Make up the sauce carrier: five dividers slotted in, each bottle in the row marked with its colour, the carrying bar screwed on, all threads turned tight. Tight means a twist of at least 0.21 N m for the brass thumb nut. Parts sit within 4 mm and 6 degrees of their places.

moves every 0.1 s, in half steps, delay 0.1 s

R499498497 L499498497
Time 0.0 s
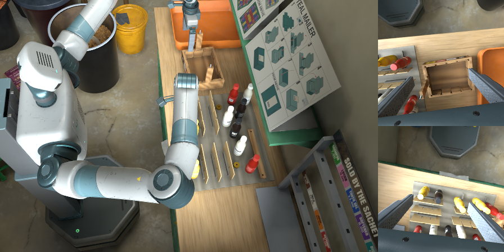C561 R513776405500600500482500598128e503709320 L519787530500600500482500598128e439732555

B504498499
B513493497
B526486495
R507504494 B536480493
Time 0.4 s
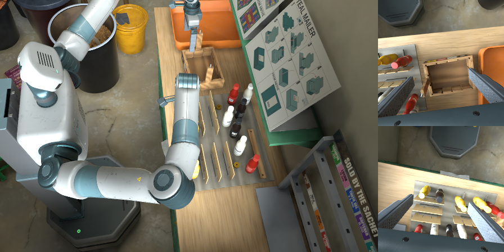C561 R516775404500600500483500598128e504709319 L522786529500600499482501598128e441732554

B542477492
L502498494 B543477492
B539479493
B529484494
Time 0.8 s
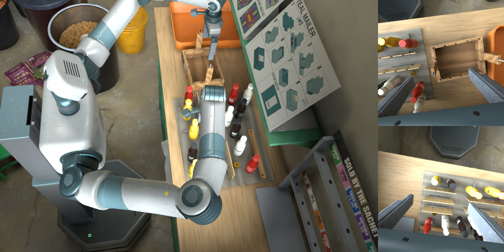C561 R537776394499600500485500599128e520710311 L546787518499600500485500599128e463732547

B516491497
hold
hold
hold
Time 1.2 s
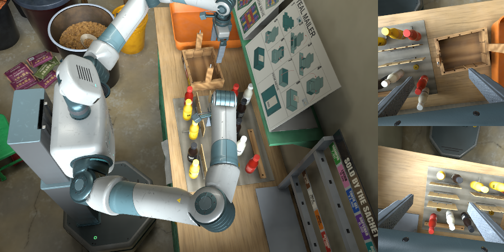C561 R542776390500600500486500599128e528709306 L553787515500600500485500599128e472732543

hold
hold
hold
hold
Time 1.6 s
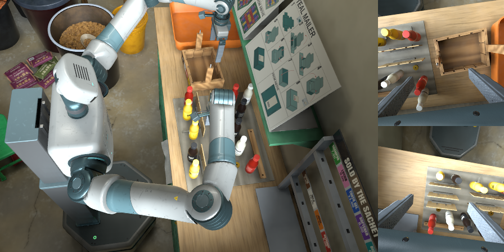C561 R542776391500600500486500599128e528709307 L552787516500600500485500599128e472732543

hold
hold
hold
hold
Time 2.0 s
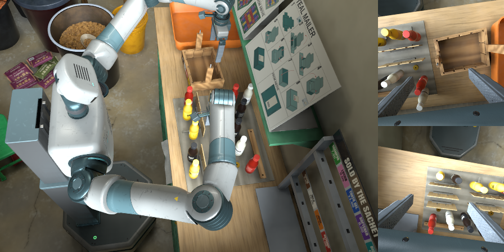C561 R541775391500600500486500599128e528709307 L552787516500600500485500599128e472732543

hold
hold
hold
R485494488 L490502488500496500460
R472490477 L481508476499490502460
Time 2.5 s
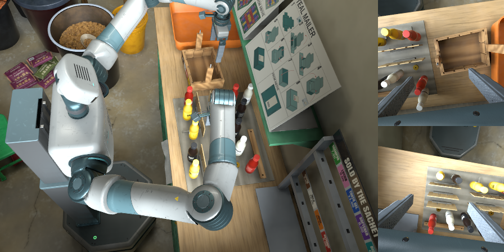C561 R542776391500600500486500599128e528709307 L552787516500600500485500599128e472732543

R446480455 L471514462500478506460
R421472436 L465518449499466508460
R401464420e454478422 L463520442498456512460
R389460413e446474415 L463522436495452513466
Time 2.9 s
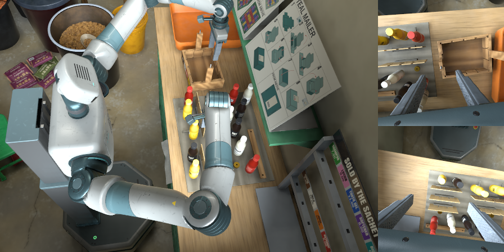C561 R536774386500600500486500599128e525708301 L549789512498600499477500597054e472733544

R384460409e440474413 L468522435493450513500
R382458409e437478414 L470524436493448513500
R382458407e434482412 L476524436492448512500
R381458406e429486413 L479524435492448512500
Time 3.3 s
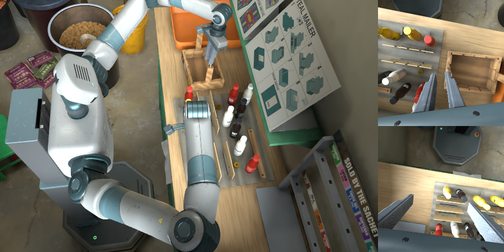C561 R521768375501600500486500599128e516704288 L544792503493600496455500590020e473733543

R381458406e425490414 L485524435492448512500
R381460406e422494417 L488524434490448511500
R384460409e421498419 L494524434490448509500
R391462414e423500426 L500522434488446509500
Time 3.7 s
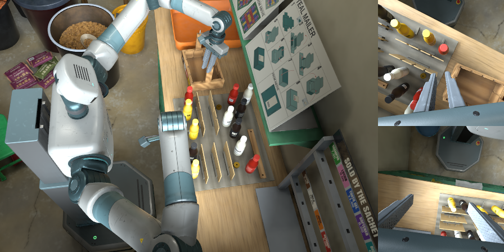C561 R501761359501600501486500599128e505701274 L541797493488599489430500572020e475734542

R409468429 L504524436489446507500
R432476448 L510524436487446506500
R456486467 L514528437487448506500
L520530437485448505500e515512493
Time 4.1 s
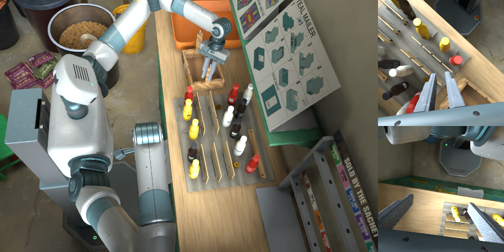C561 R488757349501600501486499599128e493701264 L542800484488597481415500552020e477736541

L526532439486448503500
R494498498500500500500 L529532438486448503500
R496498499 L532536439487448502500
L537540439485448501500
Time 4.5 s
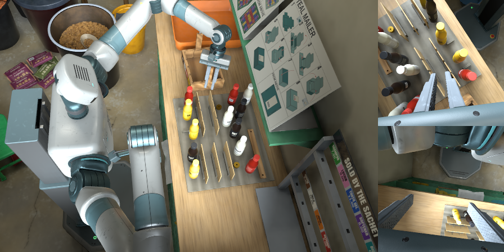C561 R484756346500600500486500599128e492702262 L546805473493595470403500523020e479737540

L542546441485448499500
L546550444485450499500
L542550453490462499500
L534542465492474499500
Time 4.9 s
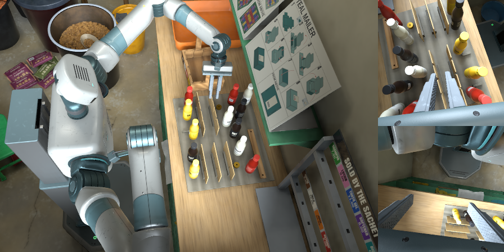C561 R484756346500600500486500599128e492702262 L552812464501593463400500496020e482741539

L521530478e517510489
hold
hold
hold
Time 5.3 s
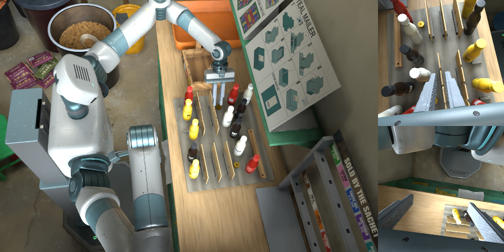C561 R484756346500600500486500599128e492702262 L557818460505591460401499485020e485743537

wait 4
R496498499 L496496499
hold
hold
R496498499
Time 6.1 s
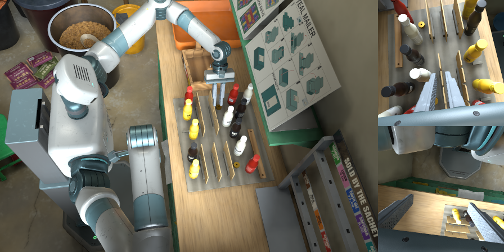C561 R484756346500600500486500599128e492702262 L557818460506591460401500485020e485743537

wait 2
L497510501
L499526502
L499558502
L499586502
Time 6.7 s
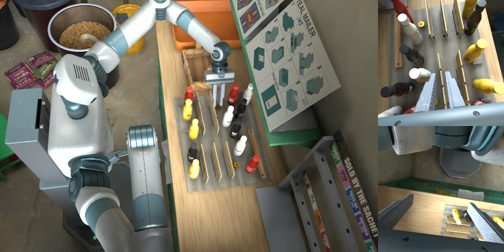C561 R484755346500600500486500599128e491702262 L557819460506591460401500485020e485744537

L498608499
L498612499501500498500
L498596499e516544491
L498570499
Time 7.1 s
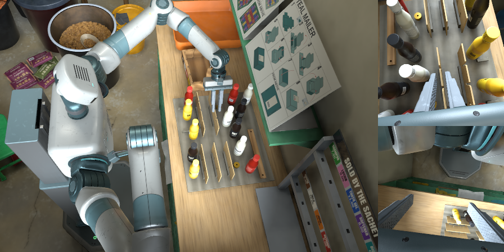C561 R484755346500600500486500599128e491702262 L557834460506591460401499485020e487751537

L497540501
hold
hold
L498500499
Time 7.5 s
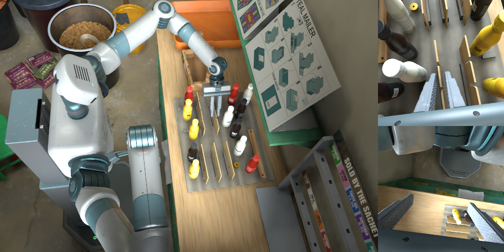C561 R484755346500600500486500599128e491702262 L557843460506591460401500485020e488755536

hold
L498498499500500500480
hold
hold
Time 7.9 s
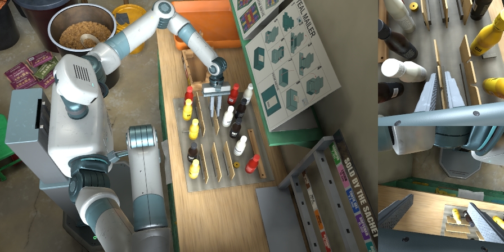C561 R484755346500600500486500599128e491702262 L557843460506591460401500485005e488755536

hold
L498490499
L498474499
L498442499
L497406501
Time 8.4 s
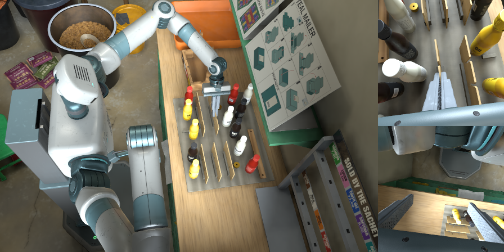C561 R484755346500600500486500599128e491702262 L557842460506591460401500485003e488754536

L494374504
L491354507e481430506
L486346514
L481342523
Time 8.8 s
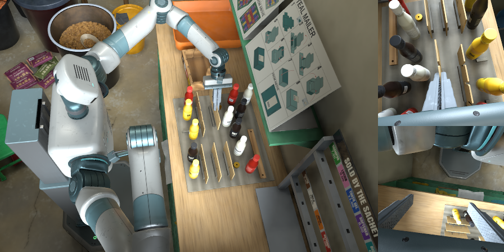C561 R484755346500600500486500599128e491702262 L556826460507591460401500485003e485747538

L471350539
L461360556500498500500
L450386580
L439416604e413484547
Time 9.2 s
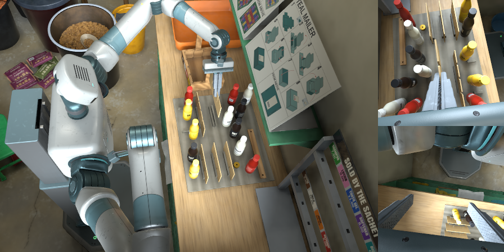C561 R484755345500600500486500599128e491702262 L553803465507591460401501484003e478738541

L437456624499498502500e405500551
L439494635
L446526640499498502500
L456548639500496500500
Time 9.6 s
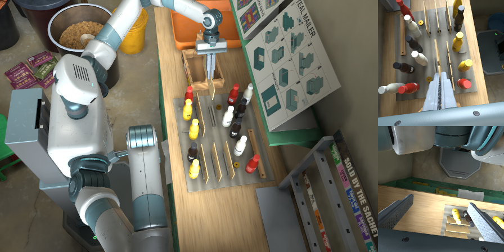C561 R484755346500600500486500599128e491702262 L544794482507591460401500483003e464736549

L463564638
L473574635
L480580633502498501500
L487586631502498501500e472536513
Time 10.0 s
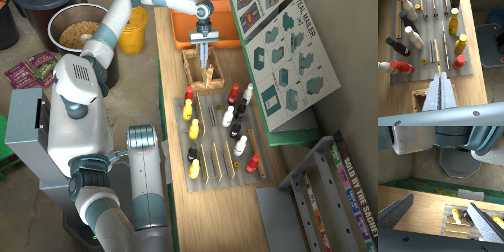C561 R484755346500600500486500599128e491702262 L539802504508591459402500482003e452744555

L493592625e482532508
L500596619e492526504
L502590601503498499500
L503574575
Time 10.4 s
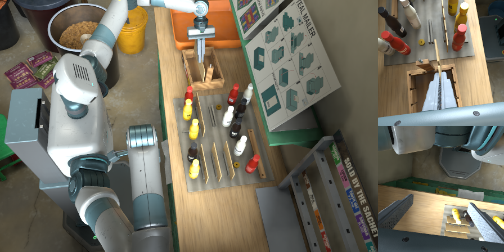C561 R484755346500600500486500599128e492702262 L538816523508591459402500481003e447750557

L502552547
hold
L499512508502498501500
hold
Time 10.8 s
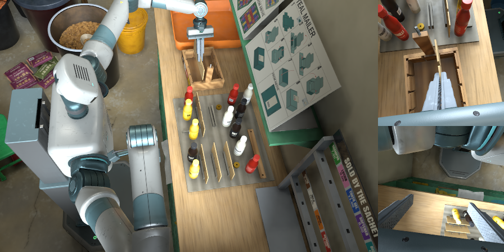C561 R484755346500600500486500599128e491702262 L538826534508591460402500480003e448753557

L498498499
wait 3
L499496497
hold
L499496496
hold
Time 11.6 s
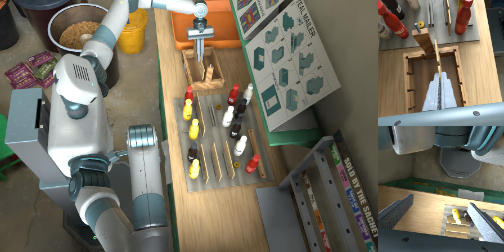C561 R484755346500600500486500599128e491702262 L538827534508591460402500479003e448753557

hold
hold
L498502499
L496510499
L496514501
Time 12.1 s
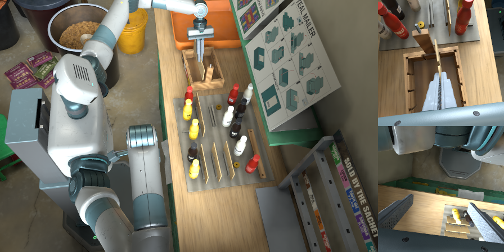C561 R484755346500600500486500599128e491702262 L538827534508591460402500480003e448753557

L496516499
L498516499
L498516499
L499522497
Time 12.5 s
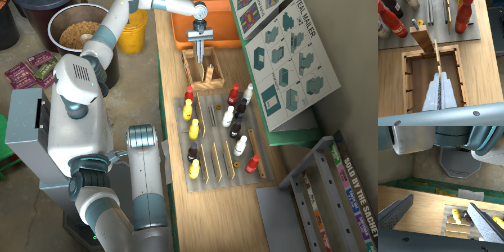C561 R484755346500600500486500599128e491702262 L538830534508591460402500479003e448754557

L499530497
L499542497
L498550499
L498550499
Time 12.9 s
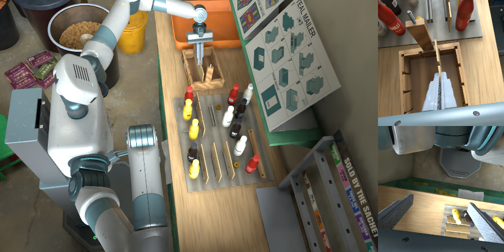C561 R484755346500600500486500599128e491702262 L538835534508591460402500480003e449755557

L496546499
L499536497
L496526499
hold
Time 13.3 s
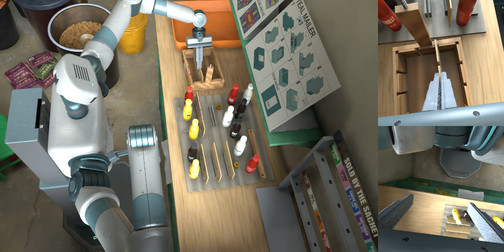C561 R484755346500600500486500599128e491702262 L538842534508591460402500480003e450758556

hold
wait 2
L498498499
hold
hold
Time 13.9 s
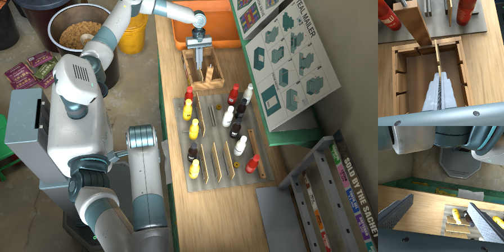C561 R484755346500600500486500599128e492702262 L538843534508591460402500480003e450758556

hold
hold
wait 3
L498498499500500500517
hold
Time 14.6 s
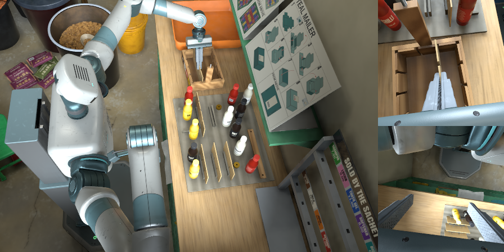C561 R484755346500600500486500599128e491702262 L538843534508591460402500480003e450758556

hold
L499496497
hold
L499488497
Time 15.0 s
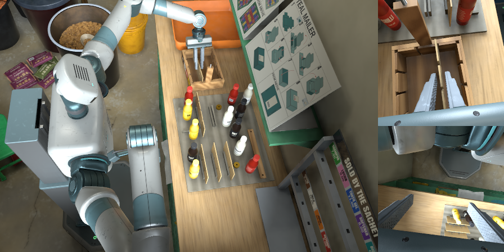C561 R484755346500600500486500599128e491702262 L538843534508591460402500480020e450758556

L499476497
L495448490
L490414480
L483392453
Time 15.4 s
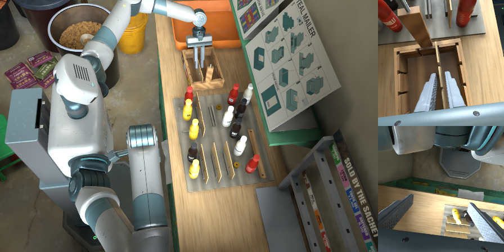C561 R484755346500600500486500599128e491702262 L538839534508591460402500479020e450758556

L476388425500502500500
L469400396
L468416376500504500500e487472502
L471434362e501474498
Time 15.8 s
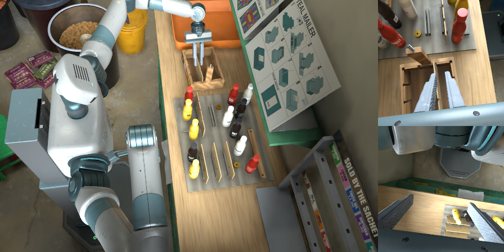C561 R484755346500600500486500599128e491702262 L535823523508591460402500480020e445754558

L477448351500504500500e517472493
L485460346
L495470343500504500500
L505480343498504499500
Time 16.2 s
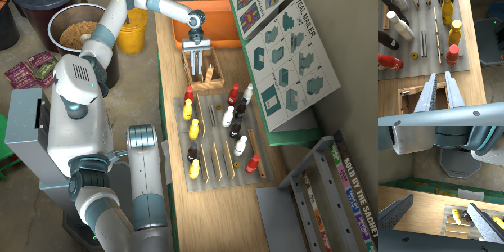C561 R484755346500600500486500599128e491702262 L532815501508592461402501482020e446749557

L514490342e591476467
L523504347497504501500e601480460
L529518353e609480452
L530528375
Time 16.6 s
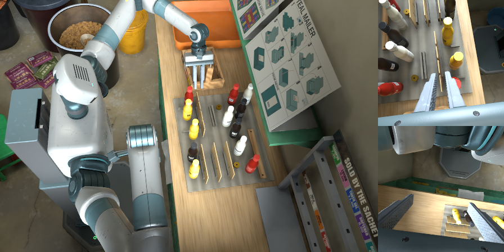C561 R484755346500600500486500599128e491702262 L534814480507592461401500483020e458746553

L526530405498502499500
L517522440
R496498501 L507514469
hold
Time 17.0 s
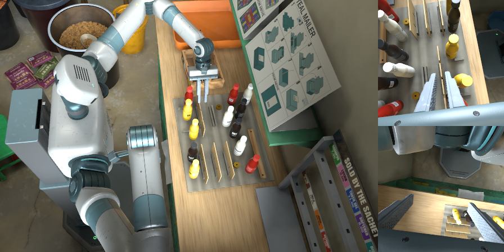C561 R484755345500600500486500599128e491702262 L538818463506592460401500484020e471745547

hold
hold
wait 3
L499498502
hold
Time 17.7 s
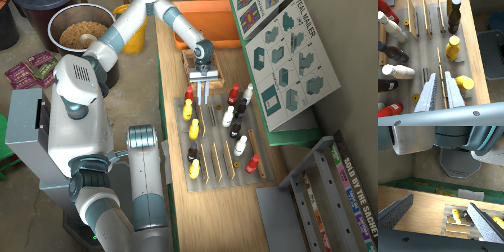C561 R484755346500600500486500599128e491702262 L539819462506591460401500485020e472745546

hold
hold
L498502499
L498512499
L498528499
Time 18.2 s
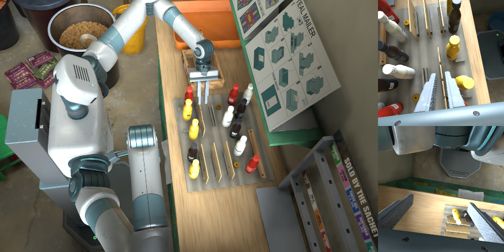C561 R484755346500600500486500599128e491702262 L539819462506591460401500485020e472745546

L498558499
L498586499
L497608501
L497612501e517546493
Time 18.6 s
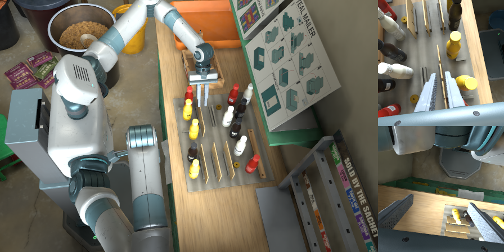C561 R484755346500600500486500599128e491702262 L539826462506591460401500485020e473749546

L497594501
L498570499
L498540499
hold
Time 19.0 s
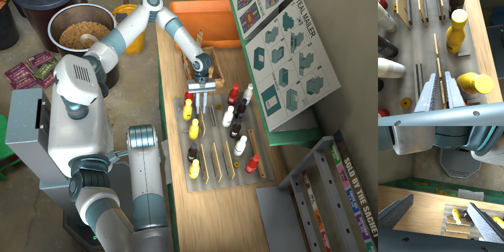C561 R484755346500600500486500599128e491702262 L539842462506591460401500485020e475755545

hold
hold
hold
L498498499500500500480
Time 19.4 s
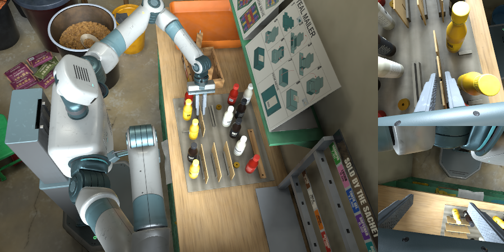C561 R484755346500600500486500599128e491702262 L539844462506591460401500485020e476756545

hold
hold
hold
L498490499
L498474499
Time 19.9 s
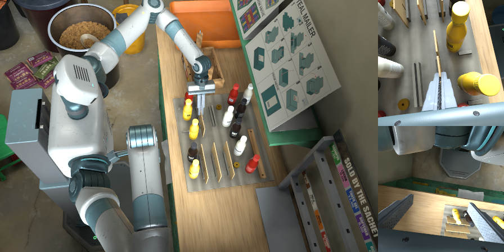C561 R484755346500600500486500599128e491702262 L539844462506591460401500485003e476756545

L498444499
L497408501
L496378505
L497356509e476438508
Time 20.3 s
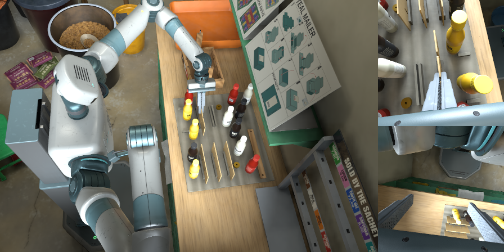C561 R484755346500600500486500599128e491702262 L539838462506591460401500485003e475754546

L493348519e471434509
L491346531
L487354548
L483366570500500500500
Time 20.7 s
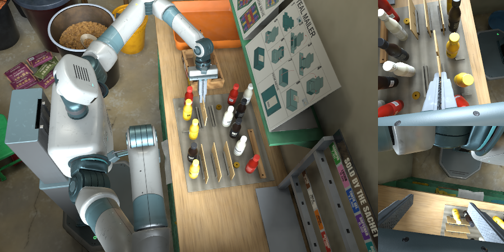C561 R484755346500600500486500599128e491702262 L539816465507591460401500484003e470744547

L483384594500498500500
L485400614
L488420629e439492523
L492434640502498501500e444496520
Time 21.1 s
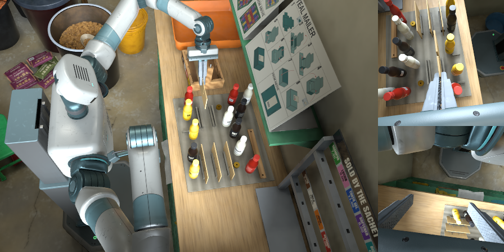C561 R484755346500600500486500599128e491702262 L537797477507591460401501484003e460740551

L501448645502498501500e454498515
L509456648502496501500e469498510
L519466649
L527474650
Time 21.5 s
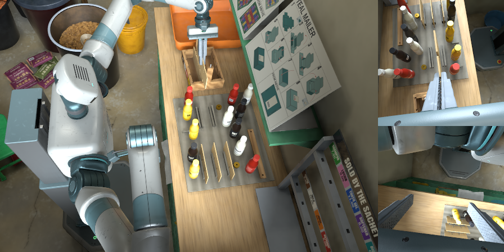C561 R484755346500600500486500599128e491702262 L536789496507591460401500483003e452739554

L536486649502498501500
L545500648502496501500
L552520640
L554542628e556510480
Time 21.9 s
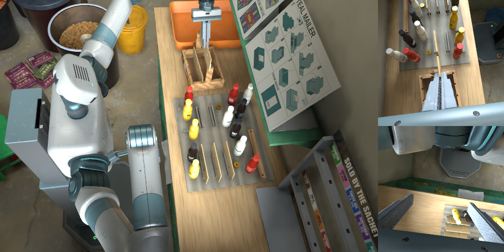C561 R484755346500600500486500599128e491702262 L541785522507591459402500481003e453740554

L548566602e552514480
L535586570
L520606539
L508628518
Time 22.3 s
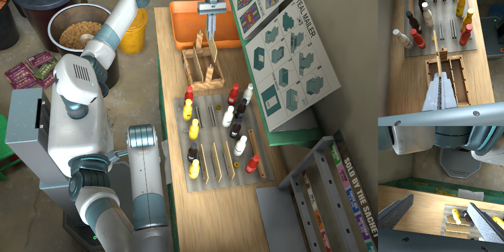C561 R484755346500600500486500599128e491702262 L549793539508591459402499480003e460742551

L502640505
L499646502e503556503
L498632499e504550501
L498604499e503536499
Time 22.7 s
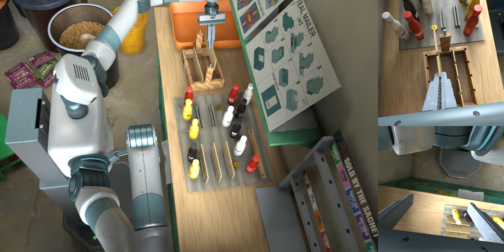C561 R484755346500600500486500599128e491702262 L550810542508591460402500480003e462750552

L497570497
hold
hold
hold
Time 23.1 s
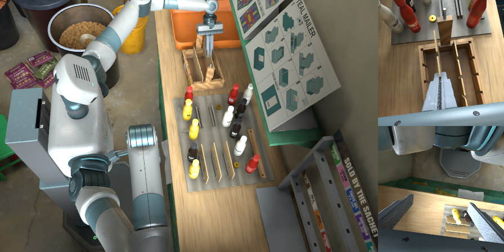C561 R484755346500600500486500599128e491702262 L550827542508591460402500480003e462754552

hold
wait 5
L499500496
L499504496501498498500
L499508496
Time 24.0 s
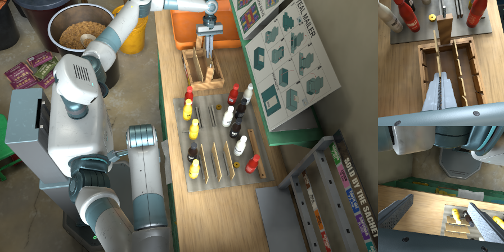C561 R484755346500600500486500599128e491702262 L550828542508591460402500480003e462755552

L499512497
L499512497
L497516497500500500500
L497522497
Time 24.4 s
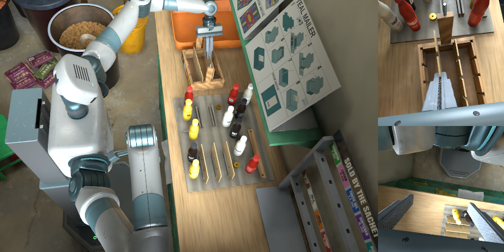C561 R484755346500600500486500599128e491702262 L550830541509591460402501479003e461755552

L497532497
L498542499
L498550499
L498550499
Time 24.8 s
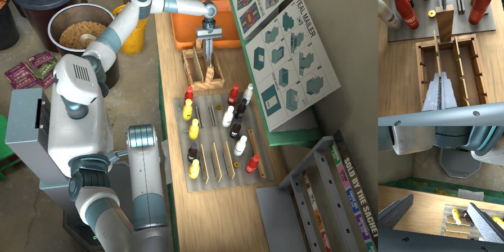C561 R484755346500600500486500599128e491702262 L550834541509591460402500480003e462757552

L498544499
L498534499
L499524497
hold
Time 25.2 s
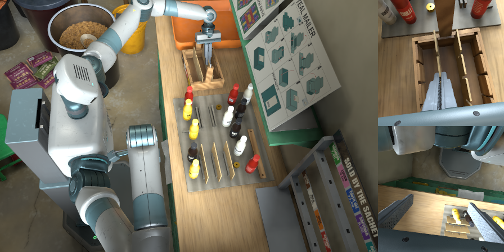C561 R484755346500600500486500599128e491702262 L550842541509591460402500479003e463761552

L499506497
hold
hold
L498500499500500500517
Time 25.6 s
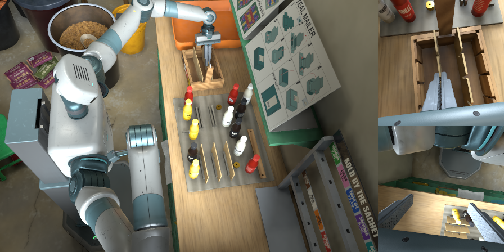C561 R484755346500600500486500599128e491702262 L550844541509591460402500479003e463762552

hold
hold
hold
L499494497
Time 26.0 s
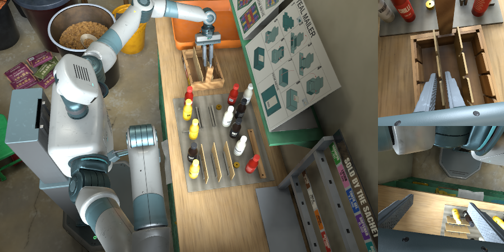C561 R484755346500600500486500599128e491702262 L550844541509591460402500479020e463762551

L499482497
L499466497
L497446497e499474504
L495430496
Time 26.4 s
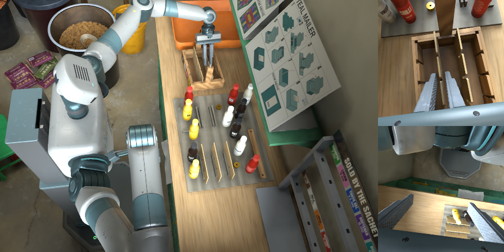C561 R484755346500600500486500599128e491702262 L551842541509591460402500479020e463761552

L494422494
L494418492
L491418488
L492418487
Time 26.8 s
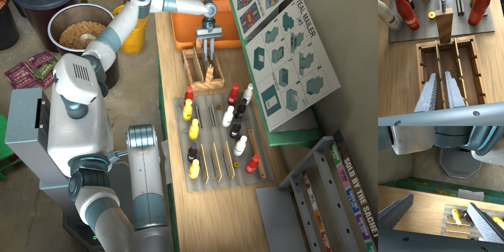C561 R484755346500600500486500599128e492701262 L550832541509591460402500479020e461756552

L490418486
L490416486
L491406488e496462499
L492394487
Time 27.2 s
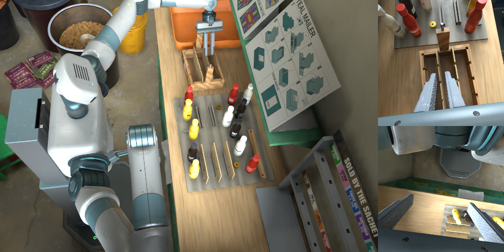C561 R484755346500600500486500599128e492701262 L549818539509591460402500479020e459752553

L492384468
L493378442502500501500
L492390410504502501500
L492408385
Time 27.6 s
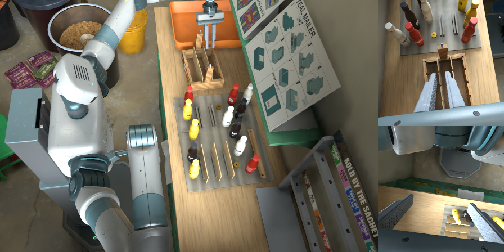C561 R484755346500600500486500599128e491702262 L548801534509591461402500479020e457746553

L493430366504502501500e510462489
L493450353504502501500
L495464347506502502500
L497474344506502502500
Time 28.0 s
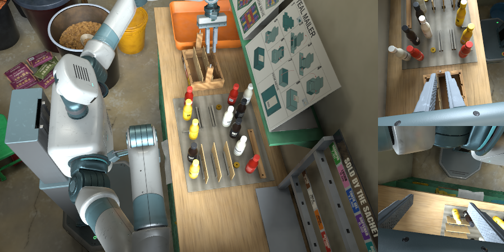C561 R484755346500600500486500599128e491702262 L548791514508593463402501480020e458740552

L499482342506502502500e549468471
L501486343e557466465
L503490344504502501500e567460456
L505490343506502502500e573462450
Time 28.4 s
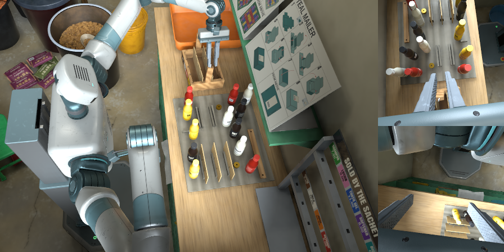C561 R484755346500600500486500599128e491702262 L548788494507594466402500481020e464735548

L509492344506502500500e580462442
L512492343506502500500
L514494343506502500500
L516496344
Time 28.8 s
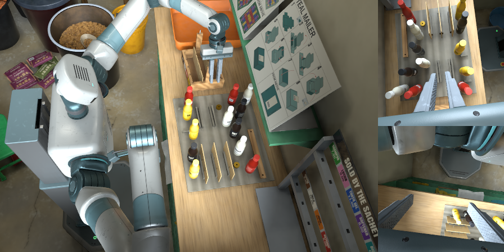C561 R484755346500600500486500599128e491702262 L550787467506595470402500482020e476729540

L519498345506502500500e593464406
L521498346e593464395
L524498345506502500500e592464386
L526500346e590472379
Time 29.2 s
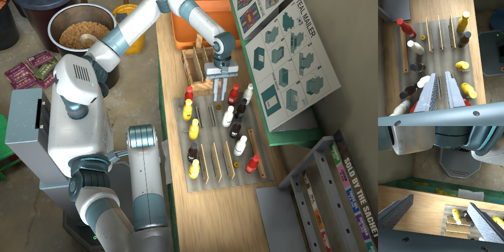C561 R484755346500600500486500599128e491702262 L553787443505596473401500483020e490723526

L527502346506502500500e586476372
L531508348e582484366
L532514350506500500500
L536524353504500499500
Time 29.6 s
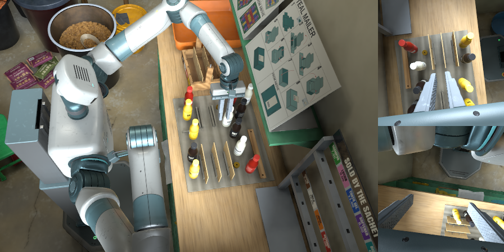C561 R484755345500600500486500599128e491702262 L558788420504597476401500484020e503719507

L536538358504500499500
L535556366504502499500
L530582387e556546384
L525602413e548558409
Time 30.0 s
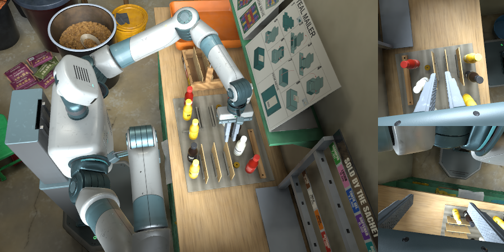C561 R484755345500600500486500599128e491702262 L564794398503598479401500484020e514720486

L520612445e536562441
L516608472
L515598486
L518586492
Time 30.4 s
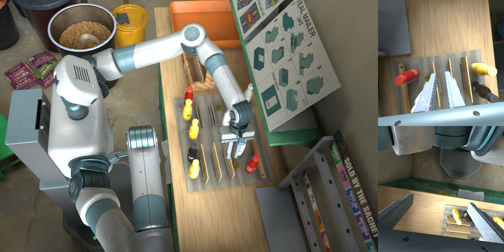C561 R484756345500600500486500599128e491701262 L567811389503598480401500484020e520728474

L520578492
L522576493
L521576495
L521574495e513550475
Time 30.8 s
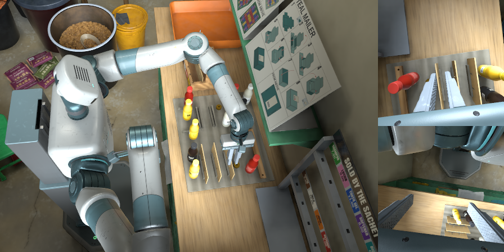C561 R484755345500600501486500599128e491702262 L570822388503598480401500484020e523737472

L516566497
L509556499
L504536499
hold
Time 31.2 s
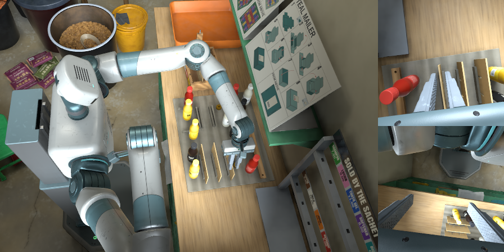C561 R484755345500600501486500599128e491702262 L573833387503598480401500484020e525744469

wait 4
L497498501
L497498503
L496500505
hold
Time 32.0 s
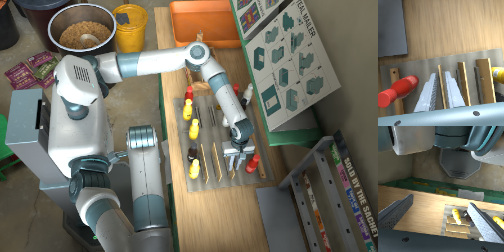C561 R484755345500600501486500599128e491702262 L573835387504598480401500484020e525745469

hold
hold
hold
L501496492
L503496480
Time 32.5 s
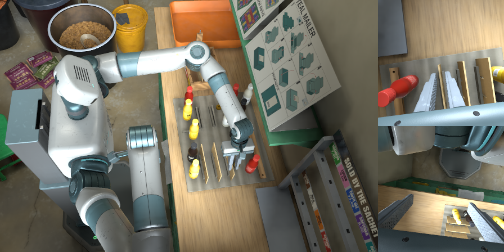C561 R484755345500600501486500599128e491702262 L573836387504598480401500484020e525746469

L508496454
L509498433
L512502424
L509510427
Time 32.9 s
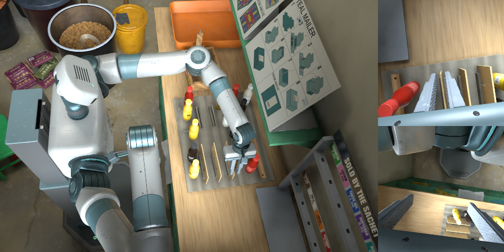C561 R484755345500600500486500599128e491702262 L575835380503598480401500484020e526747464

L506528447e505530438
L503542469e505536457
L500546487e504530472
L499542496e501528485
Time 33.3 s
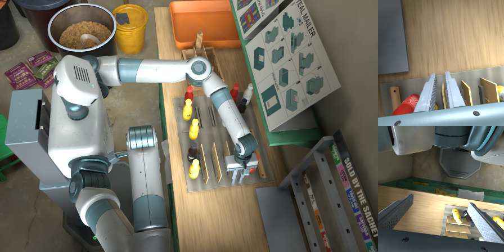C561 R484755345500600501486500599128e491701262 L576839372503598480401500484020e527750454

hold
L497514501
hold
hold
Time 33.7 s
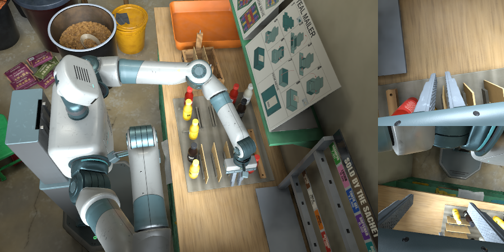C561 R484755345500600500486500599128e491701263 L576844371504598480401500484020e527753452

L497498501
L499498502500500500480
hold
hold
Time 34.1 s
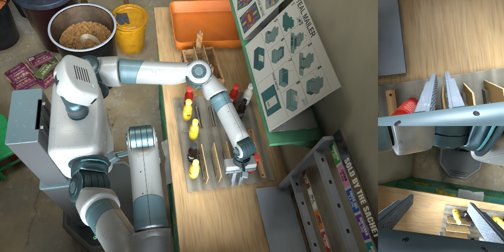C561 R484755345500600501486500599128e491702262 L576845371504598480401500484019e527754452

hold
L496494501
L497482501
L497464501
L497444503
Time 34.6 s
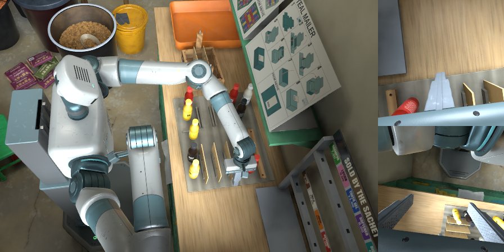C561 R484755345500600501486500599128e491702262 L576844371503598480401500484000e527753452

L493430502
L489422502
L483420500
L477418498
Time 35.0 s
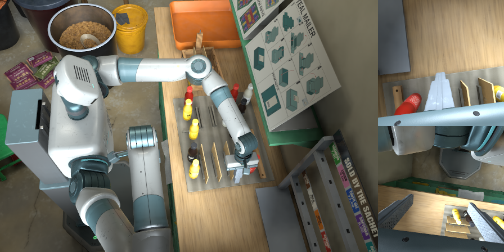C561 R484755345500600501486500599128e491702262 L576834371504598480401501484000e526748454

L473420499e494450506
L471420498e492446506
L471418498e490444505
L473408499
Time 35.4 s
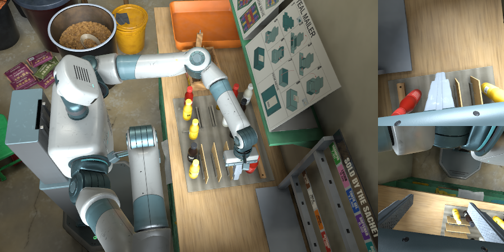C561 R484755345500600501486500599128e491701262 L572822371504598480401501484000e525740456

L475394504
L475380521500504500500
L471374545499508502500
L462382576500516500500e474438573
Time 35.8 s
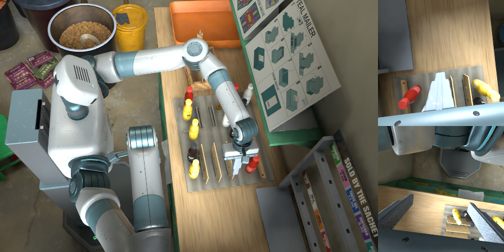C561 R484756345500600501486499599128e491701262 L569806372504598480401501485000e523730458

L455396603499524502500e469446599
L447418623500530500500
L443434635499534502500
L442450645500538500500
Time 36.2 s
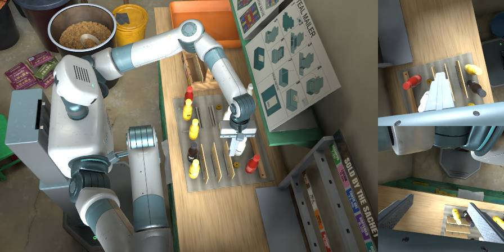C561 R484755345500600501486499599128e491701262 L562791387501598479400501497000e518721472

L442462649501540503500e455498631
L443470652501542503500
L445474653501542503500
L447476653502544501500
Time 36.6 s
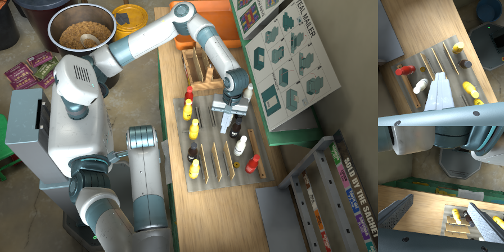C561 R484755345500600501486499599128e491702262 L554785409497598479402501517000e511719492

L448478656500546500500
L450480656502546501500e437520609
L452482657501546503500e433520604
L454482658501546503500e432520595
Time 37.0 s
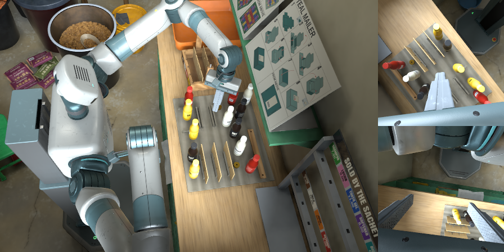C561 R484755345500600501486499599128e491702262 L547781432493598481408501540000e502722511

L456482658501546503500e432524588
L460482660502546501500e432526582
L460482658502546501500e433526576
L462482659502546501500e433524569
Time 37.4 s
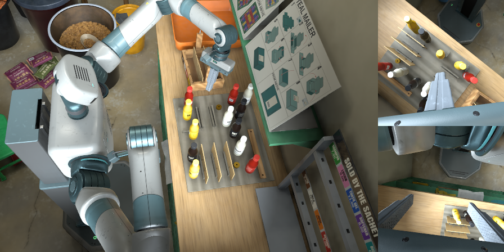C561 R484755346500600501486500599128e491702262 L541778456488598483421501561000e491725526

L464484659502546501500e435526564
L468484661502546501500e437524556
L471486659502546501500e436512549
L472488660501544503500e433488540
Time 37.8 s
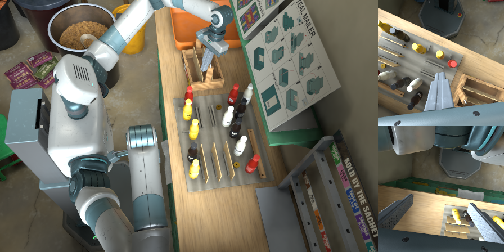C561 R484755346500600501486500599128e491702262 L536776477485598486435501576000e480729537

L474490661502544501500e433476533
L476496661502542501500e434476530
L479504660500540500500e440480525
L481518659502538501500e447492523
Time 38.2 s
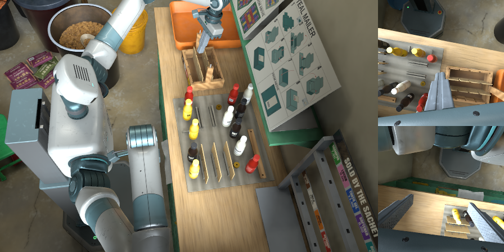C561 R484755346500600500486500599128e491702262 L532775505481598490457501590000e469727543

L483536653502536501500e458510523
L487564638503532499500e468530525
L490588616503526499500e479544524
L494606581e486548521
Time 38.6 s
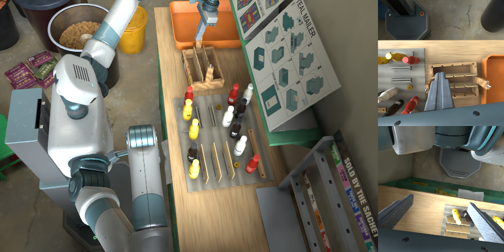C561 R484755346500600500486500599128e491702262 L530781528480598494474501597000e461728547

L498614548e492548516
L499608525
L499596515
L500584511
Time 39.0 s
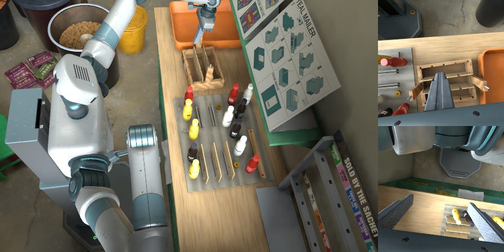C561 R484755346500600500486500599128e491702262 L530798536479598495479500598000e459735550

L502580511
L502580511
L500578511500500500500
L501570509
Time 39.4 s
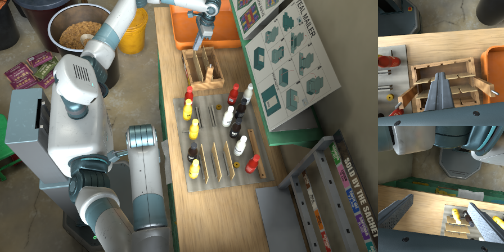C561 R484755346500600500486500599128e491702262 L530811538480598496480500598000e459741551

L500558506
L499538502
L498520499
hold
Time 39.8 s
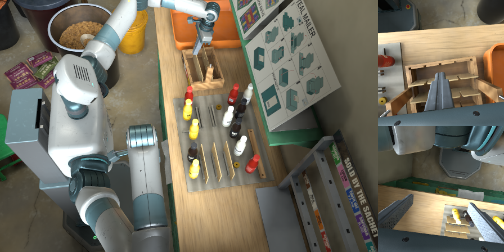C561 R484755346500600500486500599128e491702262 L531820539479598495480500598000e460745552

hold
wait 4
L499496496
hold
hold
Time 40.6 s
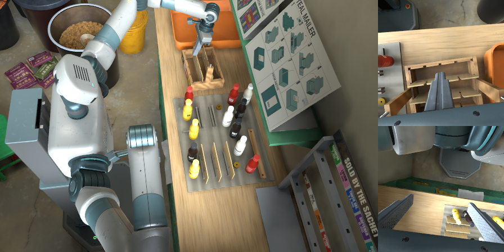C561 R484755346500600500486500599128e491702262 L531821539480598496480500598000e460745552

hold
hold
L502494484500502500500
L504488465500506500520
L512476432500516500500
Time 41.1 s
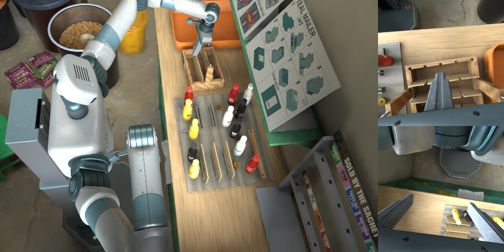C561 R484755346500600500486500599128e491702262 L531820539480598496480500598000e460745552

L518466402500528500500
L525458377500538500500e556472469
L528454363500544500500e567466460
L527454359500546500500e574462452
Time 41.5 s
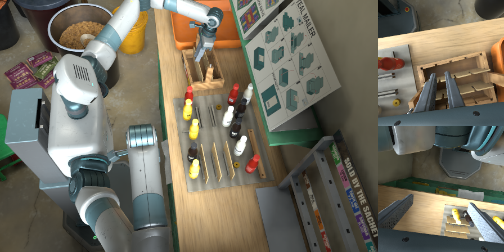C561 R484755346500600500486500599128e491702262 L533817527479598498491500600020e465743549

L528454357500548500500e578466447
L528456357500550500500e584464439
L528456357498552499500
L527460359498552499500
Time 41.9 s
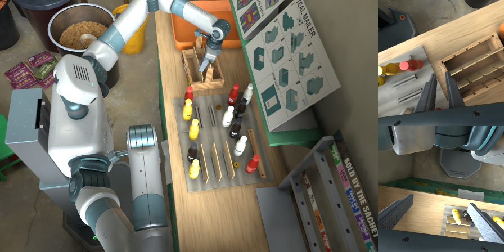C561 R484755346500600500486500599128e491702262 L538810505480598504516499599020e476737542

L527460359498552499500
L528462361500552500500e585470416
L528464363500552500500e583470411
L528464363500552500500e581470406
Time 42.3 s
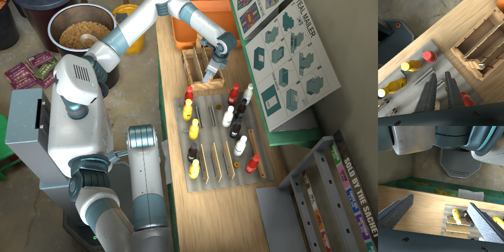C561 R484755346500600500486500599128e491702262 L543804484482598509543500590020e489733531

L527466365498552499500e578474401
L528466363498554499500e573474397
L528468363498554499500
L528468361500552500500
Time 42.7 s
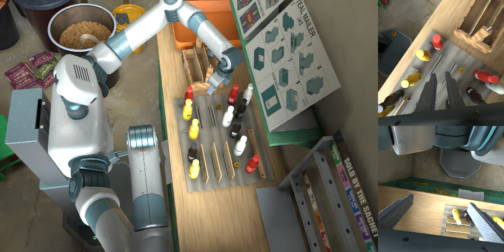C561 R484755345500600500486500599128e491702262 L547799466484598513563500577020e501728517

L531470360500552500500
L530472358500552500500
L530476356498552499500e557492372
L531486354498552499500e552496368
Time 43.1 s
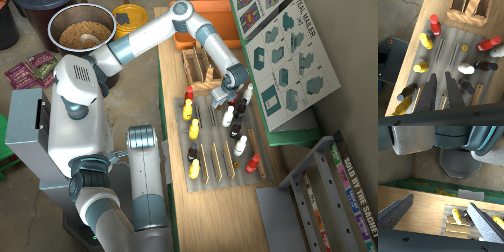C561 R484755345500600500486500599128e491702262 L552794442489598518584500554020e511725499

L532500352498550499500e547502364
L530524356498546499500
L527548365498542499500
L523578394499532497500
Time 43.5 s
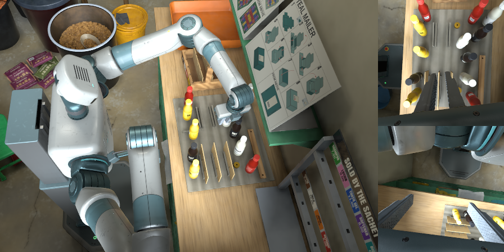C561 R484755345500600500486500599128e491702262 L558793419493598520596501530020e518725479

L518600426
L517606457e523564453
L519600477e518560466
L524586487e515552471
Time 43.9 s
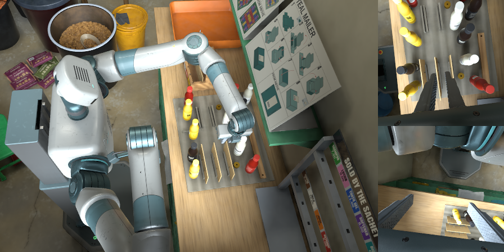C561 R484756345500600501486500599128e491701262 L561807405496598521599500516020e523733466

L527576490
L531572490500502500500
L533570491
L533570491
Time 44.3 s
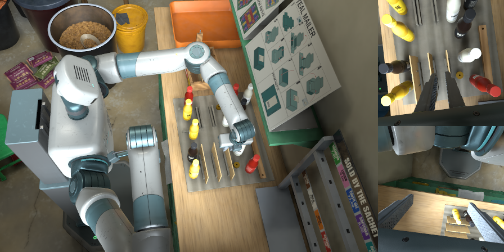C561 R484755345500600501486500599128e491702262 L565820403496598520599500516020e525741462

L529570491
L521564495
L514554497
L507536498
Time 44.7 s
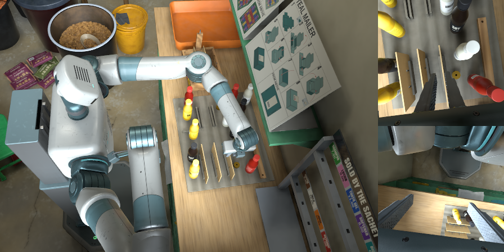C561 R484755345500600501486500599128e491702262 L570829401496598521599501515020e526749457

hold
hold
hold
hold
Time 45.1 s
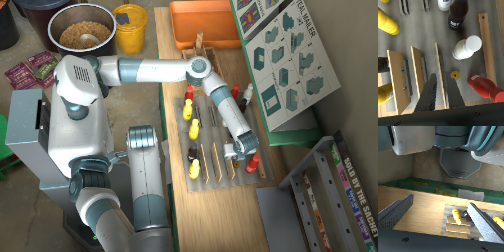C561 R484755345500600501486500599128e491701262 L572835401496598521599500515020e527753456

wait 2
L496498505
hold
L496498505
hold
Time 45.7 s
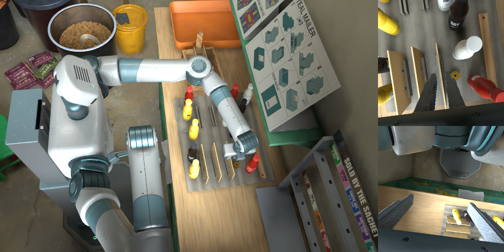C561 R484755345500600501486500599128e491702262 L572836401497598521599500515020e527753456

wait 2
L497506501
L497514501e499508496
L497532501e501518492
L497544501e501526490
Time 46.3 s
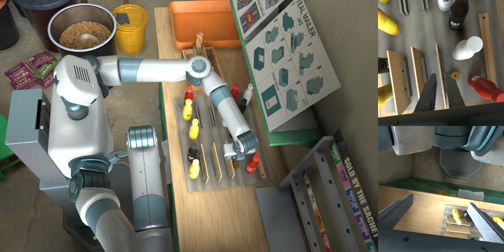C561 R484755345500600501486500599128e491702262 L571836401497598521599500515020e527753457

L497546501e501528490
L497538501
hold
L497510501
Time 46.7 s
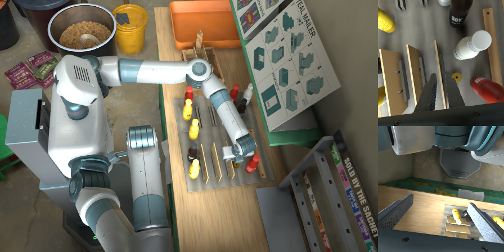C561 R484755345500600501486500599128e491701262 L571842401496598521599501515020e527756456

hold
hold
L497498501498500499480
hold
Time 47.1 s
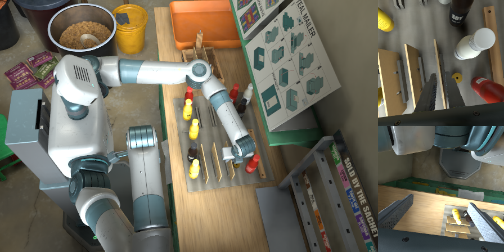C561 R484755345500600501486500599128e491701262 L571844401496598521599500515020e527757456

hold
hold
L497496501
L497482501
L497462503
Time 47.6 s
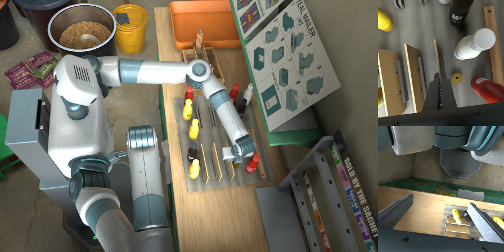C561 R484755345500600501486500599128e491701262 L571844401497598520599500515003e527757456

L486428503
L473398505501502498500
L457374506500506500500e492420527
L447362506501510503500e487412529
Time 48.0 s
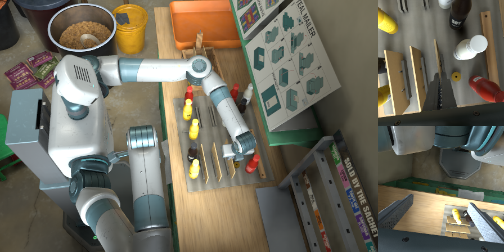C561 R484756345500600501486500599128e491701262 L570836401497598520599500515003e527752458

L439356510501512503500e482404532
L435356511501512503500
L428358517502514501500
L422362521500516500500
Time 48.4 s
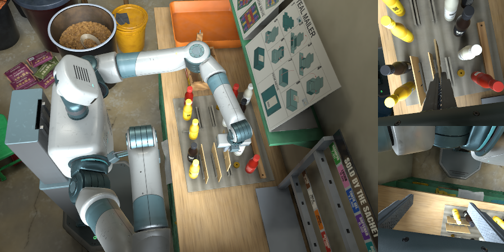C561 R484756345500600501486500599128e491701262 L562815402498598520600500510003e524738464

L411374530499522502500
L400390543499526502500e466428566
L389418560501530503500e462440582
L382444579501534503500
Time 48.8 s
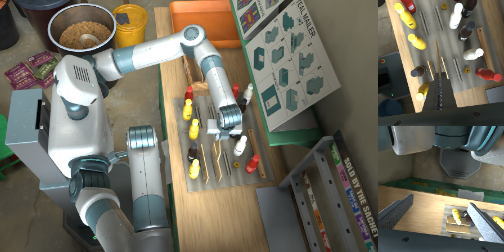C561 R484755345500600501486499599128e491702262 L550796406501598520600499499003e520725472

L388464598501538503500
L397474614499540502500
L414480628499540502500
L429484640501542503500e432506643
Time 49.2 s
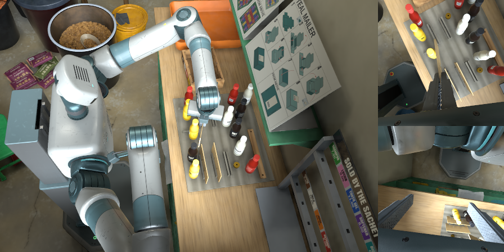C561 R484755345500600501486499599128e491702262 L535789416504598520599499483003e513719488

L447488649501542503500e422514646
L461490652502544501500
L474492654502544501500
L486494657502544501500
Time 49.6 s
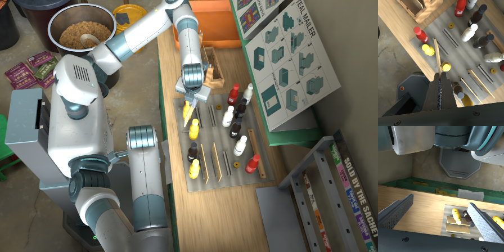C561 R484755345500600501486499599128e491702262 L524786440509598518591500459003e502720511

L496496658502544501500
L505496657500542500500
L512498657500542500500e381554612
L517500655500542500500e382552598
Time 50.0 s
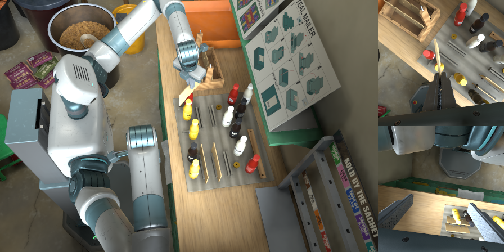C561 R484755346500600501486499599128e491702262 L523785464512598516579500439003e486728532

L523500655503544499500
L528502652503544499500
L533508652503542499500
L536518649503542499500
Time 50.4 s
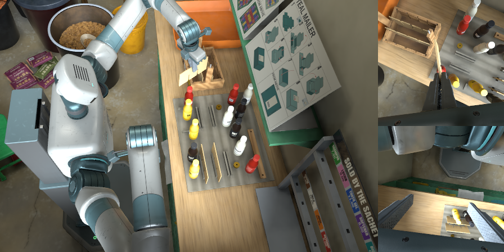C561 R484755346500600501486500599128e491702262 L527786487515598512563500423003e468736547

L537532645503540499500
L539546639501538498500e431544533
L539562633501536498500e442542526
L540576627501532498500e452542521
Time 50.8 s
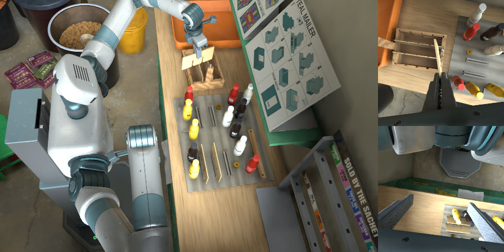C561 R484755346500600500486500599128e491702262 L533790510518598509546500411003e455744554

L538590618503530499500e465540515
L537600611503528499500
L535608598503524499500
L532608588501522498500
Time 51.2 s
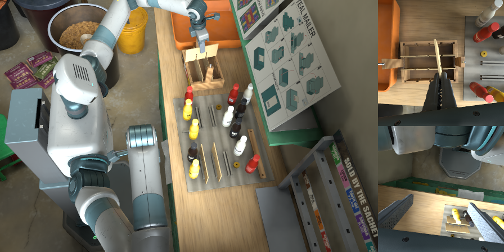C561 R484755346500600500486500599128e491702262 L539802529519598505530500405003e449750556

L525594566
L517572547
L508544524
L503522510503502499500
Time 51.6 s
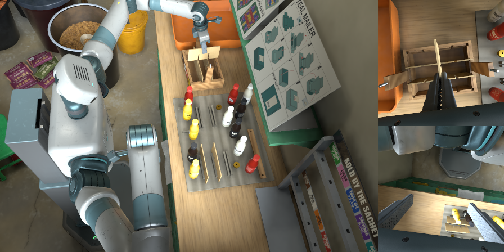C561 R484755346500600500486500599128e491702262 L543818541519598504521499402003e447755557

hold
hold
hold
hold
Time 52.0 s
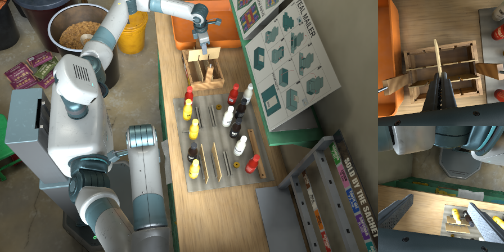C561 R484755346500600500486500599128e491702262 L544821542520598504521500402003e447756557

hold
L499496497
L500496494
hold
L500496494
hold
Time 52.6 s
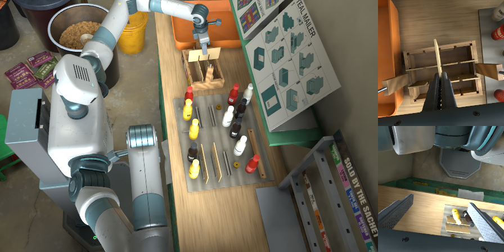C561 R484755346500600500486500599128e491702262 L544821542520598504520500402003e447756557

hold
hold
L496504499
L496514499
L496528499499500497500
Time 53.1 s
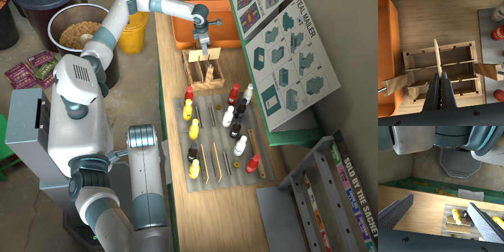C561 R484755346500600500486500599128e491702262 L544821542520598504520500402003e448756557

L496538499
L496542499
L499540497
L499534497
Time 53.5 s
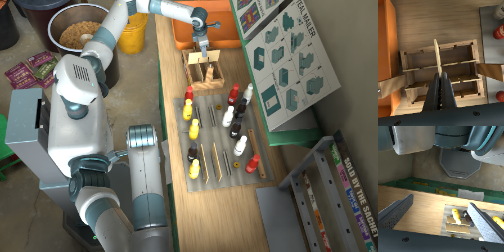C561 R484755346500600500486500599128e491702262 L544826542521598504520500402003e447758557

L499528497
L498528499
L496532499e504504499
L498542499
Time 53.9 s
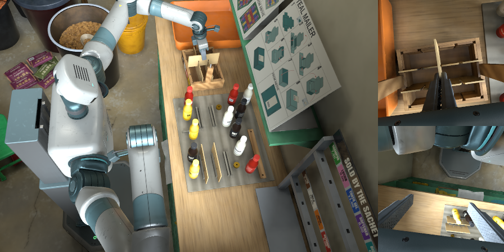C561 R484755346500600500486500599128e491702262 L544831542521598504521499402003e447760557

L499550497
L499552497
L499548497
L498538499
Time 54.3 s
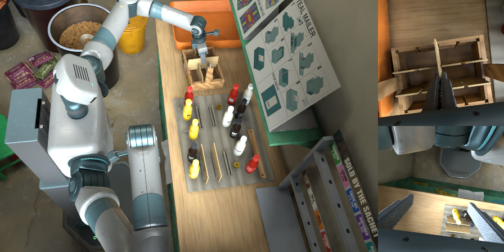C561 R484755346500600500486500599128e491702262 L544839542521598504520499402003e447761557

L498526499
hold
hold
L499500497
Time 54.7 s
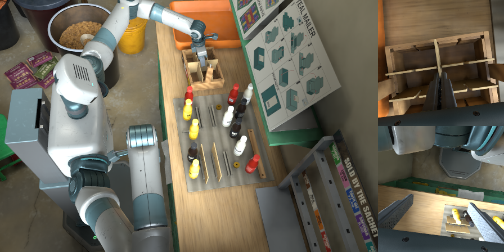C561 R484755346500600500486500599128e491702262 L544844542521598504520499402003e448763557

hold
hold
L499500497500500500517
hold
hold
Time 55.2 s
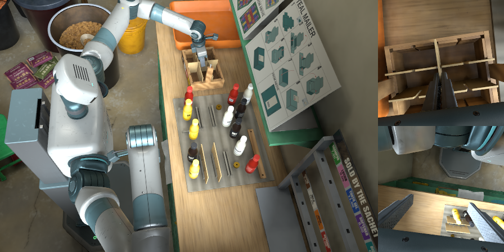C561 R484755346500600500486500599128e491702262 L544844542520598504520500402019e448763557

hold
L498488499
L498472499
L498442495
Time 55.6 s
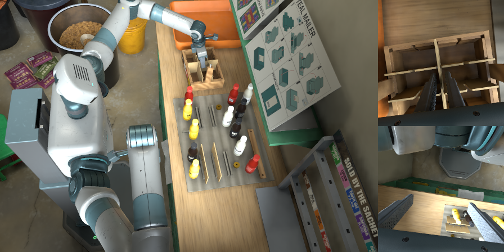C561 R484755346500600500486500599128e491702262 L544844542520598504520500402020e448763557

L496408488
L491382471500496500500
L485368452500490500500e503460499
L479368429500482500500e505454498
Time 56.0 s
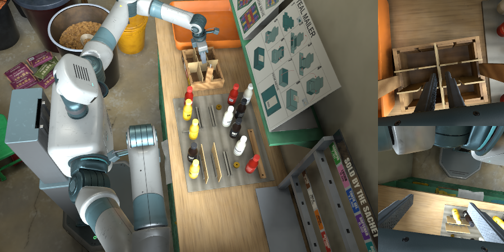C561 R484755346500600500486500599128e491702262 L544831540521598504521499402020e447760557

L475374410501476498500e515456495
L475390393501472498500
L474408378503466499500
L474432365501462498500
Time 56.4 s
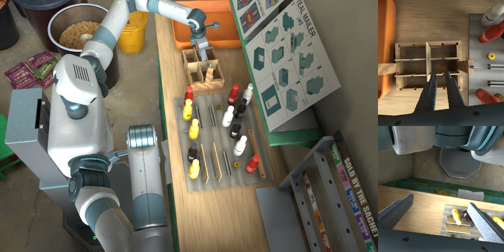C561 R484755346500600500486500599128e491702262 L541814529521598506531499405020e448754557

L475454355501458496500
L479472350501454496500
L483482347501452496500e613466447
L487490347503450497500
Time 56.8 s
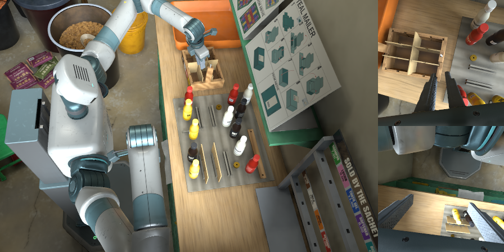C561 R484755346500600500486500599128e491702262 L537805505521597513553500415020e458750553

L491494346503450499500
L496498346503448499500
L500500345501448496500
L505502344503448497500
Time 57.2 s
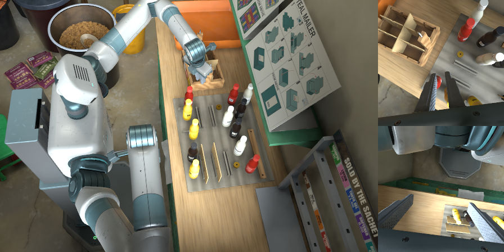C561 R484755346500600500486500599128e491702262 L536805481518596520573500432020e478744543

L509504344503448497500e635462366
L515506346503448497500e625450352
L519508347503448497500e613452345
L524512349503448497500e603470342
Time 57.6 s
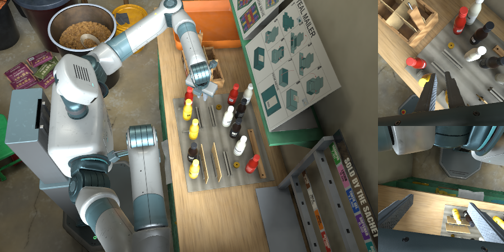C561 R484755346500600500486500599128e491701262 L538805458513596526589500455020e499739523

L528514351503450497500e591472335
L534516353503452499500e578470330
L538518352503452497500e568478329
L542520354503454499500e558496332
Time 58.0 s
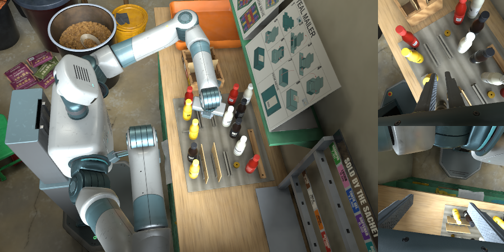C561 R484755345500600500486500599128e491702262 L543808435506595531598500480020e514734498

L545526357503456497500
L549534363503458499500
L551544370503462499500
L546546389503468499500
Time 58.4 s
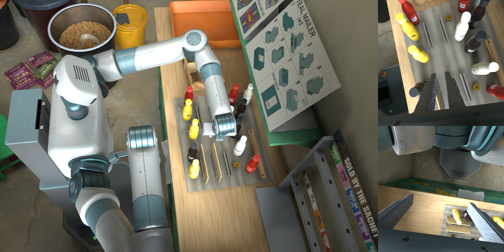C561 R484755345500600500486500599128e491702262 L550812413498594534600500504020e522734473

L537544415501478498500
L523532447
L511520474499494497500
hold
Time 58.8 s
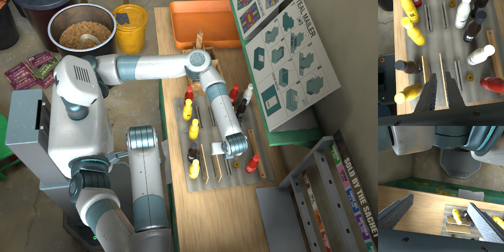C561 R484756345500600501486500599128e491701263 L556819399494594534599500516020e525741454

hold
hold
hold
hold
hold
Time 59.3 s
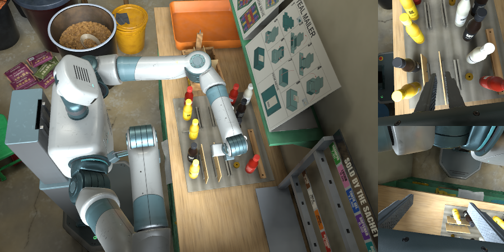C561 R484755345500600500486500599128e491701262 L557819399494594534599500517020e526742453

hold
L498498506
hold
hold
L497498503
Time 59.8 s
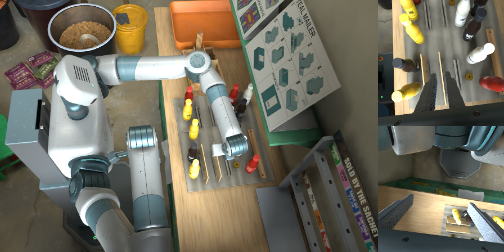C561 R484755345500600501486500599128e491701262 L557819399495594534599500516020e526742453

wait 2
L497510501
L497526501500502500500
L497558501e504534495
L497586501e505548491
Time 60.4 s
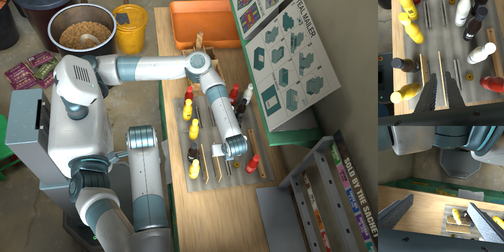C561 R484755345500600501486500599128e491701262 L556821399495594534599500516020e526743453

L497606503
L497612503
L497596503
L497570501
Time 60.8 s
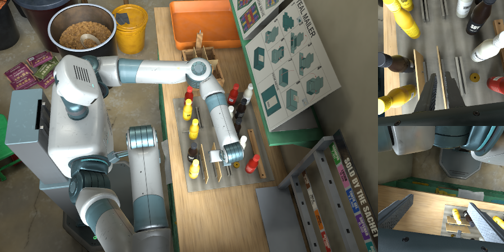C561 R484755345500600501486500599128e491702262 L556837399494594534599500516020e527751452

L497540501
hold
hold
hold
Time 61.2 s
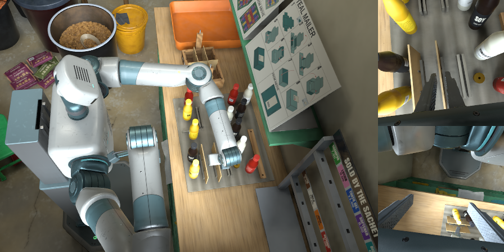C561 R484755345500600501486500599128e491701262 L556844399495594534599500516020e527757451

hold
L499498502500500500480
hold
hold
L497498501
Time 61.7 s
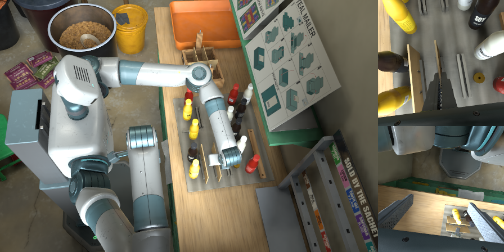C561 R484755345500600501486500599128e491701262 L557844399495594534599500516003e527757451

L497490501
L497476501
L498448506
L496414516500502500500e497446520
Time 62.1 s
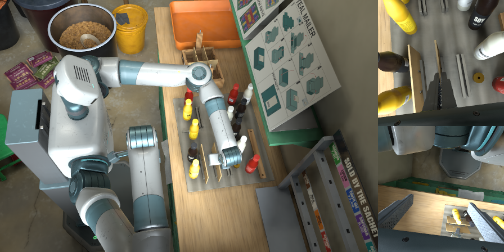C561 R484755345500600501486500599128e491701262 L557843399495594534599500516003e527757451

L494390536500506500500e494426540
L490380562500512500500e490414564
L489386590500518500500
L488396610500524500500
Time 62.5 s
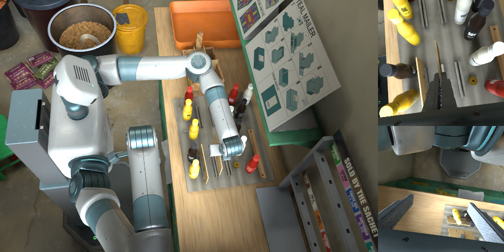C561 R484756345500600501486499599128e491701262 L556827405496594534599499512003e526747457

L487408625499530502500
L485418631501534503500
L485428637502536501500e455448631
L484434639502538501500
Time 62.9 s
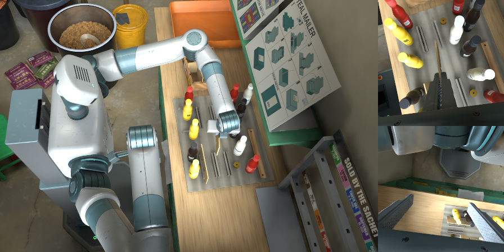C561 R484755345500600501486499599128e491701262 L554813423502594534600500496003e522736475

L485438641502538501500
L483442643500540500500
L484446645500542500500
L484448645500542500500e415482635
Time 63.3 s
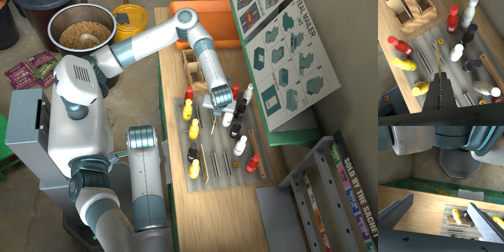C561 R484755345500600501486499599128e491702262 L553804444509594533597500475003e514730496

L484452645502544501500e409486631
L484454645502544501500e402492626
L484456645502544501500e394500624
L484458645500544500500e387508619
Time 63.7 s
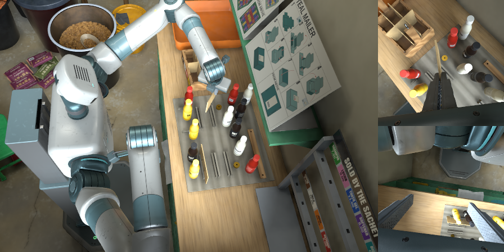C561 R484755345500600501486499599128e491702262 L551797466516594530589500454003e500727517

L483460647500546500500e380516614
L483464647500546500500e377522607
L483468647500546500500
L483470647502546501500
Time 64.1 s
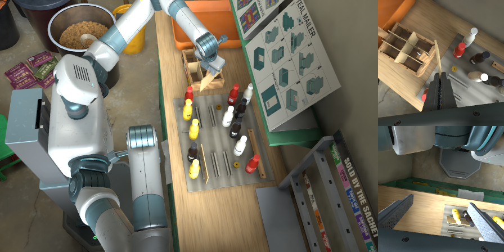C561 R484755346500600501486500599128e491702262 L549791489523594525575499434003e482729536

L483480647503546499500
L483490647503546499500
L482508646501544498500e385548561
L482528644500542500500
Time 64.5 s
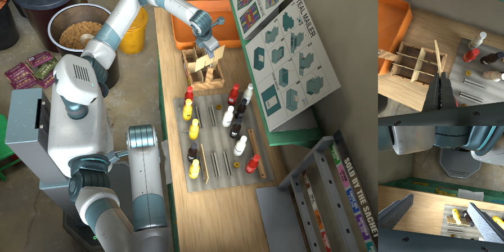C561 R484755346500600501486500599128e491702262 L547789511528594519557500418003e463735549

L482548638500540500500
L483566630503536499500
L484580622503534499500
L484590615503532499500
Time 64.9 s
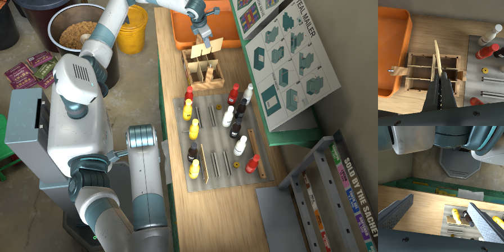C561 R484755346500600500486500599128e491702262 L544796532531594512539499408003e447743556

L485598607501528498500
L486604599501524498500
L487596583501520498500
L491578561
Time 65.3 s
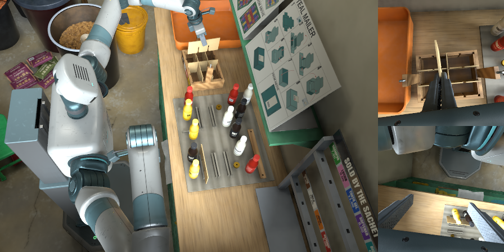C561 R484755346500600500486500599128e491702262 L542812549533594507524499403003e437751559

L493552538
L496528518
hold
hold
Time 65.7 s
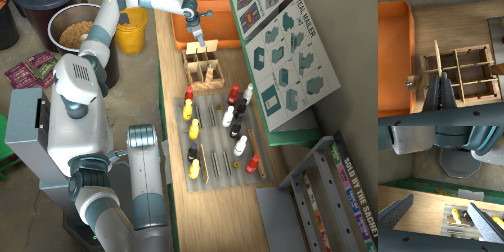C561 R484755346500600500486500599128e492702262 L542820555534594506520499402003e434754560

hold
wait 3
L499496496
L500494494
hold
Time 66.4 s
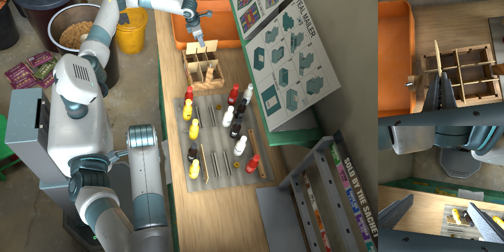C561 R484755346500600500486500599128e492702262 L542821556534594506520499402003e434755560

hold
hold
L497506497
L497514497502500501500
L497528497e507500498
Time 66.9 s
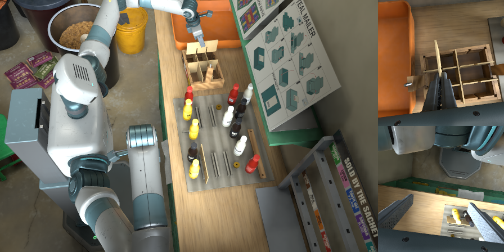C561 R484755346500600500486500599128e492702262 L542820555534594506520499402003e434755560

L499538497e509502499
L499542497e509504499
L499542497e509508499
L496536499e504508499
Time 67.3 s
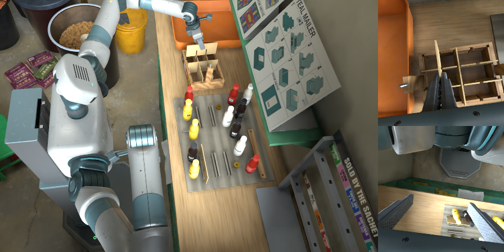C561 R484755346500600500486500599128e492702262 L542825555533594507520500402003e435755560

L498528499e504506499
L498528499e504506499
L499532497e504506499
L499542497e509508499
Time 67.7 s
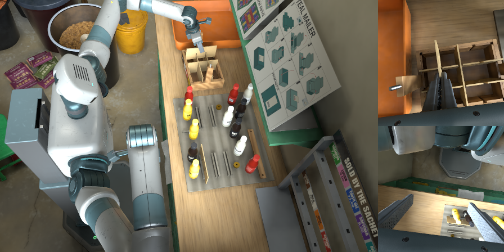C561 R484755346500600500486500599128e491702262 L542831555533594507520500402003e435756560

L499550497
L499552497
L497548497
L496536499
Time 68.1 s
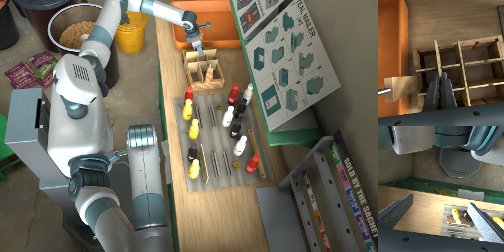C561 R484755346500600500486500599128e491702262 L542839555533594507520500402003e436758559

L498524499
L498514499
hold
hold
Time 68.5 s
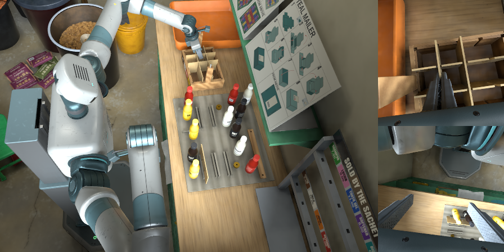C561 R484755346500600500486500599128e492702262 L542844555533594507520500402003e437759559

hold
L499500497500500500517
hold
hold
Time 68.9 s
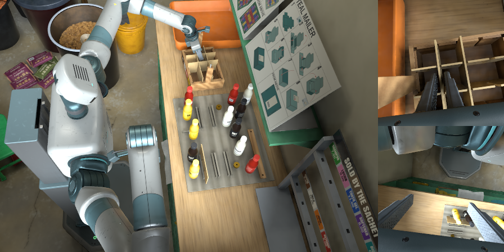C561 R484755346500600500486500599128e492702262 L542844555533594507520500402020e437759559

hold
L497488497
L497474497
L496446492
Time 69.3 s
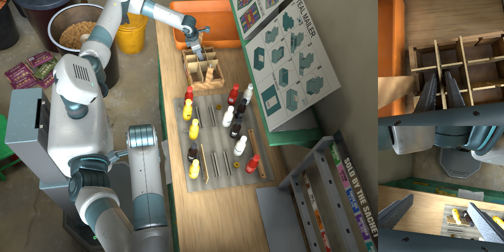C561 R484755346500600500486500599128e491702262 L542844555534594507520500402020e437759559

L493414483500498500500
L484396460500492500500
L474392431500486500500
L465404402500478500500
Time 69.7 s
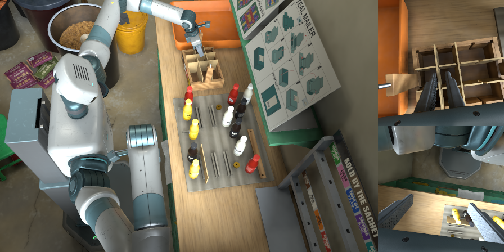C561 R484755346500600500486500599128e492702262 L541832552534594508522500402020e435757560

L460420381500472500500e512474496
L457438370499466502500
L458452362499464502500
L459464358499460502500
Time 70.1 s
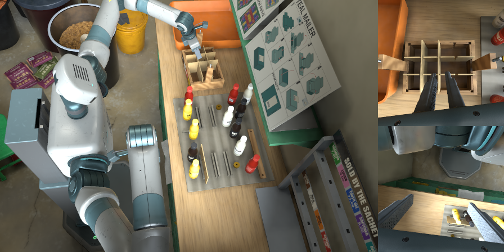C561 R484755346500600500486500599128e492702262 L535820535532594512536500407020e434754560

L463472355500460500500
L468478353500458500500e603466473
L470480351500458500500e622460461
L475482351499456502500e640456448
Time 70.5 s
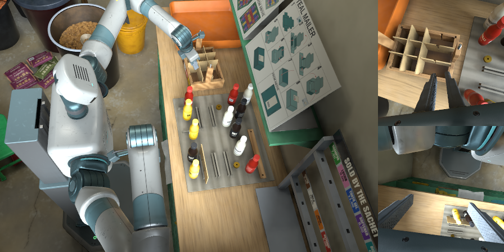C561 R484755346500600500486500599128e492702262 L530816513529594519555500417020e445750557

L477482350499456502500e651456433
L482484349499454502500e662458416
L486484349500454500500e662458403
L490486350500454500500e661464388
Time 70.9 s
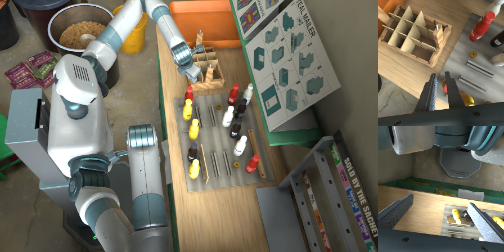C561 R484755346500600500486500599128e492702262 L527813490523594525573500432020e467743549

L495488349500454500500e655466375
L499488349498454499500e644468365
L503488348498454499500
L508488348498454499500
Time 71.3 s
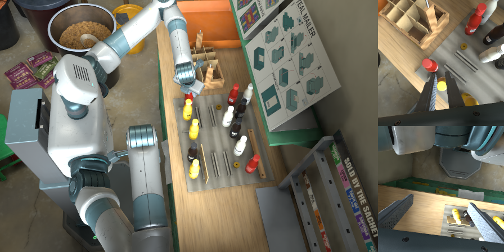C561 R484755346500600500486500599128e491702262 L527812467517594530587500451020e491737531

L512490349500454500500
L516492349500456500500
L520494350500456500500
L524496351498458499500e571494345
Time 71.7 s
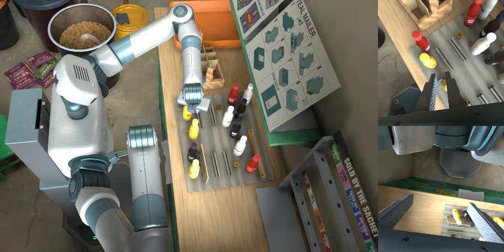C561 R484755345500600500486500599128e491702262 L529810447510594533596500471020e509734507

L527498353498458499500e558494349
L532504352498460499500e545478346
L535510355498460499500e536484345
L539522361499464497500e531500349
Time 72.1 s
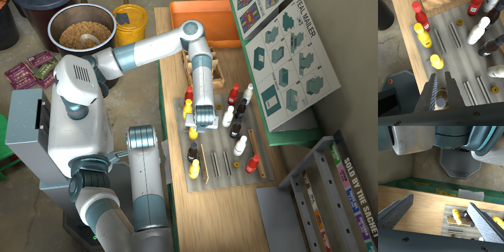C561 R484755345500600500486500599128e491702262 L533810424502594535600501493020e519733483

L541536368499466497500e527524361
L537544390499474497500e521536382
L530544417498482499500
L518534449498490499500
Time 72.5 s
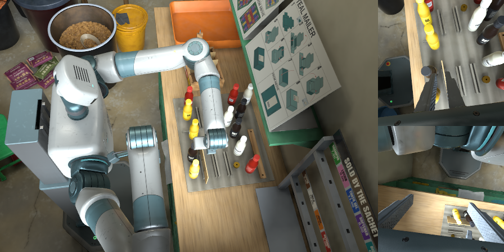C561 R484755345500600500486500599128e491701262 L539815403495594535599501512020e524734461

L509520476
hold
hold
L498500499
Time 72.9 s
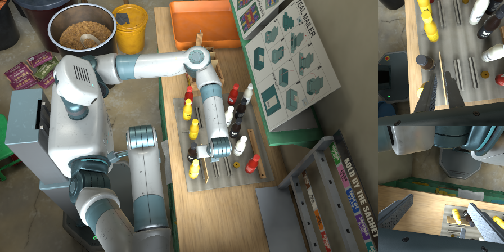C561 R484755345500600500486500599128e491701263 L542819397494594534599501516020e525737454

hold
hold
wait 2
L498498506
L497500508
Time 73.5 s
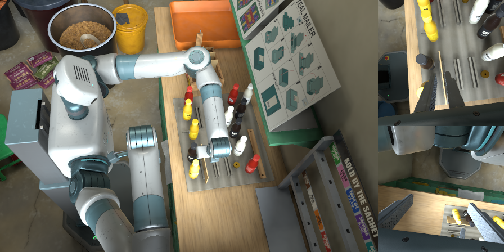C561 R484755345500600501486500599128e491701262 L542819396494594534599501516020e525737454

hold
hold
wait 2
L497510501
L497526501
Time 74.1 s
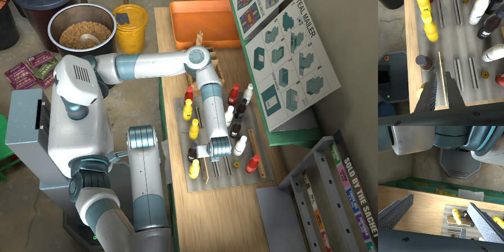C561 R484755345500600501486500599128e491701262 L542820397494594534599501516020e525738455

L497556501
L497584501
L497606501
L497612501499502497500e508570488
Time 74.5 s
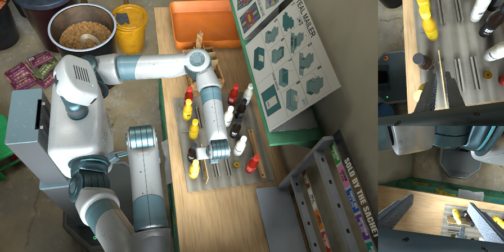C561 R484755345500600501486500599128e491701262 L542826397494594534599501516020e526742454

L497596501e506560489
L497570501e503540491
L497540501
L497520503500500500500
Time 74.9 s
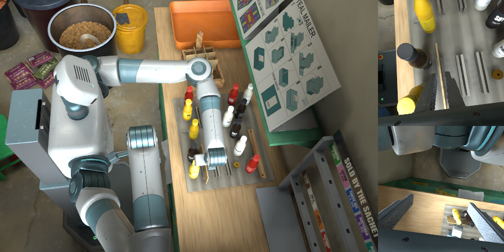C561 R484756345500600501486500599128e491701262 L542842397495594534599500515020e527751453

hold
hold
hold
L497498501500500500480
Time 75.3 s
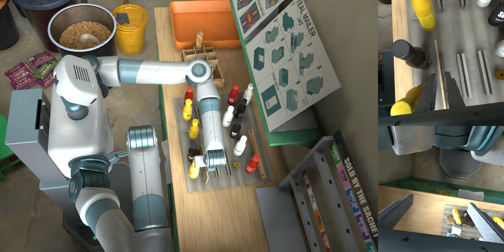C561 R484755345500600501486500599128e491701262 L542844397495594534599500515020e527753452

hold
hold
hold
L497494501
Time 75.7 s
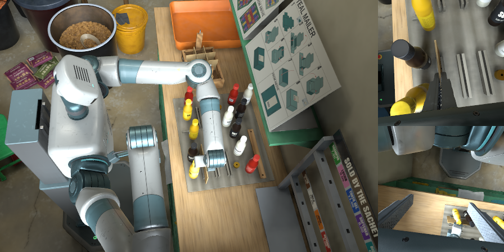C561 R484755345500600501486500599128e491701262 L542844397495594534599500516003e527753452

L497480501
L499460502
L503424510
L507394522500502500500
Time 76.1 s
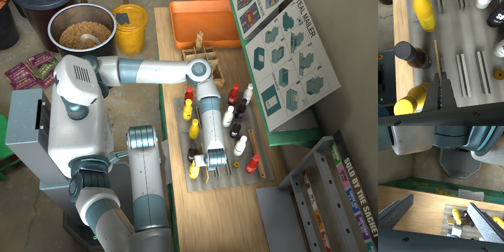C561 R484755345500600501486500599128e491701262 L542841397495594534599500515003e527752453

L515376546500510500500
L526374571500518500500e484418569
L532382594500526500500e479418584
L537390609500532500500
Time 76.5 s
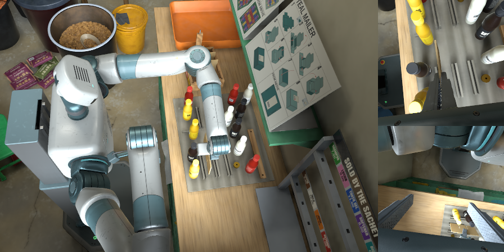C561 R484755345500600501486499599128e491701262 L544826402496594534599500511003e525742459

L538400620500536500500
L540408627500540500500
L537418634500544500500
L533426639502546501500
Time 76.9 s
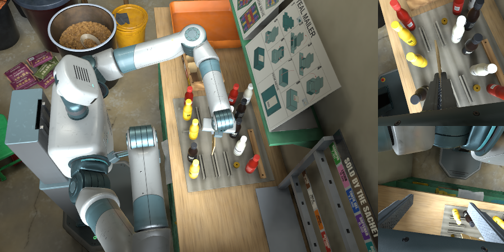C561 R484755345500600501486499599128e491702262 L551809421503594533600500491003e521731475

L529434644503548499500e443468628
L526440645503550499500e436476630
L523446649501552498500e427482633
L516452650500554500500e420492635
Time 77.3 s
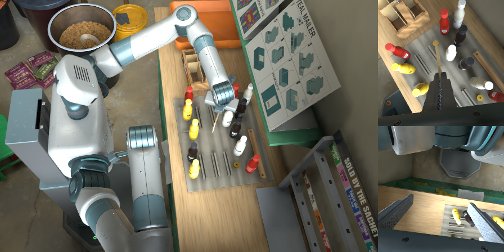C561 R484755345500600501486499599128e491702262 L556799443512594532594500466003e513725495

L512456651500554500500e412500634
L507458651500554500500e407508630
L502460649500554500500e400514626
L495462649502554501500e394516619
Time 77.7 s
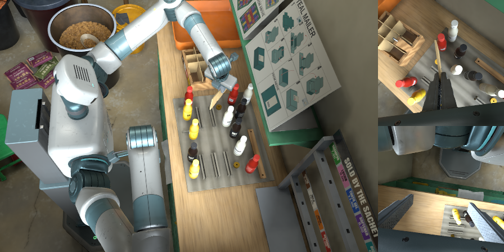C561 R484755345500600501486499599128e491702262 L558792466520594527580500440003e500724516

L489464649503554499500e387520613
L485466650503554499500
L478472651503552499500
L473478652500552500500
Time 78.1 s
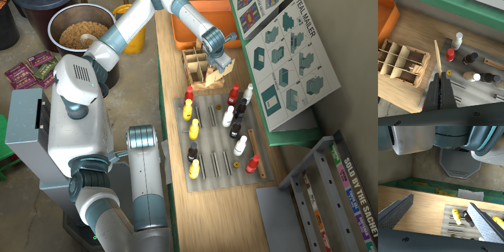C561 R484755346500600501486500599128e491702262 L558788486526594521563500422003e483727534

L467492652500550500500
L464508648500550500500e378554575
L459536638502546501500e383558564
L460564624503540499500e396560552
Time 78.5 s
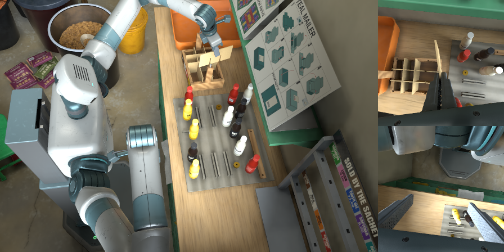C561 R484755346500600501486500599128e491702262 L553786509531594513540499408003e463735548

L464594600503530499500e416562540
L472618573501520498500e434560530
L482632545
L488636521
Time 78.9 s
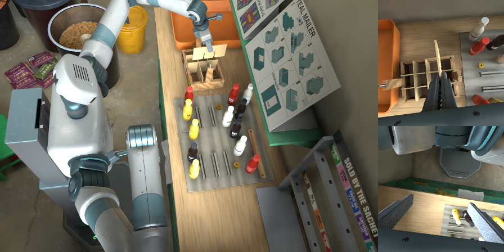C561 R484755346500600500486500599128e491702262 L548801527533594507522500402003e449744556

L494616506
L496590501
L496552499
L496526499
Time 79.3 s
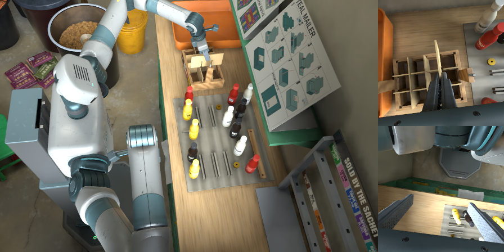C561 R484755346500600500486500599128e491702262 L547818529534594507520500402003e446751557

L499508497500500500500
hold
L499498497
hold
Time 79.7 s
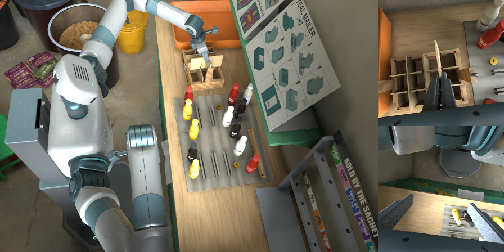C561 R484755346500600500486500599128e491702262 L547821529534594507520500402003e446752557

hold
hold
L497496497
L498496495
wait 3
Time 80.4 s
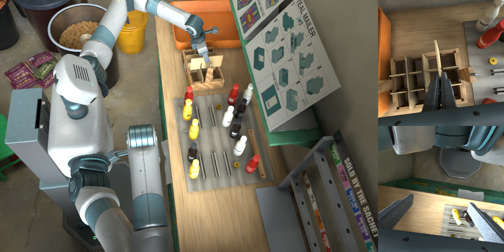C561 R484755346500600500486500599128e491702262 L547820529534594507520500402003e446752557

hold
L500504500
L500512500
L500526500
L498536499
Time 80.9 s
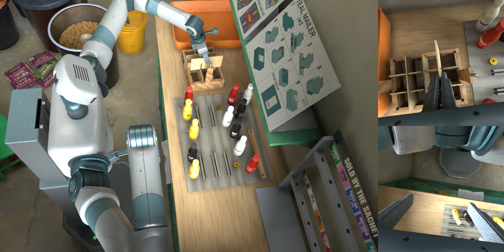C561 R484755346500600500486500599128e491702262 L547821529534594507520500402003e446752557

L499542497
L499542497
L499536497
L498528499
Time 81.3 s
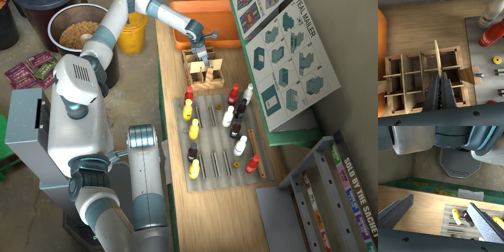C561 R484755346500600500486500599128e491702262 L547828529533594507520500402003e447754557

L498528499e510502497
L498532499
L499542497
L497550497
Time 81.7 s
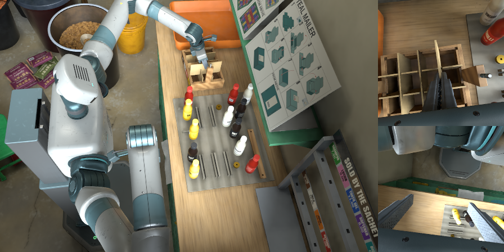C561 R484755346500600500486500599128e491702262 L547833529534594507520500402003e447755557

L499552497
L498548499
L498538499
L498526499
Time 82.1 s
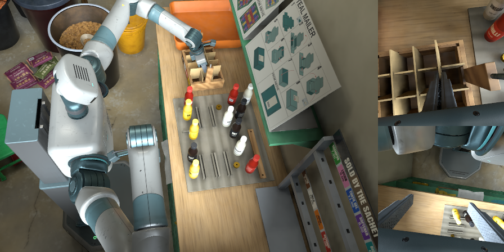C561 R484755346500600500486500599128e491702262 L547841529533594507520500402003e449757557

L498514499
hold
hold
hold
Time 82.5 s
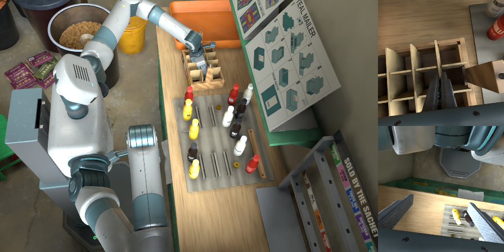C561 R484755346500600500486500599128e491702262 L547844529534594507520500402003e449758557

hold
L499498497500500500517
hold
hold
hold
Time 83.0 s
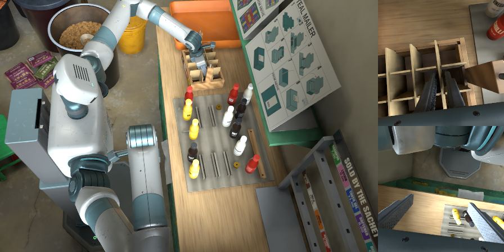C561 R484755346500600500486500599128e491702262 L547844529534594507520500402020e449758557

L496490499
L496476499
L498446499
L498412499
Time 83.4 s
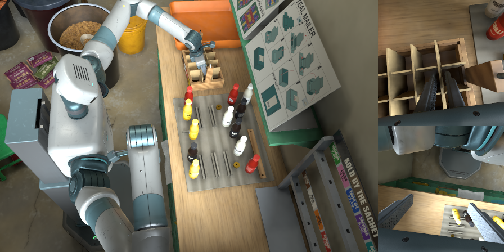C561 R484755346500600500486500599128e491702262 L547842529533594507520500402020e449758557

L499382497
L496364494e489454500
L491356490e494452498
L483354483501496503500
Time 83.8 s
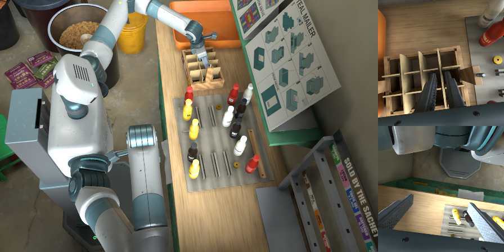C561 R484755346500600500486500599128e491702262 L547826528534594507520500402020e447754557

L468364471500492506526
L454384456498484512500
L441412439496476518500
L433440421494470521500
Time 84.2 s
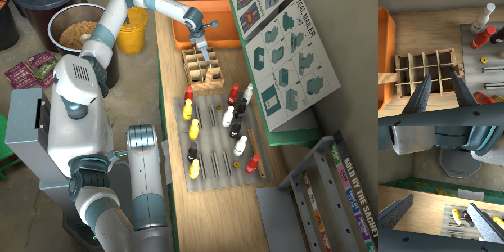C561 R484755346500600500486500599128e491702262 L543806524530595508525500403046e446747557

L429468407491464524500
L431490397491460526500
L437510390489458526500e559474477
L444528384487458525500e568476471
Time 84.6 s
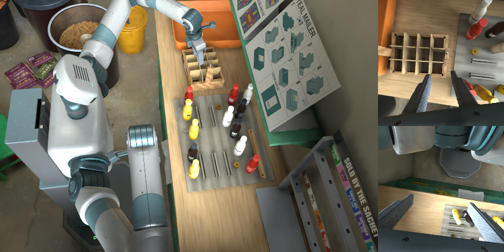C561 R484755346500600500486500599128e491702262 L533801510518598508543500410046e451743555

L451546381485460524500
L460560380484462522500
L470564394487468519500
L480556419
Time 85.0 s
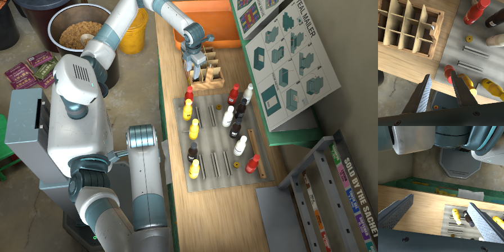C561 R484755346500600500486500599128e491702262 L526808493504600503561500421046e461740551

L489540447494488506500
hold
L496508488497498501500
hold
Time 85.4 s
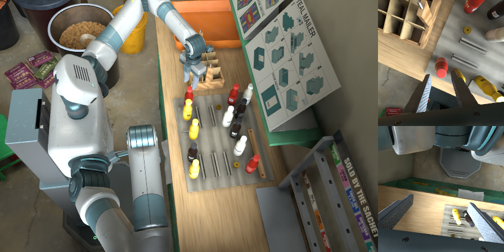C561 R484755346500600500486500599128e491702262 L524814484500600500567500425046e468742548

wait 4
L498500499
hold
hold
L497510501
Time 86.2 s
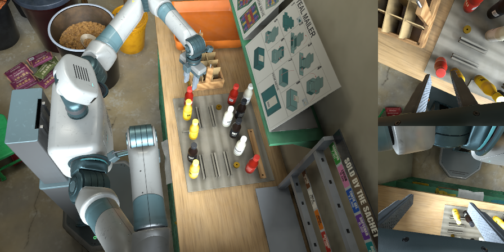C561 R484755346500600500486500599128e491702262 L524814484500600500566500425046e468742548

L497524501
L497546501
L498560499
L498560499
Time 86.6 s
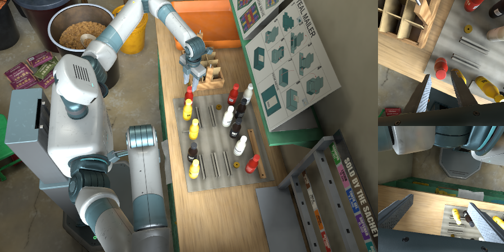C561 R484755346500600500486500599128e491702262 L524817484500600500566500425046e468744548

L498550499e507516498
L498532499e504508499
hold
hold
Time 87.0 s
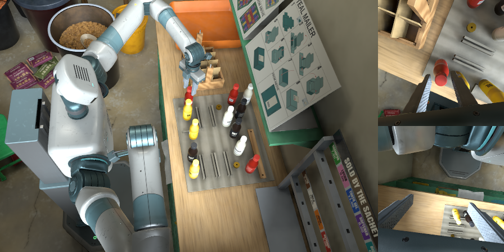C561 R484755346500600500486500599128e491702262 L524826484499600500566500425046e469747548

hold
hold
L498498499500500500460
L498498499500500500460
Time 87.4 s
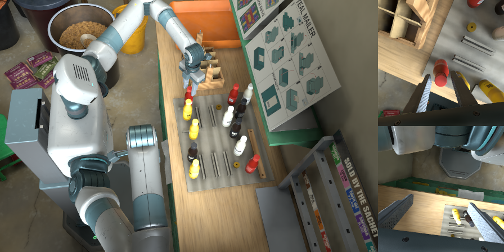C561 R484755346500600500486500599128e491702262 L524827484500600500566500425046e469747548

L498498499500500500474
hold
L498496499
L498484499
L497466501
L499438515501498498500
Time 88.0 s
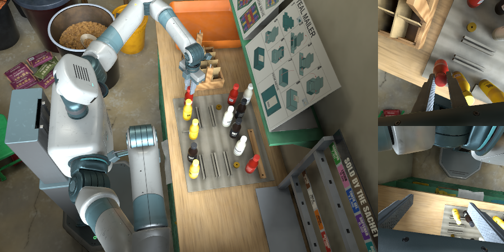C561 R484755346500600500486500599128e491702262 L524826484500600500566500425026e469747548

L499414532501494498500
L503400556501488498500
L505398580500480500500
L513408600500472500500
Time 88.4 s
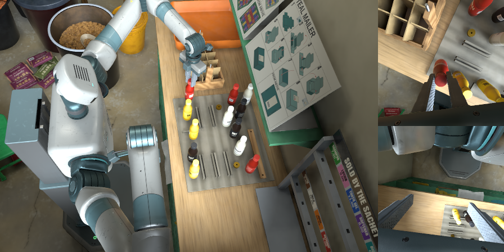C561 R484755346500600500486500599128e491702262 L525814490500600500569500428026e465743549

L518420615500468500500e449484518
L529434621500462500500e459484513
L540446627502460501500
L550460626502458501500
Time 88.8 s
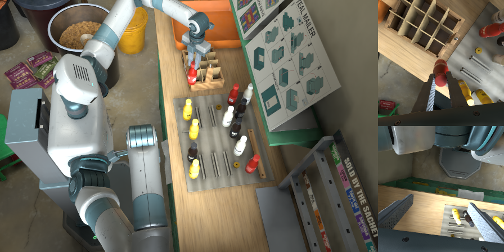C561 R484755346500600500486500599128e491702262 L528802507500600499580500440026e457741552

L559476625503458499500
L568492618503460499500
L570506606503464499500
L562516582503474499500
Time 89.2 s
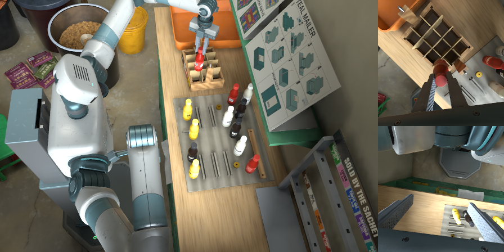C561 R484755346500600500486500599128e491702262 L537799526500600499591500459026e456740553

L546518557503484499500
L527514531503492499500
hold
hold
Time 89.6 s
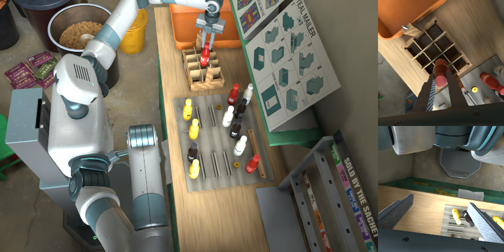C561 R484755346500600500486500599128e491702262 L544802535500600500595500468026e461741551

L500498500
hold
hold
L499502497e501496498
L499510497498500499500e503498499
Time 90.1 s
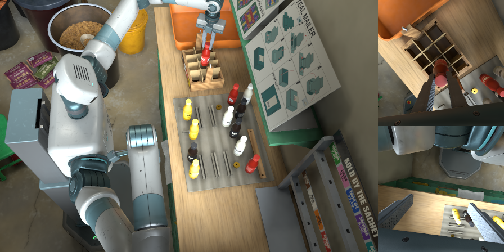C561 R484755346500600500486500599128e491702262 L545802535500600500595500468026e461742551

L499524497
L499538497
L499560497
L499576497
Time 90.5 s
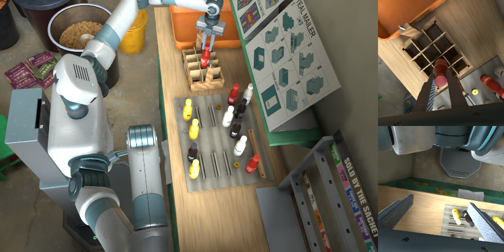C561 R484755346500600500486500599128e491701262 L545806535500600499595500468026e461742551

L498586499
L498584499
L496572499
L496554499e504516499
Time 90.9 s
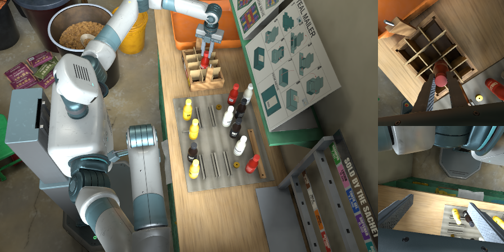C561 R484755346500600500486500599128e491702262 L545818535500600499595500468026e461747552

L497534497
L497520497
L499508497
hold
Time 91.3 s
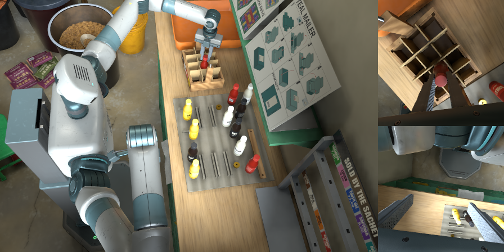C561 R484755346500600500486500599128e491702262 L545825535500600499595500468026e461749552

hold
hold
L499498497500500500510
L499498497500500500509
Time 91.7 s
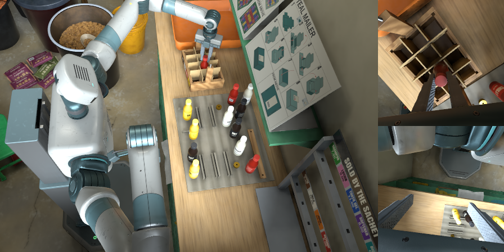C561 R484755346500600500486500599128e491702262 L545826535500600499595500468026e462749552

hold
hold
L498496499
L496482499
L496464499
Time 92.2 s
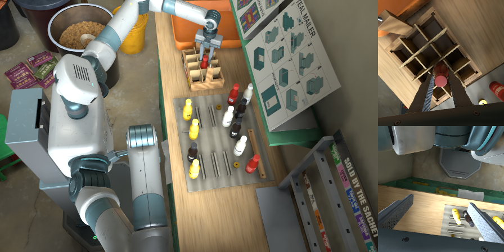C561 R484755346500600500486500599128e491702262 L545826535500600499595500468035e462750552

L494432492
L492406482500498500500
L485392459497492501500
L477390432495482502511e500456494
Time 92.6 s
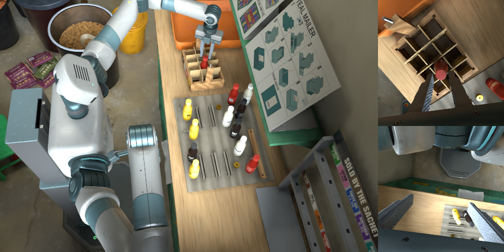C561 R484755346500600500486500599128e491702262 L545819534500600499595500469035e461747552

L469404404490472503500e500460494
L461424384489466502500e498464495
L456450374487460502500
L456470367486456503500
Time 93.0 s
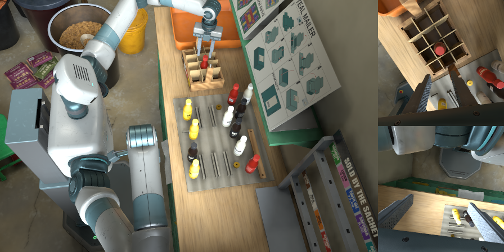C561 R484755346500600500486500599128e491702262 L540802520500600495598499482046e460741551

L454490367484454503500
L457504366482452502500
L456514367483452500500e503500499
L457522366484452498500e505498498
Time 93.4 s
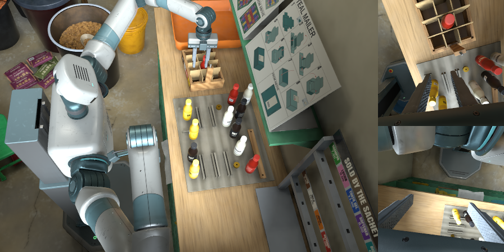C561 R484755346500600500486500599128e491702262 L534801500501599488600499506046e460740551

L457528366484454498500
L457538364484454496500
L460548369484458496500
L462554380485464495500
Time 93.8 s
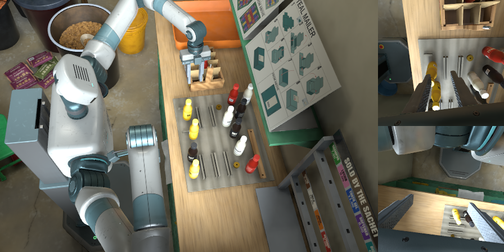C561 R484755346500600500486500599128e491702262 L528805480507598481595499531046e461740551

L468550406489474496500
L477542432
L484526460496492501500
Le513502494
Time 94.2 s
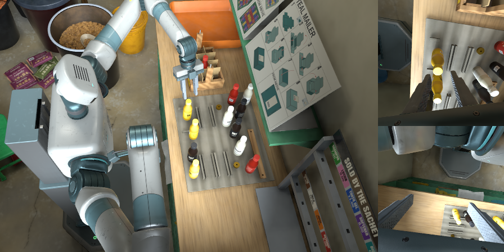C561 R484755346500600500486500599128e491702262 L524813466512597478590499544046e465742549

L496504492
hold
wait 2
L498510499
L497522497
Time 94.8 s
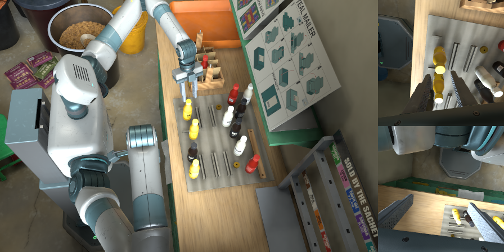C561 R484755346500600500486500599128e491702262 L523814464511597477589500545046e466742549

L497544497
L497560497
L498562499e508526501
L498550499e506518500
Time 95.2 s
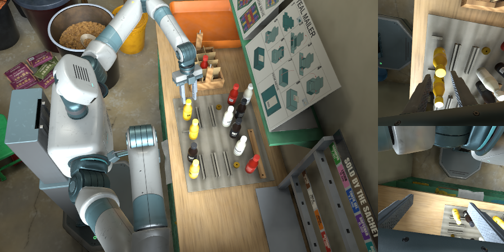C561 R484755346500600500486500599128e491702262 L523820464511597477589500545046e467745549

L498530499
L498514499
hold
hold
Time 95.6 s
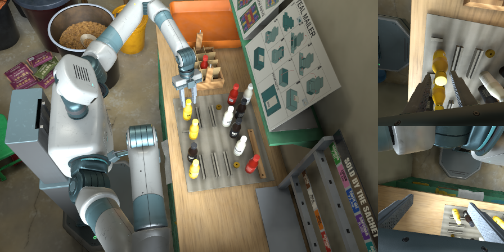C561 R484755346500600500486500599128e491702262 L523826464511597477589500545046e468747549

hold
L498498499501500498460
L498498499501500498460
L498498499500500500460
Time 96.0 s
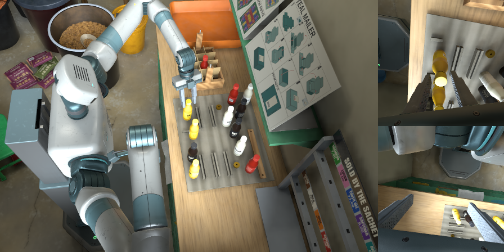C561 R484755346500600500486500599128e491702262 L523826464511597477589500545046e468747549

hold
hold
L498498499500500500474
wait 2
L498490499
L498474499
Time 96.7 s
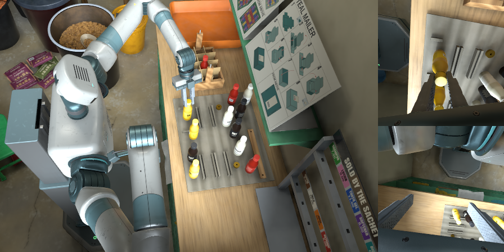C561 R484755346500600500486500599128e491702262 L523826464511597477589500545026e468747549

L505444504
L518408515500496500500
L535380527499490497500
L551368542501482498500e486446497
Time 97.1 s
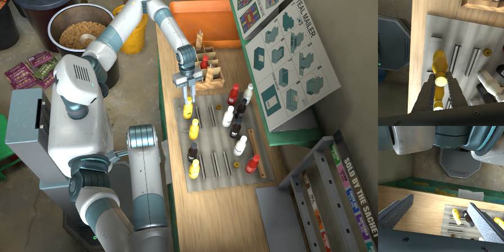C561 R484755346500600500486500599128e491702262 L524820465511597477589500545026e467745549

L561368554501476498500e489446494
L571372564500470500500e494450492
L576376574500466500500e494454492
L577380581500462500500e497458490
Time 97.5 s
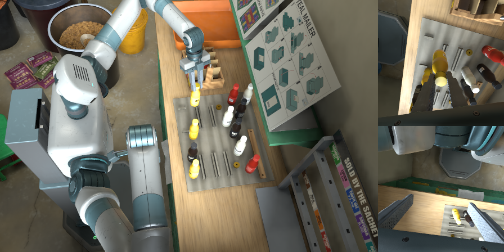C561 R484755346500600500486500599128e491702262 L533801472514597478584500554026e465737548

L575384588501460498500e500460489
L574390597501458498500e502462488
L570400606501454498500e502466488
L569410616501452498500e504470489
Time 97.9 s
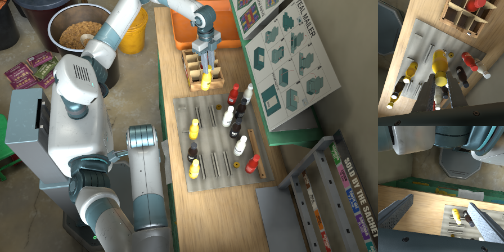C561 R484755346500600500486500599128e491702262 L545783485518597481571501570026e464731547

L565428627501450498500e503478491
L561450639501448498500e502486494
L551486642503450499500e500502500
L541526636503456499500e497518508
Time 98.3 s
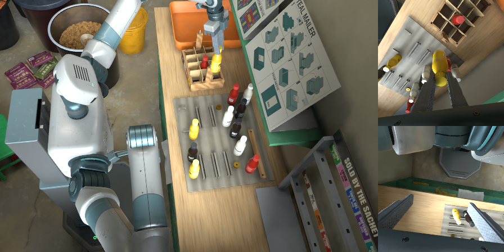C561 R484755346500600500486500599128e491702262 L555771504522597486551501586026e464727546

L529562610503466499500e498532512
L518590574e496544516
L507612541e494548517
L500630517e496550516
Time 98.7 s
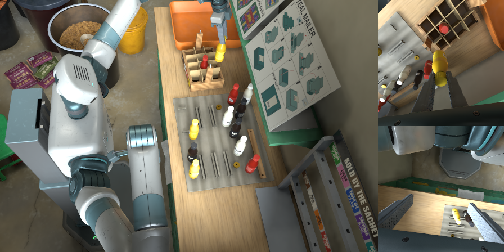C561 R484755346500600500486500599128e491702262 L561777522525597491533500594026e463730547

L498624506
L496602499
L496570499
L497538497
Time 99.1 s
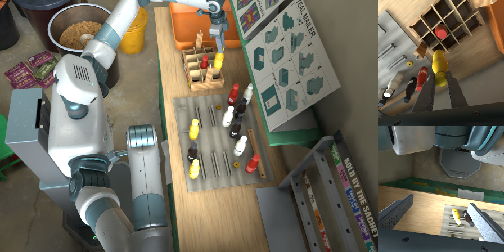C561 R484755346500600500486500599128e491702262 L562797524525597492531499595026e462737550

hold
hold
hold
hold
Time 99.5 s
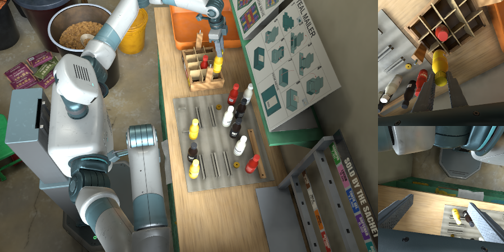C561 R484755346500600500486500599128e491702262 L562802524525597492531500595026e462740550

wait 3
L497494497
hold
hold
L499502497
L501510498
L501526498
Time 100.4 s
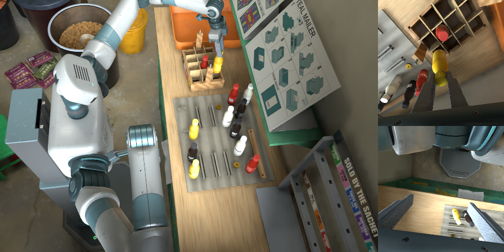C561 R484755346500600500486500599128e491702262 L562802524525597492531500595026e462740550

L500540500
L498558499
L496574499
L496584499e506530502
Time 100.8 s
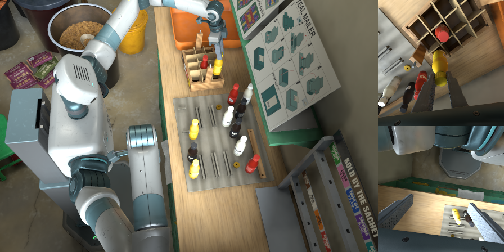C561 R484755346500600500486500599128e491702262 L562807524525597492531500595026e462742550

L496586499e508530501
L499572497e509522499
L499556497
L499534497
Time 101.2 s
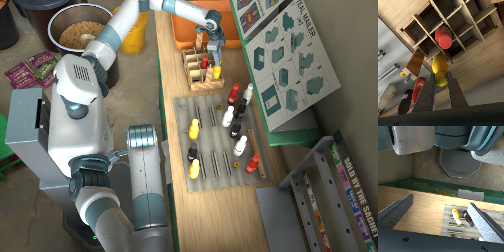C561 R484755346500600500486500599128e491702262 L562820524525597492531500595026e463746551

L496520499
L496508499
hold
hold
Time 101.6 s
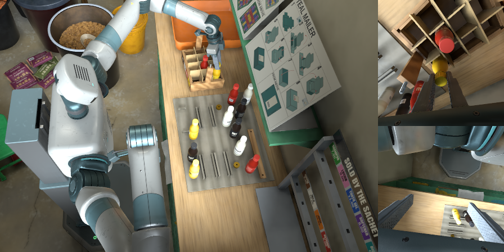C561 R484755346500600500486500599128e491702262 L562825524525597492531500595026e463748551

hold
L499498497500500500510
L499498497500500500509
L499496497
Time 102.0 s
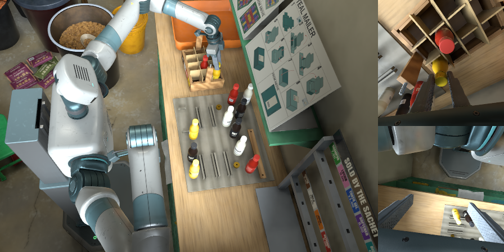C561 R484755346500600500486500599128e491702262 L562826524525597492531500595036e463748551

L498484499
L499464497
L499428491500502500500
L498400476499504502511
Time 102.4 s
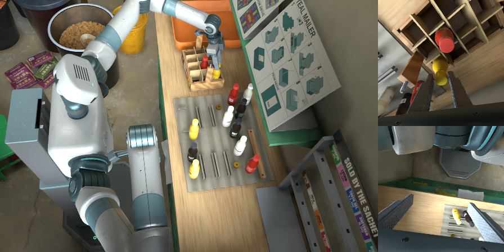C561 R484755346500600500486500599128e491702262 L562825524525597492531500595035e463748551

L498388446501510503500e519450483
L495396413502516505500
L493418383504524508500
L487440364505530510500
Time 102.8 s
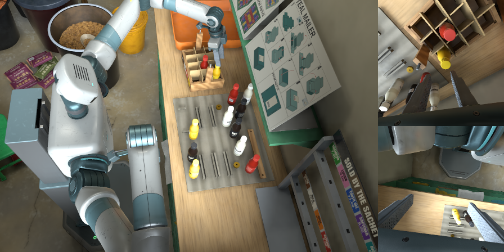C561 R484755346500600500486500599128e491702262 L562809518524597491535500594046e465742549

L480462355504534512500e565462455
L473478350506538513500
L465490349507540511500
L458498349507542511500
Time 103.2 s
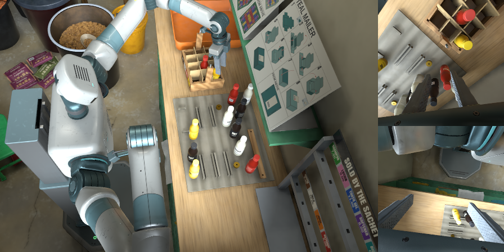C561 R484755346500600500486500599128e491702262 L560802497517598491550500587046e473735543

L451504353509542512500e566474445
L443508356509542512500
L435512360509540510500
L430516362509540510500
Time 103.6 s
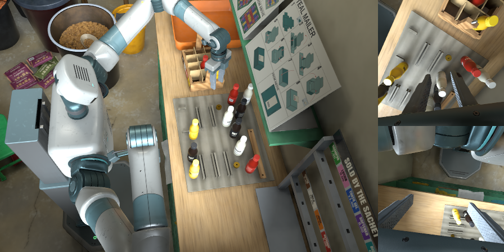C561 R484755346500600500486500599128e491702262 L553802474509599492568499573046e483731536

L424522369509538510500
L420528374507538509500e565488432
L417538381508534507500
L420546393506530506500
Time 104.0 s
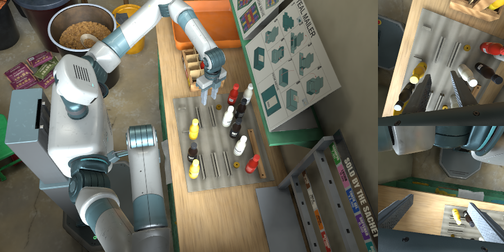C561 R484755346500600500486500599128e491702262 L543805454503600497582499558046e493729526

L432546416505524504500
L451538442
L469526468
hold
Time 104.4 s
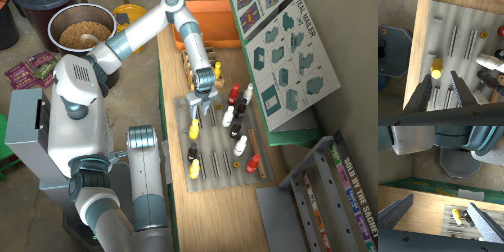C561 R484755345500600500486500599128e491701262 L532812439500600500589500546046e501729517

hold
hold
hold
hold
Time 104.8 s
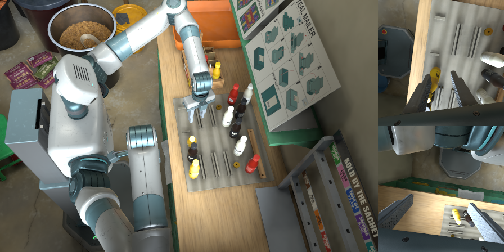C561 R484755345500600500486500599128e491701262 L530814438500600500589500545046e502730516

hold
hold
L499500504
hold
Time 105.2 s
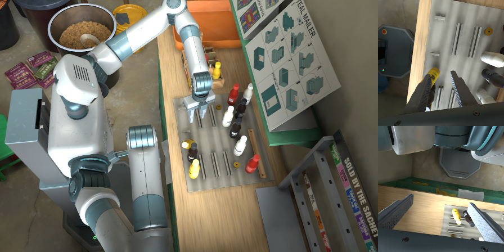C561 R484755345500600500486500599128e491701262 L531814437500600500589500545046e502730516

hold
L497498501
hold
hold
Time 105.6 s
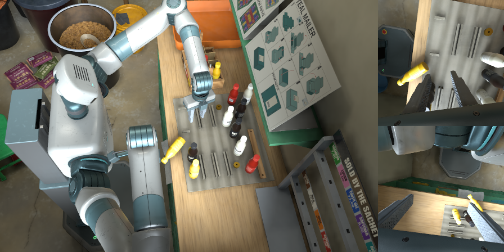C561 R484755345500600500486500599128e491701262 L531814438500600500589500545046e502730516

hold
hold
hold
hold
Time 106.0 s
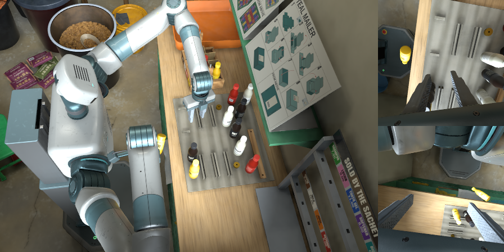C561 R484755345500600500486500599128e491701262 L531814438500600500589500545046e502730516

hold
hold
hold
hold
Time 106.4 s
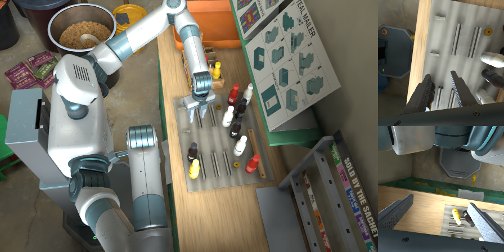C561 R484755345500600500486500599128e491701262 L531814438500600500589500545046e502730516

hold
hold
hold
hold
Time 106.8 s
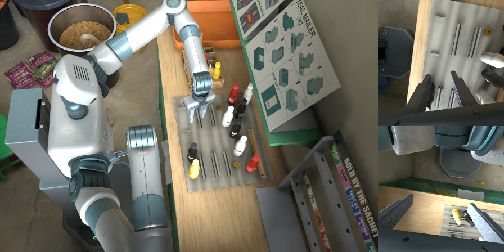C561 R484755345500600500486500599128e491701262 L531814438500600500589500545046e502730516

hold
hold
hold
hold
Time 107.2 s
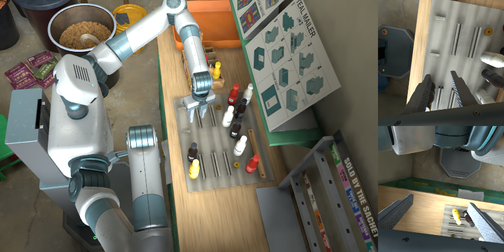C561 R484755345500600500486500599128e491701262 L531814438500600500589500545046e502730516

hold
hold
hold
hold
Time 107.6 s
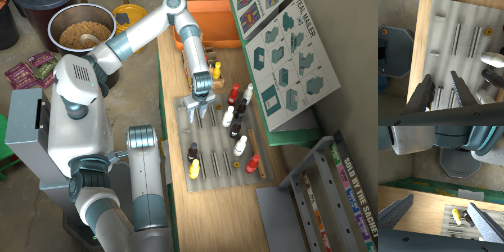C561 R484755345500600500486500599128e491701262 L531814438500600500589500545046e502730516

hold
B495502500
B486505500
B475509500
B465512500
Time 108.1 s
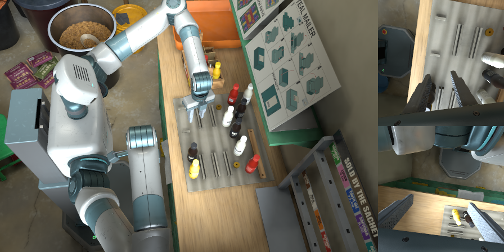C561 R483756346500600501486499599128e489701263 L529815438500600500589500545046e499730517

B455516500
B447519500
B441521500
B437522500
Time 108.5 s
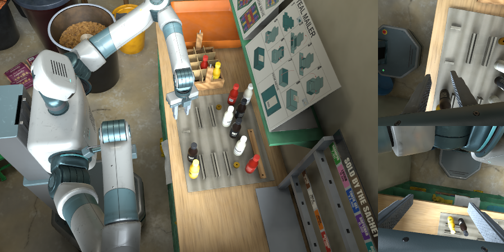C561 R467755349500600501486500599128e471701266 L513814441500600500589500545046e481730521

B435523500
B435523501
B436523501
B439521500
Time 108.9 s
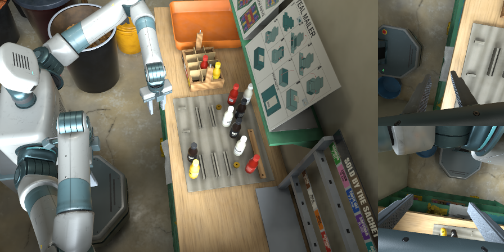C561 R436755355500600501486500599128e443701272 L482814447500600500589500545046e454730526

B444520500
B452517500
B460514500
B470511500
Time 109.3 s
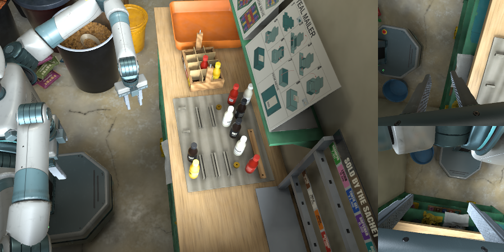C561 R411755360501600500485500599128e419702277 L457814452500600500589500545046e429730531

B480507500
B491503500
hold
hold
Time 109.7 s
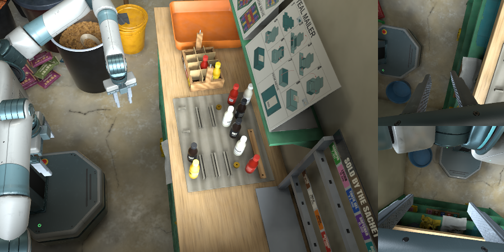C561 R401755362501600500486500599128e410702279 L448814454500600499589500545046e420730532

hold
hold
hold
hold
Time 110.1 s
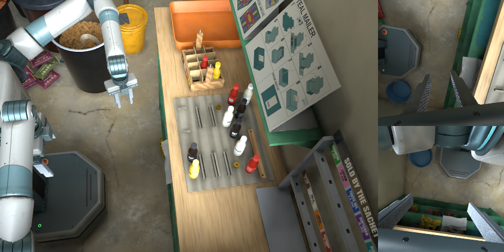C561 R402756362500600500485500599128e410701278 L449814454500600500589500545046e420730532

hold
hold
hold
R496504501 L496504501
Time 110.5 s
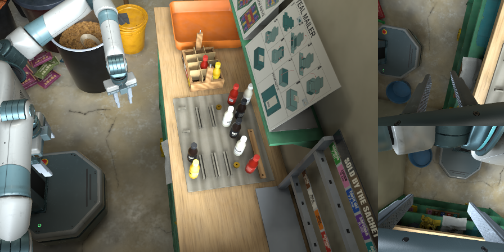C561 R402755362500600500485500599128e410702278 L448814454500600500589500545046e420730533

R496510501e502514501 L496510501e500514500
R496520501e502524501 L497520501e500524500
R497530501e502534501 L497530501e500534500
R497538501e502542501 L499536502e500542500
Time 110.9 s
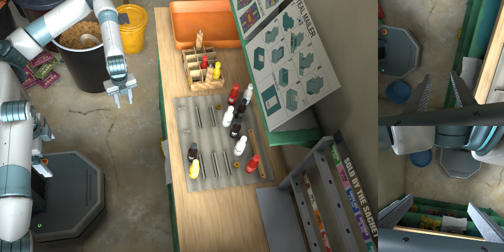C561 R402756362500600500485500599128e410703278 L448815454500600500589500545046e420731533

R497546501e504550501 L498546499e501550498
R497554501e504558501 L498554499e503558499
R497562501e504562499 L498562499e503564499
R497568501e506564500 L497568501e503568499
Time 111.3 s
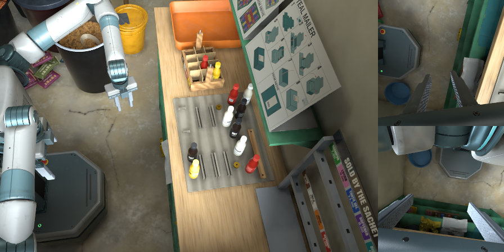C561 R402764362500600500485500599128e410710278 L448822454500600500589500545046e420738532

R497566501e506564500 L497566501e503566499
R497564501e504564499 L497564501e503566499
R497560501e503562499 L497560501e502564501
R497558501e502562501 L497558501e502562501
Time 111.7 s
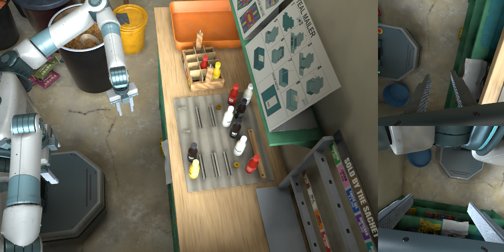C561 R402774362500600500485500599128e410719278 L448833454500600500589500545046e420748532

R497558501e502562501 L497558501e500562500
R497558501e502564501 L497558501e501562498
R498562499e504566501 L498564499e503566499
R498560499e504564499 L498562499e503564499
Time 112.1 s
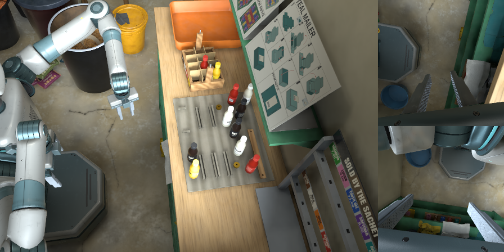C561 R402783362500600500485500599128e410728278 L448842454500600500589500545046e420757533

R497558501e504562499 L498558499e503562499
R497556501e502560501 L499554502e500560500
R497558501e502562501 L499556502e500562500
R497558501e502562501 L499556502e500562500
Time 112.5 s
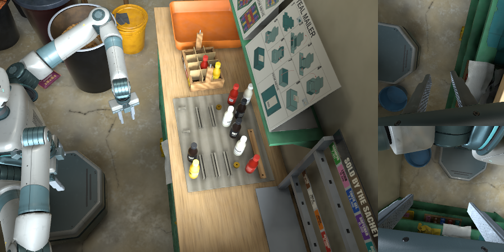C561 R402793362500600500486500599128e410738278 L448851454500600500589500545046e420766532

R497560501e504562501 L497560501e503564499
R497558501e504560501 L498560499e503562499
R497558501e504560501 L498558499e503560499
R497556501e502560501 L498556499e501558498
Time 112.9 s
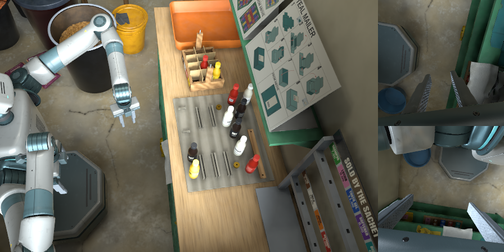C561 R402801362500600500486500599128e410747278 L448859454500600500589500545046e420776533

R498556499e502562501 L497556501e500560500
R498558499e502562501 L497558501e500562500
R497558501e502562501 L497558501e500562500
R497560501e502562501 L497560501e500564500
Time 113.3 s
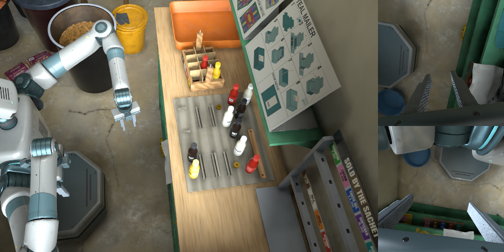C561 R402811362500600500485500599128e410756278 L448869454500600500589500545046e420785532

R497558501e502562501 L497558501e500562500
R497558501e502562501 L498560499e503562499
R497560501e502562501 L500560500e503562499
R497558501e502562501 L500558500e501562498
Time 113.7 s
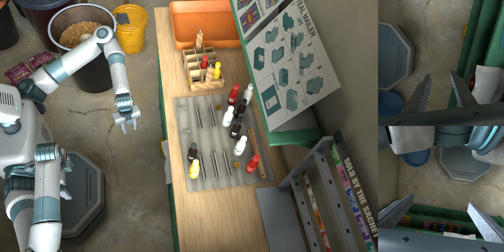C561 R402819362500600500485500599128e410765278 L448878454500600500589500545046e420794533

R498560499e502564501 L499560502e500564500
R498558499e502564501 L497558501e500564500
R498560499e504564499 L497560501e502564501
R497556501e504560501 L498556499e500560500
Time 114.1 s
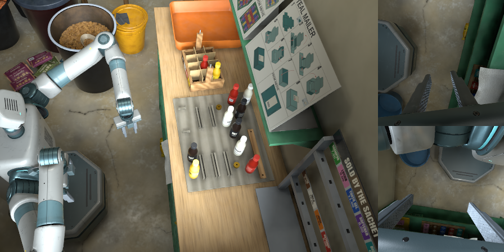C561 R402829362500600500485500599128e410774278 L448888454500600500589500545046e420803532

R497556501e502560501 L498556499e501560498
R497558501e502562501 L498558499e501562498
R497560501e502562501 L497560501e500562500
R497560501e504562501 L499560502e502564501
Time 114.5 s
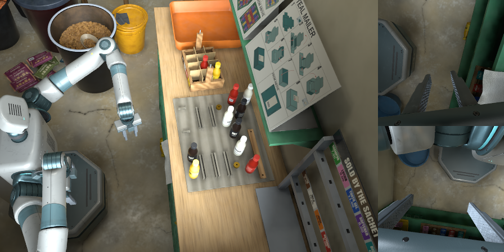C561 R402838362500600500485500599128e410783278 L448897454500600500589500545046e420812532

R499558502e502560501 L499558502e502562501
R497556501e502560501 L500556500e500560500
R498552499e500560500 L498552499e500558500
R498546499e499558502 L498546499e498554499
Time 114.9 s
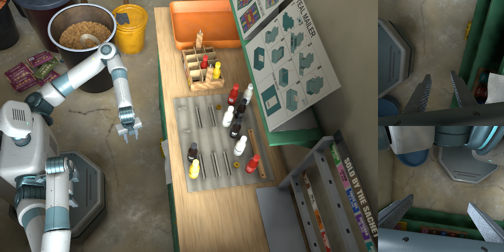C561 R402848362500600500485500599128e410792278 L448906454500600500589500545046e420821533

R498538499e499548502 L498536499e498544499
R497528501e499536502 L498528499e500534500
R497518501 L500518500
hold
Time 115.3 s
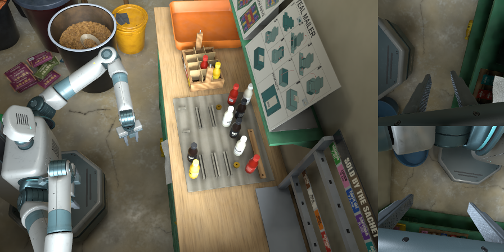C561 R402854362500600500486500599128e410800278 L448912454500600500589500545046e420828532

hold
L497502501
hold
hold
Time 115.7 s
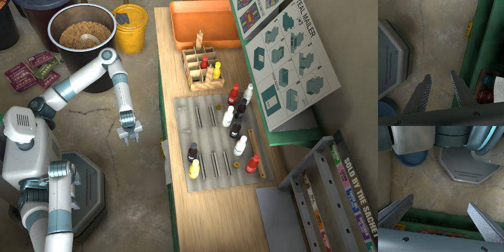C561 R402855362500600500485500599128e410801278 L448914454500600500589500545046e420830532

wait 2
R500508500e502510501 L500506500e501510498
R500518500e502522501 L500516500e501520498
R498532499e502536501 L500532500e501536498
R497546501e502548501 L498546499e500548500
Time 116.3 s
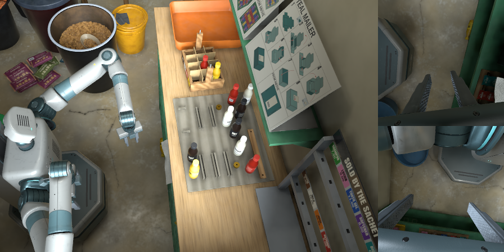C561 R402856362500600500485500599128e410802278 L448915454500600500589500545046e420831532

R497558501e504558501 L497558501e502560501
R497570501e506566500 L497570501e504570499
R497568501e506566500 L497570501e502570501
R497564501e504564499 L500566500e503566499
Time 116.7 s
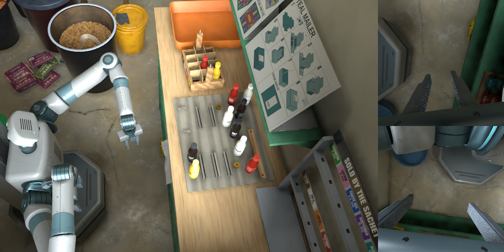C561 R402866362500600500485500599128e410810278 L448925454500600500589500545046e420839532

R499560502e502562501 L500560500e503562499
R500558500e502562501 L500558500e501562498
R500560500e502562501 L498560499e500562500
R498560499e502562501 L497560501e502564501
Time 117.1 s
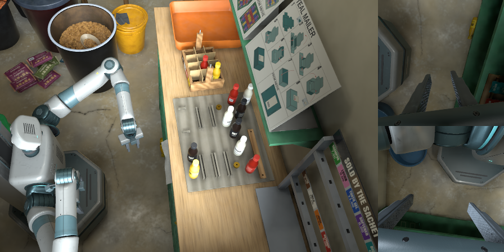C561 R402876362500600500485500599128e410820278 L448934454500600500589500545046e420848532

R497558501e502560501 L497558501e500562500
R497558501e502560501 L499556502e500562500
R497556501e502560501 L500556500e500560500
R498556499e502560501 L500556500e500560500
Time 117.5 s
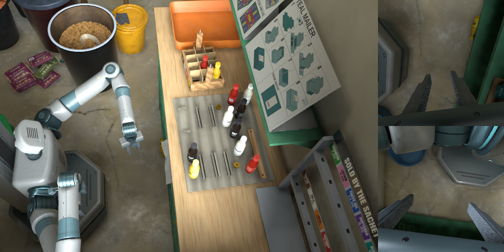C561 R402885362500600500485500599128e410829278 L448944454500600500589500545046e420858532

R498556499e502560501 L498556499e501560498
R500556500e502560501 L498558499e500560500
R499558502e502562501 L498558499e500562500
R499560502e502562501 L500560500e500564500
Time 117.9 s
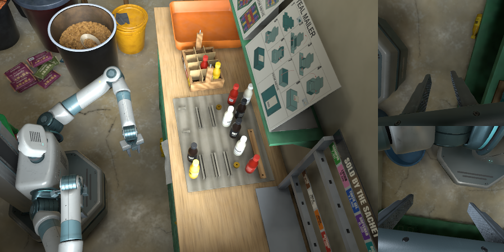C561 R402893362500600500485500599128e410838278 L448951454500600500589500545046e420866532

R497560501e502562501 L499558502e500562500
R498554499e500560500 L499552502e500558500
R498542499e497554501 L499542502e498550499
R498528499e497538501 L500528500e498536499
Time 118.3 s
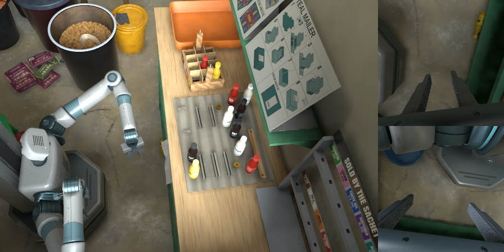C561 R402903362500600500485500599128e410847278 L448961454500600500589500545046e420876532

hold
hold
hold
hold
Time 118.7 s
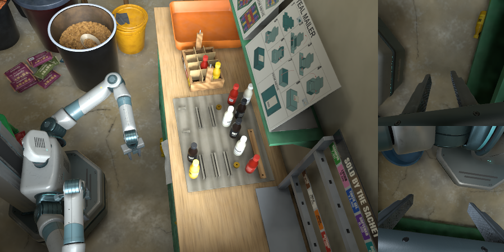C561 R402905362500600500486500599128e409851278 L448964454500600500589500545046e420880532

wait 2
L501510504504504499524
L505522510509508499500
L512546521520514499500
L521568531529520498500
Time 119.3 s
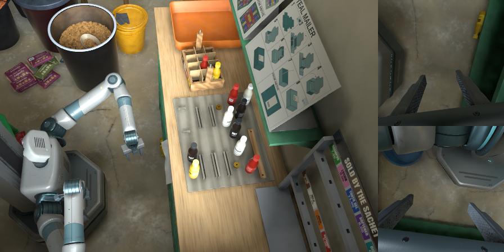C561 R402905362500600500485500599128e409851278 L448965454500600501590500544070e420880532

L526584539535526498500
L529592542539530497500
R499498502 L531596545540530495500e548536437
L531598545542530496500e548538430
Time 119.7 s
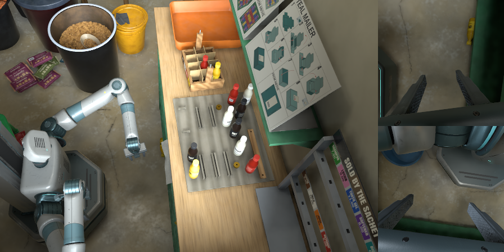C561 R402905362500600500486500599128e409851278 L452977460502599517594492532070e426884525

L532596546543532494500e547542428
L535596544542532496500e545550427
L535594544542532496500e542552424
L535594544542532496500e540560425
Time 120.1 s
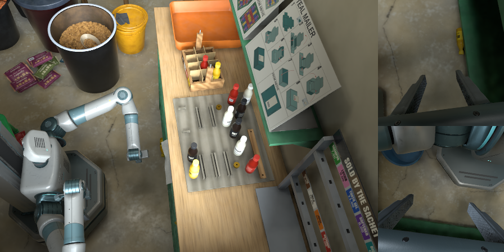C561 R402905362500600500485500599128e410851279 L457992466508592537598486514070e433890515

L533594544543532494500e535574432
L536592543541532493500e528594446
Re504498499 L534592540540530495500e523604447
L534592540542532496500e516616450
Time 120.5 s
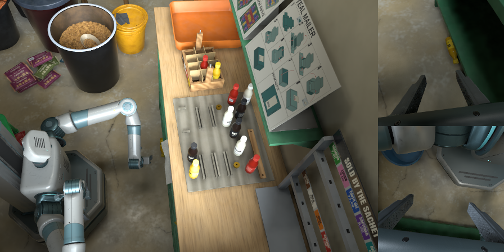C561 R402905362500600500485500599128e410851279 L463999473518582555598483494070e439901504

L534592540542532496500e509622452
L534592540542532496500e504618453
L535592538540532495500e496622458
L536592536540532495500e490624458
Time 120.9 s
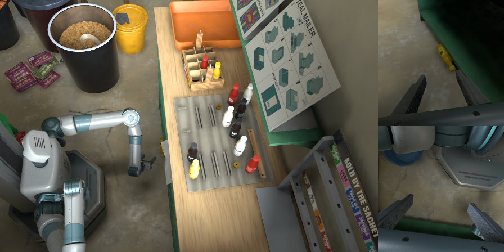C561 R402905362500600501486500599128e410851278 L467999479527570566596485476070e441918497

L536590536542532496500e480630467
L538590537543532494500e469638474
L537588534540532495500e459640483
L533584533538530495500e453634489
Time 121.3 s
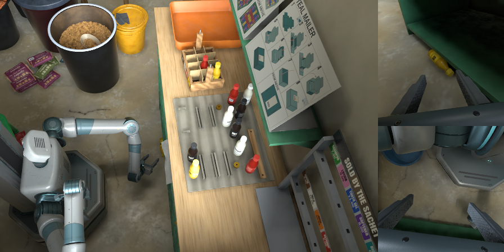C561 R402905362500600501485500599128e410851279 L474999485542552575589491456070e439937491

L527570527531524496500e456610493
L518552521524518498500e464582493
L510530512513512498500
hold
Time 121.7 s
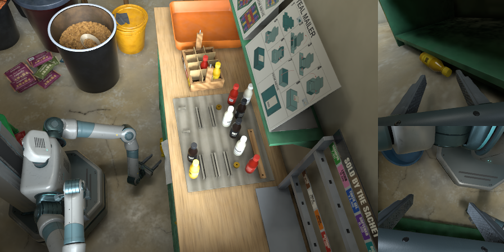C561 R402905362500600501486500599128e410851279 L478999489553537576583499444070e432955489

hold
hold
hold
hold
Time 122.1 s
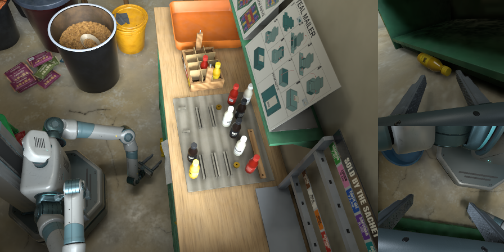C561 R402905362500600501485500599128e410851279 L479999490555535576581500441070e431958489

hold
L502498501
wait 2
L507506509503500499500e489516507
L515512518503502497500e481528517
L521522529e472540524
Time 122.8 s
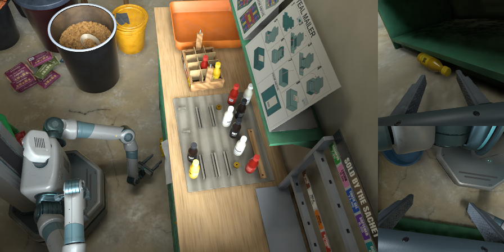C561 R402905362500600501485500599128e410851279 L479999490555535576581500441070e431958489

L525526537503502497500e469542527
L528524540e468540529
L527520542e468536529
L528516540e470532530
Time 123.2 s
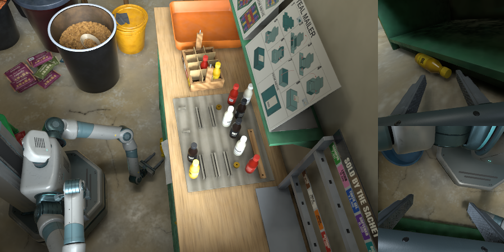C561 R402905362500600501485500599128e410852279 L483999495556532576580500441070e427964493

L526514535e472528526
L523512532e478522520
L516510525
L513506517
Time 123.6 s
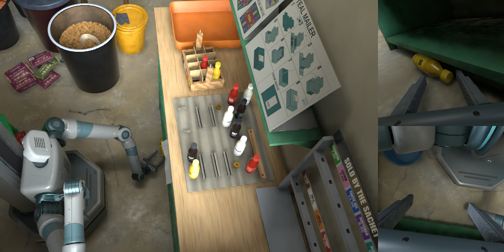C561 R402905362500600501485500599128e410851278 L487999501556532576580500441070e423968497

L509504512
L504502508
L500500506
L494498504
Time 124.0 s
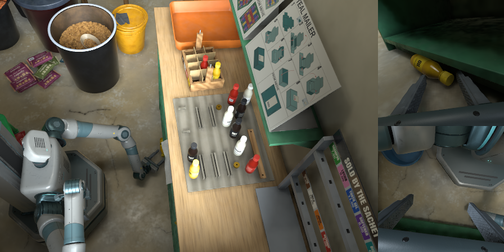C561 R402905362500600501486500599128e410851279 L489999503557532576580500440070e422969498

L488498504
L484498503
L478498501
L475498499
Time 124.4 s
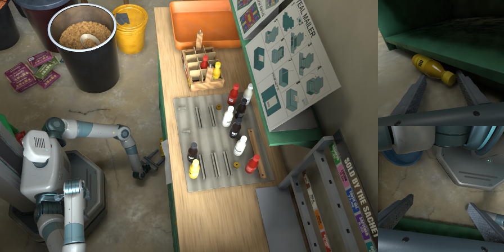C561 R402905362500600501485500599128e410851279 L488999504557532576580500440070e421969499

L471498498
L468500499497498501500
L467498499497494501500
L463500497494486504500
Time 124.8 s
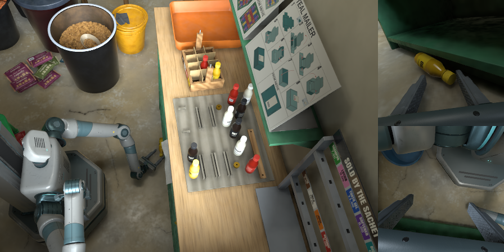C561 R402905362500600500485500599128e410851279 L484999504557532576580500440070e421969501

L459500496494480506500
L457500495489474507500
L456498493487470506495
L458498493485464507500
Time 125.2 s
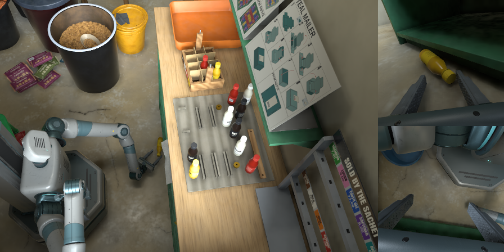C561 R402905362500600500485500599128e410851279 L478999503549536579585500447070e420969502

L458500491485462507495
L461500490483460507500
L462500488481458506495
L463500491481458506500e505498493
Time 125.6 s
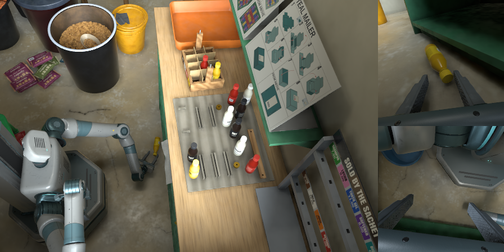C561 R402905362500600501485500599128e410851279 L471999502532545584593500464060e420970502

L467500490482458504496
L471500492482460504500
L473498492482462502496
L477498494485468501500
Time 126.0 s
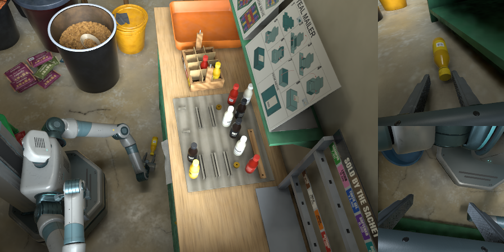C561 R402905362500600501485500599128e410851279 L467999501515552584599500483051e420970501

L481498495487472500500
L487500495489480500500
L492498497494484500500
L496498499
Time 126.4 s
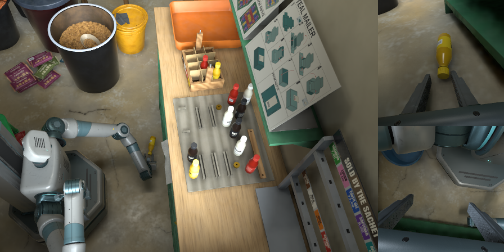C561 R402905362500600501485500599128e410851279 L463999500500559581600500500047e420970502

L498498499498496499500
hold
hold
hold
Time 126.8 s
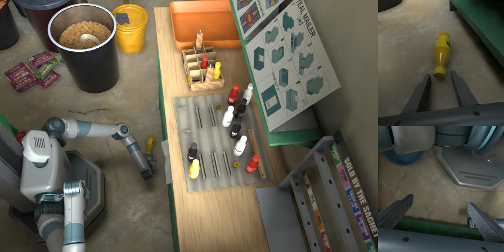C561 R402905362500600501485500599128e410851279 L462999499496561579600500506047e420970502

hold
L499498504500502500500
L498498506500506500500
L500498513500512500500
L500500517500518500500
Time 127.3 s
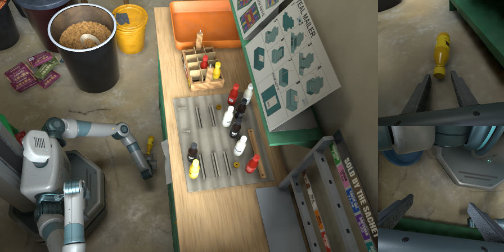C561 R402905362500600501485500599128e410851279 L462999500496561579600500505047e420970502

L499500521498522499500
L499500521498524499500
L498498518498520499500
L497498514500516500500
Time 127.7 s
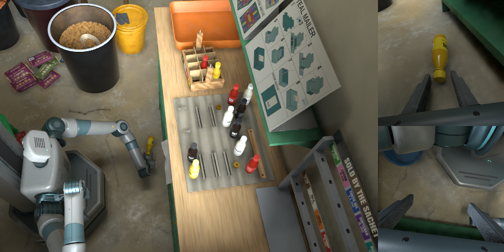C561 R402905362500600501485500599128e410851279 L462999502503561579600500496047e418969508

hold
L499500504
hold
hold
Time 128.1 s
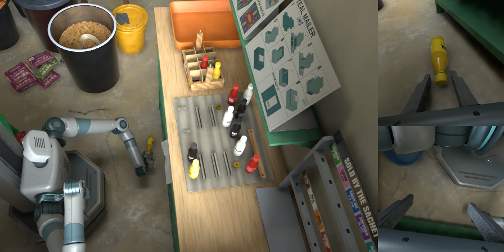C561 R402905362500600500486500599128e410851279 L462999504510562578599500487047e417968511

L500498500500500500460
L500498500500500500460
L500498500500500500470
hold
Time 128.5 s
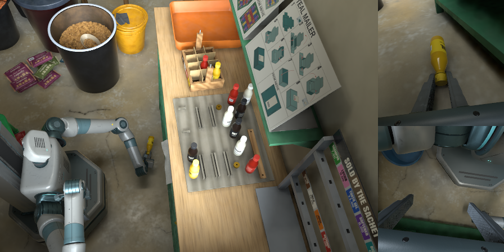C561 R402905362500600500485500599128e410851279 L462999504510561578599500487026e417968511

L500498500498500499500
L500492500494500500500
L501484503487500502500
L501472504475500504500
L501460509464500504500
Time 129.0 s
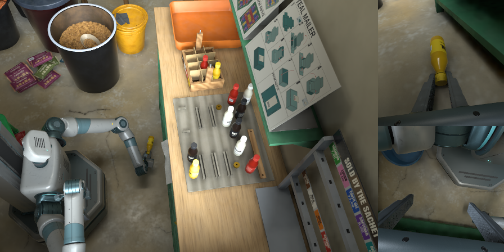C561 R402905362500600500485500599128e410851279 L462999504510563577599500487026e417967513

L502450513456500505500
L500444517453500506500
L496442522450500508500
L491442524450500508500
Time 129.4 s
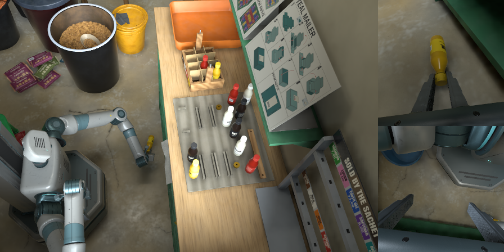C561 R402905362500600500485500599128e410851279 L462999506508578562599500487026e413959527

L488442528449496505500
L485444529449494505500e436440596
L485450531452488504500
L485454531452484504500
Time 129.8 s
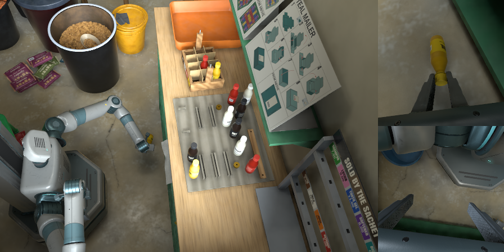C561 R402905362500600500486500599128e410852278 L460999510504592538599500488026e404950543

L485458531454478503500
L484460533455474501500
L483464534458472498500
L483466536459470496500
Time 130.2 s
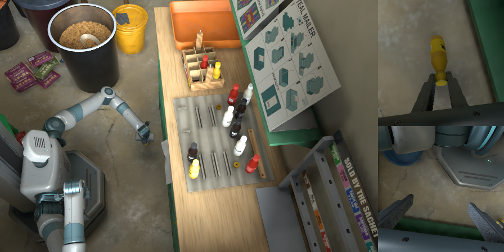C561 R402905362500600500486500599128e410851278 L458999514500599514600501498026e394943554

L480468537462468495500
L476468538462466495500
L472466541462466493500
L468462542460468492500
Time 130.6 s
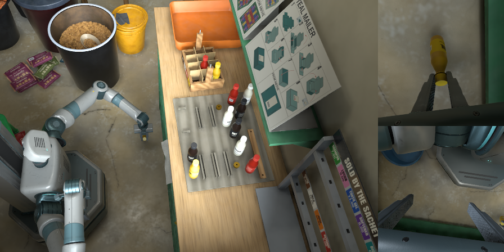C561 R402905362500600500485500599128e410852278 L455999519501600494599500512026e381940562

L464458542461468490500
L461454543460470488500
L457446544460470486500
L454440545459474483500
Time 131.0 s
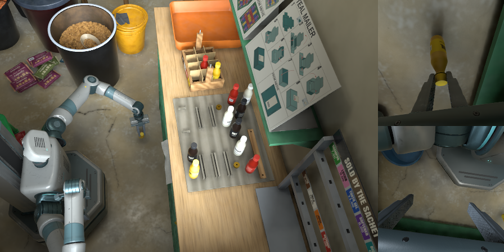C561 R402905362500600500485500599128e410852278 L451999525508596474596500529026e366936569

L451430546458478481500
L452424544460482481500
L459416536467488484500
L468406525477492487500
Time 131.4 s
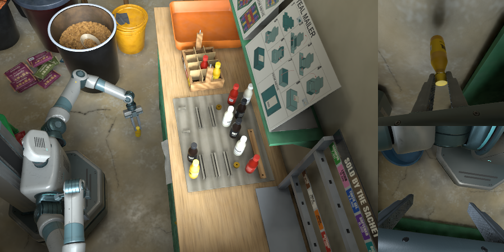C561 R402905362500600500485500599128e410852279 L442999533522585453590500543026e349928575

L473388509
L477368500
L477354494
L476346489
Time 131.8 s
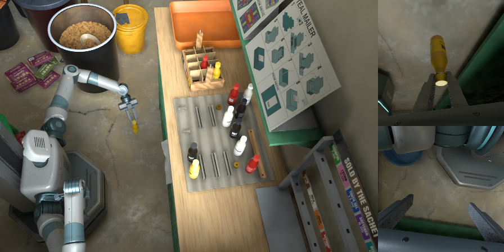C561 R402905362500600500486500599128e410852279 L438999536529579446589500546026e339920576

L475344487
L475344487
L474344489
L474344489
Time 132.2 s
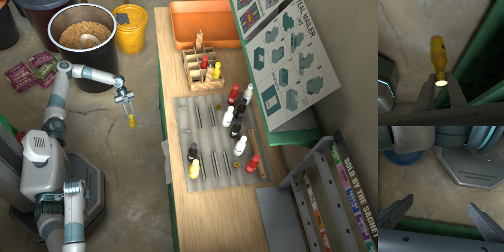C561 R402905362500600500485500599128e410852279 L434978534529579446589500547026e331911577

L474344489
L475344487
L477348487
L477354487
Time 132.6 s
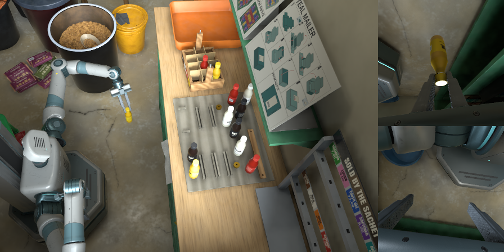C561 R402905362500600500486500599128e410852279 L431954532528579446589500546026e327906576

L482380491
L486410493
L491444495
L495470496
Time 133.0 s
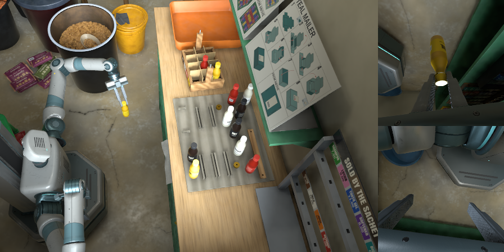C561 R402905362500600500485500599128e410852279 L428935531528579446589500546026e328905576

hold
hold
hold
hold
hold
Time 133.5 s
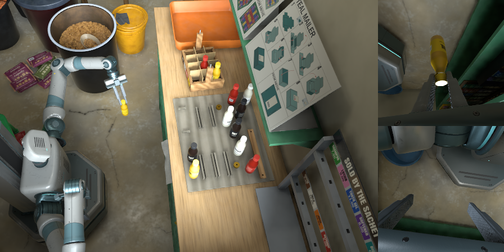C561 R402905362500600500485500599128e410852279 L427932531528579446589500546026e328905576

hold
L499496497
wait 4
R499496497 L498494499
R499490497e500492500 L498488499e502492501
R499482497e500482500 L500478500e502484501
R498472499e502472501 L500468500e502472501
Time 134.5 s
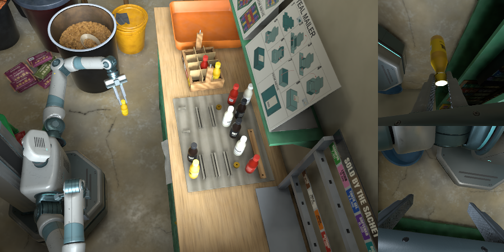C561 R402905362500600500485500599128e410851278 L427931531528579446589500546026e328905576

R498464499e502464501 L501460498e502464501
R498456499e502456501 L499454497e502456501
R499446497e502450501 L499444497e502450501
R499438497e500444500 L498436499e504446501
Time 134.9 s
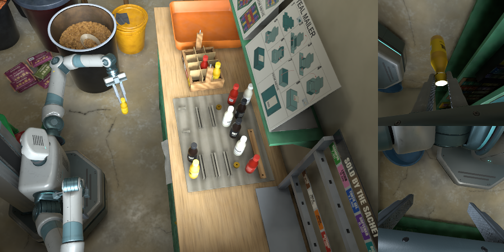C561 R402899362500600500485500599128e410846279 L427925530528579446589500546026e329900577

R499430497e499440502 L498428499e506444500
R498432499e499440502 L498428499e506444500
R500436500e501442503 L498432499e504444499
R500440500e502444501 L498438499e502444501
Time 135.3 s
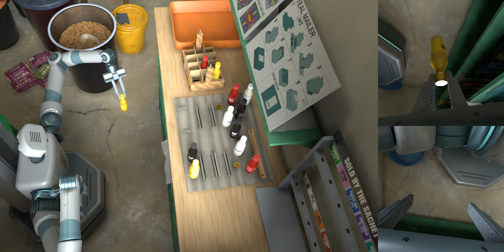C561 R402889362500600500485500599128e409838279 L427915531528579446589500546026e329892577

R501442498e502444501 L500440500498500499500e502444501
R499442497e502444501 L501440498e502444501
R499444497e502444501 L499442497e502444501
R498446499e502444501 L499444497e502444501
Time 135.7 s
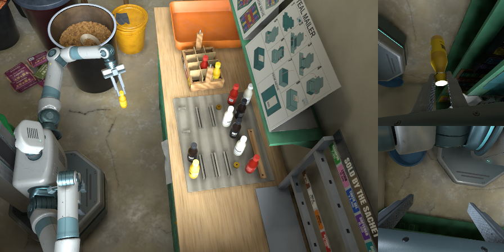C561 R402880362500600500485500599128e409829279 L427906531528579445589500546026e329883577

R498444499e500444500 L498442499e502444501
R498444499e500444500 L498440499e502444501
R499444497e500444500 L498440499e502444501
R499444497e503446499 L498440499e502444501
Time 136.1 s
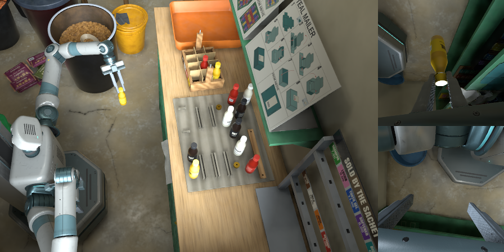C561 R402872362500600500485500599128e409820279 L427898531528578445589500546026e329875577

R499444497e503446499 L499442497e502444501
R499444497e502444501 L499442497e502444501
R499444497e502444501 L499442497e502444501
R499444497e502444501 L498440499e502444501
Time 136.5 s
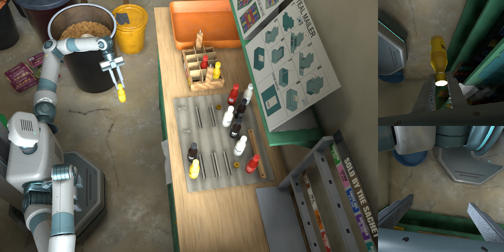C561 R402863362500600500485500599128e409812279 L427889530528578445589500546026e329866577

R498444499e502444501 L498440499e504444501
R498442499e502444501 L498440499e504444501
R498442499e502444501 L498440499e504444501
R499442497e502444501 L499440497e504444501
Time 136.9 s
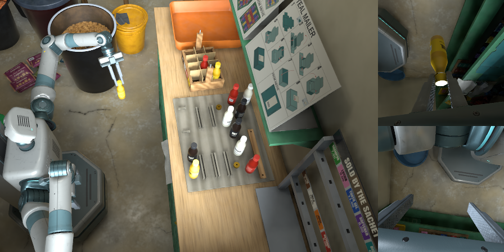C561 R402855362500600500485500599128e410803279 L427881531528578445589500546026e329858577

R499444497e502444501 L499440497e504444501
R499444497e500444500 L499440497e504444501
R499444497e500444500 L498442499e504444501
R499444497e502444501 L498442499e502444501
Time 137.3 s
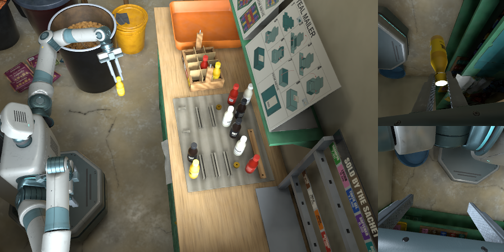C561 R402846362500600500485500599128e410795279 L427872530528578445589500546026e329849577

R499442497e502444501 L498438499e504444501
R499442497e502444501 L499438497e504444501
R499440497e502444501 L499438497e504444499
R498442499e502444501 L499442497e504444501
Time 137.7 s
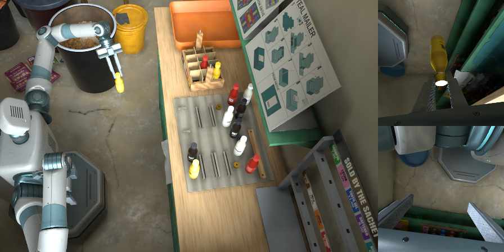C561 R402837362500600500486500599128e409786279 L427863531528578445589500546026e329841577

R498442499e502444501 L498440499e504444501
R498444499e502444501 L498440499e504444501
R499444497e502444501 L498440499e504444501
R499444497e502444501 L499442497e502444501
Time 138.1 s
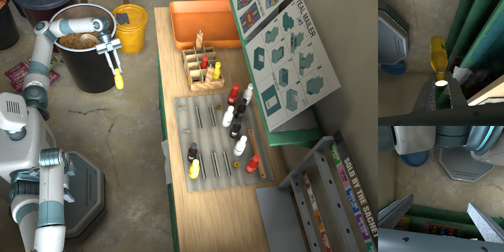C561 R402829362500600500486500599128e410777279 L427855531528578445589500546026e329832577

R497444497e502444501 L499440497e502444501
R497444497e502444501 L499440497e502442501
R497442497e502442501 L498438499e502442501
R499440497e500442500 L498438499e502442501
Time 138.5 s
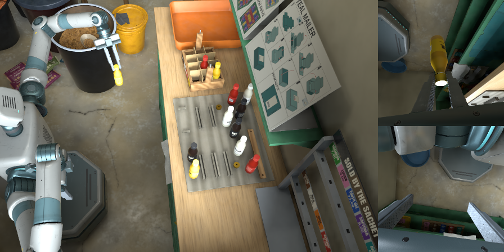C561 R402820362500600500485500599128e410769279 L427846531528578445589500546026e329823577

R499442497e502442501 L498440499e502442501
R499444497e502442501 L499442497e502442501
R499448497e503444499 L499446497e500440500
R499454497e503448499 L497452497e500444500
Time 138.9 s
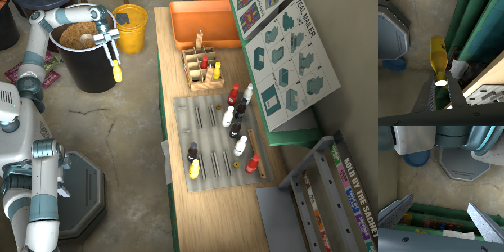C561 R402812362500600500485500599128e410760279 L427838531528578445589500546026e329814577

R499464497e503458499 L497460497e500454500
R497474497e502470501 L498470499e500468500
R496482499 L498478499e502482501
Le504492501
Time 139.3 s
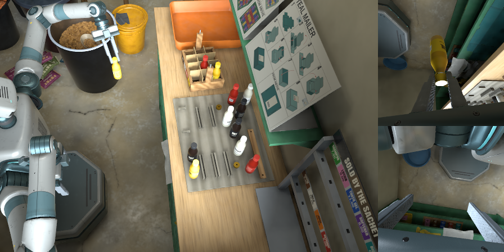C561 R402807362500600500485500599128e410753278 L427833531528578445589500546026e328807576

R498494499
hold
L499496497
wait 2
R499494497 L499492497
R499484497e500486500 L499480497e504486499
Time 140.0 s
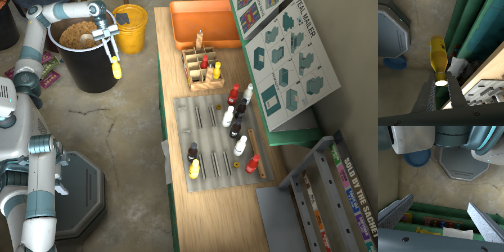C561 R402805362500600500485500599128e410752279 L427832531529578445589500546026e328806576

R499466497e500468500 L499462497e504468499
R497446497e500452500 L499444497e506452500
R497432497e499442502 L497428497e508444501
R497432497e501442503 L496428499e506442500
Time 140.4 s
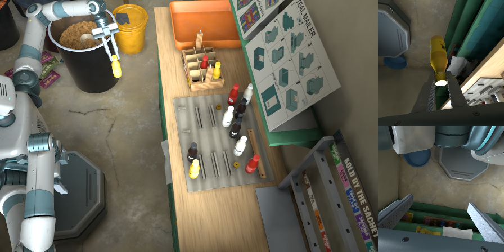C561 R402801362500600500486500599128e410748279 L427828531528578445589500546026e328802577

R499436497e502442501 L498432499e506442500
R499440497e502442501 L498438499e504442499
R499440497e502442501 L499440497e504442499
R499440497e502442501 L499438497e504442501
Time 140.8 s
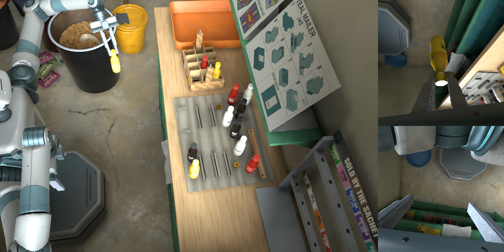C561 R402791362500600500485500599128e409739279 L427818531528578445589500546026e329794577

R499442497e502442501 L497440497e504442501
R499450497e503444499 L497446497e500442500
R499464497e503456499 L497462497e498452499
R497480497
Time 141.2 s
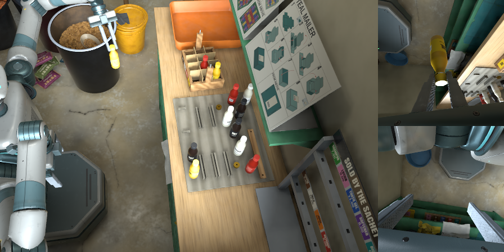C561 R402783362500600500485500599128e409730279 L427809531528578445589500546026e329785577

hold
hold
L498494499
hold
hold
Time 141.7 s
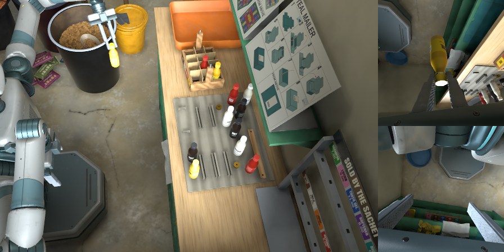C561 R402780362500600500485500599128e410727278 L427807531528578445589500546026e328781576

hold
B503499500
L499496497 B510497500
B521493500
B532489500
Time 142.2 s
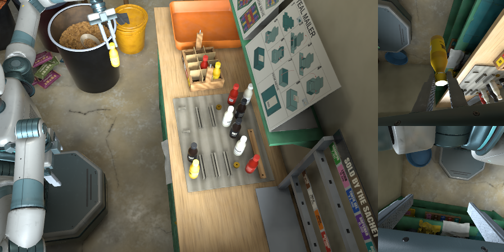C561 R403780362501600500485500599128e411727278 L428806531529578445589500546026e330781576

B542485500
B549483500
B556481500
B561479499
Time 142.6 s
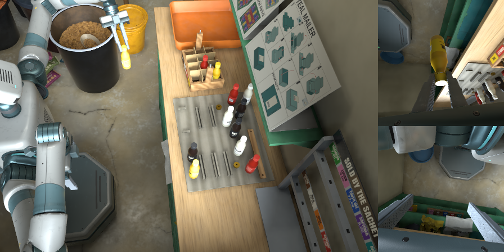C561 R420780358501600500486500599128e428727275 L446807527529578445589500546026e347781573

B564478499
B565478500
B564478500
B562478500
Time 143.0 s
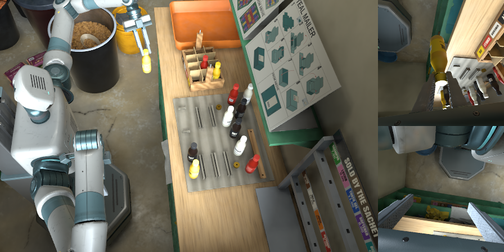C561 R447780353500600500486500599128e455727270 L473807522528579445589500546026e374781568

B558480500
B553482500
B545484500
B536487500
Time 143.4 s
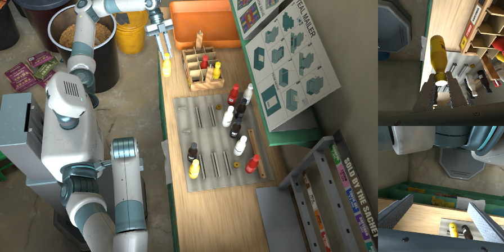C561 R470780349500600500486500599128e480727265 L496807518528579445589500546026e399781563

B526491500
B516495499
hold
R496498501
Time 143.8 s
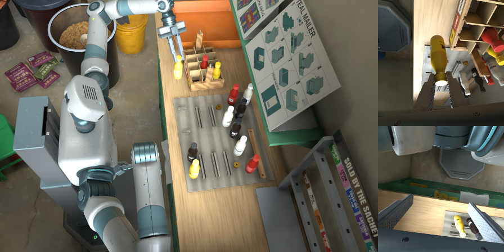C561 R485780346500600500486500599128e492726262 L511807515528579445589500546026e411781561

hold
hold
hold
hold
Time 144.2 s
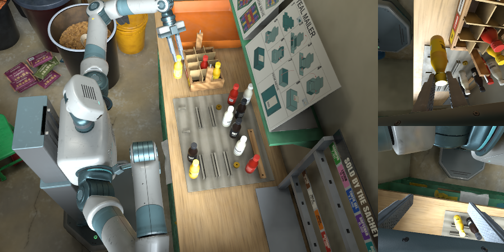C561 R484780346501600500486500599128e492727263 L510806515529578445589500546026e411781561

hold
hold
L506484502
L518472509
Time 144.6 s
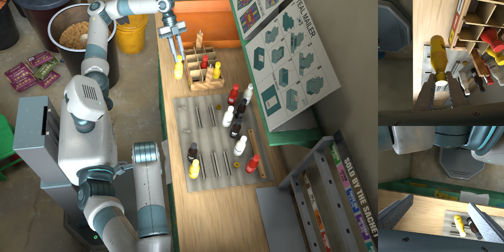C561 R485780346500600500486500599128e492727263 L511807515528578445589500546026e412781561

L541446517
L560424523
L580406526
L592400527
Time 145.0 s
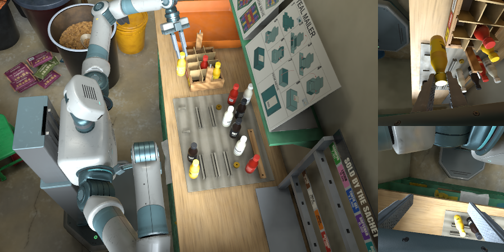C561 R485780346500600500486500599128e492727263 L514802517528578445589500546026e419781561

L606406519499500497500
L615420511
L621448501e636476470
L617476493
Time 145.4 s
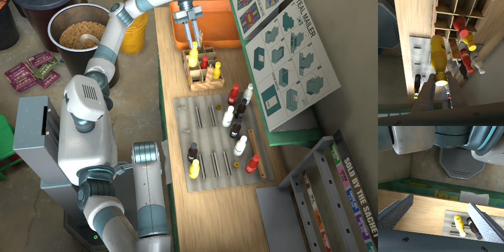C561 R485780346500600500486500599128e492727263 L531787521528578444589500545026e440780559

L593506489
L562532488
L532562492
L512582496
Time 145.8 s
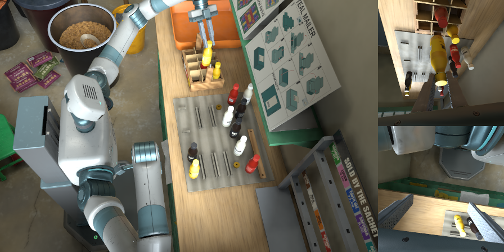C561 R485780346500600500486500599128e492726263 L547786520528578444589500546026e455778556

L503584499
L498570499
L499544497
hold
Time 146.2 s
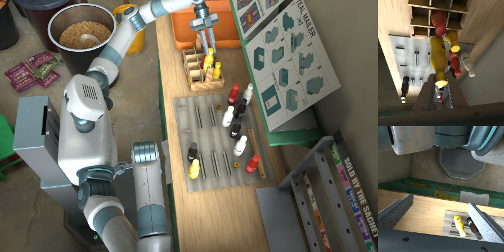C561 R485780346500600500486500599128e492726263 L548798520529578444589500546026e453783556

hold
hold
hold
hold
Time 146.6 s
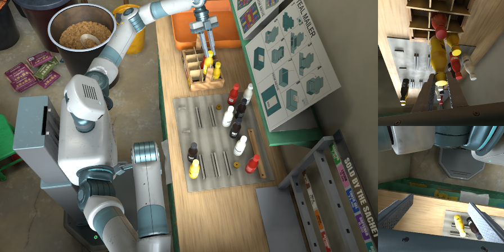C561 R485780346500600500486500599128e492726263 L549801520529578444589500546026e452784557

hold
L496496499
L495496496
hold
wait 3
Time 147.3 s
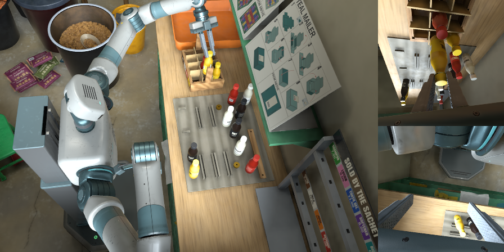C561 R485780346500600500486500599128e492726263 L548801520529578444589500546026e451784557

L498502499
L500510500
L500526500
L498540499
L498558499
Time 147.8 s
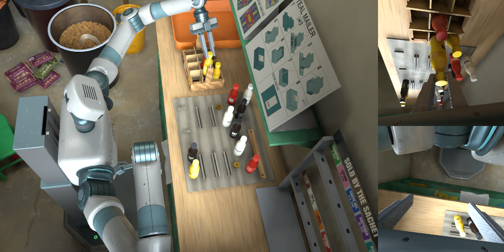C561 R485780346500600500486500599128e492726263 L548803520529578444589500546026e451785557

L498574499
L498584499
L497586497e482524504
L497572497e484518503
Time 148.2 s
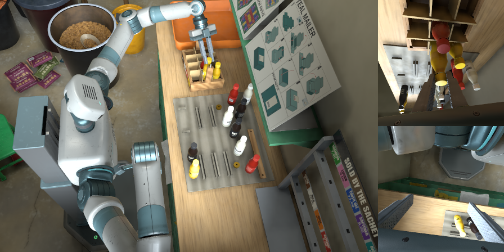C561 R485780346500600500486500599128e492726263 L549815520529578444589500546026e448788558

L496556499e489512502
L498534499e496508501
L498522499e500504500
hold
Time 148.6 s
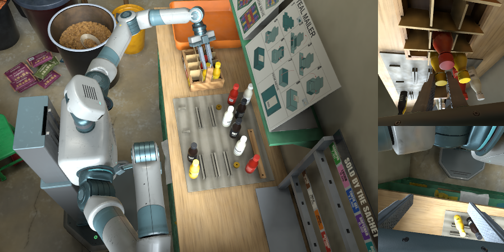C561 R485780346500600500486500599128e492727263 L548824520529578444589500546026e446791558

hold
hold
L499500497500500500500
hold
hold
L498496499
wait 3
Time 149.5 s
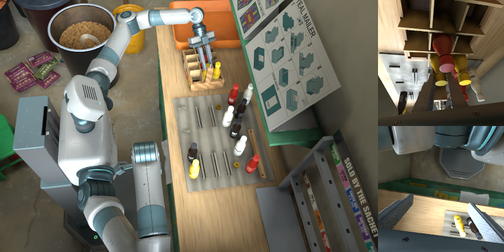C561 R485780346500600500486500599128e492727263 L548825520529578444589500546026e446791558

L499498497500500500510
L499498497500500500509
hold
hold
hold
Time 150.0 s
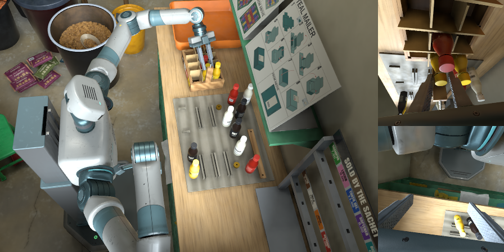C561 R485780346500600500486500599128e492727263 L548825520529578444589500546035e446791558

L497486497
L497468497
L498432493
L496398488
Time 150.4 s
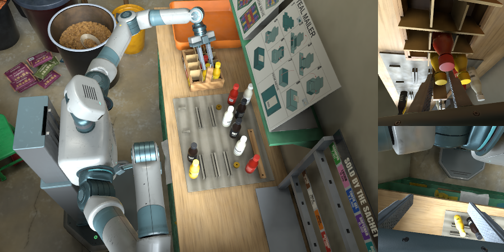C561 R485780346500600500486500599128e492727263 L548824520529578444589500546035e446791558

L494374468
L488368445502500501511
L483384411504500501500e534464493
L478406384506500502500e531468490
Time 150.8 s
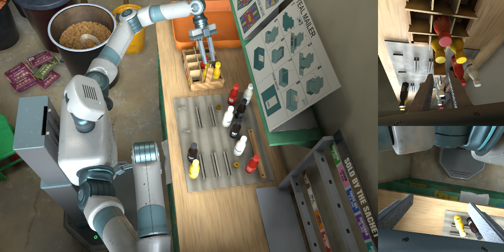C561 R485780346500600500486500599128e492727263 L548810518529578444589500546035e449787557

L476436364506500502500e531472490
L472460352506500502500
L472480346505502504500
L470494345505502504500
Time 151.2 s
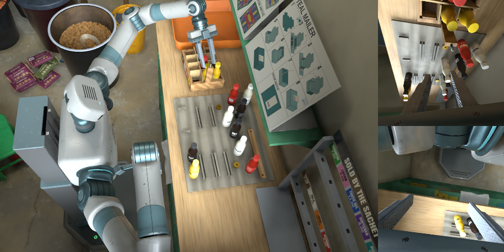C561 R485780346500600500486500599128e492727263 L545797501528580446589500546046e454782556

L471504343507502505500
L471510343507500505500
L469514342507500505500e576484466
L471516343505500504500
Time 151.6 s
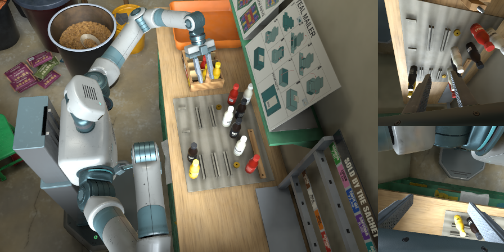C561 R485780346500600500486500599128e492727263 L541796474526582450589500546046e463780553

L470518345506502502500
L470520345505502504500
L470522345508502503500
L470524345507500505500
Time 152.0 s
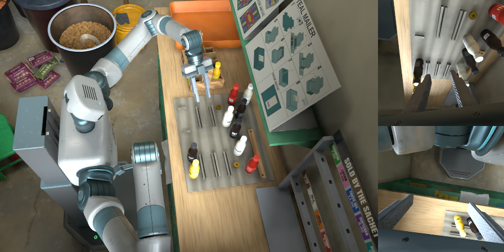C561 R485780346500600500486500599128e492726263 L537799451525585453589500546046e476777545

L470530345e609478409
L472534348505500504500e607480402
L471546354506500502500e602488398
L473554363506500502500e597498395
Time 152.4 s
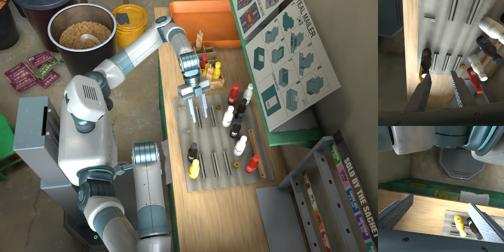C561 R485780346500600500486500599128e492726263 L533803427523587456589500546046e493774532

L476552388e577506411
L483546417e554512432
L488532451
hold
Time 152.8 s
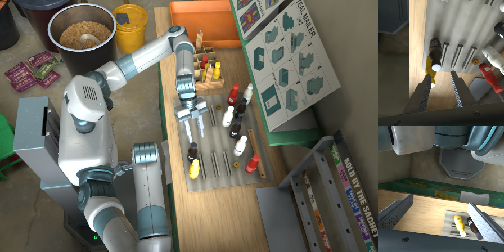C561 R485780346500600500486500599128e492726263 L530811408522588459589499546046e507773518

L494506492
hold
hold
hold
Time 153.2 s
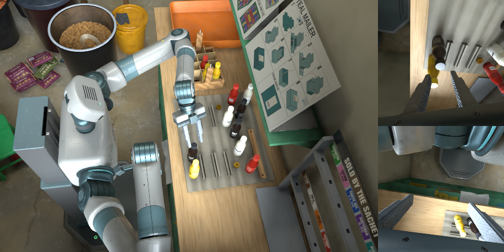C561 R485780346500600500486500599128e492727263 L529814405522588458589500546046e508774515

hold
hold
L499500504
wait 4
L497508501
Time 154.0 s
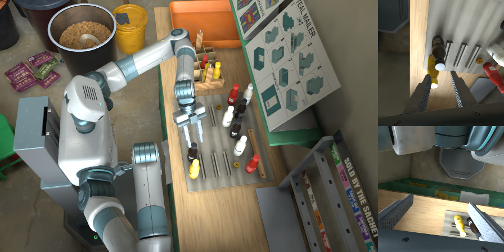C561 R485780346500600500486500599128e492727263 L529814405522588458589500546046e508775516

L499522504499502502500
L499544504
L499560504
L497560501500500500500
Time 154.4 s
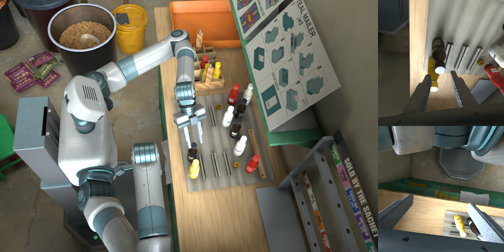C561 R485780346500600500486500599128e492727263 L529818406521588458589500545046e508777516

L497550501
L496530501
L496516501
hold
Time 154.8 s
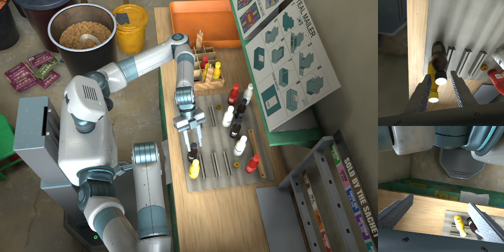C561 R485780346500600500486500599128e492727263 L529825406521588458589500545046e508783517

hold
hold
L499498502500500500460
L499498502500500500460
L497498501500500500468
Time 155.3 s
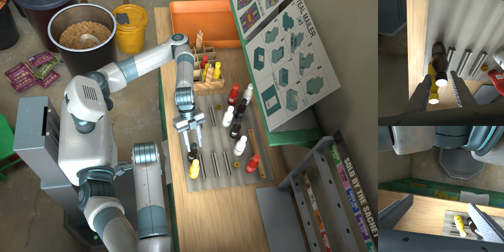C561 R485780346500600500486500599128e492727263 L529826406521588458589500545032e508783517

hold
L497496501
L497482501
L498462506
L494432521500498500500
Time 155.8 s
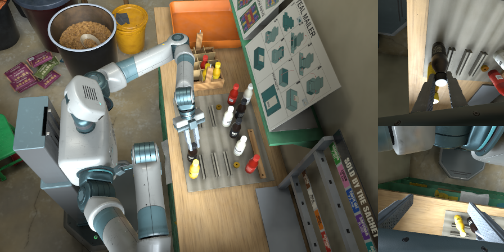C561 R485780346500600500486500599128e492727263 L529826406521588458589500545026e508783517

L488408545500496500500
L483398577501492498500
L478400603501488498500
L477414624500486500500
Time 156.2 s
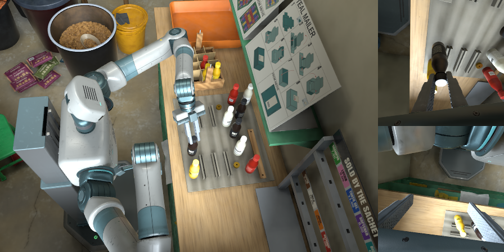C561 R485780346500600501486500599128e492727263 L528814411522588459588500547026e505776520

L477426636500484500500e394470600
L481440644500482500500e383482603
L483448649500480500500
L487456650500478500500
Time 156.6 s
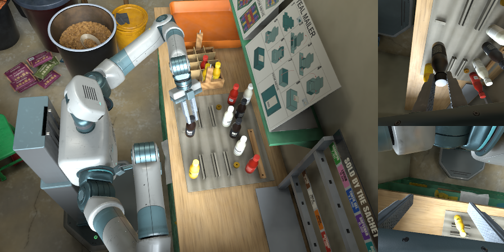C561 R485780346500600501486500599128e492727263 L525802430525588461584500554026e490770535

L491460652500478500500
L496462654500478500500
L500462655500478500500
L504462654500476500500
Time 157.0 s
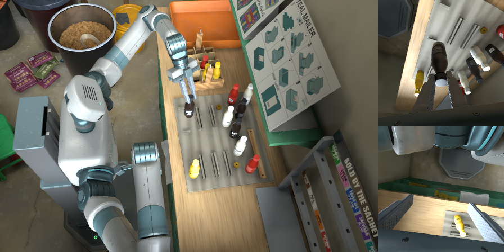C561 R485780346500600500486500599128e492727263 L524796454529588463578500563026e471771548

L507462653500476500500
L511464653503476499500e408502533
L516464652503476499500
L522464652503476499500
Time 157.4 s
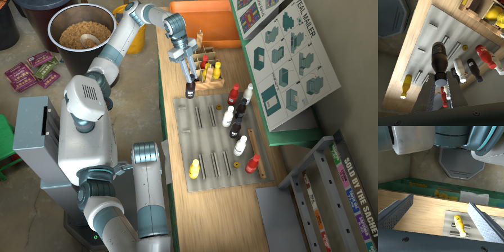C561 R485780346500600500486500599128e492727263 L525791477533588467569501572026e455773555

L527464652500476500500
L531466651500476500500
L534468650500476500500
L538470649503476499500
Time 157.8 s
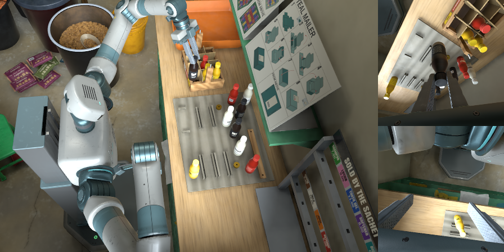C561 R485780346500600500486500599128e492727263 L529786500537588471560501580026e445773558

L543472647503476499500
L549476647503476499500
L554482647501476498500e517490495
L557494644501476498500
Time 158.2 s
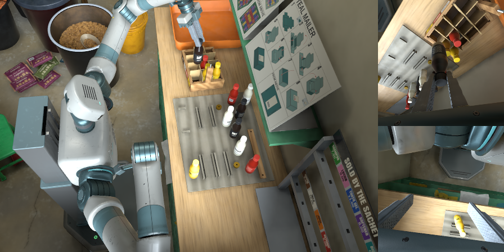C561 R485780346500600500486500599128e492727263 L535782524540588476550501587026e444773558

L560510640503478499500
L561534632503480499500
L561560621502482501500
L555584607502484501500
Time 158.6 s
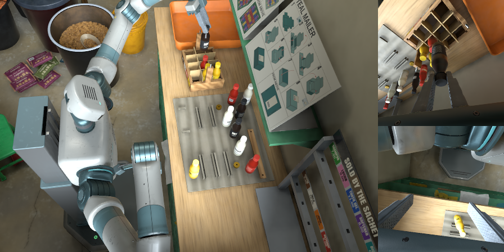C561 R485780346500600500486500599128e492727263 L543782543543588480541501591026e447773558

L549596590502486501500
L536588566503490499500
L525570543
L513542522
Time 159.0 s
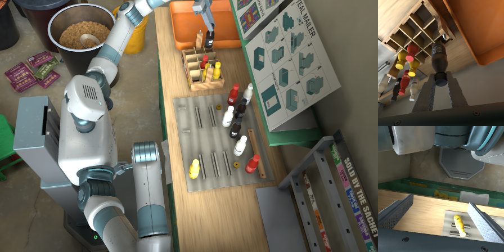C561 R485780346500600500486500599128e492727263 L552796561544588484533501594026e449777557

hold
hold
hold
hold
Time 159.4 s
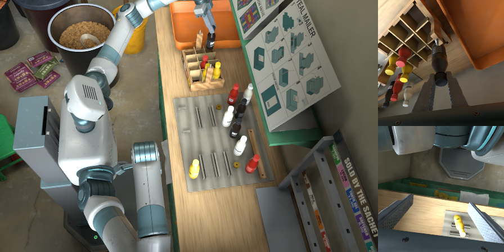C561 R485780346500600500486500599128e492727263 L554801564545588485532500595026e449778557

hold
hold
L499496496
L498494493
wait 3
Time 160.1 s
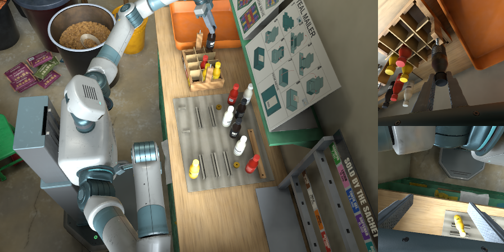C561 R485780346500600500486500599128e492727263 L554801564544588485532500595026e449779557

hold
L497502497
L497510497
L497526497
L497540497e488508504
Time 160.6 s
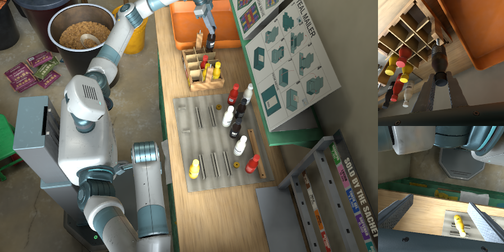C561 R485780346500600500486500599128e492727263 L554802563544588485532500595026e449779557

L496558499
L496574499
L496584499
L497584497
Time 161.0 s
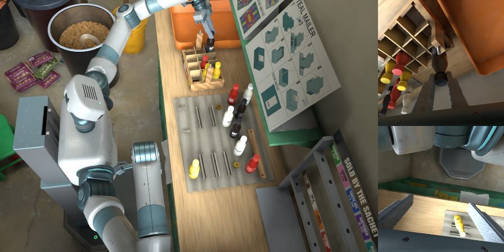C561 R485780346500600500486500599128e492726263 L554810563544588485532500595026e446781558

L497572497
L497554497
L499534497
L499520497
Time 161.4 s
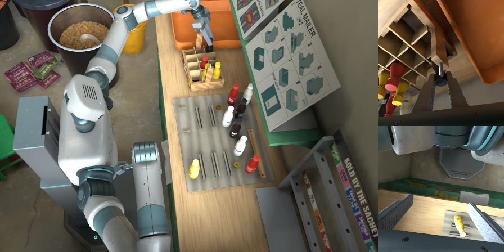C561 R485780346500600500486500599128e492726263 L554823563545588485532500595026e443785559

hold
hold
hold
hold
L496498499500500500510
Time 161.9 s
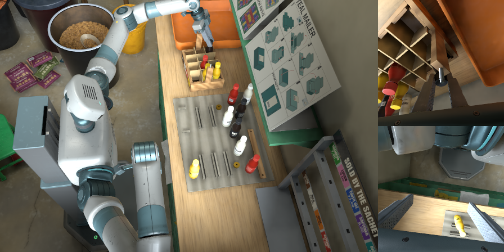C561 R485780346500600500486500599128e492726263 L554825563545588485532500595026e442785559

L496498499500500500509
hold
hold
L499494497
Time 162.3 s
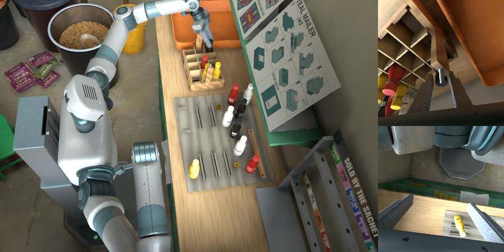C561 R485780346500600500486500599128e492726263 L554826563545588485532500595035e442785559

L499482497
L499462496
L501430485
L505404468500500500511
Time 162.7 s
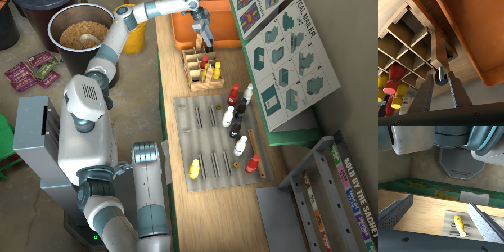C561 R485780346500600500486500599128e492726263 L554824563545588485532500595035e442785559

L510396436
L517404404e542470489
L522424378e545472488
L526444363e545478486
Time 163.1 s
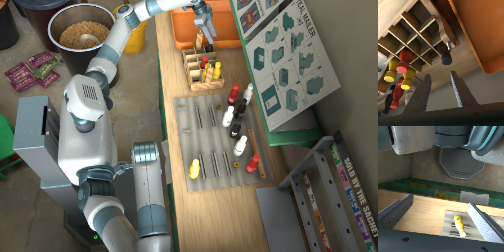C561 R485780346500600500486500599128e492726263 L555810556545588485532500595046e446782558

L526462354e548484485
L527476348
L527486346
L527492346
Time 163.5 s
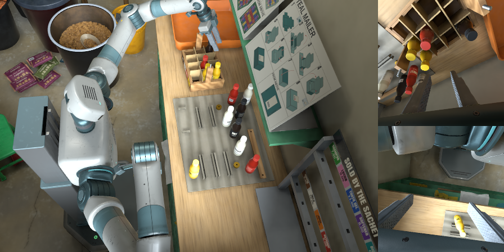C561 R485780346500600500486500599128e492727263 L560803535544588485531500595046e453779556

L527496346
L527500346
L527504346e579494464
L526506344e586490456
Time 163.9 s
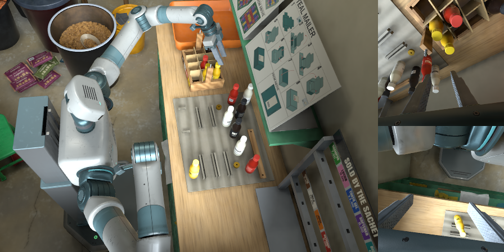C561 R485780346500600500486500599128e492727263 L564802512544588486531500595046e463778552

L525508346e587492452
L525512346e589492447
L527516346
L528522349
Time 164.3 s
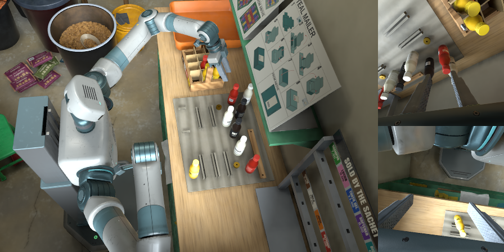C561 R485780346500600500486500599128e492727263 L569804489544588485531500595046e476777546

L526534354
L522542366
L517544393
L510536423
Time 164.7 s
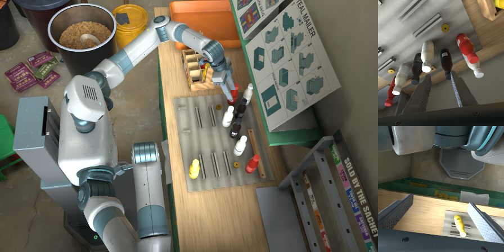C561 R485780346500600500486500599128e492727263 L573809466544589485531500595046e490777536

L505524455
hold
hold
hold
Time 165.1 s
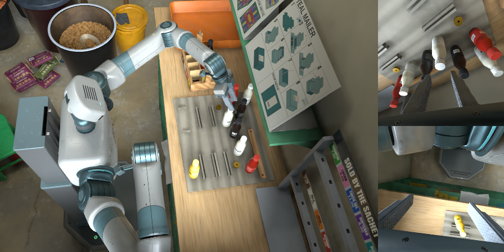C561 R485780346500600500486500599128e492727263 L575814457544588485532500595046e495779531

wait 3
L497500503
hold
L499500504
hold
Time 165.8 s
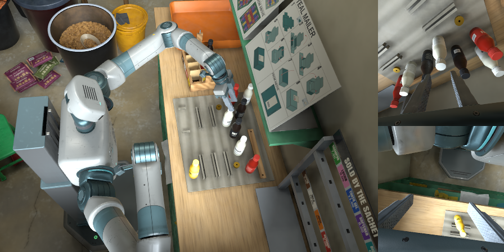C561 R485780346500600500486500599128e492727263 L575814456544588485532500595046e495779531

hold
L497498501
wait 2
L497508501
L497520501
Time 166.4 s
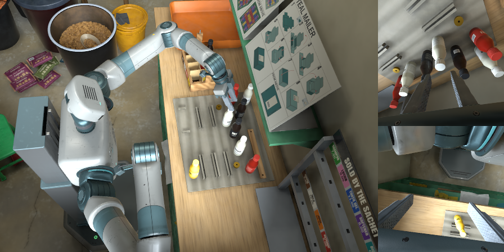C561 R485780346500600500486500599128e492727263 L575814457544588485532500595046e495780531

L497544501
L500560500e496528505
L498562499
L497550501
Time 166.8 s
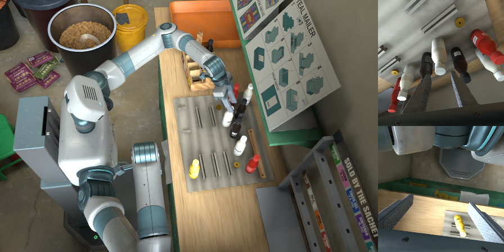C561 R485780346500600500486500599128e492727263 L575819457544588485532500595046e495782532

L497530501
hold
L498504499
hold
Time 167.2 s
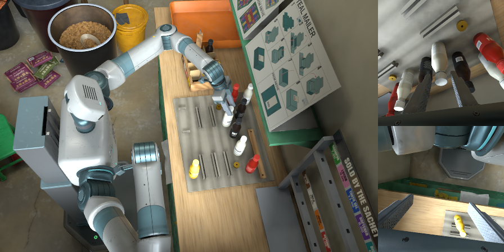C561 R485780346500600500486500599128e492726263 L575826457544588485532500595046e494785532

L498498499500500500460
L498498499500500500460
L498498499500500500468
hold
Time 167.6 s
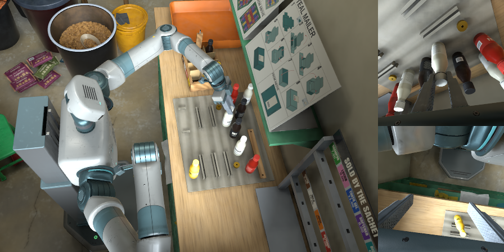C561 R485780346500600500486500599128e492726263 L575826457544588485532500595026e494785532

L498494499
L498482499
L497460501
L499424504
L497390509
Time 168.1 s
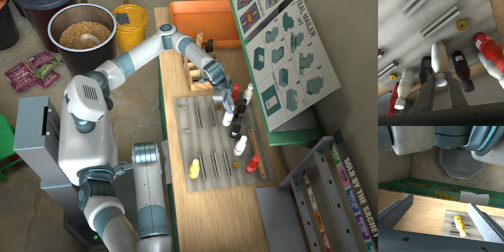C561 R485780346500600500486500599128e492726263 L575823457544588485532500595026e494784532

L494366517
L491352526
L489352543e486424504
L485358560
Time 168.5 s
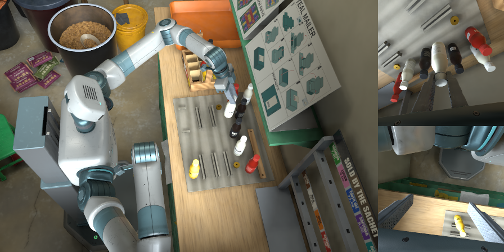C561 R485780346500600500486500599128e492726263 L574804460544589485532500595026e495776531

L481374584
L476390604
L473416624
L471438636
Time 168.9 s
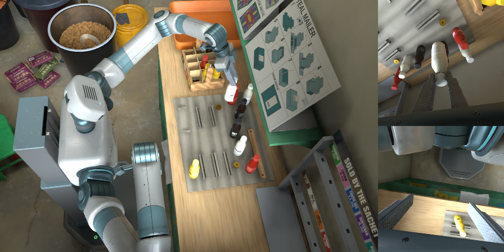C561 R485780346500600500486500599128e492726263 L572787470544588485532500595026e490766534

L469458646
L468472650e427502550
L467478652
L467480652
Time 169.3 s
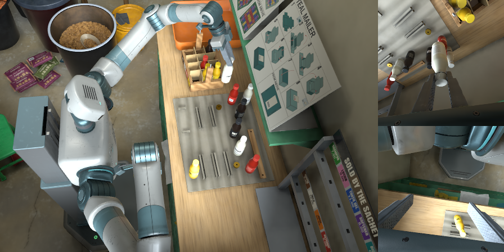C561 R485780346500600500486500599128e492726263 L568779491544588485532501595026e479765542

L467486652
L467496652
L468512648
L467530645e440522532
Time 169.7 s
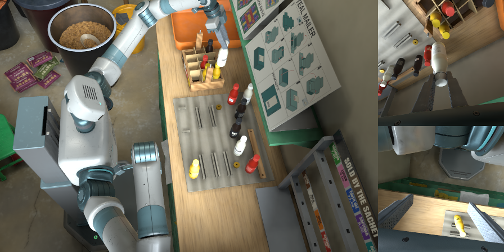C561 R485780346500600500486500599128e492727263 L563777518544588485532501595026e469767548

L470550638e438528531
L471570630
L475590612
L477600594
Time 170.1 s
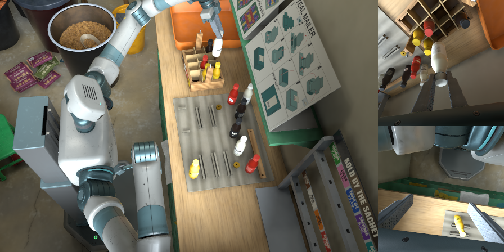C561 R485780346500600500486500599128e492726263 L559785539544588484532501595026e459771553

L483590566
L489570543
L492542523
hold
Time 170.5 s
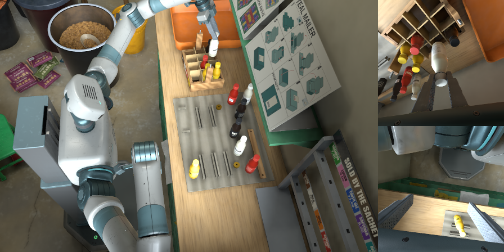C561 R485780346500600500486500599128e492726263 L557799550544588485532501595026e451777557

hold
hold
hold
hold
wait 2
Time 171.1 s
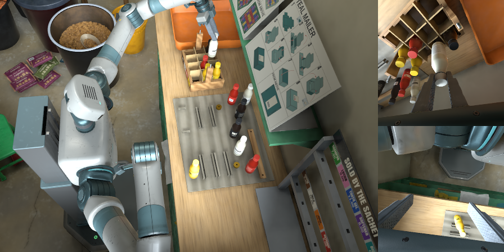C561 R485780346500600500486500599128e492726263 L557801551544588485532500595026e450778557

L498494495
hold
hold
L498496495
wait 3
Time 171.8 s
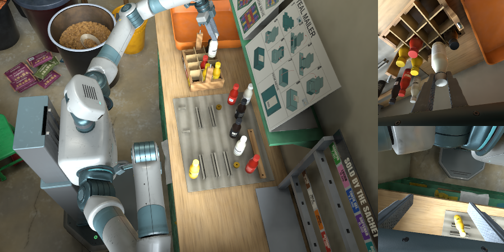C561 R485780346500600500486500599128e492726263 L557801550544588485532500595026e450778557

L499502497
L498512499
L498526499
L498540499
L499558497
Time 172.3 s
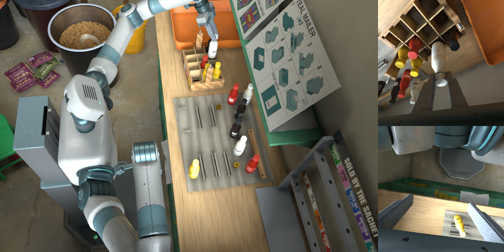C561 R485780346500600500486500599128e492726263 L557803550544588485532500595026e450779557

L499574497
L497584497
L496584499
L496572499e483516505
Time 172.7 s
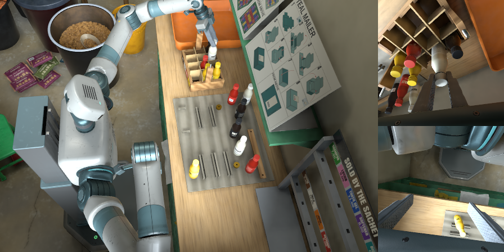C561 R485780346500600500486500599128e492726263 L557812550544588485532500595026e447783558

L497554497
L497534497
L497520497
hold
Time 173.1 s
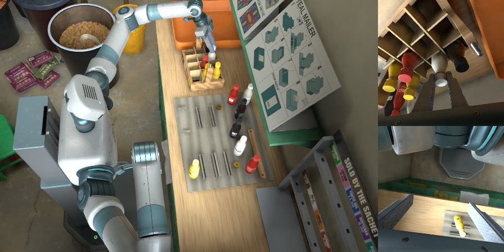C561 R485780346500600500486500599128e492726263 L557824550544588485532500595026e444785559

hold
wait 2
L499498497501500498510
L499498497500500500509
hold
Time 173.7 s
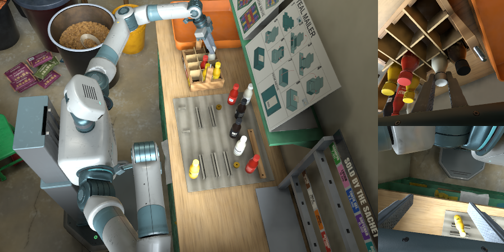C561 R485780346500600500486500599128e492726263 L557825550544588485532500595026e444785559

hold
hold
hold
hold
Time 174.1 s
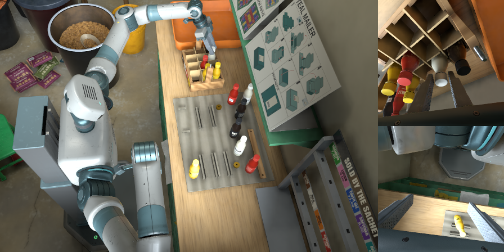C561 R485780346500600500486500599128e492726263 L557826550544588485532500595035e444785559

hold
L498488499
L498474499
L496446492
L495416479501502498500
L491398454503502499511
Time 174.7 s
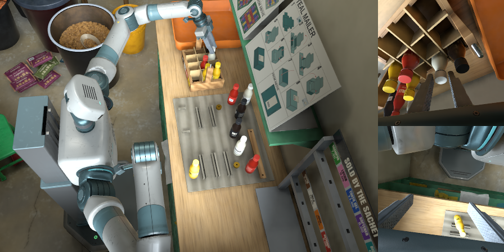C561 R485780346500600500486500599128e492726263 L557823550544588485532500595035e444785559

L488396421501504498500
L483410392500504500500
L480428372500506500500e526476492
L478448358500506500500e526480492
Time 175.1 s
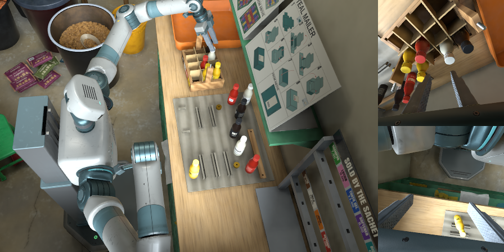C561 R485780346500600500486500599128e492726263 L555808541545588485533500594046e447781558

L476466353499506502500e529482491
L475480349499508502500
L474488346
L474496346500508500500
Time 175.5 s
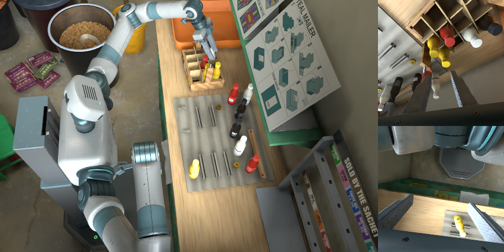C561 R485780346500600500486500599128e492727263 L552802520544588484536499593046e450778557

L475498344500508500500
L475500344498510499500
L475500344e567486473
L474500346498508499500e573482467
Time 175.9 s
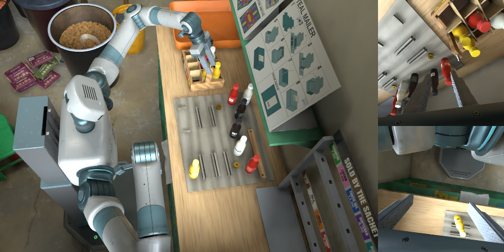C561 R485780346500600500486500599128e492727263 L549802496543588482539499592046e458778554

L474500346500508500500e582480461
L474502346499510502500e588480455
L474500346499510502500
L474500346497510501500
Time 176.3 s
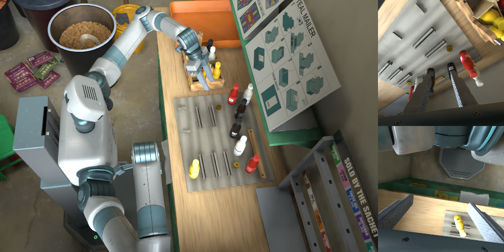C561 R485780346500600500486500599128e492727263 L545802473543588481543499590046e470775549

L474502346498508499500
L474502346498508499500
L474504346500508500500
L474504346500508500500
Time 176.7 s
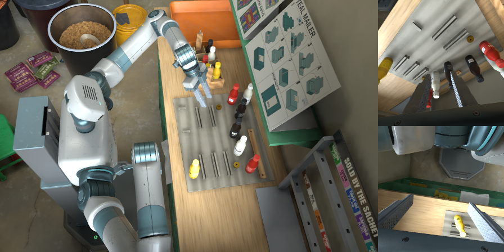C561 R485780346500600500486500599128e492726263 L542802450542588478547499588046e485771539

L473506348500508500500
L473506348498508499500e595474387
L473508348498508499500e590472379
L473514348498508499500
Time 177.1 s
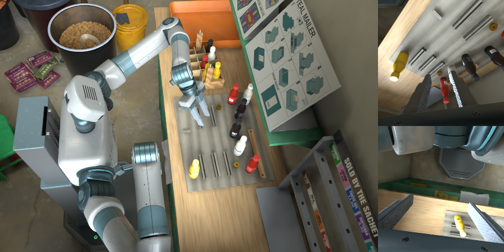C561 R485780346500600500486500599128e492726263 L538803426541588477550499587046e501767523

L473520350500508500500
L473530355
L476538360500506500500
L479542380498506499500
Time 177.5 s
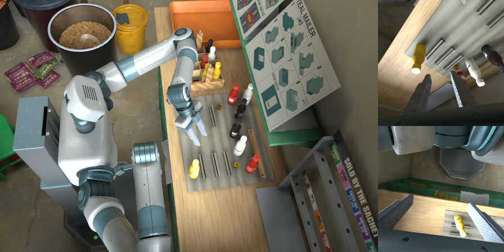C561 R485780346500600500486500599128e492726263 L535806403540588476553499585046e514763502

L484540409
L489530443
hold
hold
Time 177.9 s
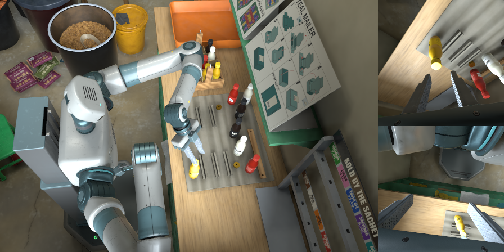C561 R485781345500600500486500599128e492726263 L533812388539588475555499583046e521765486

hold
hold
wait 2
L497500503
L498500506
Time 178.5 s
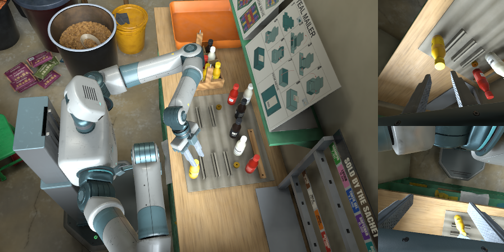C561 R485780346500600501486500599128e492726263 L532814385539588474556500583046e522766485

hold
hold
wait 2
L496508501
L495522502
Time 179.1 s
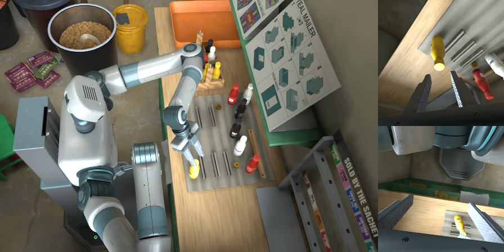C561 R485780346500600501486500599128e492726263 L532814386539588474556500583046e522766486

L495544502
L496560501
L497562501
L497550501
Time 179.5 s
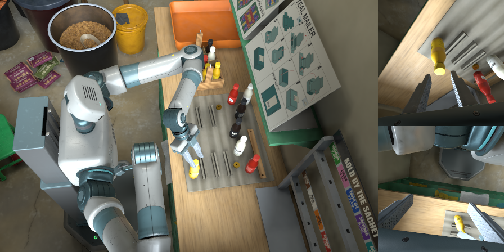C561 R485780346500600501486500599128e492726263 L532819386539588474556500583046e522770486

L497532501
hold
hold
hold
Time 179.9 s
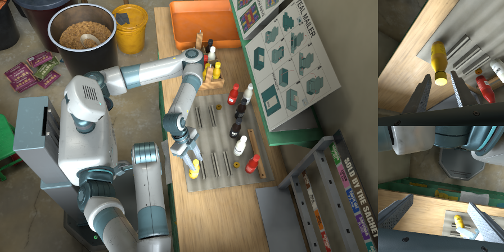C561 R485780346500600501486500599128e492726263 L532826386539588474556500583046e523775486

hold
L497498503499500502460
L497498503499500502460
L497498503500500500460
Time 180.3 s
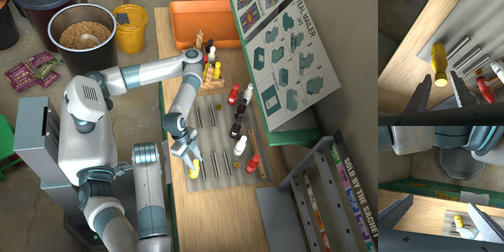C561 R485780346500600501486500599128e492726263 L532826386539588474556500583044e523775486

L497498501500500500490
L497490501500500500490
L497476501500500500490
L499450515
L499420533
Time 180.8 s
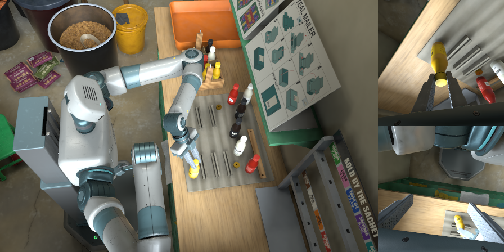C561 R485780346500600501486500599128e492726263 L532825386539588474556500583026e523774486

L501404564
L501404594
L501416617
L502430632e428474629
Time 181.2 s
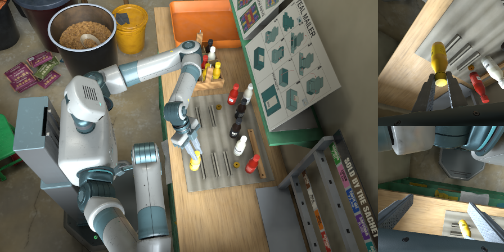C561 R485780346500600501486499599128e492726263 L532813393539588474556500583026e519767493

L501444640
L501456647
L500466649
L501470651
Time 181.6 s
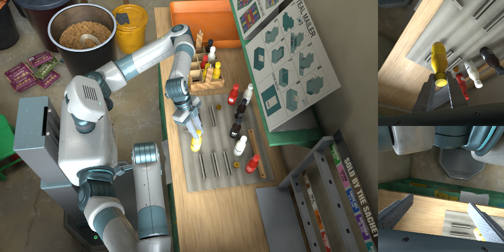C561 R485780346500600501486499599128e492727263 L533805411539588474556500583026e508764514

L501476651
L501476651
L501478651
L501480651
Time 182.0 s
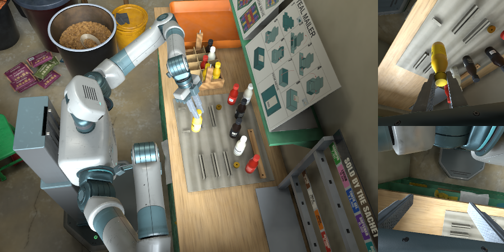C561 R485780346500600501486499599128e492727263 L533800434539588473556500583026e492768533

L503480652e379522584
L501482651
L501482651
L501484651
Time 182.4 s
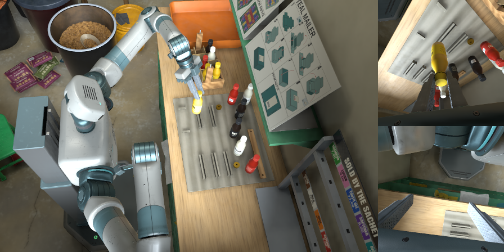C561 R485780346500600501486500599128e492727263 L534797460539588473556501583026e473772547

L501486651
L503490652
L501494651
L501500651
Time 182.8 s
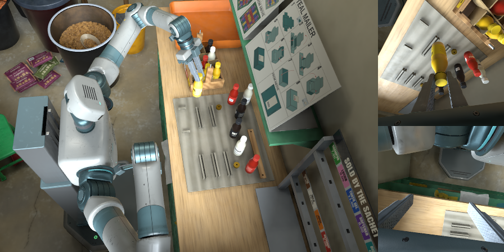C561 R485780346500600500486500599128e492727263 L535795483539588473556501583026e456775555

L501510647
L501522640
L501528621503498499500e440510513
L501528594
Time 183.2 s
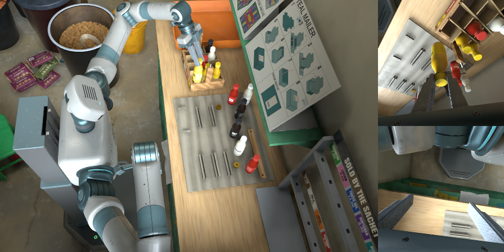C561 R485780346500600500486500599128e492727263 L535797506539588473556501583026e444779559

L500522559
L499514532
hold
hold
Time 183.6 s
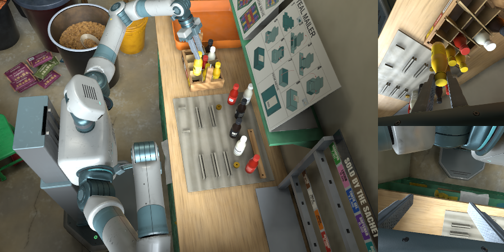C561 R485780346500600500486500599128e492726263 L535801518539588474555500583026e437780560

hold
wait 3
L498494495
hold
hold
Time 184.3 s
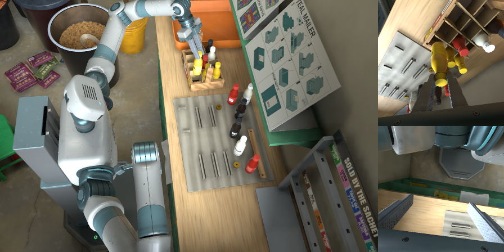C561 R485780346500600500486500599128e492726263 L536801519539588474555500583026e437780560

hold
hold
L499504497
L499514496498500499500
L499528496
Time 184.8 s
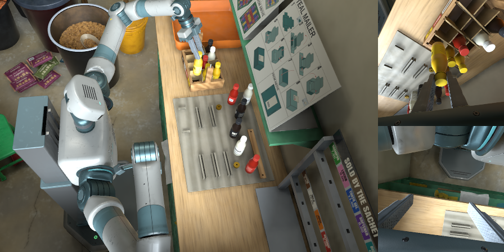C561 R485780346500600500486500599128e492726263 L536801518539588474555500583026e437780560

L497540497
L497558497
L497576497
L498586499
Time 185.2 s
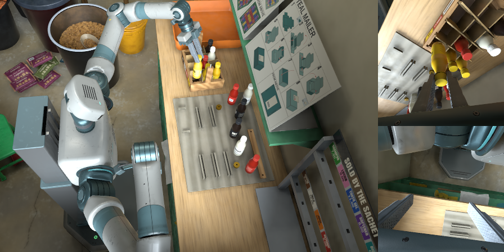C561 R485780346500600500486500599128e492726263 L536809518539588474555500583026e435781560

L498586499
L496572499
L496554499
L496536499
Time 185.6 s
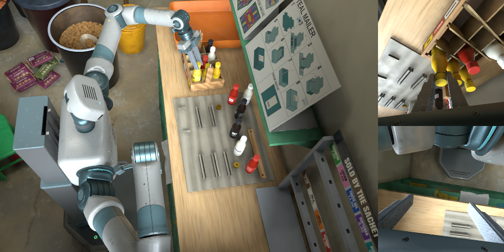C561 R485780346500600500486500599128e492726263 L536820518539588473555500583026e431784561

L497520497
L499510497
hold
hold
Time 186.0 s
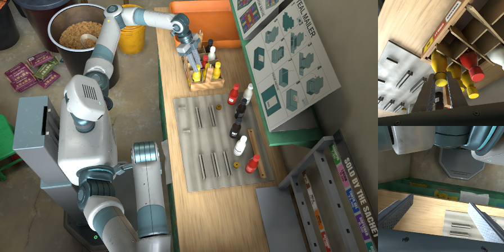C561 R485780346500600500486500599128e492726263 L536825518539588474555500583026e430785561

hold
L498500499500500500510
L498500499500500500509
hold
hold
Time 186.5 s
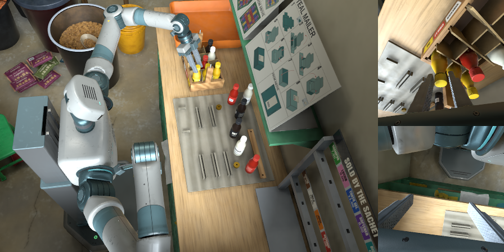C561 R485780346500600500486500599128e492726263 L536826518539588473555500583035e430785561

L499488497
L499472497
L502444494
L509410493
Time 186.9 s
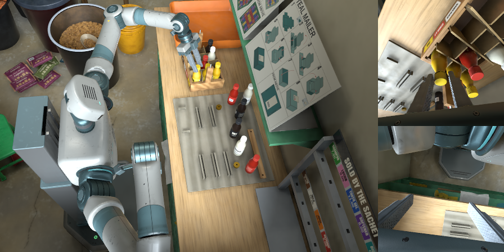C561 R485780346500600500486500599128e492726263 L536824518539588474555500583035e430785561

L523388483500496500500e561478490
L545384469500488500500e588472485
L569398457502480501511e607470479
L590424443502472501500
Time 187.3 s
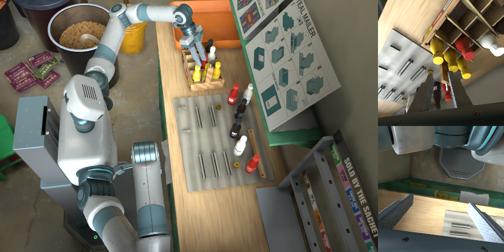C561 R485780346501600500486500599128e492726263 L540809516540588474553501585035e437782560

L608452436502464501500
L617484429500460500500
L621512429501456498500
L624532427501456498500
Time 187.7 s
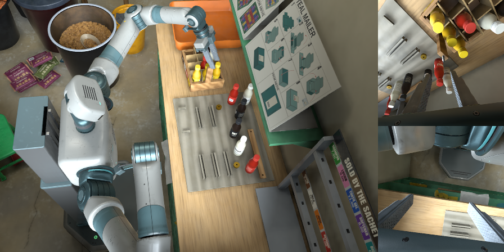C561 R485780346500600500486500599128e492727263 L556802506543589483536501593046e457779555

L622546427501456498500
L619552428501460498500
L603552437501466498500e601506436
L579544450501476498500e578508447
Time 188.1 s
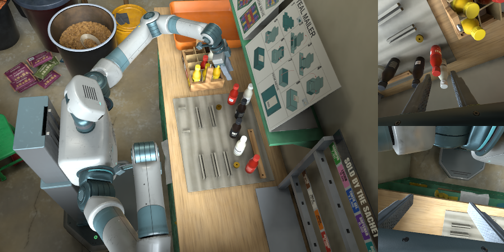C561 R485780346500600500486500599128e492727263 L573808497546589492517500599046e476779546

L552530468
hold
hold
hold
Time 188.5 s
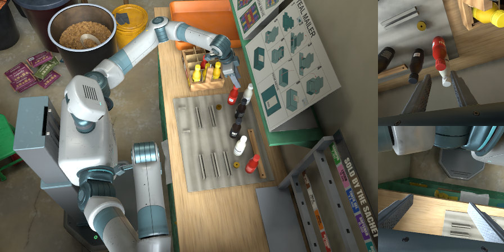C561 R485780346500600500486500599128e492726263 L584814490546588497507500600046e486780539

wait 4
L497500501
hold
hold
L497498501
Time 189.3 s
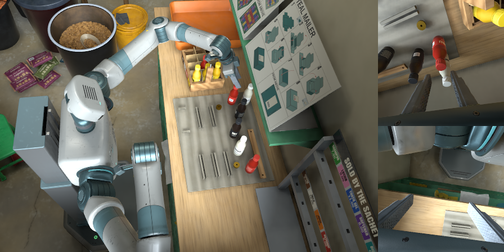C561 R485780346500600500486500599128e492727263 L584814490547588497507500600046e486780539

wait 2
L498508499
L499520502
L499542502
L499560502
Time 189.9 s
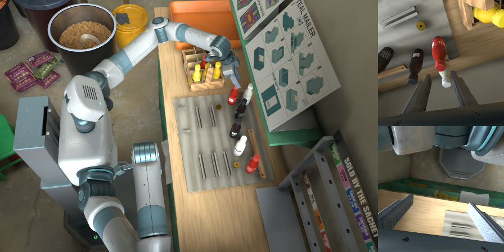C561 R485780346500600500486500599128e492727263 L584815491547588497507500600046e486781539

L498560499
L498550499
L498530499
hold
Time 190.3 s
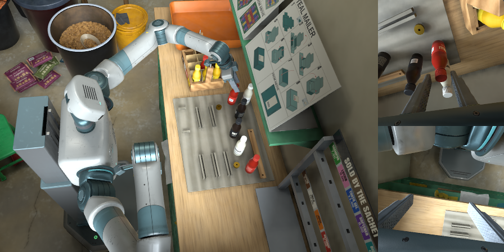C561 R485780346500600500486500599128e492727263 L584824491547588497507500600046e485786540

hold
hold
L498498499500498500460
L498498499500498500460
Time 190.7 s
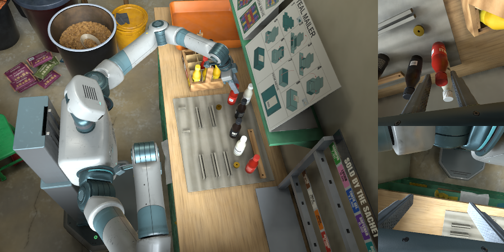C561 R485780346500600500486500599128e492727263 L584826491547588497507500600046e485787540

L498498499500500500468
L498498499500500500500
L498494499
L498480499
L494460500
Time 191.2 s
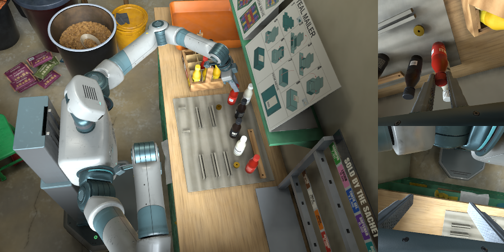C561 R485780346500600500486500599128e492727263 L584826491547588497506500600026e485787540

L477426498
L456398497e486450510
L429382496
L408378497
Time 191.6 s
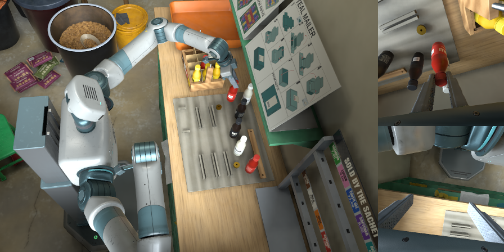C561 R485780346500600500486500599128e492726263 L581816491547588497506500600026e484783540

L390384499
L380392502
L373400506
L368406512
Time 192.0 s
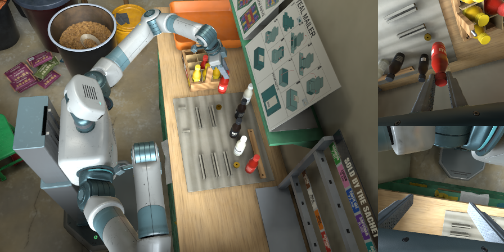C561 R485780346500600500486500599128e492726263 L565798491547588497506500600026e477775545

L367412523
L370418538
L387426560
L412434581e414488533
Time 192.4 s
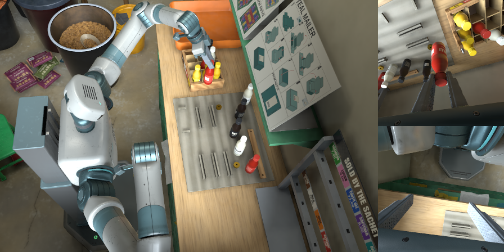C561 R485780346500600500486500599128e492726263 L545785495547588497506500600026e467769550

L456444605e427490525
L496456624
L538474630
L566492630
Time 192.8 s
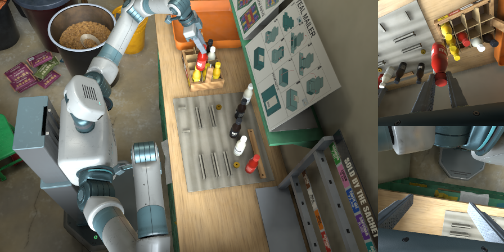C561 R485780346500600500486500599128e492727263 L539777510546589496506501600026e455768555

L585516624
L593536614
L588556597
L576572578
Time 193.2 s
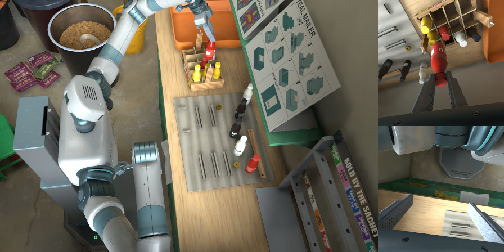C561 R485780346500600500486500599128e492727263 L551779529546589496507501600026e455770555

L551590552
L529600527
L511594510
L502576501e475526510
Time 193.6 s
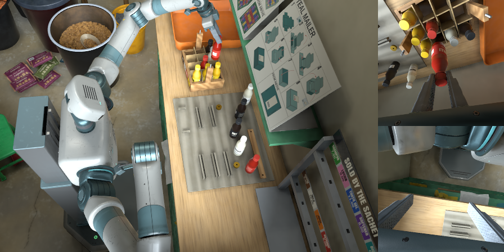C561 R485780346500600500486500599128e492727263 L560793538547588497506500600026e456775555

L497548497e483514507
L497524497
hold
hold
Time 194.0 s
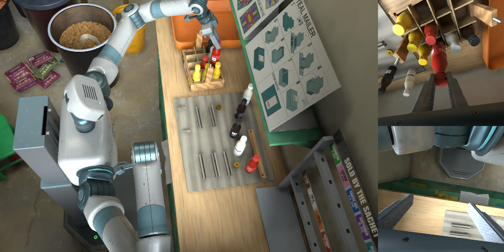C561 R485780346500600500486500599128e492726263 L560801538547588497506500600026e453778556

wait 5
L499494496
hold
hold
hold
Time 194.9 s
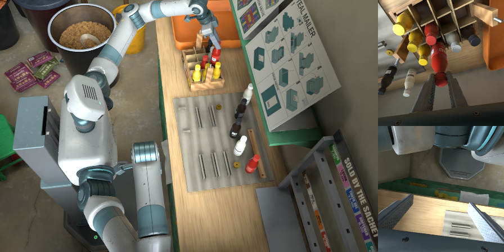C561 R485780346500600500486500599128e492726263 L560801537547588497506500600026e453778556

L496496499
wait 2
L496504499
L496512499
L496526499
L496538499
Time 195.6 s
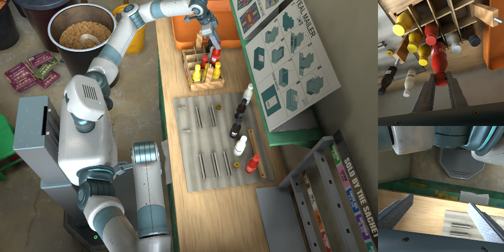C561 R485780346500600500486500599128e492726263 L560802537547588497506500600026e453778556

L498558499
L498574499
L498584499
L496586499
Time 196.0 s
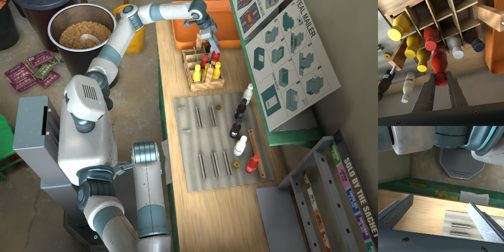C561 R485780346500600500486500599128e492726263 L560810538547588497506500600026e451781557

L496572499
L497554497
L497534497
L497520497
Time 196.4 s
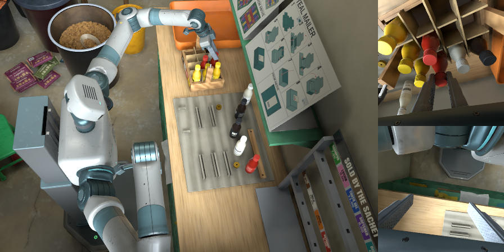C561 R485780346500600500486500599128e492726263 L560822538547588497506500600026e448785558

hold
hold
hold
hold
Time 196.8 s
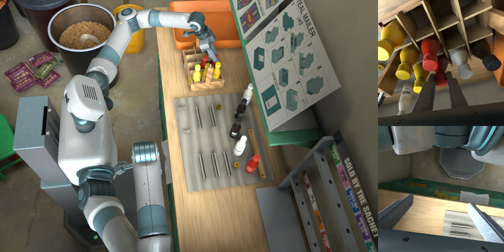C561 R485780346500600500486500599128e492726263 L559825538547588497506500600026e447786558

L499498497501500498510
L498498499501500498509
L498498499
hold
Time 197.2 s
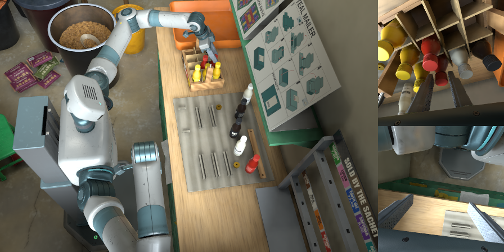C561 R485780346500600500486500599128e492726263 L559825538547588497506500600035e447786558

L499494497
L499482497
L499462496
L502428484
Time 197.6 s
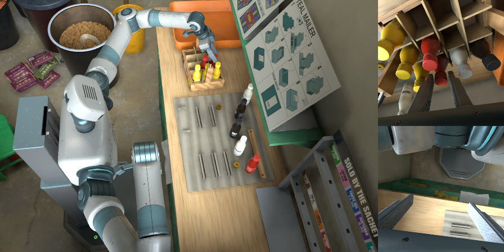C561 R485780346500600500486500599128e492726263 L559825538547588497506500600035e447786558

L506402466500500500511e538468488
L513396433e557464482
L522404402e573460475
L527426376e588470468
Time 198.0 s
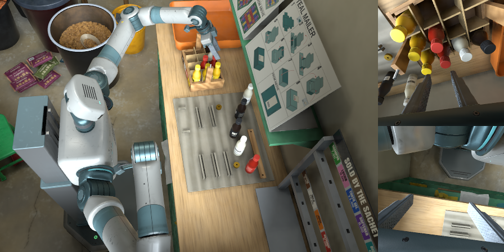C561 R485780346500600500486500599128e492726263 L561811532547588497506500600046e451783557

L533444361e594472461
L534462351
L535478347
L534490344
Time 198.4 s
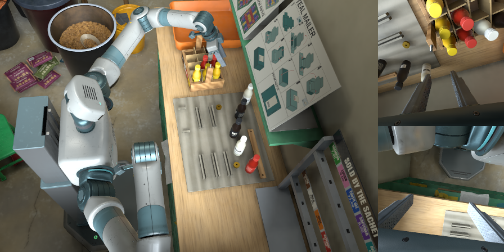C561 R485780346500600500486500599128e492727263 L565804514547588497506500600046e464778552

L534496344
L534502344
L534504344e603488426
L536508345e600486421
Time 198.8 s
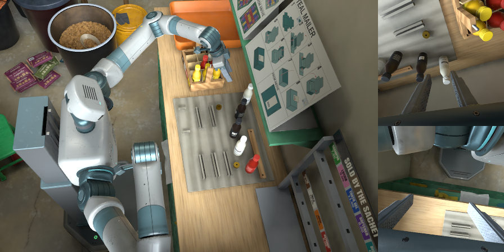C561 R485780346500600500486500599128e492727263 L571803491547588497506500600046e480776543

L536510345
L535516347
L533524348
L532534352
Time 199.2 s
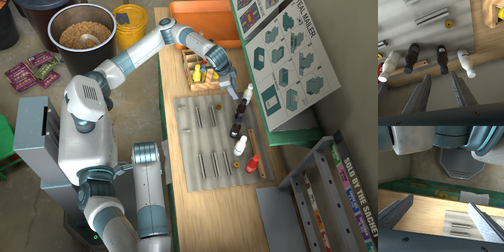C561 R485780346500600500486500599128e492726263 L578805464547588497506500600046e495774531

L529544364
L524544392e559516425
L517538421e541514445
L508524454
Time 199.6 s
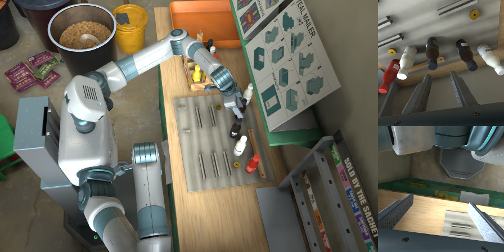C561 R485780346500600500486500599128e492726263 L582811446547588498506500600046e507776517

hold
hold
hold
hold
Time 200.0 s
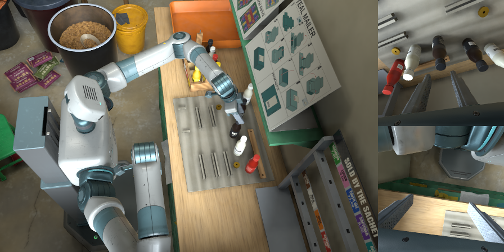C561 R485780346500600500486500599128e492726263 L583814440547588497506500600046e510777513

hold
hold
L499498504
hold
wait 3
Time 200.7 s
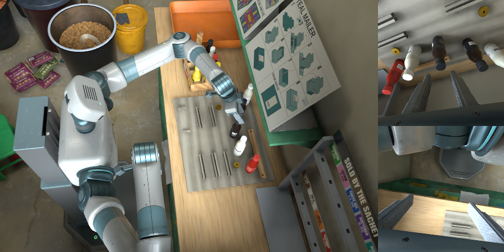C561 R485780346500600500486500599128e492727263 L583814441547588497506500600046e510777513

L497510503
L499522504
L499544504
L499560504
L497562503
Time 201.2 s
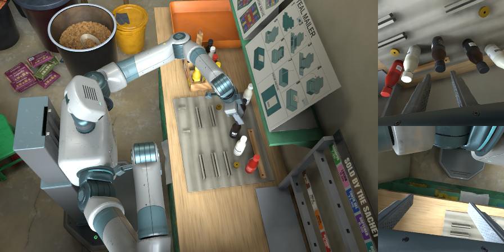C561 R485780346500600500486500599128e492727263 L583816441547588497506500600046e510779513

L497550501500500500500
L496532501
hold
hold
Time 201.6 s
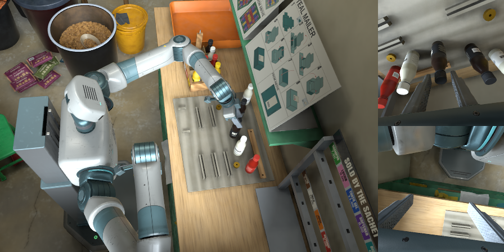C561 R485780346500600500486500599128e492727263 L583825441547588497506500600046e510784514

hold
L497498501500500500460
L497498501500500500460
L497498501500500500465
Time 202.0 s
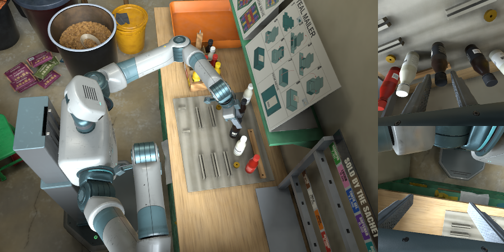C561 R485780346500600500486500599128e492727263 L583826441547588497506500600035e509785514

hold
L497496501
L497482501
L497464503
L485432514
L469406527e485446518
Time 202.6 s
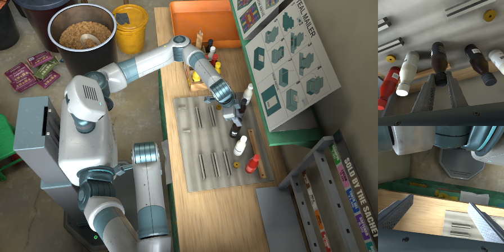C561 R485780346500600500486500599128e492727263 L583825441547588497506500600026e509784514

L449392548e466440543
L432392567
L420402582
L414414592
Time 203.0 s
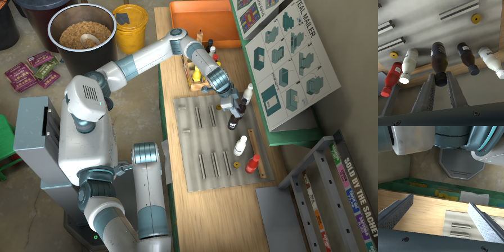C561 R485780346500600501486500599128e492726263 L578810447547588497506500600026e505776519

L413424601
L411430606
L412436611
L414440616
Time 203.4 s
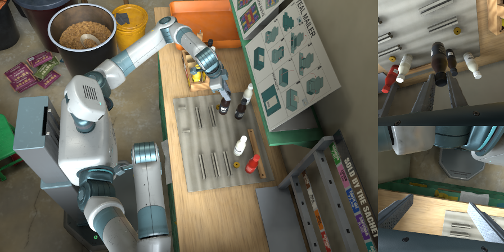C561 R485780346500600501486500599128e492726263 L565798461547588497506500600026e494771531

L417444619e395488575
L420446622e392490570
L423448626e390494565
L427450627e389500560
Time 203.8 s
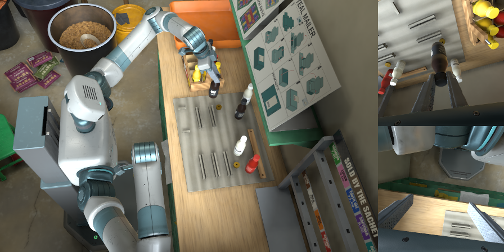C561 R485780346500600501486500599128e492727263 L552790479547588497506500600026e478769543

L432456631e392504553
L435462634e391510548
L441472636e393514543
L444480639
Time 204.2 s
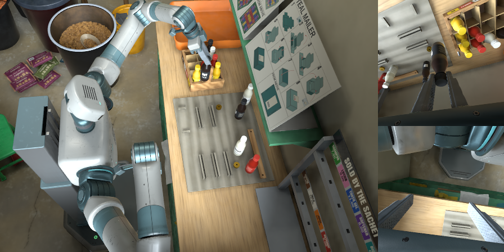C561 R485780346500600500486500599128e492727263 L543783496547588497506500600026e461769552

L450490641
L453502643
L460516643
L464530642
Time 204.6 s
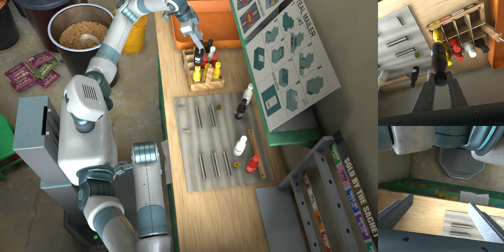C561 R485780346500600500486500599128e492727263 L534781521547588497506500600026e445772558

L470546638
L474560633
L480572622
L483580608
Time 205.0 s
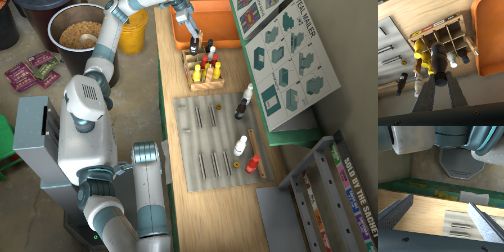C561 R485780346500600500486500599128e492727263 L530787542547588497506501600026e431777561

L487572584
L490556558
L493532531
hold
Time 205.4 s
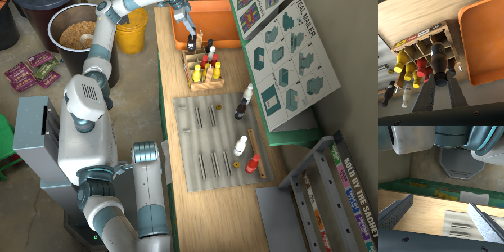C561 R485780346500600500486500599128e492727263 L528799557547588497506500600026e421780561

hold
L498498499
hold
hold
hold
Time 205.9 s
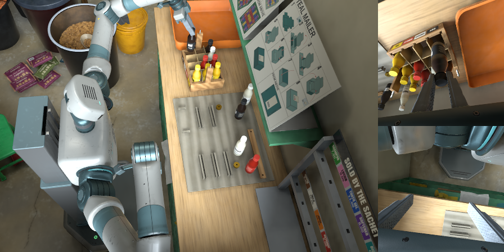C561 R485780346500600500486500599128e492727263 L528802559547588497506500600026e420780561

hold
L498494495
L498494493
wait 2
L499496497
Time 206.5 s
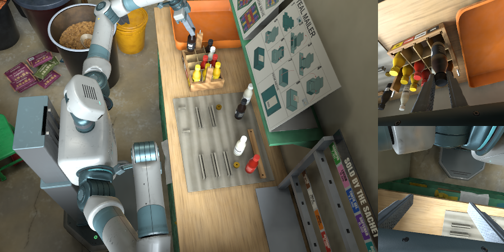C561 R485780346500600500486500599128e492727263 L528801559547588497506500600026e420780561

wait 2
L497504497
L497512497
L497526497
L497540497
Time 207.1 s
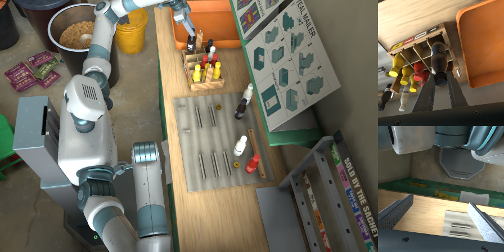C561 R485780346500600500486500599128e492727263 L528803559547588497506500600026e420780561

L497558497
L497574497
L497584497
L496584499
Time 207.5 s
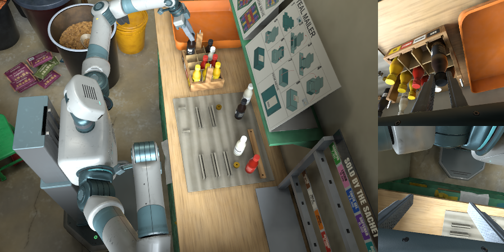C561 R485780346500600500486500599128e492727263 L528812558547588497506500600026e417781561

L497572497
L496556499
L497536497
L499520497
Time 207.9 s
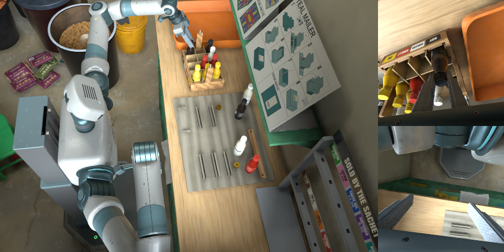C561 R485780346500600500486500599128e492727263 L528823559547588497506500600026e413782561

L499508497
hold
hold
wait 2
L499498497500500500510
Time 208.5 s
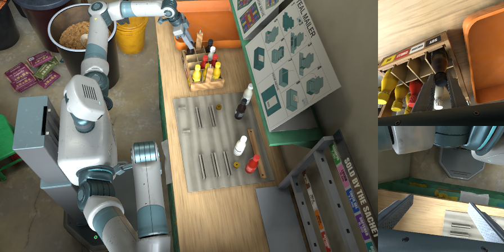C561 R485780346500600500486500599128e492727263 L528826558547588497506500600026e412782561

L499498497500500500509
hold
L499498497
L499496497
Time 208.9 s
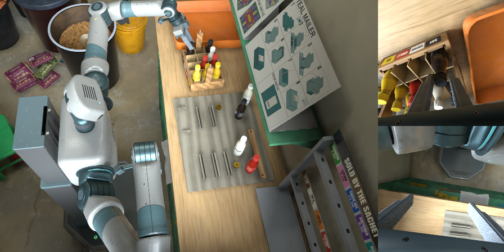C561 R485780346500600500486500599128e492727263 L528826558547588497506500600035e412782561

L499482497
L499462496
L503430486
L510406472500500500511
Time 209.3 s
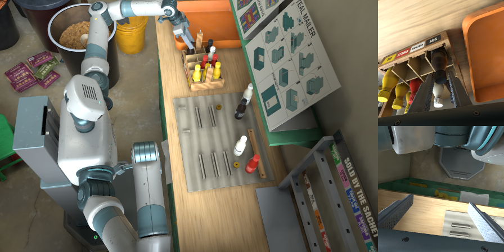C561 R485780346500600500486500599128e492727263 L528824558547588497506500600035e413782561

L520398443
L533404414e577492500
Re502500501 L544422388e590488498
L551440374e598486494
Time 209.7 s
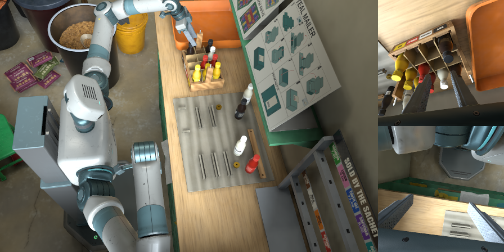C561 R485780346500600500486500599128e492726263 L530810552547588497506500600046e420781561

R499500497 L554458366
L556472361
L556482356
L556490356
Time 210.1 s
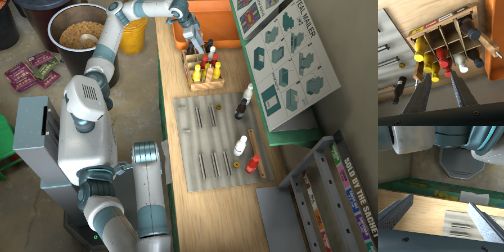C561 R485780346500600500486500599128e492727263 L540802530547588497506500600046e435779560

L556494356
L556496356e619484464
L557498357
L557498357
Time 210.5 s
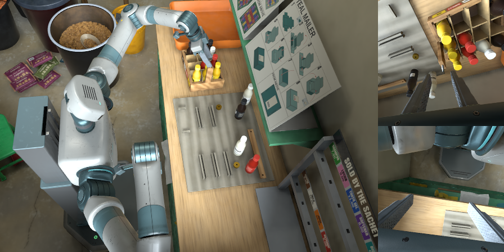C561 R485780346500600500486500599128e492727263 L548802511547588497506500600046e453778556

L557500357
L556502356
L556502356
L556502356e620484420
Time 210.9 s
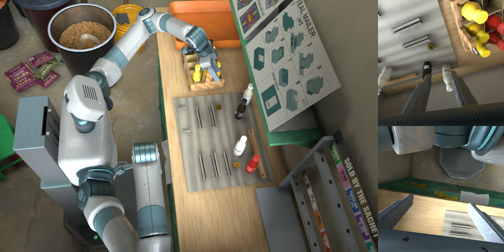C561 R485780346500600500486500599128e492727263 L558802487547588497506500600046e472776548

L557502357e616480412
L557504357
L557504359
L555506358
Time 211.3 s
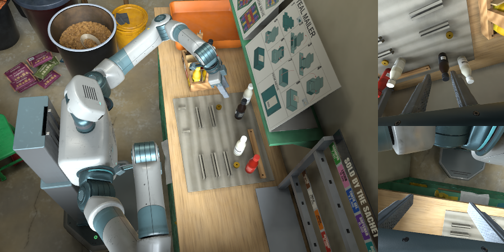C561 R485780346500600500486500599128e492727263 L567803465547588497506500600046e490773535

L555508358
L555510358
L556518361
L555524363e577500381
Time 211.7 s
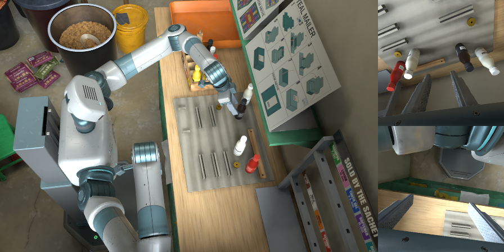C561 R485780346500600500486500599128e492727263 L575804446546589497506500600046e505772519

L553534368
L548540377
L538540401
L527536431
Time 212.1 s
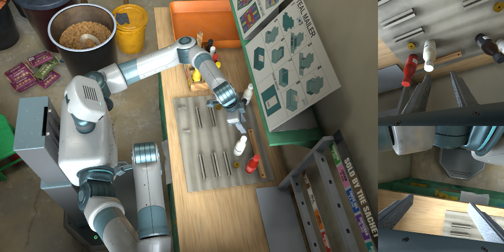C561 R485780346500600500486500599128e492727263 L584810423546589498506500600046e516772501

L514524460
hold
hold
hold
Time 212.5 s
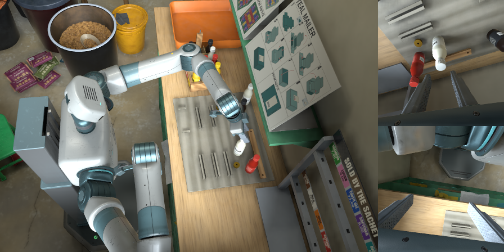C561 R485780346500600500486500599128e492727263 L587814416547588497506500600046e520774493

hold
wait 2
L498498506
L497498508
hold
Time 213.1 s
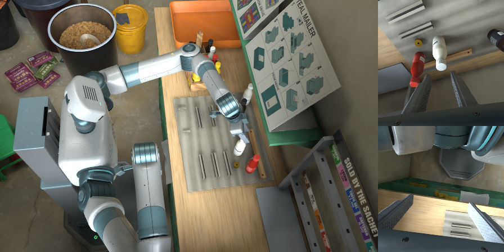C561 R485780346500600501486500599128e492727263 L587814416547588497506500600046e520775493

hold
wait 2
L497510501
L497522501
L499544504
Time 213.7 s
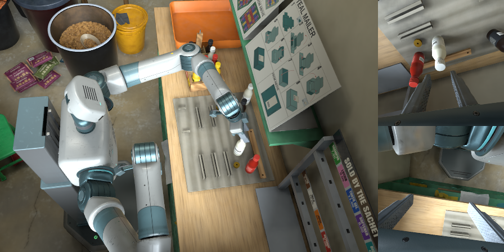C561 R485780346500600501486500599128e492727263 L587814417547588497506500600046e520775494

L499560504
L499560504
L497550503
L497530501
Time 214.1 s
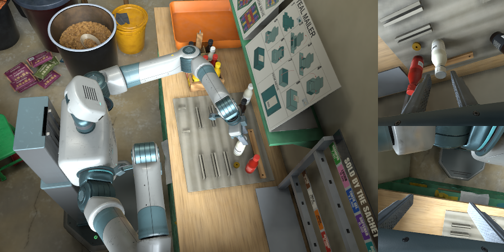C561 R485780346500600501486500599128e492727263 L587822417547588497506500600046e520780494

hold
hold
hold
L497498501500500500460
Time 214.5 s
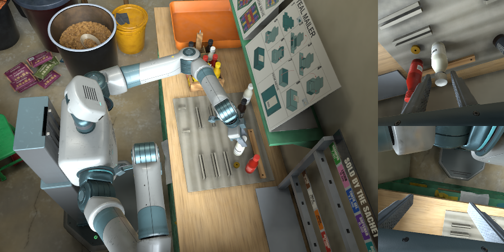C561 R485780346500600501486500599128e492727263 L587826417547588497506500600046e520782495

L497498501500500500460
L497498501500500500474
hold
L497496501
L497484501e501486496
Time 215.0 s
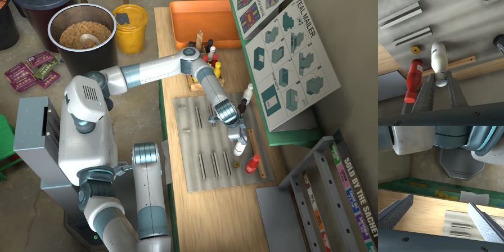C561 R485780346500600501486500599128e492727263 L587826417547588497506500600026e520782495

L496464505e501476498
Re504502501 L493430519e494456511
L487404538
L478388562
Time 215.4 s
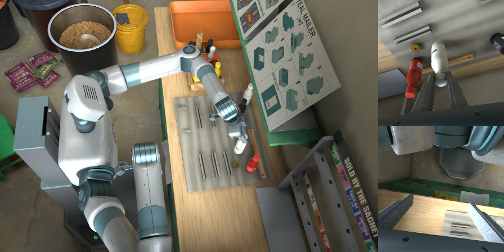C561 R485780346500600500486500599128e492726263 L587822418547588497506500600026e520779495

L470384585
L464388600
L461396609
L460402613
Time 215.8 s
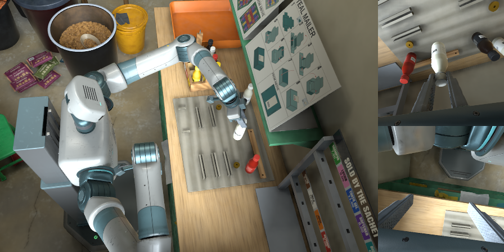C561 R485780346500600501486499599128e492727263 L583804430547588497506500600026e515771503

L458406617e439456580
L457410621
L456414624
L455424626
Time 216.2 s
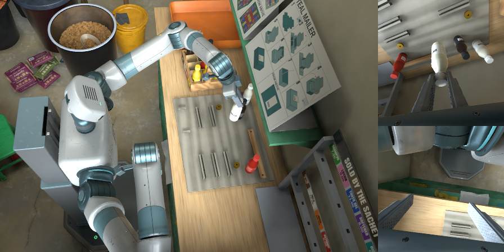C561 R485780346500600501486500599128e492727263 L578792446547588497506500600026e506764515

L454432630
L454442634
L451448638
L450454639
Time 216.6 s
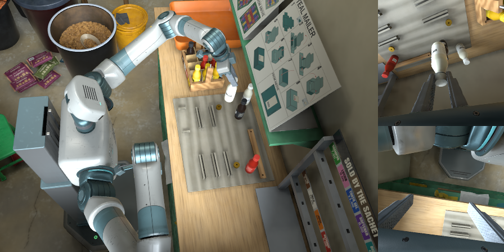C561 R485780346500600501486500599128e492727263 L570780468547588497506500600026e495761528

L450458639e416500570
L450460639e416498563
L450464641
L450470641
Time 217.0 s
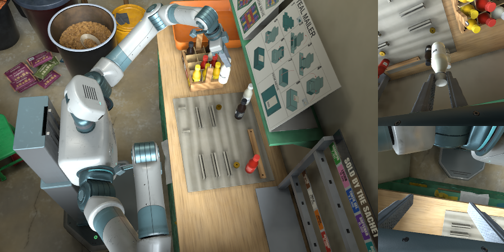C561 R485780346500600500486500599128e492727263 L563774489547588497506500600026e482761539

L449476643
L451484644
L449494643
L450510641
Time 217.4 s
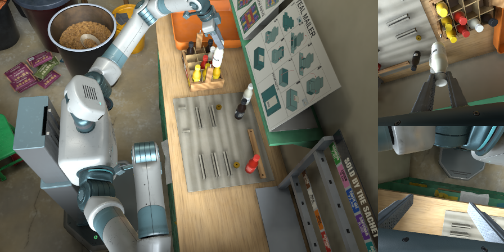C561 R485780346500600500486500599128e492727263 L556770511547588497506500600026e469763547

L450524639e413530541
L452542634e412534539
L454558628
L458576612
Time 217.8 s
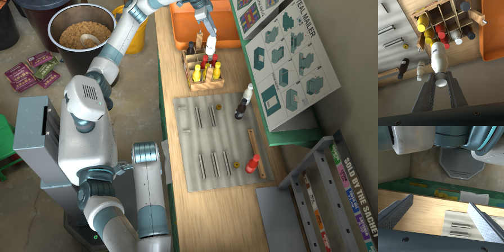C561 R485780346500600500486500599128e492727263 L549775533547588497506500600026e456768554

L464592595
L475604565
L485608537
L491596514
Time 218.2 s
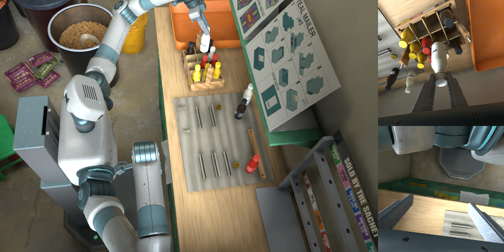C561 R485780346500600500486500599128e492727263 L544789547547588497506500600026e443775559

L495574502
L496544499
hold
hold
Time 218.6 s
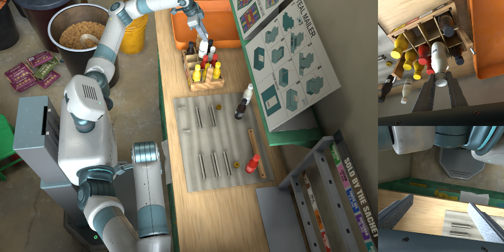C561 R485780346500600500486500599128e492727263 L544801549547588497506500600026e437779560

hold
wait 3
L498494495
L498494493
hold
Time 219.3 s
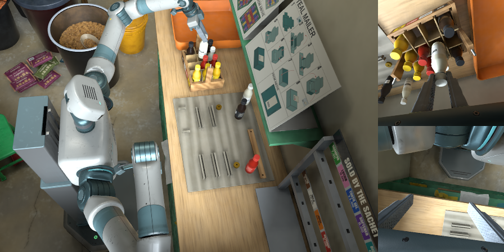C561 R485780346500600500486500599128e492727263 L544802548547588497506500600026e436780560

hold
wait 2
L497502497
L497510497
L496526499
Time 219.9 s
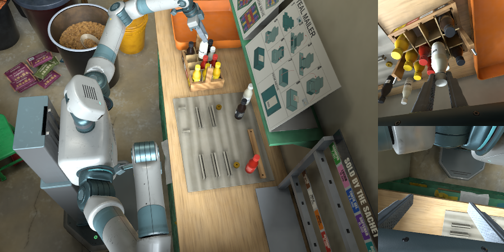C561 R485780346500600500486500599128e492727263 L544801548547588497506500600026e437780560

L498540499
L498560499
L499574497
L497584497
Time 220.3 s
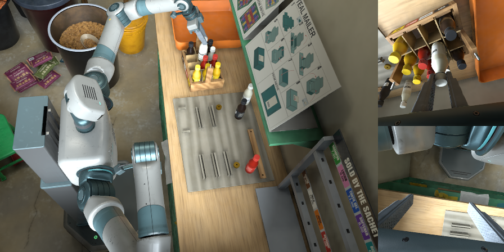C561 R485780346500600500486500599128e492727263 L544807548547588497506500600026e435781560

L497584497
L497572497
L497554497
L496536499
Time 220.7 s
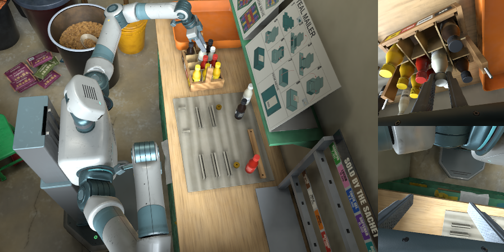C561 R485780346500600500486500599128e492727263 L544820548547588497506500600026e431784561

L497520497
hold
L499502497
hold
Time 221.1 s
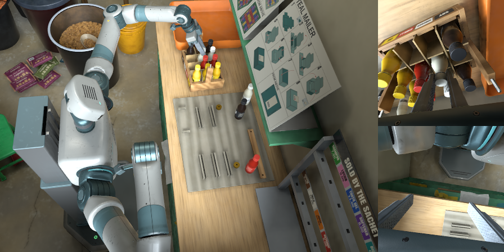C561 R485780346500600500486500599128e492727263 L543825548547588497506500600026e430785561

hold
L499498497501500498510
L499498497501500498509
hold
hold
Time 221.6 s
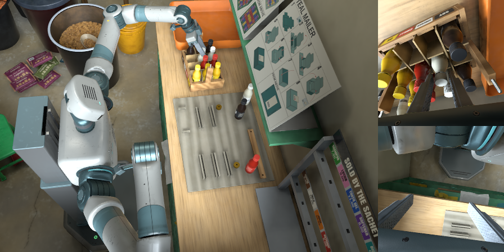C561 R485780346500600500486500599128e492727263 L544826548547588497506500600036e429785561

L498494499
L498482499
L499464497
Re502502501 L504434489e524484498
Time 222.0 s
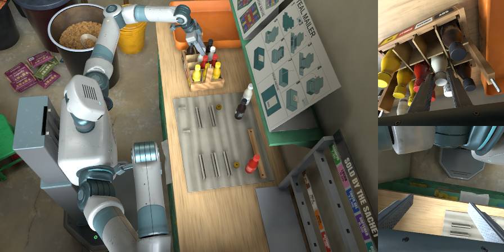C561 R485780346500600500486500599128e492727263 L544825548547588497506500600035e429785561

L513408475500500500511e540478495
L529400449501496498500
L545406422501494496500
L560426398499492496500
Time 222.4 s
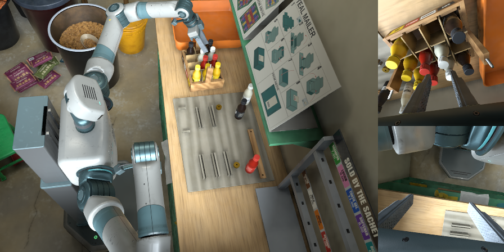C561 R485780346500600500486500599128e492727263 L546812544548588497505500600046e434782561

L569444384500490494500
L572462377501488492500
L575476374501488492500
L575486372501486492500e609488462
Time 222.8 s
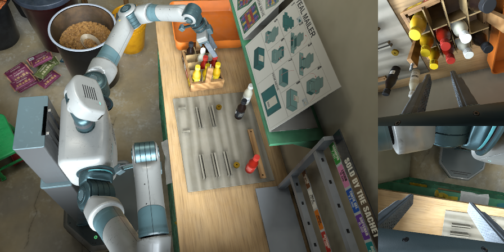C561 R485780346500600500486500599128e492727263 L555805530550587500501500600046e449780558

L578492371500486489500
L576498370500486489500
L576502370500488489500
L575508372501488490500
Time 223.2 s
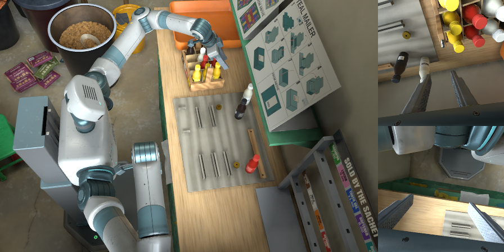C561 R485780346500600500486500599128e492727263 L567803510554584504493500600046e465778551

L575512372501488492500
L575516372501488492500
L575522374501488492500e611500414
L571532379501488492500
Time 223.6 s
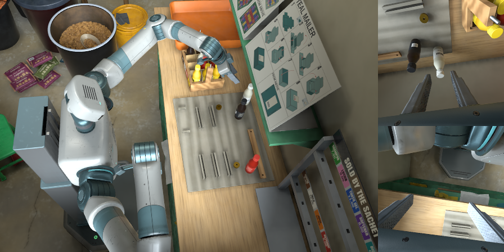C561 R485780346500600500486500599128e492727263 L579805491557582508486500599046e483778541

L566538388501490492500
L551538410
L536534436499496496500
L519522464
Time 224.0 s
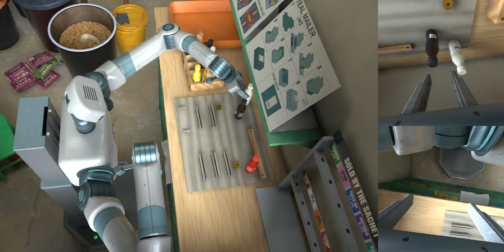C561 R485780346500600500486500599128e492727263 L591811472559580512480500598046e498780529

hold
hold
hold
hold
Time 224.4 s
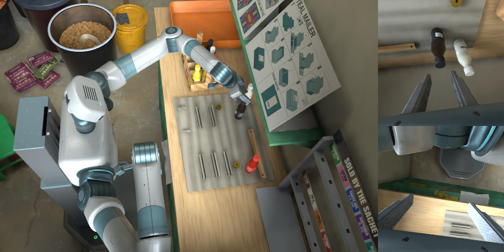C561 R485780346500600500486500599128e492727263 L592813469560579512480500598046e501781525

hold
hold
L497500501
L497500503
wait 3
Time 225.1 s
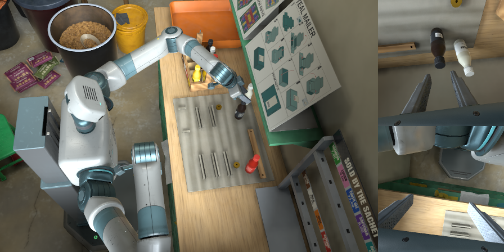C561 R485780346500600500486500599128e492727263 L592814469560579512480500598046e501782525

hold
L497508501
L499520502
L499544502
L499560502
L497560501
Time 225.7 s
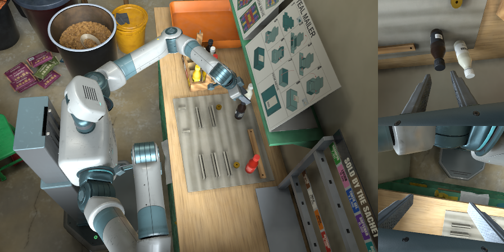C561 R485780346500600500486500599128e492727263 L593816469560579512480500598046e501783526

L497550501501500498500
L497530501
hold
L498504499
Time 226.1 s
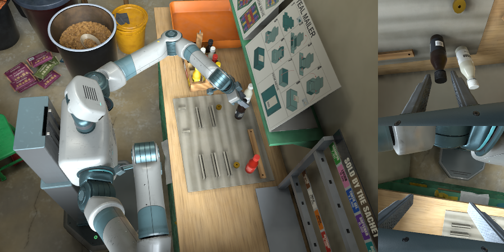C561 R485780346500600500486500599128e492727263 L593824470560579512480500598046e500788526

hold
L498498499500500500460
L498498499500500500460
L498498499500500500474
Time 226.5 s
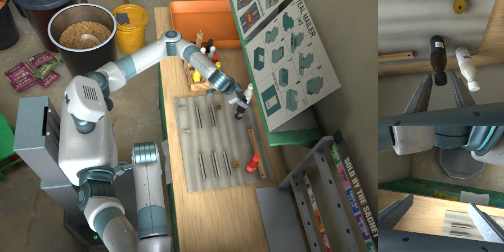C561 R485780346500600500486500599128e492727263 L593826469561579512480500598026e500789526

hold
L498494499
L497482501e503484497
L494460500
L482426502500498500500
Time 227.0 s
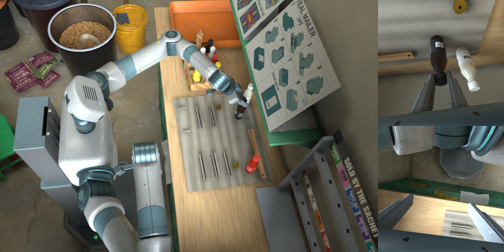C561 R485780346500600500486500599128e492727263 L593826469560579513480500598026e500788526

L464396506500494500500
L442376513500486500500
L422370521500480500500
L408374531500472500500e480426514
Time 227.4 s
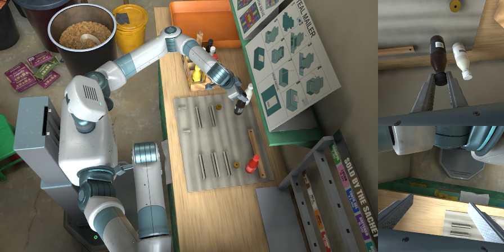C561 R485780346500600500486500599128e492727263 L590815470560579513478500598026e499781527

L402378543500468500500e471412517
L399384557500464500500e453388524
L399388568500460500500e434370530
L400394583500458500500e420362529
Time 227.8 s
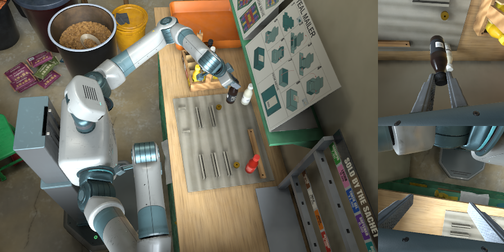C561 R485780346500600500486500599128e492727263 L575794476557579523463500593026e495768529

L405400594500454500500e407364528
L410408608500452500500e400374526
L418416617500450500500e397386521
L425430626500448500500e398402519
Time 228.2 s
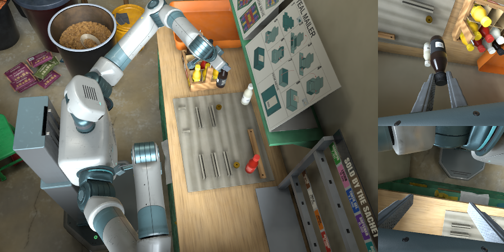C561 R485780346500600500486500599128e492727263 L561779489551579535443500582026e482748534

L431446633500446500500e402416514
L440466638500446500500e409428510
L446482640500446500500e424452511
L453498643501446498500e443480518
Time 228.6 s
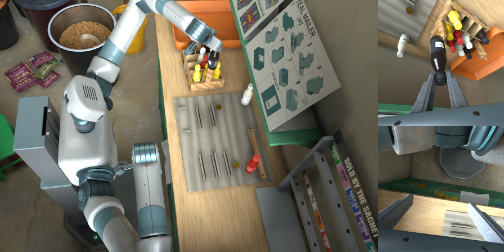C561 R485780346500600500486500599128e492727263 L552771506541579546425500566026e467734537

L456512646501446498500e462508523
L462524648502446501500e474524527
L468532650502448501500e484534526
L472544649502450501500e491540526
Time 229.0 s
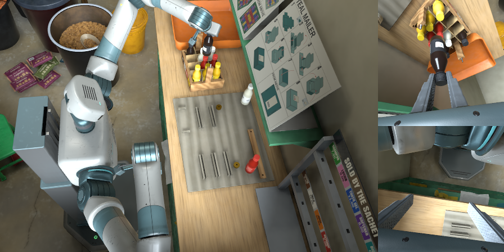C561 R485780346500600500486500599128e492727263 L544771531524579556408500539026e458732540

L476554644502454501500e495544526
L481566631500460500500e498546525
L486580612503468499500e500548523
L491596578503480499500e500550523
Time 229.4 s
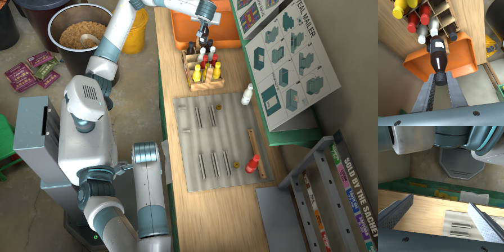C561 R485780346500600500486500599128e492727263 L541778551510579560402500517026e457738544

L495606543e505558523
L496598518500496500500
L497578503
L496546499
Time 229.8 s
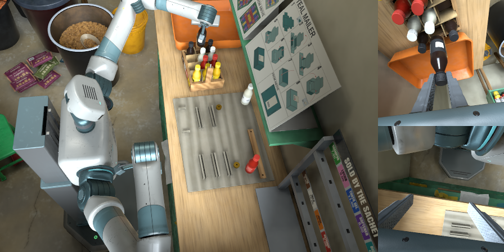C561 R485780346500600500486500599128e492727263 L540795564503578562400500506026e456747548

L497522497
hold
hold
hold
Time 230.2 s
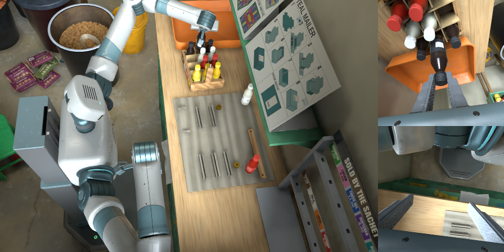C561 R485780346500600500486500599128e492727263 L539801564503579561400500506026e456750549

hold
L499496497
hold
L499494496
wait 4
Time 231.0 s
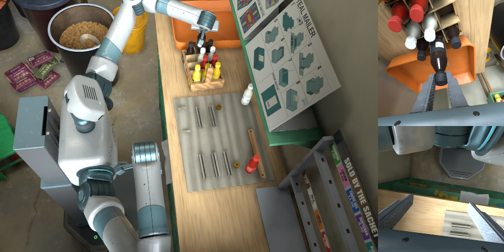C561 R485780346500600500486500599128e492727263 L540801563503579561400500506026e457750549

L497504497
L496512499
L496526499
L496540499
L496560499
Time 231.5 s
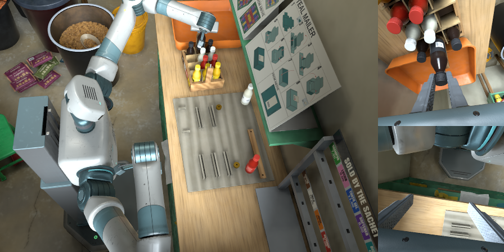C561 R485780346500600500486500599128e492727263 L540803563503579561400500506026e457751549

L496576499
L498584499e508532507
L499586497e511528504
L499572497
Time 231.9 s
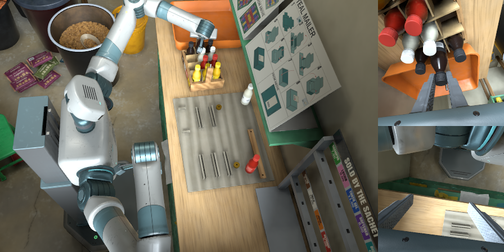C561 R485780346500600500486500599128e492727263 L539815563503579561400500506026e457755551

L499554497
L497536497
L497520497
L497510497
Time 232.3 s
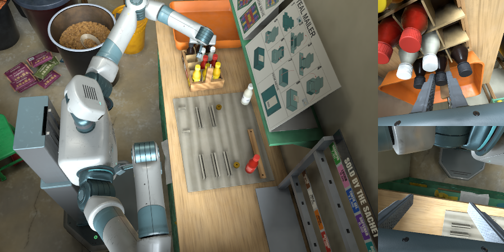C561 R485780346500600500486500599128e492727263 L540824563503579561400500506026e458758551

hold
hold
hold
hold
L498498499500500500510
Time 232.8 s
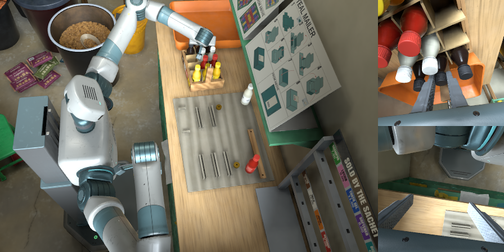C561 R485780346500600500486500599128e492727263 L539825563503579562400500506026e458759551

L498498499500500500509
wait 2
L498494499
L498480499
L499460496
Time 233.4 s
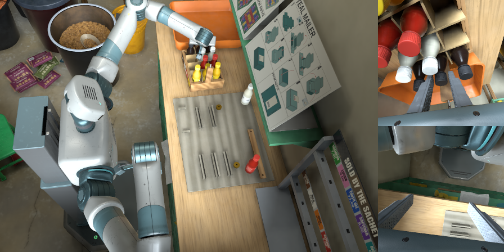C561 R485780346500600500486500599128e492727263 L539825563503579561400500506035e458759551

L503428484501502498500
L510402465501504498511e510454483
L522392433500510500500
L532400403502518501500
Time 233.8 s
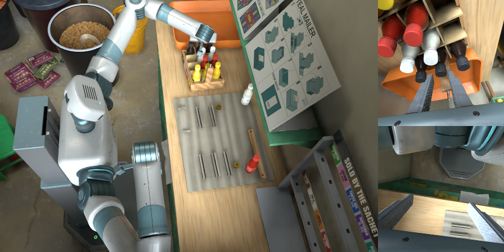C561 R485780346500600500486500599128e492727263 L540817562504579561400500506035e458756551

L542420377502524501500
L549442362500528500500e559450453
L552460353500530500500e566452447
L554474349500532500500e569458444
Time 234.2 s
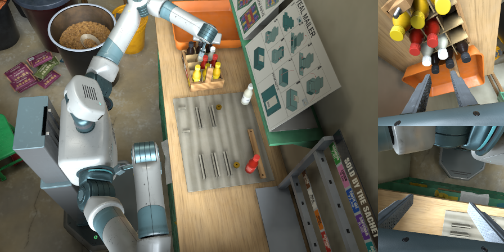C561 R485780346500600500486500599128e492727263 L546804546511578561401500517046e464748545

L553484347500534500500e572464441
L553490345500536500500e573470439
L555494346498536499500e574474435
L555496346498538499500e573476433
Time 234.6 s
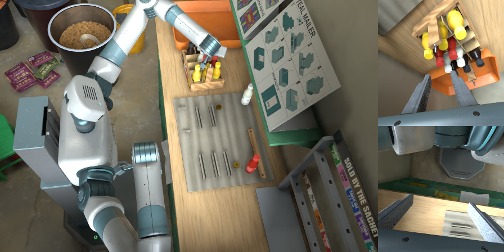C561 R485780346500600500486500599128e492727263 L555801523521578559406500534046e474741537

L554500343498538499500e572478428
L554500343500538500500
L554502343500538500500
L554502343500538500500
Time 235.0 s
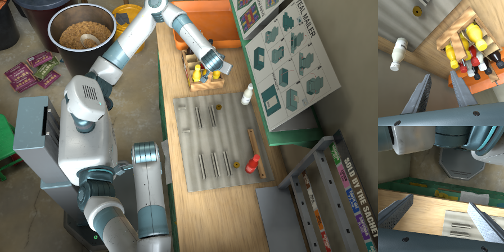C561 R485780346500600500486500599128e492727263 L563801499532578553414500552046e485738526

L553502345498540499500e568492418
L554504343498540499500e564492417
L553504345498540499500e561494413
L554504343498538499500e561500411
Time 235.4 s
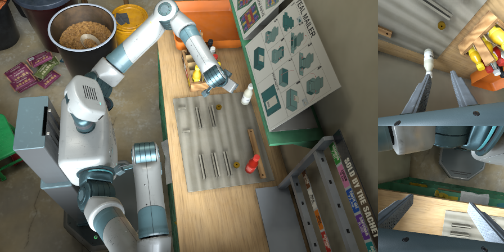C561 R485780346500600500486500599128e492727263 L572801475542578546427499568046e496736514

L552504342498538499500e560506409
L552506342500538500500e557508406
L552506342498538499500e553510404
L551508344500538500500e551514404
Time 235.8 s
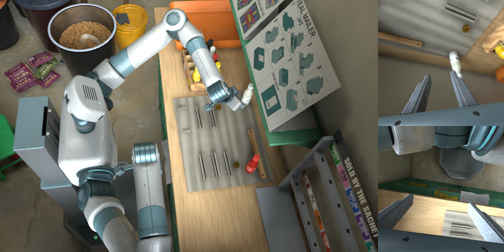C561 R485780346500600500486500599128e492727263 L580802451550579536441500581046e505736500

L551510344498536499500e549518403
L551512344498536499500e546522400
L551516346498534499500
L548522347499534497500
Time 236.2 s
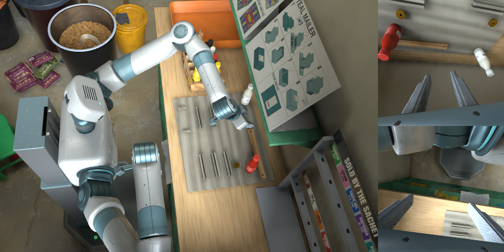C561 R485780346500600500486500599128e492726263 L589804427556579526458499591046e513737484

L546532353499532497500
L543542362499528497500e536544400
L535544391501522498500
L524538421
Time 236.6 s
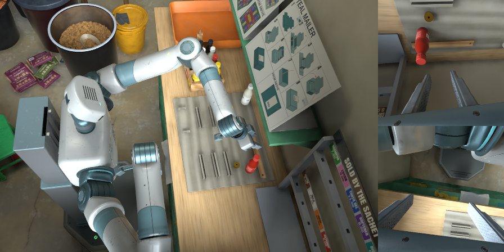C561 R485780346500600500486500599128e492727263 L596808404559579517474500596046e519743469

L514524456
L505512480498504499500
L500504494
hold
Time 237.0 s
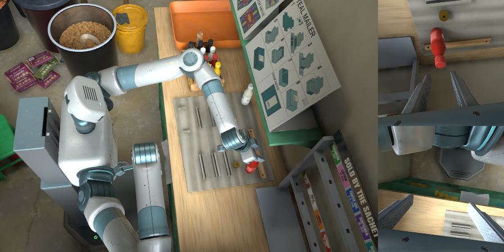C561 R485781346500600501486500599128e492726263 L600813394560579513479499598046e521747460

hold
hold
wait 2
L496498505
hold
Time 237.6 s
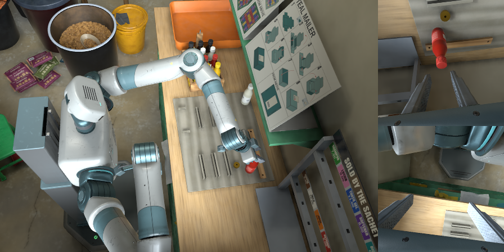C561 R485780346500600501486500599128e492726263 L600814393560579512480500598046e521747461

L498498506
hold
hold
L497498503
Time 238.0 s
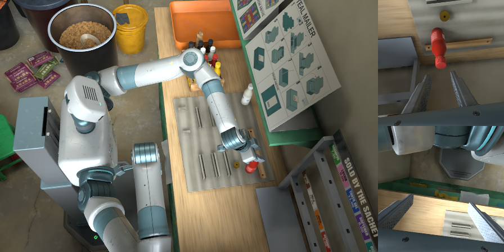C561 R485780346500600501486500599128e492726263 L600814394560579512480500598046e521747461

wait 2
L497508503
L498520506
L498542506
L498560506
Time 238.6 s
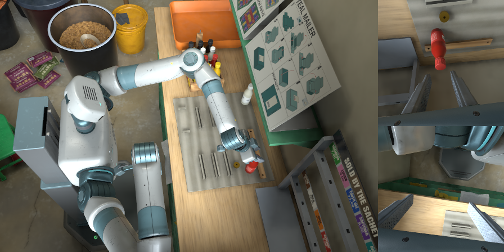C561 R485780346500600501486500599128e492726263 L600815394560579512480500598046e522748461

L499560504
L497550503
L497530503e506516496
hold
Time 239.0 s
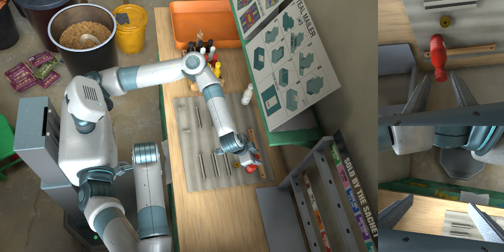C561 R485781346500600501486500599128e492726263 L600824395560579512480500598046e523753462

hold
hold
hold
L497498501500500500460
L497498501500500500460
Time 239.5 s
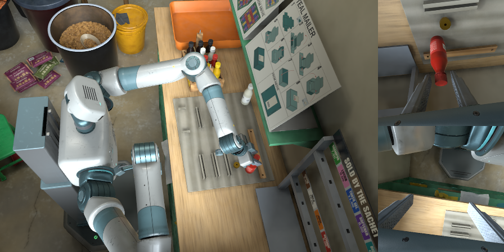C561 R485780346500600501486500599128e492726263 L600826395560579512480500598046e523753462

L497498501500500500460
hold
L497494501
L497482501
L494464504
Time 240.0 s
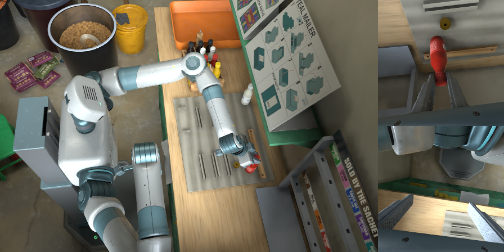C561 R485780346500600501486500599128e492726263 L600826395560579513480500598026e523753462

L484432515
L468408531
L444396555e467432563
L428400572e458426583
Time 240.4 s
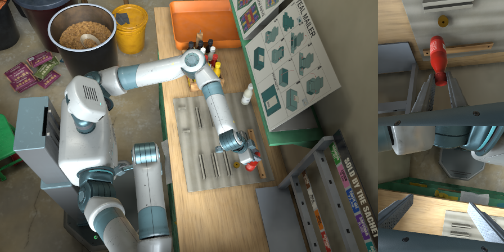C561 R485781346500600501486499599128e492726263 L599820396560579512480500598026e522749464

L413412588e451430597
L407424599e447440606
L405436606e443450613
L403444610e437460616
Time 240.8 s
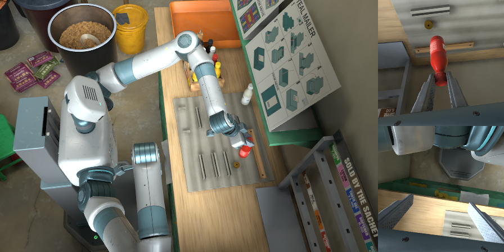C561 R485780346500600501486499599128e492726263 L587805408561579512480500598026e515738478

L406452615e432468618
L406456619e427474621
L410460623e421480620
L413460626e416490623
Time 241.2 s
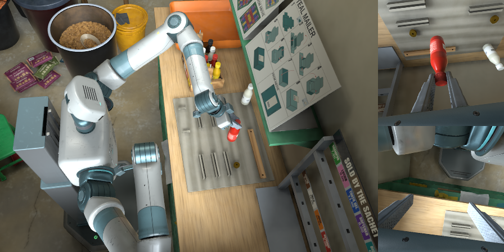C561 R485781346500600501486499599128e492727263 L573797425561579512480500598026e505732496

L416462627e408496620
L419464631e402504620
L423464632e396510618
L427466633500498500500e393520615
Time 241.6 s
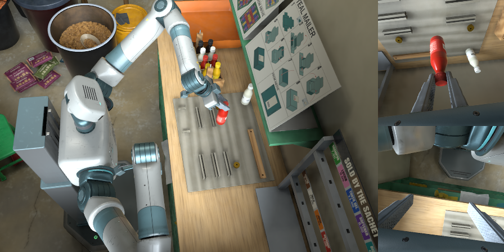C561 R485781346500600501486499599128e492727263 L560791443561579512480500598026e491731515

L431466635e388528613
L434466638e383536607
L440466640e379544601
L443466641e380552593
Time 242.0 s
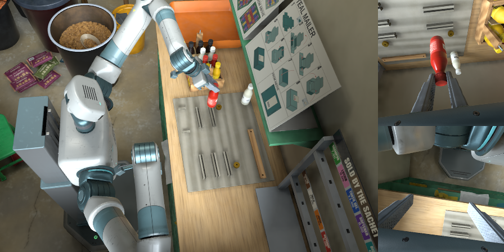C561 R485780346500600501486499599128e492727263 L550786464561579512480500598026e474734533

L448468641e381560585
L451470642e384566575
L457474644e389570567
L461476645e394572558
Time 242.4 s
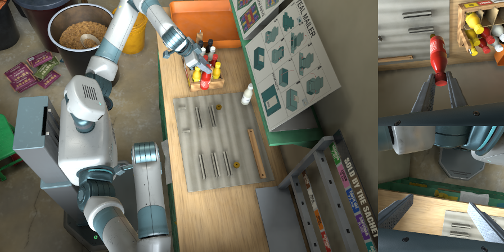C561 R485780346500600501486500599128e492727263 L543782483560579512480500598026e455743547

L465482647e400574549
L468492648e404576542
L471506647
L474522644
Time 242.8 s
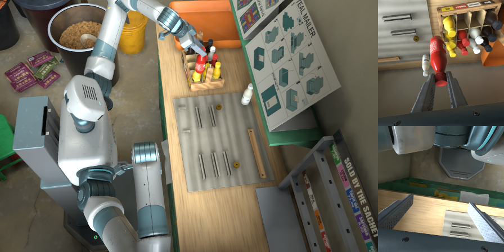C561 R485780346500600500486500599128e492727263 L537779508560579512480500598026e439754555

L480542627
L486562603
L491582567
L494596534
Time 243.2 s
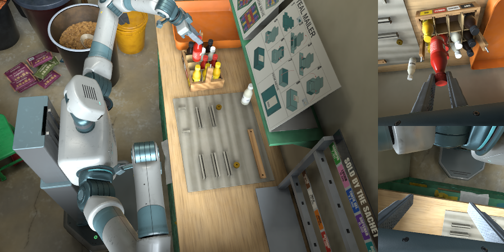C561 R485780346500600500486500599128e492727263 L534784529561579512480500598026e427766560

L496590511
L496572501
L496544499
hold
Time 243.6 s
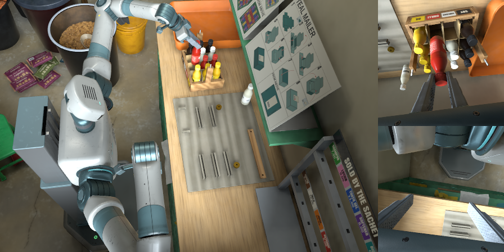C561 R485780346500600500486500599128e492727263 L534798533561579513479500598026e422774561

hold
hold
hold
hold
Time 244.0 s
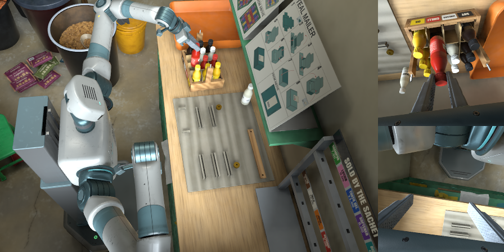C561 R485780346500600500486500599128e492727263 L533801533560579513479500598026e421775561

hold
hold
L498494493
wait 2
L499496496
hold
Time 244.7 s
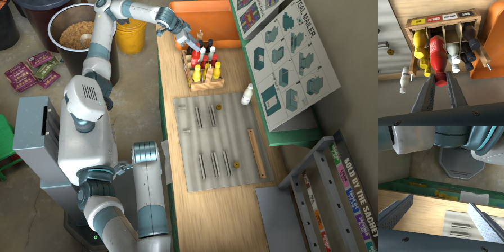C561 R485780346500600500486500599128e492727263 L533801533560579513479500598026e421775561

hold
L499504497
L497512497
L497526497
L497540497
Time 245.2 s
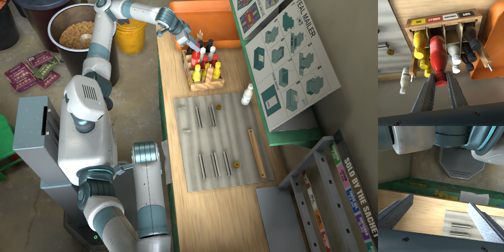C561 R485780346500600500486500599128e492727263 L534802533560579513479500598026e421775561

L497558497
L497576497
L497584497
L496586499
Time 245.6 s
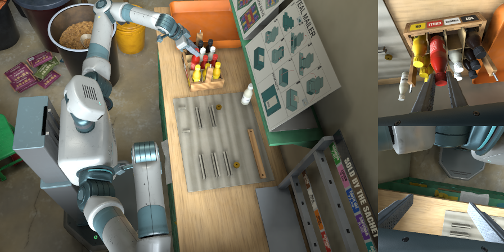C561 R485780346500600500486500599128e492727263 L534812532560579513479500598026e419777561

L496572499
L496554499
L498534499
L499522497
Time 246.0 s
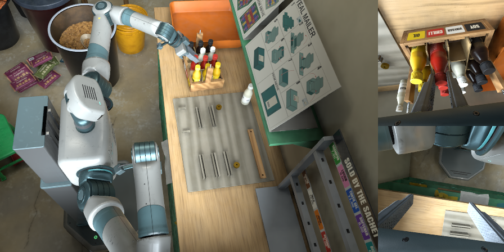C561 R485780346500600500486500599128e492727263 L533822533561579513479500598026e417781561

hold
hold
hold
hold
L497498497500500500510
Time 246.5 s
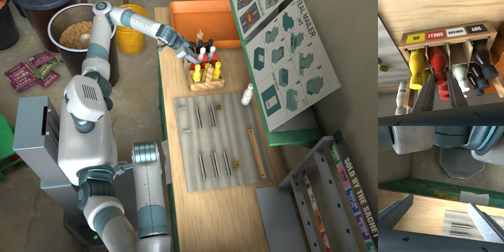C561 R485780346500600500486500599128e492727263 L534825533560579513479500598026e417781561

L497498497500500500509
hold
hold
L498490499
L498474499
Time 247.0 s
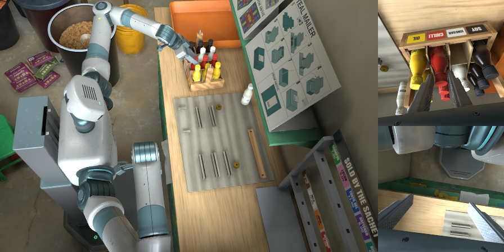C561 R485780346500600500486500599128e492727263 L533825532560579513479500598035e417781561

L503446497
L512414491
L531394479501500498511e550450497
L554388466501500496500e575430493
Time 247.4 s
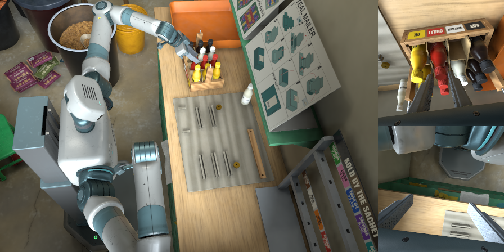C561 R485780346500600500486500599128e492727263 L534819532560579513479500598035e418780561

L579398450
L600414440502500494500
L614438430503500492500
L624460425503500491500
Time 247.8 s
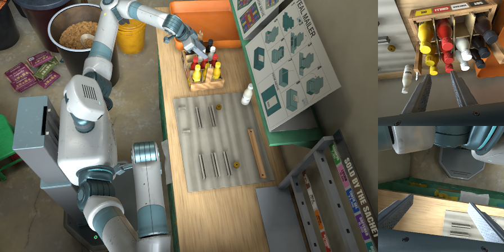C561 R485780346500600500486500599128e492727263 L544804526562578513479500598046e431769560

L628482422501500490500e627440458
L630498421501500490500
L630510421501500490500
L630518421502500488500
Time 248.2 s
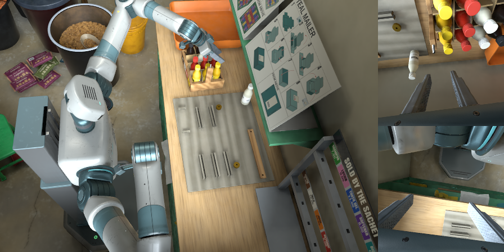C561 R485780346500600500486500599128e492727263 L564800515565575514479500598046e451759554

L629526423502502488500
L628532422502502488500e623496436
L622540427e618502432
L617548429501500490500e612510431
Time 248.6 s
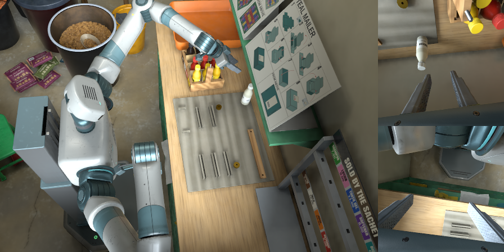C561 R485780346500600500486500599128e492727263 L581802505568572514479500598046e470756545

L600552440
L576548455
L546534472
L522520485
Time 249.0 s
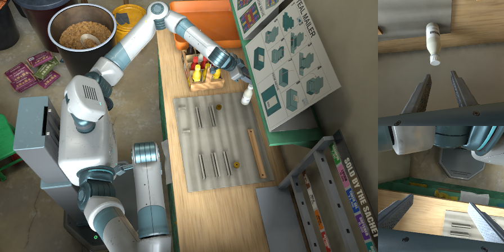C561 R485780346500600500486500599128e492727263 L600811494571569515479500598046e485757536

hold
L501502498
hold
hold
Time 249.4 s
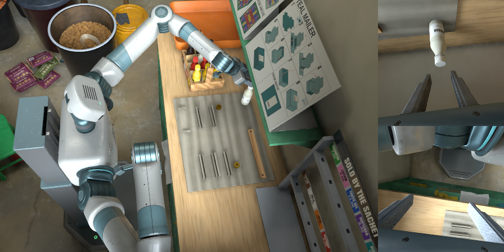C561 R485780346500600500486500599128e492727263 L603813492571568515479500598046e488759534

hold
hold
L497498503
hold
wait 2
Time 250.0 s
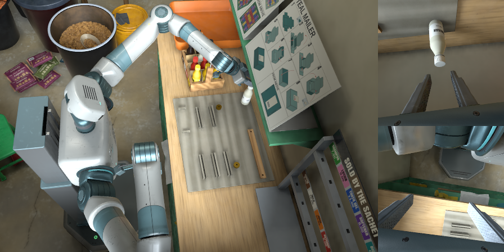C561 R485780346500600500486500599128e492727263 L603813492571568515479500598046e488759534

hold
L497508501
L499522502
L499544502
L499560502
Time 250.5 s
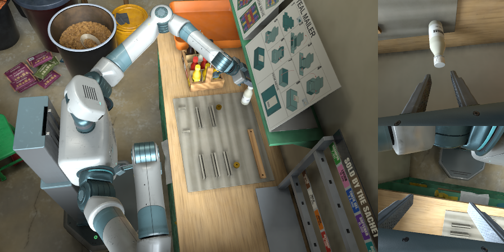C561 R485780346500600500486500599128e492727263 L603815492571568515479500598046e488760534

L500562500e511528498
L498550499
L499530497
L496514499
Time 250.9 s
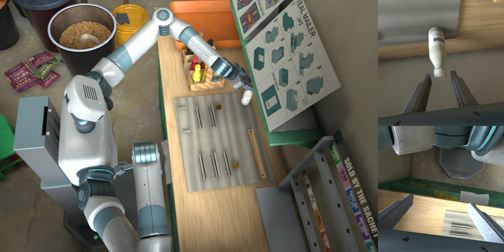C561 R485780346500600500486500599128e492727263 L604823493571568515479500598046e489764534

hold
hold
hold
L498498499501500498460
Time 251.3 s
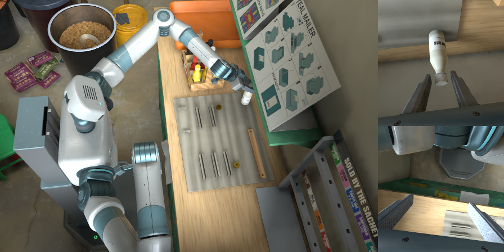C561 R485780346500600500486500599128e492727263 L604825493571568515479500598046e489765534

L498498499501500498460
L498498499500500500474
hold
L500490500
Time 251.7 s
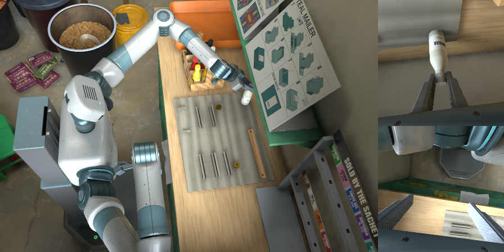C561 R485780346500600500486500599128e492727263 L604826493572568515479500598026e489765534

L497476501
L486450504
L467422509
L441404517
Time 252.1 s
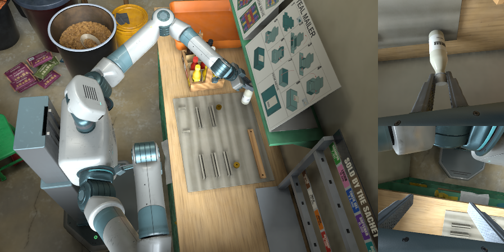C561 R485780346500600500486500599128e492727263 L604823493571569515479500598026e489764534

L417398525e428454540
L401398533
L398396536
L402392537
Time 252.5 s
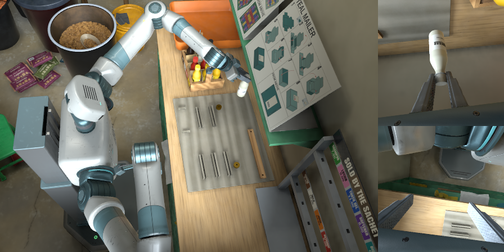C561 R485780346500600500486500599128e492727263 L593809496572568515479500598026e479757540

L407386539
L412382539e416468532
L415380542e420470527
L414382546e419472524
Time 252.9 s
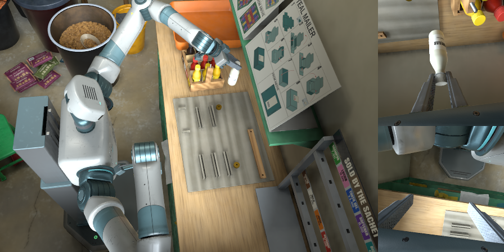C561 R485780346500600500486500599128e492727263 L581795501571568515480500598026e466753546

L412386551
L405398559
L399416570
L393442581
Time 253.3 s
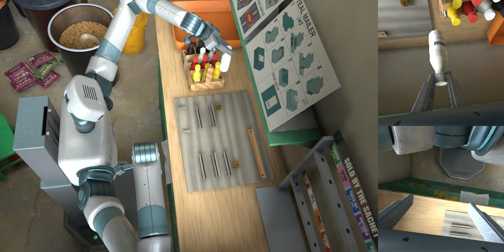C561 R485780346500600500486500599128e492727263 L566776510571568515480500598026e453749550

L391470591
L393500598
L398524602
L406546602
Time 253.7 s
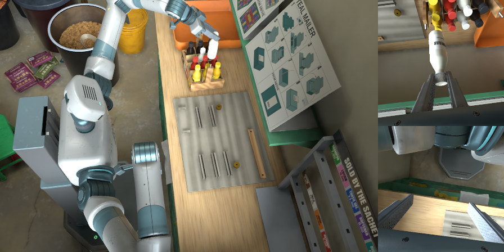C561 R485780346500600500486500599128e492727263 L552769521572568515480500598026e437756556

L413562601
L425576592
L438586580
L454596558502500501500
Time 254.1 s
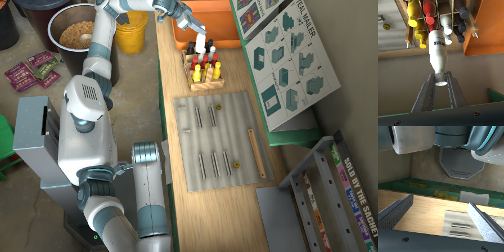C561 R485780346500600500486500599128e492727263 L537778538572568515480500598026e421771561

L473604535
L486598516
L492582504
L496556499
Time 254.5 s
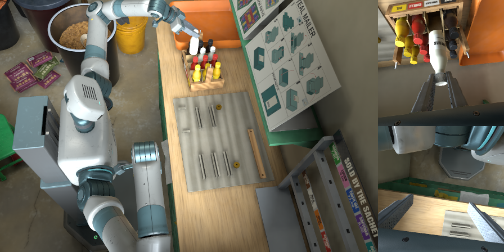C561 R485780346500600500486500599128e492727263 L531793546572568515480500598026e410782561

L497530497
hold
hold
L497498497
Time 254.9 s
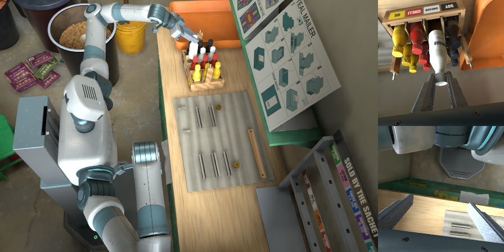C561 R485780346500600500486500599128e492727263 L531801546571568515480500598026e407784561

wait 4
L498496495
hold
hold
hold
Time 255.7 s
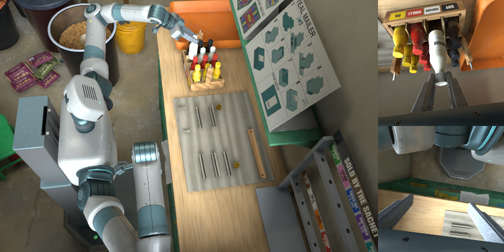C561 R485780346500600500486500599128e492727263 L531801546571568515480500598026e407785560

L499494497
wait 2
L499504497501500498500
L499512497
L499528497
Re500500500 L498540499e488520498
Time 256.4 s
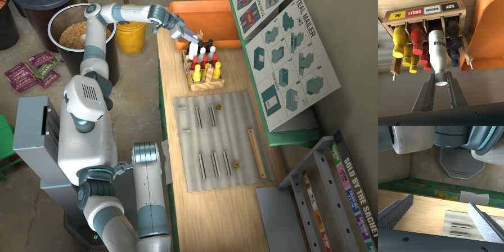C561 R485780346500600500486500599128e492727263 L531801546572568515480500598026e407785560

L497558497
L497574497
L497584497498502499500
L497588497
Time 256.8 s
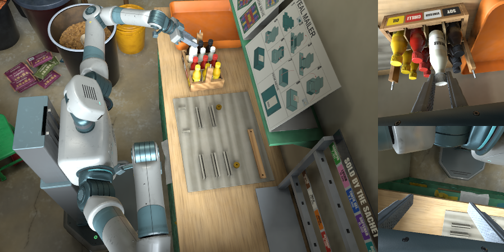C561 R485780346500600500486500599128e492727263 L531809546572568515480499598026e405788560

L497572497
L497556497500500500500
L497536497
L497520497
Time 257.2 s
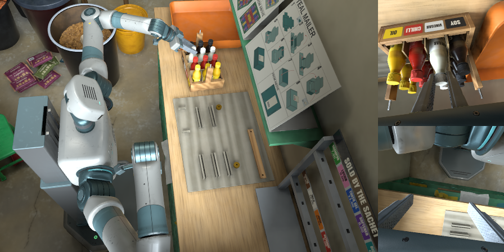C561 R485780346500600500486500599128e492727263 L531821546572568514480500598026e402790560

hold
hold
L498498499
hold
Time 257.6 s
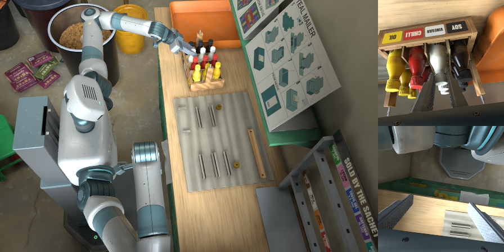C561 R485780346500600500486500599128e492727263 L531825546572568514480500598026e402790559

hold
hold
L499498497500500500510
L499498497500500500509
hold
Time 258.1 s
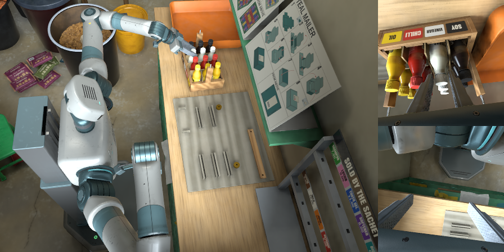C561 R485780346500600500486500599128e492727263 L531825546572568514480500598035e402790559

hold
L498496499
L498482499
L497462497
L501430485500502500500
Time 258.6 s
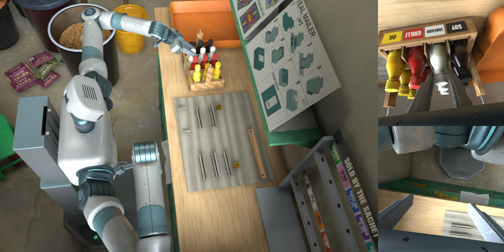C561 R485780346500600500486500599128e492727263 L531825546572568514480500598035e402790559

L505402468501504503515
L512394436500514506500
L520400407500522511500
L528418379498532516500
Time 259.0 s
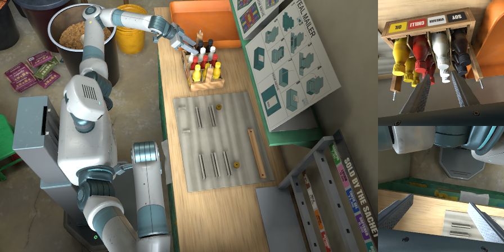C561 R485780346500600500486500599128e492727263 L532813543572569513482500598050e406787560

L534436363500538519500
L537456354499542521500e606408495
L540474353501546522500e610410488
L543490356503546522500e615412482
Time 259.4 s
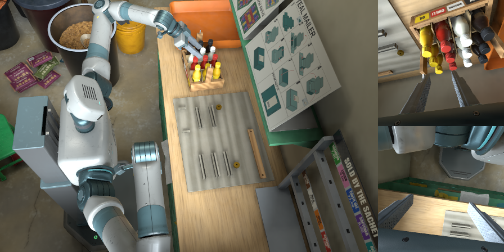C561 R485780346500600500486500599128e492727263 L537802524566575500500500600050e420776561

L543508360503546522500e620418473
L548530366505546523500
L548548371505546523500
L550568378507546522500
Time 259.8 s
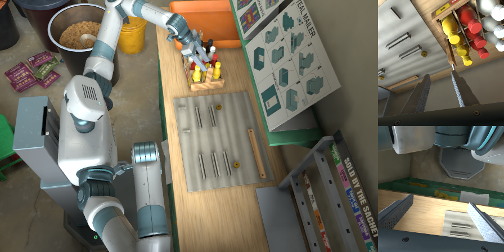C561 R485780346500600500486500599128e492727263 L544802502555583487524499597050e438763558

L550582384508544520500
L549596392508542518500e631484449
L550602401508540518500e630496445
L551608406509540516500e628502439
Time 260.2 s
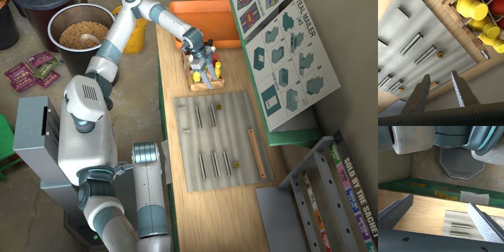C561 R485780346500600500486500599128e492727263 L552814484541589479546500589050e458757551

L552610408510540514500
L556608409512540515500
L558604408512540513500
L565594408514540514500
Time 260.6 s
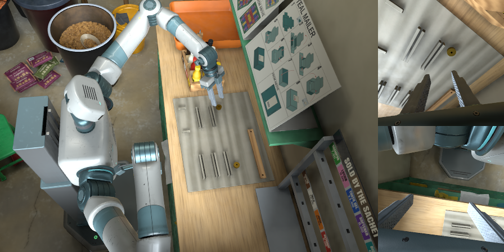C561 R485780346501600500486500599128e492726263 L560831470528593477564500577050e478758541

L572584407517542512500e634530386
L579566405517544512500e630526372
L583550404519546513500e628528357
L589534404519546511500e619526345
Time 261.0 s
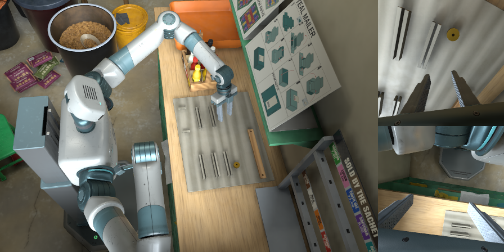C561 R485780346500600500486500599128e492726263 L570843458517596479577500563050e498762525

L593520406520546509500e610528333
L601510407521546507500e601528317
L604504410521546506500
L602502417520542505500
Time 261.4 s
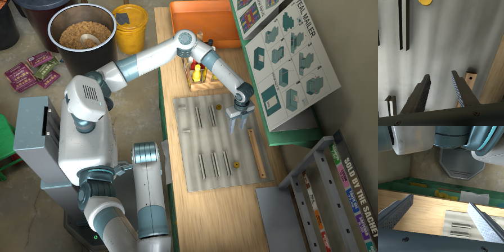C561 R485780346500600500486500599128e492726263 L584849444506599486591501542050e516766501

L594502427518536502500
L583504440516528502500
L565508455513520500500
L544510471509512499500
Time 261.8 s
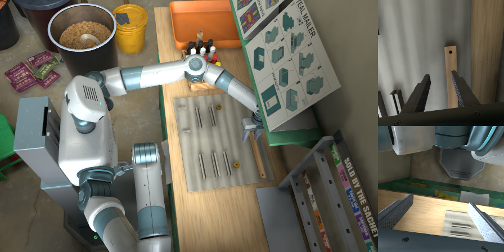C561 R485781346500600500486500599128e492726263 L601850430499600496598501520050e526773472

L524506485
hold
L502498501501502498500
hold
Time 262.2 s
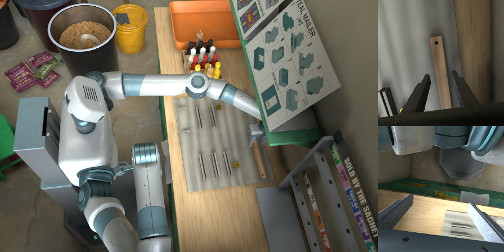C561 R485781346500600500486500599128e492726263 L607852426499600500599501514050e528777457

hold
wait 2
L497498503
L497500503
L495508507
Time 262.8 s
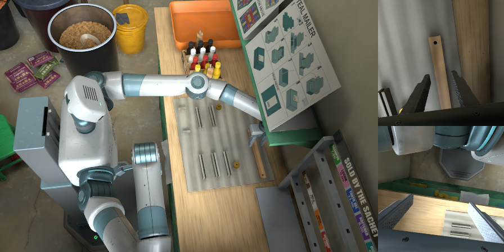C561 R485780346500600501486500599128e492726263 L607852426500600500599501514050e528778456

L493518508
L493528508
L495532507
L496526505
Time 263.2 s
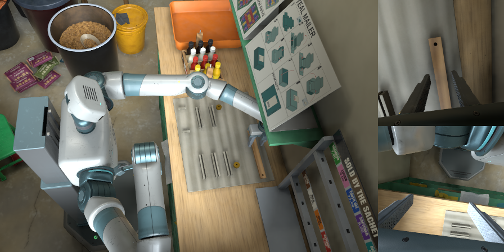C561 R485780346500600501486500599128e492726263 L607855427500600500599500514050e528779458

hold
hold
L496500501
L496498501501498498460
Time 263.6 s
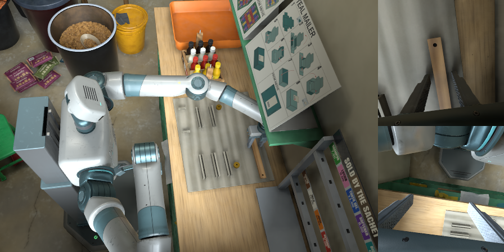C561 R485780346500600501486500599128e492726263 L607858427499600500599501514050e528781458

L496498501501498498460
L495498502501500498470
L497498503500500500500
L495496502
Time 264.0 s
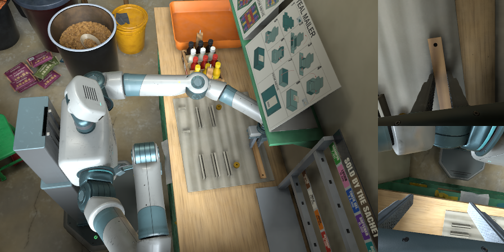C561 R485780346500600501486500599128e492726263 L607858427500600500599500514027e528780459

L491488501
L484476498
L467468497e495462538
L446466496
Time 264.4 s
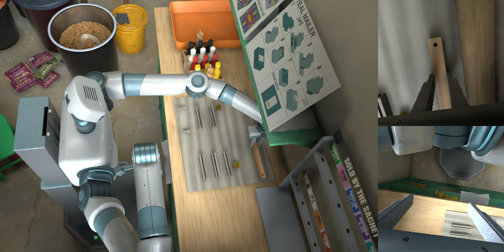C561 R485781346500600501486500599128e492726263 L606856426500600500599500514027e528780459

L430470494
L422474493
L418476492
L418476492497500501500e483460560
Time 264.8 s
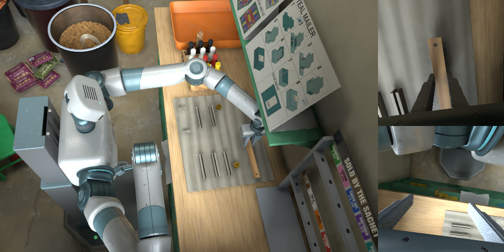C561 R485780346500600500486500599128e492726263 L597852425501600501599499514027e526771470

L419476490
L418476492
L418476492
L418476492
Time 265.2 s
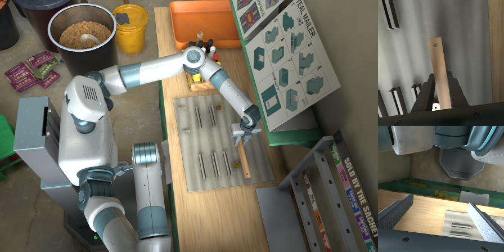C561 R485780346500600501486499599128e492726263 L585849424501600500599499514027e523765480

L418474492e483468534
L420476493e482466532
L420474491
L422472491
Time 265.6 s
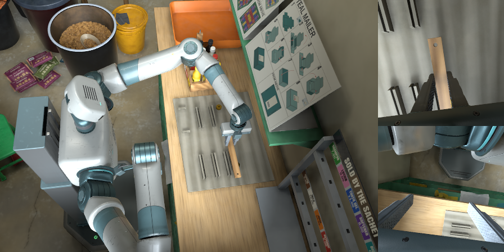C561 R485780346500600501486500599128e492726263 L573845422501600500599499514027e520759487

L422468491
L424466494
L424458494
L426448493e477456517
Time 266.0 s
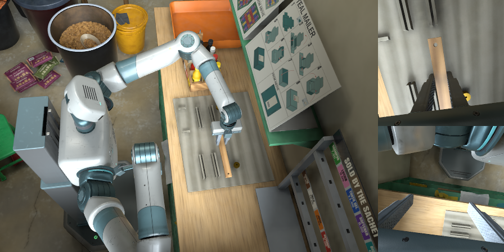C561 R485781346500600501486500599128e492726263 L561841421501600500599499514027e517754491

L442424503
L459402519
L476390551
L483392583e447452564
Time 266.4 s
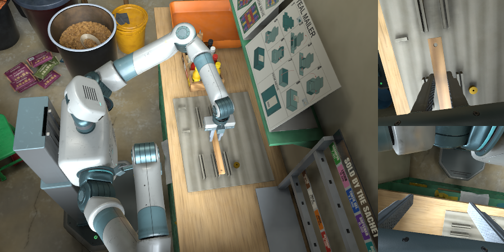C561 R485780346500600501486499599128e492727263 L553830422501600500599500514027e513747494

L486404612500498500500e437462582
L485418631e431472592
L484432641e427486597
L484444647500498500500e427496597
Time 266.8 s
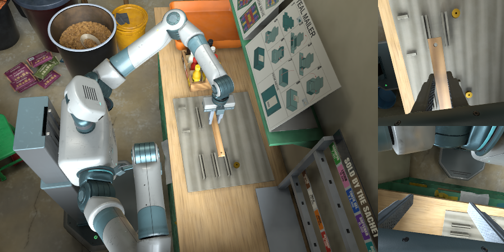C561 R485780346500600501486500599128e492727263 L551815438501600499599499515027e504740506

L484452651e426504595
L485460654e425510590
L485462654502498501500e423514585
L485464654502496501500e426516578
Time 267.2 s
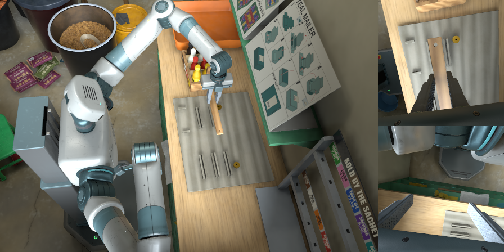C561 R485780346500600501486500599128e492726262 L549808461500600499599500516027e492740521

L485466654e426518571
L484468653e428520566
L485470656500498500500e430520560
L485474656e434522555
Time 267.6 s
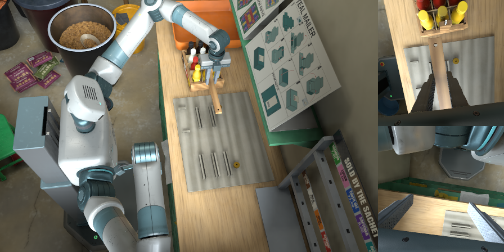C561 R485780346500600501486500599128e492727263 L547804481500600499599500517027e480742533

L484476658502498501500e438524550
L485478656502496501500e444526544
L485482656e448526539
L485486656e453520532
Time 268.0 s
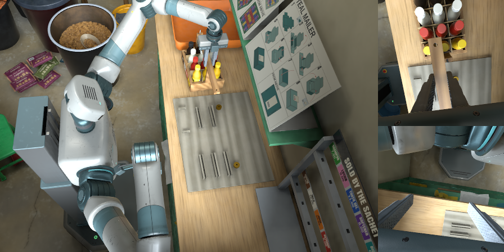C561 R485780346500600500486500599128e492727263 L545800508500600499598500518027e469746542

L485492656
L483498655503498499500
L484510651
L485522643
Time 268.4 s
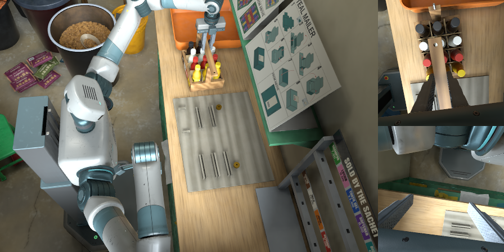C561 R485780346500600500486500599128e492727263 L543799532500600499598500519027e462749547

L488530617502498501500e485524514
L491530586e488516509
L495520551
L496510524
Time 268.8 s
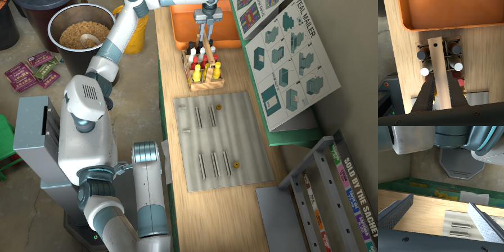C561 R485780346500600500486500599128e492727263 L542803550500600499598500520027e459754550

hold
hold
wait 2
L498500499
L496506499
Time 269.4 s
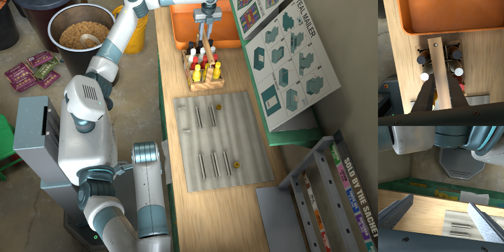C561 R485780346500600500486500599128e492727263 L541804552500600500598500520027e458754550

L496510499
L496512499
L499512497
L499512497
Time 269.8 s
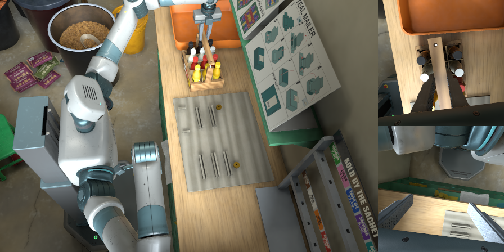C561 R485780346500600500486500599128e492727263 L541806552500600500598500520027e458755551

L499514497
L497514497
L497514497
L497512497
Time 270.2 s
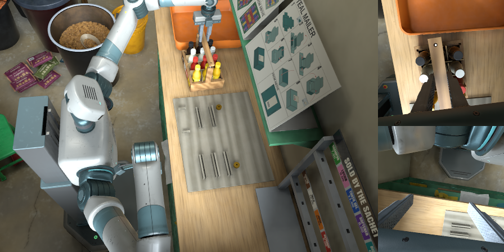C561 R485780346500600500486500599128e492727263 L541808552500600500598500520027e458756551

L498512499499500497500
L498512499
L498514499
L498512499500500500500
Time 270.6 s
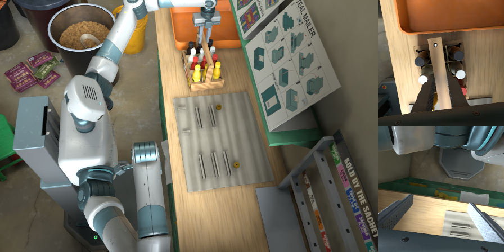C561 R485780346500600500486500599128e492727263 L541811552500600500598500520027e457757552

L499510497
L499508497
hold
L497502497
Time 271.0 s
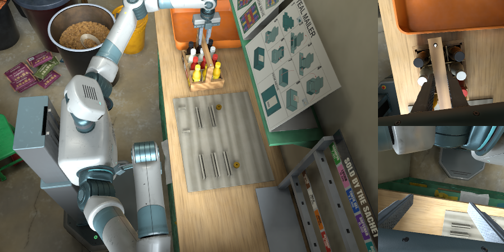C561 R485780346500600500486500599128e492727263 L541813552500600500598500520027e457758552

hold
hold
hold
L498498499500500500517
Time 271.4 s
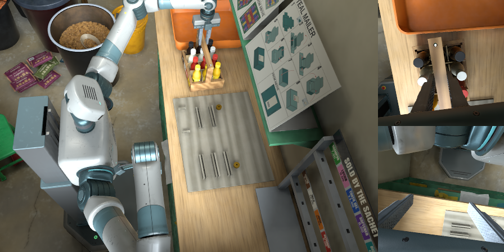C561 R485780346500600500486500599128e492727263 L541813552500600500598500520027e457759552

hold
hold
hold
L499496497
L499484497
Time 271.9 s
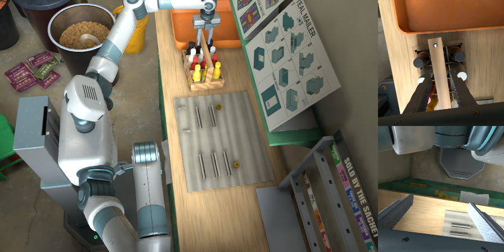C561 R485780346500600500486500599128e492727263 L541814552500600500598500520044e457759552

L499466497
L496436488500498500500
L491410471500494500508e507460486
L483402441500482500500e501454485
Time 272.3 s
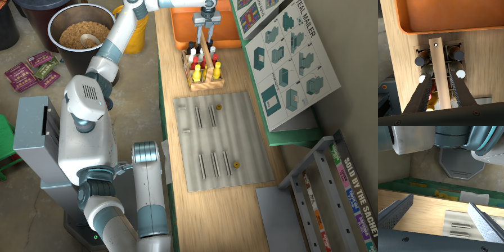C561 R485780346500600500486500599128e492727263 L541808552500600500598500521044e457757551

L475410410500470500500e494454487
L470434387500458500500
L471458379500452500500
L473482378500448500500
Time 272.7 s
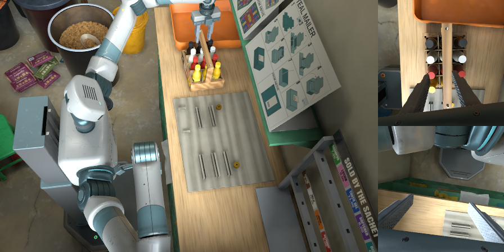C561 R485780346500600500486500599128e492727263 L538796539501600500594499535052e456751550

L477498379499446502500
L483512381499446502500e515480486
L489520381497446501500e521478484
L497530382498446499500
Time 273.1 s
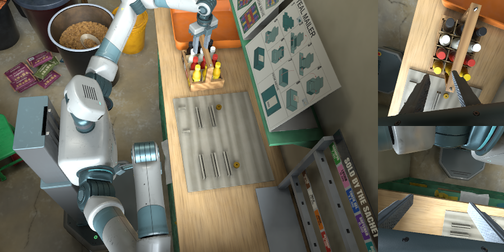C561 R485780346500600500486500599128e492727263 L535795521500600501580499560052e456748549

L503540384498446499500
L512562390498448499500
L519582394497450501500
L528604404497452501500e566508470
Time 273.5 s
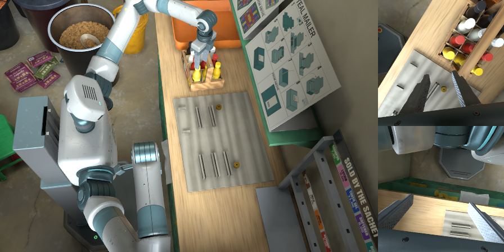C561 R485780346500600500486500599128e492726263 L536801506501600501563499578052e461745546

L535616413498456499500e571514468
L544626424498458499500e576522466
L549628433498462499500e581532463
L559628441498462499500e588538457
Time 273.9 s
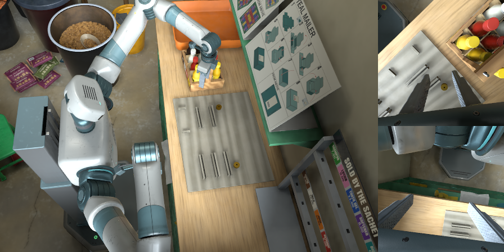C561 R485780346500600500486500599128e492726263 L542820491500600500540500592052e472747541

L571626449499462497500e589544453
L584616456501460498500e594546444
L595604466501458498500e592546439
L590580475501466498500
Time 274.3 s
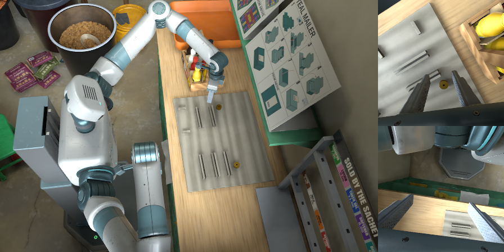C561 R485780346500600500486500599128e492726263 L553839483499600500520500598052e485753534

L573558486499474497500
L547532493
L524514498
hold
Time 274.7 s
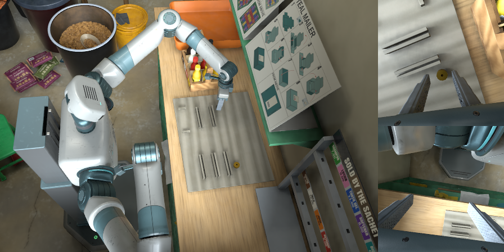C561 R485780346500600500486500599128e492726263 L564849480500600500506500600052e496758527

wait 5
L499498502
hold
hold
L497500501
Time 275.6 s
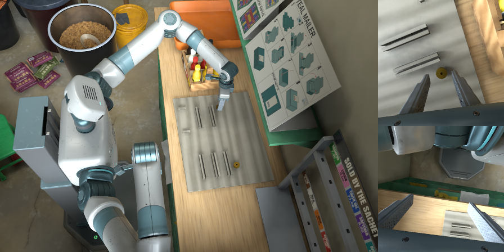C561 R485780346500600500486500599128e492726263 L565849480500600500506500600052e496759526

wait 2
L497516501
L497532501
L497548501
L499550502
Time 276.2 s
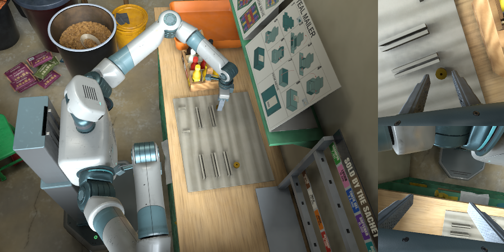C561 R485780346500600500486500599128e492726263 L565851481500600500506500600052e496760526

L499538502
hold
hold
L498500499
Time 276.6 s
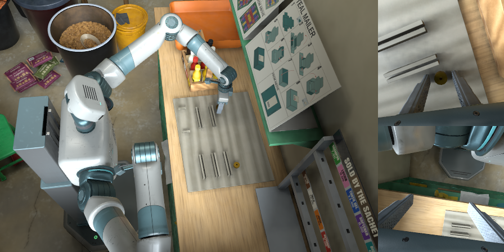C561 R485780346500600500486500599128e492726263 L565858481500600500506500600052e497764526

hold
L498498499502500501460
L498498499502500501460
L498498499500500500468
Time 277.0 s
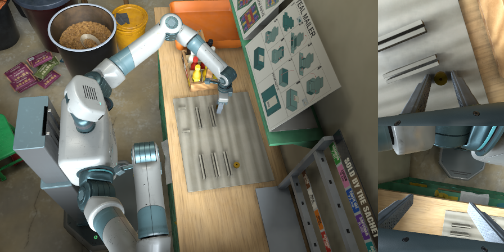C561 R485780346500600500486500599128e492726263 L565858481500600500506500600032e497764526

hold
L498490499e501492496
L496476501500500500500
L484450503500496500500
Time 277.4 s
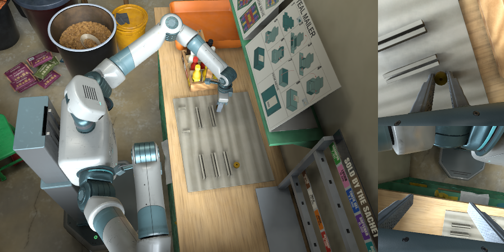C561 R485780346500600500486500599128e492726263 L565858481500600500506500600028e498764526

L462422506500492500500
L436402513500484500500
L415394525500474500500e426442548
L404394538499468502500e413444554
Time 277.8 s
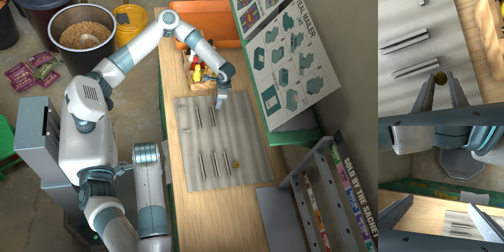C561 R485780346500600500486500599128e492726263 L561849481501600500503500600028e493758529

L403394550499464502500e407448554
L409392563499462502500
L419390573499460502500
L430390583499460502500
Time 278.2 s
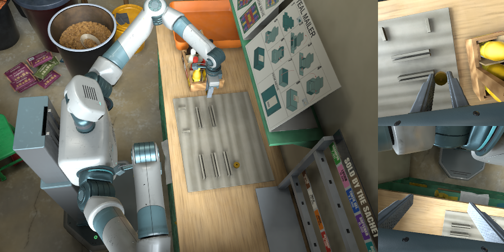C561 R485780346500600500486500599128e492727263 L547833488501600500485500599028e479750538

L439394595501458503500
L448400605501456503500e415482536
L457406614501452503500e422486529
L468412620500450500500e432490525
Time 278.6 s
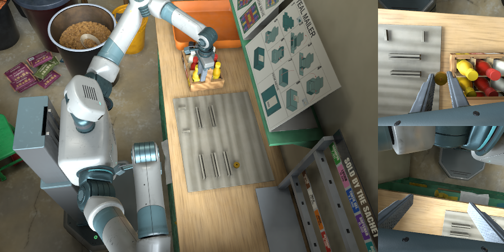C561 R485780346500600500486500599128e492727263 L537816502500600500464500593028e464747545

L475420625500448500500e442494520
L484426628502448501500
L490430630502448501500
L495434632502448501500
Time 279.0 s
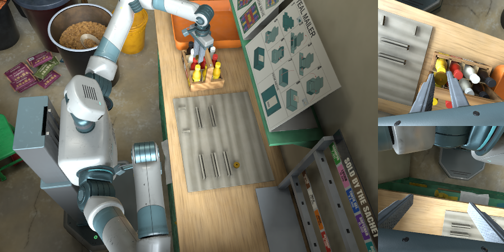C561 R485780346500600500486500599128e492727263 L533804520500600499441501580028e453746549

L501438634502448501500
L506446638502448501500e502490494
L511454642502448501500e517486489
L515466643502448501500e527486484
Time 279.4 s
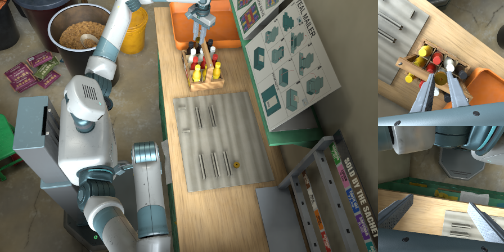C561 R485780346500600500486500599128e492727263 L533795541500600499421500561028e451745550

L517482642503450499500e538492484
L519498626504458499500
L516508599504470499500
L511512565
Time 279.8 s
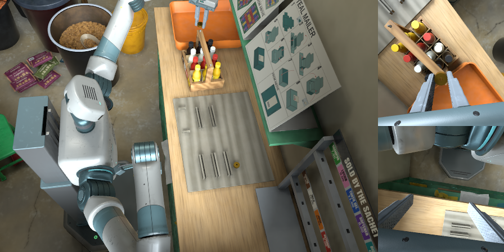C561 R485780346500600500486500599128e492727263 L536791562499600499408500539028e455744548

L507508534503492499500
hold
hold
hold
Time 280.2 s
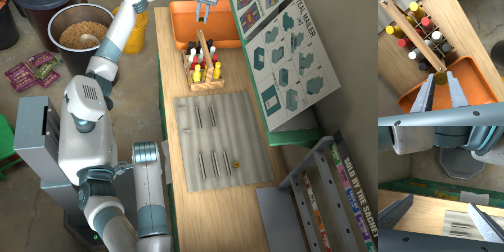C561 R485780346500600500486500599128e492727263 L537793571500600500405500532028e458745547

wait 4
L498496495
hold
hold
hold
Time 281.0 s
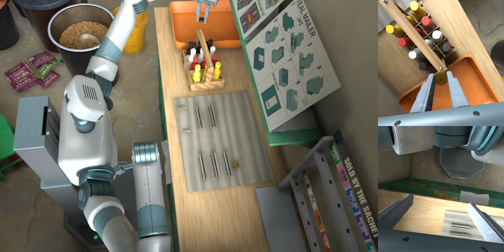C561 R485780346500600500486500599128e492727263 L538793571500600500405500532028e458745547

hold
L498514499
L498532499
L498554499
L499564497
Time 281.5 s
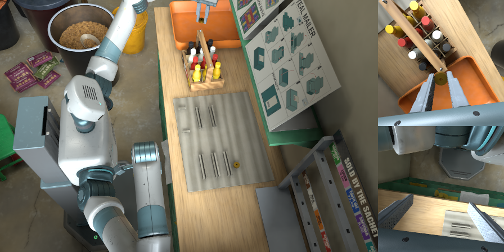C561 R485780346500600500486500599128e492727263 L538795571500600500405500532028e458746547

L499560497
L497546497e495516509
L497528497
L497512497
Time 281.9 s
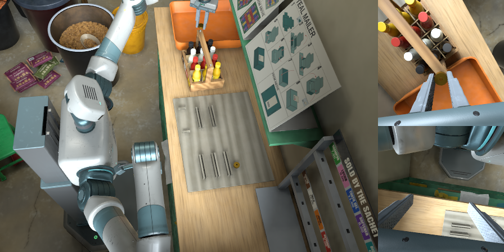C561 R485780346500600500486500599128e492727263 L538804571500600500405500532028e456750549

hold
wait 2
L499498497
L499502497
L499506497
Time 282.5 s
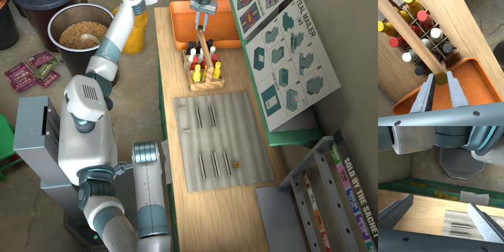C561 R485780346500600500486500599128e492727263 L538806571500600500405500532028e456750550

L498510499
L498512499
L498512499
L497510497
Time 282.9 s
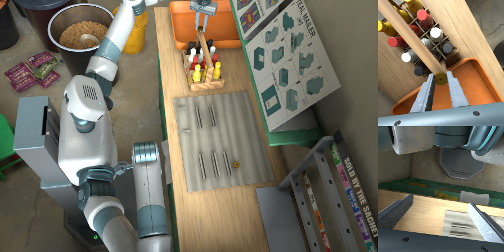C561 R485780346500600500486500599128e492727263 L538808571500600500405500532028e456751550

L497506497
L497504497
hold
L499500497
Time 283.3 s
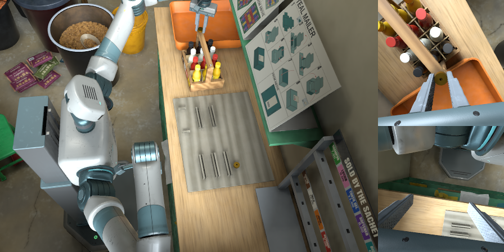C561 R485780346500600500486500599128e492727263 L538810571500600500405500531028e455752550

hold
hold
L499500497500542500500
L499500497500586500500
L498500499500622500500
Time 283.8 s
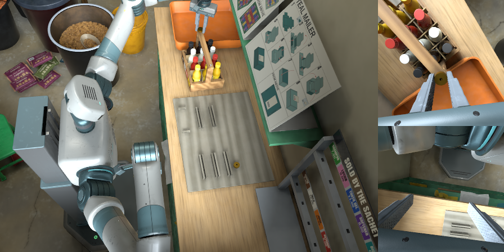C561 R485780346500600500486500599128e492727263 L538810571500600500406500534028e455752550

L498500499500638500500
L498500499500642500500e504510501
L498500499500644500500
L498500499500644500500
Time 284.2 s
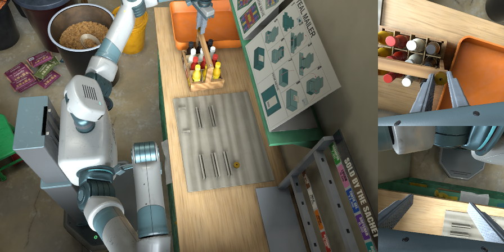C561 R485780346500600500486500599128e492727263 L538810571500600500455500589028e456754551

L498500499501644498500e499506502
L498500499501644498500
L498500499500646500500
L497500501500646500500
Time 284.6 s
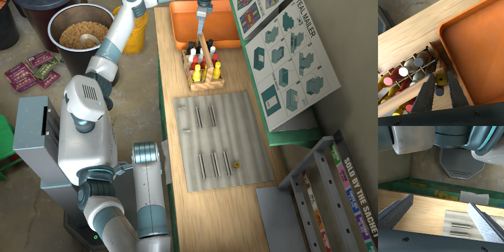C561 R485780346500600500486500599128e492727263 L538810570500600500529500596028e455755551

L497500501500644500500e504506499
L497500501500644500500
L497500501501644498500
L500500500501644498500e504504499
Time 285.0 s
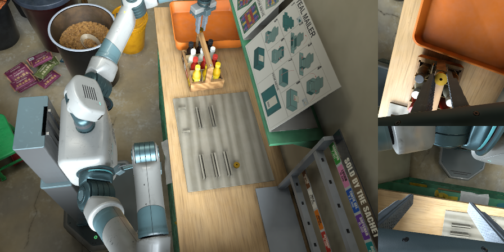C561 R485780346500600500486500599128e492727263 L538810570500600500587500549027e456756552

L500500500501644498500
L500500500500644500500
L500500500500644500500e507504498
L500500500500644500500
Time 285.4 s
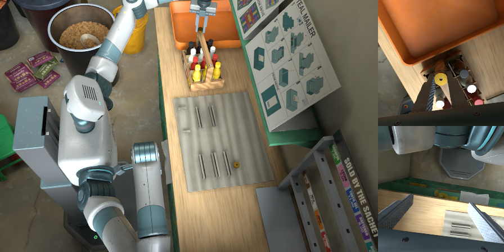C561 R485780346500600500486500599128e492727263 L537810570500600500597500476027e456757552

L500500500500640500500
L500500500500618500500
L500500500500590500511e505498498
L500500500498556499500
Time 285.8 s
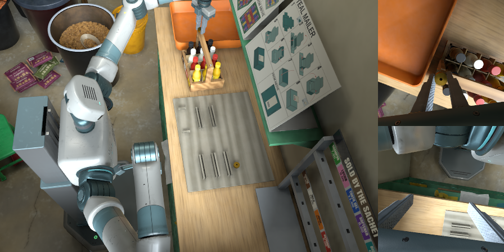C561 R485780346500600500486500599128e492727263 L537810571499600500559500419028e456758552

hold
hold
L497496497501496498500
L497496497501458498500
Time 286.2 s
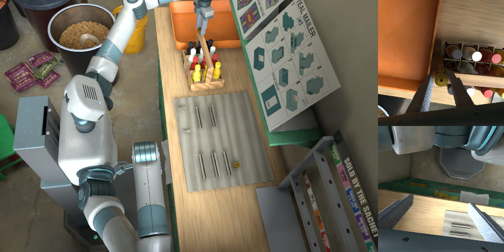C561 R485780346500600500486500599128e492727263 L538810571500600499543500410038e456758552

L499496497500414500500
L499496497500380500500
L499498497500362500500e505494498
L499498497502356501500
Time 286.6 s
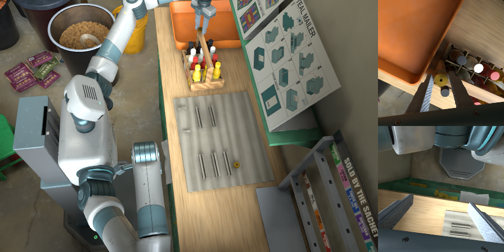C561 R485780346500600500486500599128e492727263 L538810571500600499570499429038e456758552

L497496497500354500500
L499496497500352500500e501492496
L499496497500352500500
L498496499500352500500
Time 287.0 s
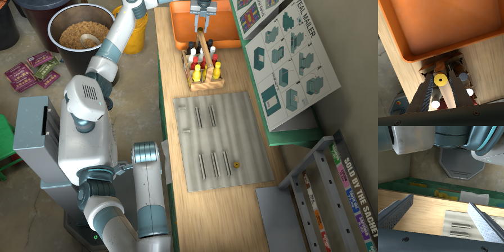C561 R485780346500600500486500599128e492726263 L538810571500600500600500507038e456757552

L498498499500352500500e503494497
L496498499500352500500
L497498497500352500500e506486496
L497496497500352500500
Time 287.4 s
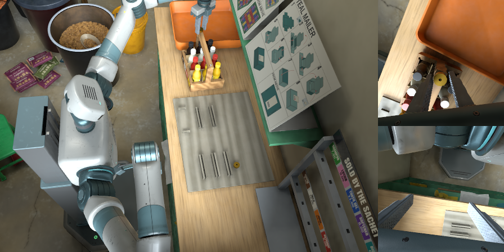C561 R485780346500600500486500599128e492727263 L538810571501600500566500575038e455756552

L499496497500352500500
L499496497500352500500
L498498499500354500500e506492496
L498498499500354500500
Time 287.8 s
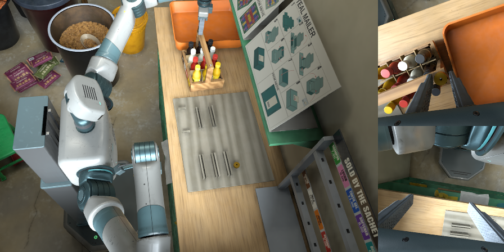C561 R485780346500600500486500599128e492727263 L538810571500600500504500600038e455755551

L496498499500352500500
L497496497500352500500e504490495
L497496497500352500500
L499496497500352500500
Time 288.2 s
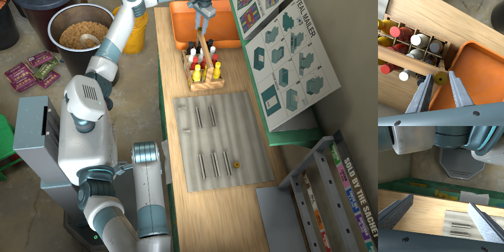C561 R485780346500600500486500599128e492727263 L538810571500600500426500567038e455754551

L499496497500352500500e506490494
L499496497500352500500
L497496497500352500500
L497496497500352500500
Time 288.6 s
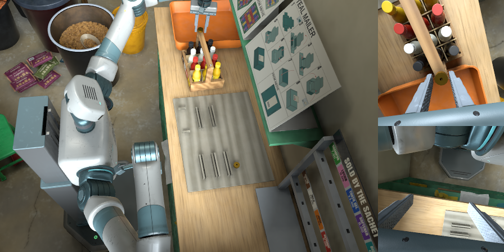C561 R485780346500600500486500599128e492727263 L538810571500600500400500496038e456753551

L497498497500354500500
L499498497500354500500
L499498497500358500500
L499498497500380500500
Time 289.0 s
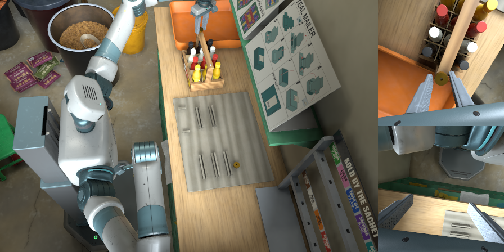C561 R485780346500600500486500599128e492727263 L538810571499600500431499427038e456753550

L497498497500408500500
L497498497500444500500
hold
L498496499
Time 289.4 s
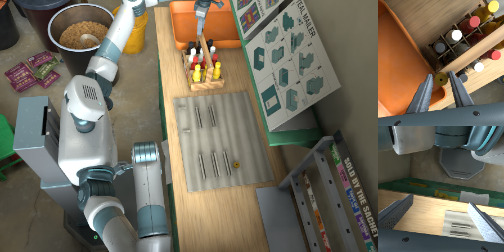C561 R485780346500600500486500599128e492727263 L538810571499600499473499404038e456753551

hold
hold
hold
L499496497503500499462
hold
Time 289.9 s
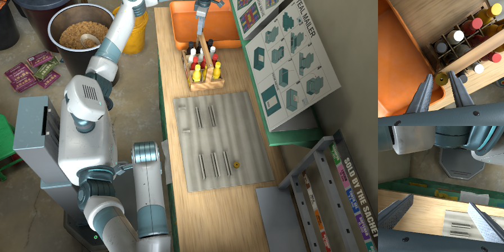C561 R485780346500600500486500599128e492727263 L538810571499600499475499403038e456753550

hold
L498498499500500500500
L498498499500508500500
L498498499500544500500
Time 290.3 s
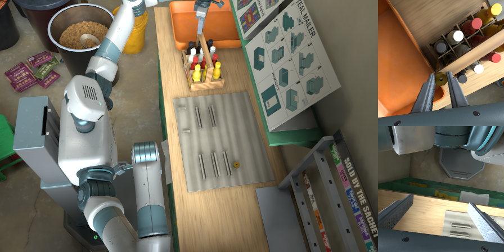C561 R485780346500600500486500599128e492727263 L538810571500600500475500403027e456753551

L498498499500586500500e505498498
L498498499500620500500
L498498499500636500500
L498498499500644500500
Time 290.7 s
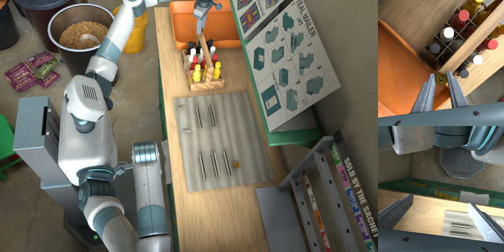C561 R485780346500600500486500599128e492727263 L538810571499600500445499416027e456753551

L498498499500646500500e504504499
L498498499500648500500
L498498499500648500500
L498498499500648500500
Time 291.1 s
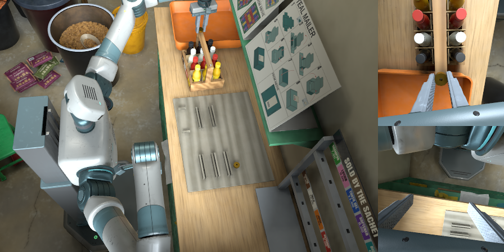C561 R485780346500600500486500599128e492727263 L538810571499600500405499468027e456754551

L498498499500648500500e502506501
L498498499500648500500
L498498499500648500500
L498498499500648500500
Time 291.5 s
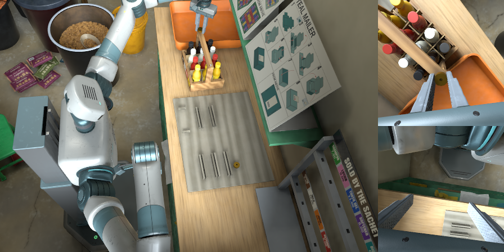C561 R485780346500600500486500599128e492727263 L538810571500600500415500552027e455755551

L498498499500648500500e504504499
L498498499500648500500
L498498499500648500500
L498498499500648500500e506506500
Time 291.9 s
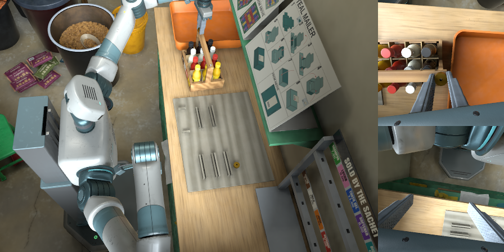C561 R485780346500600500486500599128e492727263 L538810571500600500476500597027e455756552

L498498499500648500500
L499498497500648500500
L499498497500646500500e507500498
L499498497500646500500
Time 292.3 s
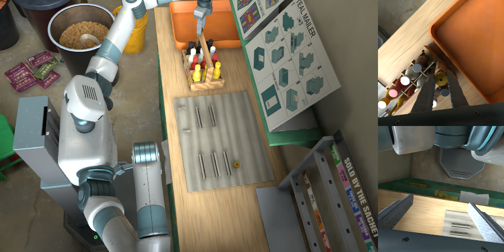C561 R485780346500600500486500599128e492727263 L538810571500600500551500586027e455758552

L499498497500648500500
L499498497500648500500
L498498499500648500500e507502498
L498498499500648500500
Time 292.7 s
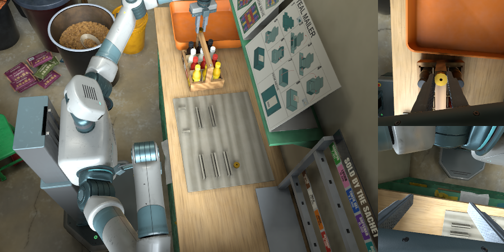C561 R485780346500600500486500599128e492727263 L538810571500600500597500526027e455758552

L498498499500648500500
L498498499500648500500
L498498499500644500500e505502498
L498498499500620500500
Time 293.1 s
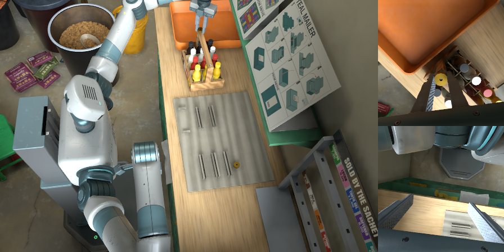C561 R485780346500600500486500599128e492726263 L538810571500600499587500450027e456759552

L498498499500590500511
L498498499500554500500
L499496497500528500500
hold
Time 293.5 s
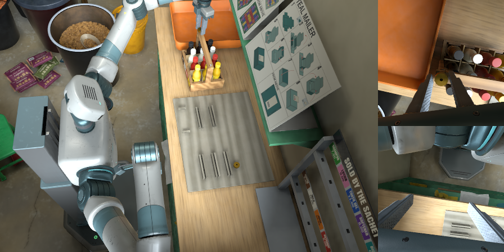C561 R485780346500600500486500599128e492727263 L538810571500600499551500414038e456759552

L499496496500498500500
L499498497500458500500
L499498497502416501500
L499498497502380501500e501492496
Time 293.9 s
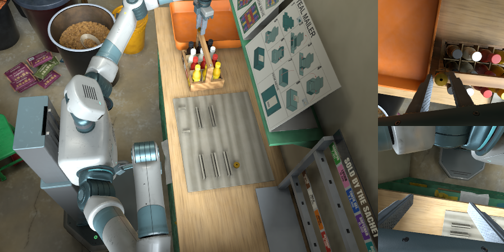C561 R485780346500600500486500599128e492726263 L538810571500600499547499412038e456759552

L497498497502362501500
L497496497500356500500
L497496497501354498500
L498496499500352500500e503494497
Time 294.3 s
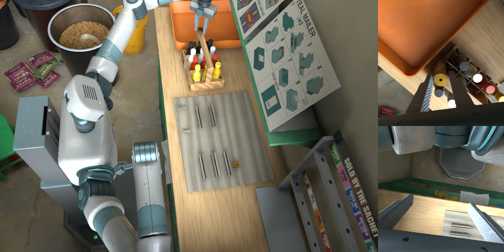C561 R485780346500600500486500599128e492727263 L538810571500600500591500459038e456759552

L498498499500352500500
L498496499500352500500
L499496497500352500500e503492497
L499496497500352500500
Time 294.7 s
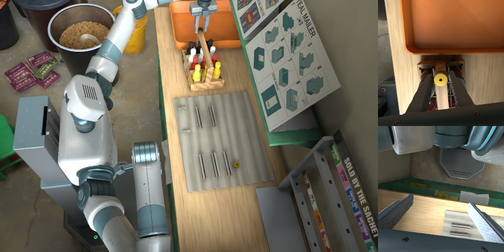C561 R485780346500600500486500599128e492727263 L538810571500600500594500535038e456758552

L499496497500352500500
L499496497500352500500e501494496
L499498497500352500500
L497498497500352500500
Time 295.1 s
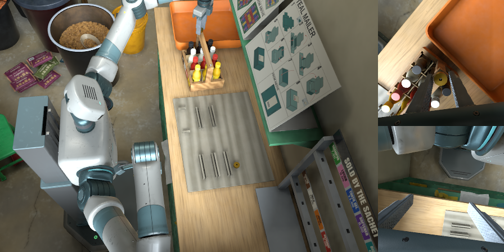C561 R485780346500600500486500599128e492726263 L538810571500600500542500591038e455758552

L497498497500352500500e503492497
L496498499500354500500
L498496499500354500500
L498496499500352500500e504490495
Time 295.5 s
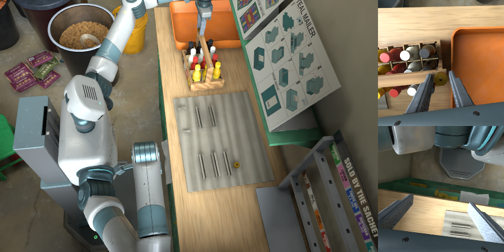C561 R485780346500600500486500599128e492727263 L538810571500600500466500594038e455757552

L499496497500352500500
L499496497500352500500
L497498497500352500500e506490496
L497498497500352500500
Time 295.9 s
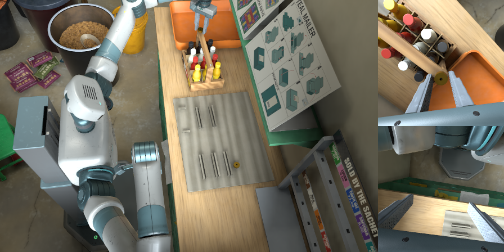C561 R485780346500600500486500599128e492727263 L538810571500600500415500552038e455755551

L496498499500352500500
L498496499500352500500e504490495
L499496497500352500500
L499496497500352500500
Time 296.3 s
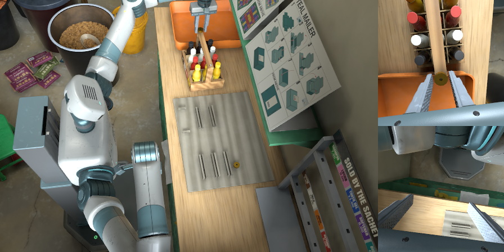C561 R485780346500600500486500599128e492726263 L537810571499600500405500467038e456754551

L497498497500358500500e504490495
L499498497500380500500
L499496497500410500500
L499496497501446498500
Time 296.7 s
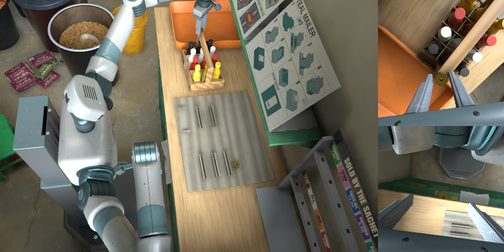C561 R485780346500600500486500599128e492727263 L538810571499600500446499416038e456753551

L499496497501472498500
hold
hold
hold
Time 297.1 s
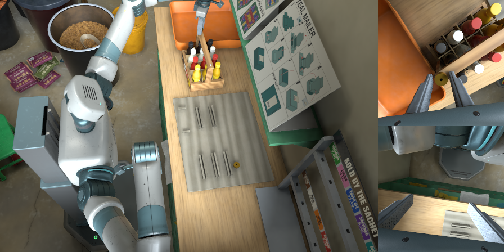C561 R485780346500600500486500599128e492727263 L538810571500600500474500403038e455753551

hold
L497498497500500500462
hold
hold
hold
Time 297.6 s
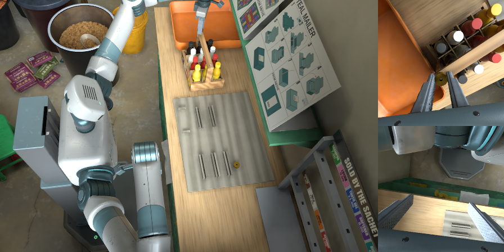C561 R485780346500600500486500599128e492727263 L538810571500600500475500403027e455753551

L498498499500508500500
L498498499502544501500
L498498499502586501500
L498498499500620500500e507504498
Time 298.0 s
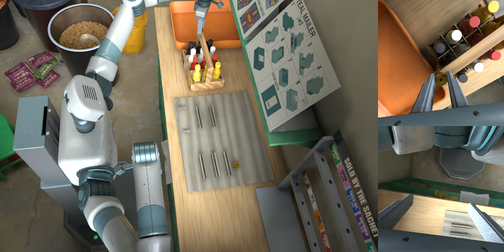C561 R485780346500600500486500599128e492727263 L538810571500600500471500404027e455753551

L498498499500636500500
L498498499500644500500
L498498499500646500500e504506499
L498498499500648500500
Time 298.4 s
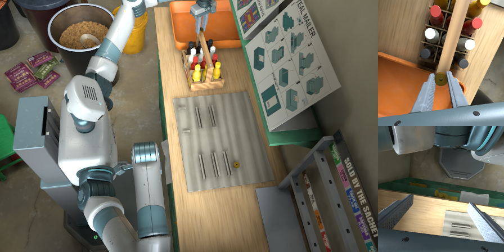C561 R485780346500600500486500599128e492727263 L538810571500600500413500450027e455754551

L498498499500648500500
L498498499500648500500e504504499
L498498499501648498500
L498498499501648498500
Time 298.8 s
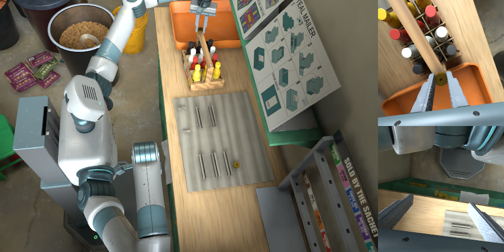C561 R485780346500600500486500599128e492727263 L538810571500600500403500526027e456755551

L498498499500648500500
L498498499500648500500e504504499
L500498500500648500500
L500498500500648500500
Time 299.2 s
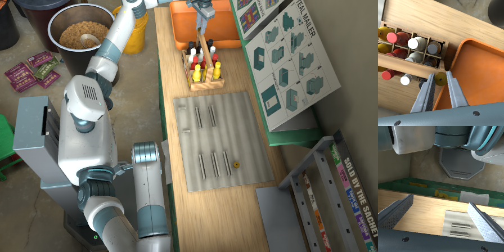C561 R485780346500600500486500599128e492727263 L537810571500600500449500586027e456756552

L500498500500648500500
L500498500500648500500e503504499
L501498498500648500500
L499498497500648500500
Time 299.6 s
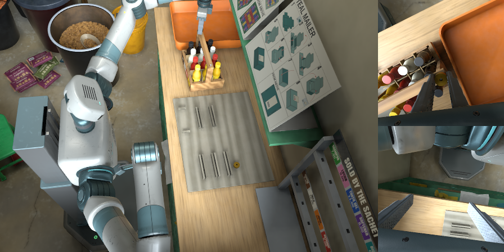C561 R485780346500600500486500599128e492726263 L537810571500600500524500597027e456757552

L499498497500648500500e504502499
L499498497498648499500
L499498497498648499500
L499498497500648500500e509504499
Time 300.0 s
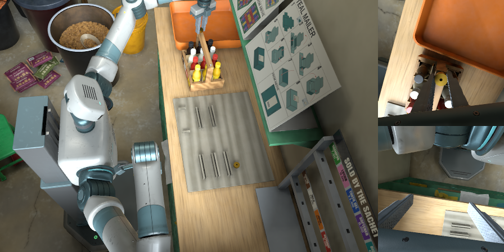C561 R485780346500600500486500599128e492726263 L538810571500600500585500552027e455758552

L499498497500648500500
L499498497500648500500
L499498497500648500500e507502498
L499498497500646500500
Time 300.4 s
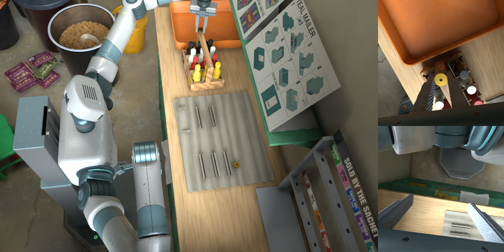C561 R485780346500600500486500599128e492727263 L538810571500600500597500477027e456759552

L499498497500642500500
L499498497500620500500
L499498497500590500511
L499498497500556500500
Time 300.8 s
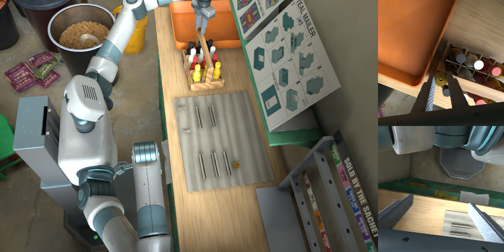C561 R485780346500600500486500599128e492727263 L538810571500600500564500423027e456760552

hold
hold
L496496499500496500500
L496496499500458500500e503490497
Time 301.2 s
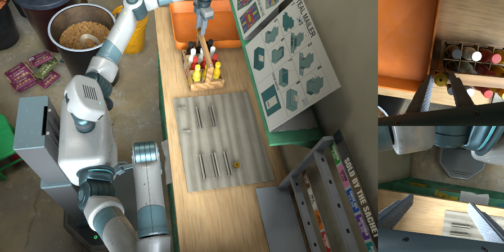C561 R485780346500600500486500599128e492727263 L538811571500600500543500410038e456760552

L496496499500414500500
L499496497500380500500
L499496497500362500500
L499496497500356500500e505492498
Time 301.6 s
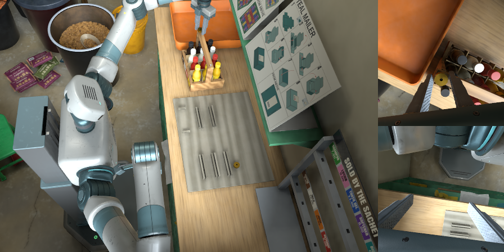C561 R485780346500600500486500599128e492727263 L538811571500600500576500436038e456759552

L499498497500354500500
L499498497500352500500
L499498497500352500500e503492497
L498498499500352500500
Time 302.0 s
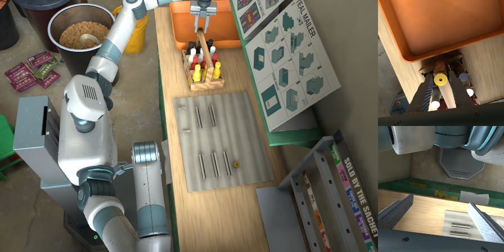C561 R485780346500600500486500599128e492726263 L538811571500600500600500507038e456759552

L498496499500352500500
L497496497500352500500e503492497
L497496497500352500500
L497496497500354500500
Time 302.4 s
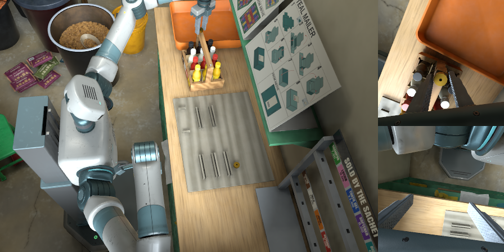C561 R485780346500600500486500599128e492726263 L538811571500600500566500575038e455758552

L499496497500354500500e506492496
L499498497500352500500
L499498497500352500500
L499498497500352500500e506492496
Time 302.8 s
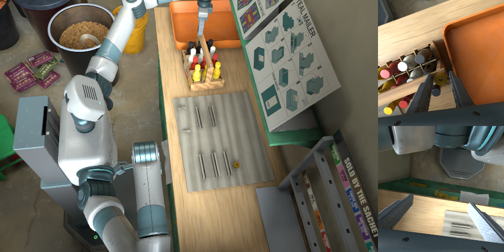C561 R485780346500600500486500599128e492727263 L538810571500600500495500600038e455757552

L496498499500352500500
L496496499500352500500
L496496499500352500500e506490496
L499496497500352500500
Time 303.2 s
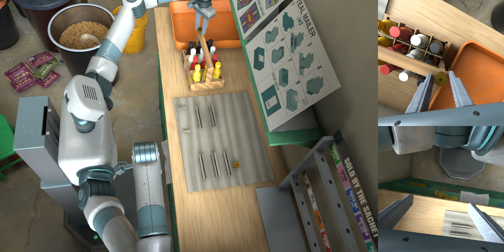C561 R485780346500600500486500599128e492727263 L538811571500600501433500574038e455756552

L499496497500352500500
L499498497500352500500e506494496
L499498497500352500500
L498498499500354500500e504490495
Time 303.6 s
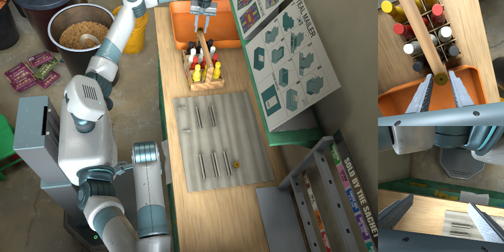C561 R485780346500600500486500599128e492726263 L538811571499600500400499496038e456755551

L499496497501354498500
L497496497501354498500
L497496497500356500500e502488494
L496498499500380500500
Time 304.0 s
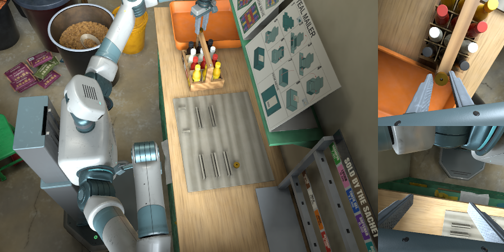C561 R485780346500600500486500599128e492726263 L538810571500600500431500427038e456754551

L499496497500408500500
L499496497500444500500
hold
hold
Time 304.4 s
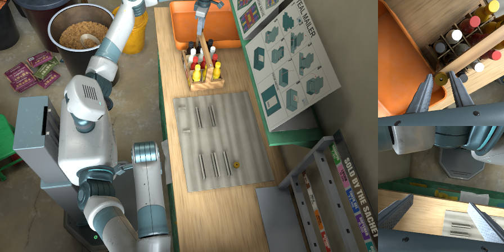C561 R485780346500600500486500599128e492727263 L538810571500600500473499404038e455753551

hold
hold
hold
L499498497500500500462
hold
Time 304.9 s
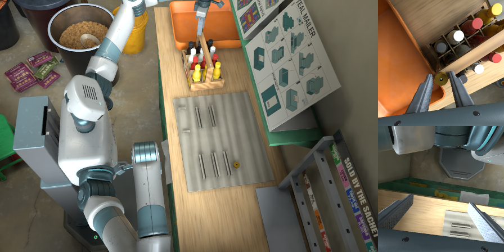C561 R485780346500600500486500599128e492727263 L538810571500600499476499403038e456753551

hold
hold
L498498499500508500500
L498498499501544498500
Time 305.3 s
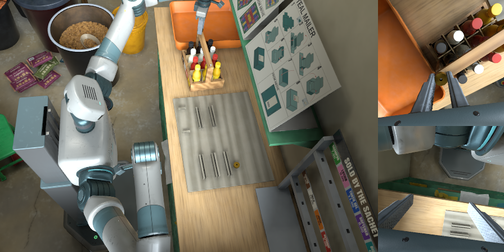C561 R485780346500600500486500599128e492727263 L538810571499600499476499403027e456753550

L498498499501586498500
L498498499501620498500e504506501
L498498499501638498500
L498498499501644498500
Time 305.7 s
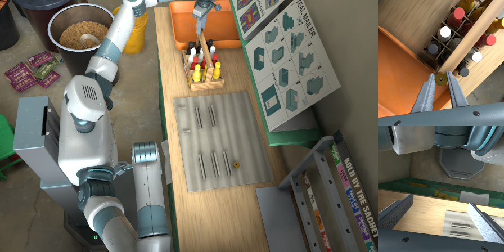C561 R485780346500600500486500599128e492727263 L538810571499600500438499422027e456754551

L498498499501646498500e506504502
L498498499501648498500
L498498499501648498500
L498498499500648500500
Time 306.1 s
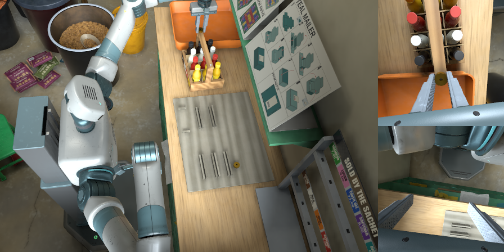C561 R485780346500600500486500599128e492727263 L538811571499600500403499477027e456754551

L498498499500648500500e502508501
L498498499498648499500
L498498499498648499500
L498498499498648499500e504504499
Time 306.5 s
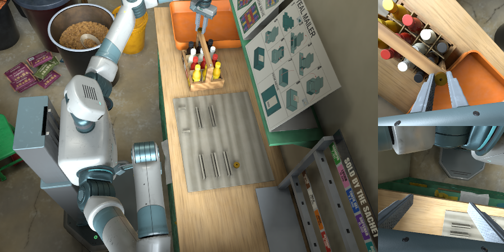C561 R485780346500600500486500599128e492727263 L538811571500600501420499561027e456756552

L498498499498648499500
L498498499500648500500
L499498497500646500500e504504499
L499498497500646500500
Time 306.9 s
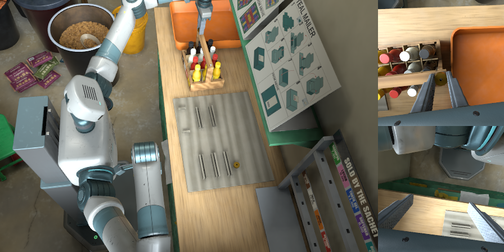C561 R485780346500600500486500599128e492727263 L538811571500600500486500599027e455757552

L499498497500648500500
L499498497500648500500e506504500
L499498497500648500500
L498498499500648500500
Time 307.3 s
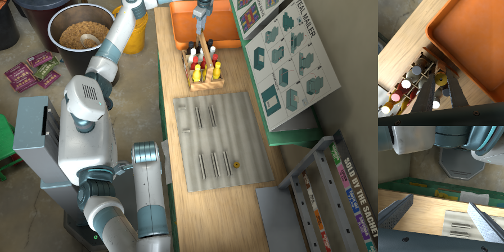C561 R485780346500600500486500599128e492727263 L538811571500600500559499581027e455758552

L498498499500648500500e509502499
L498498499500648500500
L498498499500648500500
L499498497499648502500
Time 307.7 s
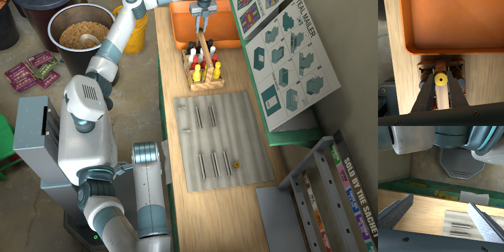C561 R485780346500600500486500599128e492727263 L538811571501600500599499516027e455758552

L499498497500648500500e507502498
L499498497500648500500
L498498499500644500500
L498498499500620500500
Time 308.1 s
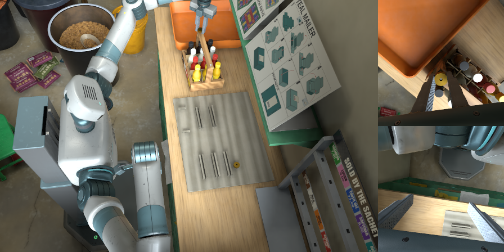C561 R485780346500600500486500599128e492727263 L538811571500600500582500442027e456759552

L498498499500590500511
L498498499500554500500
L499498497500528500500
hold
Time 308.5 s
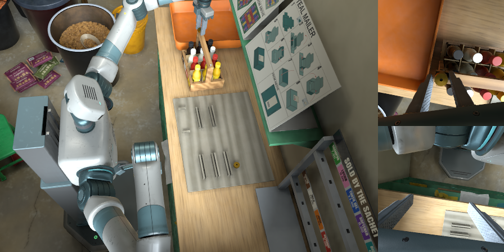C561 R485780346500600500486500599128e492727263 L538811571500600499546500411038e456760553

L497496497500498500500
L497496497500458500500e503490497
L499496497500414500500
L499496497500380500500
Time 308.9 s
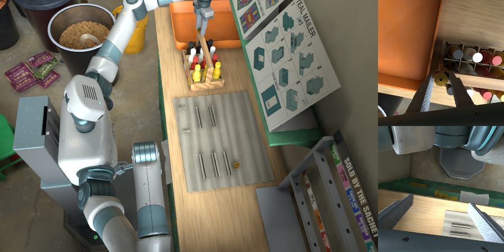C561 R485780346500600500486500599128e492726263 L538811571500600499552500414038e456760553

L499498497500362500500
L499498497500356500500e505494498
L498498499500354500500
L498496499500352500500
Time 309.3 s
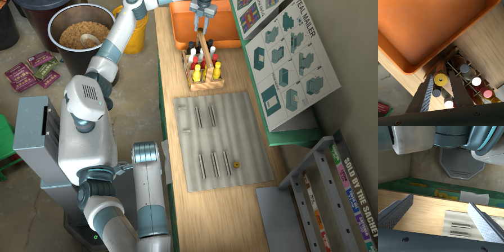C561 R485780346500600500486500599128e492727263 L538811571500600499595500469038e456760552

L496496499500352500500e505490498
L497496497500352500500
L497496497500352500500
L499498497500352500500
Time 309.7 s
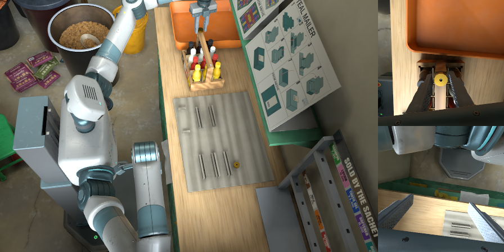C561 R485780346500600500486500599128e492727263 L538811571501600500590500544038e455758552

L499498497500352500500e508490496
L499498497499354502500
L499496497500354500500
L499496497500352500500
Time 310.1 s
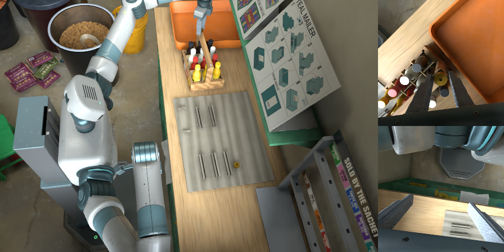C561 R485780346500600500486500599128e492727263 L538811571500600500533500594038e455757552

L498496499500352500500e501492496
L496498499500352500500
L497498497500352500500
L497498497500352500500e508490496
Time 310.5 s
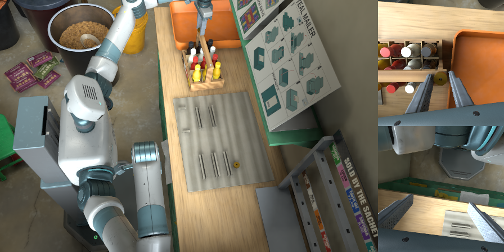C561 R485780346500600500486500599128e492726263 L538811571500600500457500590038e455757552

L499496497500352500500
L499496497500352500500
L499498497500352500500e506492496
L496498499500352500500
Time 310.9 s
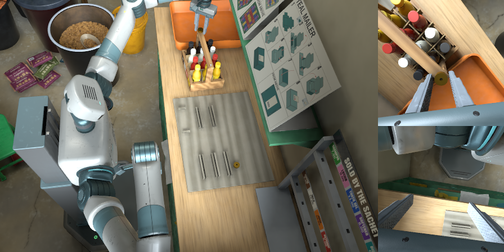C561 R485780346500600500486500599128e492726263 L538811571500600500406500534038e455755552

L498496499500352500500
L496496499500352500500e504490495
L499496497500354500500
L499498497500354500500
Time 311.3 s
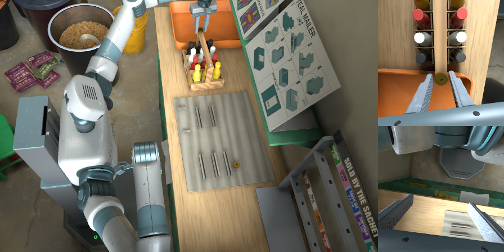C561 R485780346500600500486500599128e492726263 L538811571499600500405499467038e456755551

L499496497500358500500
L497498497500380500500e503492497
L497498497502410501500
L497498497502444501500
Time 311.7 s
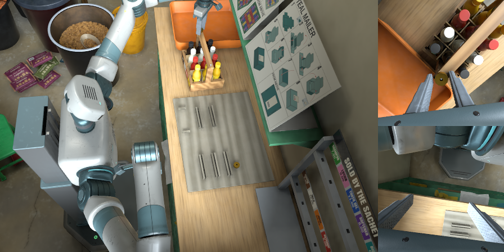C561 R485780346500600500486500599128e492727263 L538811571499600499458499409038e456754551

L499496497
hold
hold
hold
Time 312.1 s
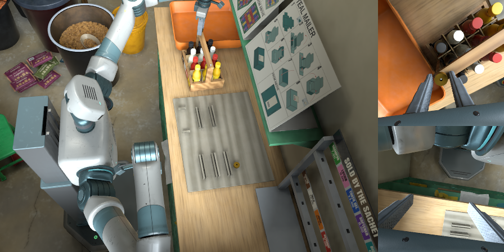C561 R485780346500600500486500599128e492727263 L538811571499600500475500403038e456753551

hold
L499498497501500498462
hold
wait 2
L498496499500508500500
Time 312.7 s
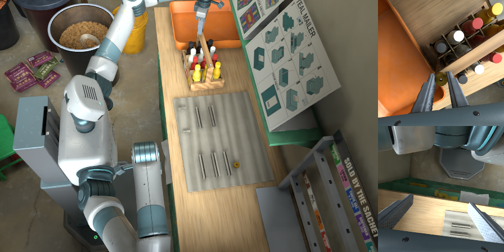C561 R485780346500600500486500599128e492727263 L538811571500600500475500403027e455753551

L498496499500544500500
L498498499500586500500
L498498499500620500500e504506499
L498496499500638500500
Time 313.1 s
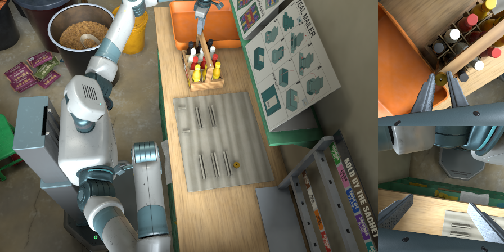C561 R485780346500600500486500599128e492727263 L538811571500600500460500409027e455753551

L498498499500646500500
L498498499500648500500e504508501
L498496499500648500500
L498496499500648500500e504502499
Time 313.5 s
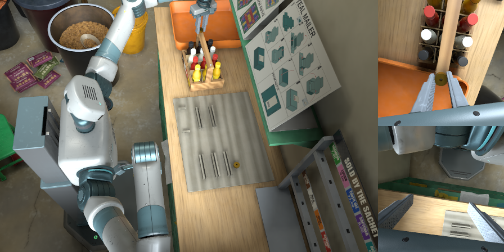C561 R485780346500600500486500599128e492727263 L538811571500600500409500459027e455755551

L498496499500650500500
L498498499500650500500
L498498499500650500500e506506500
L498498499500650500500
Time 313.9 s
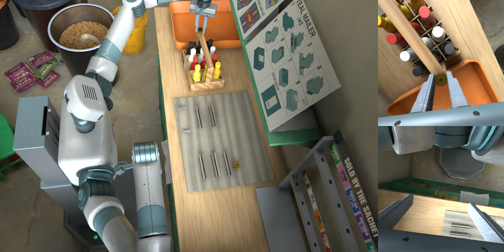C561 R485780346500600500486500599128e492727263 L538811571500600500406500535027e455756552

L498498499500650500500
L498496499500650500500e506506500
L498496499500648500500
L498498499500648500500e509500499
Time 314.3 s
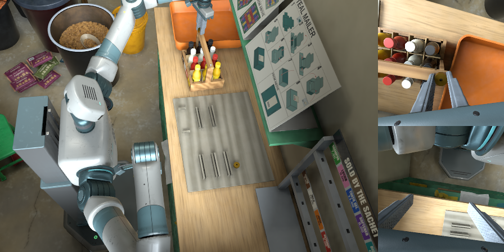C561 R485780346500600500486500599128e492727263 L537811571500600500458500591027e455757552

L499498497500648500500
L499498497500650500500
L499498497500650500500
L499496497500650500500e507504498
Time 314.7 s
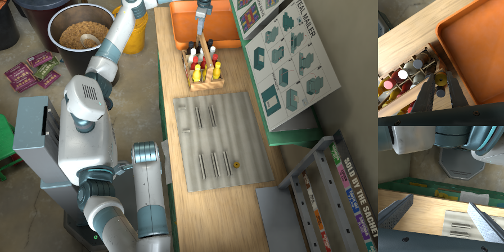C561 R485780346500600500486500599128e492727263 L537811571500600500534500594027e455758552

L499498497500648500500
L499498497500644500500
L499498497500620500500
L499498497500592500511e505498498
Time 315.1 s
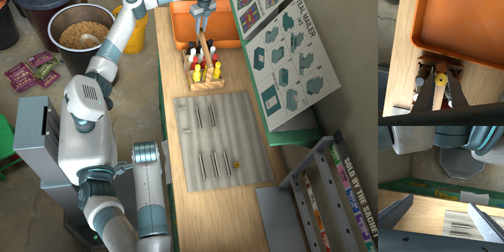C561 R485780346500600500486500599128e492727263 L538811571500600500590500543027e456759552

L499498497500556500500
L499498497500530500500
hold
L499496497500498500500
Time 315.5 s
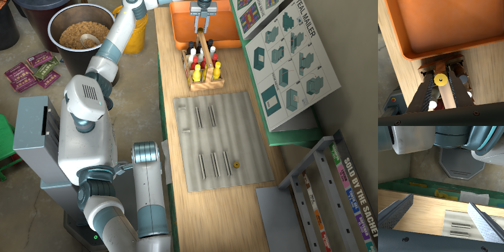C561 R485780346500600500486500599128e492726263 L538811571500600500600500505038e456758552

L497496497500460500500
L499496497500420500500
L498496499500386500500
L498498499500374500500e503494497
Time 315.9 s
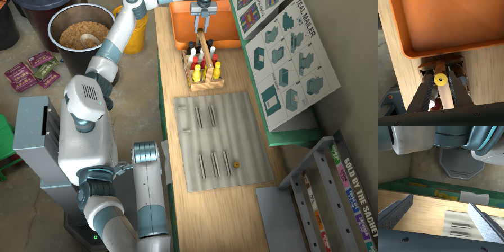C561 R485780346500600500486500599128e492726263 L538811571500600500599500512038e456758552

L496498499500390500500
L497496497500414500500
L499496497501448498500
L504496495501472498500
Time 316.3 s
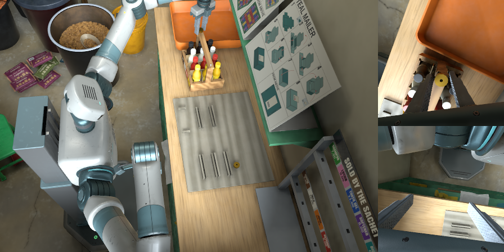C561 R485780346500600500486500599128e492726263 L537811571500600500571500570040e455758552

hold
L506496494
hold
hold
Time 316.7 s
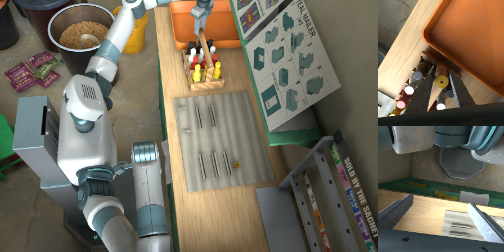C561 R485780346501600500486500599128e492727263 L536811571499600500562500578041e455758552

L506496494499500497490
L506494494499500497490
L507494492499500497490
L508494490499500497490
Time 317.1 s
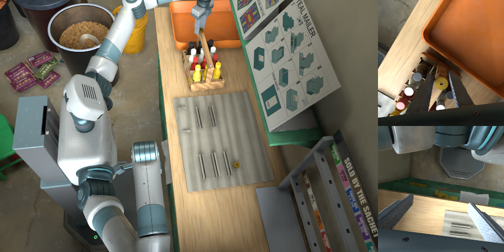C561 R485780347500600500486500599128e492727263 L536811572499600500562500578038e456758552

L508494490499502497490
L508494488499512497490
L507494487497524497500
L507494487497536497500
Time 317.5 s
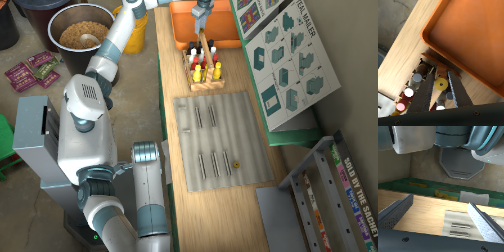C561 R485780347500600500486500599128e492727262 L537811572499600501564500577036e456758552

L505494487497542497500
L503494486497544497490
L500494487498544499490
L500494489498544499490
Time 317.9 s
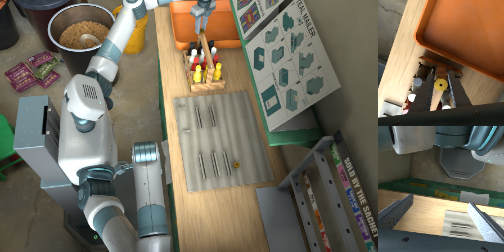C561 R485780346500600500486500599128e492727262 L538811572500600501578499562033e456758552

L500494489498544499500e505496498
L500496489496544499500
L499498491498546499490
L499498491498546499490
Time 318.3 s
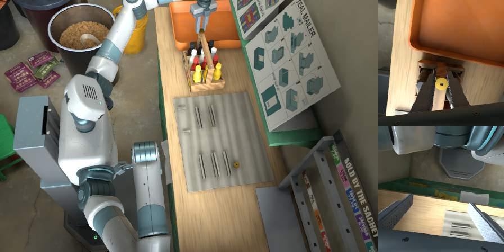C561 R485780346500600500486500599128e492727262 L538811572500600501589500546029e456758552

L497498490498546499490
L495498490498546499500
L495498490498546499500
L495498490499546502500
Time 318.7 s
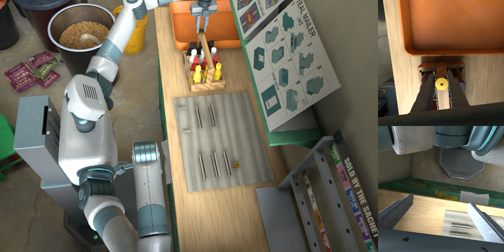C561 R485780346500600500486500599128e492727262 L538811572501600500597499522028e456759552

L495498490499546502500
L494498492499546502500
L493498491497546501500e505498498
L493498491497540501500
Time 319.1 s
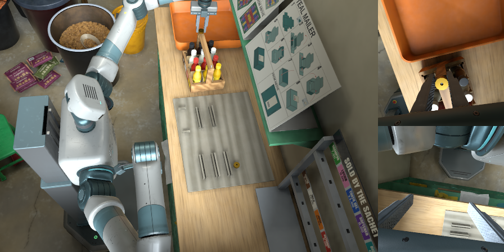C561 R485780346500600500486500599128e492727262 L538811571500600501600500500028e456759552

L493498491497530501500
L493498491497524501500
L492498493497520501500
L492498493499518502500
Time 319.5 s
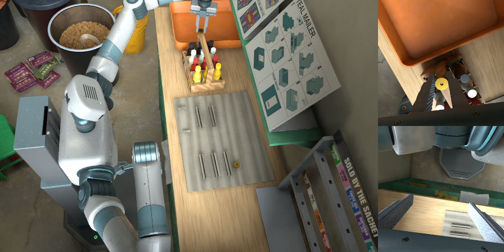C561 R485780346500600500486500599128e492727262 L538811571500600500599500485028e456759552

L492498493499520502500
L492498493499526502500
L492498493499534502500
L492498493499542502500
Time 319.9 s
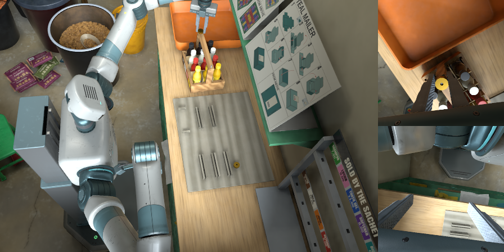C561 R485780346500600500486500599128e492727262 L538811571500600500597500476028e456759552

L492498493499544502500
L492498493499538502500
L491498495499530502500
L491498495497524501500
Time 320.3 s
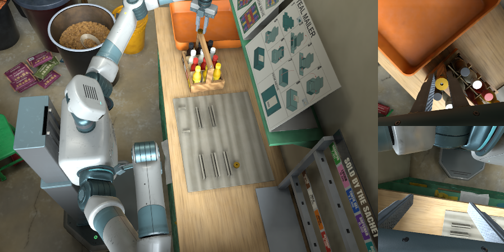C561 R485780346500600500486500599128e492727262 L539811571500600500591500458028e456759552

L491498495497520501500
L491498495497518501500
L491498495499518502500
L491498495499526502500e503494497
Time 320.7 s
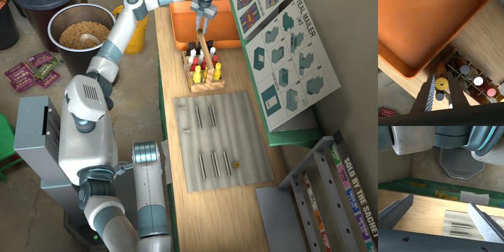C561 R485780346500600500486500599128e492727262 L539811571500600500587500450028e456760552

L497496497500500500500e505502498
Le510500497
L497496497500488500500
hold
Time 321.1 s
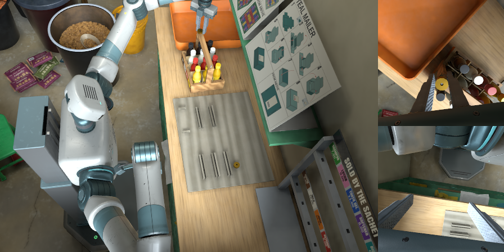C561 R485780346500600500486500599128e492726263 L539811571501600500586500449028e456760552

hold
L499496497
hold
hold
hold
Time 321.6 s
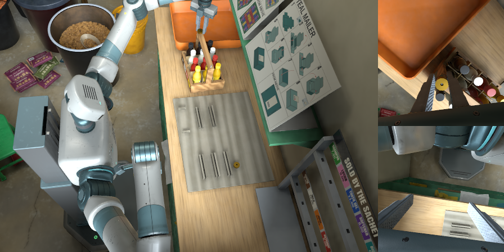C561 R485780346500600500486500599128e492727263 L539811571501600500587500450028e456760552

L497496497500502500510
L496496494
L493492489499502502500
L491490484499498502500
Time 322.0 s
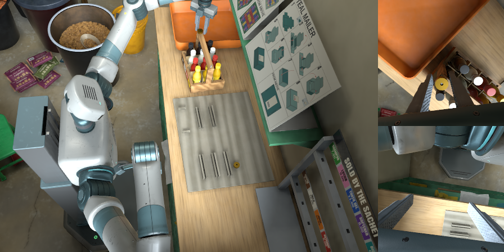C561 R485780346500600500486500599128e492727263 L539811571501600500586500450038e457760552

L490490481499488502500
L490492481500472500500
L492496487500442500500
L494496492500414500500
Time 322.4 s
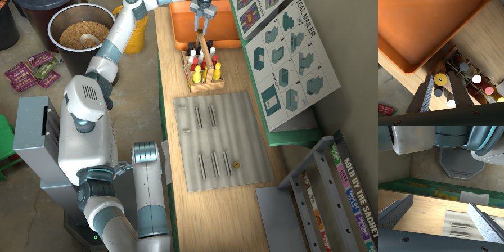C561 R485780346500600500486500599128e492727263 L537810569500600500590500457038e456760552

L497498497500392500500e505494498
L497498497500380500500
L499496497500376500500
L497496497500374500500
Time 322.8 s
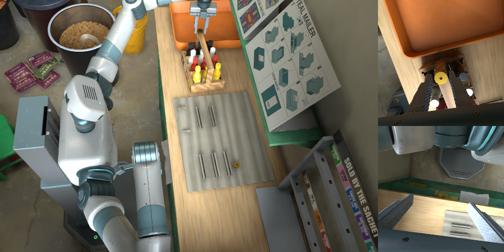C561 R485780346500600500486500599128e492727263 L537810568500600500600500510038e455759553

L499496497500374500500e503492497
L499498497500378500500
L499496497500396500500
L498498499500420500500
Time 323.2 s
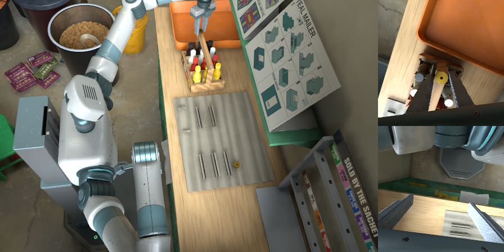C561 R485780346500600500486500599128e492727263 L537810568500600500573500568038e455759553

L498498499500450500500
hold
hold
L497496497
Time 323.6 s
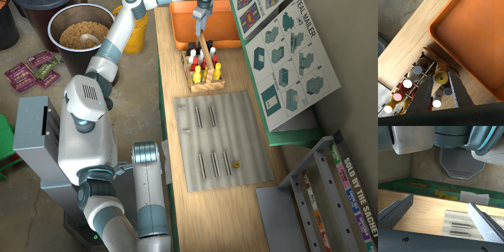C561 R485780346500600500486500599128e492727263 L537810568500600499551500586038e455759553

hold
hold
L499496497500500500462
hold
hold
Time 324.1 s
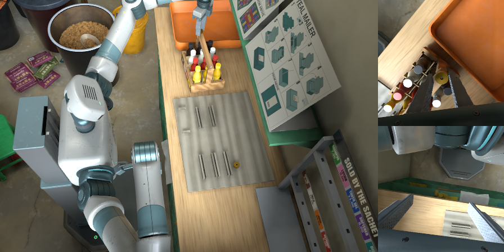C561 R485780346500600500486500599128e492727263 L537810568500600500550500586029e455759553

hold
L499498497500502500500
L499498497500512500500
L499498497500526500500
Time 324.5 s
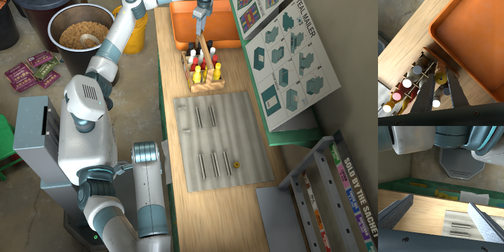C561 R485780346500600500486500599128e492727263 L537810568500600500550500586028e455759553

L497498497500538500500
L499498497500496500500
hold
hold
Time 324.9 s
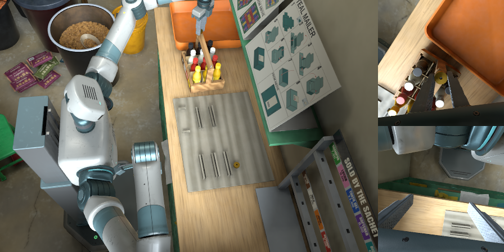C561 R485780346500600500486500599128e492727263 L537810568500600500558500582029e455759553

L498496499500488500500
hold
L496496499500498500515
hold
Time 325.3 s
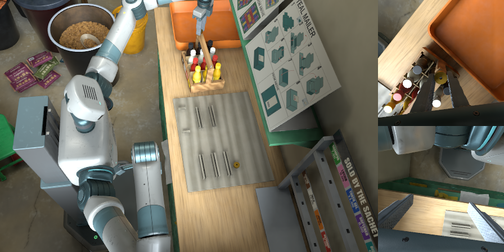C561 R485780346500600500486500599128e492727263 L537810568500600500552500585029e455759553

L498492499
L499478497
L498458493
L496428482501498498500e508466488
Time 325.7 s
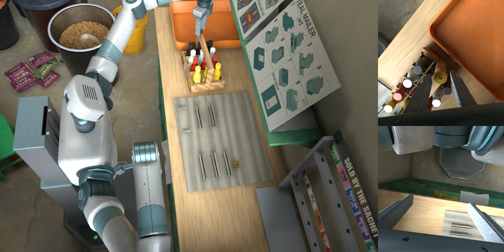C561 R485780346500600500486500599128e492727263 L537808569500600499552501586044e455759552

L494410462503496499508
L492408427502494501500
L489422394502490501500
L488448368500486500500
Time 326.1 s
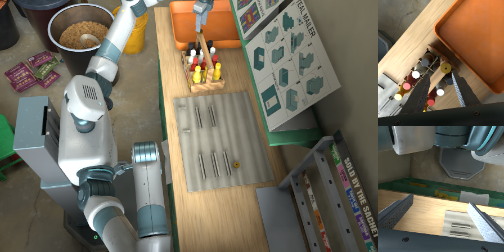C561 R485780346500600500486500599128e492727263 L537796562500600500550500587052e456754551

L490474356500484500500e498480495
L490498350497482501500e502484494
L495516347497482501500
L498528346497482501500
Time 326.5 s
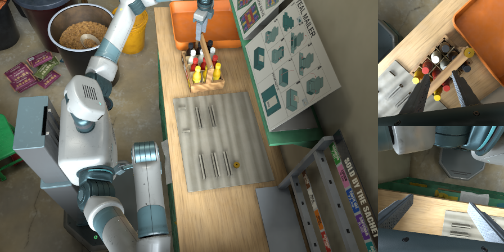C561 R485780346500600500486500599128e492727263 L536792541501600501542499591052e454751550

L502538346497482501500
L506542347497480501500e541490481
L509546350498480499500e547484474
L513550352498480499500
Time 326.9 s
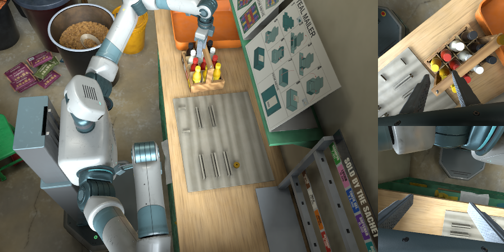C561 R485780346500600500486500599128e492727263 L536798518500600501533499594052e458749549

L514554352498480499500
L518558354497480501500
L523560358497480501500e581488450
L526564361498480499500e585490445
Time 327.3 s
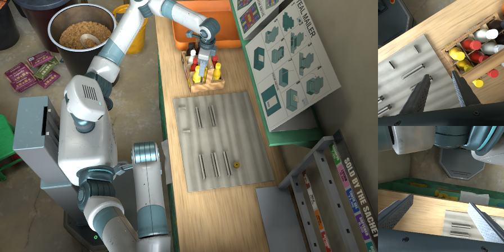C561 R485780346500600500486500599128e492727263 L539806496500600501523499597052e467747544

L528566361498482499500e587492440
L531568365498482499500e592498433
L535570366498482499500e595502425
L538570369498480499500
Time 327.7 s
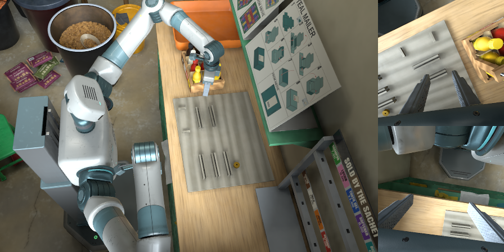C561 R485780346500600500486500599128e492726263 L544816476500600501513499599052e480745535

L540570370498480499500
L542570371498482499500
L546570372498482499500e594520402
L549570373499482497500
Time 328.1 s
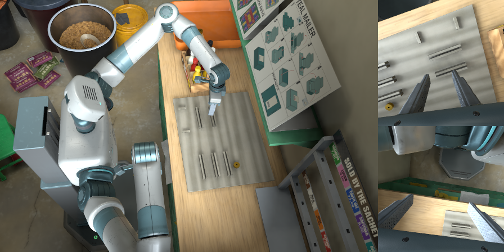C561 R485780346500600500486500599128e492727263 L550827456499600501503499600052e495746522

L553570375499482497500
L555570375499482497500
L559568377498482499500e578540381
L561564377498482499500
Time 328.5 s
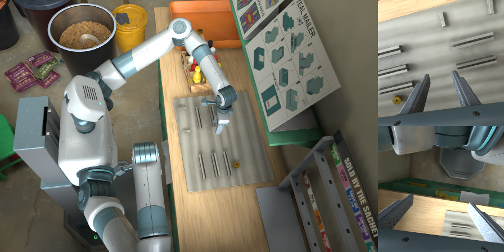C561 R485780346500600500486500599128e492726263 L559838437499600501493499600052e509750506

L565558377499482497500
L570550376501484498500
L574538376501484498500
L577526379499484497500e545544355
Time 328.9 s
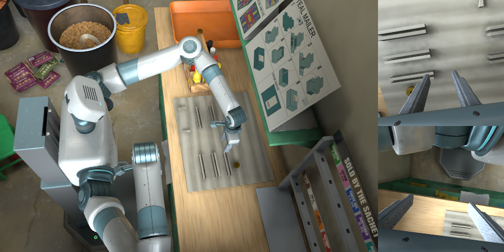C561 R485780346500600500486500599128e492726263 L569847418499600501484499599052e519757486

L574516388499486497500
L559514413499488497500
L540514440
L522512469
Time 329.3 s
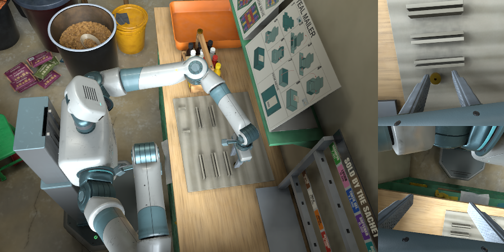C561 R485781345500600500486500599128e492726263 L580851401499600501476499597052e526763465

hold
hold
hold
hold
hold
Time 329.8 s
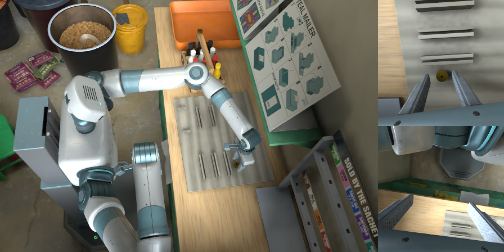C561 R485780346500600500486500599128e492726263 L582852398500600500476500597052e526766460

hold
L499498504
L498498506
hold
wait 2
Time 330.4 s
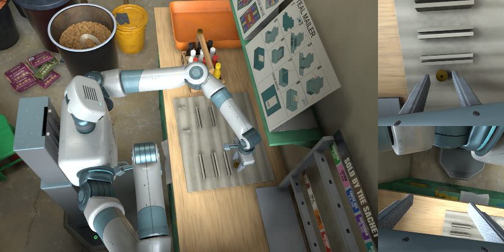C561 R485780346500600501486500599128e492726263 L582852399500600500476500597052e526766461

hold
L501508504500502500500
L500518506
L500528506
L499532504
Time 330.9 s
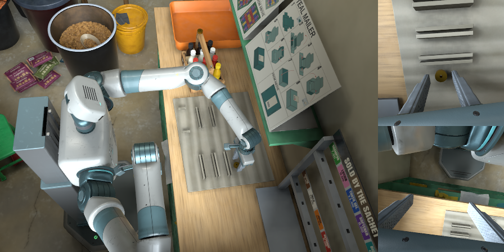C561 R485780346500600501486500599128e492726263 L582854399500600500476500597052e527767461

L499524502
hold
hold
hold
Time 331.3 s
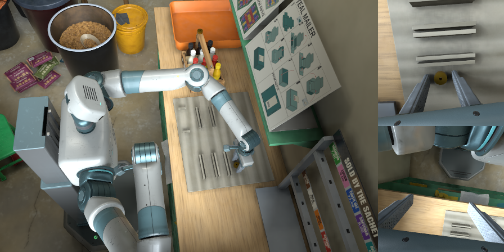C561 R485780346500600501486500599128e492726263 L583857399500600500476500597052e527769461

L497498501500500500460
L497498501500500500460
L497498501500500500460
hold
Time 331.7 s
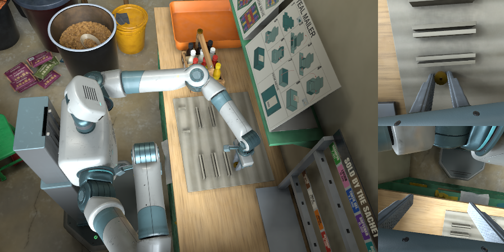C561 R485780346500600501486500599128e492726263 L583858399500600500476500597029e527770461

L497496501
L497482501
L495468502
L483452505498498499500e493466513
L465446509498494499500
L435456521498484499500
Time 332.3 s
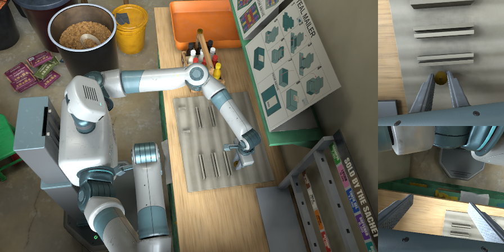C561 R485781346500600501486500599128e492726263 L582855399500600500476500597029e527768461

L406470539500472500500
L391474561500462500500
L390466577499456502500e463436604
L399448593499452502500
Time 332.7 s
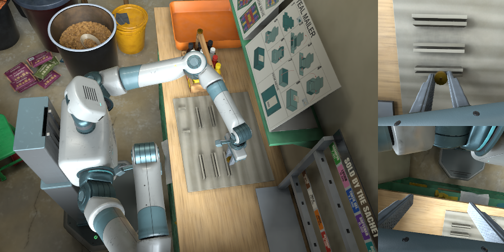C561 R485780346500600501486499599128e492726263 L571849404501600500465500594029e524759472

L413430601499452502500
L428420608501452503500
L438416614501452503500
L449416620501452503500e428440602
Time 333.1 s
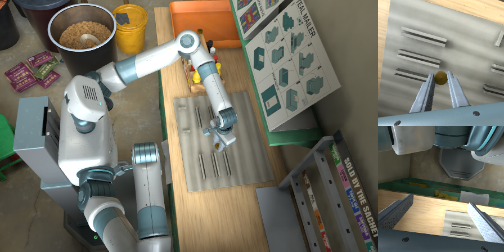C561 R485780346500600501486499599128e492726263 L557840418501600500443501582029e516748489

L458416623499450502500e422446600
L466416626499450502500e420450594
L472416626499450502500
L478416626502450501500
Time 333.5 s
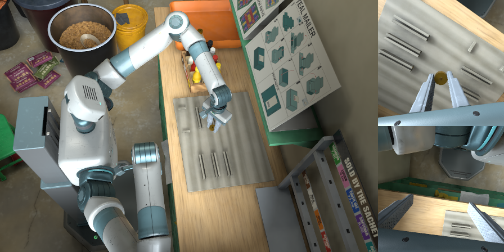C561 R485781346500600501486499599128e492727262 L550828436500600500424501565029e504739504

L483416626502450501500
L487416627502450501500
L489414626500450500500e422476564
L493414627500452500500e425478556
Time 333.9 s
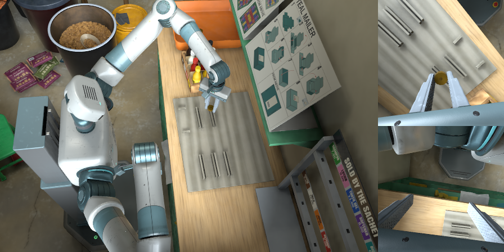C561 R485780346500600501486500599128e492726262 L548815455500600500410500543029e491734517

L495416628500452500500e429480549
L499420629502452501500e436486543
L500424632502452501500e442490539
L503432635502452501500e447494534
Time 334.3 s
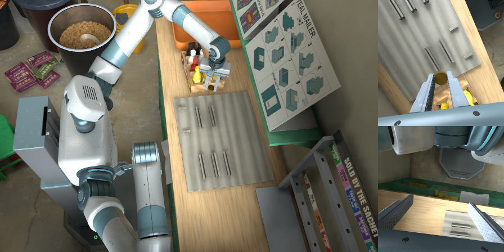C561 R485780346500600500486500599128e492726263 L547804472500600499402500522029e479730526

L506440638502452501500e455500531
L508456639502452501500e462506529
L510472633502456501500e472512526
L507490611503466499500e482514521
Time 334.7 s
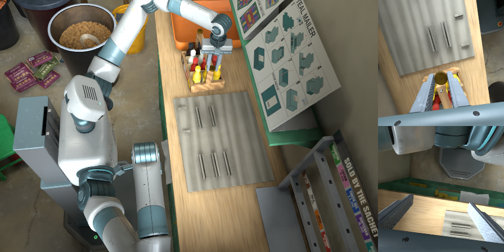C561 R485780346500600500486500599128e492727263 L548794493500600499400500496029e471730532

L506500583503478499500e490514516
L502504547e495510509
L500502523
L499500508500498500500
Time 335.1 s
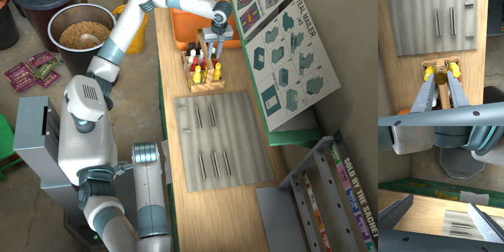C561 R485780346500600500486500599128e492727263 L550792510500600500402500478029e469732535

hold
L498498499
hold
hold
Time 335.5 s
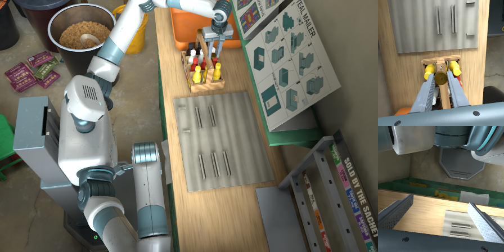C561 R485780346500600500486500599128e492727263 L550793511500600500403500477029e468733535

hold
L497498497
L498498495
hold
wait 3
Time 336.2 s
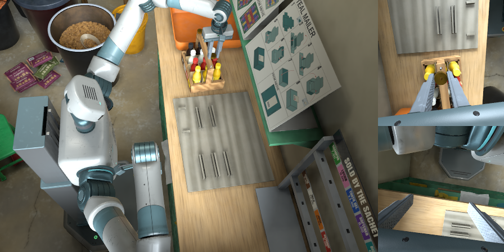C561 R485780346500600500486500599128e492727263 L550793511500600500403500477029e468733535

L498514499
L497534501
L497556501e506538519
L499566502e509548522
L497562501
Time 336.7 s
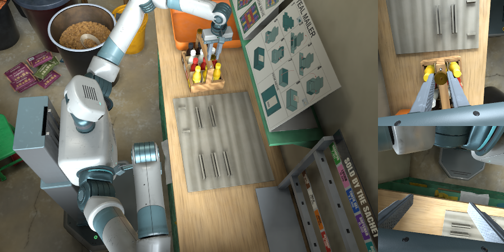C561 R485780346500600500486500599128e492727263 L550797511500600500403500477029e469734536

L497548501
L496528499
hold
hold
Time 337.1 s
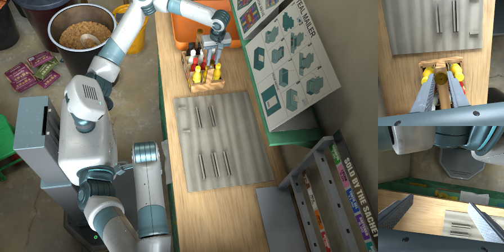C561 R485780346500600500486500599128e492727263 L550805511500600500403500477029e469740539

hold
hold
L498500499
L500504500501500498500
L500508500
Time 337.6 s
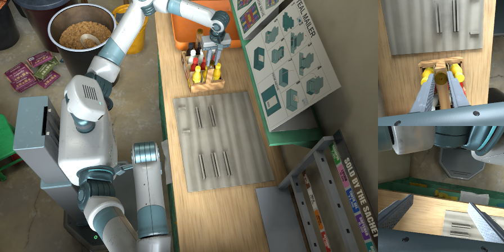C561 R485780346500600500486500599128e492726263 L550806511500600500403500477029e469741539

L498512499
L498512499
L498512499
L498512499
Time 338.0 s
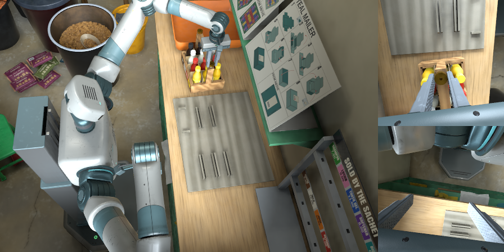C561 R485780346500600500486500599128e492726263 L550808511500600500403500477029e469741540

L498510499
hold
hold
L498502499500542500500
L498502499500586500500e508514503
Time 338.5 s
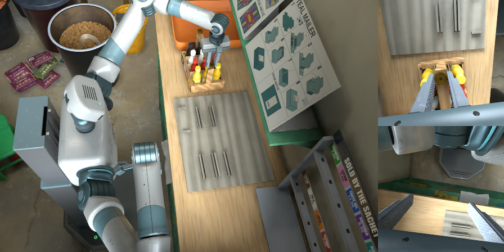C561 R485780346500600500486500599128e492726263 L550809511500600500403500477029e469742540

L498502499500622500500
L498502499500638500500
L498502499500644500500e507520505
L498502499500646500500
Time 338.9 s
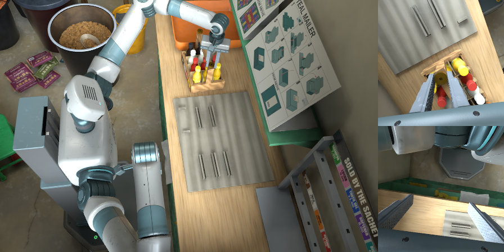C561 R485780346500600500486500599128e492726263 L550809511500600500402500518029e470744541

L498502499500648500500
L496502499500648500500e507520505
L496502499500648500500
L496502501500648500500
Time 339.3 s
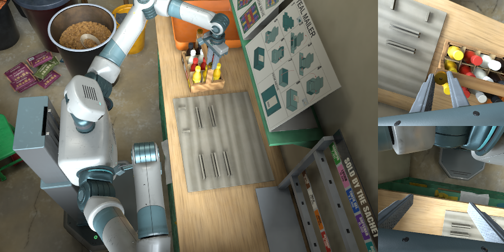C561 R485780346500600500486500599128e492727263 L550809511500600500449500586029e471748542

L496502501500648500500e508518503
L496502501500648500500
L496502501500646500500
L496502501500646500500e508516503
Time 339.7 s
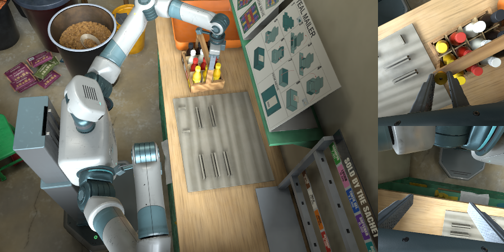C561 R485780346500600500486500599128e492727263 L550809511500600500524500597029e471750542

L496502501500646500500
L496502501500648500500
L497502503500648500500e506516502
L497502503500648500500
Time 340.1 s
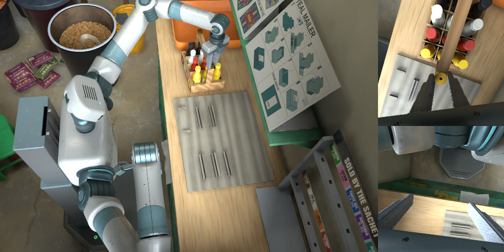C561 R485780346500600500486500599128e492726263 L550810511500600500584500554029e472753543

L497502503500648500500
L497502503500642500500e506512500
L497502503500620500500
L497504503500590500510
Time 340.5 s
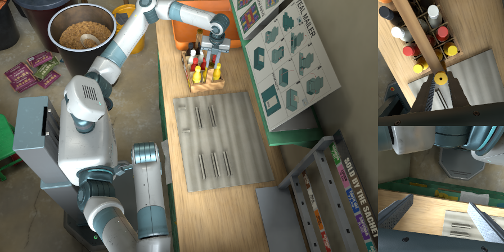C561 R485780346500600500486500599128e492727263 L550810511500600500599500489029e472755543

L497502503500556500509
L497502503500530500500
L498498499
L499496497500498500500
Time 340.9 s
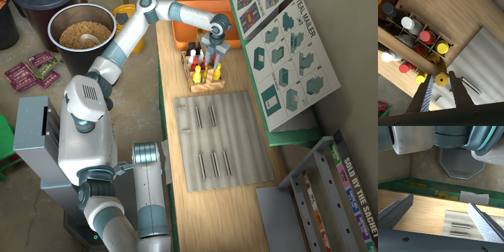C561 R485780346500600500486500599128e492727263 L550810511499600500583500444038e472756544

L499496497500458500500
L498496499500416500500e501490496
L498498499500380500500
L498498499500364500500
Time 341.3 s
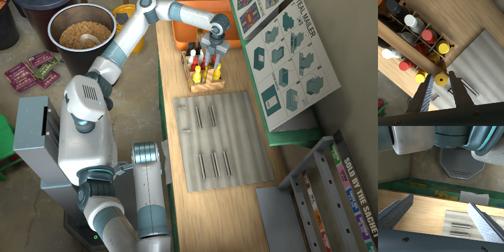C561 R485780346500600500486500599128e492727263 L550810511499600500590500457038e472756544

L498498499500356500500e499486496
L498498499502354501500
L498496499502352501500
L496498499500354500500e500482494
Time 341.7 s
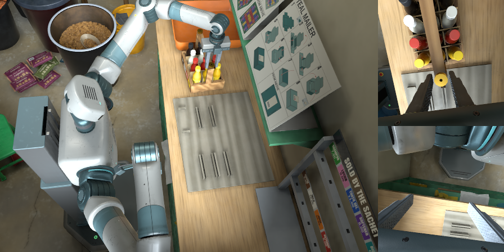C561 R485780346500600500486500599128e492727263 L550810511500600500596500528038e472754543

L498498499500354500500
L498498499500354500500
L498498499500352500500e500482494
L499498497500352500500
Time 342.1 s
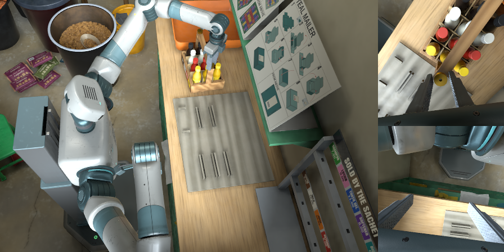C561 R485780346500600500486500599128e492727263 L550810511500600500549500587038e471751543

L499498497500352500500
L499498497500354500500e500484494
L498498499500354500500
L498496499500354500500e499478491
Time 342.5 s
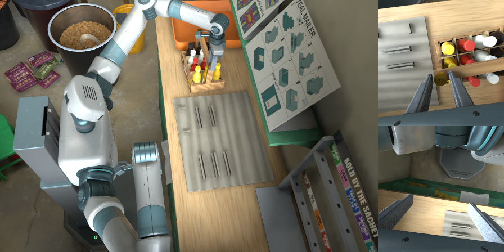C561 R485780346500600500486500599128e492726263 L550810511500600500474500597038e471749542

L498498499500352500500
L498498499500352500500
L498498499500352500500e499478491
L498498499500358500500
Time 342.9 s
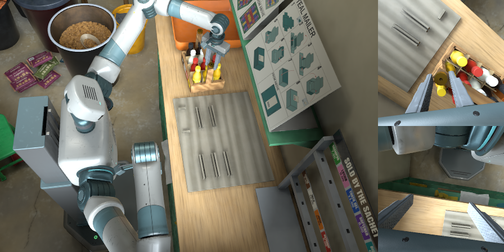C561 R485780346500600500486500599128e492727263 L550810511500600500414500551038e470746541

L498496499500380500500
L496496499500410500500
L498498499500444500500
L498498499
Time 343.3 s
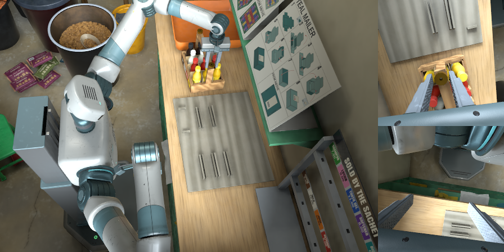C561 R485780346500600500486500599128e492726263 L550810511500600500401500486038e470743540

hold
hold
hold
hold
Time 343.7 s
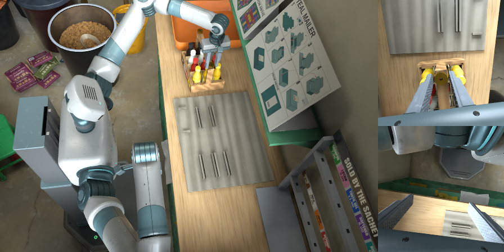C561 R485780346500600500486500599128e492726263 L550810511500600500403500474038e470743540

L498498499501500498462
hold
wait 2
L498498499500508500500
L498498499500544500500e505502498
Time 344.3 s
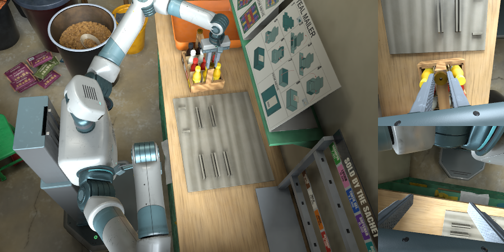C561 R485780346500600500486500599128e492726263 L550810511500600500403500474029e469743540

L498498499500586500500
L498498499500620500500
L498498499500636500500e507518505
L498498499500644500500
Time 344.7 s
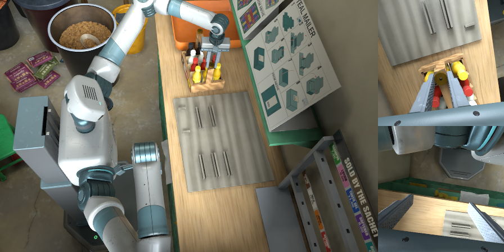C561 R485780346500600500486500599128e492727263 L550810511500600500400500507029e470744541

L496498499500646500500
L496498499500646500500e507520505
L496498499500646500500
L496498499500646500500e506516502
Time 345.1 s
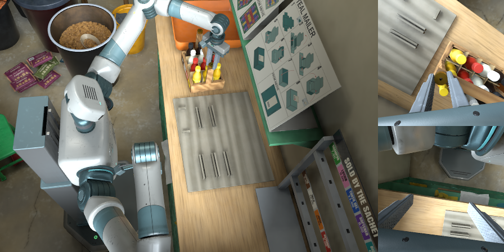C561 R485780346500600500486500599128e492726263 L550810511500600500433500574029e471747542

L496498499500648500500
L496498501500648500500
L496498501500648500500e508516503
L496498501500648500500
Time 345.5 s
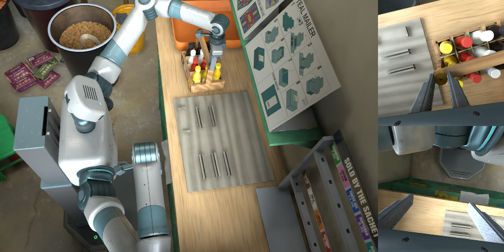C561 R485780346500600500486500599128e492727263 L550810511500600500503500600029e471750542

L496498501500648500500
L495498502500646500500e506514502
L495498502500646500500
L497498503500646500500
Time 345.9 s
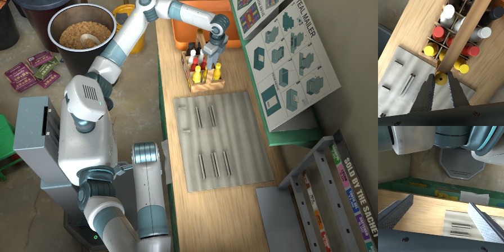C561 R485780346500600500486500599128e492726263 L550810511500600500566500575029e472752543

L497498503500648500500e506512500
L497498503500648500500
L497498503500642500500
L497498503500618500500
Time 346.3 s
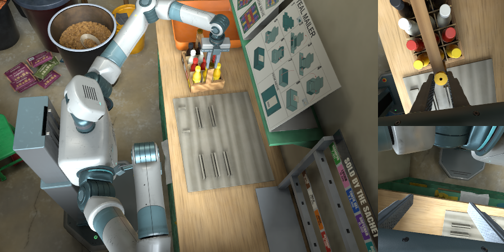C561 R485780346500600500486500599128e492727263 L550810511500600500600500508029e472754544

L499498504500590500510
L499498504500556500509e505500498
hold
hold
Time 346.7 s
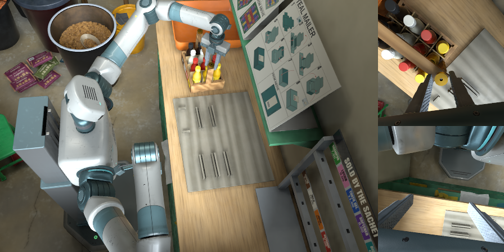C561 R485780346500600500486500599128e492727263 L550810511500600500585500447038e472756544

L497496497500496500500
L497496497500458500500
L498496499500414500500
L498498499500380500500e504490495
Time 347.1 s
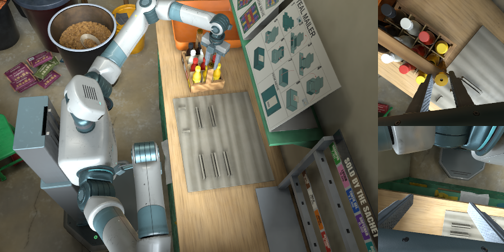C561 R485780346500600500486500599128e492726263 L550810511500600500583500444038e472756544

L498498499500362500500
L498498499500356500500
L498498499500354500500e502486494
L498498499500354500500
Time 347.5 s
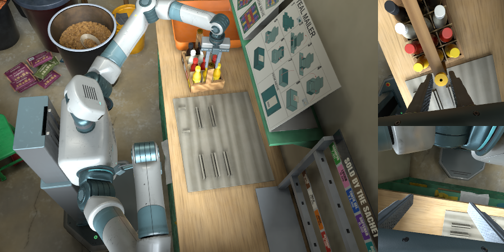C561 R485780346500600500486500599128e492726263 L550810511500600500600500509038e472754544

L498498499500354500500e500480494
L496498499500354500500
L498496499500352500500
L498498499500352500500e500484494
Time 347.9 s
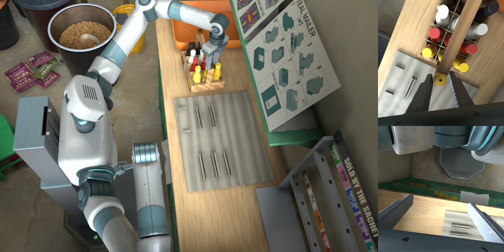C561 R485780346500600500486500599128e492726263 L550810511500600500565500576038e471752543

L498498499500352500500
L498498499500354500500e501480492
L499496497500354500500
L499498497500354500500e501480492
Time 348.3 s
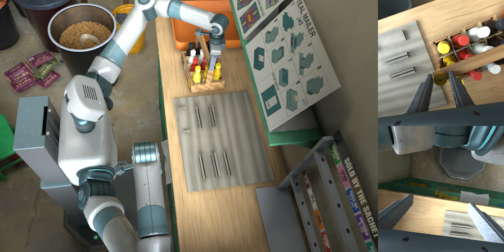C561 R485780346500600500486500599128e492726263 L550810511500600500503500600038e471750543

L498496499500352500500
L498498499500352500500e499478491
L498498499500352500500
L498498499500354500500
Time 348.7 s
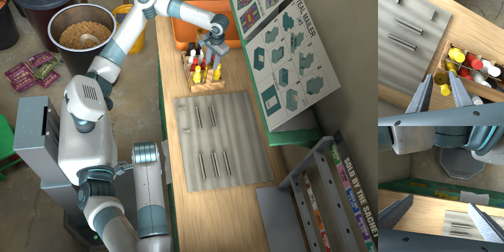C561 R485780346500600500486500599128e492726263 L550810511500600500425500567038e470747542

L498498499500358500500e499480491
L498498499501380498500
L496498499501410498500
L496498499500444500500
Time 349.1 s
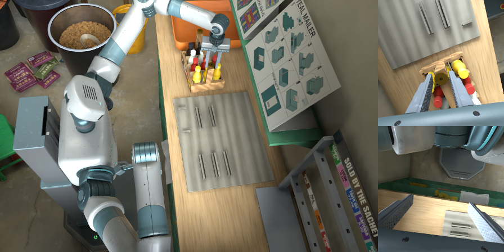C561 R485780346500600500486500599128e492726263 L550810511500600500400500498038e470743540

hold
hold
hold
hold
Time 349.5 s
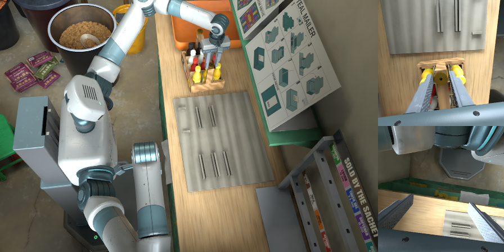C561 R485780346500600500486500599128e492726263 L550810511500600500403500474038e470743540

hold
L498498499501500498462
hold
hold
hold
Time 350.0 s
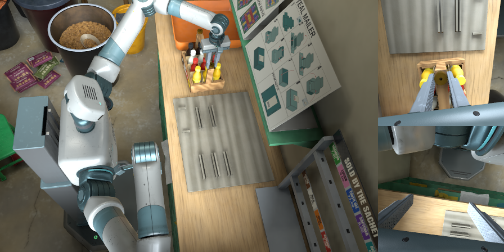C561 R485780346500600500486500599128e492726263 L550810511500600500403500474029e470743540

L498498499500508500500
L498498499500544500500
L498498499500586500500e506512502
L498498499500620500500
L498498499500636500500e505516504
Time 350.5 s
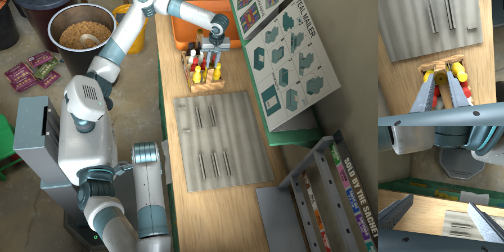C561 R485780346500600500486500599128e492726263 L550810511500600500400500499029e470744541

L498498499500644500500
L496498499500646500500
L496498499500646500500e507520505
L496498499500646500500
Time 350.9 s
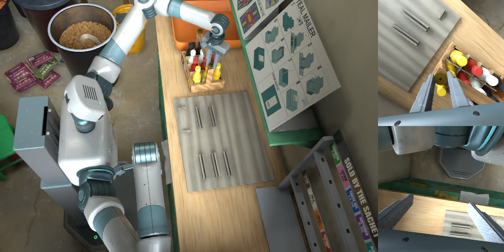C561 R485780346500600500486500599128e492726263 L550810511500600500426500567029e470746542

L496498499500648500500
L496498499500648500500e508516503
L496498501500648500500
L496498501500646500500
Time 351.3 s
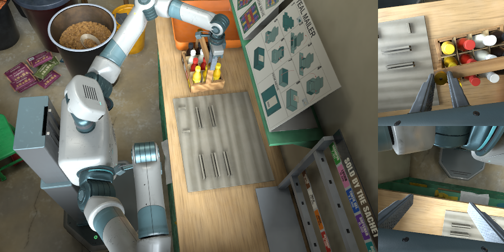C561 R485780346500600500486500599128e492726263 L550810511500600500494500600029e471749542

L496498501500646500500e508516501
L496498501500646500500
L495498502500648500500
L495498502500648500500e508514501
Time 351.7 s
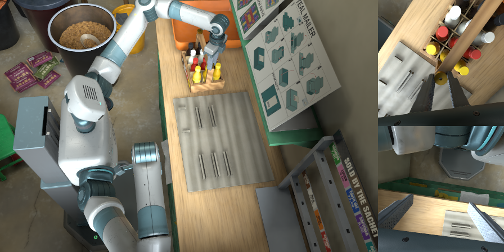C561 R485780346500600500486500599128e492726263 L550810511500600500565500576029e471752543

L495498502500648500500
L497498503500646500500
L497498503502646501500e509512499
L497498503502642501500
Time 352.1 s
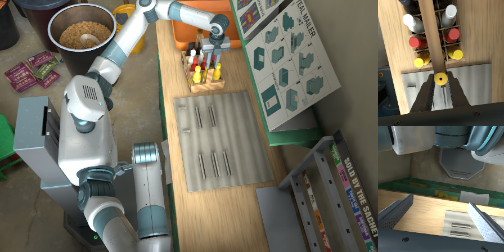C561 R485780346500600500486500599128e492726263 L550810511500600500600500508029e472754544

L497498503502620501500
L499498504500590500510
L499498504500556500509
hold
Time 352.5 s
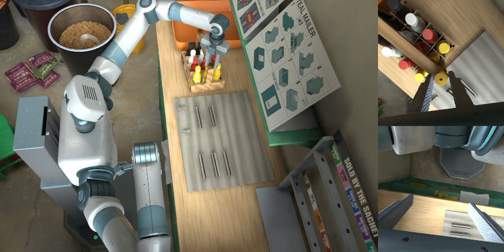C561 R485780346500600500486500599128e492726263 L550810511500600500586500449039e472756544

hold
L496498499502496501500e504492495
L497496497502458501500e502488494
L498496499500414500500
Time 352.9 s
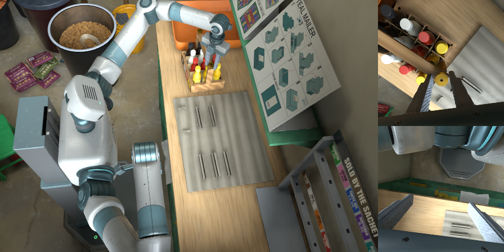C561 R485780346500600500486500599128e492726263 L550810511500600500583500444038e473757544

L498496499500380500500
L498498499500362500500e499486496
L498498499500356500500
L499498497500354500500
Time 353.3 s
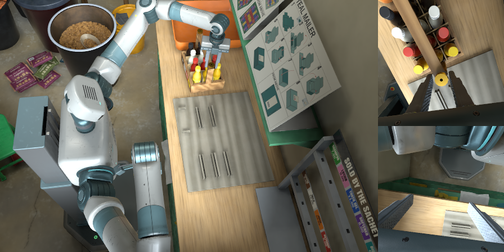C561 R485780346500600500486500599128e492727263 L550810511499600500600501500038e472755544

L499496497500354500500e499484496
L498498499500354500500
L498498499500354500500
L498498499500352500500e500482494
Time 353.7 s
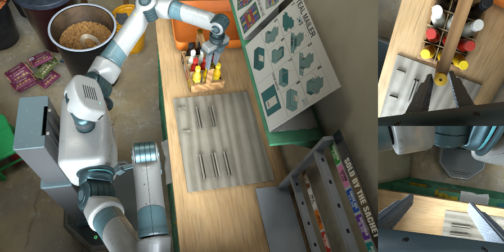C561 R485780346500600500486500599128e492726263 L550810511500600499572501569038e472753543

L498498499500352500500
L498498499500352500500
L498496499500354500500e500484494
L498496499500354500500
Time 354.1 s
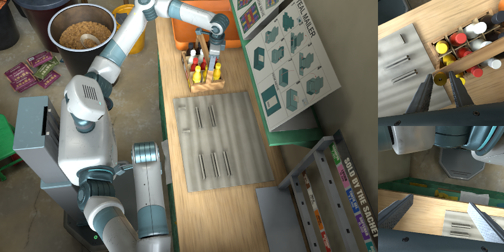C561 R485780346500600500486500599128e492726263 L550810511500600500512500599038e471750543

L496498499500354500500e499478491
L498498499500352500500
L498498499500352500500
L499498497500352500500e501478490
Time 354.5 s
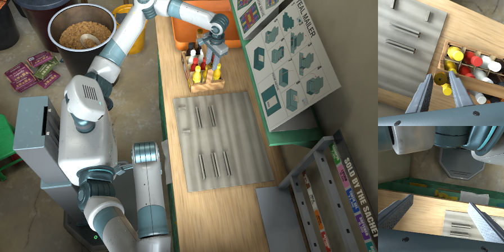C561 R485780346500600500486500599128e492727263 L550810511500600500432500574038e470747542

L498498499500354500500
L498498499500358500500
L498496499500380500500e501482492
L498496499500410500500
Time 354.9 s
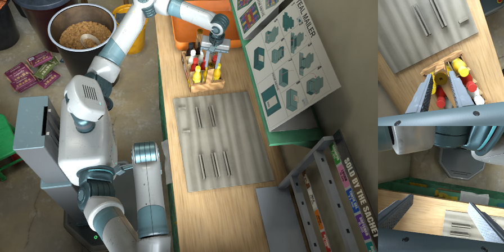C561 R485780346500600500486500599128e492726263 L550810511500600500400500506038e470744541

L496498499500446500500
L498498499500472500500
hold
hold
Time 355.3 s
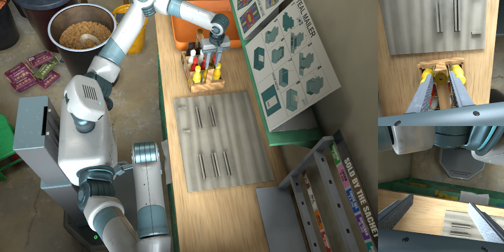C561 R485780346500600500486500599128e492726263 L550810511500600500403500476038e470743540

hold
hold
L498498499501500498462
hold
L498498499
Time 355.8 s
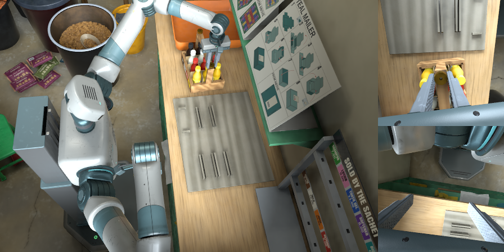C561 R485780346500600500486500599128e492726263 L550810511500600500403500474029e470743540

hold
L498498499500508500500
L498498499500544500500
L498498499500586500500e506512502
L498498499500620500500
L498498499500636500500
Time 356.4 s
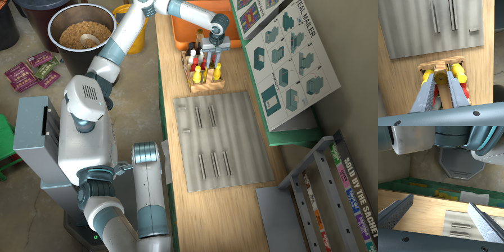C561 R485780346500600500486500599128e492726263 L550810511500600500401500484029e470744541

L496498499500642500500e504520506
L496498499500646500500
L496498499500646500500e505516504
L496498499500648500500
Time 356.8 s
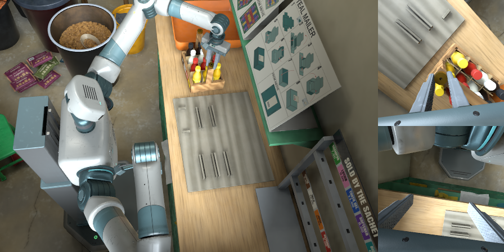C561 R485780346500600500486500599128e492726263 L550810511500600500414500551029e470746541

L496498499498646499500
L496498499498648499500e505518504
L496498501498646499500
L496498501500648500500
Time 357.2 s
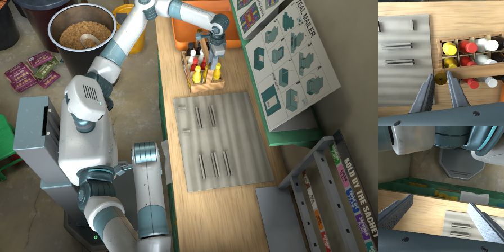C561 R485780346500600500486500599128e492726263 L550810511500600500484500599029e471749542

L496498501500646500500e508514501
L496498501500648500500
L495498502500648500500
L495498502500648500500e508516501
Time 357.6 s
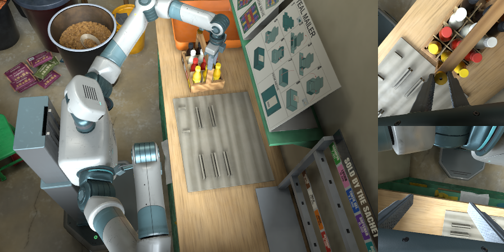C561 R485780346500600500486500599128e492726263 L550810511500600500558500582029e471752543

L495498502500646500500
L497498503500646500500
L497498503500646500500e506512500
L497498503500642500500
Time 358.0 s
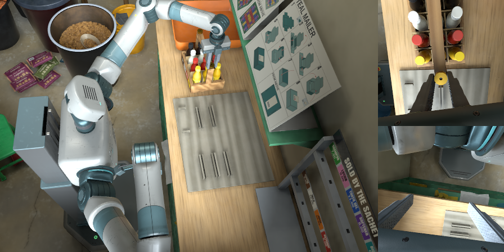C561 R485780346500600500486500599128e492727263 L550810511500600500598500518029e472754543

L497498503500620500500
L497498503500590500510
L499498504500556500509
hold
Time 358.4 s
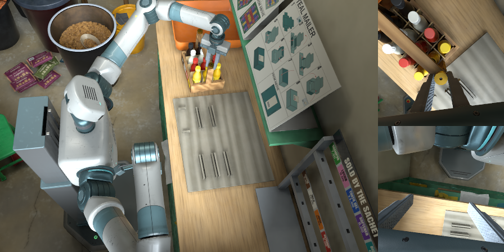C561 R485780346500600500486500599128e492727263 L550810511500600500588500453039e472756544

L498498499
L499498497502496501500
L497498497502458501500e501490496
L498498499500414500500
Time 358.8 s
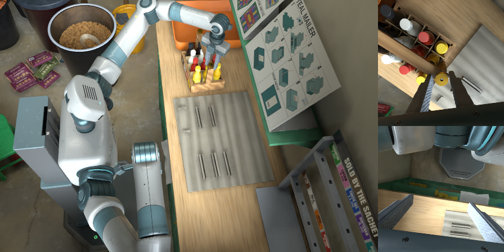C561 R485780346500600500486500599128e492727263 L550810511499600500582500443038e473757544

L498496499500380500500
L498496499500362500500e497486497
L498498499500356500500
L498498499500354500500
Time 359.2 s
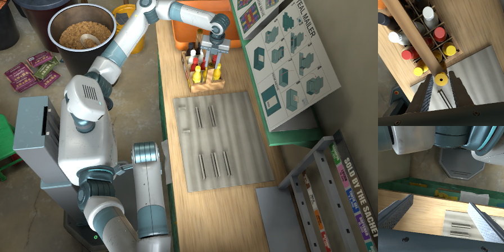C561 R485780346500600500486500599128e492726263 L550810511499600500599501490038e472755544

L498498499500354500500e498482495
L496498499500354500500
L496498499502354501500
L499496497502352501500
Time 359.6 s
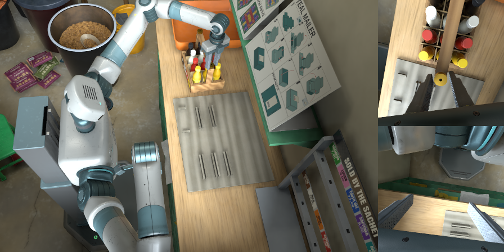C561 R485780346500600500486500599128e492727263 L550810511500600499578501562038e472753543

L498498499500352500500e500484494
L498498499500352500500
L498498499500354500500
L499496497500354500500e498480493
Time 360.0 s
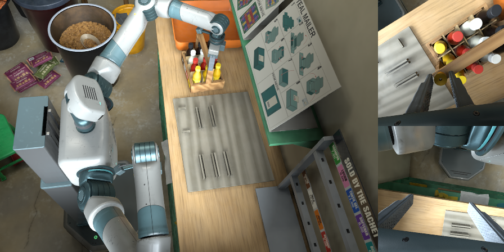C561 R485780346500600500486500599128e492727263 L550810511500600500522500598038e471750543

L498498499500354500500
L498496499500352500500
L498498499500352500500e501480492
L498498499500352500500
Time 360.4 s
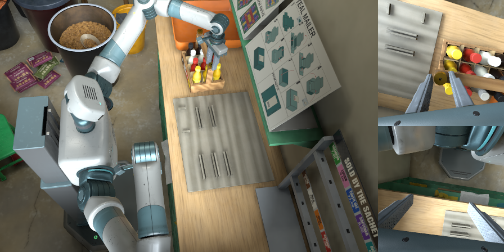C561 R485780346500600500486500599128e492727263 L550810511500600500440500580038e470748542

L498498499500354500500
L498498499500358500500e499478491
L498498499501380498500
L498498499500410500500
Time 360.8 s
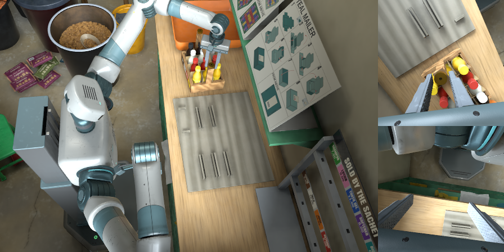C561 R485780346500600500486500599128e492726263 L550810511500600500401500515038e470745541

L496498499500444500500
hold
hold
hold
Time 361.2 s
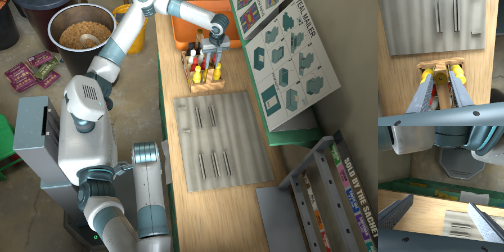C561 R485780346500600500486500599128e492726263 L550810511500600500403500476038e470743540

hold
hold
L498498499500500500462
hold
hold
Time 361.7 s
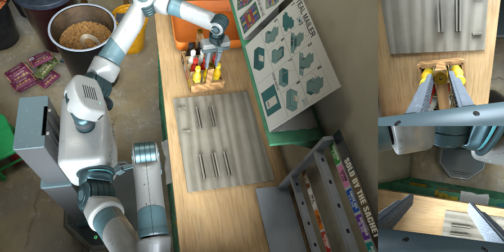C561 R485780346500600500486500599128e492726263 L550810511500600500403500474033e470743540

hold
L498498499500508500500
L498498499500544500500
L498498499500586500500e506512502
L498498499500620500500
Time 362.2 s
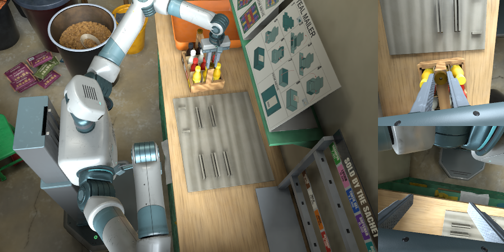C561 R485780346500600500486500599128e492726263 L550810511500600500402500479028e470743540

L498498499500636500500
L498498499500644500500e507520505
L496498499500646500500
L496498499500646500500
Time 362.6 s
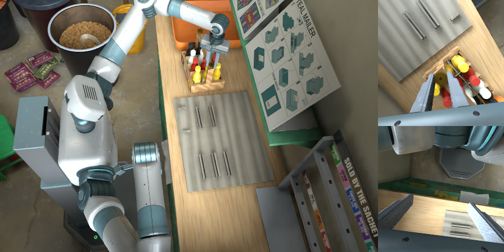C561 R485780346500600500486500599128e492726263 L550810511500600500410500543028e470746541

L496498499500646500500e505518504
L496498499500648500500
L496498499500648500500
L496498501500648500500e506516502
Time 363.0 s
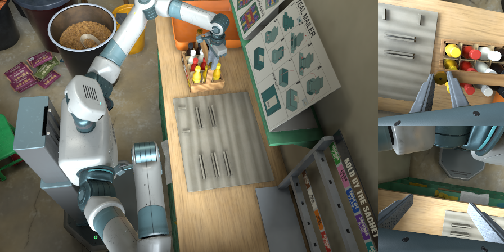C561 R485780346500600500486500599128e492726263 L550810511500600500465500594028e471749542

L496498501500646500500
L496498501500646500500
L496498501500646500500e506514502
L495498502500648500500
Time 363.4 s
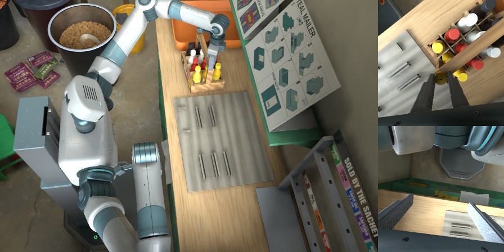C561 R485780346500600500486500599128e492727263 L550810511500600500541500591028e471751543

L495498502500648500500
L497498501500648500500e509510499
L497498501500648500500
L497498501500648500500
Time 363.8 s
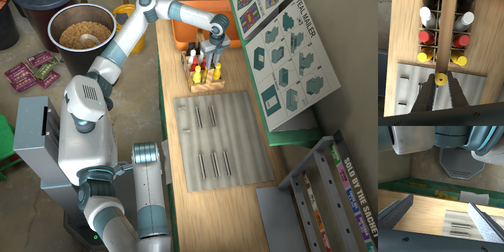C561 R485780346500600500486500599128e492726263 L550810511500600500593500537027e472754543

L497498501500642500500
L497498501500620500500e506510500
L497498501500590500511
L497498501500554500500
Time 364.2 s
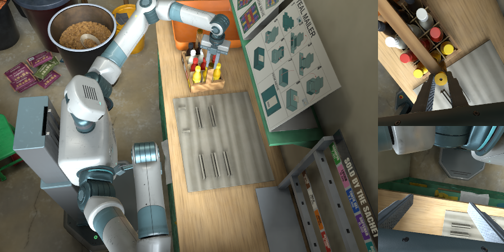C561 R485780346500600500486500599128e492726263 L550810511500600500593500464027e473756544

L497498501500528500500
hold
L499496497500496500500
L499496497500458500500
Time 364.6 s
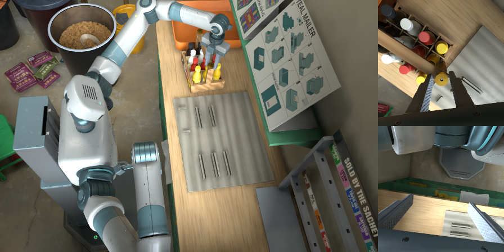C561 R485780346500600500486500599128e492726263 L550810511500600500582500443038e472756544

L497496497500416500500e501492496
L496496499500380500500
L496498499500364500500
L498498499500356500500e499486496
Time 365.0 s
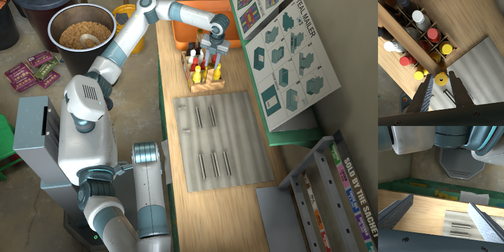C561 R485780346500600500486500599128e492726263 L550810511500600500596500472038e472755544

L498498499500354500500
L500498500500352500500
L498498499500352500500e500482494
L498498499500354500500
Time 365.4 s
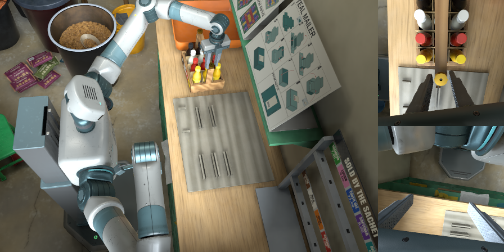C561 R485780346500600500486500599128e492726263 L550810511500600500589500546038e472753543

L498498499500354500500
L498496499500354500500e500482494
L498498499500352500500
L498498499500352500500
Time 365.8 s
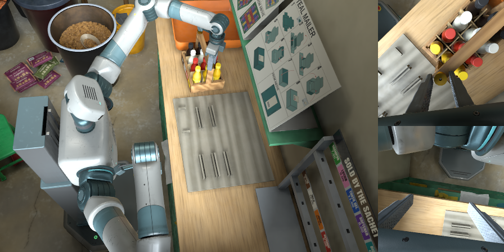C561 R485780346500600500486500599128e492726263 L550810511500600500532500595038e471751543

L499498497500352500500e501482492
L497498497500354500500
L498498499500354500500
L498496499500354500500e499478491
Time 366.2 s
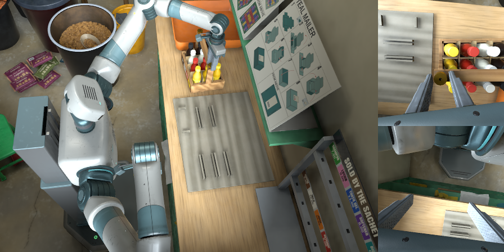C561 R485780346500600500486500599128e492727263 L550810511500600500465500594038e471748542

L498498499500352500500
L498498499500352500500
L498498499500358500500e499478491
L498498499500380500500
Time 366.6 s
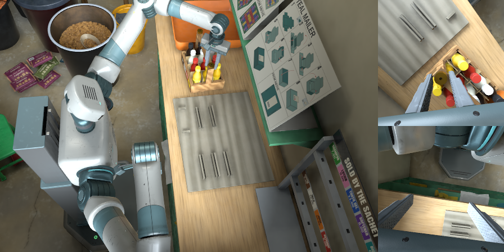C561 R485780346500600500486500599128e492727263 L550810511500600500409500542038e470745541

L498496499500410500500
L496498499500444500500
hold
hold
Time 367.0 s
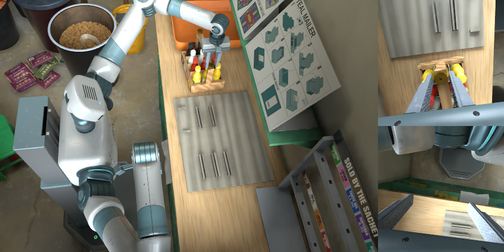C561 R485780346500600500486500599128e492726263 L550810511500600500402500479038e470743540

hold
hold
hold
L498496499501500498462
hold
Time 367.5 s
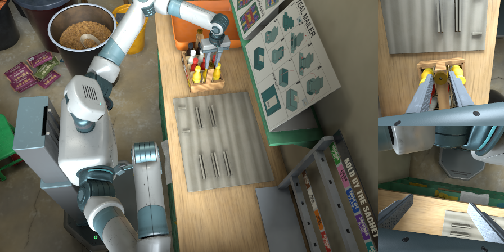C561 R485780346500600500486500599128e492726263 L550810511500600500403500474038e470743540

hold
hold
L498498499500508500500
L498498499500544500500
L498498499500586500500e506512502
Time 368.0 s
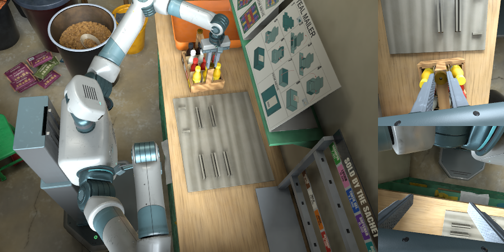C561 R485780346500600500486500599128e492726263 L550810511500600500403500475027e470743540

L498498499500620500500
L498498499500636500500
L498498499500642500500e507520505
L496498499500646500500
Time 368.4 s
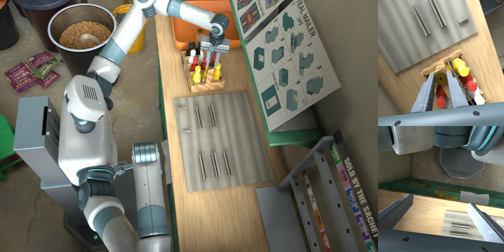C561 R485780346500600500486500599128e492726263 L550810511500600500403500525027e470745541

L496498499500646500500
L496498499500648500500e508518503
L496498499500648500500
L496498499500648500500
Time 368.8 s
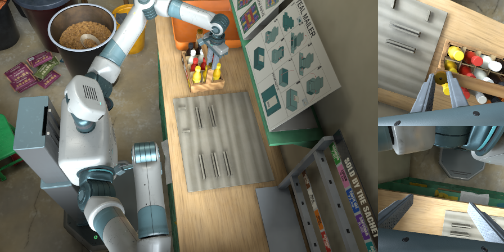C561 R485780346500600500486500599128e492727263 L550810511500600500448500585027e471748542

L496498501500648500500e508516503
L496498501500646500500
L496498501500646500500
L496498501500646500500e508514501
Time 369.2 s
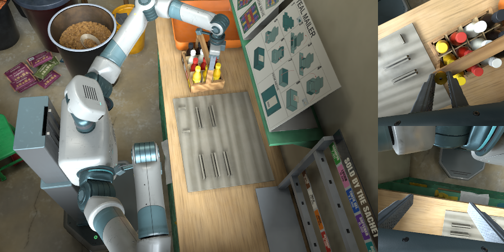C561 R485780346500600500486500599128e492726263 L550810511500600500523500597027e471751543

L495498502500648500500
L495498502500648500500
L495498502500648500500e506512500
L497498503500646500500
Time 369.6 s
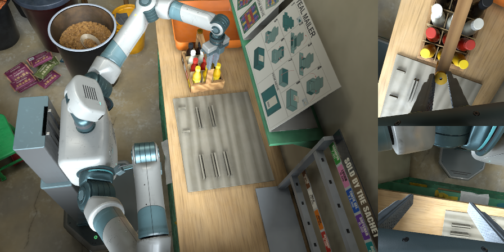C561 R485780346500600500486500599128e492726263 L550810511500600500579500562027e472753543

L497498503500646500500
L497498503500642500500e506512500
L497498503500620500500
L499498504500590500511
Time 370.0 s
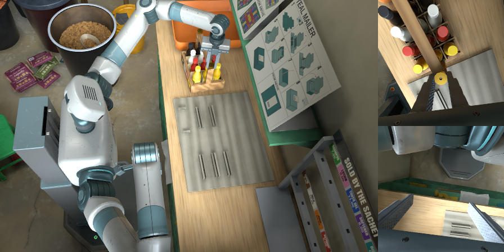C561 R485780346500600500486500599128e492727263 L550810511499600500598500480027e472755544

L499498504500556500500
hold
hold
L496498499500496500500
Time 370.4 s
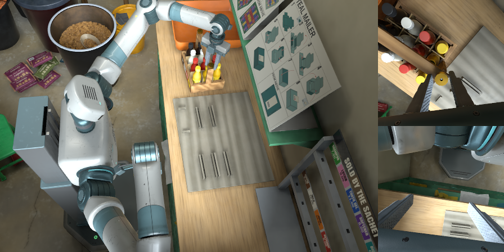C561 R485780346500600500486500599128e492726263 L550810511499600500583500445038e473756544

L496496499500458500500
L496496499500416500500e501490496
L498496499500380500500
L499496497500364500500
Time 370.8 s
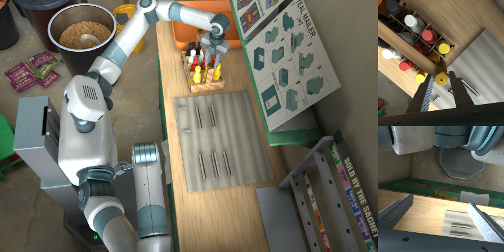C561 R485780346500600500486500599128e492726263 L550810511499600500590501456038e473756544

L499498497502356501500e500484494
L499498497502354501500
L498498499502354501500
L498496499500354500500e499484496
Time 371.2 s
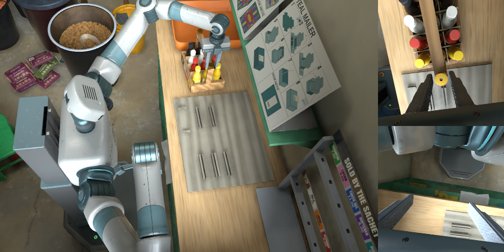C561 R485780346500600500486500599128e492727263 L550810511499600500596501528038e472754543

L498498499500354500500
L498498499500354500500
L498498499501354498500e498482495
L498498499500354500500
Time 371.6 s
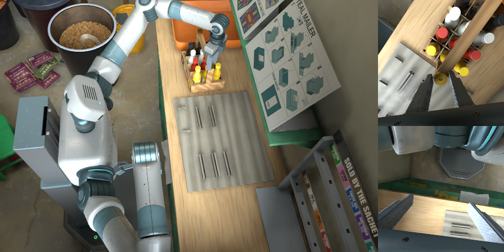C561 R485780346500600500486500599128e492726263 L550810511500600499550501587038e472752543

L498498499500352500500
L498496499500352500500e500482494
L498498499500352500500
L498498499500358500500e499478491
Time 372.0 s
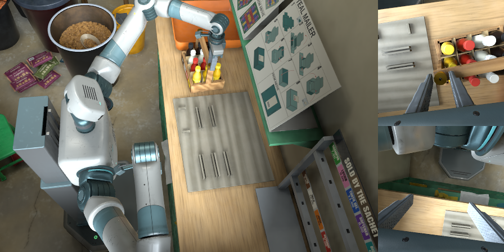C561 R485780346500600500486500599128e492727263 L550810511500600499475501597038e471749542

L498498499500382500500
L499498497500410500500
L498498499500446500500
L498498499500472500500
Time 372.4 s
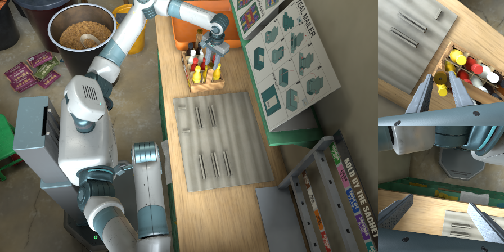C561 R485780346500600500486500599128e492727263 L550810511500600500420500561038e470747542

hold
hold
hold
hold
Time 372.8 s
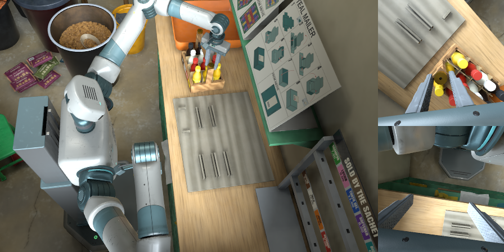C561 R485780346500600500486500599128e492727263 L550810511500600500414500550038e470746541

L496498499500500500462
hold
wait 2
L498498499500506500500
L498498499500540500500
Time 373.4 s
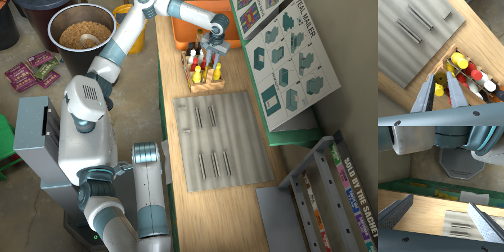C561 R485780346500600500486500599128e492727263 L550810511500600500414500550027e470746541

L496498499500580500500e506510502
L496498499500614500500
L496498499500632500500
L496498499500638500500e506514502
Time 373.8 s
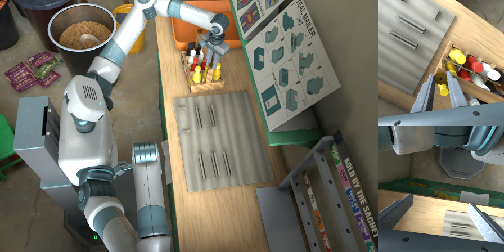C561 R485780346500600500486500599128e492726263 L550810511500600500427500569027e470748542

L496498499500636500500
L496498501500614500500
L496498501500590500500
L496498501500566500500
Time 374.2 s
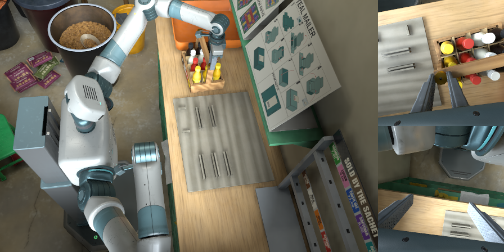C561 R485780346500600500486500599128e492726263 L550810511500600500496500600027e471750542

L496498501500554500500
L496498501500548500500
L496498501500544500500e503502499
L496498501500544500500
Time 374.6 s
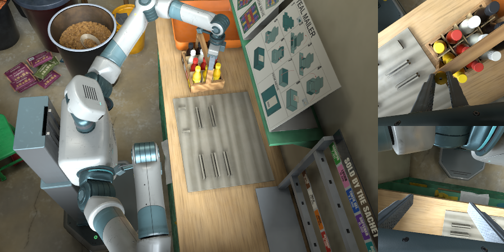C561 R485780346500600500486500599128e492726263 L550810511500600500526500597027e472751543

L496498501500542500500
L495498502500542500500
L495498502500542500500
L495498502500544500500
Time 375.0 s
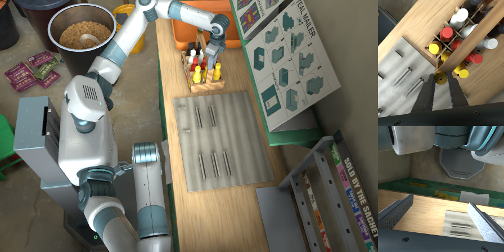C561 R485780346500600500486500599128e492727263 L550810511500600500550500587027e472752543

L495498502500544500500
L497498503500542500500
L497498503500542500500e503500499
L497498503500542500500
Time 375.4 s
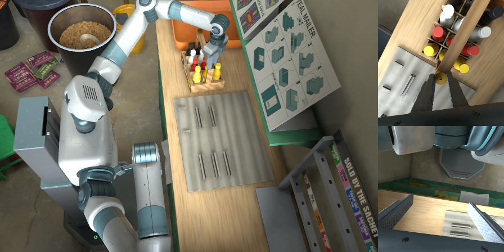C561 R485780346500600500486500599128e492727263 L550810511500600500568500573027e472753543

L497498503500542500500
L497498503500544500500
L497498503500544500500
L497498503500544500500
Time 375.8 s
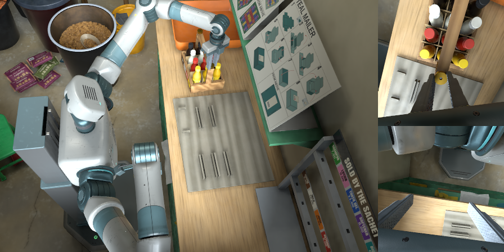C561 R485780346500600500486500599128e492726263 L550810511500600500583500556027e472753543

L497498503500542500500
L497498503500536500500
L497498503500528500500
L497498501500500500500
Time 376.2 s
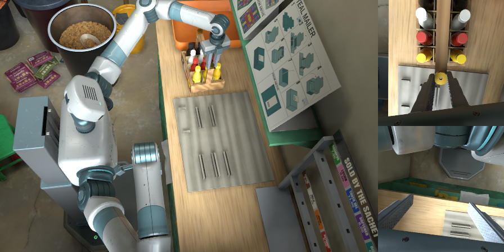C561 R485780346500600500486500599128e492726263 L550810511500600500593500538027e472754543

hold
hold
hold
hold
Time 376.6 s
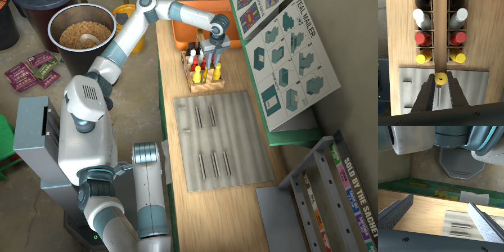C561 R485780346500600500486500599128e492726263 L550810511500600500594501535027e472754543

L498498499500496500517
hold
L498496499501496498500
L498484499
L498464499
L492434499
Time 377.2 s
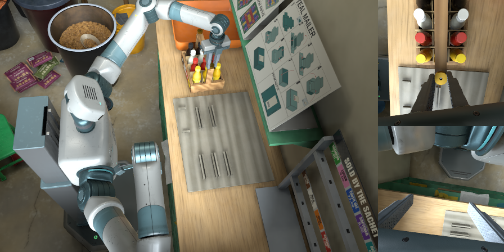C561 R485780346500600500486500599128e492726263 L550810511500600500593500537028e472754543

L480410495e493460489
L458402492
L436404488500500500540
L410416485500500500540
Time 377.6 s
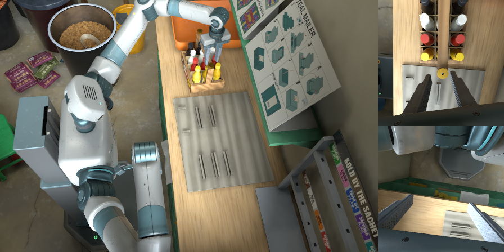C561 R485780346500600500486500599128e492726263 L548799511500600500593500538044e471750543

L389430484500500500540
L375452481499500502540e425492531
L371474480499500502515
L390494482
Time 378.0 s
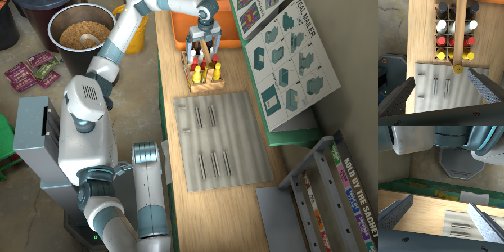C561 R485780346500600500486500599128e492727263 L533788508501600500593499538124e461747546

L416506485
L450508491
L474506495
hold
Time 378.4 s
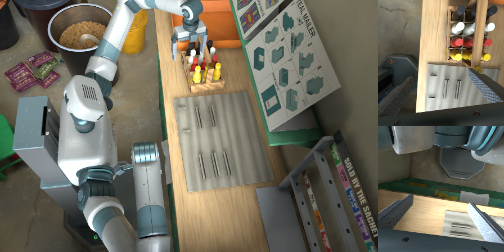C561 R485780346500600500486500599128e492727263 L519787506501600500593499538128e452748550

hold
hold
hold
hold
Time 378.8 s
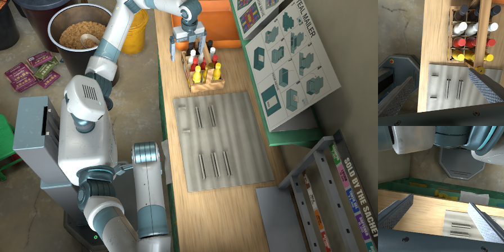C561 R485780346500600500486500599128e492727263 L518788506500600500593500538128e452749551

hold
hold
hold
hold
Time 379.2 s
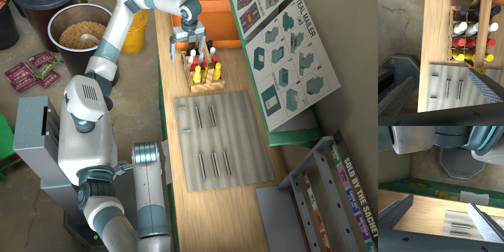C561 R485780346500600500486500599128e492727263 L518788506500600500593500538128e452749551

hold
hold
hold
hold
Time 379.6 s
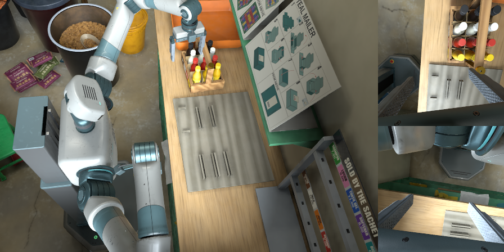C561 R485780346500600500486500599128e492727263 L518788506500600500593500538128e452749551

done
